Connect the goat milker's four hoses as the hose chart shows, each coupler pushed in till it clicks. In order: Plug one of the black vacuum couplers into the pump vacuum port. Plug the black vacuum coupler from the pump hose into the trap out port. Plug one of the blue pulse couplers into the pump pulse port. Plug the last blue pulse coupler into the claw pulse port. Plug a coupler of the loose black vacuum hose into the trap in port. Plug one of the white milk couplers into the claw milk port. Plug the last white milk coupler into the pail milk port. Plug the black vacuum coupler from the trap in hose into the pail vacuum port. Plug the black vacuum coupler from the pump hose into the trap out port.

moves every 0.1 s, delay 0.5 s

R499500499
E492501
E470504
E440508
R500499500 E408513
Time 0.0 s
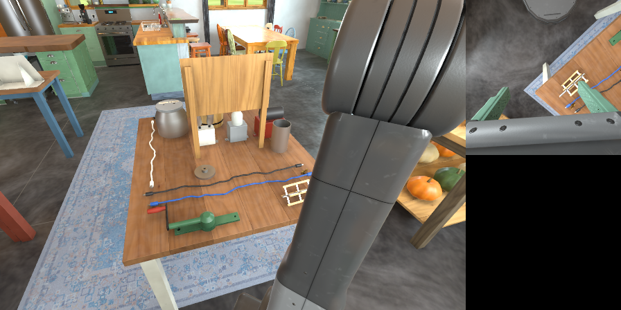C537 R592585367500600500409500542110e532514297 E524537

E381516
E362519
E354520
E357519
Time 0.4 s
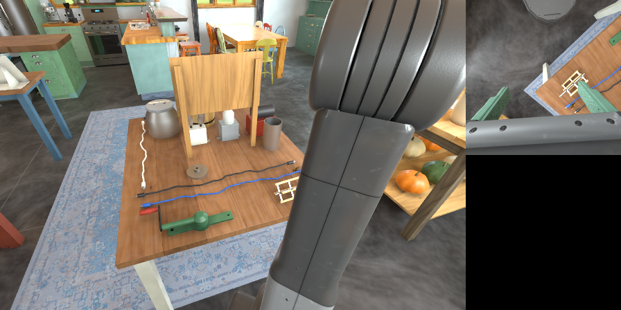C537 R586585370500600500407500538110e529513298 E522537

E372517
E397514
E430509
hold
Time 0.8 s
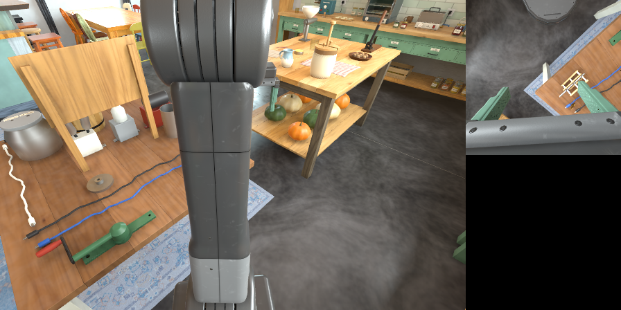C541 R512583395500600500400500492110e494512305 E495540

hold
hold
hold
hold
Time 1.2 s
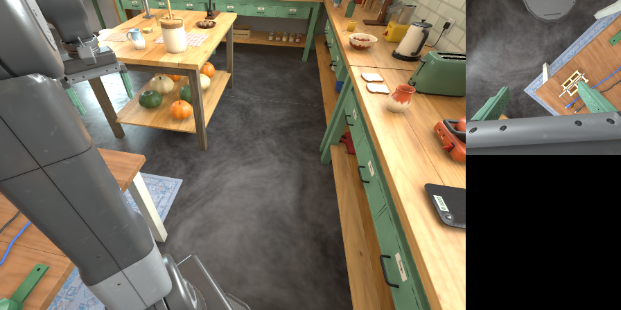C545 R411582372500600500424500435110e449510289 E459545

hold
hold
hold
B500497502
B500494506
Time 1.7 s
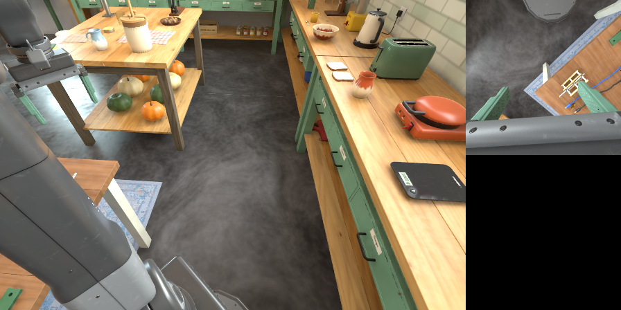C546 R399581364500600500430500429110e444510284 E454546

B501490509
B501487511
B501484514
B501481518
B501477521
B502474523
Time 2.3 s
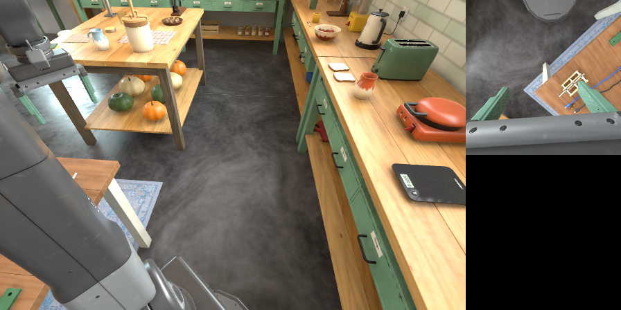C546 R399581364500600500430500429110e444510284 E454546

B502471526
B503468529
B503465531
B503462534
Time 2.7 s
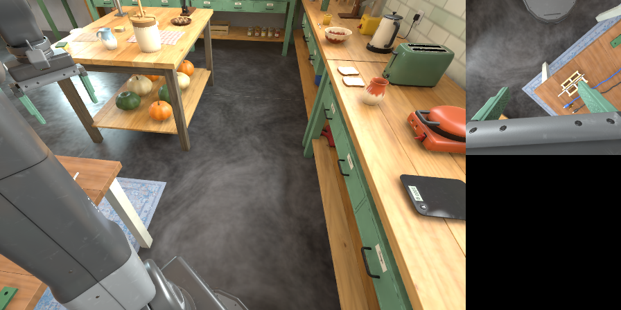C546 R399581364500600500430500429110e444510285 E454546

B503460537
B504457539
B504454542
R501500500 B504451544
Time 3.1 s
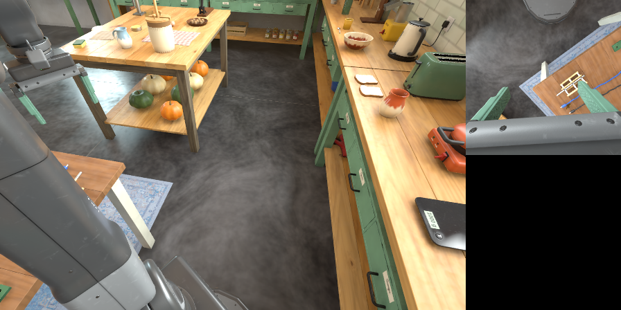C546 R399581364500600500430500429110e443510283 E454546

B504449546
B505447548
B506444550
B506442553
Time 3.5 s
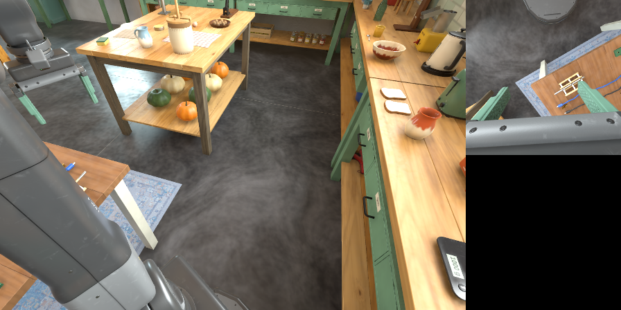C546 R399581364500600500430500429110e443510283 E454546

B506440555
B506438556
B506436557
B506435559
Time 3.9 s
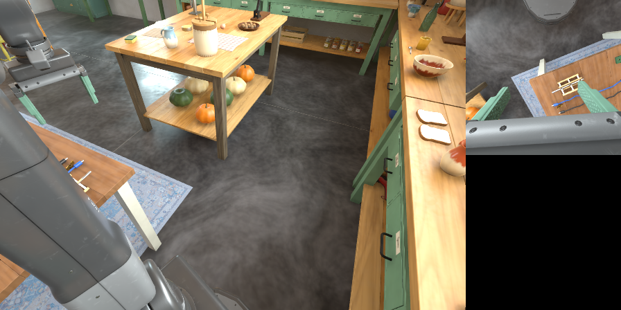C546 R399581364500600500430500429110e442510283 E454546

B507434561
B507432562
B508430563
B508429564
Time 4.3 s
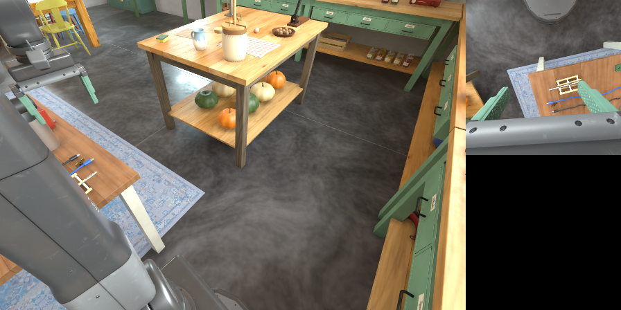C546 R399581364500600500430500429110e442510282 E454546

B508429564
B508428565
B508427566
B508427567
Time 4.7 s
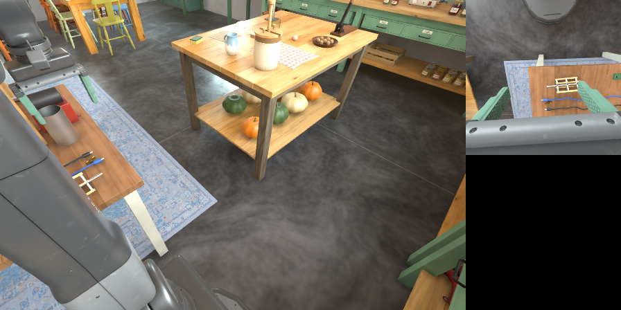C546 R399581364500600500430500429110e442510282 E454546

B508426567
B508426567
B508426567
B508426567
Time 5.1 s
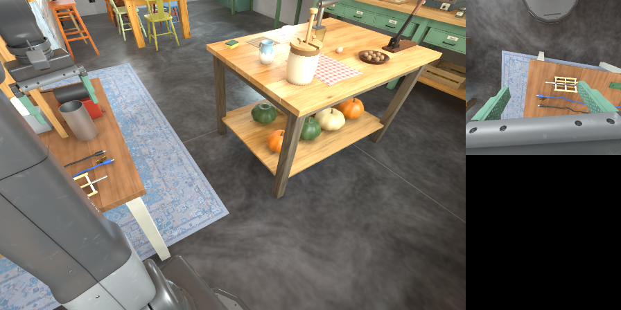C546 R399581364500600500430500429110e442510282 E454546

B508426567
B508426567
B508427566
B508428566
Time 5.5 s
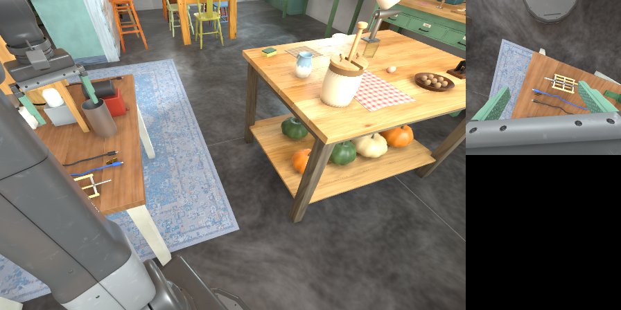C546 R399581364500600500430500429110e444510284 E454546

B508429565
B508429564
B507430563
B507432562
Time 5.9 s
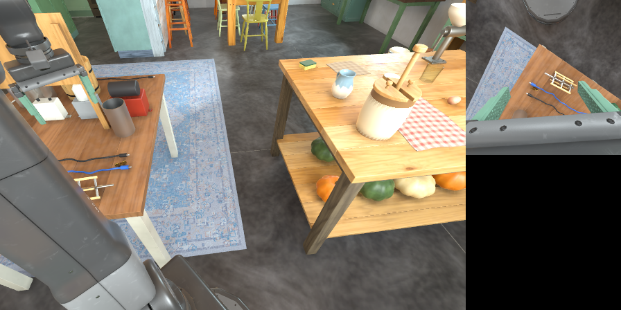C546 R399581364500600500430500429110e442510282 E454546

B507433561
B507434559
B506436558
B506438556
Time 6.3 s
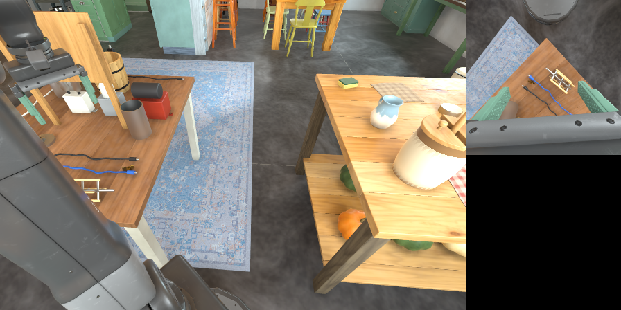C546 R399581364500600500430500429110e442510282 E454546

B506440554
B506442552
B505444551
B505446549
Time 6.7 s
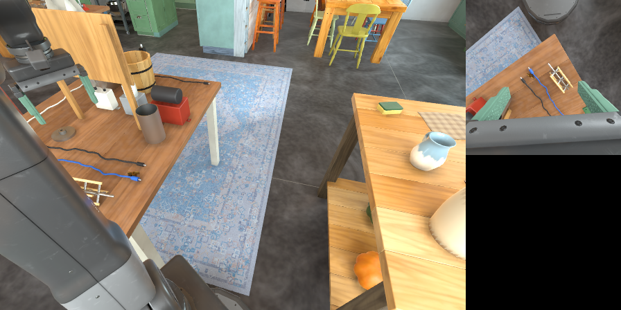C546 R399581364500600500430500429110e442510282 E454546

B505448546
B505449543
B504452542
B504456540
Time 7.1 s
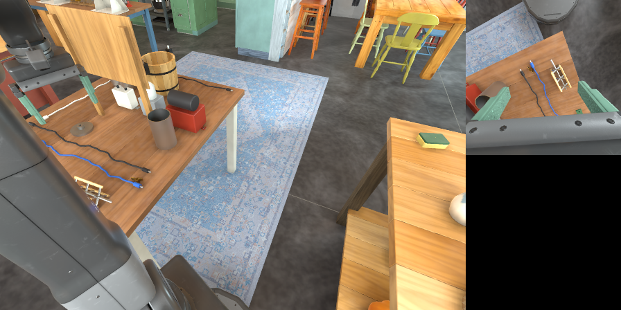C546 R399581364500600500430500429110e444510284 E454546

B503460538
B503464535
B503466532
B502468529
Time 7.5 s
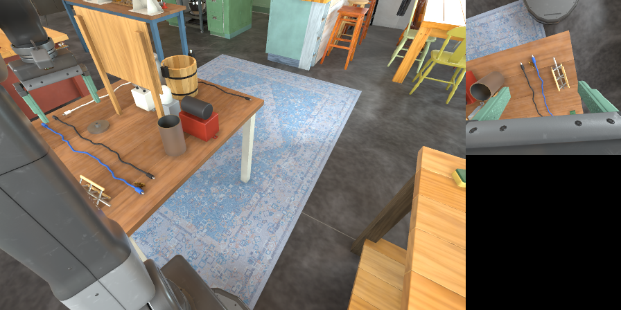C545 R399581367500600500430500429110e441510288 E454546

B502471526
B502474524
B502477521
B501480518
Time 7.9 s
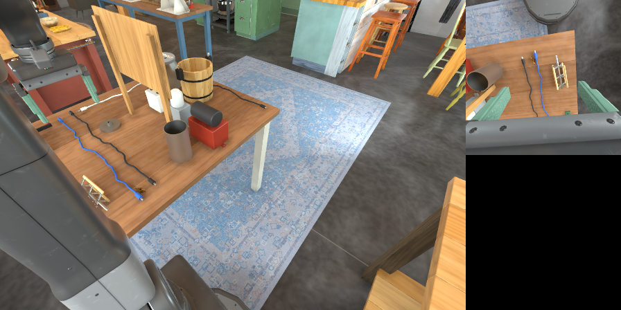C545 R399581367500600500430500429110e442510290 E454546

B501484515
B501487512
B500490509
B500493506
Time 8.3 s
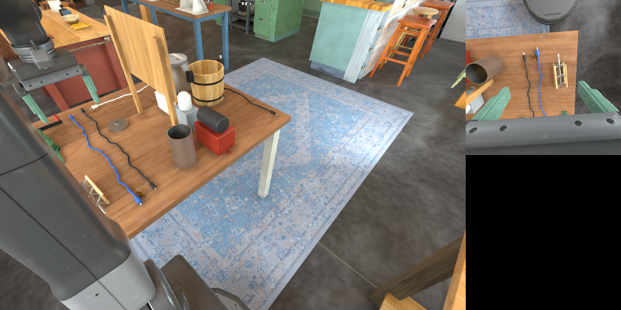C545 R399581367500600500430500429110e442510290 E454546

hold
B500497502
B498493506
B495486512
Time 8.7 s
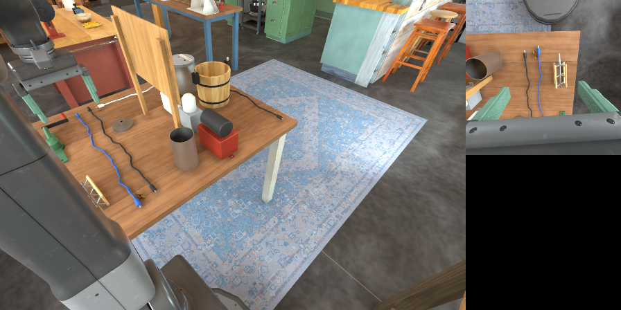C545 R399581367500600500430500429110e442510290 E454546

B492479518
B490472524
B489466530
B487460535
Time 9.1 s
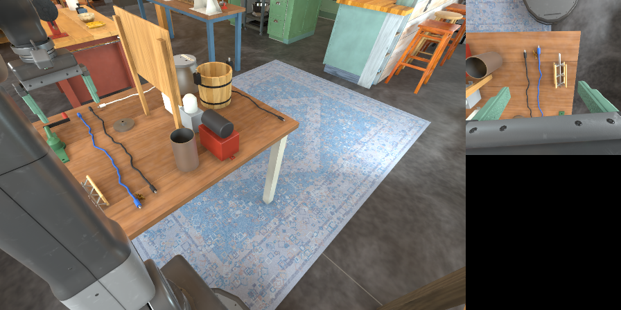C545 R399581367500600500430500429110e443511290 E454546

B485454540
B483449544
B482445548
B482441551
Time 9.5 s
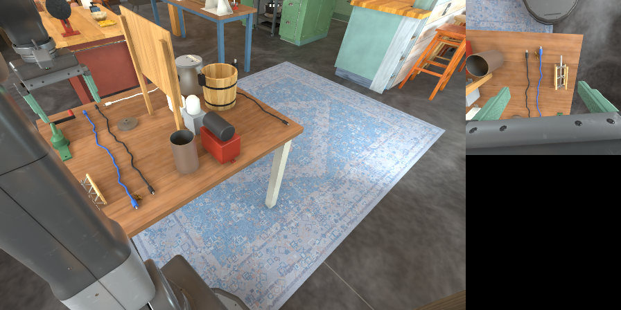C545 R399581367500600500430500429110e442511290 E454546

B481437553
B480433555
B480434557
B480434558
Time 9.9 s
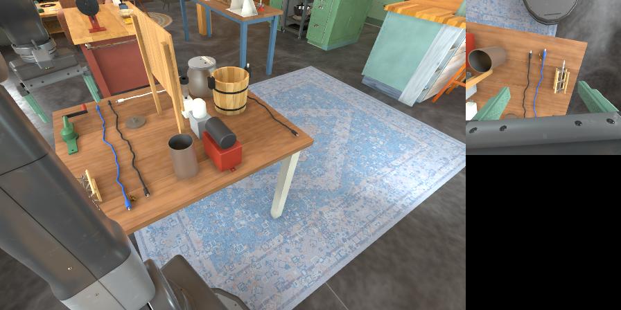C545 R399581367500600500430500429110e440511289 E454546

B482433560
B483434559
B481436555
B480438553
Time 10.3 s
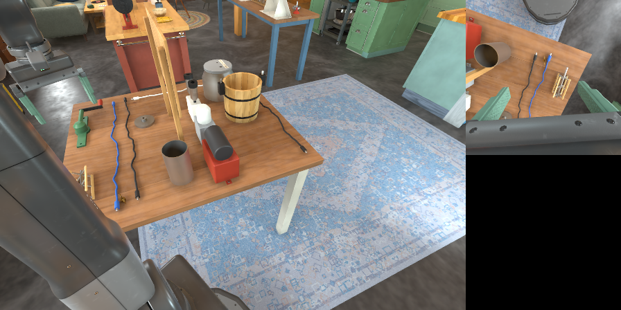C545 R396581367500600500430500429110e437511292 E454546

B481442550
B482446547
B483450544
B485454540
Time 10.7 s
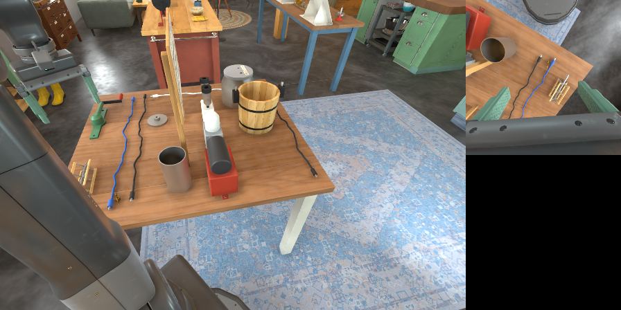C545 R399582367500600500430500429110e439511289 E454546

B487460535
B489466530
B490472524
B492478519
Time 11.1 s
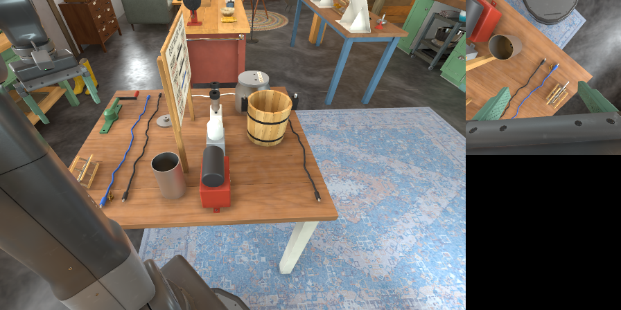C545 R399582367500600500430500429110e440511289 E454546

B495485513
B498493506
hold
hold
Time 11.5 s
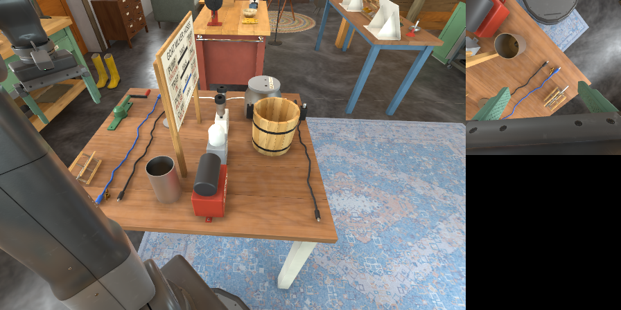C545 R399582367500600500430500429110e441511290 E454546

hold
hold
hold
hold
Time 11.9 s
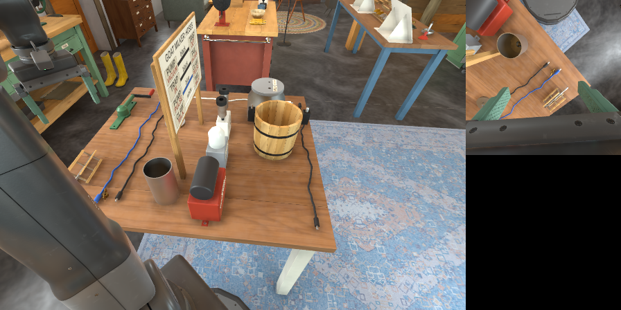C545 R398582367500600500430500429110e442511290 E454546

R499510503498495500460
R497519505496488499460
R495531508494479499460
R494542510493472500460
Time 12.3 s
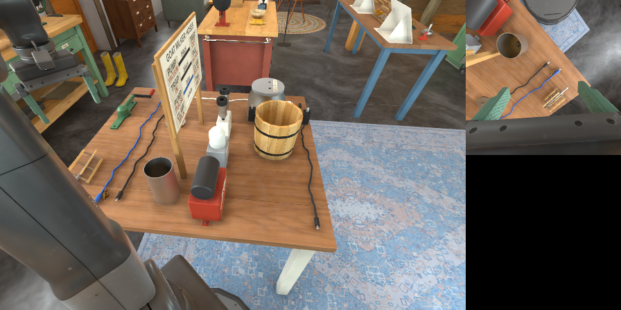C545 R399582367500600500430500429110e443511290 E454546

R492553511491466501460
R491559511490462503468
R491561511490460506500
R492560511491460507500
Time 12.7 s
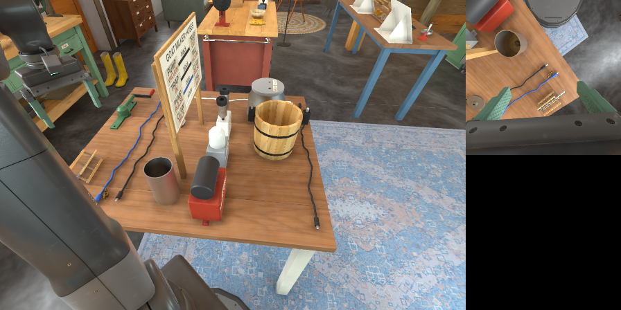C545 R398587368501600496440497420095e441512293 E454546

R492560511492461509500
R492561511492462511500
R492561511493462512500
R492561511495462513500
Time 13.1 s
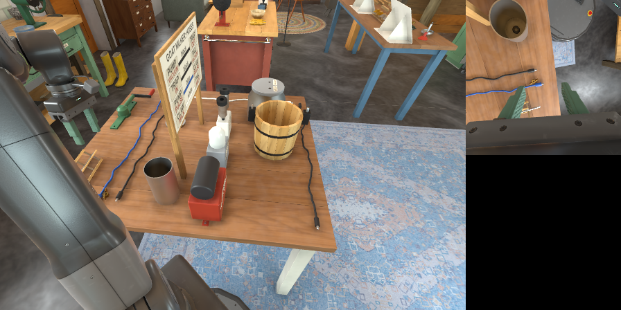C545 R395607372503599485482486403057e431517306 E454546

R492561510496462515500
R492561510497463516500
R493556509498467515500
R494548508499472513500
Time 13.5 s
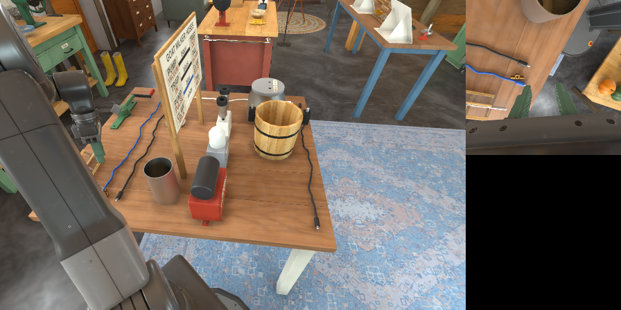C545 R391637376503596472550474417038e421529323 E454546

R496536506500479510500
R498524505501486507500
R499512503501493504500
hold
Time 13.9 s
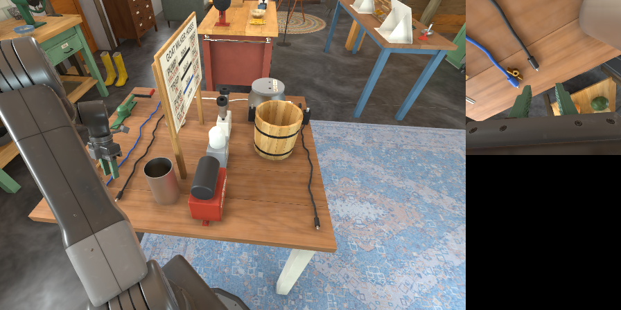C545 R388664380499594466591487460038e412544338 E454546

hold
hold
hold
R500502502
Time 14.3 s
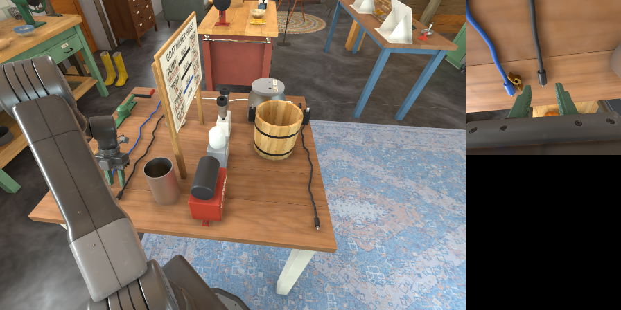C545 R386677382496594466599500488038e409554345 E454546

R499503503
R499504504
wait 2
R500503500
R500508498
R499514496
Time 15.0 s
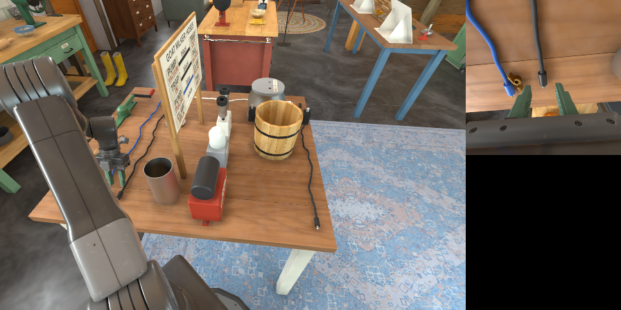C545 R386678382496594466599500488038e408555346 E454546

R499518495
R499519494500499500500
R499518495
R499515496
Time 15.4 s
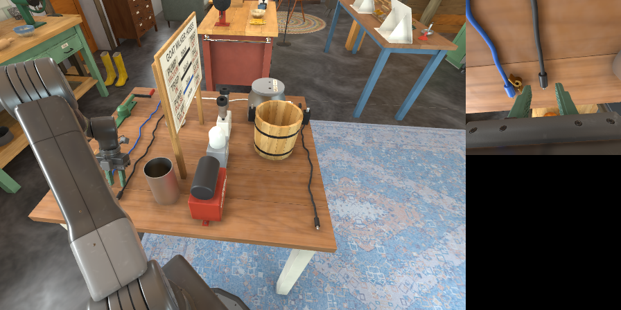C545 R386678382496594466599500488038e408555346 E454546

R499512498
R500509499
R500506500
hold
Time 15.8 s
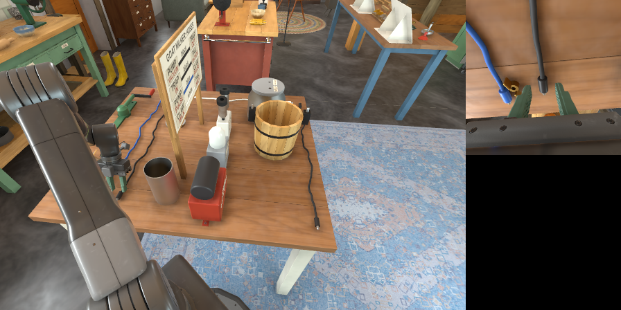C545 R386684380496594466599500488038e406558347 E454546

hold
R500502501500500500462
hold
hold
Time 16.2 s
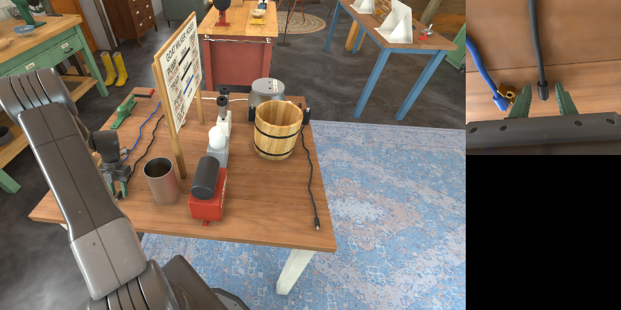C545 R386689378496594466599500489038e405561348 E454546

hold
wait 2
R500500502
R499494502
R500486502500501500500
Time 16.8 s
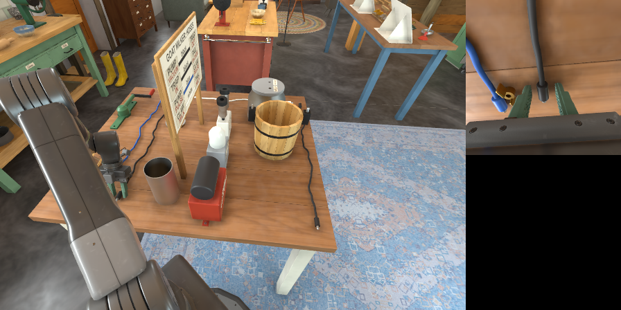C545 R386690378496594466599500489028e405561348 E454546

R507477497500505500500
R515469492499509500500
R522463487499512500500
R526460485500515500500
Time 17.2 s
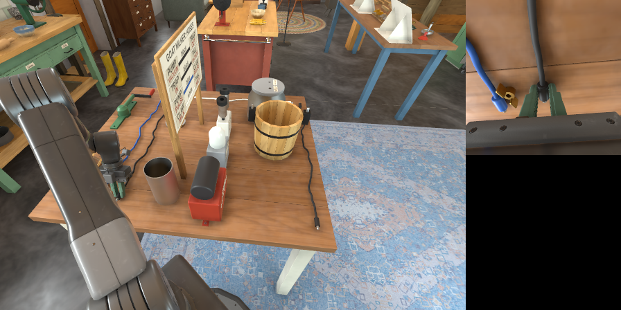C545 R386690378496594466599500489016e405561348 E454546

R527460484501516501500
R528460485501516501500
R529461486501517501500
R531462487501517502500
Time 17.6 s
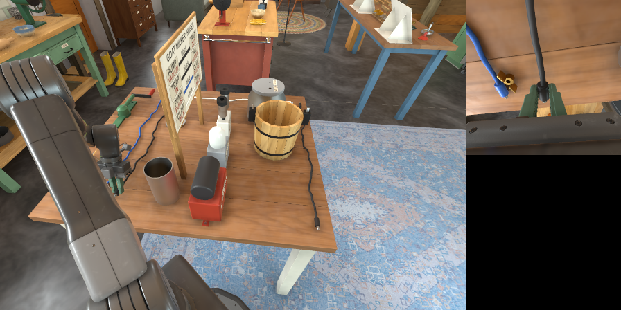C545 R388682376494594467599500483016e410552344 E454546

R533463489502517502500
R535464491502518502500
R538467495502518502500
R542470499501518502500
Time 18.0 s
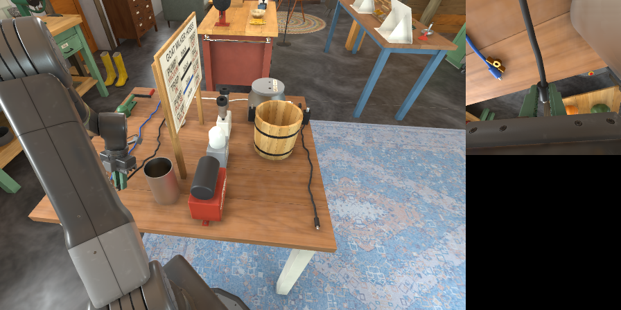C545 R401661368484594471591502458016e423534332 E454546

R546475503501518501500
R548480504501517500500
R550489504499516500500
R553497504497516499500
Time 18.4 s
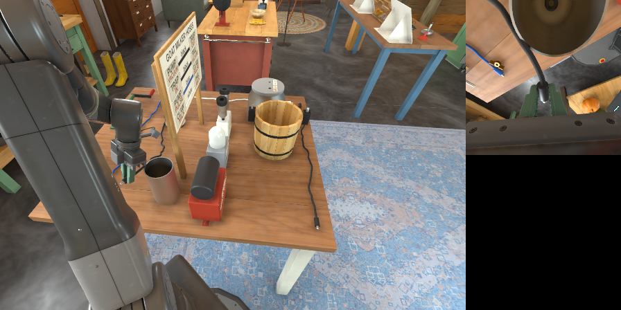C545 R415643363474594480576507435016e439520316 E454546

R554504503497515498500
R554509502497515498500
R553513501496515498500
R552515501496514498500
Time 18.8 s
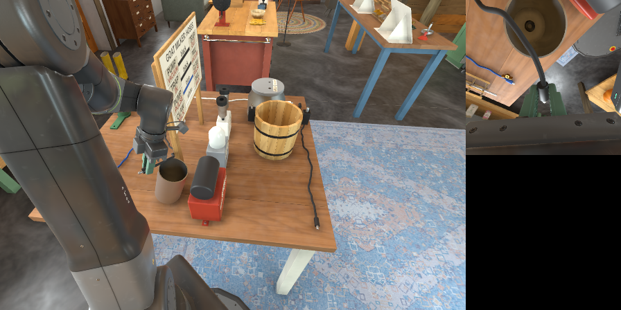C545 R435631362467594490555511417016e451513304 E454546

R552517500496514498500
R552519499496514498500
R551520499497513498500
R551521500498513499500
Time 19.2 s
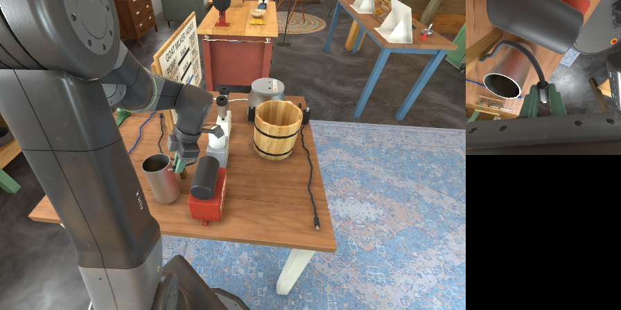C545 R459632363465594495534507406016e459514305 E454546

R550523500498513499500
R549525500499512498500
R548527501499511497500
R546529503500511497500
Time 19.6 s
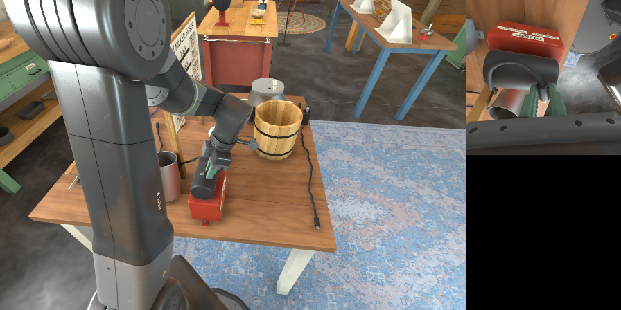C545 R482638362466594497513501401016e469517312 E454546

R537530505500509498500
R524529509501506498500
R504531517501502499500
R486533523500499501500
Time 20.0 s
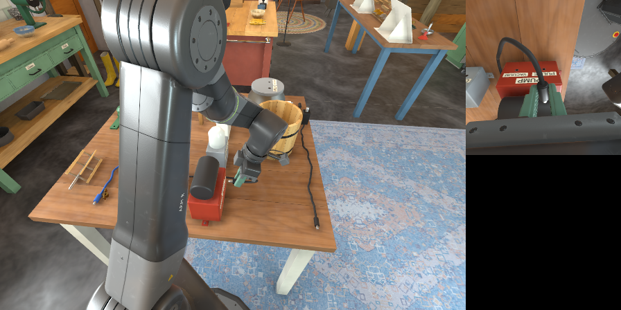C545 R504648361466594501494498400016e483523320 E454546

R476531526500498502500
R472527525501497502500
R472523522501496501500
R475519518501496500500
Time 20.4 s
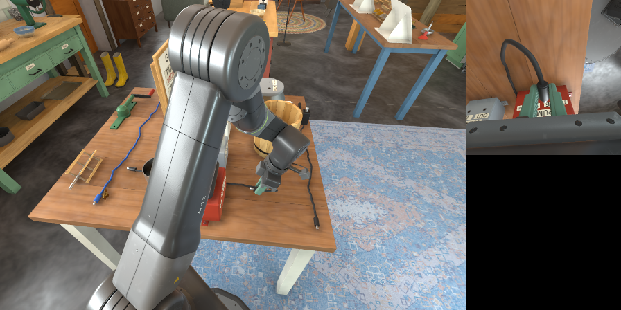C545 R520660363469595505481499402016e495532327 E454546

R480515515
R485512512500498501500
R492507507
hold
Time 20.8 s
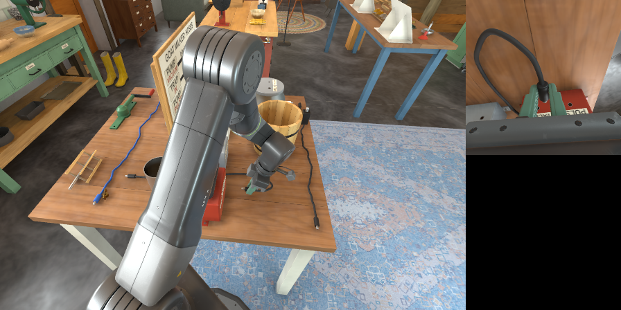C545 R512673373467594505484499401016e494541339 E454546

R500501501501500500500
hold
hold
R497501502499501499500
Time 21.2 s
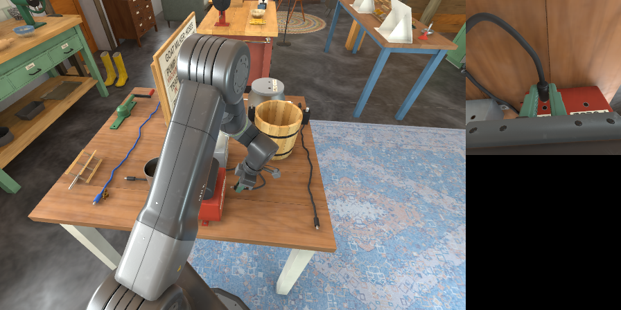C545 R503680379466594504488500401016e490545346 E454546

R493501503
R493502503500501499500
R495502502
R495501501
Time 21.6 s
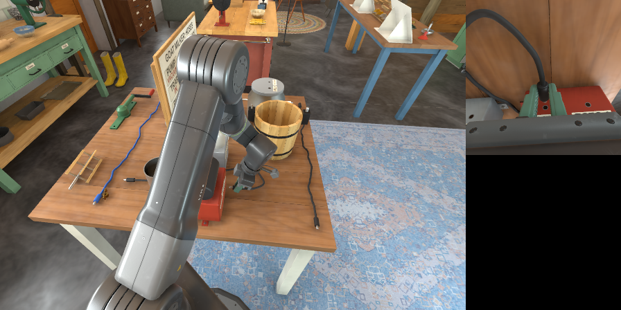C545 R502680379466594504489500401016e490545346 E454546

R495502502
R494502502
R493502502
R493501503
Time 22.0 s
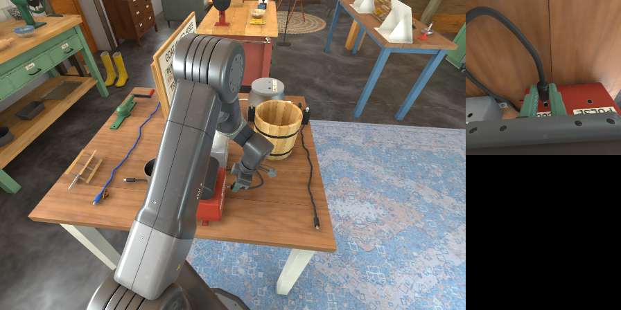C545 R500680380467594504487500401016e488545346 E454546

R492502503
R492502503
R492502503
R491502503
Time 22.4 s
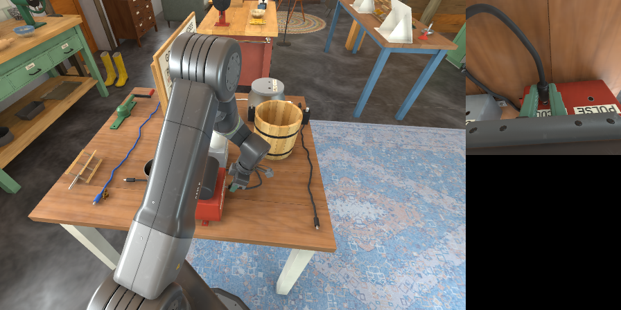C545 R498680380467594504487500401016e487544346 E454546

R490502503
R491502503500500501500
R491502503
hold
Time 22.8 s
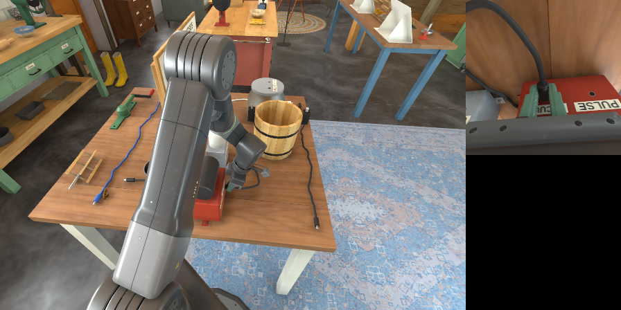C545 R494680380468595504487500401016e485544347 E454546

hold
R496502503
R500502502
R502502502
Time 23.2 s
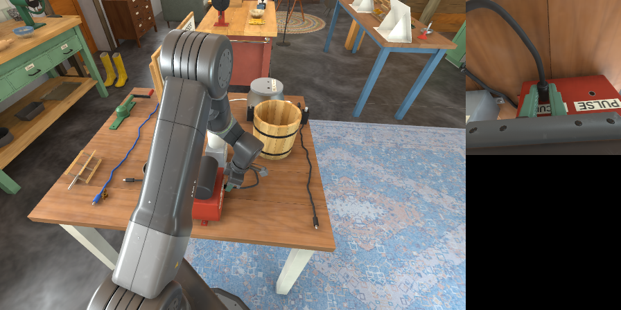C545 R493680381469595504488500401016e482543347 E454546

R502502502
hold
hold
R500502502
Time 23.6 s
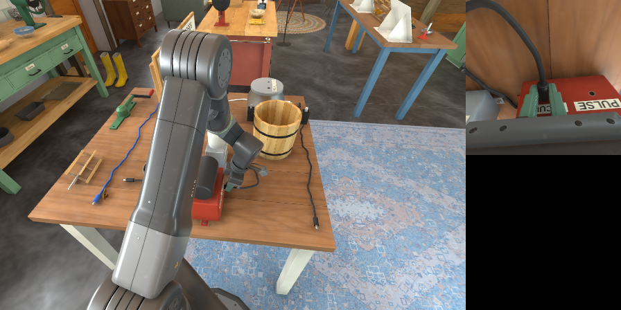C545 R493680380469595504488500401016e482543347 E454546

R499502502500500501516
hold
hold
R500502502
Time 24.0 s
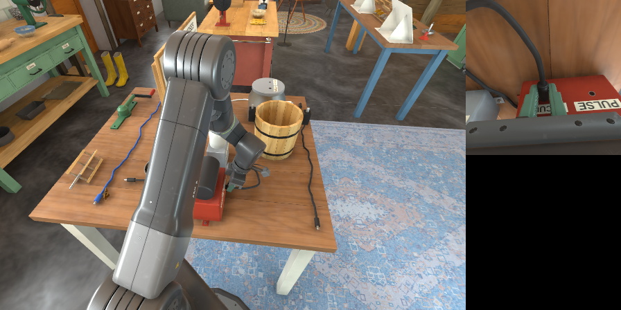C545 R495680380468595504488500401016e485544347 E454546

R501500501
R503492501
R506482500
R509469497500500497500
R509457494500500495505
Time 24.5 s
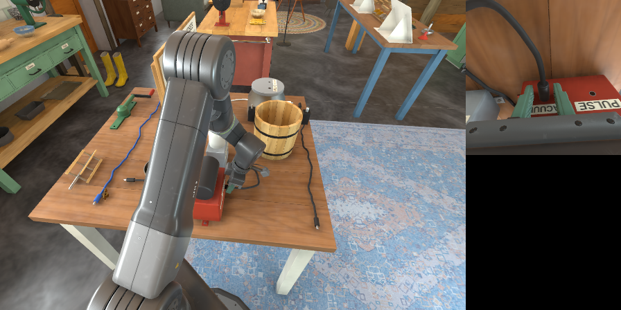C545 R494680380468595504488500401032e485544347 E454546

R501448493501500495500
R491446492502500494500
R479449492501499495500
R468455493501498496500
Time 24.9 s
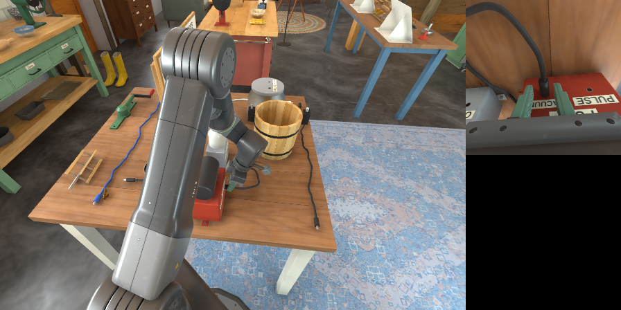C545 R496676380467594504488500401032e485541344 E454546

R457466493501498498500
R448478493501498500500
R443489495500498501500
R440497495499498502500
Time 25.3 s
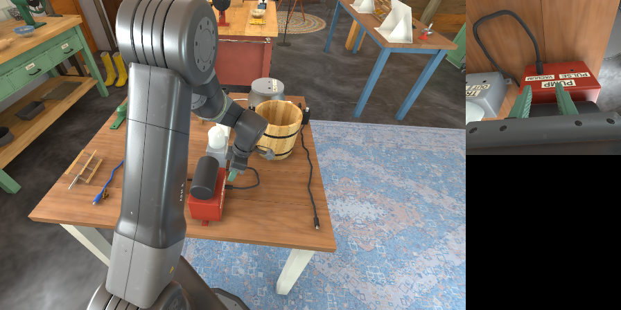C545 R497656377474596506488503401037e476526327 E454546

R439503496499497503500
R439506497499497503500
R439508501499498503500
R439510504499497503500
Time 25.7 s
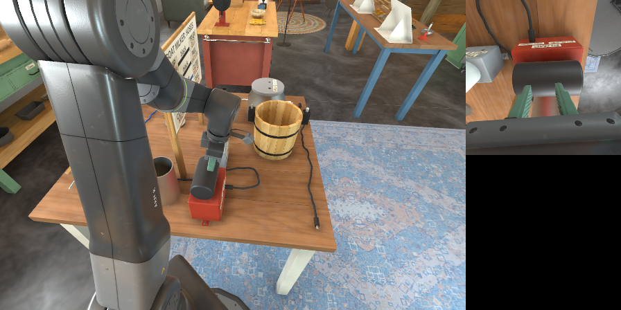C545 R481638373479597508490506401037e463516310 E454546

R440512510498497503500
R442514516498496502500
R445520521497496500500
R450526524497497499500
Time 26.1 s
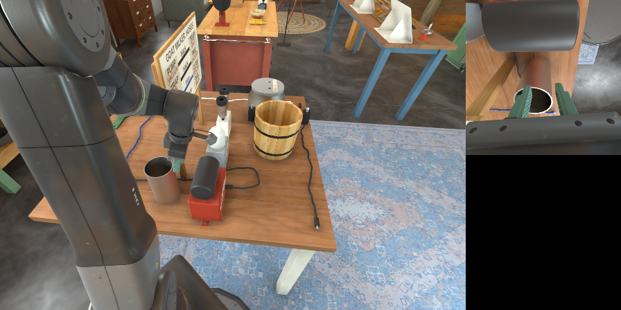C545 R451636370476597506494505400037e454514306 E454546

R457534527496498498500
R463541529495499497500
R469546531495500496500
R474548531495500496500
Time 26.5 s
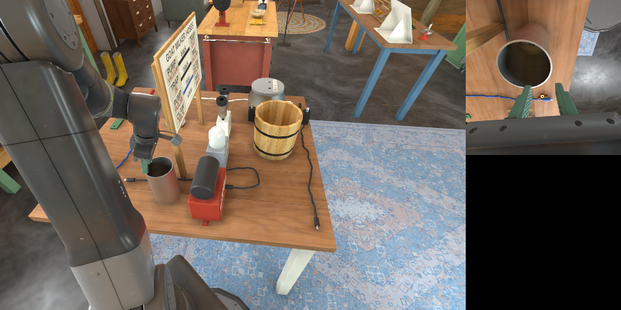C545 R425640373474596502499502400037e444517312 E454546

R478548529496501497500
R482545525497503498500
R487535519498503500500
R492525513499502500500
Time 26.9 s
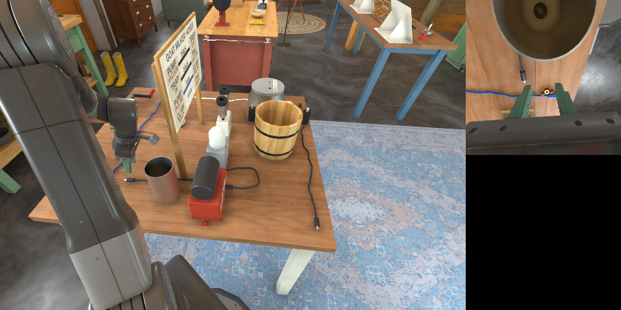C545 R405654384478597495503496400037e430529329 E454546

R496513507
R498505503
R500502502
hold
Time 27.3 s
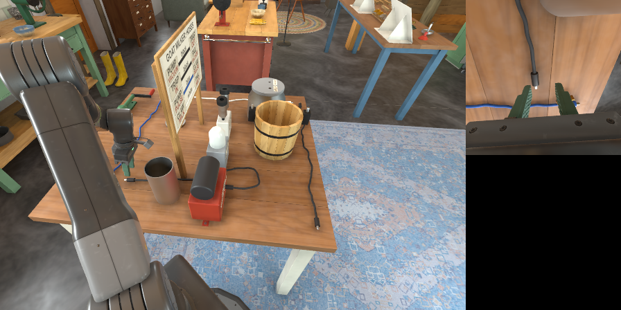C545 R396671394483598489501489401037e419547345 E454546

R500504502500500500491
R499511501
R498518500500501501500
R497521500
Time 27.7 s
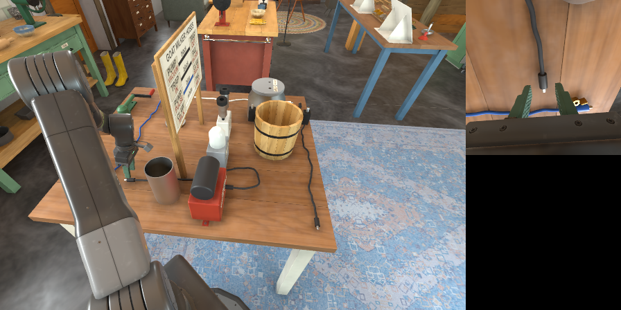C545 R393680398483598488499488401037e416553349 E454546

R497520500
R497516499
R498513499
R499508501
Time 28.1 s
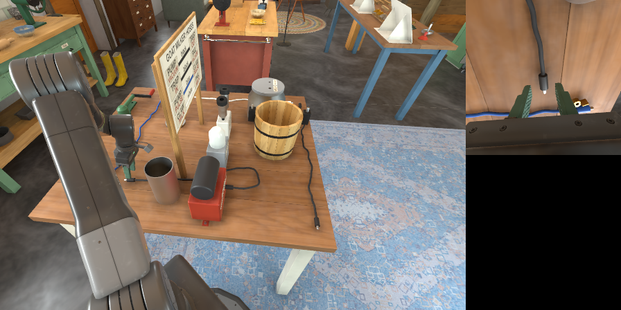C545 R393681398483598488499488401037e416554350 E454546

hold
R499503502500500500472
hold
hold
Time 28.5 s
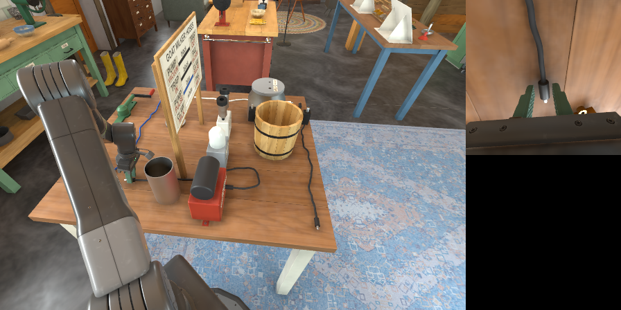C545 R392689397482598488498488401028e414559352 E454546

R500503501499500500500
R500503501
hold
R500498501
R500490501
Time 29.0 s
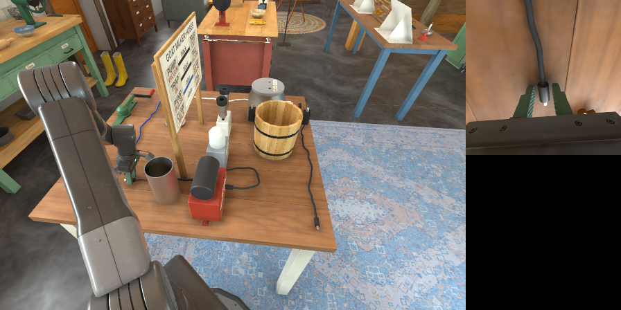C545 R391690398482598489498488401028e413560353 E454546

R503477499500499499500
R510466495501496498500
R516459490501496498500
R521457486501498499500
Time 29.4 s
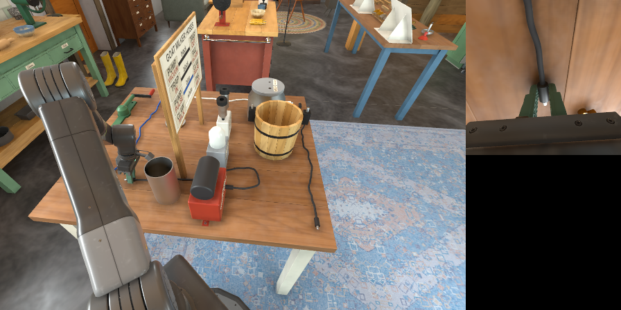C545 R391690398482598488498488401016e413560353 E454546

R525457483501500500500
R527458482502501500500
R527459482502501500500
R529460482502501500500
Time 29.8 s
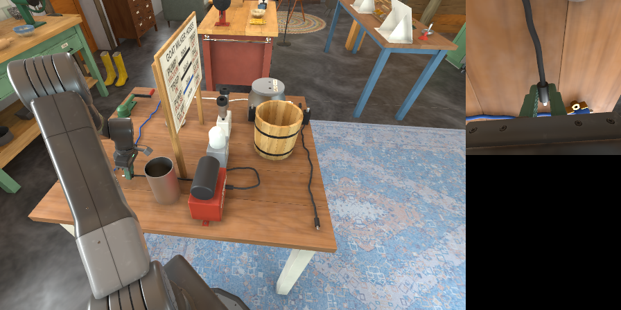C545 R393680396484598489500489401016e416552348 E454546

R532463481503501500500
R535466481503501500500
R539470481502501500500
R543475482502502500500
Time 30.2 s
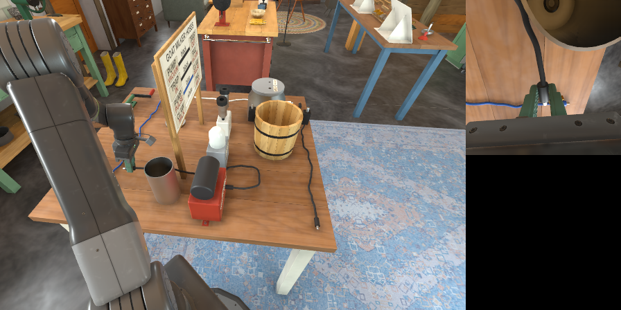C545 R404660388484598492501492400016e426535335 E454546

R546480484502502499500
R548483486502503499500
R550486488501504499500
R552489490500505499500
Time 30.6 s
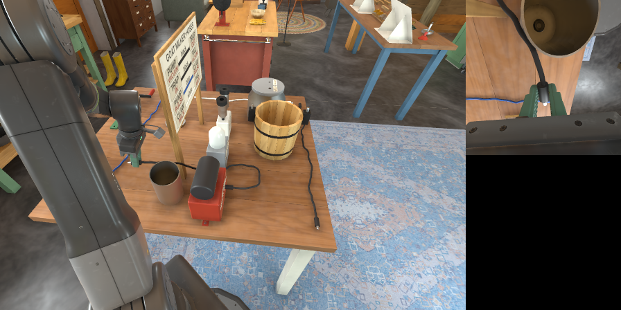C545 R418643379483598497500497400016e438521319 E454546

R553493491500506499500
R554496492500506498500
R554502492499506498500
R553511492498506498500
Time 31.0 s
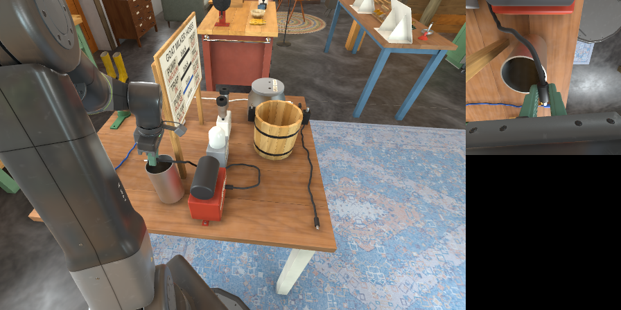C545 R438632371482598501496501400016e449514305 E454546

R551519495498505498500
R549525498498504498500
R544530507499503499500
R536533520502502499500
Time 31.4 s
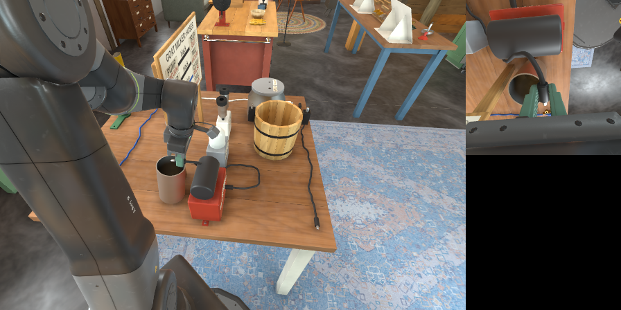C545 R458628367482598504489502401016e457512298 E454546

R527534532504500499500
R519535540506498499500
R513535544508497499500
R509534546509497499500
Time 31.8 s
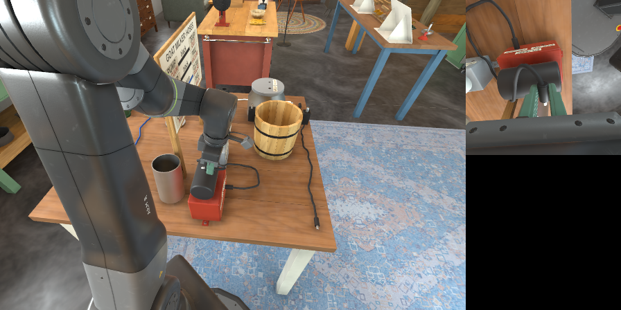C545 R484635363483599503481500402016e464514305 E454546

R507534547509497499500
R506534548509498499500
R504532546509498499500
R503530543509498499500
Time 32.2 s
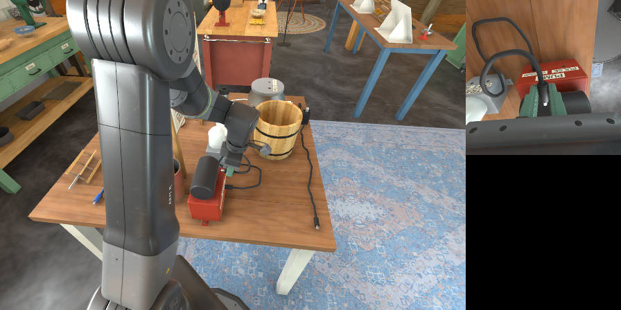C545 R496648373484598507481503402016e473523323 E454546

R502527539508499499500
R501523534507499499500
R501519528506500499500
R501515523505500499500
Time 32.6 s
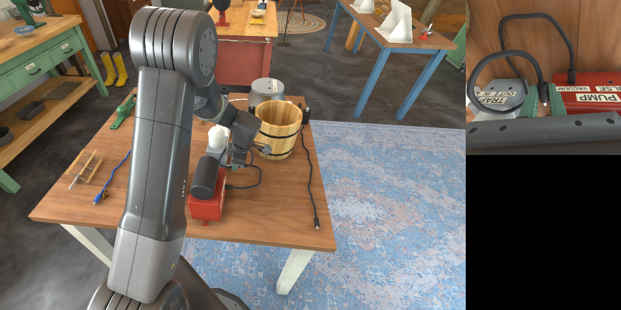C545 R500665395485597520486517403016e478535339 E454546

R501511516503500499500
hold
R500502502501500500500
hold
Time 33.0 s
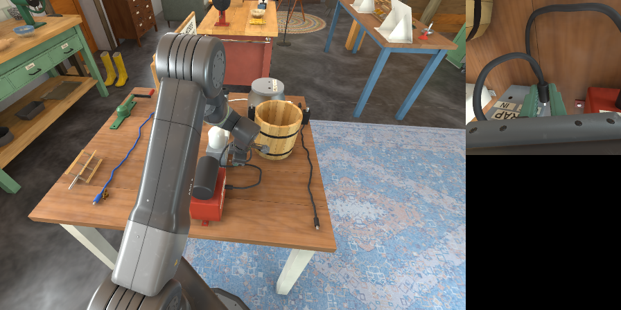C545 R502675410485594529488528405016e480547351 E454546

hold
R500502502
hold
hold
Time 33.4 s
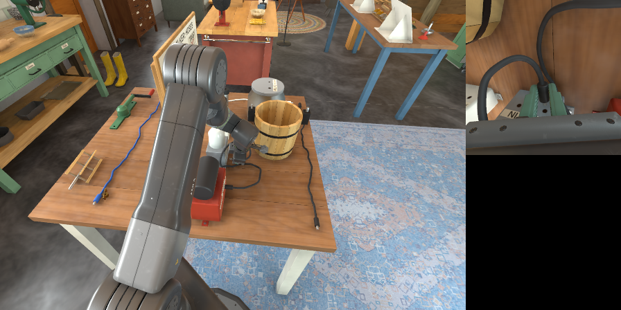C545 R502680418487593535489534406016e481551354 E454546

hold
R497502502499501500500
R494501503
R492501503499501500500
R492502502
R493502502
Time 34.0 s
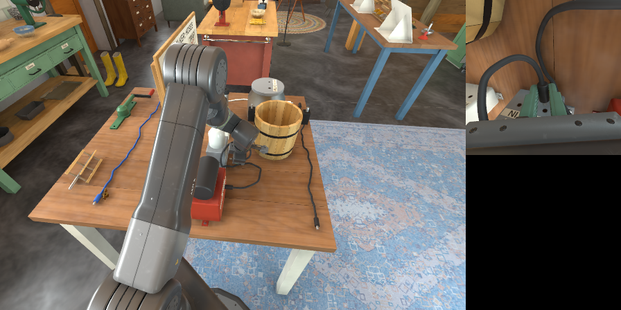C545 R502680418487592536489535407016e481551354 E454546

R493502502
R493502502
R492502503
R492502503
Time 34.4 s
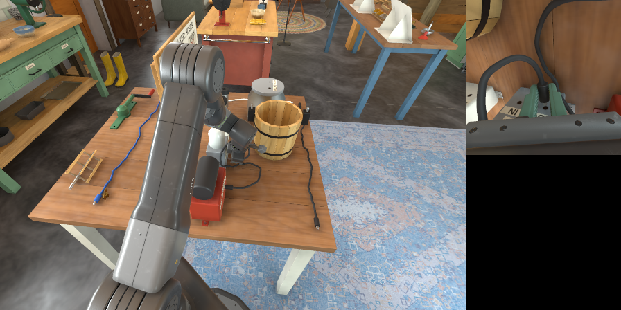C545 R500680418487593535488534407016e479551354 E454546

R492502502
R491502502
R490502503
hold
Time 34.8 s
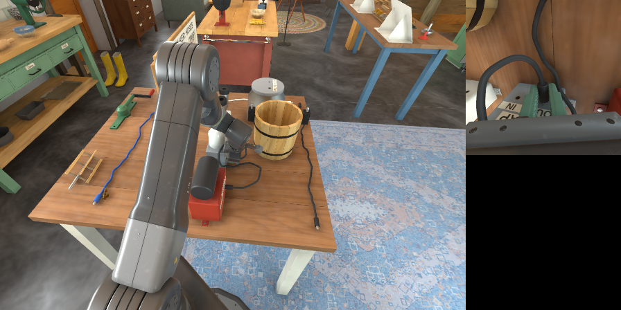C545 R497680419487593535488534407016e477550355 E454546

hold
R496502502
R500502502
R502502501
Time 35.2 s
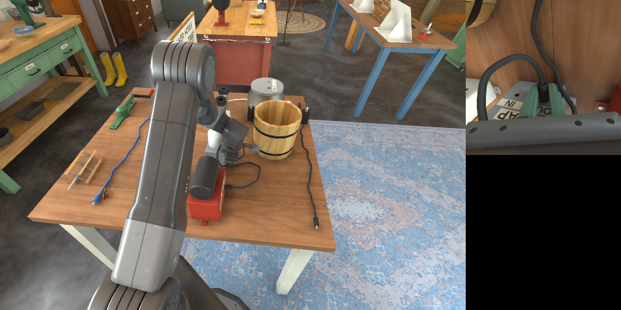C545 R495680419488593535488534407016e475550355 E454546

R502502501
hold
hold
hold
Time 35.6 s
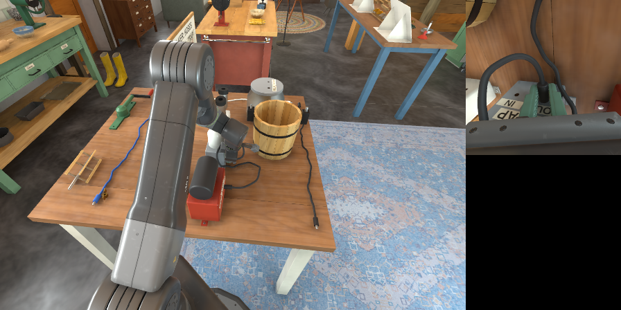C545 R494680419489593535488534407016e475550355 E454546

R499502502
R499502502500500500516
R499502502
hold
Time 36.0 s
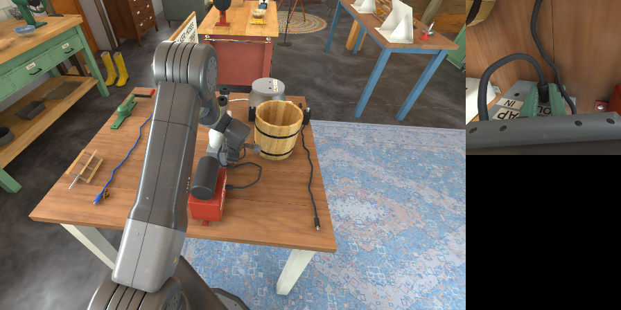C545 R496680419487593535488534407016e477550355 E454546

hold
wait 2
R500501501
R501494498
R503484494
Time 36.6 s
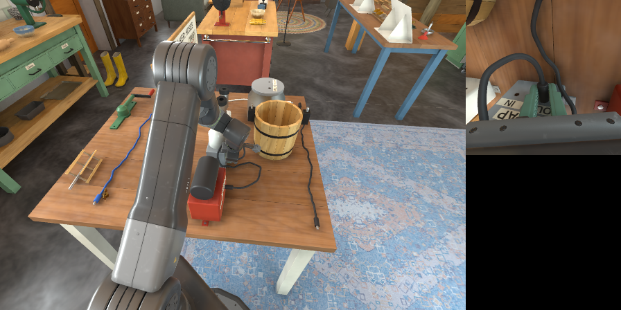C545 R495680419487593535488534407016e476550355 E454546

R505471490
R506461487500500500530
R507459488499503501500
R508460494498507503500
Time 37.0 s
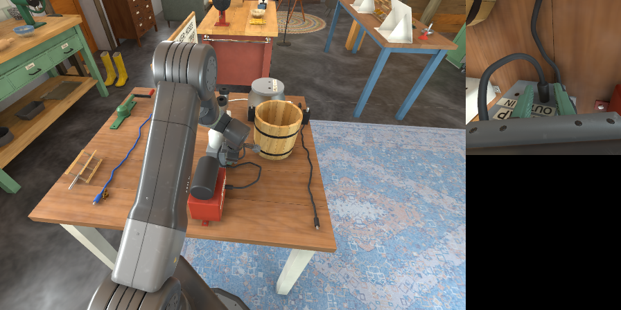C545 R495680419487593535488534407032e476550355 E454546

R512464508496516506500
R515468522493525508500
R516473531492531509500
R517475534492534509500
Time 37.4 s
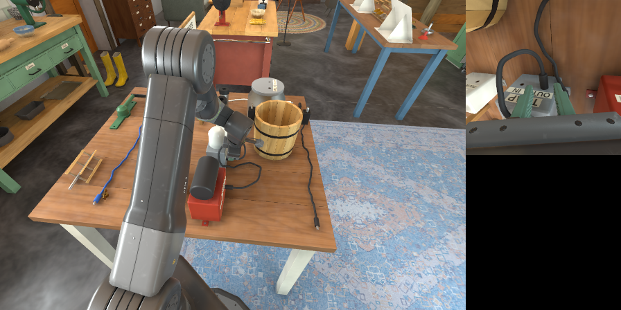C545 R497667414487593536488534407032e476541346 E454546

R517475534493537509500
R517475535493538508500
R517476535494539506500
R517477534496539505500
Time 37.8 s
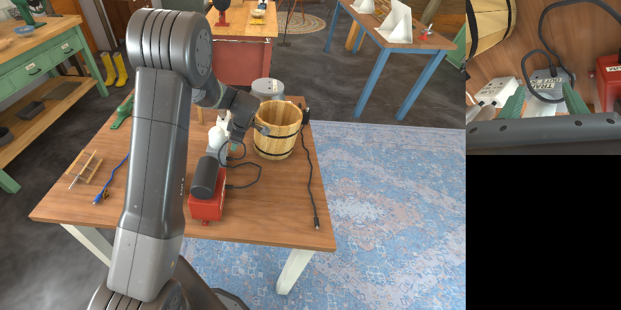C545 R502652415488593534469529409059e476534340 E454546

R516480533498538504500
R515484531499535504500
R511491525500526503500
R507497518500517502500
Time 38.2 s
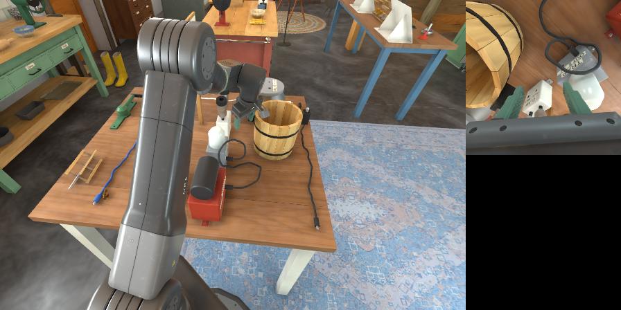C545 R510638431492596528419510442062e477539345 E454546

R503500510500509501500
hold
hold
hold
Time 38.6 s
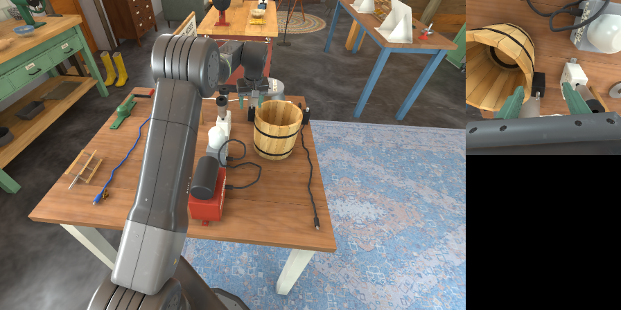C545 R517628445500597525400501496062e478548352 E454546

R502510505
R503518508
R503525510500500499500
R503528510
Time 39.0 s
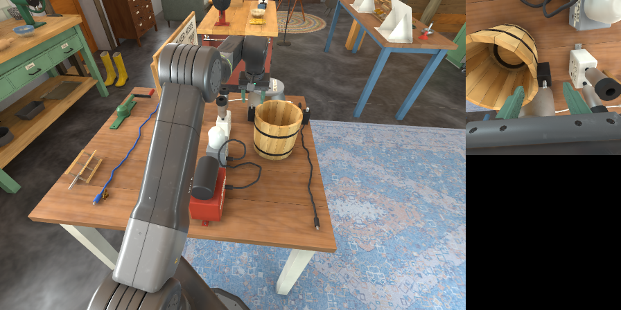C545 R519626449503597525401500512062e479551355 E454546

R502529510
R502527509
R501522507
R500517506
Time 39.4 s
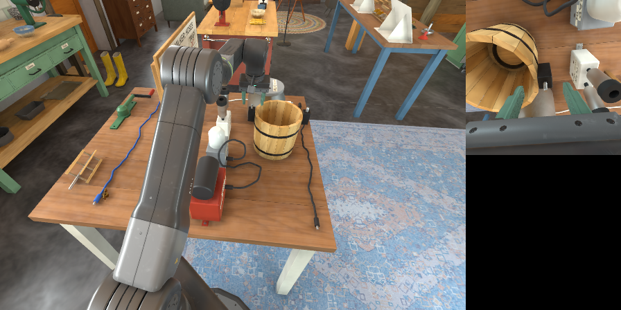C545 R520630450503597525401500512062e479554357 E454546

R500514505
R501511505
R501507503
R500504502
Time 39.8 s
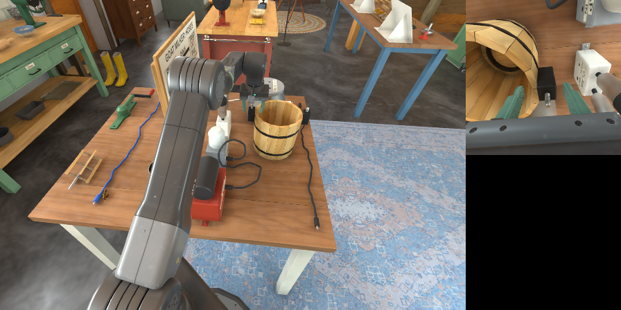C546 R520642453503597525401500512062e480561361 E454546

hold
R500502502500500500460
R500502502500500500460
R500502502500500500460
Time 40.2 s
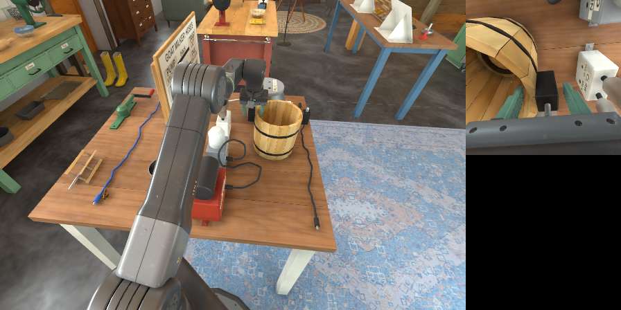C545 R521647455503597525401500512062e480564363 E454546

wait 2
R500502502500500500460
R500502502500500500490
R500502502500500500490
R500502502500500500490
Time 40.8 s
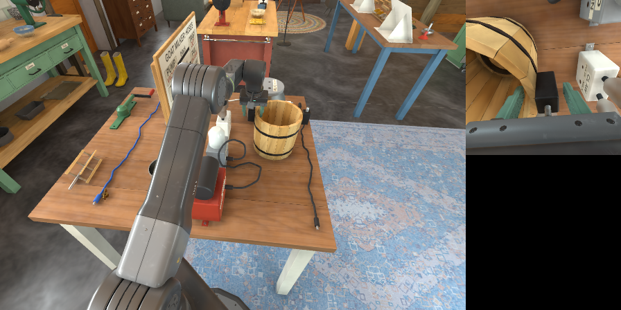C545 R521647455504597526401500512062e480564363 E454546

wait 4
R503502499
R507502497
R510502494
R513502493
R515502493499501500500
R514502494
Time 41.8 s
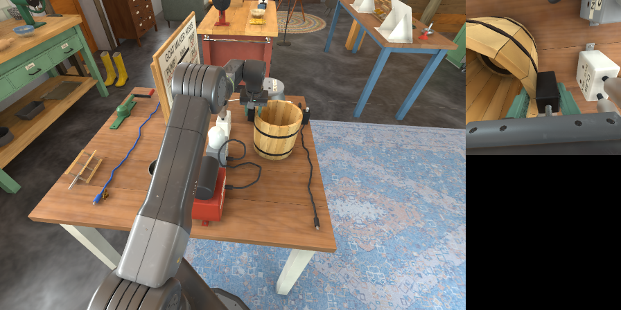C546 R521647455504597526401500512043e480564363 E454546

R512502494
R512501494
hold
hold
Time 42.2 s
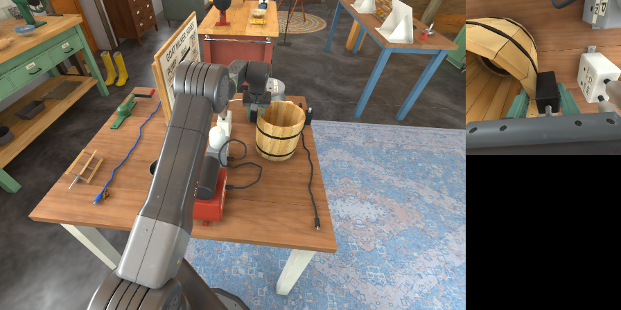C546 R524648452503596526401500511042e482563362 E454546

R503501501
hold
R503501501500501500519
hold
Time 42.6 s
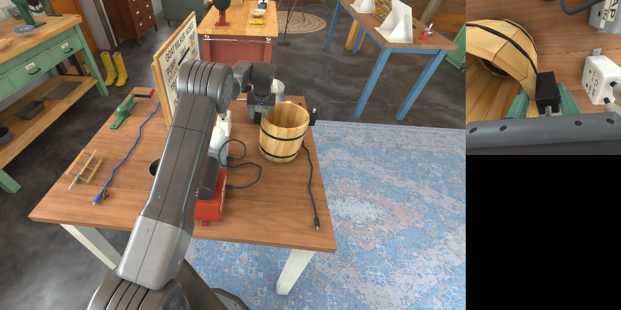C546 R527648450502597526401500511043e484561360 E454546

hold
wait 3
R500501501
R500492499
R500481496
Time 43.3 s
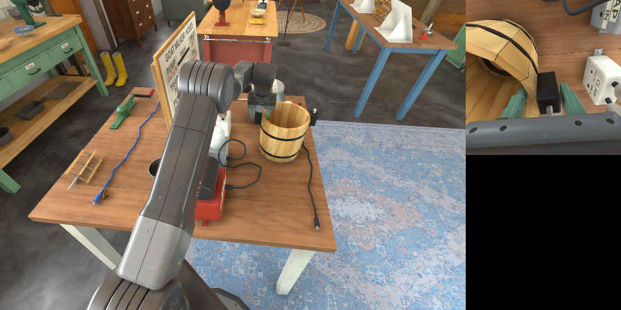C546 R528648450503597526401500511053e485561360 E454546

R499467493
R498459490
R494463487499499500500
R487474483498496501462
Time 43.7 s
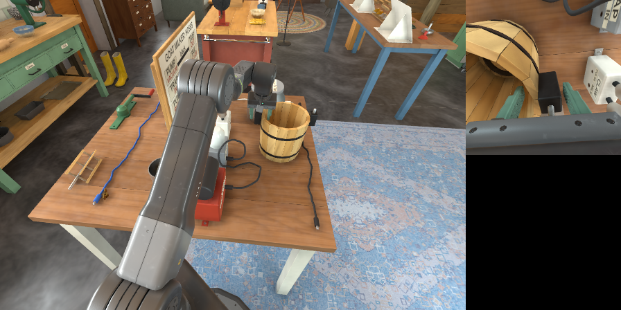C546 R528647449503597526401500512061e485561360 E454546

R474485473498490503500
R462493464498486504500
R455499459498483504500
R453504457498482505500
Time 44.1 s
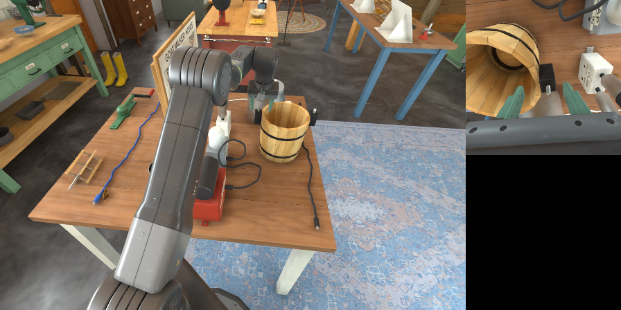C545 R527631445503596526401500511061e483553355 E454546

R453506457499483505500
R453507457500483504500
R452508457501483504500
R452509458502483504500
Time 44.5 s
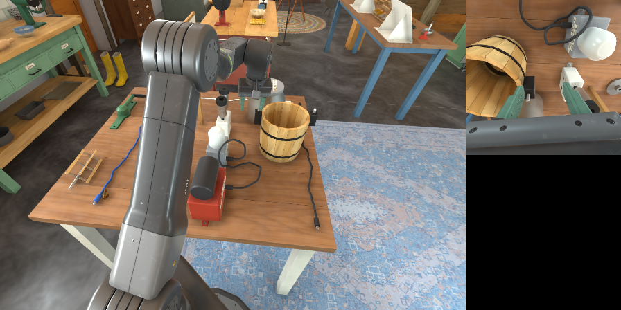C545 R514624431495597524400496495058e478539344 E454546

R452510458503483504500
R452510458503483503500
R452509459503482503500
R451510461503480502500
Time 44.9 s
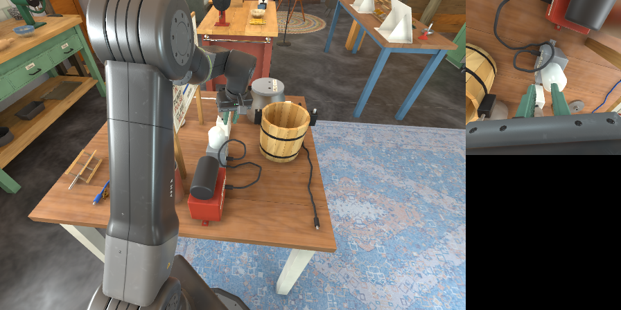C545 R493626411483596521406490469023e470526330 E454546

R449511463503478501500
R447512466503474500500
R444514472502470499500
R442515478501466499500
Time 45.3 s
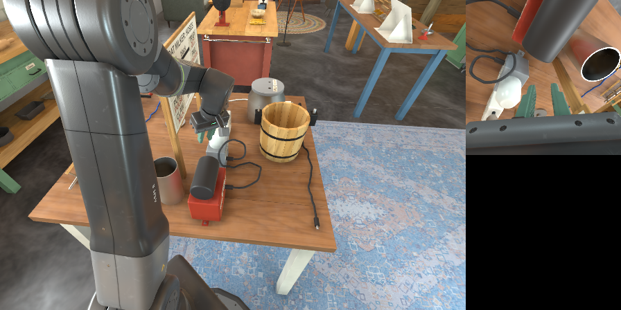C545 R471630392473594520418489445023e463518316 E454546

R441517487501462498500
R440519496500460498500
R441523503498460498500
R443527506497461498500
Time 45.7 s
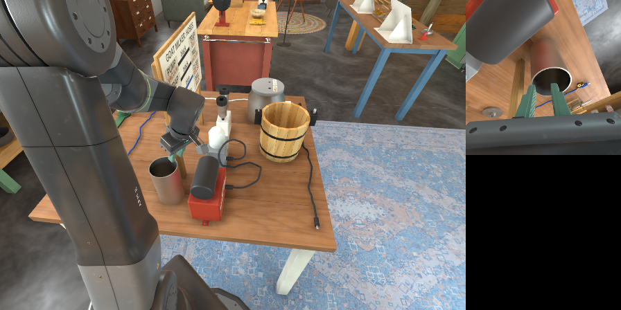C545 R448634375467593514443492418023e456514306 E454546

R445531508497462498500
R447533509497464499500
R449535510496465499500
R451536511497466499500
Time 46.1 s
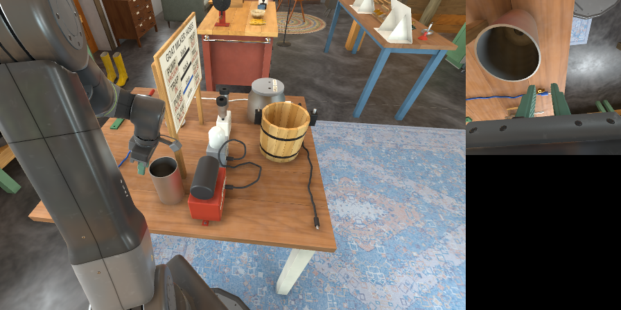C545 R422641370467594495498494400023e446517312 E454546

R451537511497467500500
R452537510498469501500
R455536510499472501500
R460532509499475501500
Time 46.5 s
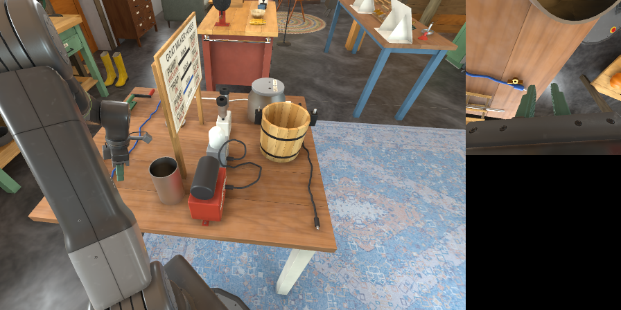C545 R401653372478595477547489412023e428529328 E454546

R470525507499481501500
R481517505500488501500
R491508503501494501500
R497503502
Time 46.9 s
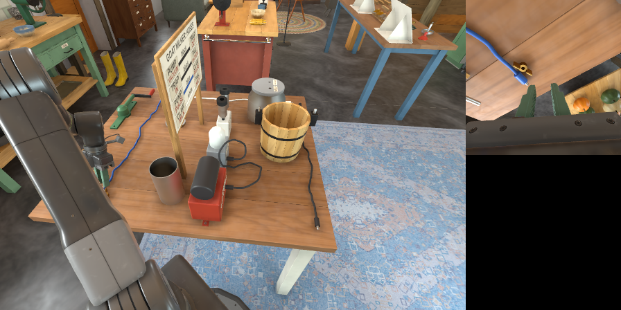C545 R377670376496593464587485452023e407548339 E454546

hold
hold
R500510498499501500500
R501518494
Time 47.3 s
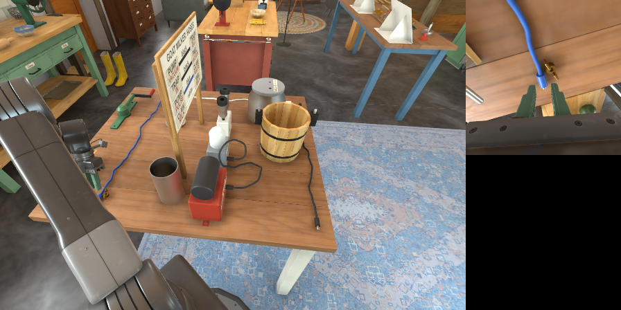C545 R366679378505593463596485475023e395563342 E454546

R501520493500501500500
R500518494
R500516496
R501513498500500500476
R501508499
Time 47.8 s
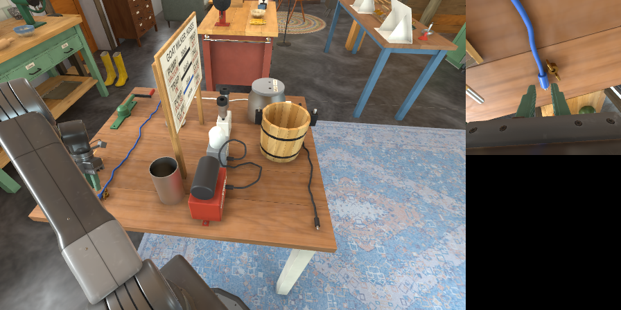C545 R365680378505593464596486477023e394564342 E454546

hold
R500502501
R500500502
R500493502
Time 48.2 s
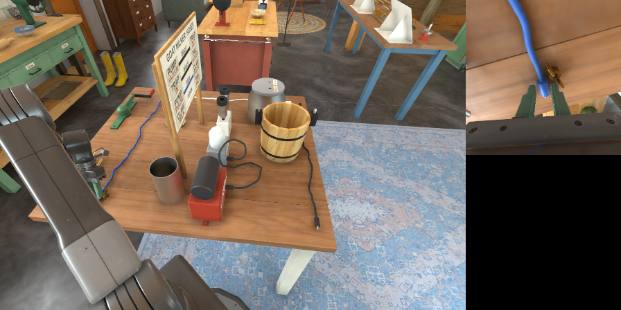C545 R365688375504593464596486476023e392567343 E454546

R501482501500501500500
R507469500500504501500
R513459500500507502500
R519454498500508502500
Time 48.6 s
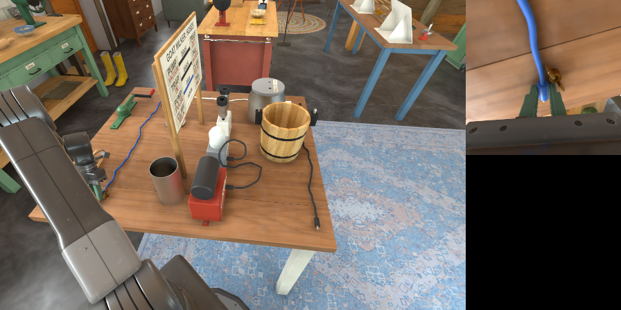C545 R366690374504593464596486476016e392568343 E454546

R523453496500509501500
R527455495500510501500
R530457495500510501500
R531458494501511502500
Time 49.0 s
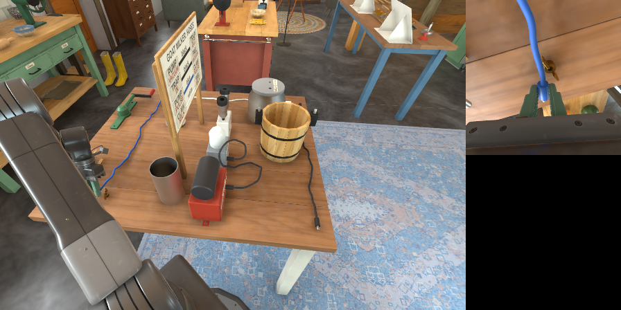C545 R367682374503593464595487473016e396561340 E454546

R532458494502511502500
R534459494502511502500
R535461494502512502500
R536462494503512503500
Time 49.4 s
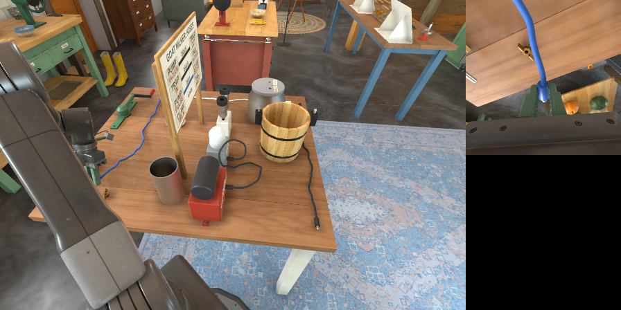C545 R377660372495594465591490460016e408543334 E454546

R537463495503512503500
R539465496504513503500
R540467498504514503500
R543469500504515503500
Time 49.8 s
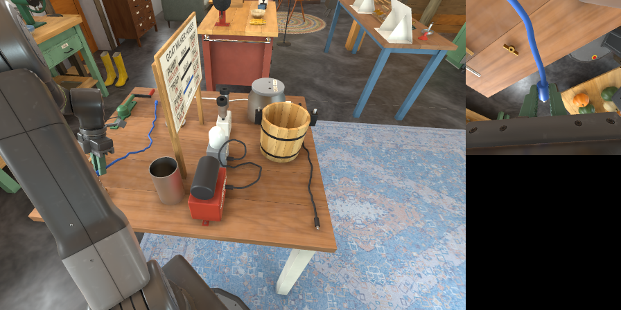C545 R389643369487594469584494446016e425527322 E454546

R545473503504516503500
R548478505504517502500
R551483506504516502500
R553492506502516501500
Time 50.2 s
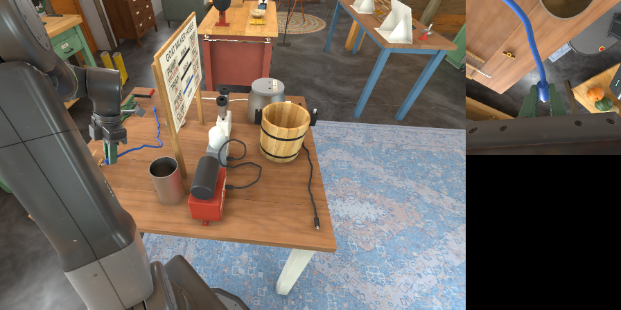C545 R408624365475595479570503429016e441516307 E454546

R554501505500516500500
R554509505499515500500
R554514504499515499500
R553518504499514499500
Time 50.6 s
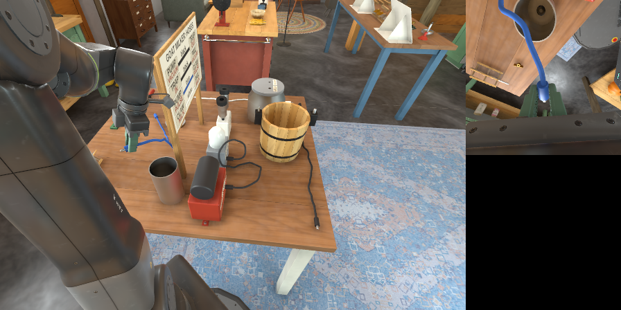C545 R428611366467594492550511414016e452511293 E454546

R553520503499514499500
R553523503499514498500
R552524502499513498500
R551525501500512498500
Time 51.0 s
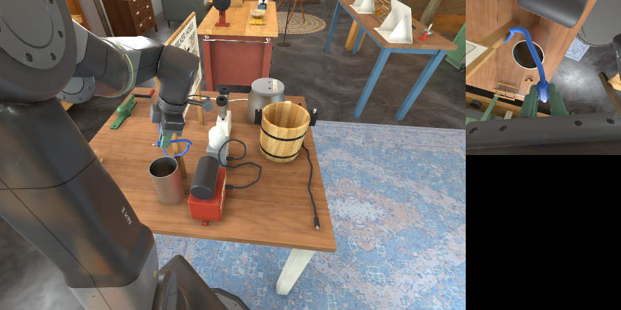C545 R452609367463593502528513405016e457510290 E454546

R551526501500512498500
R550527500500512498500
R549529500501511498500
R546533499501510497500
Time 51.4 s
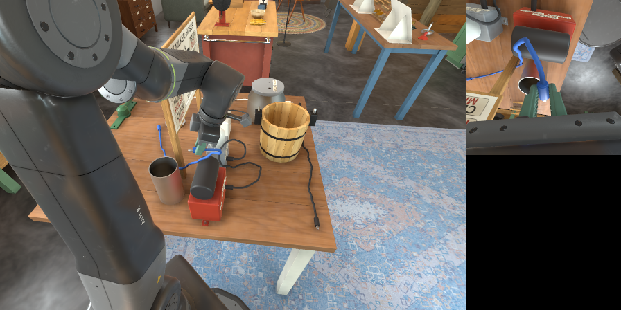C545 R476617367465593509507512401016e463511296 E454546

R541537498500508497500
R528541497499506498500
R513545496498503499500
R495548495497499501500
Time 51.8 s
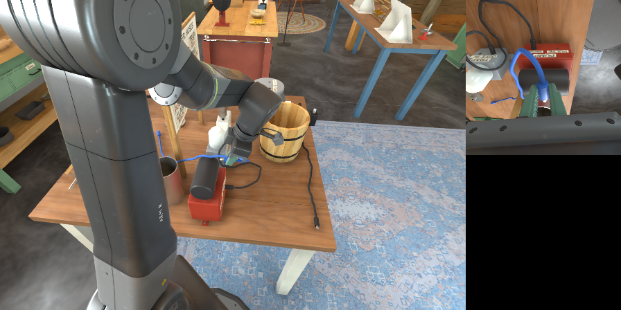C545 R498628367468594515489512401016e473515305 E454546

R481549495495496502500
R475545495495495502500
R474541495496495503500
R476534495496496502500
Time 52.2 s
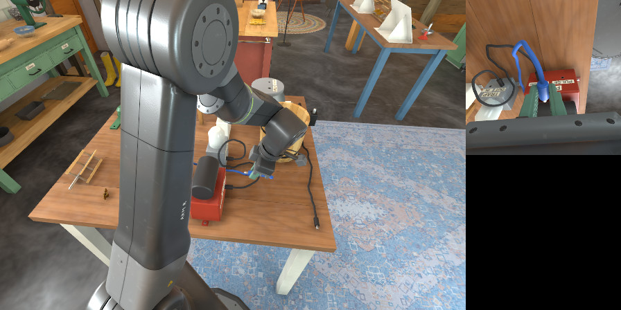C545 R515642366472594519478513403016e485521314 E454546

R480529496497496501500
R483523497498496501500
R487518498498497501500
R493511500
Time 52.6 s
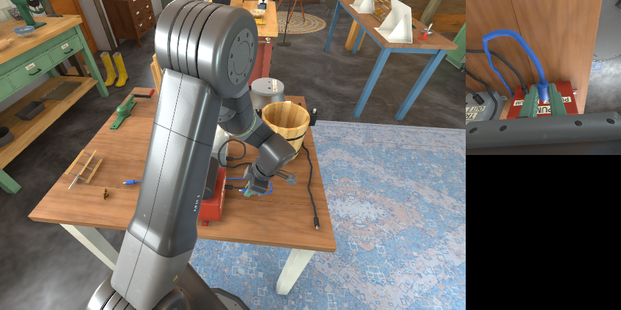C545 R511662363470595513480507402016e490530327 E454546

hold
R500501501
hold
hold
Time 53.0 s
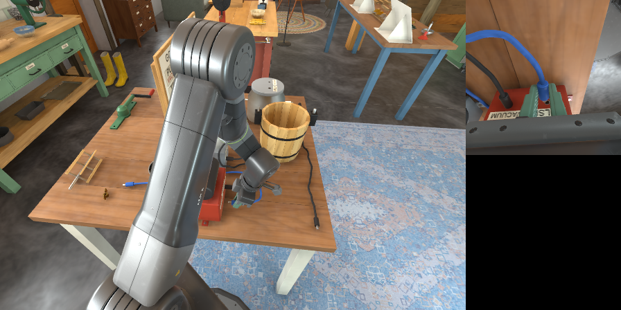C545 R500677360467594505487501401016e491537337 E454546

hold
hold
hold
R497501502499500501500
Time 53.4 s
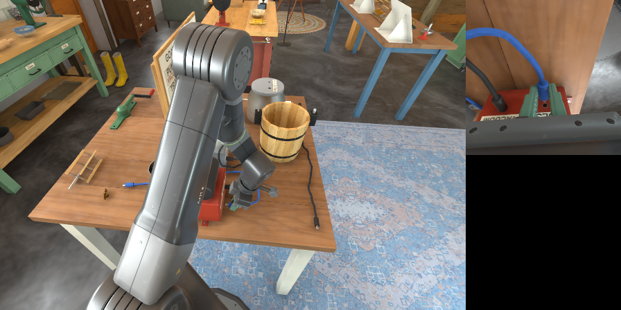C545 R498680360466594504489500401016e491539339 E454546

R494501502499500502500
R494502502
R495502502
R494502502
R493502502
R492501503
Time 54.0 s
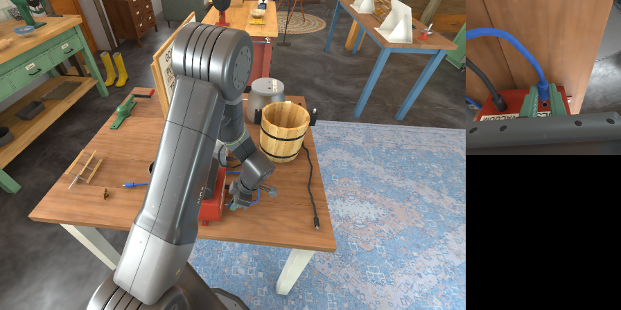C545 R498680360466594504489500401016e491539339 E454546

R491501502
R492502502
R493502502
R491502503
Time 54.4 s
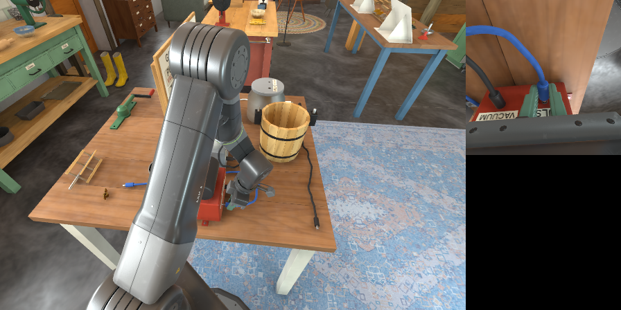C545 R495680360465594504489500401016e489539340 E454546

R489502503
hold
hold
R496502502
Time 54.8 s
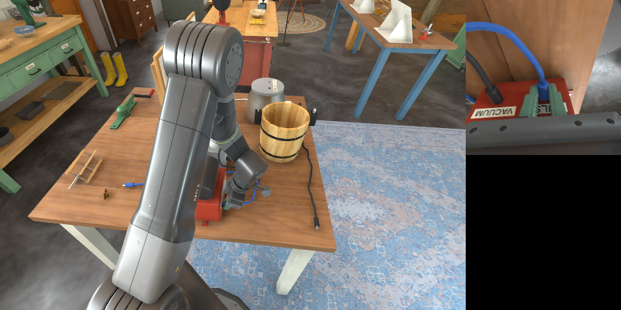C545 R492680360466594504489500401016e487538340 E454546

R500502501
R501502501
R502502501500500502500
hold
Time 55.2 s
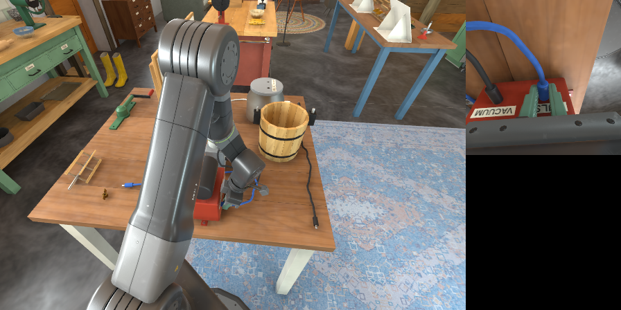C545 R491679361467594503489500401016e485538340 E454546

hold
R500502502
R499502502500500501515
hold
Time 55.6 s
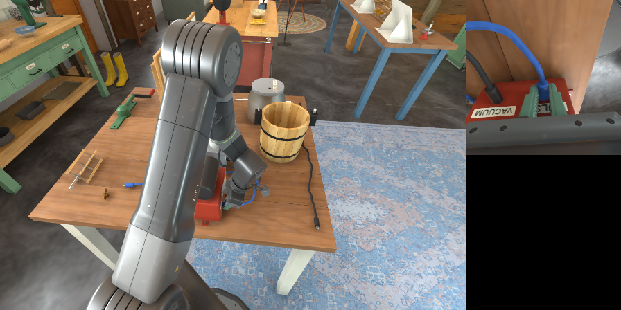C545 R492680360466594504488500401016e487538340 E454546

hold
hold
R500500501
R504491500
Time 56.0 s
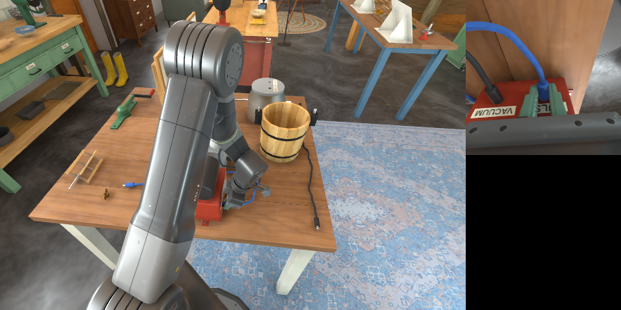C545 R492680360465594504488500401016e488538340 E454546

R507480500500500499506
R509465501501500498500
R508452502502501496500
R499445502502500495500
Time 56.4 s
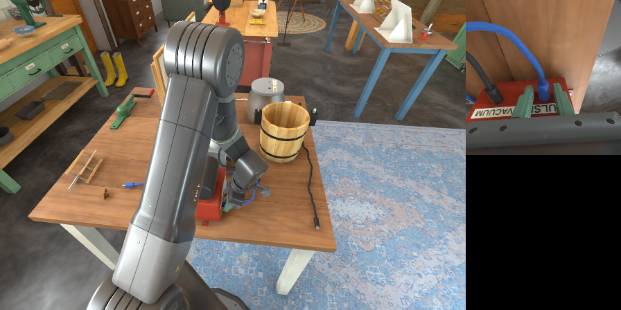C545 R492680361465593504488500401031e488539340 E454546

R487443503502499496500
R473448505501497497500
R460457506501495498500
R448472507499494499500
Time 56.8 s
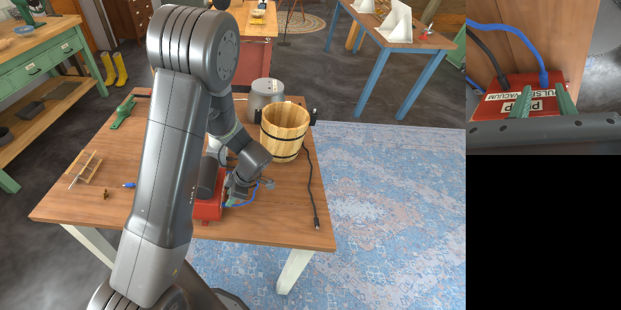C545 R495670360466594505488501401037e485532332 E454546

R440485507498493500500
R437496508497492501500
R436503508496492502500
R436508509496493502500
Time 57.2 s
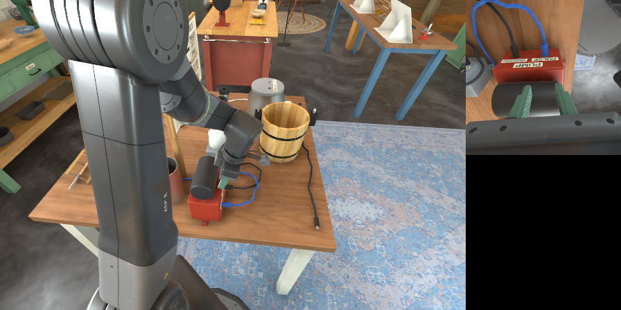C545 R487642362473596508491505401037e472517312 E454546

R436510508497493501500
R437512509498493501500
R438515511497494500500
R440521514497494499500
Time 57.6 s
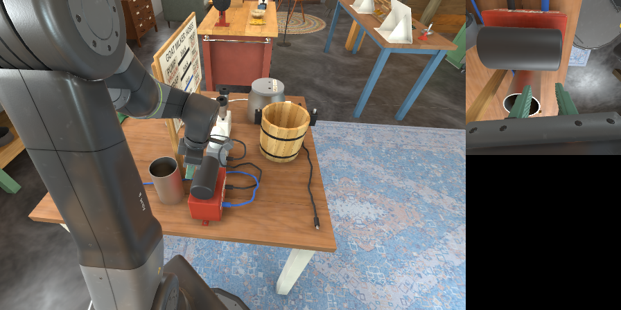C545 R461636364473596502502502400037e460513304 E454546

R443527517496495499500
R449533522495496498500
R455539527495496497500
R463544532495497498500
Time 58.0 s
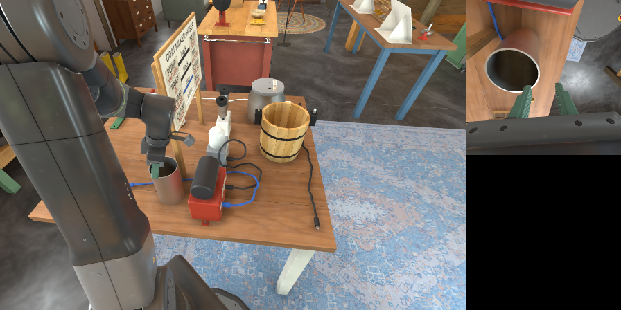C545 R433640367473596494513498401037e449515310 E454546

R471547535494500500500
R479548535494505503500
R485546531494509504500
R491537523495510505500
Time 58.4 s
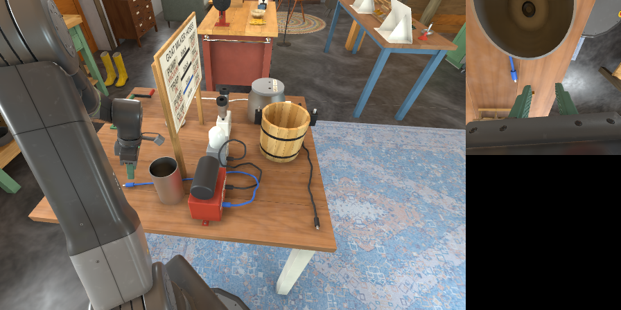C545 R409651375478596486520490402037e435524323 E454546

R495526514496509505500
R499514507
R500506503499502501500
hold
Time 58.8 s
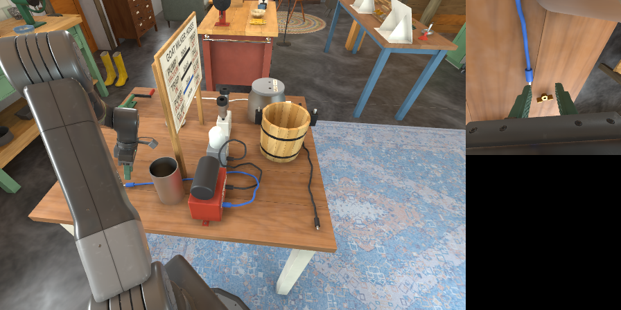C545 R399668387477595478519483403037e423543343 E454546

hold
R497510500500499500490
R494518498
R492521497500499500500
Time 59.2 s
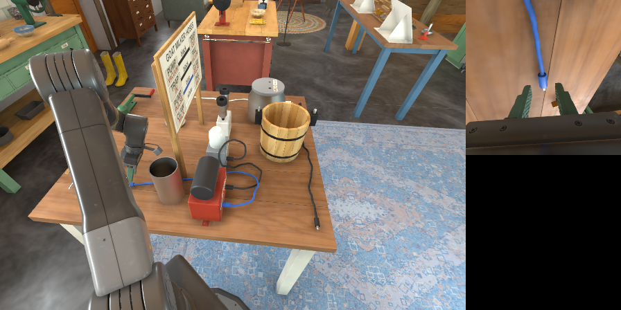C545 R396679393469592476508477403037e422553352 E454546

R493520497
R495516498
R497513499
R498508500
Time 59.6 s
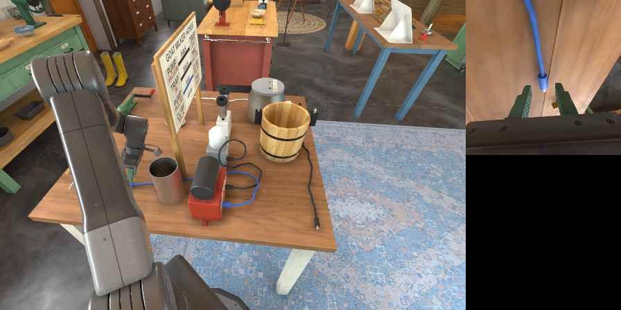C545 R395682393469592475509477403037e422555353 E454546

hold
R499504501500500500473
hold
hold
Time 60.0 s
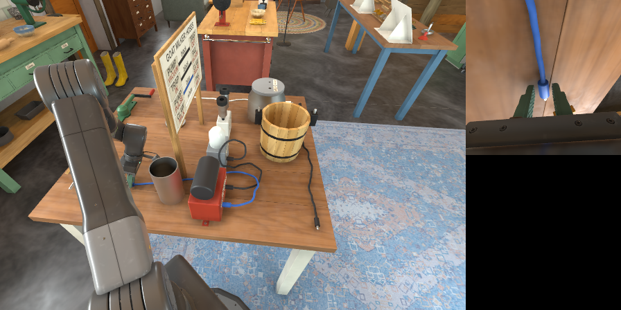C545 R392689391469592475509477403027e419559355 E454546

hold
R500498500
R500488501
R501472502500499499500
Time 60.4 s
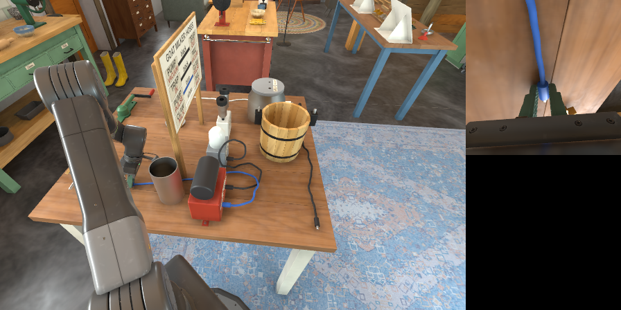C545 R392689391469592476509478403017e418560355 E454546

R502459502501497499500
R503451501502498500500
R505448500502501500500
R507447500502503500500
R507448499502503500500
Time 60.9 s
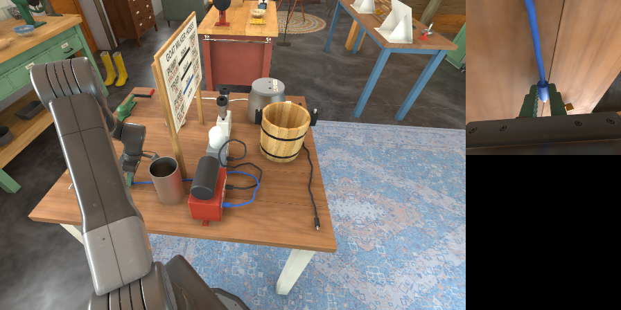C545 R392685391470592476509478403016e419558354 E454546

R508448498503503500500
R509448497504504500500
R510449497504504501500
R511449496504504501500
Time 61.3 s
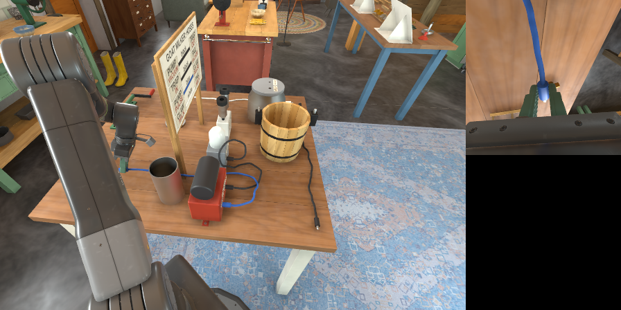C545 R394665391470593478511481402016e424544344 E454546

R513450495504505500500
R515451493505505500500
R519453491504505500500
R526457487503506500500
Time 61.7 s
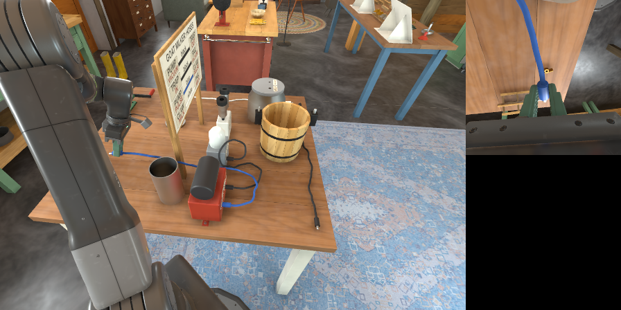C545 R397641389469594485505486401016e431529330 E454546

R531461485502506500500
R534464483501506500500
R536468482501507499500
R538470482501508499500
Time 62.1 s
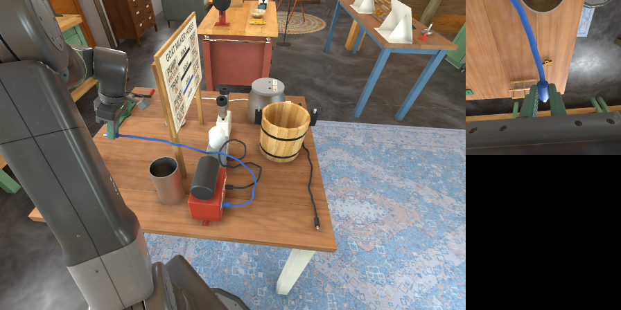C545 R404615386467594496497495400016e440518313 E454546

R541472483500509499500
R544475484500511499500
R547482488500513499500
R551490492500515499500
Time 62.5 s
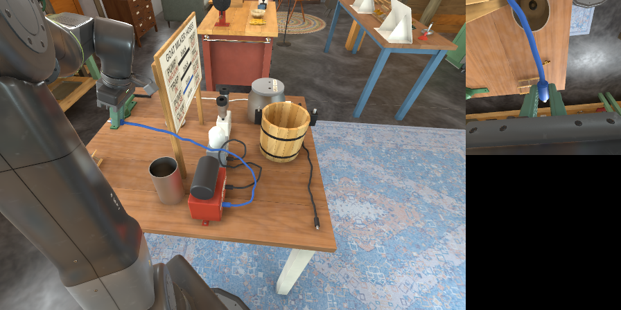C545 R418597378466594503487498401016e449511295 E454546

R554498498499517499500
R555504502499519499500
R555509504499519499500
R553511505499519499500
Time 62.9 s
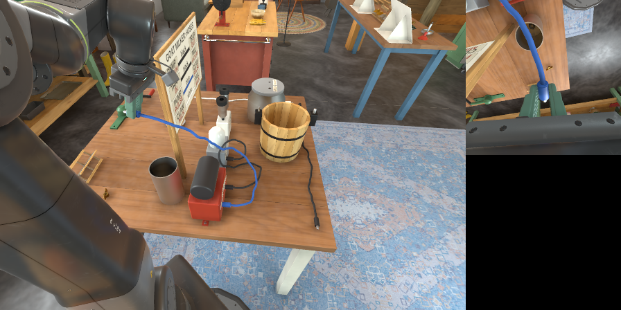C545 R437585369468594510472500404016e456509279 E454546

R545511505499516499500
R533509504500511499500
R520506504500507499500
R508503503
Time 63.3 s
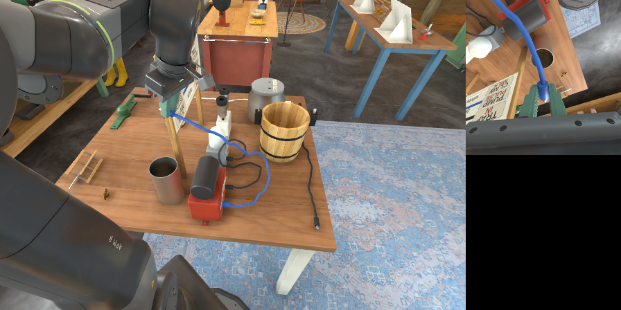C545 R458583368471594516451500413016e457508273 E454546

R502502503
hold
hold
hold
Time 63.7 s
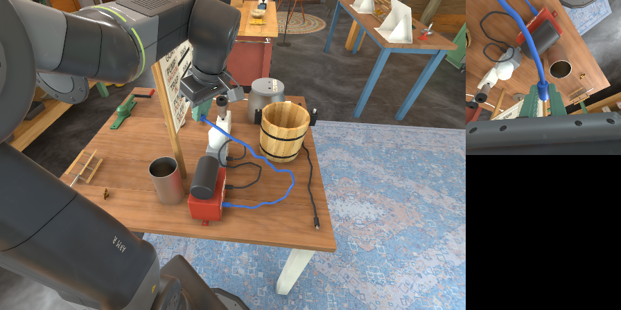C545 R478587368476594522431500428016e457509275 E454546

hold
hold
hold
hold
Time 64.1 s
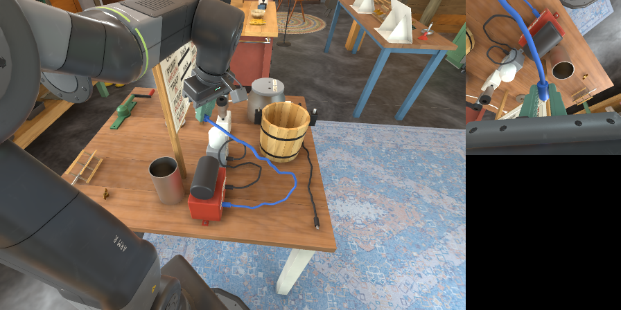C545 R479587369477595523430500429016e458509276 E454546

hold
hold
hold
hold
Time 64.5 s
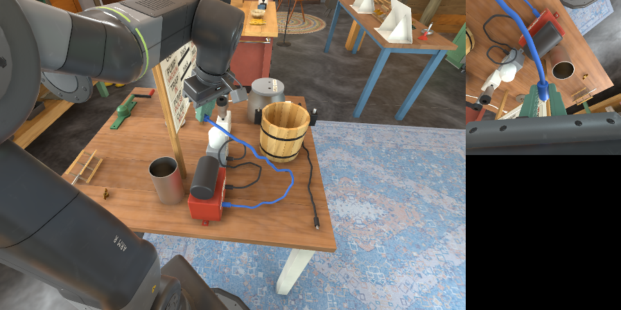C545 R479587369477595523430500429016e458509276 E454546

hold
hold
hold
hold
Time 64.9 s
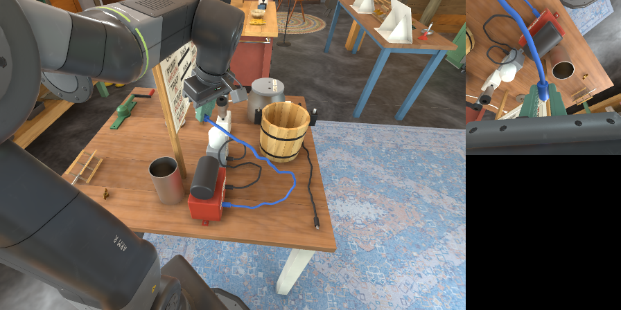C545 R479587369477595523430500429016e458509276 E454546

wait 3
B498499502
B493498506
B486496510
R501501500500501500500 B479493514
B474491519
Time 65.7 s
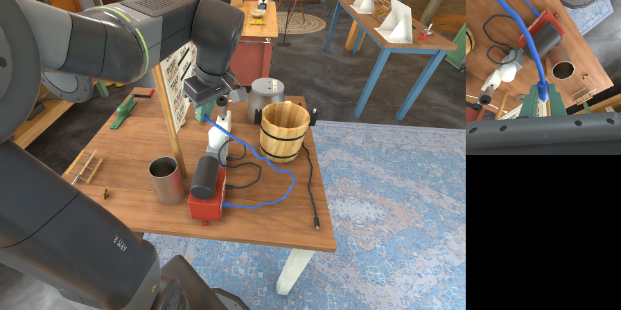C545 R479587369477595523430500428016e458509276 E454546

B468489524
B463487528
B458485531
B454484535
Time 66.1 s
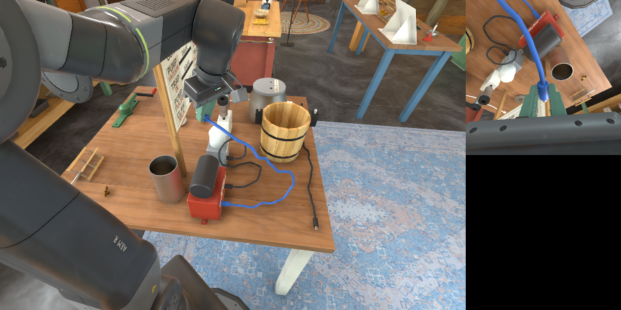C545 R480587369477595523430500428016e458509276 E454546

B449482538
B445480541
B442479544
B440478546
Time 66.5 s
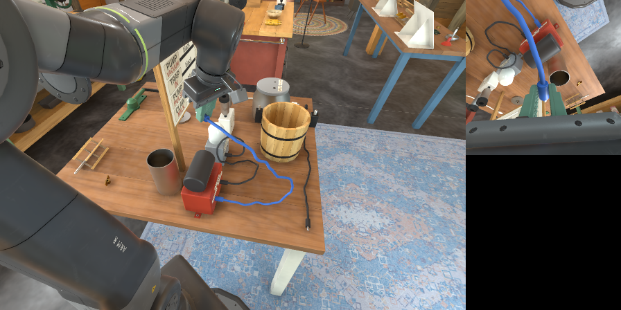C545 R480587368477595523429500429016e456509277 E454546

B437477547
B435476548
B434476550
B434475550
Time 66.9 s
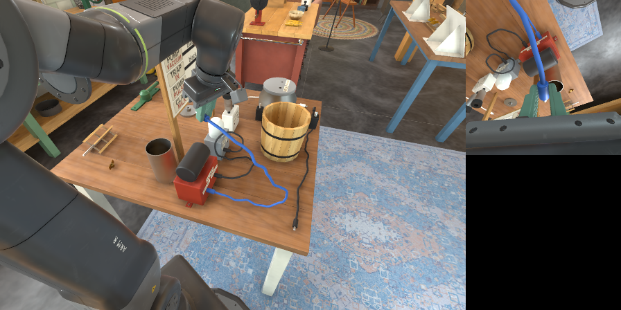C545 R480587369477595523430500429016e455509278 E454546

B434475550
B434475549
B435476548
B437476547
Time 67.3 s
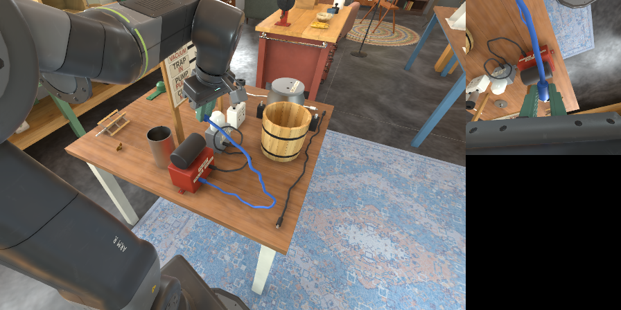C545 R479587369477595523429500429016e458509276 E454546

B439476545
B442477543
B445478540
R499500497 B449478540
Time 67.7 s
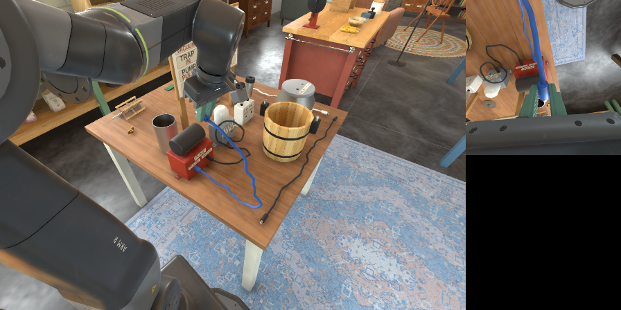C545 R480587369477595523430500429016e456509278 E454546

B453482537
B457487533
B462489528
B468491524
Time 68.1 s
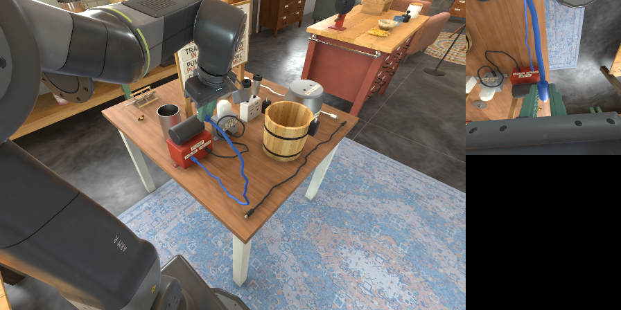C546 R480588368477595523429500429016e456509275 E454546

B474493520
B479494516
B485496511
B492498507
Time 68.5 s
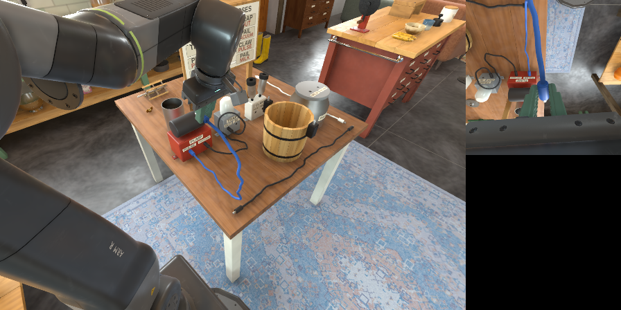C546 R479587366477594523429500429016e455509271 E454546

B497499503
B497496503
B494491506
B489485510
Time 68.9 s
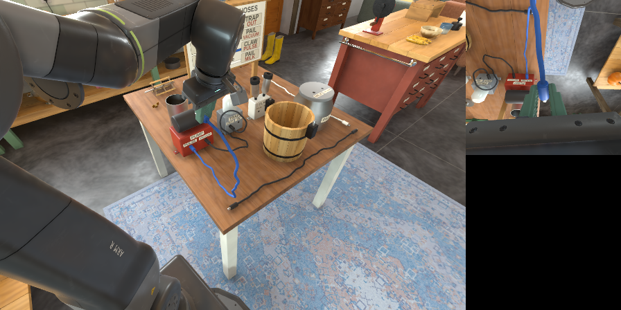C546 R479587366477594523429500429016e456509270 E454546

B485479515
B481473519
B478468522
B474464526
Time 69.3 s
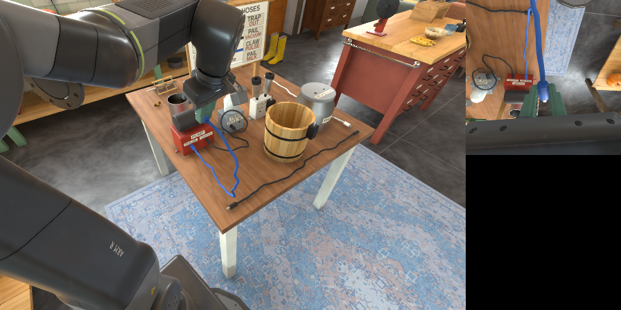C546 R480588366477595523429500429016e457509270 E454546

B471460529
B469455532
B467451534
B465449537
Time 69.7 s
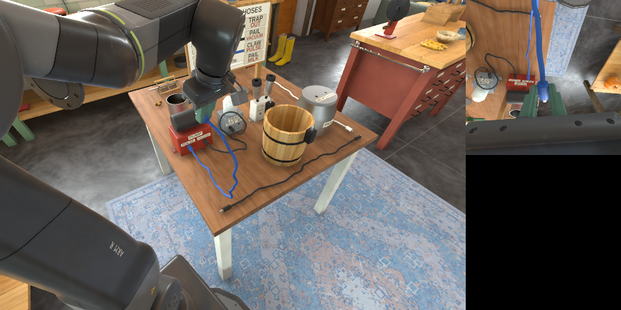C546 R480588366477595523429500429016e456509270 E454546

B463446539
B462444540
B461443540
B461442541
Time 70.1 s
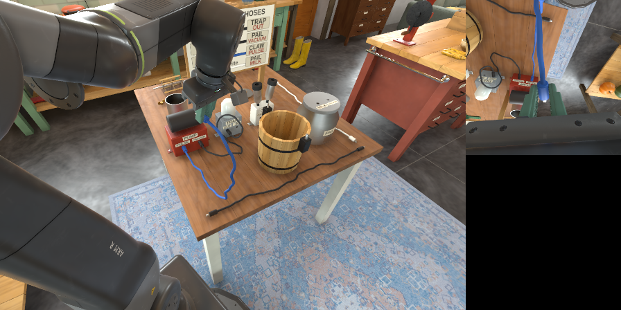C546 R480587366477595523429500429016e454509270 E454546

B461442541
B461443541
B461444540
B462445539
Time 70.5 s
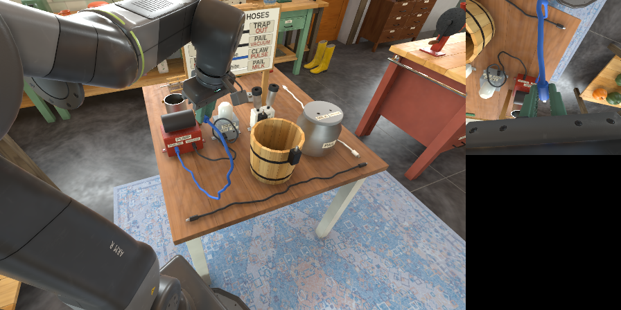C546 R480588366477595523429500429016e457509270 E454546

B464447537
B466450535
B468454533
B471458531
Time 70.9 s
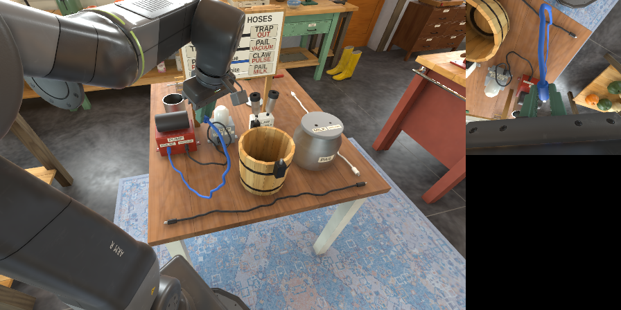C546 R480588366477595523429500429016e453509269 E454546

B474462527
B477466524
B480471521
B483477517
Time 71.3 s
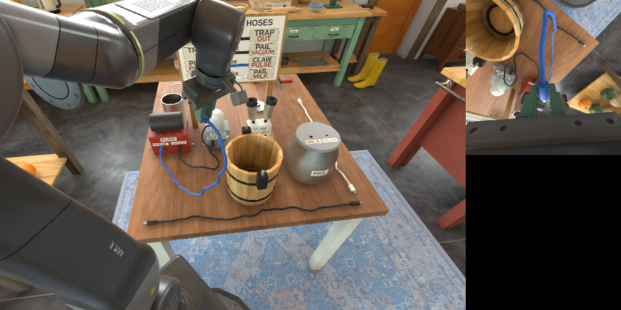C546 R479588366477594523429500429016e454509269 E454546

B487483512
B491488508
B496494505
hold
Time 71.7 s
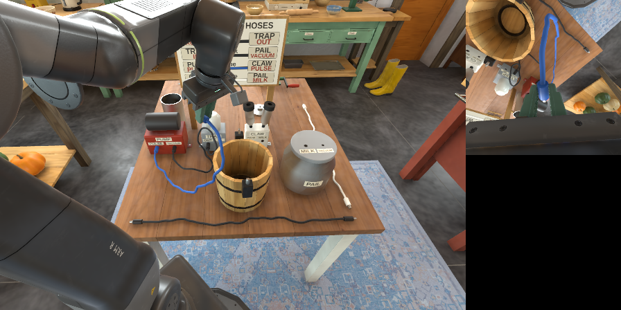C546 R479588366477594523429500429016e457509270 E454546

hold
hold
hold
hold
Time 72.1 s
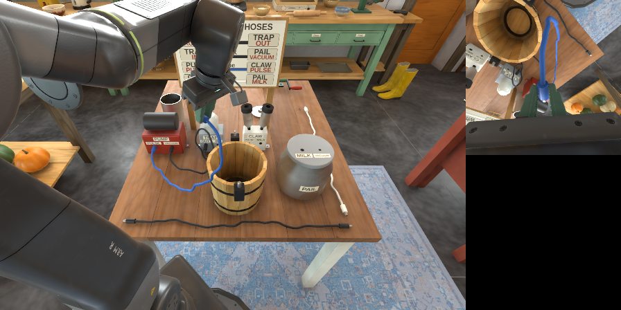C546 R479587365477594523429500429016e456509269 E454546

R495504507500505500500
R491508516500511500500
R487514527500518499500
R484518536500524499500
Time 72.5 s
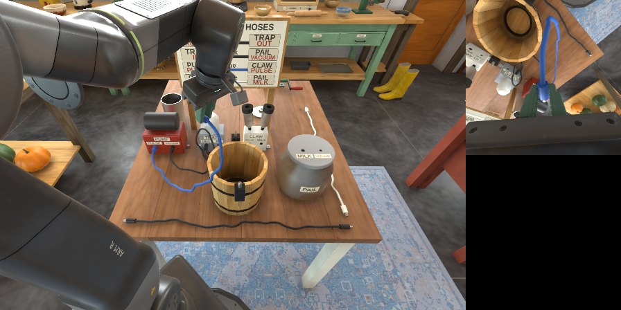C546 R480588366477595523429500429016e457509270 E454546

R482521541500527500500
R483524542501528500500
R486527541501528500500
R490530539501527500500
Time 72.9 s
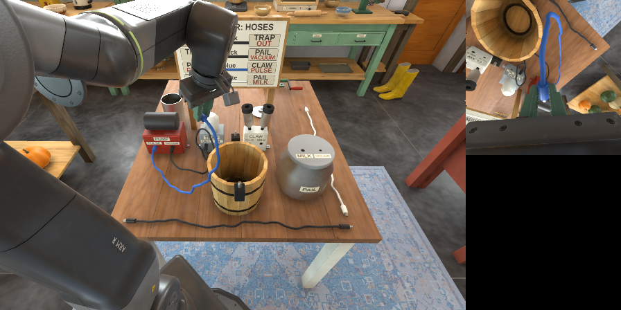C546 R478589369479594525424500435016e457509272 E454546

R495533537501525500500
R499536535501523500500
R504539532501520500500
R509541529501518501500
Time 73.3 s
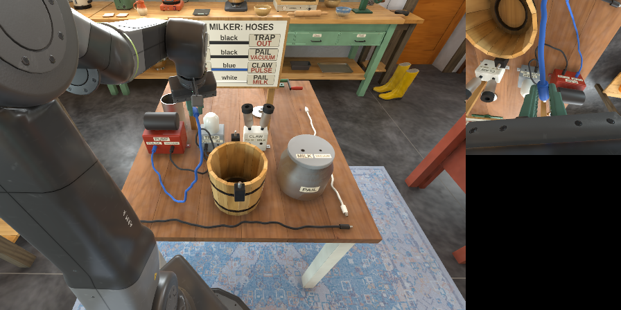C546 R470600389492595531403500475016e457510284 E454546

R514541526501515501500
R518540524501512501500
R522540522501508502500
R526538521501505503500
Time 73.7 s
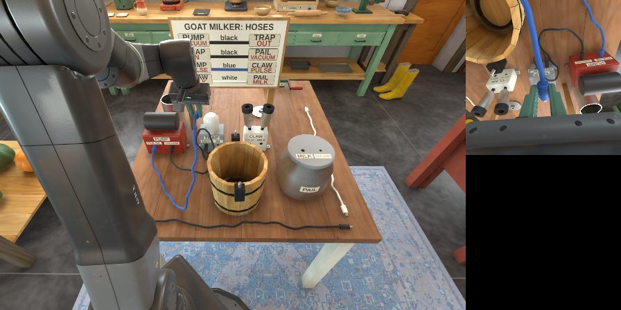C546 R469615405504595532401500512016e455515303 E454546

R532534518502501505500
R536529516502497507500
R539523514502492509500
R540519511501489511500
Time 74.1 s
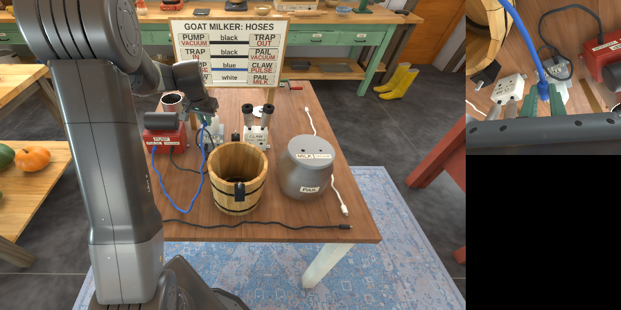C546 R474630416509595531405499531016e455523322 E454546

R542516509500488515500
R542514507500487517500
R540514505500487518500
R536515503499488518500
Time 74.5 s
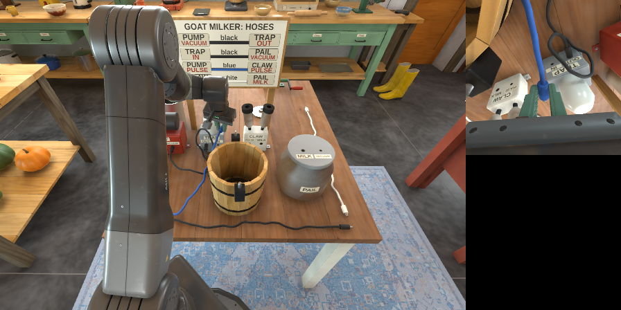C546 R490647426500594533406489531016e463533336 E454546

R530521501500490515500
R523527499501493512500
R512530497502497506500
R502531496503501501500
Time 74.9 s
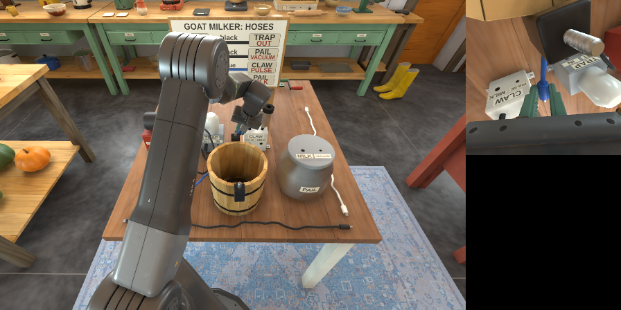C546 R506653430476592532406470516016e482545345 E454546

R495528495504502499500
R494526495503502498500
R494522496502502498500
R494518496502501498500
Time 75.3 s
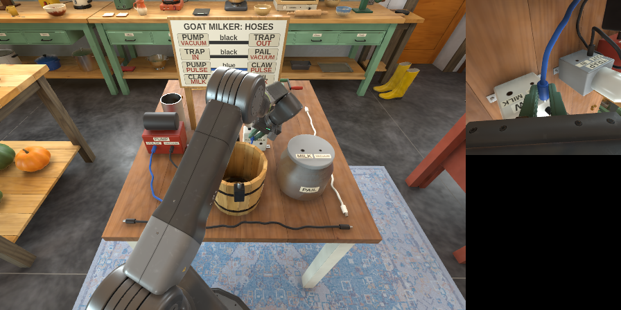C546 R520664430450583526415448501016e499564352 E454546

R496510497
hold
hold
hold
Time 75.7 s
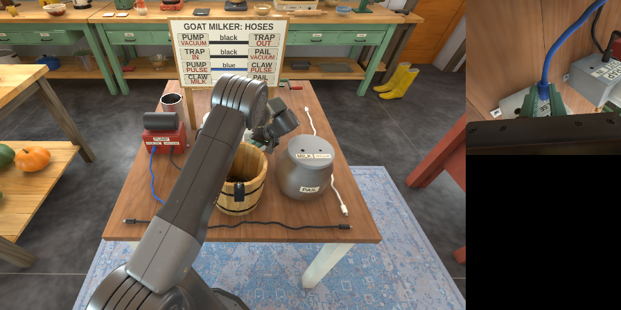C546 R518676429452582532414449501016e502568353 E454546

hold
hold
R499499497
R499498497
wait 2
R500501502501500501500
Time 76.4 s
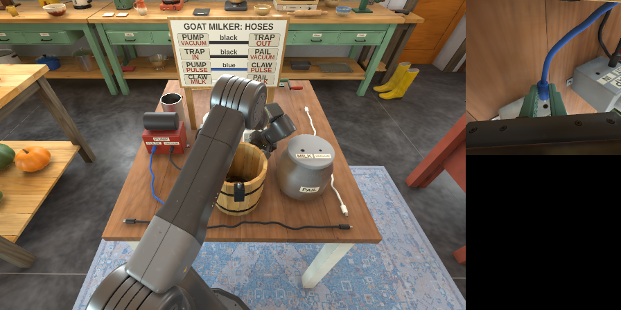C546 R517680428454582533413450501016e501569354 E454546

R500502506
R500502507
R499501507
R499500507
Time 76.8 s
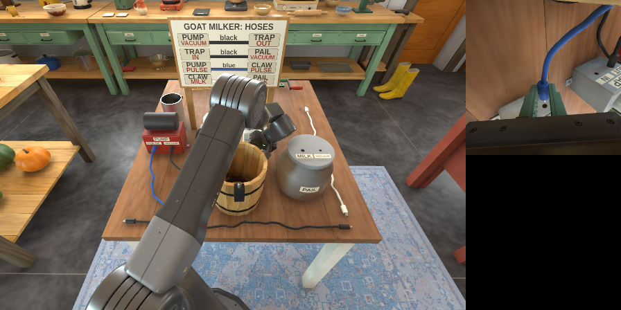C546 R517679428454582533413450501016e501568353 E454546

R500500507
R500500506
R500500508
R499501509
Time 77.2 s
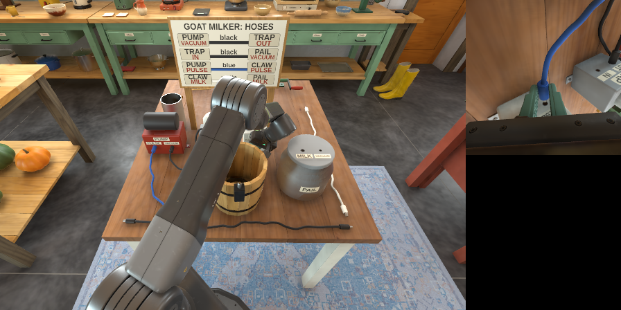C546 R517680430453581534414450501016e501570354 E454546

R499501507
R500501507501501500500
R500501509
R500501509
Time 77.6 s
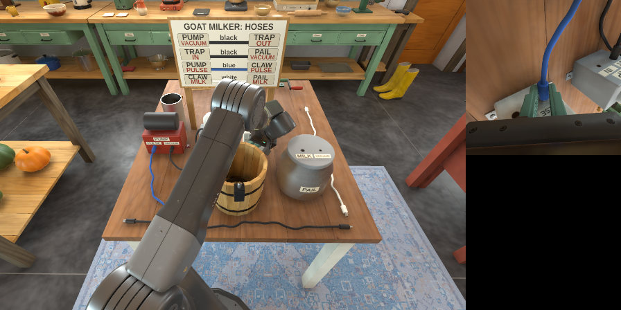C546 R517679434453582533414450501016e501572356 E454546

hold
hold
R499501503
R499501499
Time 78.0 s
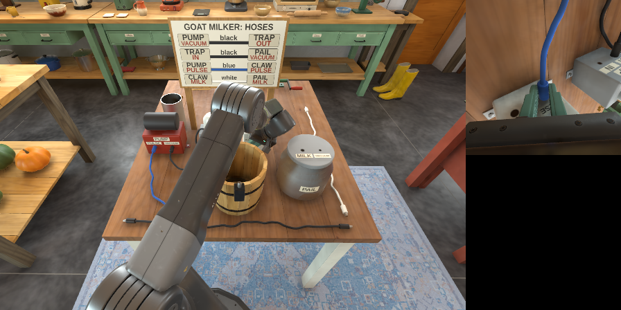C546 R518679436452582533414449501016e501575358 E454546

R499501497
R499501497
R499501497
hold
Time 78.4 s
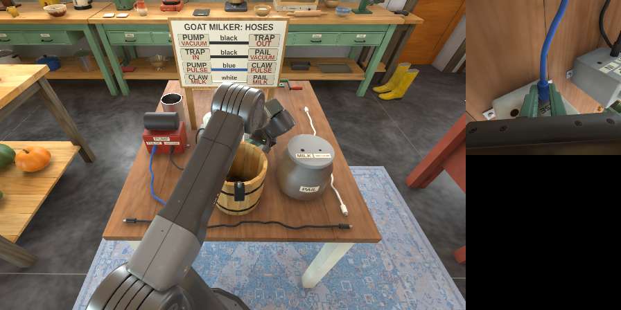C546 R518679436452582533414449501016e501575358 E454546

hold
R499501498
R499501499500500500516
hold
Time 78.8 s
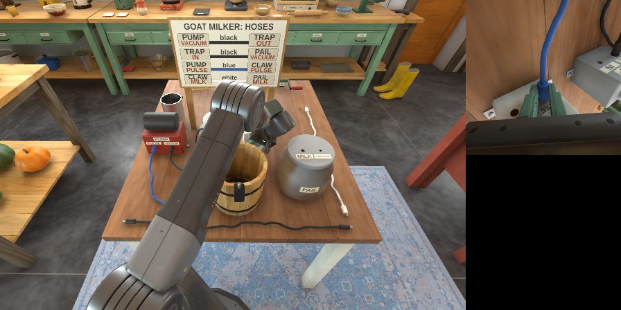C546 R517679435453581534414449501016e501573356 E454546

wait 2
R501499499
R505492496
R508484493499500500500
R511473490498499500500
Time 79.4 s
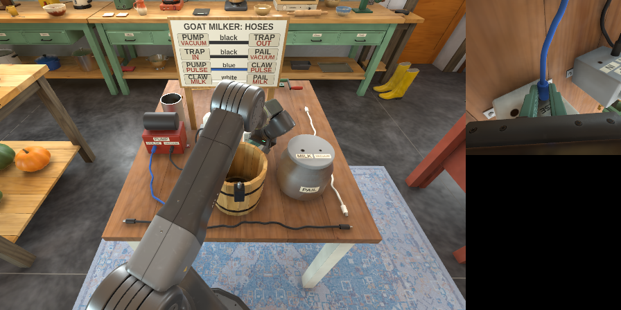C546 R517679435453581534414450501017e501573356 E454546

R512465490496499501500
R505462491495500500500
R495463492494500496483
R482468493494499491500
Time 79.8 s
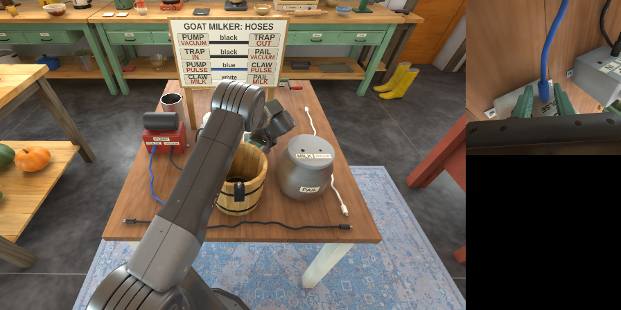C546 R518679435453581534414449501032e501572355 E454546

R473475495495499487500
R466483496494498485500
R463490495493497484500
R463500493492497484500
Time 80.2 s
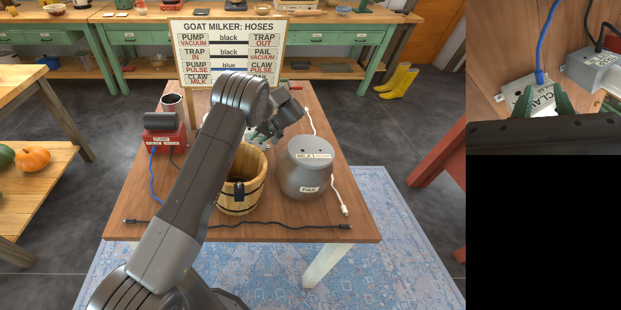C546 R522664431453583530414449504032e501565351 E454546

R463507491490497485500
R464515490490497487500
R466521490491497489500
R468524491493498492500
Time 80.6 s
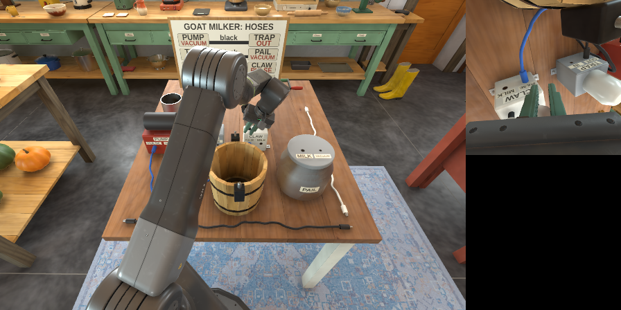C546 R512652429468592521406466506015e488551348 E454546

R468525493496498494500
R467524495499498496500
R465522498501499498500
R462519497501500499500
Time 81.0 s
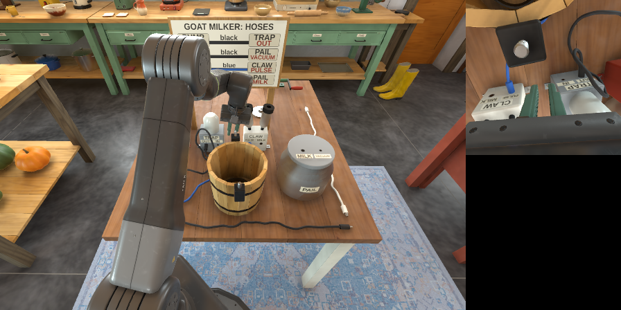C546 R496655425489599506401489505015e472547349 E454546

R460516496
R460515495
R461516493
R464515490
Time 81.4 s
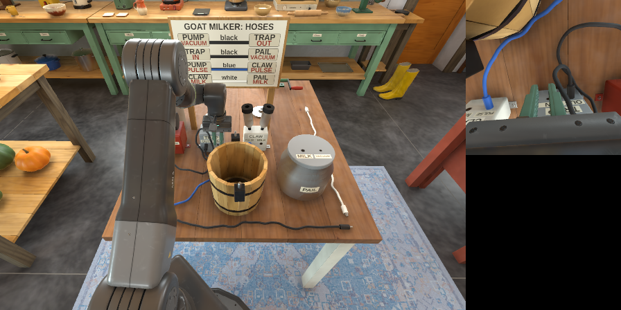C546 R483664423498600499400498502015e461550353 E454546

R469512485
R479502478
R489489472
R497476471
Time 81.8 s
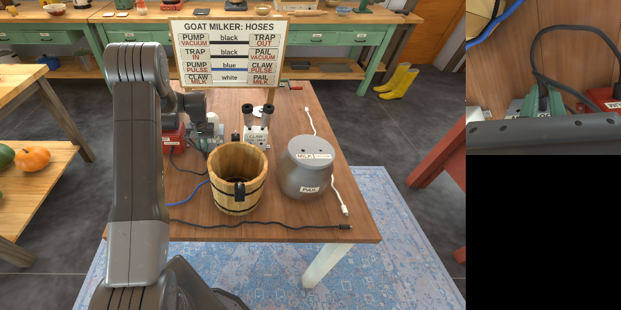C546 R464673421500600500400500502015e452552354 E454546

R502468473
R504464478
R505464486
R506467491
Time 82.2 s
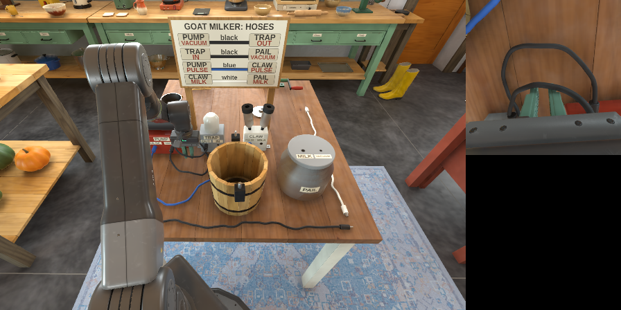C546 R451677415500600500400500502015e444551352 E454546

R505470493
R505474495
R504477496
R504480496
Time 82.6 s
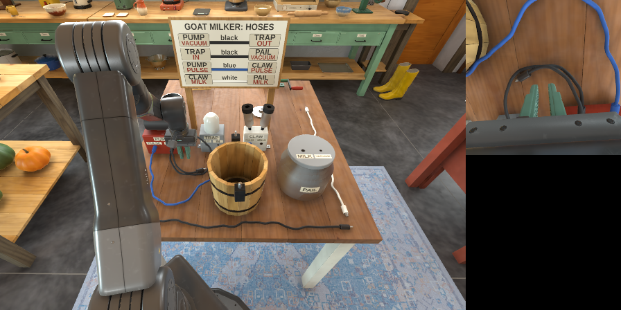C546 R451664405500600501400500502015e445539342 E454546

R503483497
R501491498
R500498499
hold
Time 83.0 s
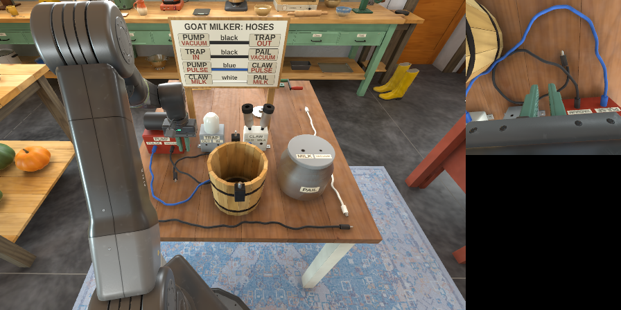C546 R453651402500600500400500502015e447531333 E454546

hold
R509498503502502498522
R520494509504504497500
R533490517508507495500
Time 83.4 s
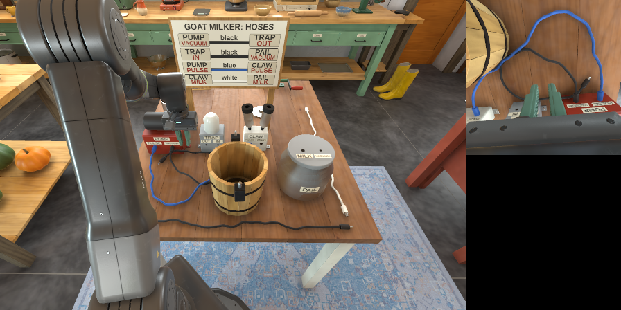C546 R454644401500600500400500502015e448528329 E454546

R545487522511509493500
R554485524512511492500
R559484524513513492500
R562485520513514492500
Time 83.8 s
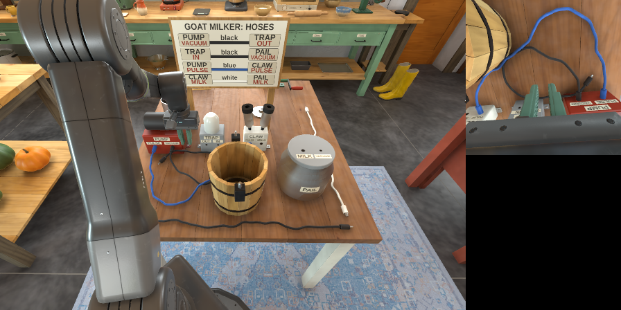C546 R456643402501600501400501503015e449528329 E454546

R563488512512515493500
R563494497510518495500
R562500482507521497500
R559505470504521498500
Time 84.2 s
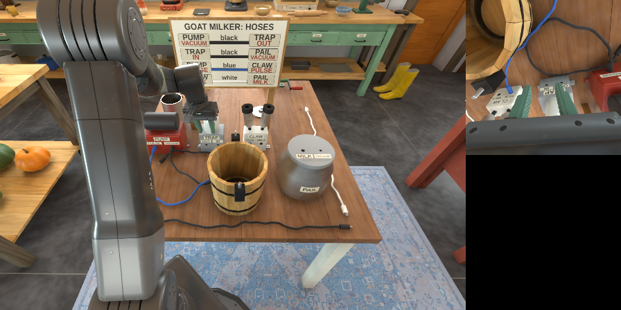C546 R478637413513598516402510520037e455527329 E454546

R554510462503521499500
R549514456502520499500
R545516452500519499500
R541518450498518499500
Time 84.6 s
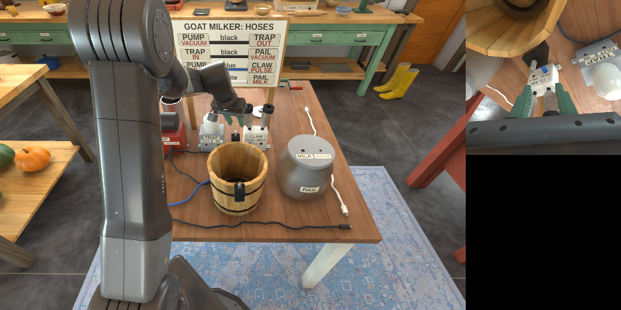C546 R506633415527593526412512546037e464527328 E454546

R537521448498517499500
R535523447498516499500
R534524447498515500500
R535526450498515500500
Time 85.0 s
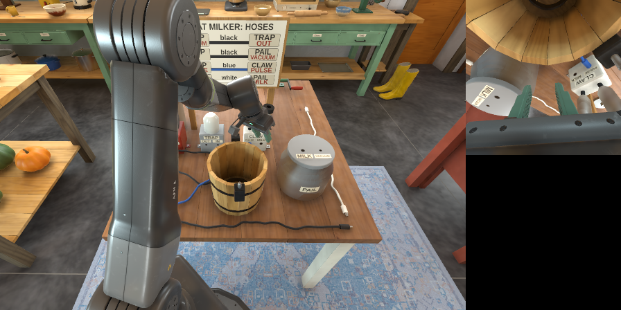C546 R529637398535592520430511571037e473526325 E454546

R537528454499516499500
R541531460501516499500
R544533465503516499500
R546534471505516498500
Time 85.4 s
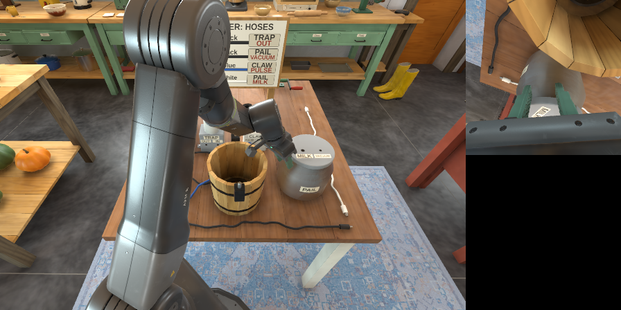C546 R546646376539592508451514586037e482527322 E454546

R547534475506516498500
R546533478507515498500
R542530482507513498500
R531523487505509498500
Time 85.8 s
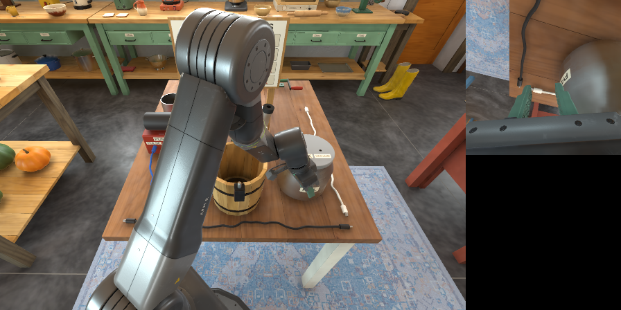C546 R561658358540592499470514594037e496532323 E454546

R520516491504506498500
R510508496
hold
hold
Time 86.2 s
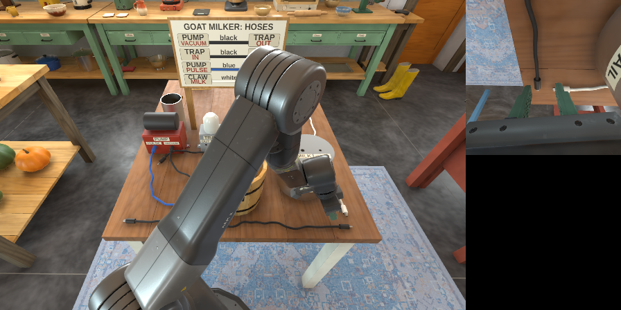C546 R582673346541591497494506600037e515544323 E454546

hold
hold
hold
hold
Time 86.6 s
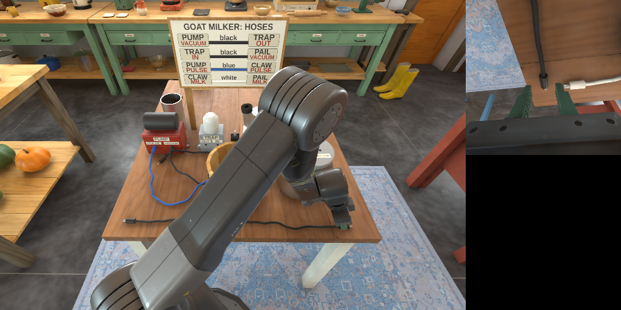C546 R592680342542591498504500600037e524551321 E454546

R498500501
hold
R498501500
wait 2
R503508499
R507516499
R508520499
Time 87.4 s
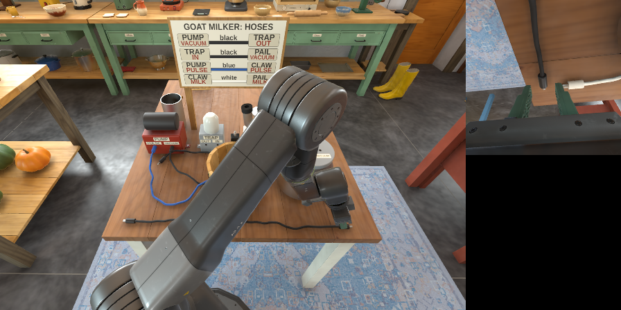C546 R592680342542591498504500600037e523551321 E454546

R507519498
R506514499
R504510500
R501507500
hold
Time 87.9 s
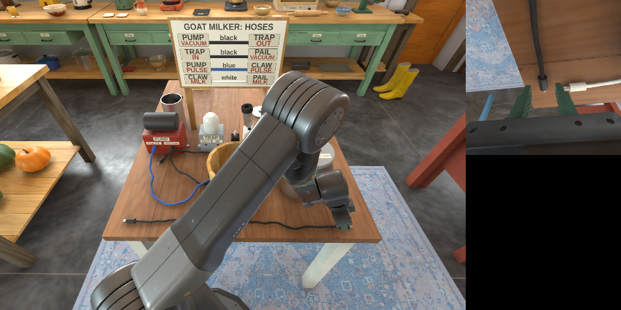C546 R593682342542591498504500600037e526554322 E454546

hold
R498500499500499500462
hold
hold
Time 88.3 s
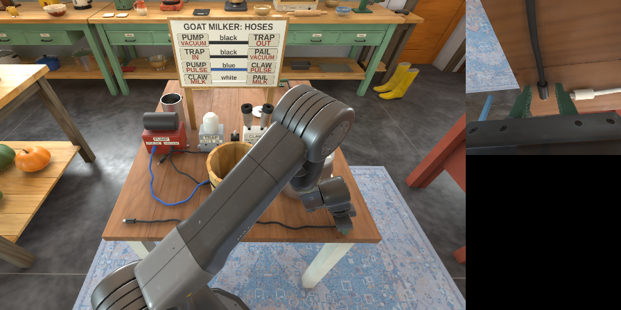C546 R597690342542591498504500600037e530560323 E454546

hold
hold
hold
R499499500
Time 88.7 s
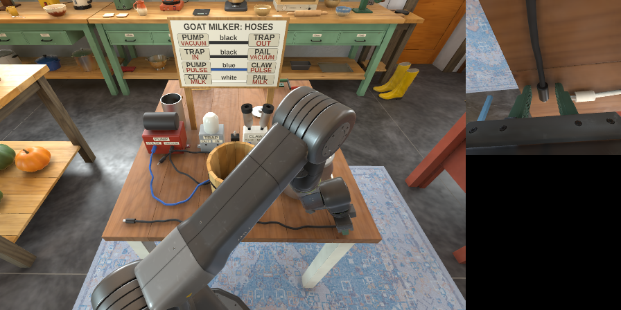C546 R597690342542591498503500600037e530560323 E454546

R499492500
R498483501
R490475505497497499500
R482468510494494498500
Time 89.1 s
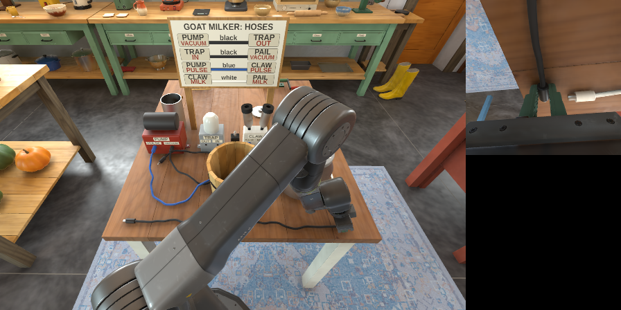C546 R597690342542591498503500600016e530560322 E454546

R476463513491492498500
R473460516490490498500
R471460518490489498500
R471460519491489498500
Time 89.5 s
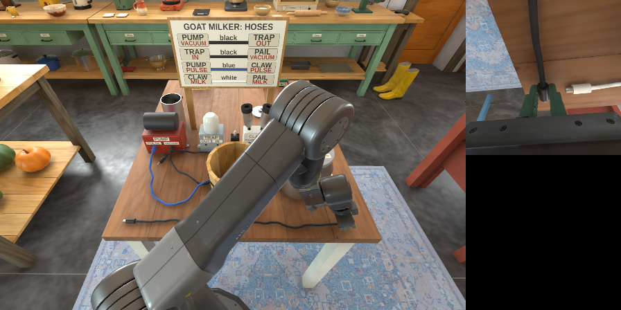C546 R597685342542591498503501600016e528557322 E454546

R470461520491489498500
R470461521491489498500
R470463523492488497500
R469466526492487497500
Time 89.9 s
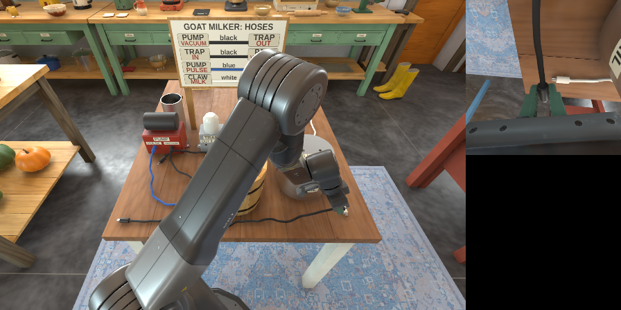C546 R586668349546589493489514598016e516545323 E454546

R468472530492486497500
R468478535493485497500
R469486540493485497500
R470493543494486497500
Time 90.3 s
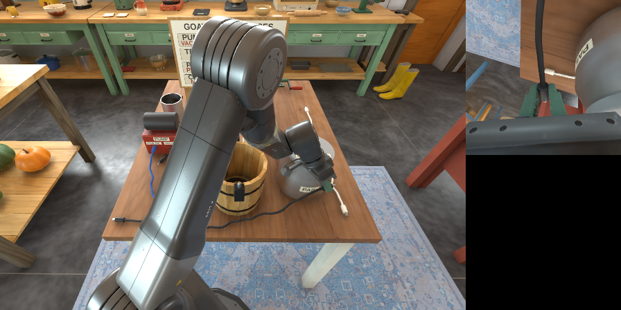C546 R574650358551586489473528592016e500535323 E454546

R471499545494486497500
R471502545495486497500
R470505545496486497500
R470506544497487497500
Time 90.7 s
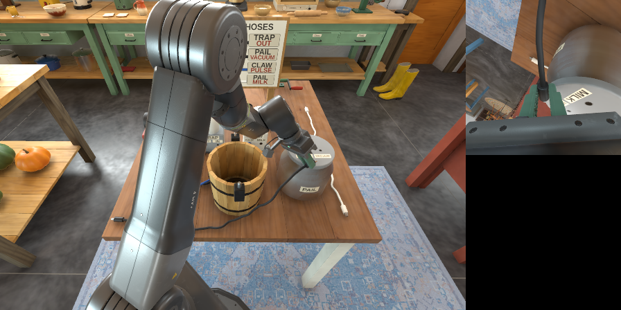C546 R561639370556582491457538582016e487529324 E454546

R468508542498488497500
R466510541498488496500
R463512537498488496500
R460514532498489496500
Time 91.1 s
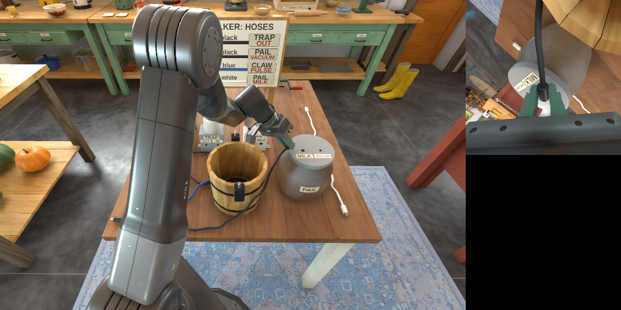C546 R547638393562578497441549565016e480533332 E454546

R457517526499489496500
R455519522499489497500
R455522518500489497500
R455526514500489498500
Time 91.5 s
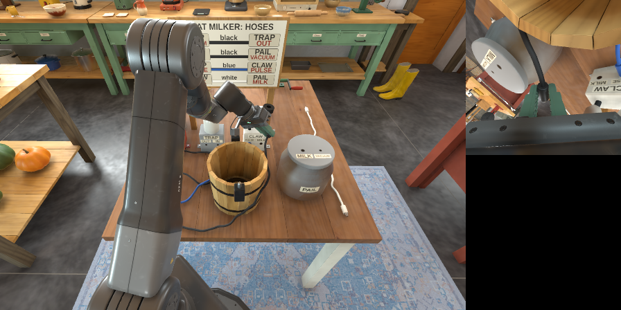C546 R532641412566575506433555550016e472539341 E454546

R457531509500487500500
R460535505500485501500
R465536500500485503500
R470536498499486505500
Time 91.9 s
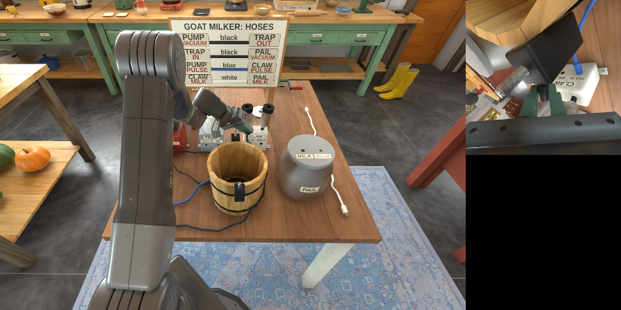C546 R513649424569571516429560537016e463545349 E454546

R475532497499487507500
R478529496499489508500
R483523496499492507500
R488517496499494505500
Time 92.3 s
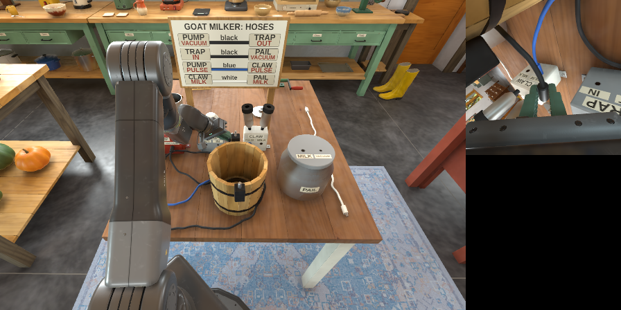C546 R495663428564570530424561521016e455551354 E454546

R494509498500496503500
hold
R500500498
hold
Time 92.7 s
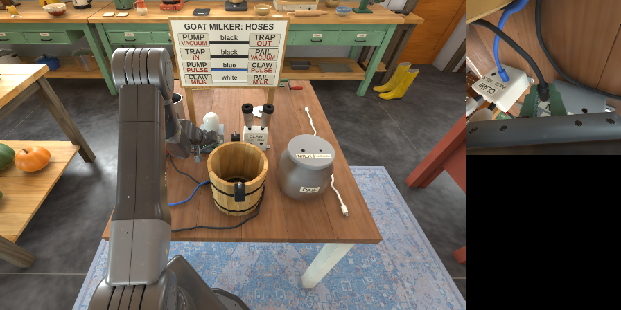C546 R484677427551576540416553505016e454555357 E454546

R500500499500501500500
R501500501
R502500503499501500500
R502500504
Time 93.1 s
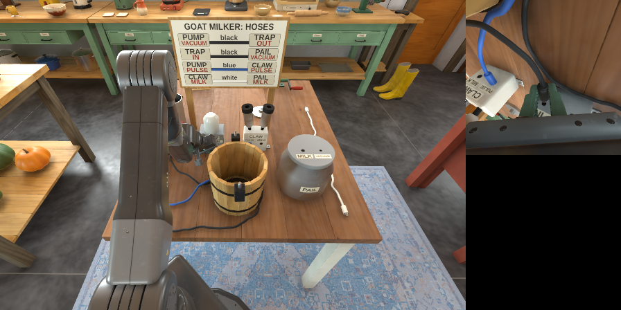C546 R482680427546578542414550501016e455557358 E454546

R501500504
R500500504500501500500
R500500506
R500500506
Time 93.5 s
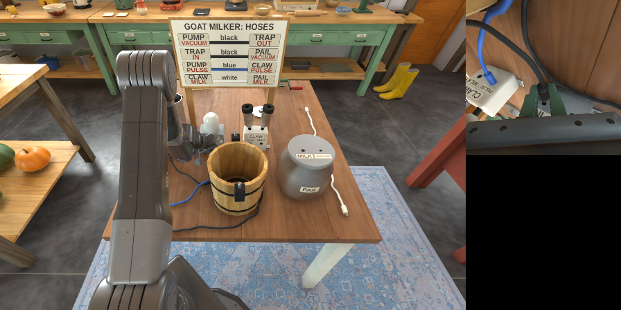C546 R482680428546579541414550501016e455557358 E454546

R500500506
R500500507
R500500506
R500500508
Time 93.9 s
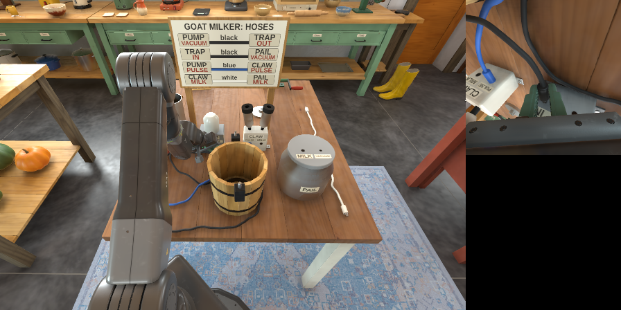C546 R482680430546579540413550502016e454558358 E454546

R500500509
R500500509
hold
hold
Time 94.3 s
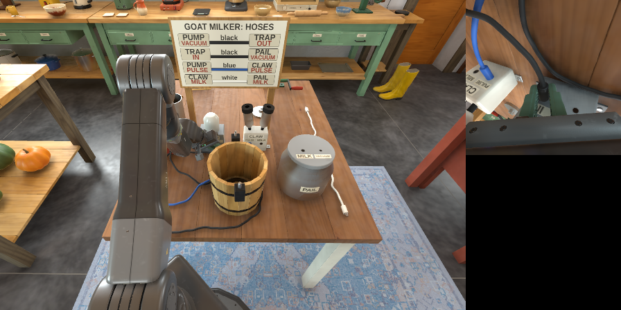C546 R482680433547579539413550501016e454559360 E454546

R500500504
R500500499
R500500497
R500500497
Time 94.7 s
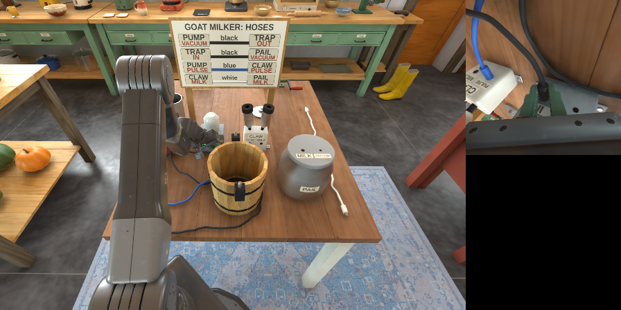C546 R482680434547580538413550501016e453560361 E454546

R500500497
hold
hold
R500500498
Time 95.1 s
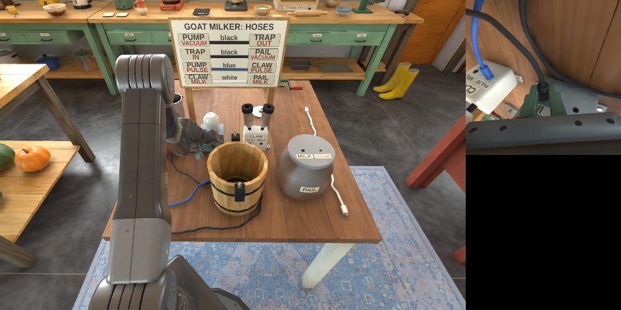C546 R482680433546579539413550501016e453559359 E454546

R500500499501500500516
hold
hold
hold
R500499498
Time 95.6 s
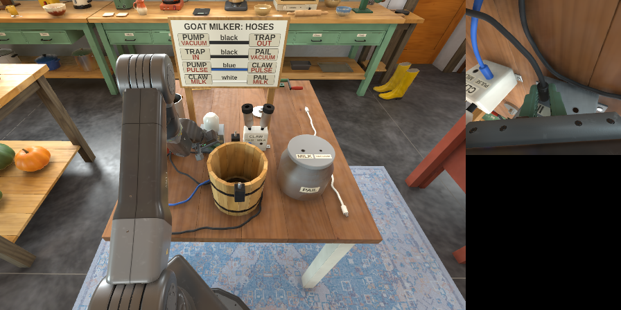C546 R482680433546579540413550501016e454559359 E454546

R496493495
R492485491
R489474483498502499500
R488464477495504498506
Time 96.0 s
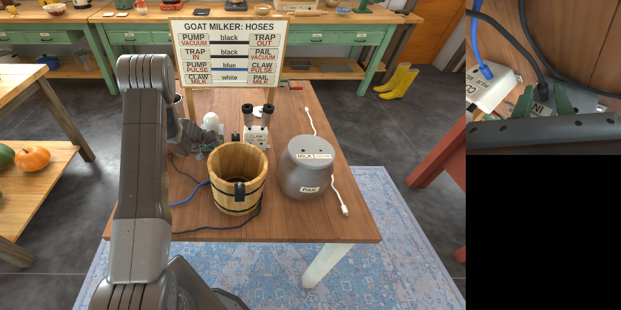C546 R482680433546579540413550501032e454559359 E454546

R487457471493505497500
R487453468492505498500
R487452466491505501500
R486453466490505504500
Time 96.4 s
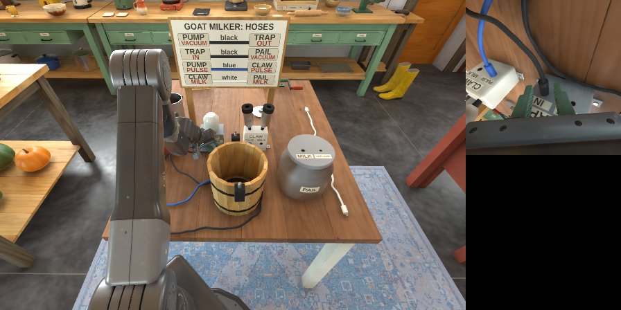C546 R480677431546579540413550502032e453556357 E454546

R485453465489505507500
R484453465490504510500
R484454465490501513500
R484454465490500515500
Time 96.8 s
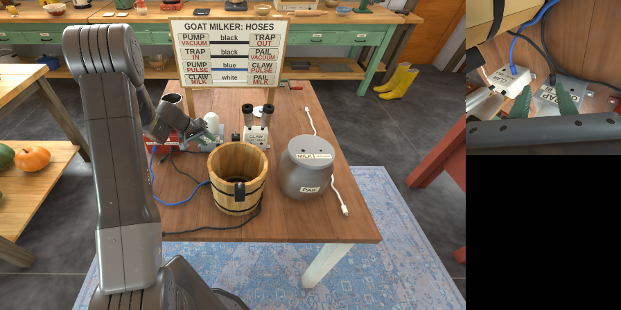C546 R474656418551581529415553502038e445542345 E454546

R483454465491498517500
R482455465492496518500
R484459468493494518500
R485464473495493516500
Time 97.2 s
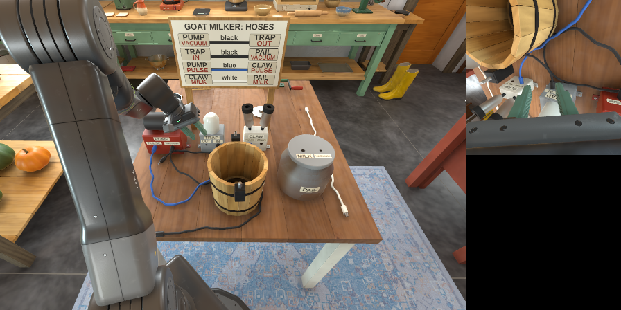C546 R467635404541590514409542500038e444527327 E454546

R489474480497495512500
R493483487498496508500
R496492493
hold
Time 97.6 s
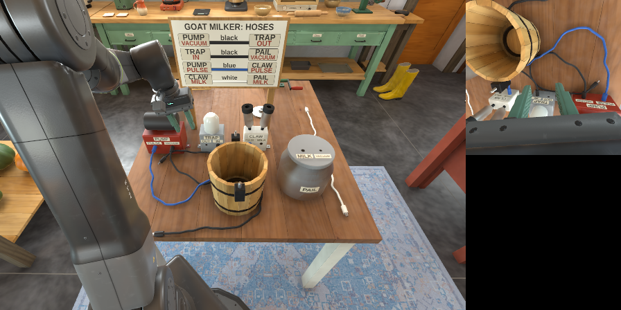C546 R461617391520598504402520493038e449516307 E454546

R499501499500500501500
hold
hold
hold
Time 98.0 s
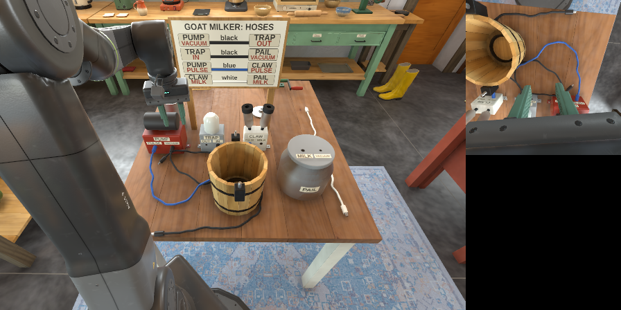C546 R456605382501600501401501484038e452512296 E454546

hold
R500501498
R501501498
hold
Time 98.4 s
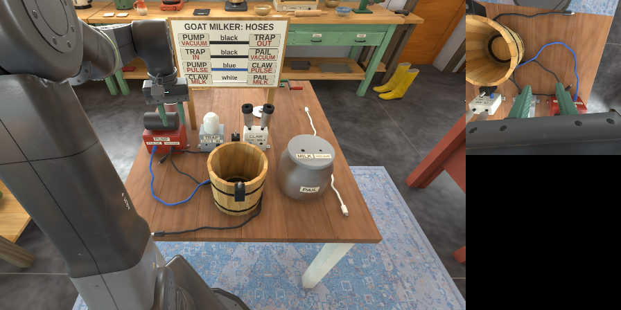C546 R455604381500600500401500484038e453512295 E454546

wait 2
B499500500
B496498501
B492496503
B487494505
B483492506
B478490507
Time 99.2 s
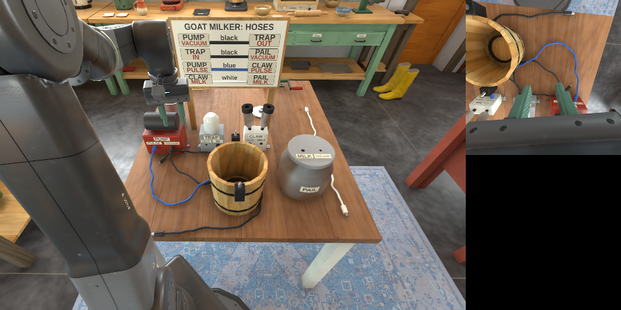C546 R456604381500600500401500484038e453512295 E454546

B474488509
B471486511
B467485512
B463483513
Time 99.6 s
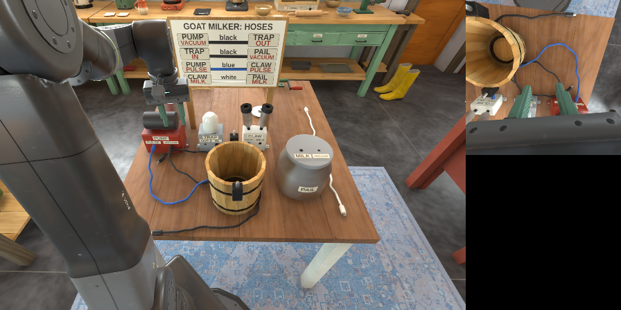C546 R456604381500600500401500484038e454512294 E454546

B459481514
B456479515
B453478516
B450476517
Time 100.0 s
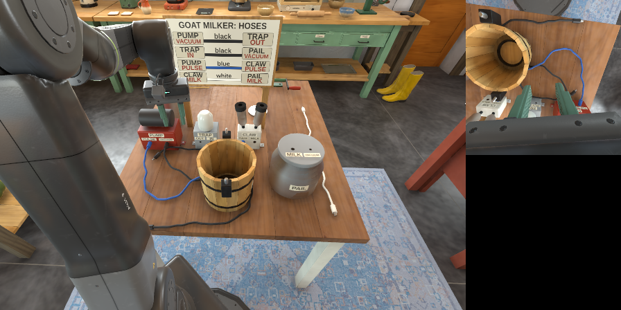C546 R456604381500600500401500484038e453512295 E454546

B448475519
B445474520
B442473520
B440471521
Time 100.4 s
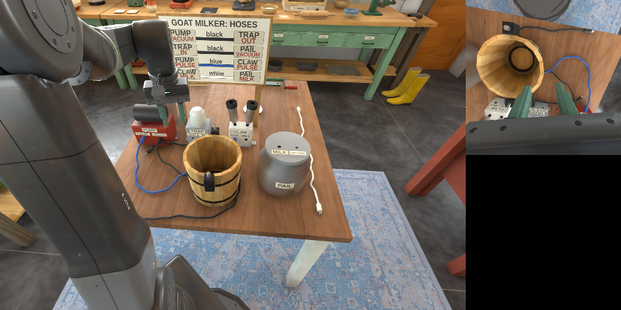C546 R456604381500600500401500484038e453512295 E454546

B439470521
B438470522
B436470522
B435469523
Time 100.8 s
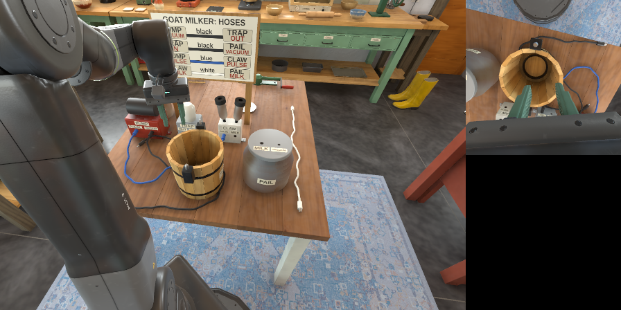C546 R456604381500600500401500484038e456512294 E454546

B435468523
B434468523
B434469523
B434469523
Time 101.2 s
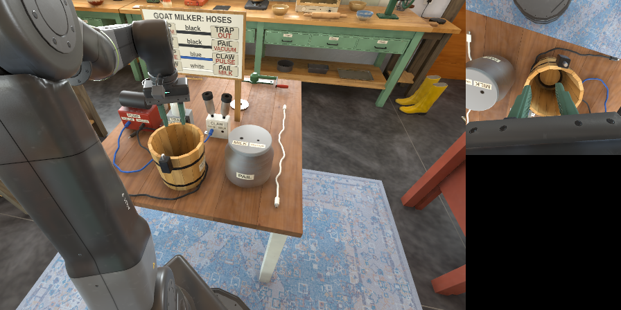C546 R456604381500600500401500484038e453512295 E454546

B435469523
B436469523
B437469522
B438470522
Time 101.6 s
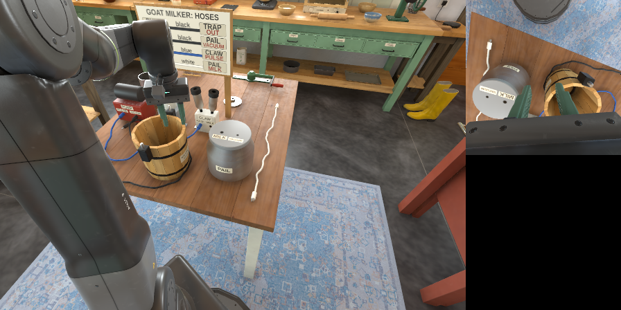C546 R456604381500600500401500484038e453512295 E454546

B439471521
B441472520
B444473520
B446474519
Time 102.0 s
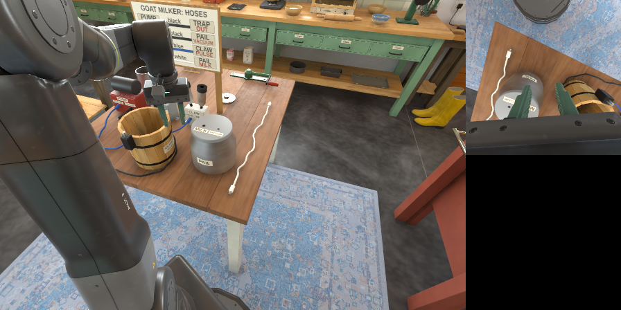C546 R456604381500600500401500484038e456512294 E454546

B449476518
B452477517
B454479516
B457480515
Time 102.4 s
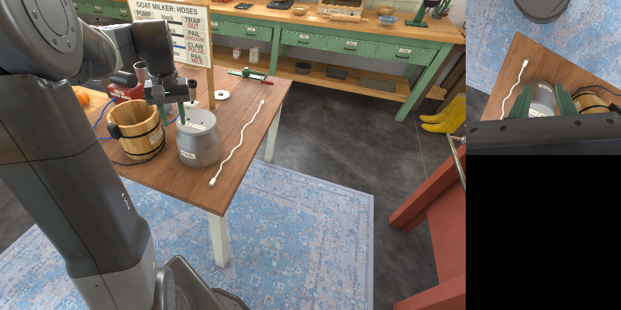C546 R456604381500600501401500484038e453512295 E454546

B461482514
B465483512
B469485511
B473487510
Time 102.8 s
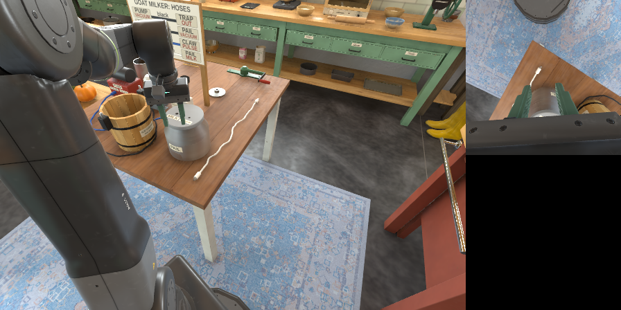C546 R456604381500600500401500484038e455512294 E454546

B476489508
B480491507
B485493505
B490495504
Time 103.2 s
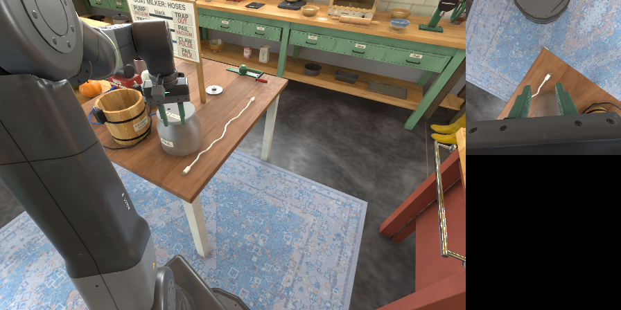C546 R456604381500600501401500484038e453512295 E454546

B494497502
hold
B501495500
B504487501
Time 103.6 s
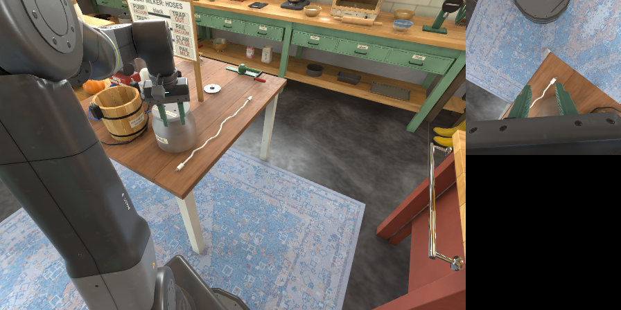C546 R456604381500600500401500484038e452512295 E454546

B507478501
B509469501
B511461502
B513455502
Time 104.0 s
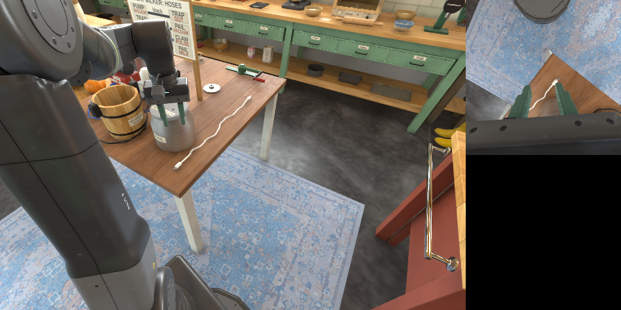C546 R456604381500600500401500484038e452512295 E454546

B516449502
B517444503
B518440503
B519438503
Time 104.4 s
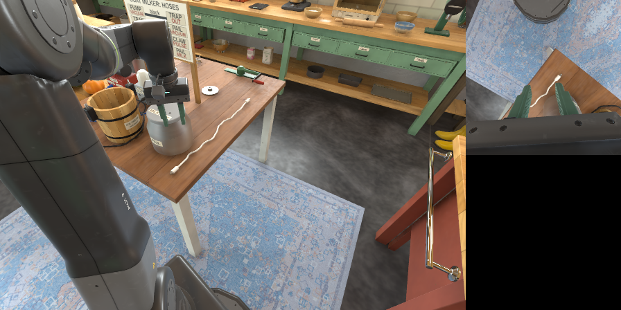C546 R456604381500600501401500484038e454512297 E454546

B519436503
B519435503
B519436503
B519439502
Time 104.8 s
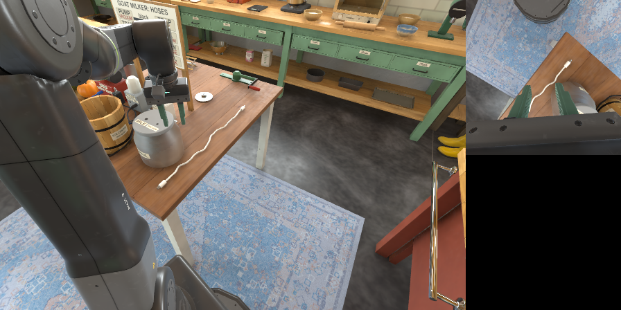C546 R456604381500600501401500484038e453512295 E454546

B518442502
B516446503
B514452503
B513458502
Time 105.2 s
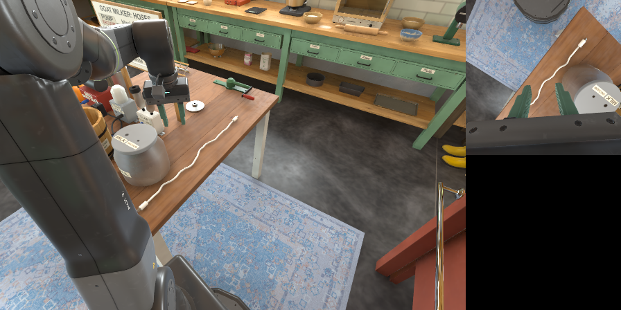C546 R456604381500600500401500484038e453512295 E454546

B511465501
B508473501
B505482501
B502491500
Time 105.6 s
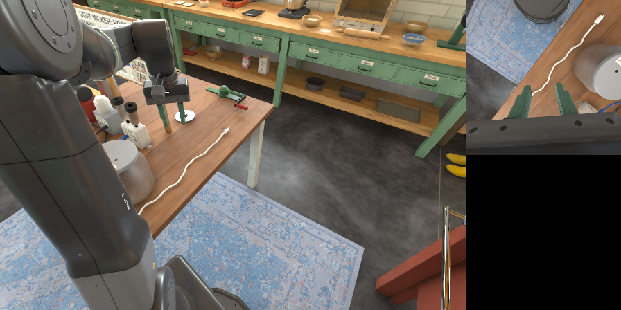C546 R456604381500600500401500484038e454512297 E454546

hold
hold
hold
hold
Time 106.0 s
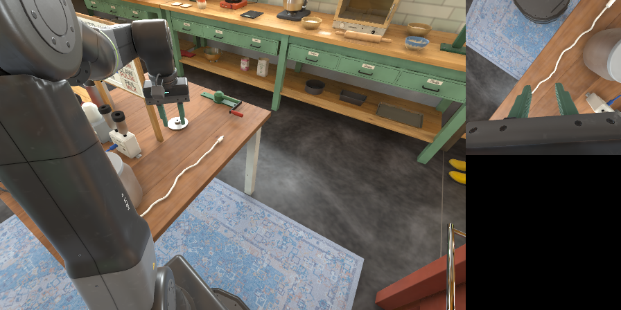C546 R455604381500600500401500484038e453512295 E454546

R502508506500502499500
R504516514500505498500
R507526525500509497500
R511535533501512496500
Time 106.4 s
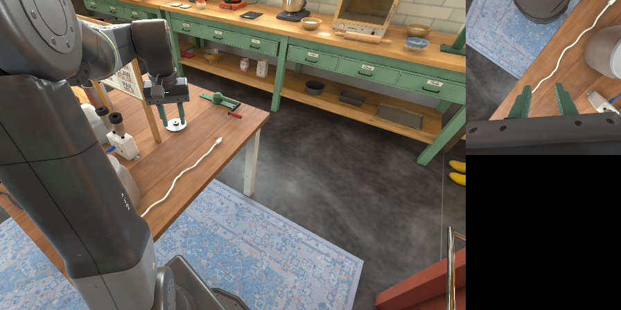C546 R456604381500600501401500484038e453512295 E454546

R512542538502514496500
R513545541503514496500
R513546542504514496500
R514546542505514496500
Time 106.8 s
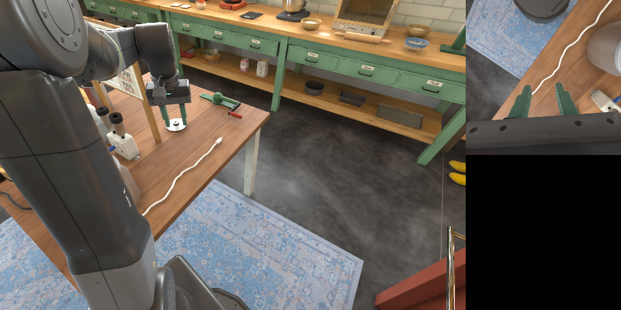C546 R456607383501600500401501486038e452513300 E454546

R513545542507513497500
R513545542508513497500
R514546542509513497500
R514546542509512498500
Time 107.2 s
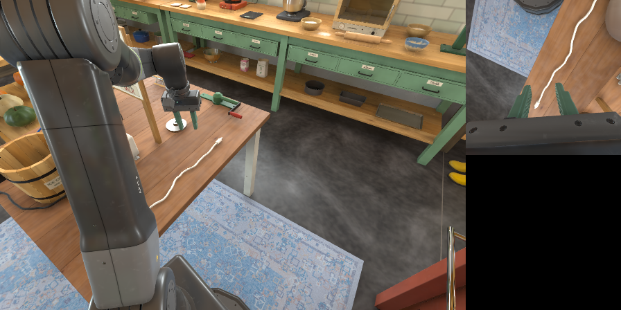C546 R461623399506600501400506505038e451522320 E454546

R514546542510511499500
R513545541511511499500
R512543539511511500500
R512539536511509500500
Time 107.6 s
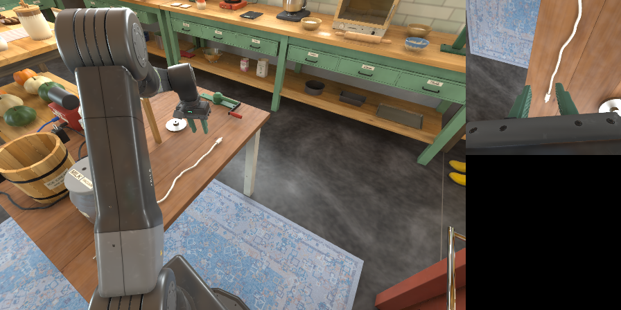C546 R468645420513599507405511529038e451537340 E454546

R509529527509506500500
R505519517507504501500
R503508508
hold
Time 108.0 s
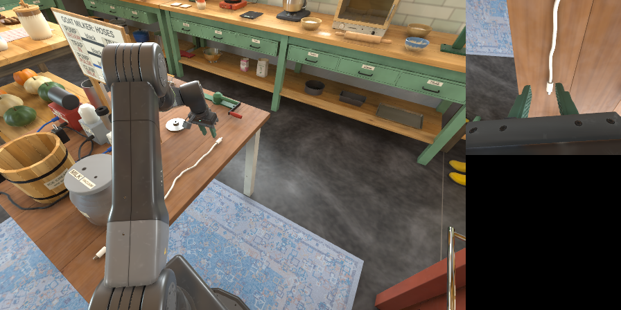C546 R474666439518597517412508547038e452554356 E454546

hold
hold
hold
hold
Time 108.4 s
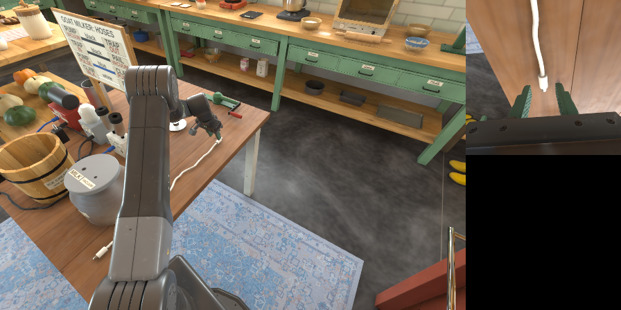C546 R478679450519595526417502556038e454568364 E454546

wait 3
R502508500
R504516502
R505519504501499500500
R504517504
R503514502
R502511501
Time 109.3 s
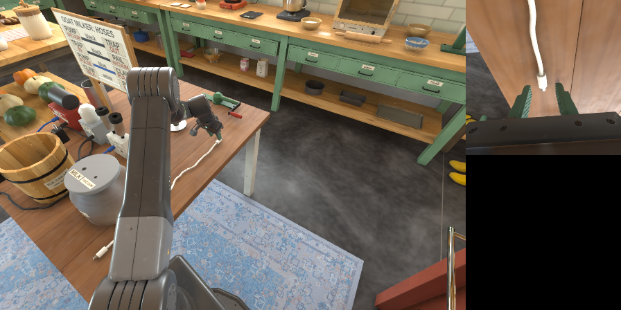C546 R478680452519594528418500557038e454568364 E454546

R501505501
hold
hold
R500500499500500500462
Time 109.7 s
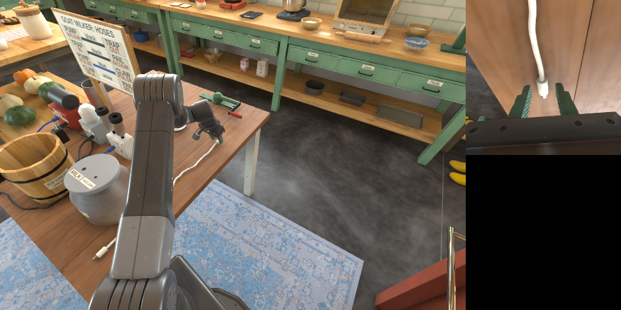C546 R480687454519594529417500556038e455574367 E454546

hold
hold
hold
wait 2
R500498498
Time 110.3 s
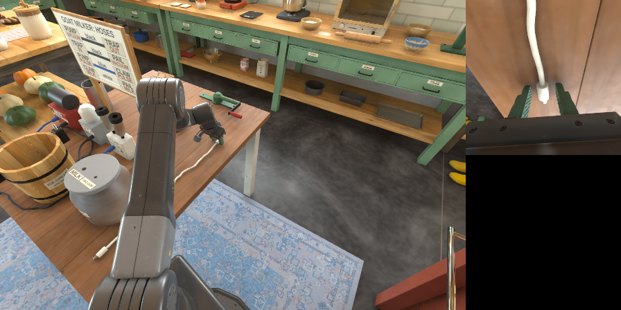C546 R481690454519594529417500556038e455577368 E454546

R500490499
R499480499
R493467495500502500500
R487457492500504501500
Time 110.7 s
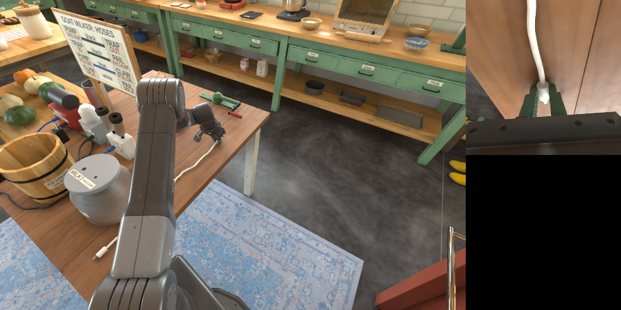C546 R481690454519594529417500556016e455577368 E454546

R483451490500505501500
R481450490500505501500
R480450489501505502500
R480450488501505502500
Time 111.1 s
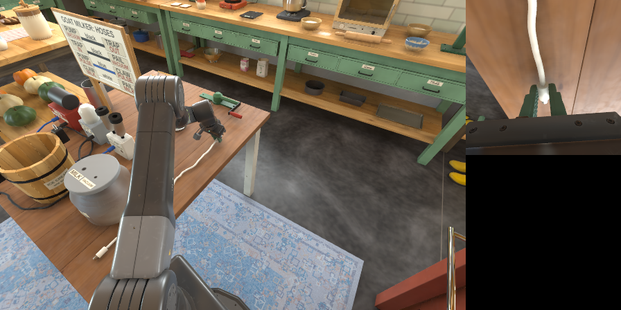C546 R481686454519594529417500556016e455574367 E454546

R480450487501505502500
R480450488502505502500
R479450487503504502500
R479450486503504503500
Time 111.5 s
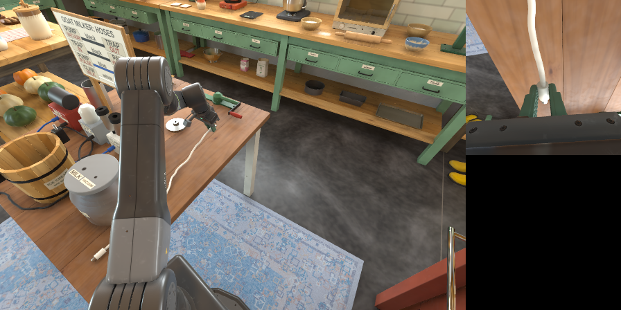C546 R474665451520594528421498562016e451559359 E454546

R478451486504505503500
R477452486504505503500
R474453485504503503500
R473456484504503503500
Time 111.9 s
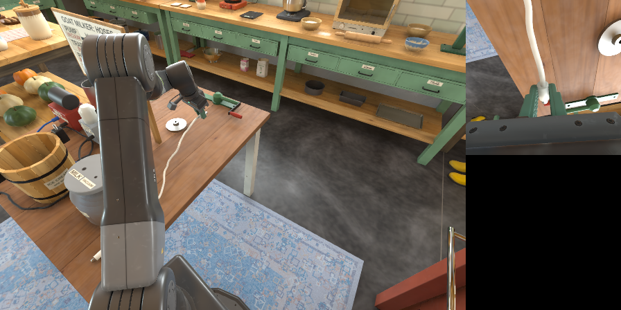C546 R466646447519594529426495567016e447545348 E454546

R470466483504502503500
R467479484503501502500
R462498484500500501500
R458515484497498500500
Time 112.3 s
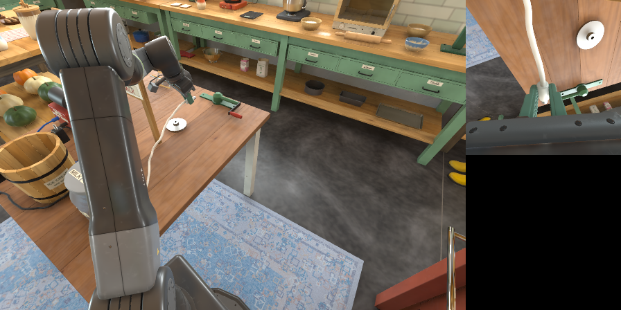C546 R455621441517593533431487572016e444533335 E454546

R457527485496497499500
R458532485497497499500
R459536485497497498500
R460537486497496498500
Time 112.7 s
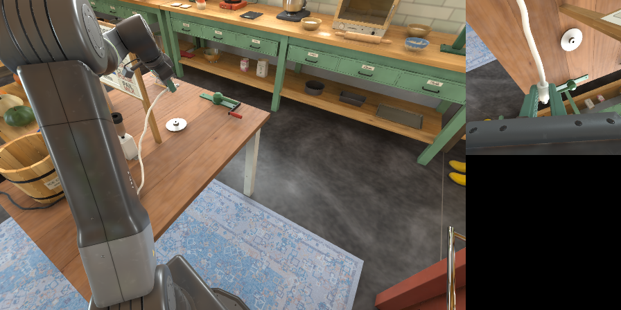C546 R441605434515591538434480573016e441526324 E454546

R461538486497496499500
R463538487498496499500
R463538488499495499500
R463539488499495499500
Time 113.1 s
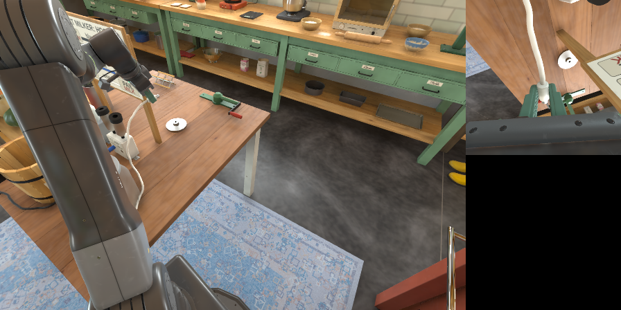C546 R423616428515593534431485571016e433528324 E454546

R463540488499496500500
R463541490500496500500
R464542493501496501500
R466543495502496502500
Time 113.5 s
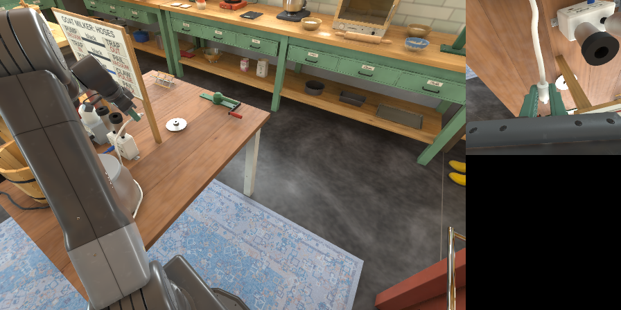C546 R405632422516593532427490568016e422534328 E454546

R470541497502496503500
R474538500502496503500
R480534502502497503500
R484530502502498503500
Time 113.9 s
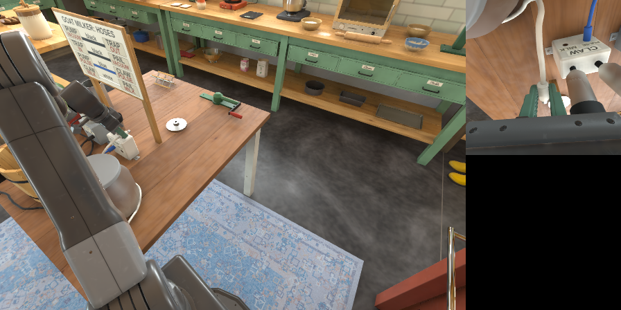C546 R388650418515594532423491563016e411543331 E454546

R488524502502498503500
R491519502502498502500
R496510501
hold
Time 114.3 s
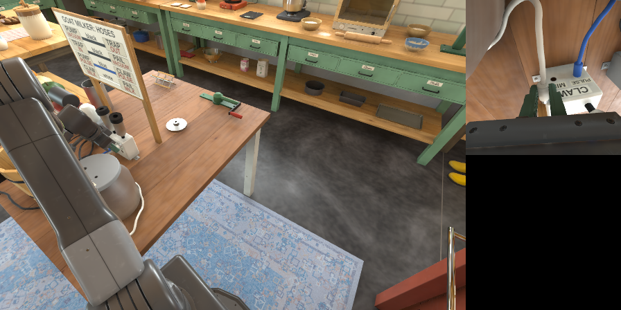C546 R375668417511593535420488558016e401554335 E454546

hold
R501500499
hold
hold
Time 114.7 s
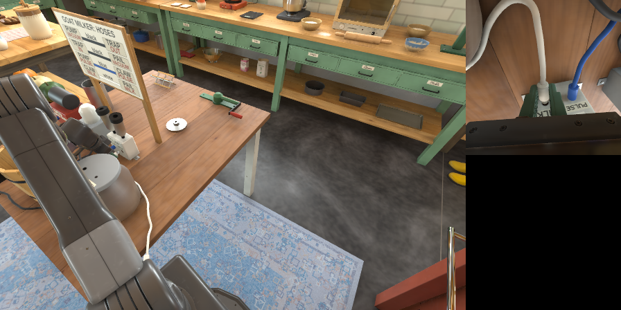C546 R369680418506593537418483555016e396562338 E454546

hold
R501501500
hold
hold
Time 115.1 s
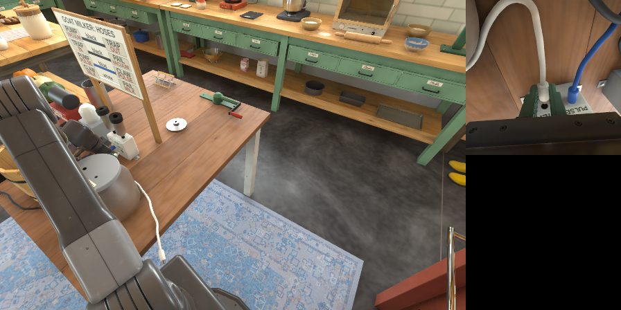C546 R368680418506592538418483555016e396563339 E454546

hold
hold
hold
R503499501499500501500
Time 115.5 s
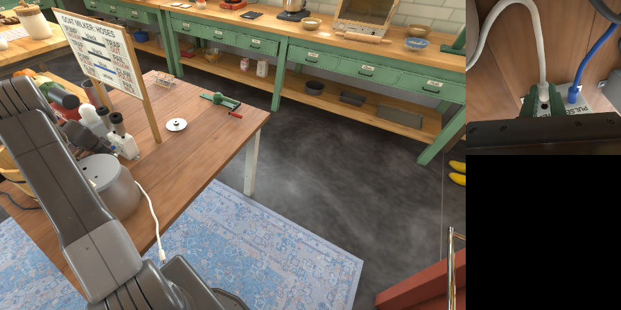C546 R368680419506592538418483555016e396563339 E454546

R505499503
R505500504
R504501504
R504500504
R504500504
R505500505
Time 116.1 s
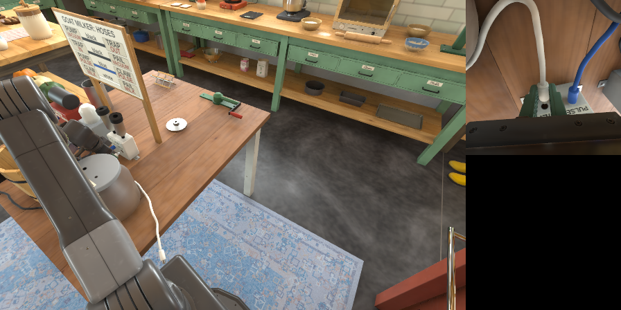C546 R369680419506593537418483555016e397563339 E454546

R505500506
R506500506
R505500505
R505500506
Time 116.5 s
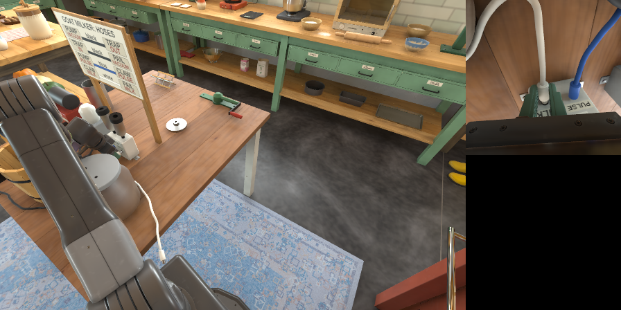C546 R371680421505593537419483555016e398563340 E454546

R506500507
R505500507501500500500
R505500506
hold
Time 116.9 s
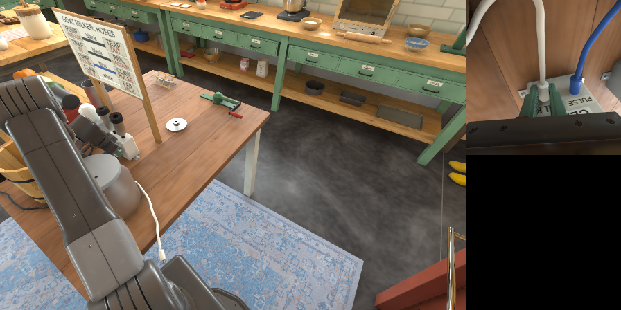C546 R372680424505593537419483556016e399564342 E454546

hold
R503500502
R501500499
R500500498
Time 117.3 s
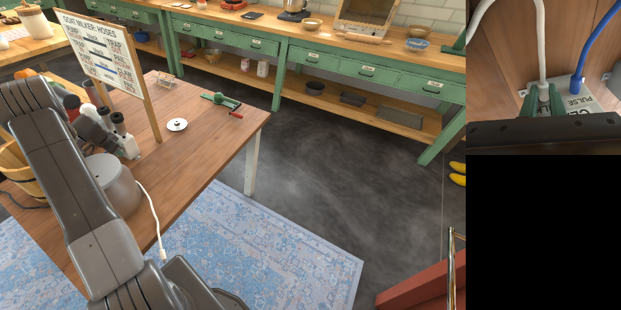C546 R373680425505593536419483555016e400564343 E454546

R500500498
R501500498
hold
hold
R501500499
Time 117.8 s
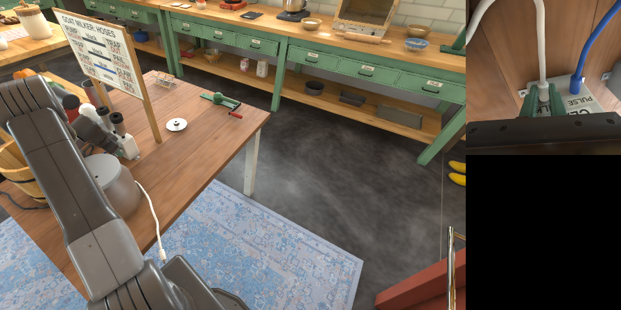C546 R373680424505593536418483555016e399564342 E454546

R502500500500500500516
hold
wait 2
R500499498
R499492495
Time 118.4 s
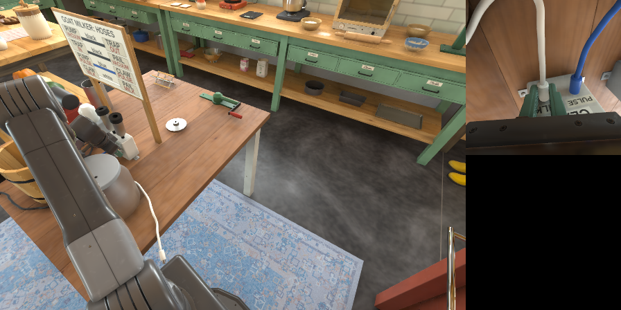C546 R372680424505593537418483555016e399564342 E454546

R500482491
R505470485498500498500
R512463481496500496505
R525464479494503497500
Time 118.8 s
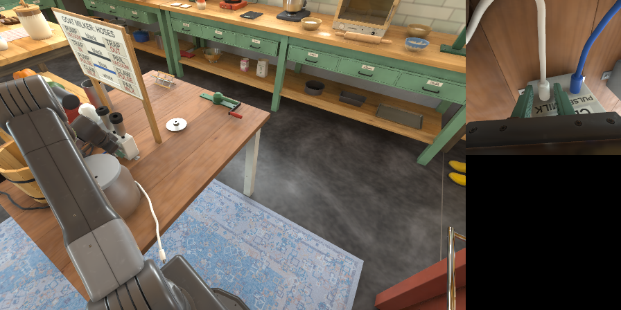C546 R373680424505593537418483555032e399564342 E454546

R538470478492508500500
R547481475491514503500
R550492469490520504500
R549501463489524505500
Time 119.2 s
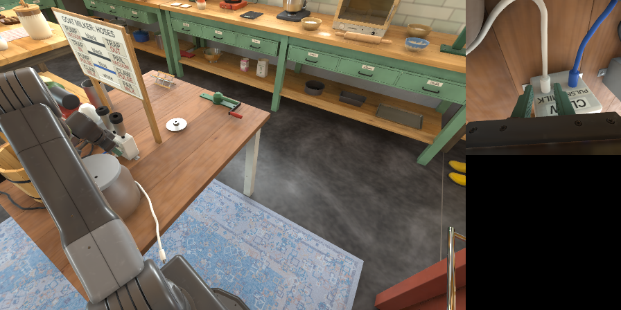C546 R373675421506593536418483555032e401557338 E454546

R546507459489526506500
R542512455490528506500
R538515452490530506500
R533517449489531505500
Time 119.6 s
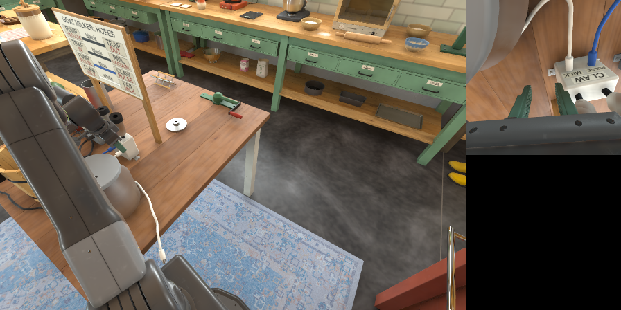C546 R385660412509596526423490563037e410544332 E454546

R530517448488532504500
R528516447488533503500
R527516446489533502500
R526516446489533500500
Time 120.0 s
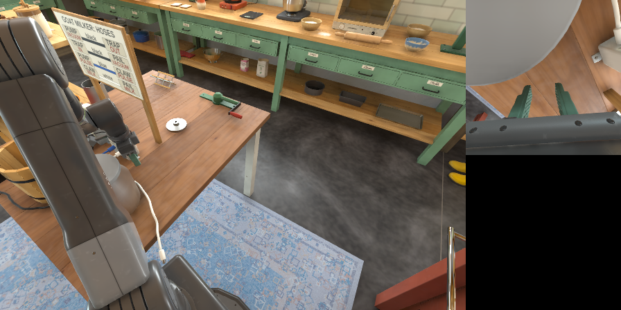C546 R408661393506600506457498590037e421536329 E454546

R526516445488533499500
R525516445487533498500
R523516446487532496500
R521514451489529495500
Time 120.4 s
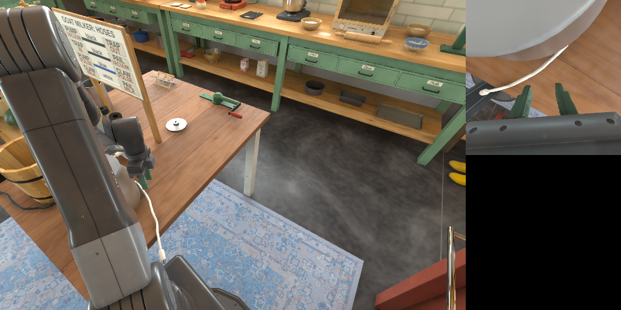C546 R422669370498599488504513599037e428532329 E454546

R518511458490525495500
R513507468492518496500
R508505479495512497500
R504503489498506498500
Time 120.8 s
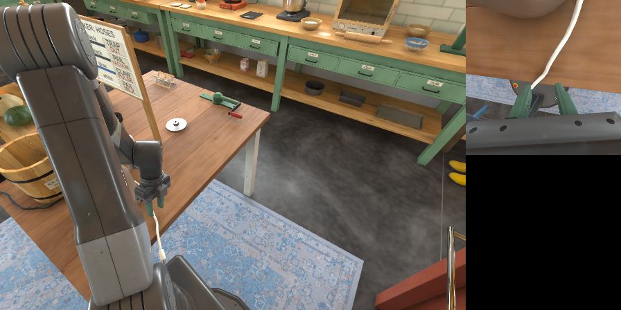C546 R432675349489596475547527584037e434532331 E454546

hold
hold
hold
hold
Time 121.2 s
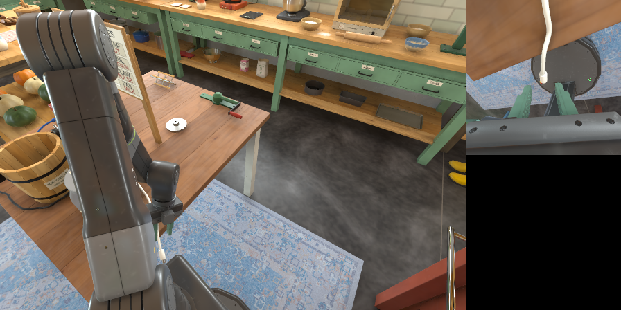C546 R441680328483592465580534550037e439535337 E454546

hold
R499501499
hold
hold
R500501500
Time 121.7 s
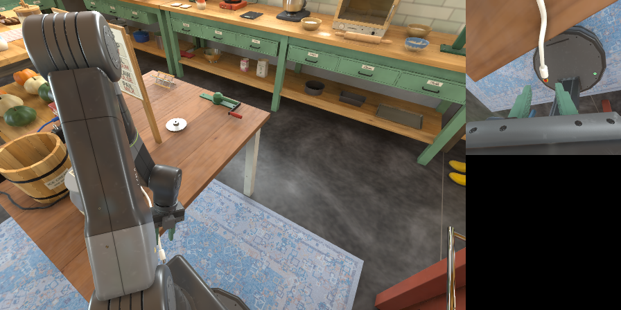C546 R442681326482592464583534545037e439536337 E454546

hold
R499503499
R498510497502500501500
R496518496505500501500
R494525494506499501500
R494528493505499501500
R495525493503500501500
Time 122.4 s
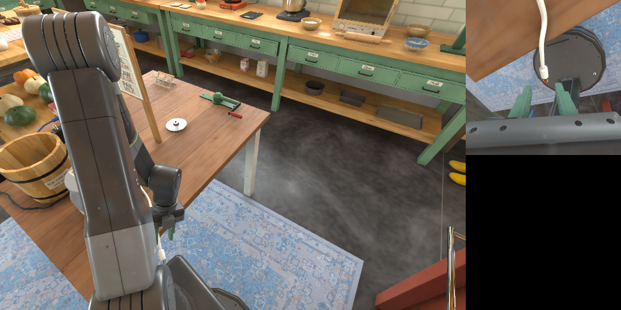C546 R442681326482592464583534545037e439536337 E454546

R496520494
R497515494
R498511496501500500463
R499506497
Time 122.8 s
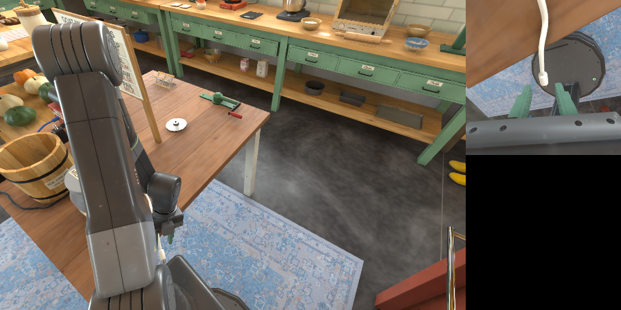C546 R440686325482593468582532547037e436542343 E454546

hold
R500501499
hold
hold
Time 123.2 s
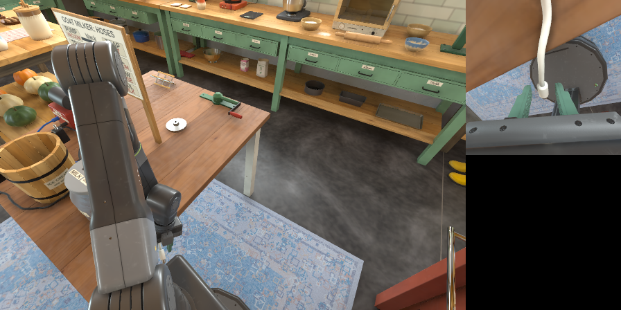C546 R438697322481594471582531548037e433551350 E454546

R500499499
R500492499
R499482501500500501500
R495472510502501504500
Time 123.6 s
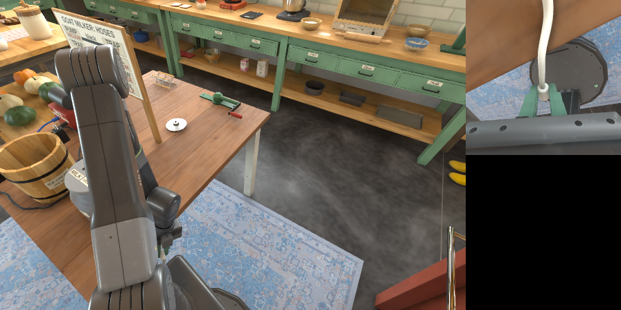C546 R438698321481594472582531548016e432553352 E454546

R491466520505502508500
R488462527508502511500
R487459532511501513500
R486457535514499513500
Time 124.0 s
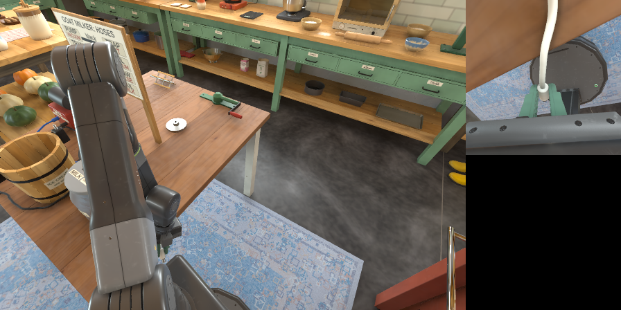C546 R438697321481594472582531548016e433551350 E454546

R485457535515496512500
R482457533517494511500
R479458532518493511500
R472459528518491511500
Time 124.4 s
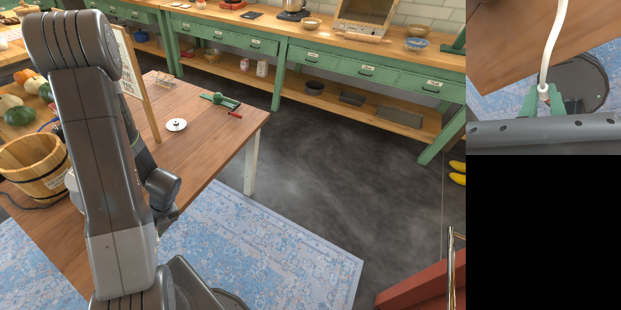C546 R433679332468593481579537550016e440535337 E454546

R466461525519488511500
R461463521519487511500
R457466519517488511500
R453472518516488510500
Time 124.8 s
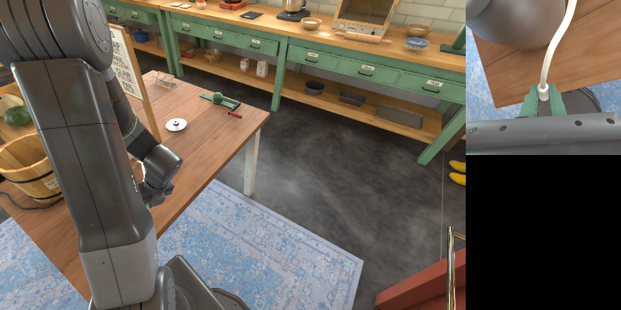C546 R426660347453588501568536564016e448521318 E454546

R450480518516488509500
R451489518514490508500
R453496516511491507500
R458500514509493506500
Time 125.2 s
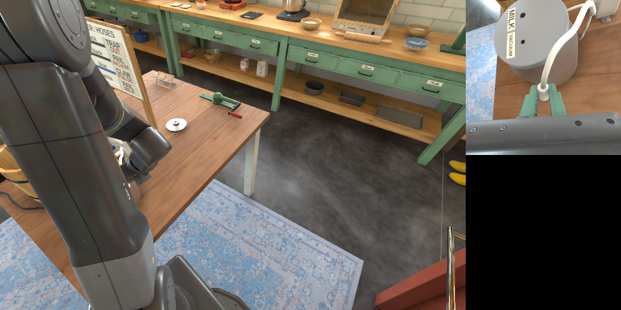C546 R410642358438577514550525583016e449516305 E454546

R465502512508495505500
R472502509507496504500
R479502506505497502500
R489502503
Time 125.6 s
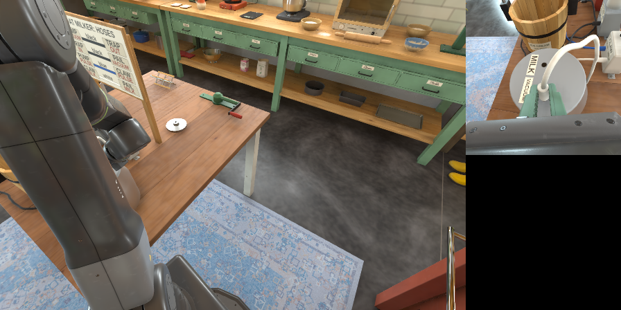C546 R389634367426565519533510594016e445516306 E454546

R497501500501500501500
hold
hold
R500501499
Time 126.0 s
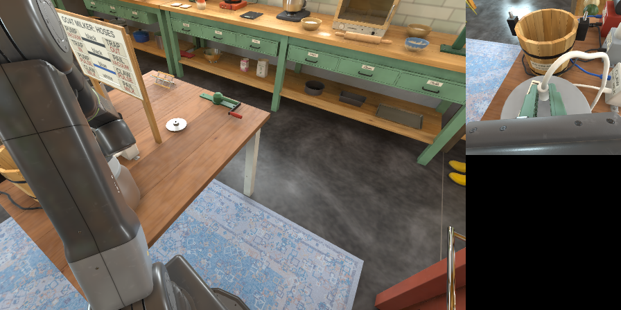C546 R375634372421558519525501597016e438520313 E454546

hold
hold
hold
hold
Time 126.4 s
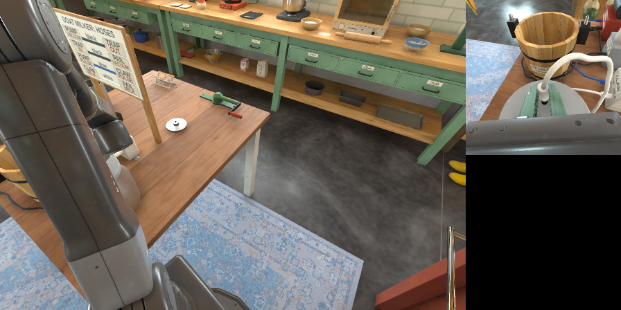C546 R373634372420557520524500597016e437521314 E454546

hold
R500503499501499500500
R501506498501499499500
R501507498
R500507499
R500508499
R500508499
R500508499
R500508499
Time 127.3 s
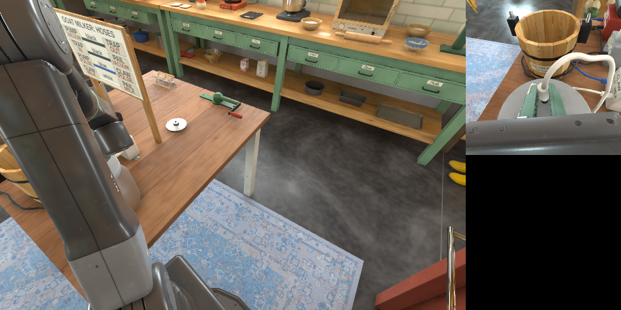C546 R373635372421558519523500597016e437521315 E454546

R500511499
R500513499
R499513499
R499515499
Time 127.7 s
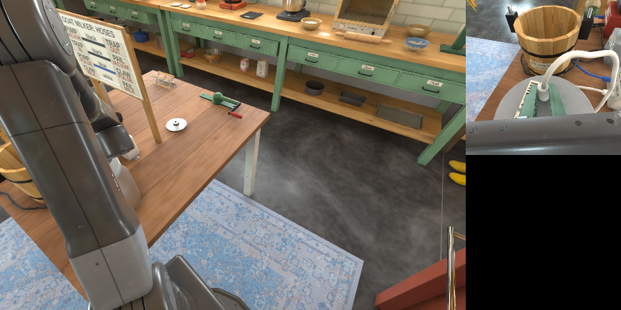C546 R373639372421558519523499597016e436523317 E454546

hold
hold
hold
R499514499500500499500
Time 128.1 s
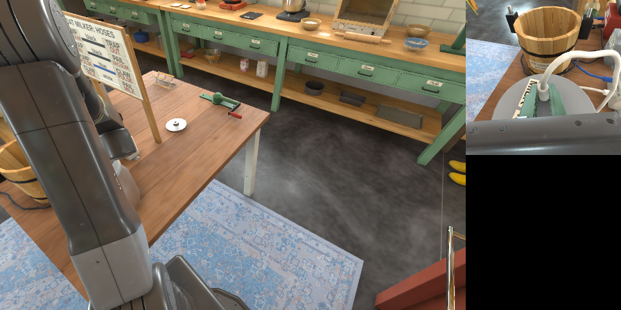C546 R373640372419556520523499597016e435524320 E454546

R499514499500500502500
hold
R499513499500500497500
R499513499499500494500
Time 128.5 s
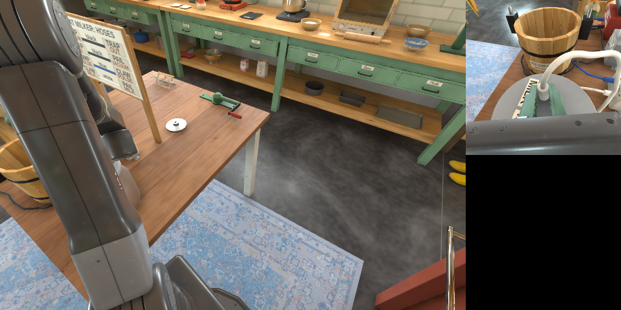C546 R373640373419555520523500597016e435525321 E454546

R498513499498500491500
R498513499498500490500
R497513499498500490500
R497512500
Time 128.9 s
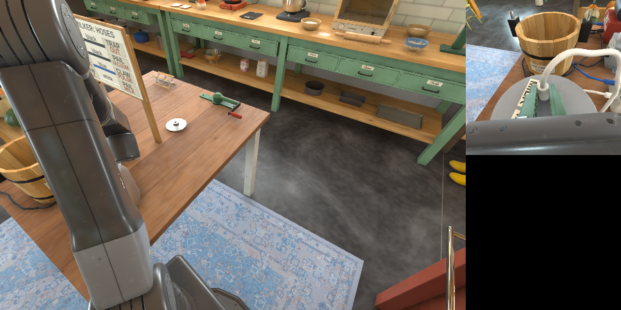C546 R373640373416551520523500597016e436526323 E454546

hold
R498511499500500500500
R498511499501500502500
R498511499501500501500
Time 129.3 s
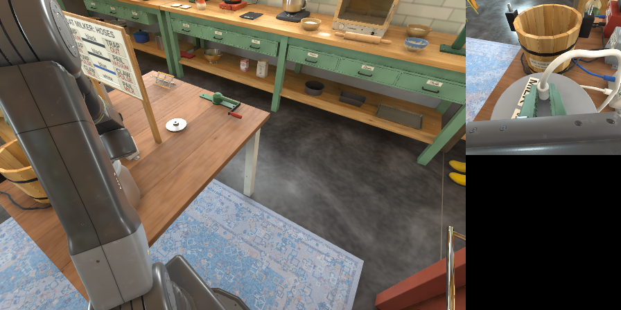C546 R373641372421558519523500597016e435525321 E454546

hold
hold
R499506499
R499502499
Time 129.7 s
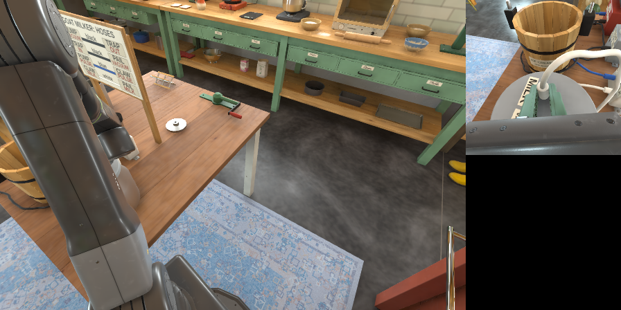C546 R373641372421559519523500597016e434524320 E454546

R499500499
R499499499
R499498499
hold
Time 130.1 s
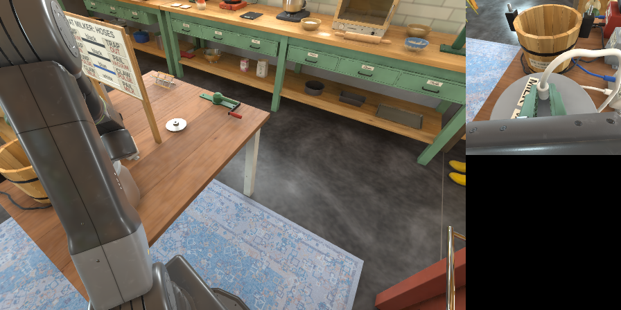C546 R373641372420556519523499597016e435525321 E454546

hold
R500499499
R500500499501500501516
hold
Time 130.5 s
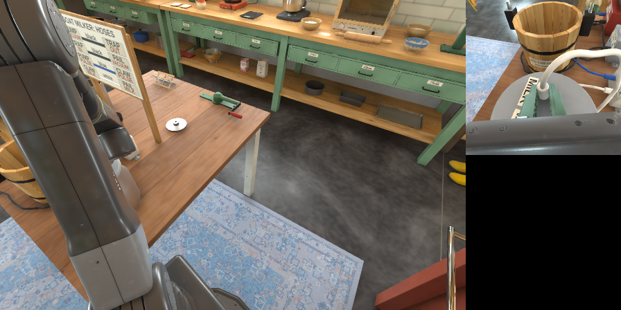C546 R373641372421558519523500597016e435524319 E454546

R500501499
hold
hold
R500501499
R501500499
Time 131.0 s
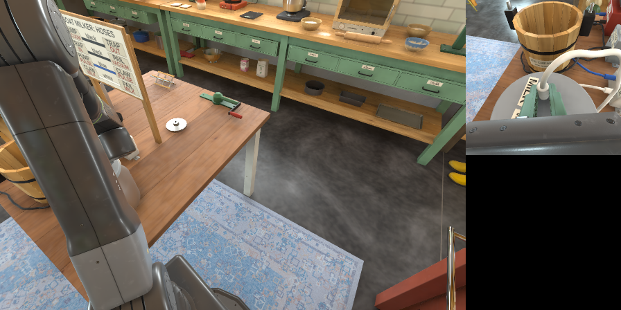C546 R373641372421558519523500597016e435524319 E454546

R508495497
R518488495
R531479492
R539472489501499500506
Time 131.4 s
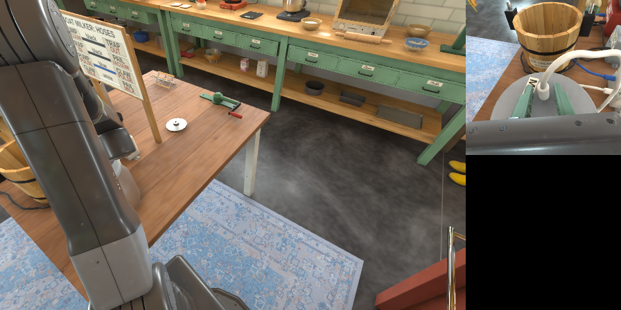C546 R373641372421558519523500597032e435524319 E454546

R541472488507492495500
R537477489514483490500
R527484491519476487500
R518491493522471484500
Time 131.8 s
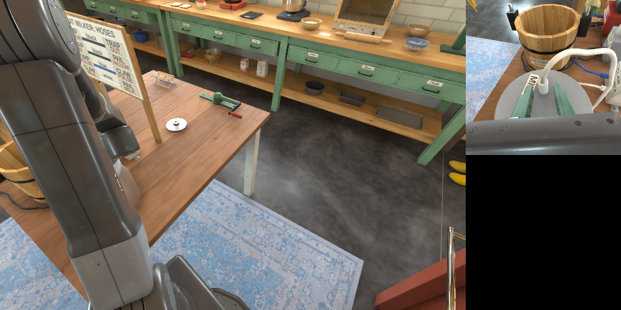C546 R377638371421558519523499597032e438522316 E454546

R513495494523469484500
R511496495522468484500
R512497496521467484500
R511496496519467485500
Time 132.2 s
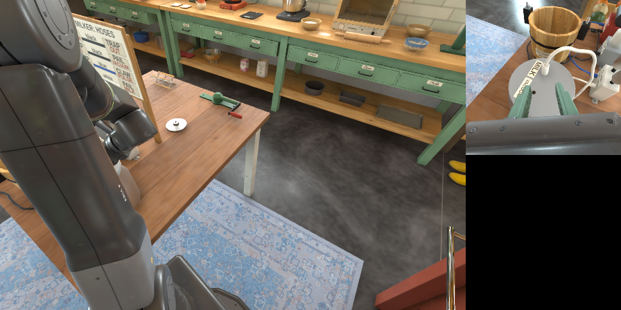C546 R395625366423563515505483598038e448515302 E454546

R511496496518467485500
R511496496517467484500
R512496496515467484500
R512496496513466484500
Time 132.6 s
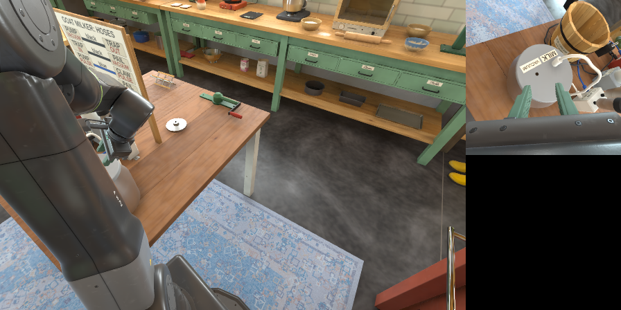C546 R402622364436577504454457578038e449513295 E454546

R513496496511466484500
R513495496510466484500
R512495497508466484500
R512495497507468484500
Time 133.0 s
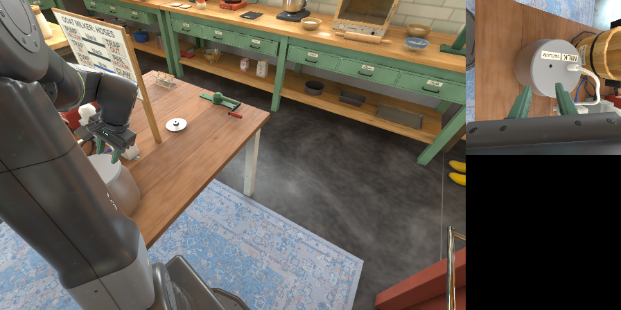C546 R407620362455590499415458531038e448512291 E454546

R510496498505473486500
R508497497503480489500
R504500498501490494500
R501501499
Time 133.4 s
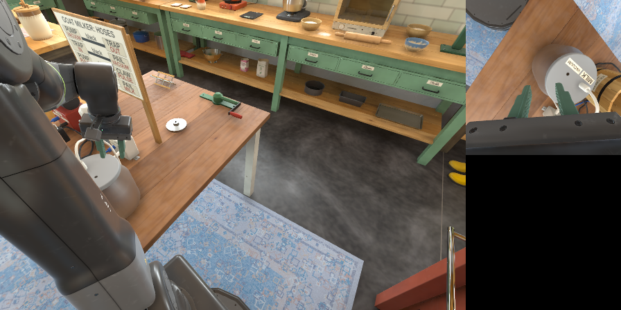C546 R413618361480598497405480475038e447511288 E454546

R500501500500500500500
hold
hold
B499504498
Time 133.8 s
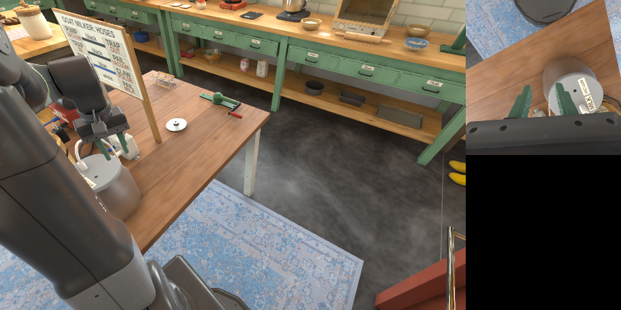C546 R417616360500600500419500441038e446511286 E454546

B496511495
B493519492
B491526490
B489533487
B487540483
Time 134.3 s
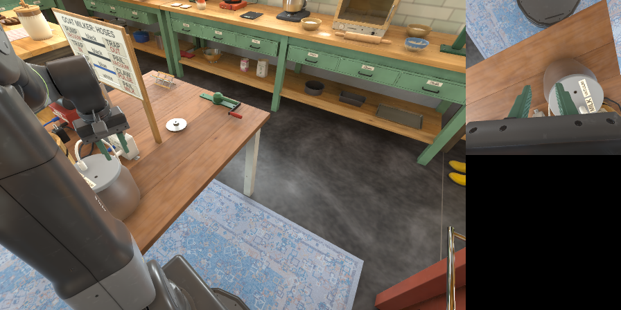C546 R417616360500600500419500441038e446511286 E454546

B485546480
B483551479
B481556477
B480559475
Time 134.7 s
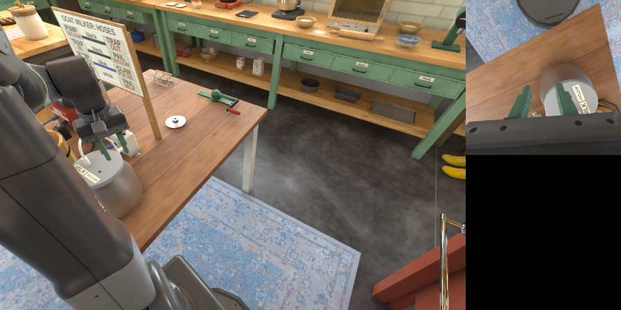C546 R417616360500600500419500441038e445511286 E454546

B480562474
B480564474
B479566473
B478566472
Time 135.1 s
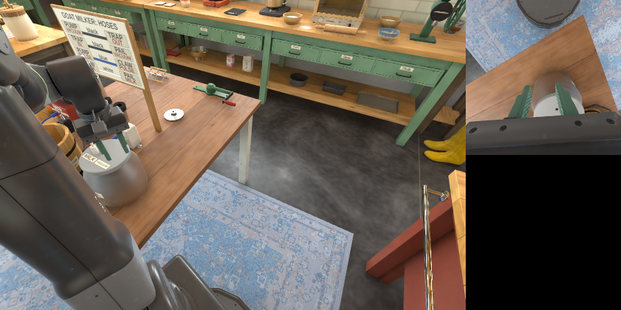C546 R417616360500600500419500441038e446511289 E454546

B479565473
B480563474
B480561474
B481558476
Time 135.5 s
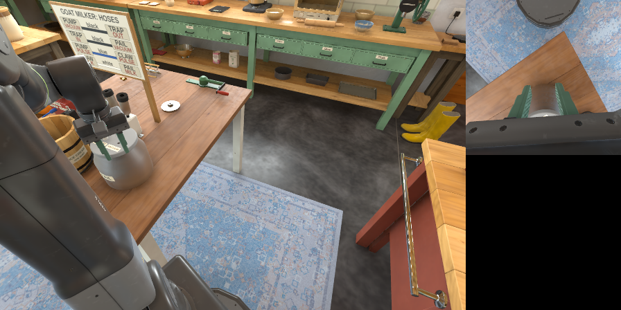C546 R417616360500600500419500441038e447511289 E454546

B483553478
B484548480
B486542482
B488536485
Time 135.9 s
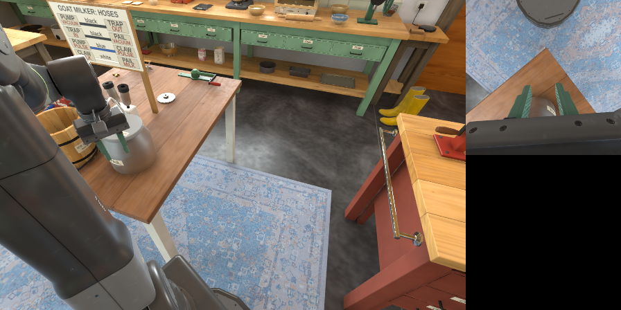C546 R417616360500600500419500441038e446511286 E454546

B490529488
B492522491
B495514494
B498507497
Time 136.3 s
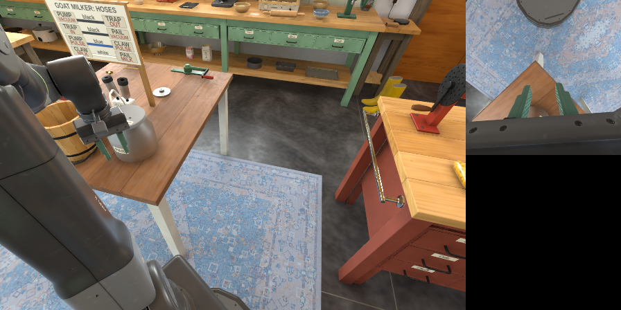C546 R417616360500600500419500441038e447511289 E454546

B502502499
B507502500
B513505499
B519508499
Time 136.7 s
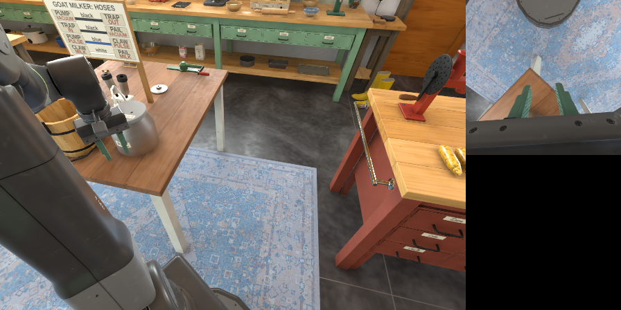C546 R417616361500600500419500441038e446511287 E454546

B525510499
B530512499
B536514498
B541516498
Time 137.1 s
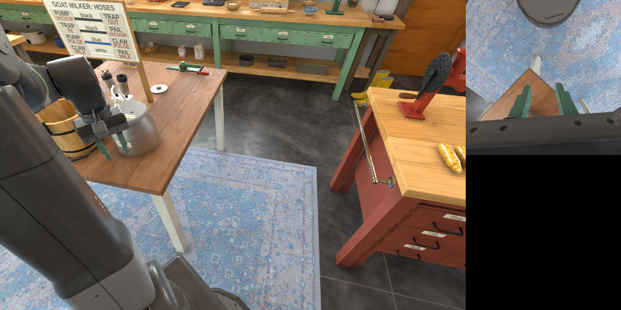C546 R417616360500600500419500441038e446511286 E454546

B546517497
B550519497
B554521497
B557522497
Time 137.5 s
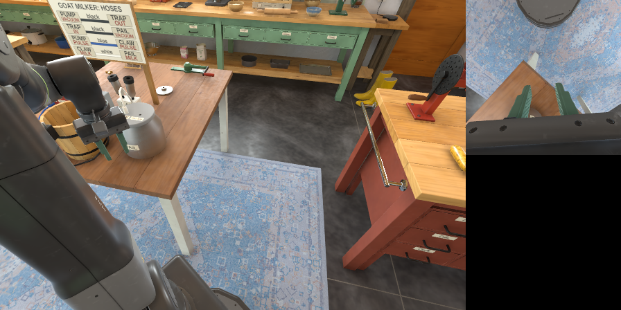C546 R417616360500600500419500441038e447511285 E454546

B560523497
B562524497
B564525497
B565525497
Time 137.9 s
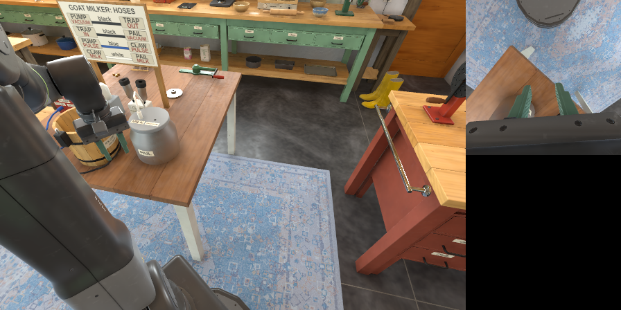C546 R417616360500600500419500441038e448511285 E454546

B566525497
B566526497
B566526496
B565525496
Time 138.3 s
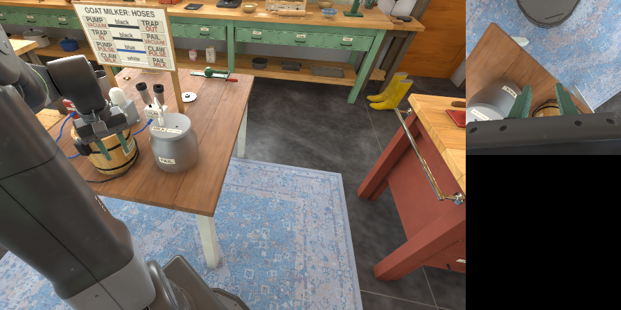C546 R417616360500600500419500441038e449511285 E454546

B563524497
B561523497
B559523497
B555522497
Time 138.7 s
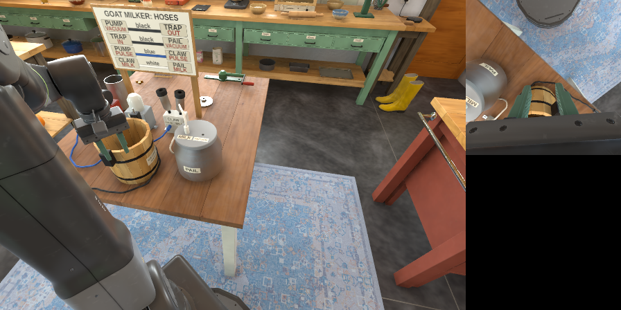C546 R417616360500600500419500441038e449511285 E454546

B551520497
B547518498
B543516498
B538515498
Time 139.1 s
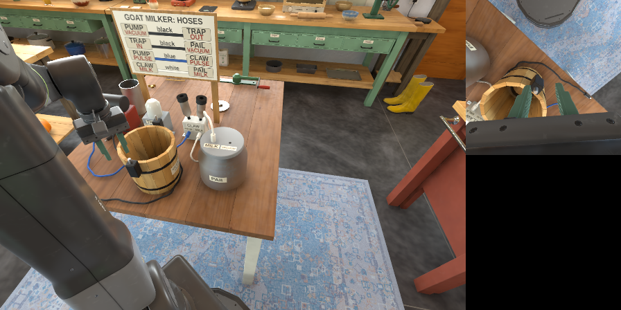C546 R417616360500600500419500441038e446511286 E454546

B533513498
B528511499
B522508499
B516506499
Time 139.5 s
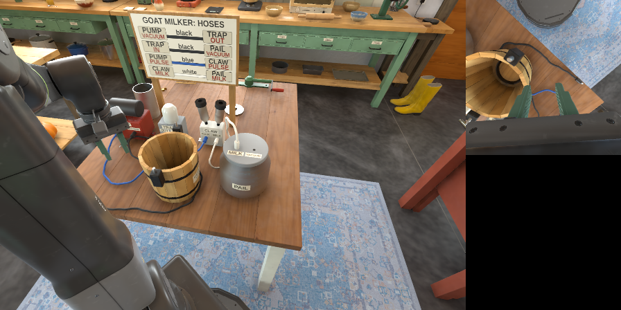C546 R417616360500600500419500441038e448511285 E454546

B509504499
hold
hold
hold
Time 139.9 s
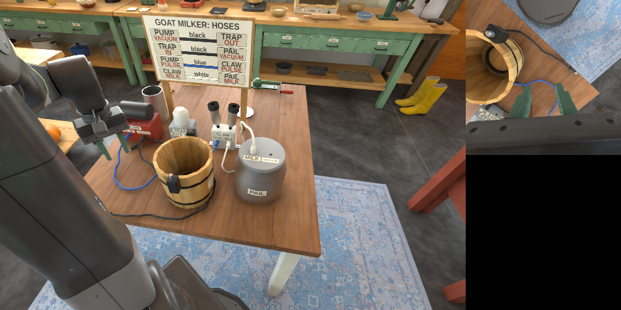C546 R417616360500600500419500441038e446511286 E454546

hold
hold
hold
hold
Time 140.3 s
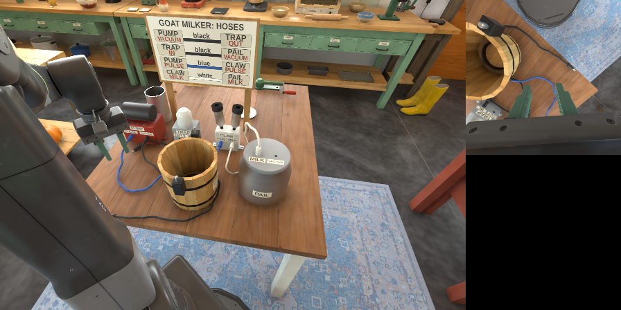C546 R417616360500600500419500441038e446511286 E454546

R497508498499496502500
R493517497498492505500
R488529497497487509500
R483539495497482513500
R479548494499479516500
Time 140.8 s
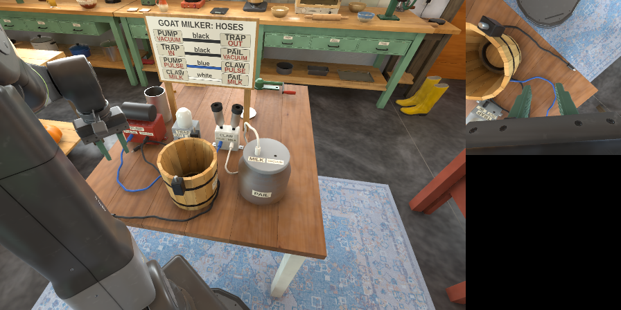C546 R417616360500600500419500441038e446511286 E454546

R476553493501478517500
R476555493504480516500
R477555493507482515500
R477555492510483513500
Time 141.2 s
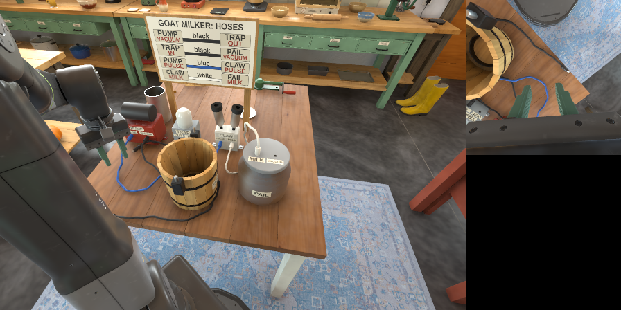C546 R413623360492600496427492432038e443512290 E454546

R478555492511485510500
R481552493512487506500
R484546494512488503500
R488534494510491501500
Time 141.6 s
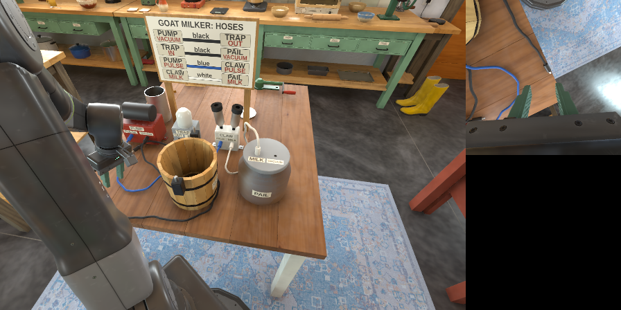C546 R403646357471595492456479413038e436518305 E454546

R493522496507495500500
R497511498504497500500
R499504499501499500500
hold
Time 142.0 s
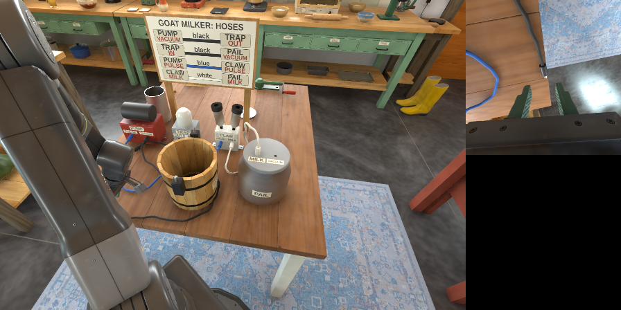C546 R395667354459591497479487403038e425529322 E454546

hold
R497508499
R493516499
R491519499
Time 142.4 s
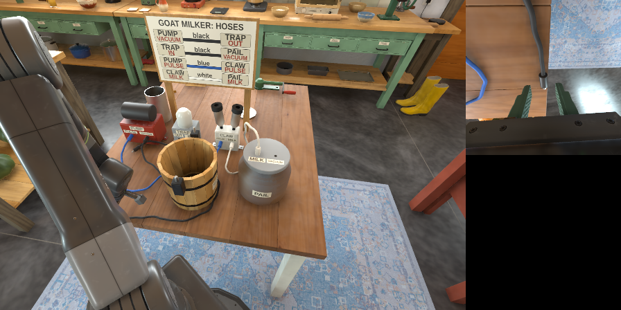C546 R390680353458591504490500400038e419536328 E454546

R492518500
R495515500
R496511499500501500462
R498506499
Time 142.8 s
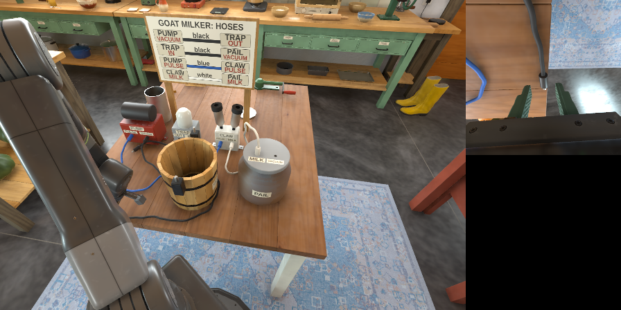C546 R389681353458591504490500400038e417537330 E454546

hold
hold
hold
hold
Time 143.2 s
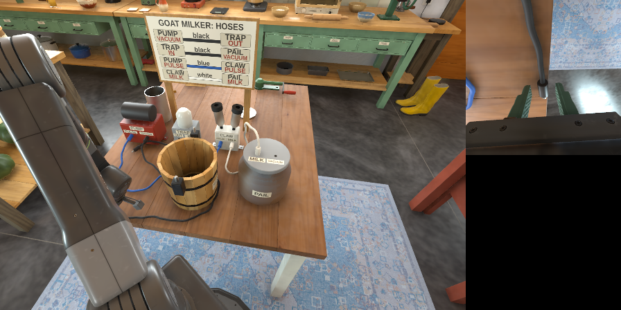C546 R386688353458591504490500400038e413544334 E454546

R500499499
R500493500501499501500
R501486499500500501500
R509484495496506501500
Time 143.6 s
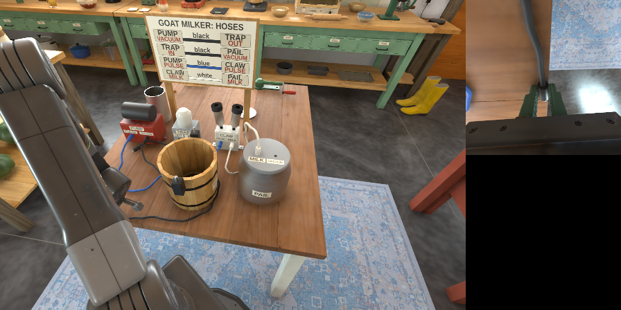C546 R385690353458591504490500401017e412545335 E454546

R520486489491513501500
R532485484485521502500
R541483479480528503500
R546483477479532504500
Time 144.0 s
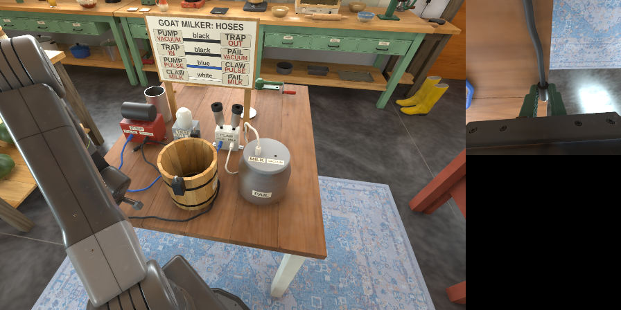C546 R385688353458591504490500400016e413544334 E454546

R547483477478533504500
R547483478478534504500
R547483479479535504500
R548483481479535504500
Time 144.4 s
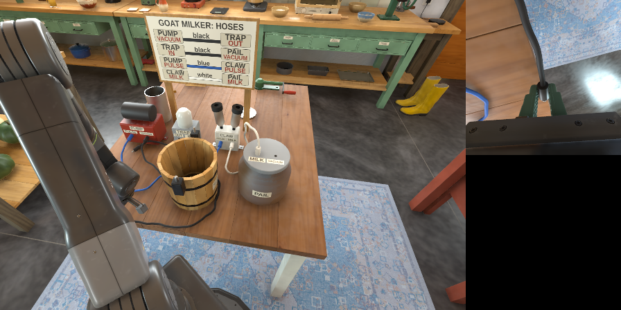C546 R396681348456590499466483408016e421537331 E454546

R549483485480534504500
R549483491482534505500
R549483495483534505500
R550483500484534506500
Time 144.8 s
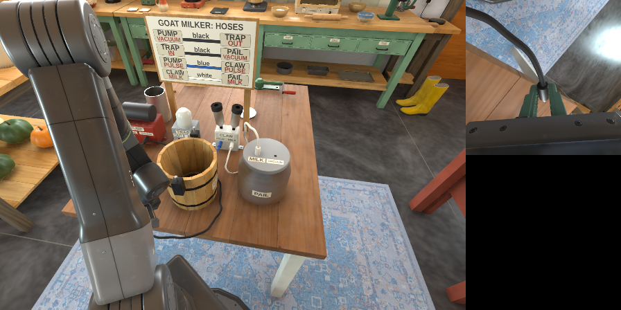C546 R417672338448585496429454447016e440530330 E454546

R550483505485534507500
R551484509486534507500
R551483511487534508500
R551483512488533509500
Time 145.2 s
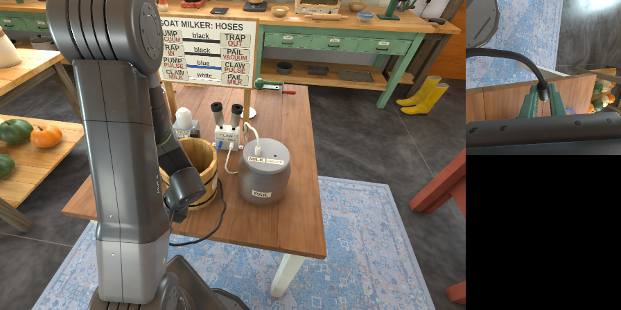C546 R438664333440580501420440505016e461525325 E454546

R552483512489531510500
R551482512490529510500
R551482511491528510500
R551482511492526511500
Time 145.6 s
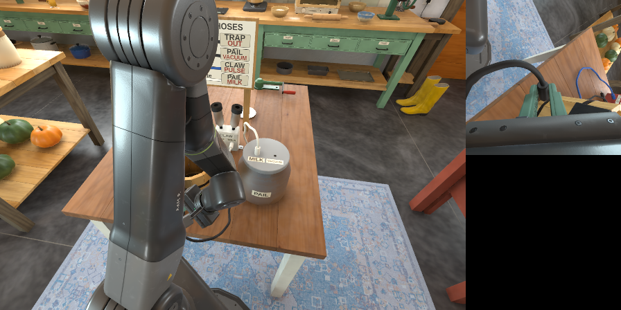C546 R460656336436575517444439556016e479522314 E454546

R551481511493525511500
R551481511494524510500
R550481511495522509500
R550481512496520509500
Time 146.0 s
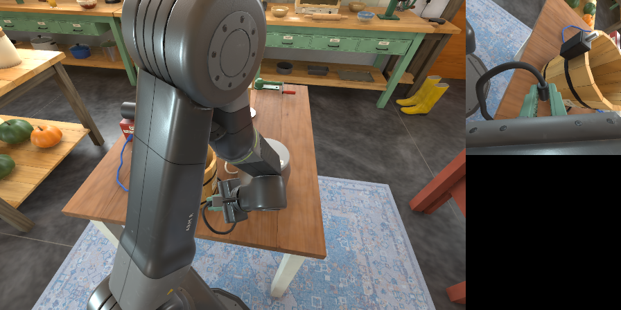C546 R481648340436569533482444581016e489520304 E454546

R550481513497519510500
R548482517498518510500
R543485522498516511500
R530492532497513513500
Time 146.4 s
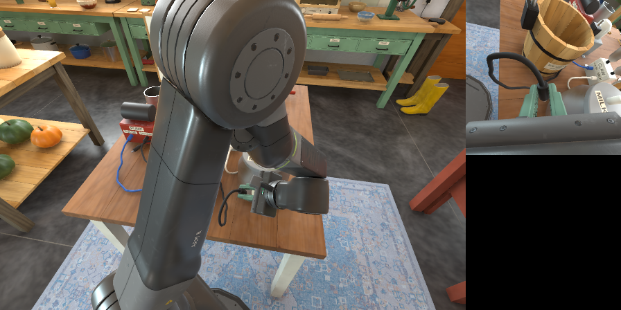C546 R507638346442563552528455585016e496521297 E454546

R518500541497510515500
R507506547497507516500
R499509546497505515500
R494510541497503513500
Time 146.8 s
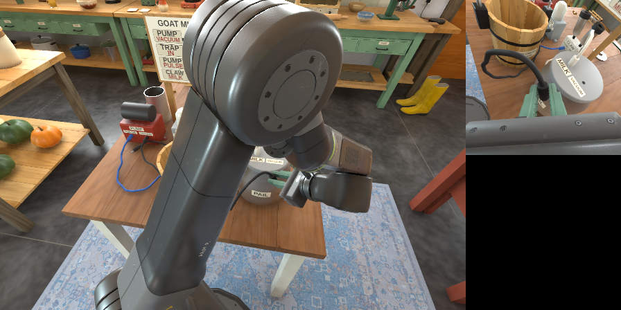C546 R527631351449558563554464576016e503523294 E454546

R493509535497502510500
R494508528498502508500
R494506521499502506500
R496504511499501503500
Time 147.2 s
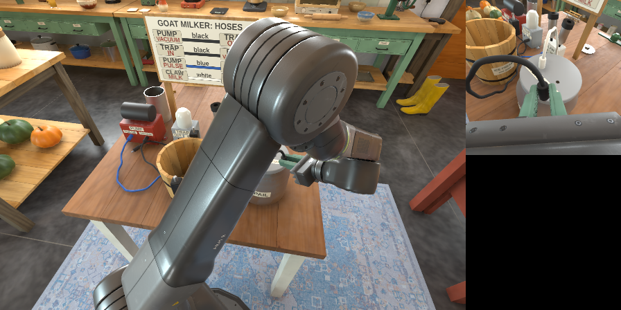C546 R537629368447550569572482568016e511530302 E454546

hold
hold
hold
hold
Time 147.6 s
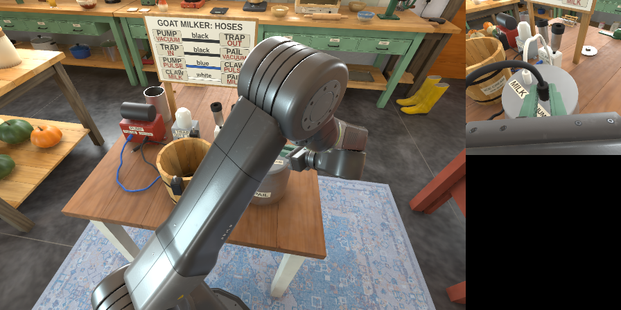C546 R536633385442543569576498565016e515537311 E454546

hold
R498501500
hold
R498500500
R498500500
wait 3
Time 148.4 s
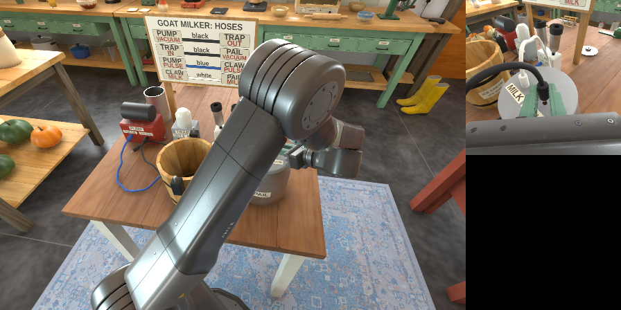C546 R535634387442542569577500564016e516539313 E454546

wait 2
R498504500500500501500
R498507501
R498508501
R498508500500499500500
R498508499
R499507499500500500500
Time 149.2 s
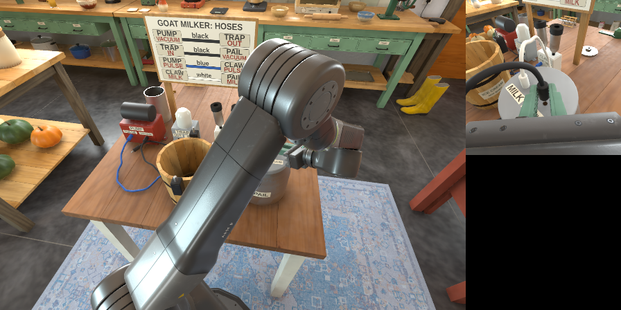C546 R535634387442542569577500564016e516539313 E454546

R499507499
R498509500
R498509500
R498508500
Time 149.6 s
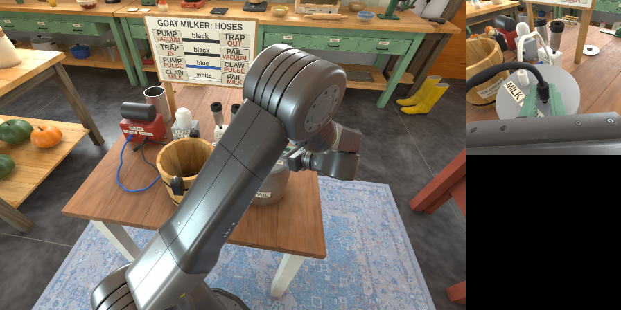C546 R535637387441541569576501565016e517541315 E454546

R498510500
R498512500
R498512500
hold
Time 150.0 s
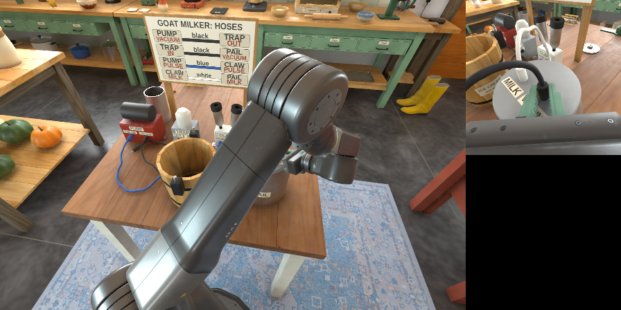C546 R535640387441541570576500565016e519542316 E454546

hold
R498507500
R498502500
R498500500
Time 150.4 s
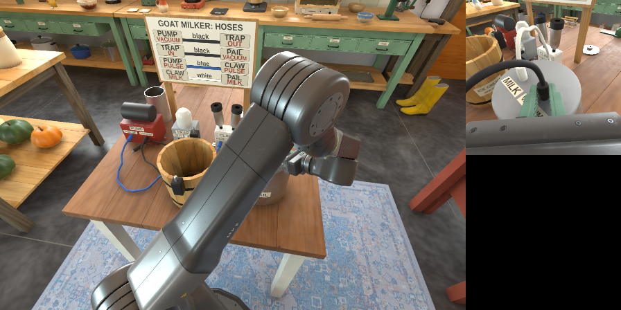C546 R535640388441539570576500565016e520544317 E454546

R498499499
hold
hold
R499500499
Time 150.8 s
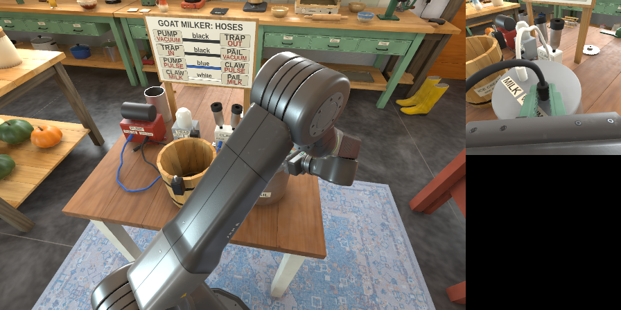C546 R535640387441540570576500565016e520544316 E454546

R499501499500500500515
hold
hold
hold
R500501499
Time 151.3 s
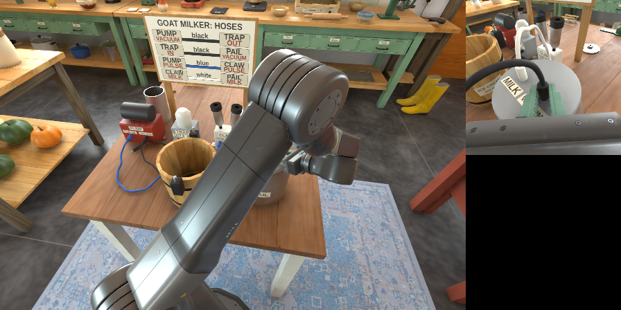C546 R535640387441541570576500565016e519543315 E454546

R505497493
R511492485
R519487476
R525483470500500500496
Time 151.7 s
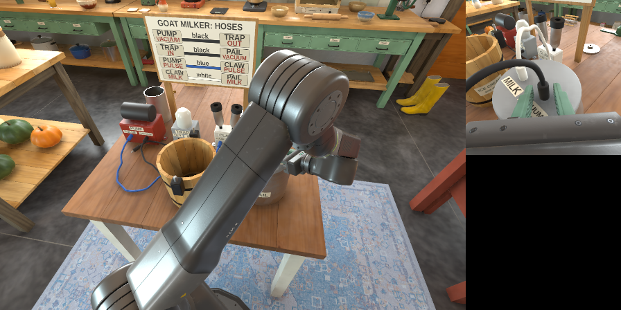C546 R535640387441541570576500565031e519543316 E454546

R520480473500498498500
R510477480502495494500
R497469491504489487500
R486459498507483481500
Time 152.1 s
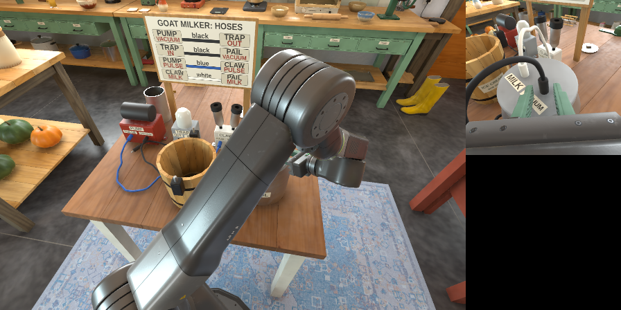C546 R539638382441541570576500565031e520542313 E454546

R474454505509478476500
R467455510510475473500
R460464517511473473500
R456476522511472475500
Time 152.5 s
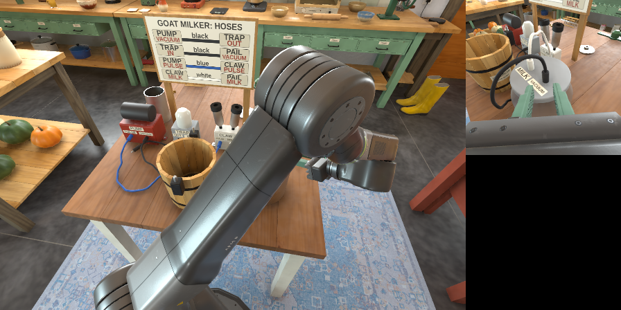C546 R546627372440543567572494569027e520538306 E454546

R452489527510471478500
R449499530510471480500
R448506532510471481500
R448510532510471482500
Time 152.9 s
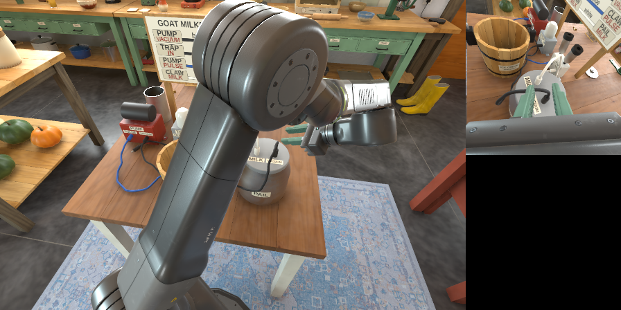C546 R535608375438558553536461585027e504526303 E454546

R448513532510472483500
R449515531510472484500
R449517530511472484500
R450521530512471484500
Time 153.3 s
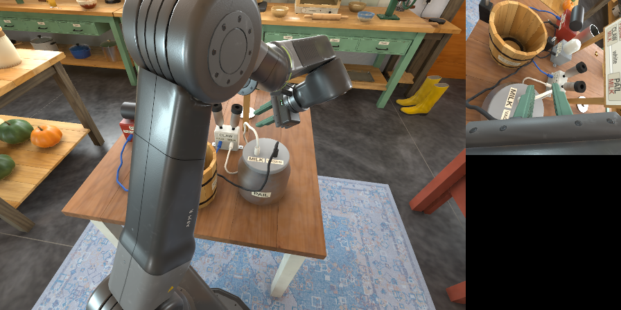C546 R516604385440571538488445583027e489521307 E454546

R452525528511471484500
R453528527511471484500
R454532525511470485500
R455534524511470485500
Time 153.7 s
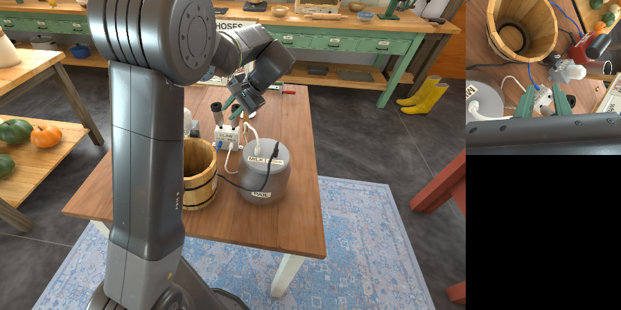C546 R491610402448582523436445553027e478522315 E454546

R456536522510470485500
R456538520510470485500
R456539518510470486500
R457539518510470487500
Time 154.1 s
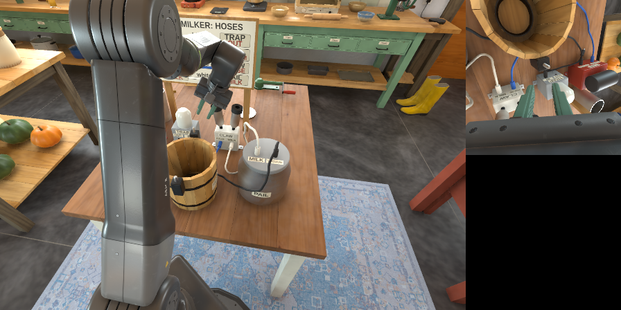C546 R470621415461591516409459508027e467525325 E454546

R458540518511470487500
R458541518512470488500
R459542518512470488500
R461543518512470489500
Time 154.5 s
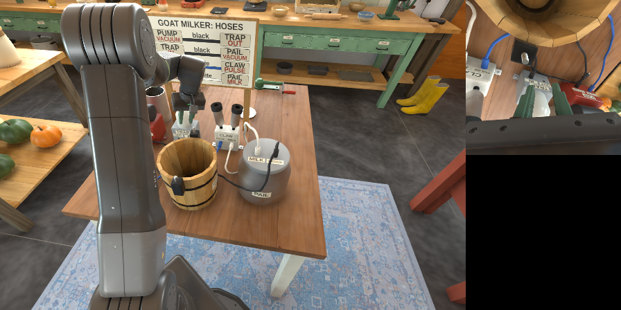C546 R453636424474595515409480465027e455533336 E454546

R466542519512473490500
R472537518512477492500
R481528514509483494500
R489518510507489496500
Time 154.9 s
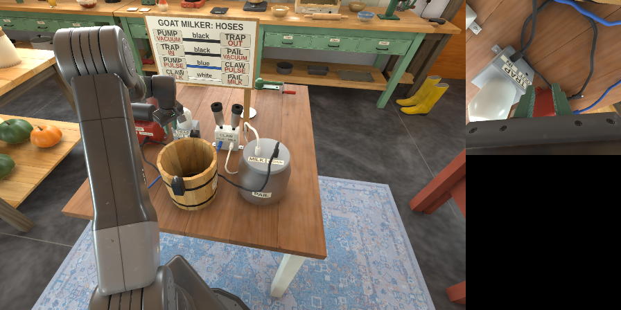C546 R431656433486597522439509422027e441543345 E454546

R495508504504494499500
R499502500
hold
R501500499
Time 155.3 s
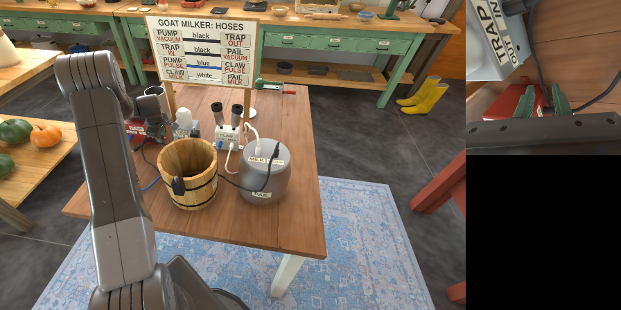C546 R417673442489594533476530407027e430556353 E454546

hold
hold
R501500498
R502500498
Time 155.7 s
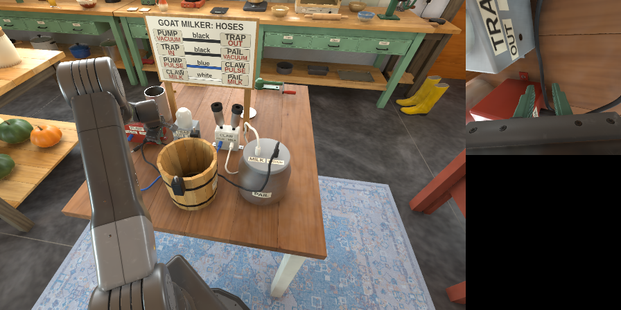C546 R414677444488593536484534407027e427560355 E454546

hold
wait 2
R499506501
R498512504
R498517506
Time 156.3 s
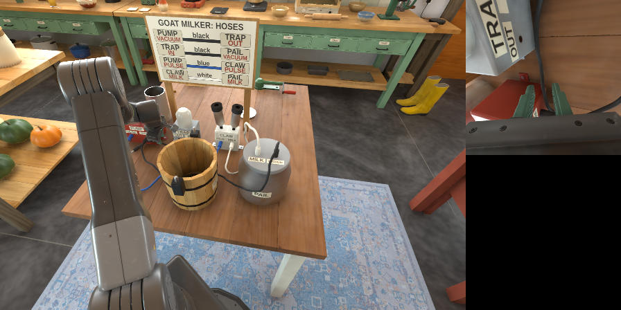C546 R415677444488593536484534407027e428560355 E454546

R498518506
R498516505
R498513504
R499510503
R499507502500500500472
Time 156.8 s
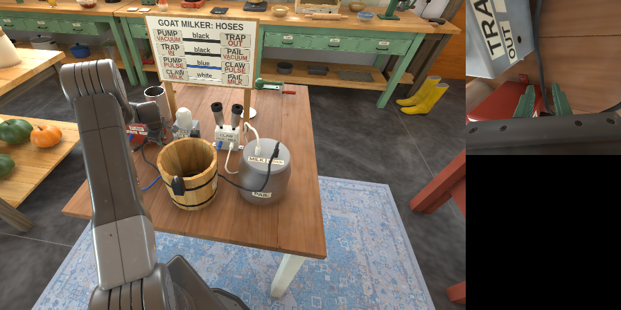C546 R415679445488593536484534407027e427562356 E454546

R499504501
hold
hold
hold
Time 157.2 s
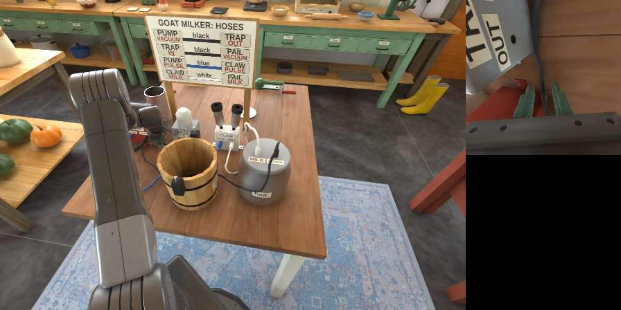C546 R414686447488593536484534407027e426569359 E454546

hold
R501500497501501500500
R504499491500505499500
R508498483499510499500
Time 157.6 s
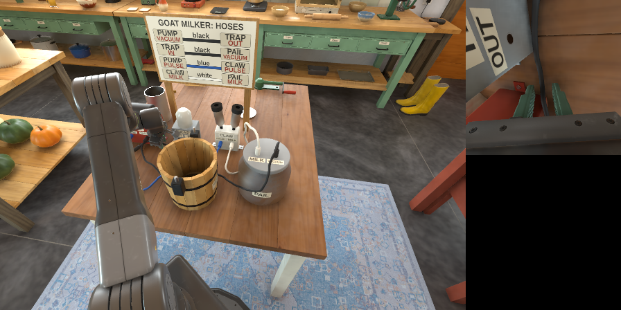C546 R413688448488593536484534407027e426571360 E454546

R510497476498514498500
R512497472497516496500
R513496468494519494500
R512493465491521493500
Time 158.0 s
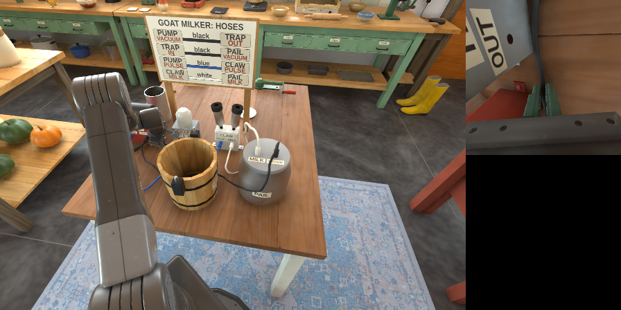C546 R414688448489592536483534408007e426570360 E454546

R510490465487522492500
R508486465485523491500
R504477465485523492500
R500468465488522493500
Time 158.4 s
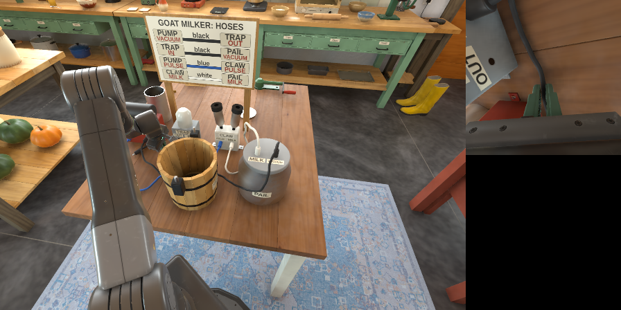C546 R418687439499594535467532411007e424565357 E454546

R497462470491519495500
R494458476493517497500
R492456481496516499500
R490455485499514499500
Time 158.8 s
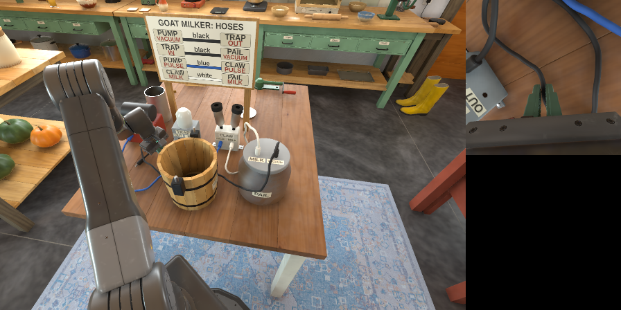C546 R422683424518597515442523422007e421560352 E454546

R491454488502512500500
R491454489504511501500
R491455489505510500500
R489457487506510499500
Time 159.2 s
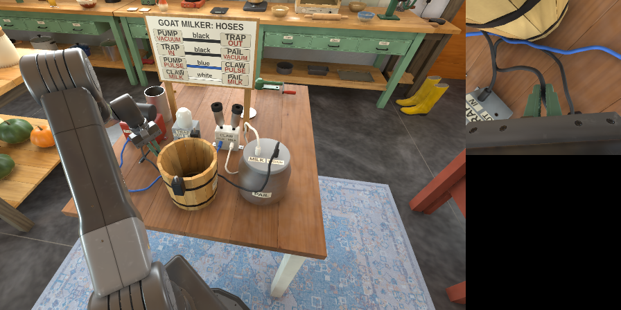C546 R422669412527596496425518437007e420552346 E454546

R487463482507511499500
R486470476507512499500
R483483469507513498500
R482496462506515497500
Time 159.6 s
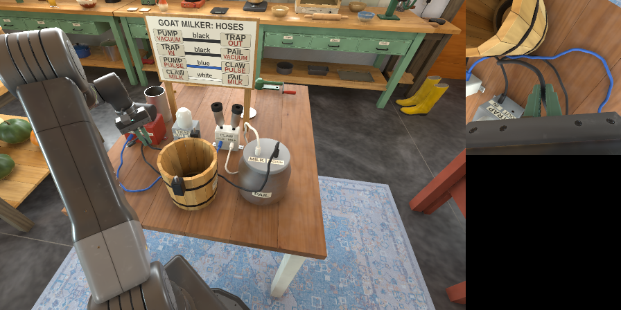C546 R417646406525596492412519456007e423540336 E454546

R483505458506516496500
R484508458506516495500
R488512463504513496500
R493518471502509497500
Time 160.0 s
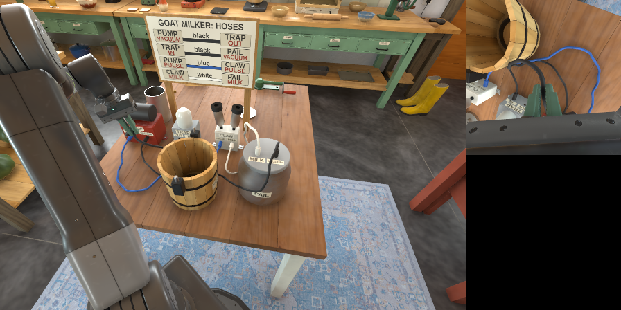C546 R411629399526597498407524473007e424530323 E454546

R500529482501506497500
R504540492501504498500
R507546501501503499500
R510546506502502499500
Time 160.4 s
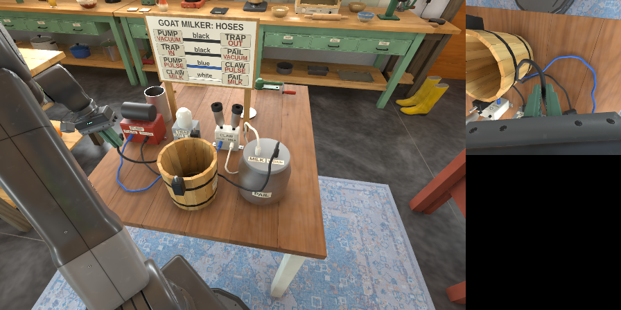C546 R404630382532595501405532499007e421525312 E454546

R512544511502501499500
R513543515502500500500
R513541519502500500500
R513537520502500500500
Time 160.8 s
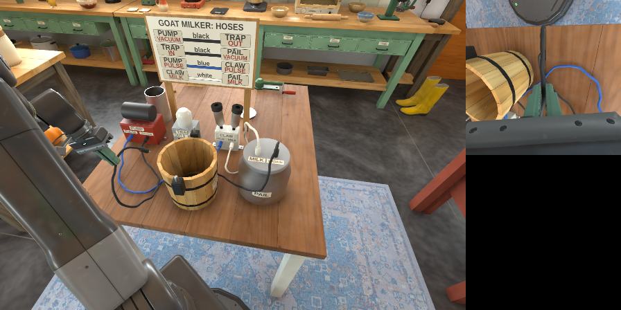C546 R403642373536593500407536510007e416528313 E454546

R512532519502500500500
R510528517502500500500
R508522515502500500500
R506517512
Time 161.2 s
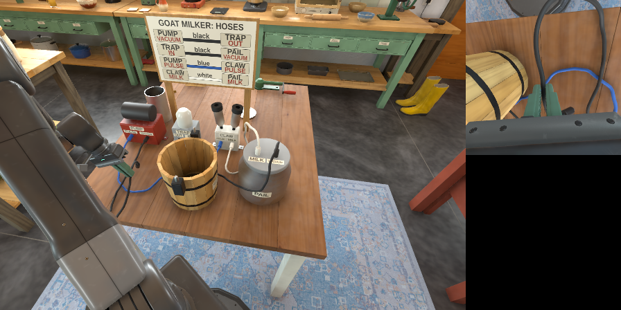C546 R408662378538593501408537512007e410538324 E454546

R504509506
R501503501
hold
hold
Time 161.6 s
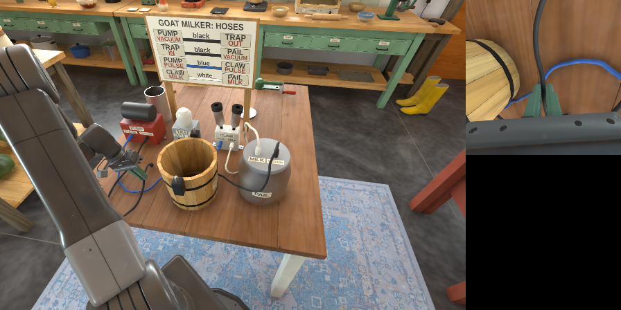C546 R413677387538592503408537514007e408548335 E454546

hold
hold
hold
hold
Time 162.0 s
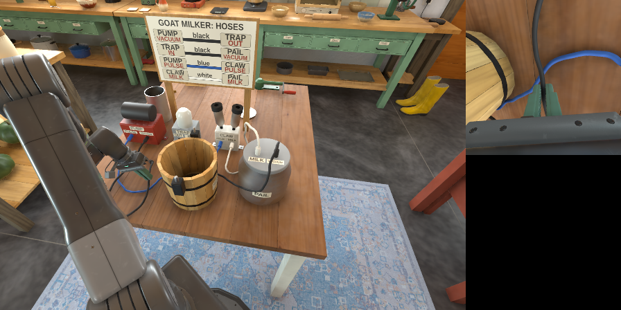C546 R414681390538592504408537514007e408552339 E454546

hold
hold
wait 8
R500500499500500500521
hold
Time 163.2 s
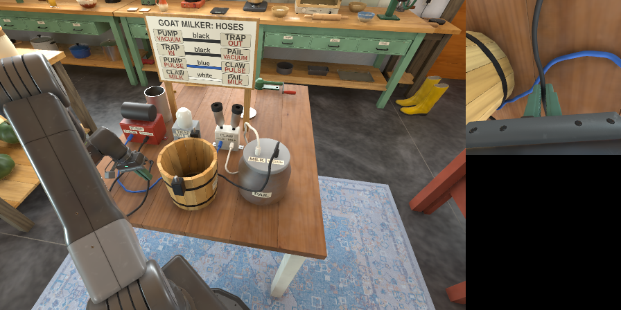C546 R414681390538592504408537514007e408552339 E454546

hold
hold
hold
hold
R499498499499498500510
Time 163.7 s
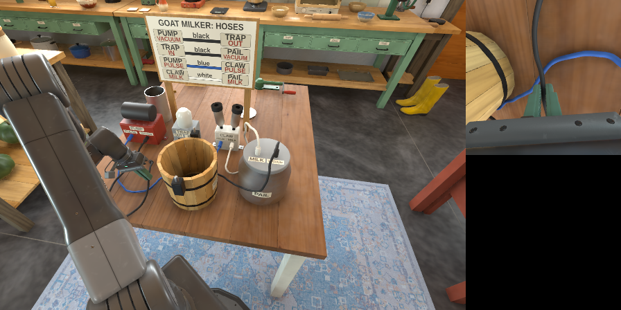C546 R414681390538592504408537514007e408552339 E454546

R496490499497495501500
R492481499494490504500
R489472498491485506500
R488471501489482507500
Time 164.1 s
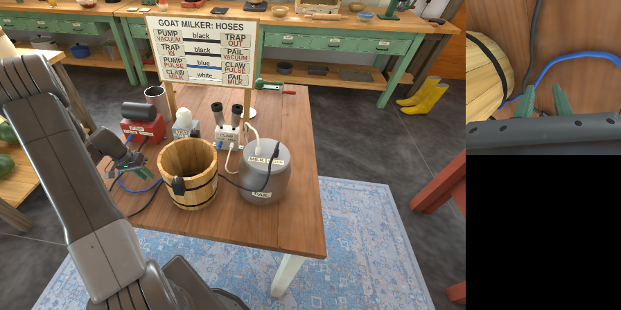C546 R414681390538592504408537514028e408552339 E454546

R490479508491483508500
R494490518493484509500
R497500532494481511500
R499508542496479513500
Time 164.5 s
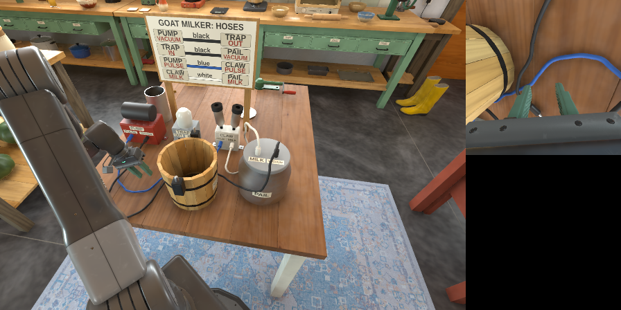C546 R412675390534594502406534500038e409549337 E454546

R501511545498478513500
R501510541501480512500
R501507530502485509500
R501504518502490506500
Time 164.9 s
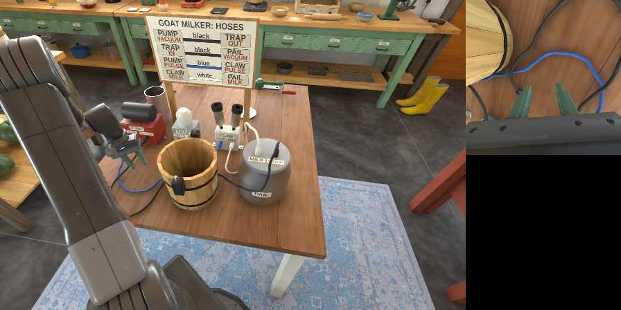C546 R408667395524597498406522475038e414544336 E454546

R500502507
hold
hold
hold
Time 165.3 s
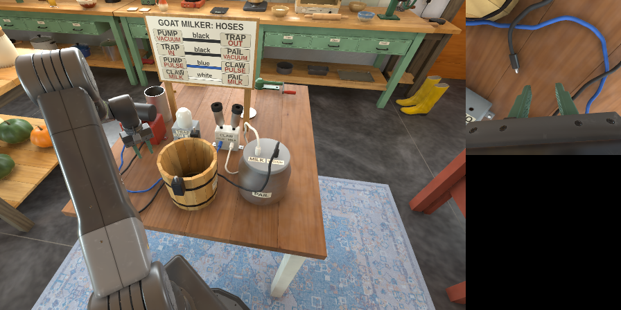C546 R407671413505600498416504445038e419552346 E454546

R507504497502504499494
R514508494503509497500
R520510492505514496500
R524512490507517495500
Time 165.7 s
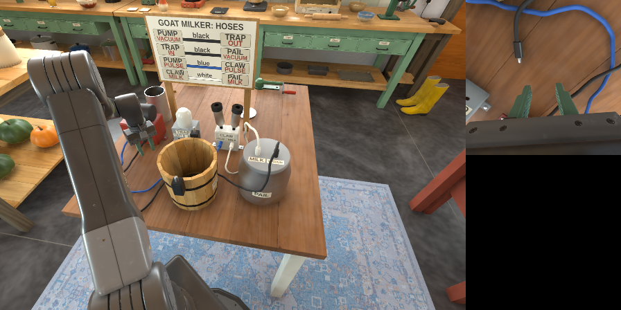C546 R408672419500600500421500438038e421555348 E454546

R527513490507518495500
R526515491507517495500
R521518493505513496500
R514520496503508498500
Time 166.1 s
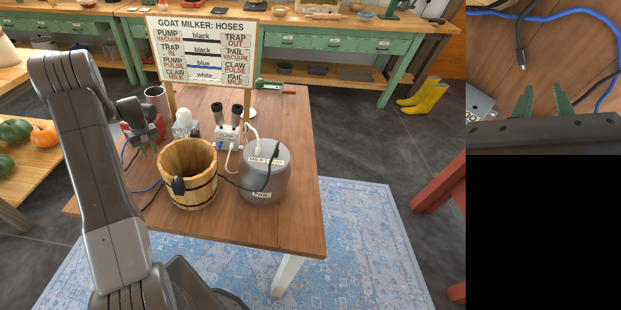C546 R412674417503600503416504446032e422554348 E454546

R508520499502504499500
R504517501
R502514501
R501510500500499500468
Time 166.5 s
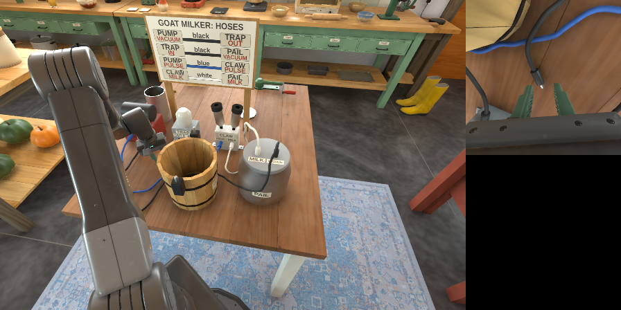C546 R423680414512599511406515471032e423553348 E454546

R501505499
hold
R500501499
hold
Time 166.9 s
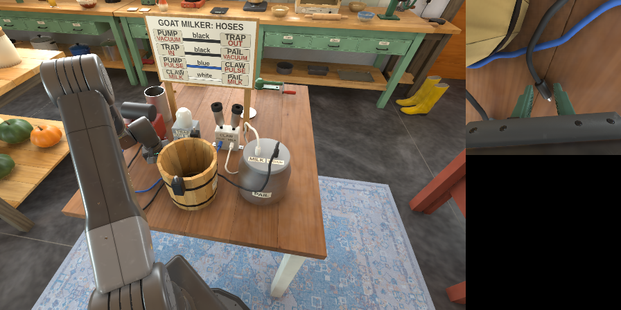C546 R426689414514598513404517476032e423557351 E454546

hold
R500499499
R500491499
R500484500501501500500
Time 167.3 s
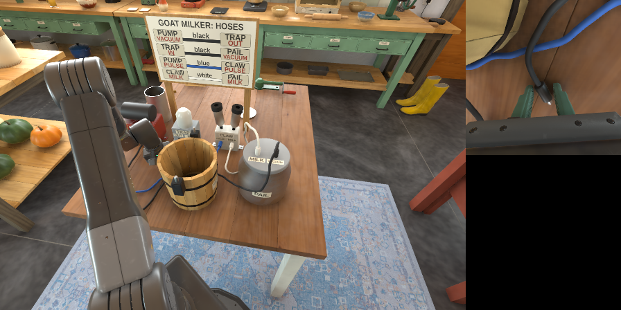C546 R427690414514598513405517476020e423559353 E454546

R502482507502504498500
R504485516503508497500
R507490527506513496500
R509494535509517495500
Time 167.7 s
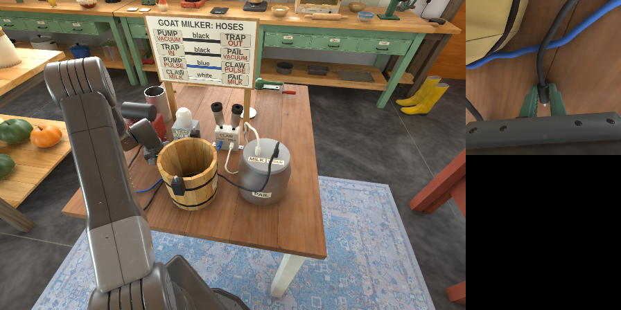C546 R427690414514598512405517475016e423559353 E454546

R510496535509517494500
R510497530507514493500
R509497523506511493500
R507498516504508494500
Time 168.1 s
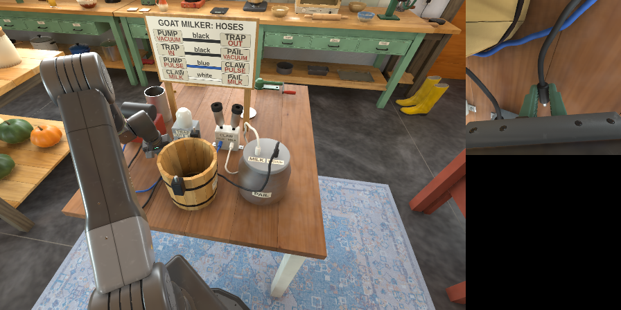C546 R427683418517598514404520482016e424556351 E454546

R504499508502504496500
R502500502
hold
hold
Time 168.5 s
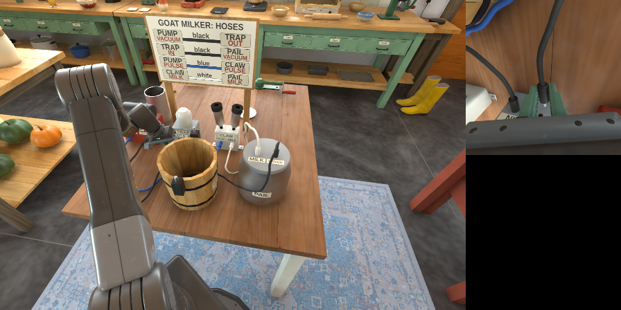C546 R432681433530593519405529508016e424564356 E454546

R500501501496503501500
R501501503492505502500
R501500504493503501500
R500499504
R500499504
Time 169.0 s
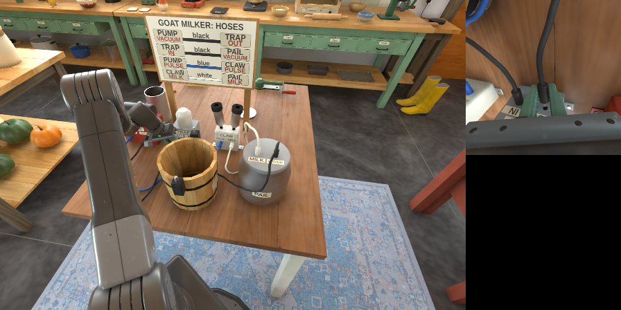C546 R434681437537591520408534516016e423568358 E454546

R501500505
R502501506
R502500507
R502501508
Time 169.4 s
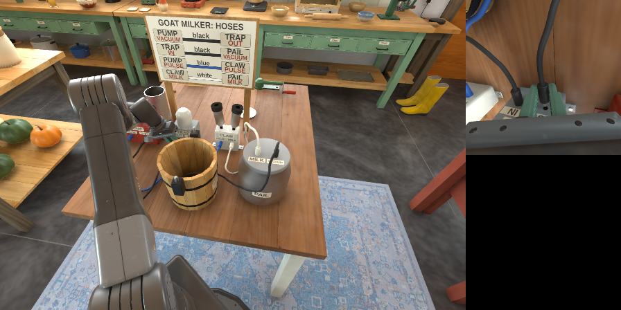C546 R434681439536593510408534518016e423572360 E454546

R501501507
R501500507
R502501509502500501500
hold
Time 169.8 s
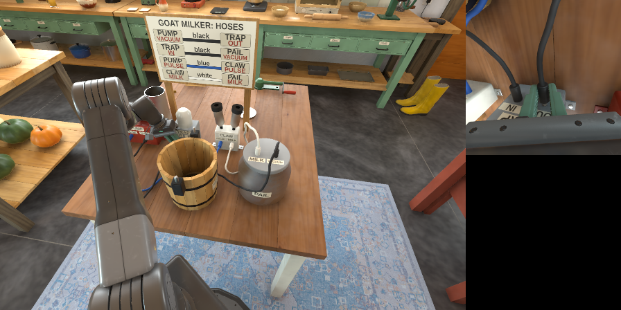C546 R434681442537593510408535517016e424574362 E454546

R501501508
hold
hold
R501500508500501500500
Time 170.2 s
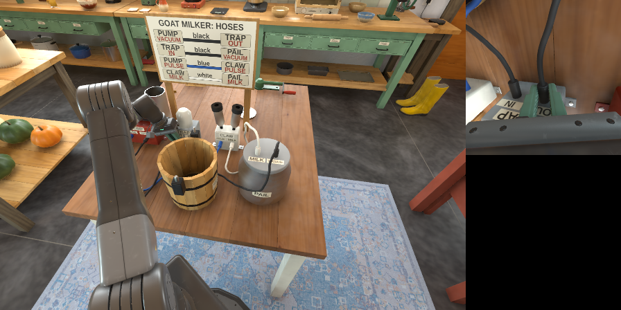C546 R435681444537593509408535518016e424577363 E454546

R501500508497502501500
hold
hold
R501500508506498499500
R502501508508497499500
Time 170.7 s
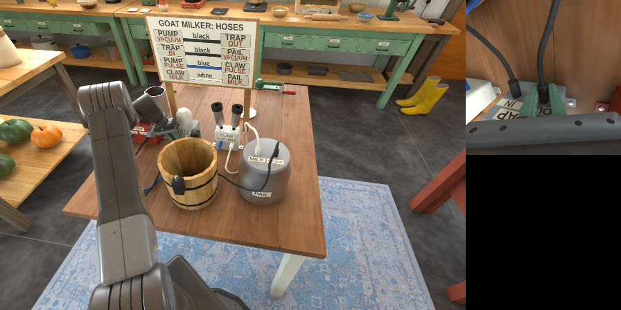C546 R435681445536593509408534517016e424577364 E454546

R502501508509497499500
R502501508509497499500
R501501508507498499500
R501501507
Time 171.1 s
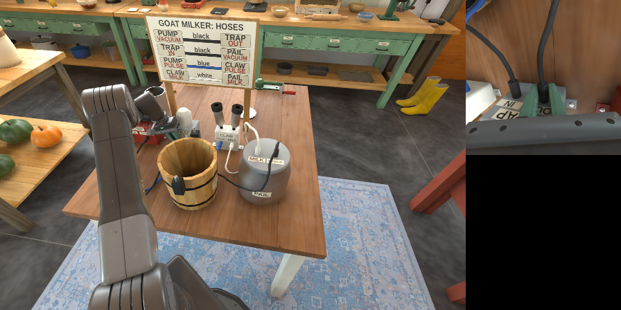C546 R435681444535593503408534518016e425580365 E454546

R501501507501500501500
R501500507499501501500
R501500507500501501500
hold
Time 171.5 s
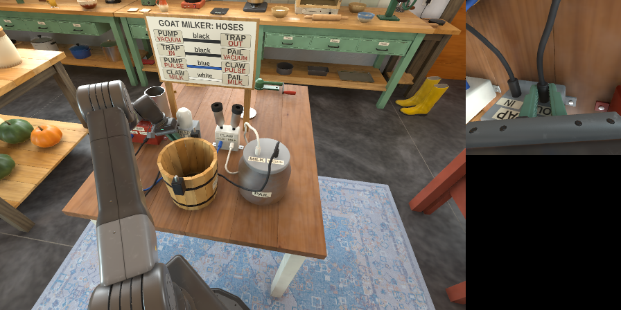C546 R435681445537592510408535517017e424576363 E454546

hold
R500500503502500500500
R500500499
R499500497
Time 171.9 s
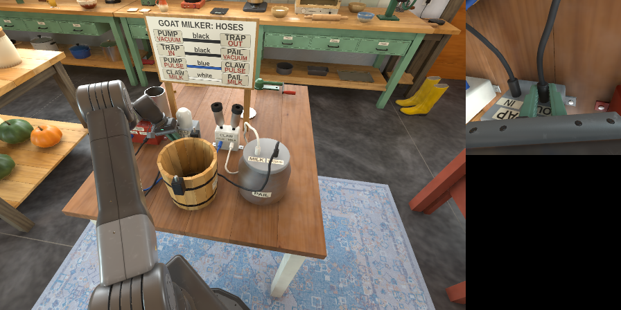C546 R435681445537592511408534517016e424577364 E454546

hold
R500500497
hold
hold
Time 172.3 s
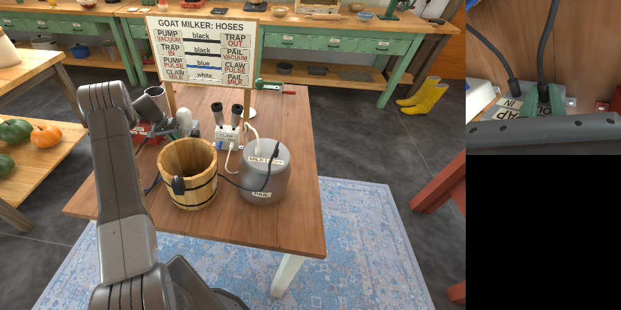C546 R435681444536593509408534517016e424577363 E454546

hold
R500500499500500500515
hold
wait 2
R499499499
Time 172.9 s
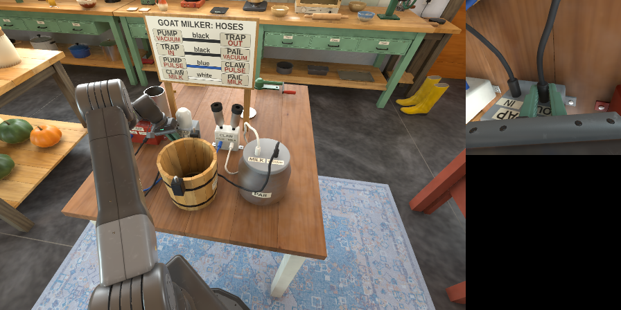C546 R435681443536593510408534517016e424576362 E454546

R497492498
R494483496
R490471492
R487462487
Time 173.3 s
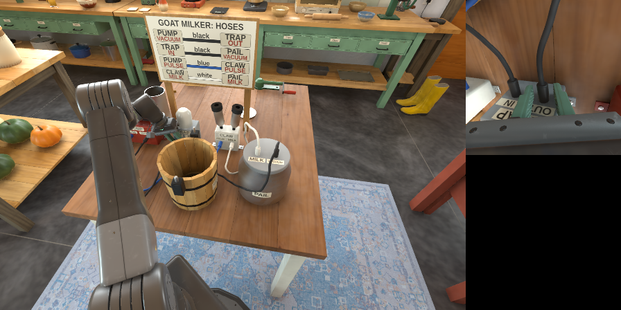C546 R435681444536593510408534517031e424576362 E454546

R486456484500500499500
R487455482499500499500
R488455482
R487456482
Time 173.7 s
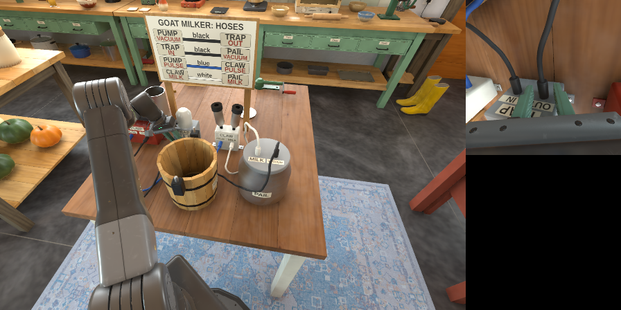C546 R433677443536593510408534517031e424573361 E454546

R488457482500500500500
R489460483501499500500
R491469487
R494480490
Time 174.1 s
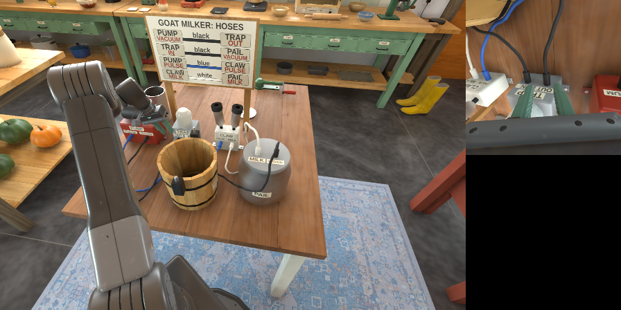C546 R428658437537592510408535517031e422560353 E454546

R497491495500500501500
hold
R500500499
hold
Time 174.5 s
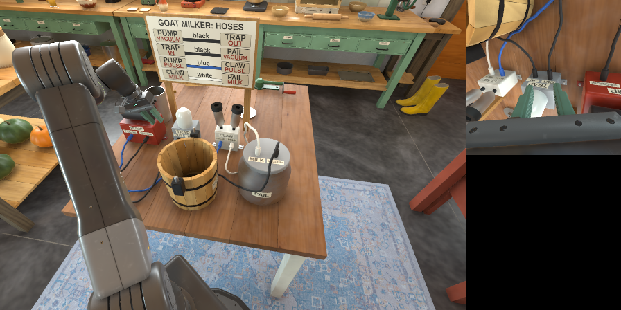C546 R422639430537592511408535516031e422547343 E454546

hold
hold
hold
hold
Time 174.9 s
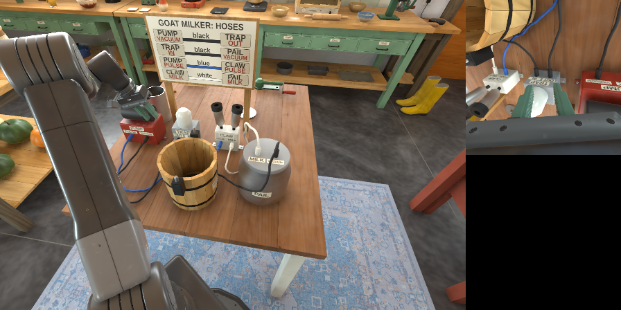C546 R421634428536593511407534516031e422544340 E454546

hold
hold
hold
hold
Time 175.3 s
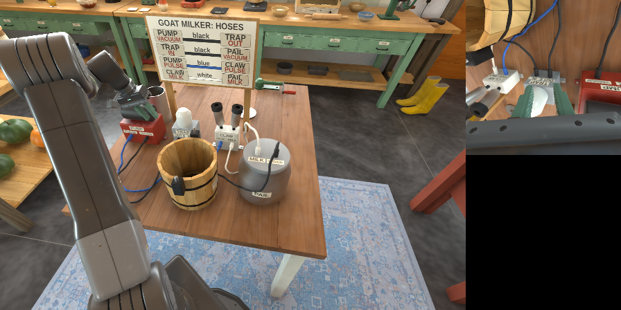C546 R420634428536593511407534516031e422544340 E454546

hold
hold
hold
hold
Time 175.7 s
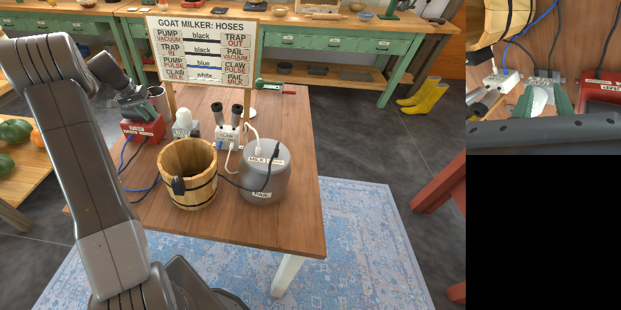C546 R420634428536593511407534516031e422544340 E454546

done
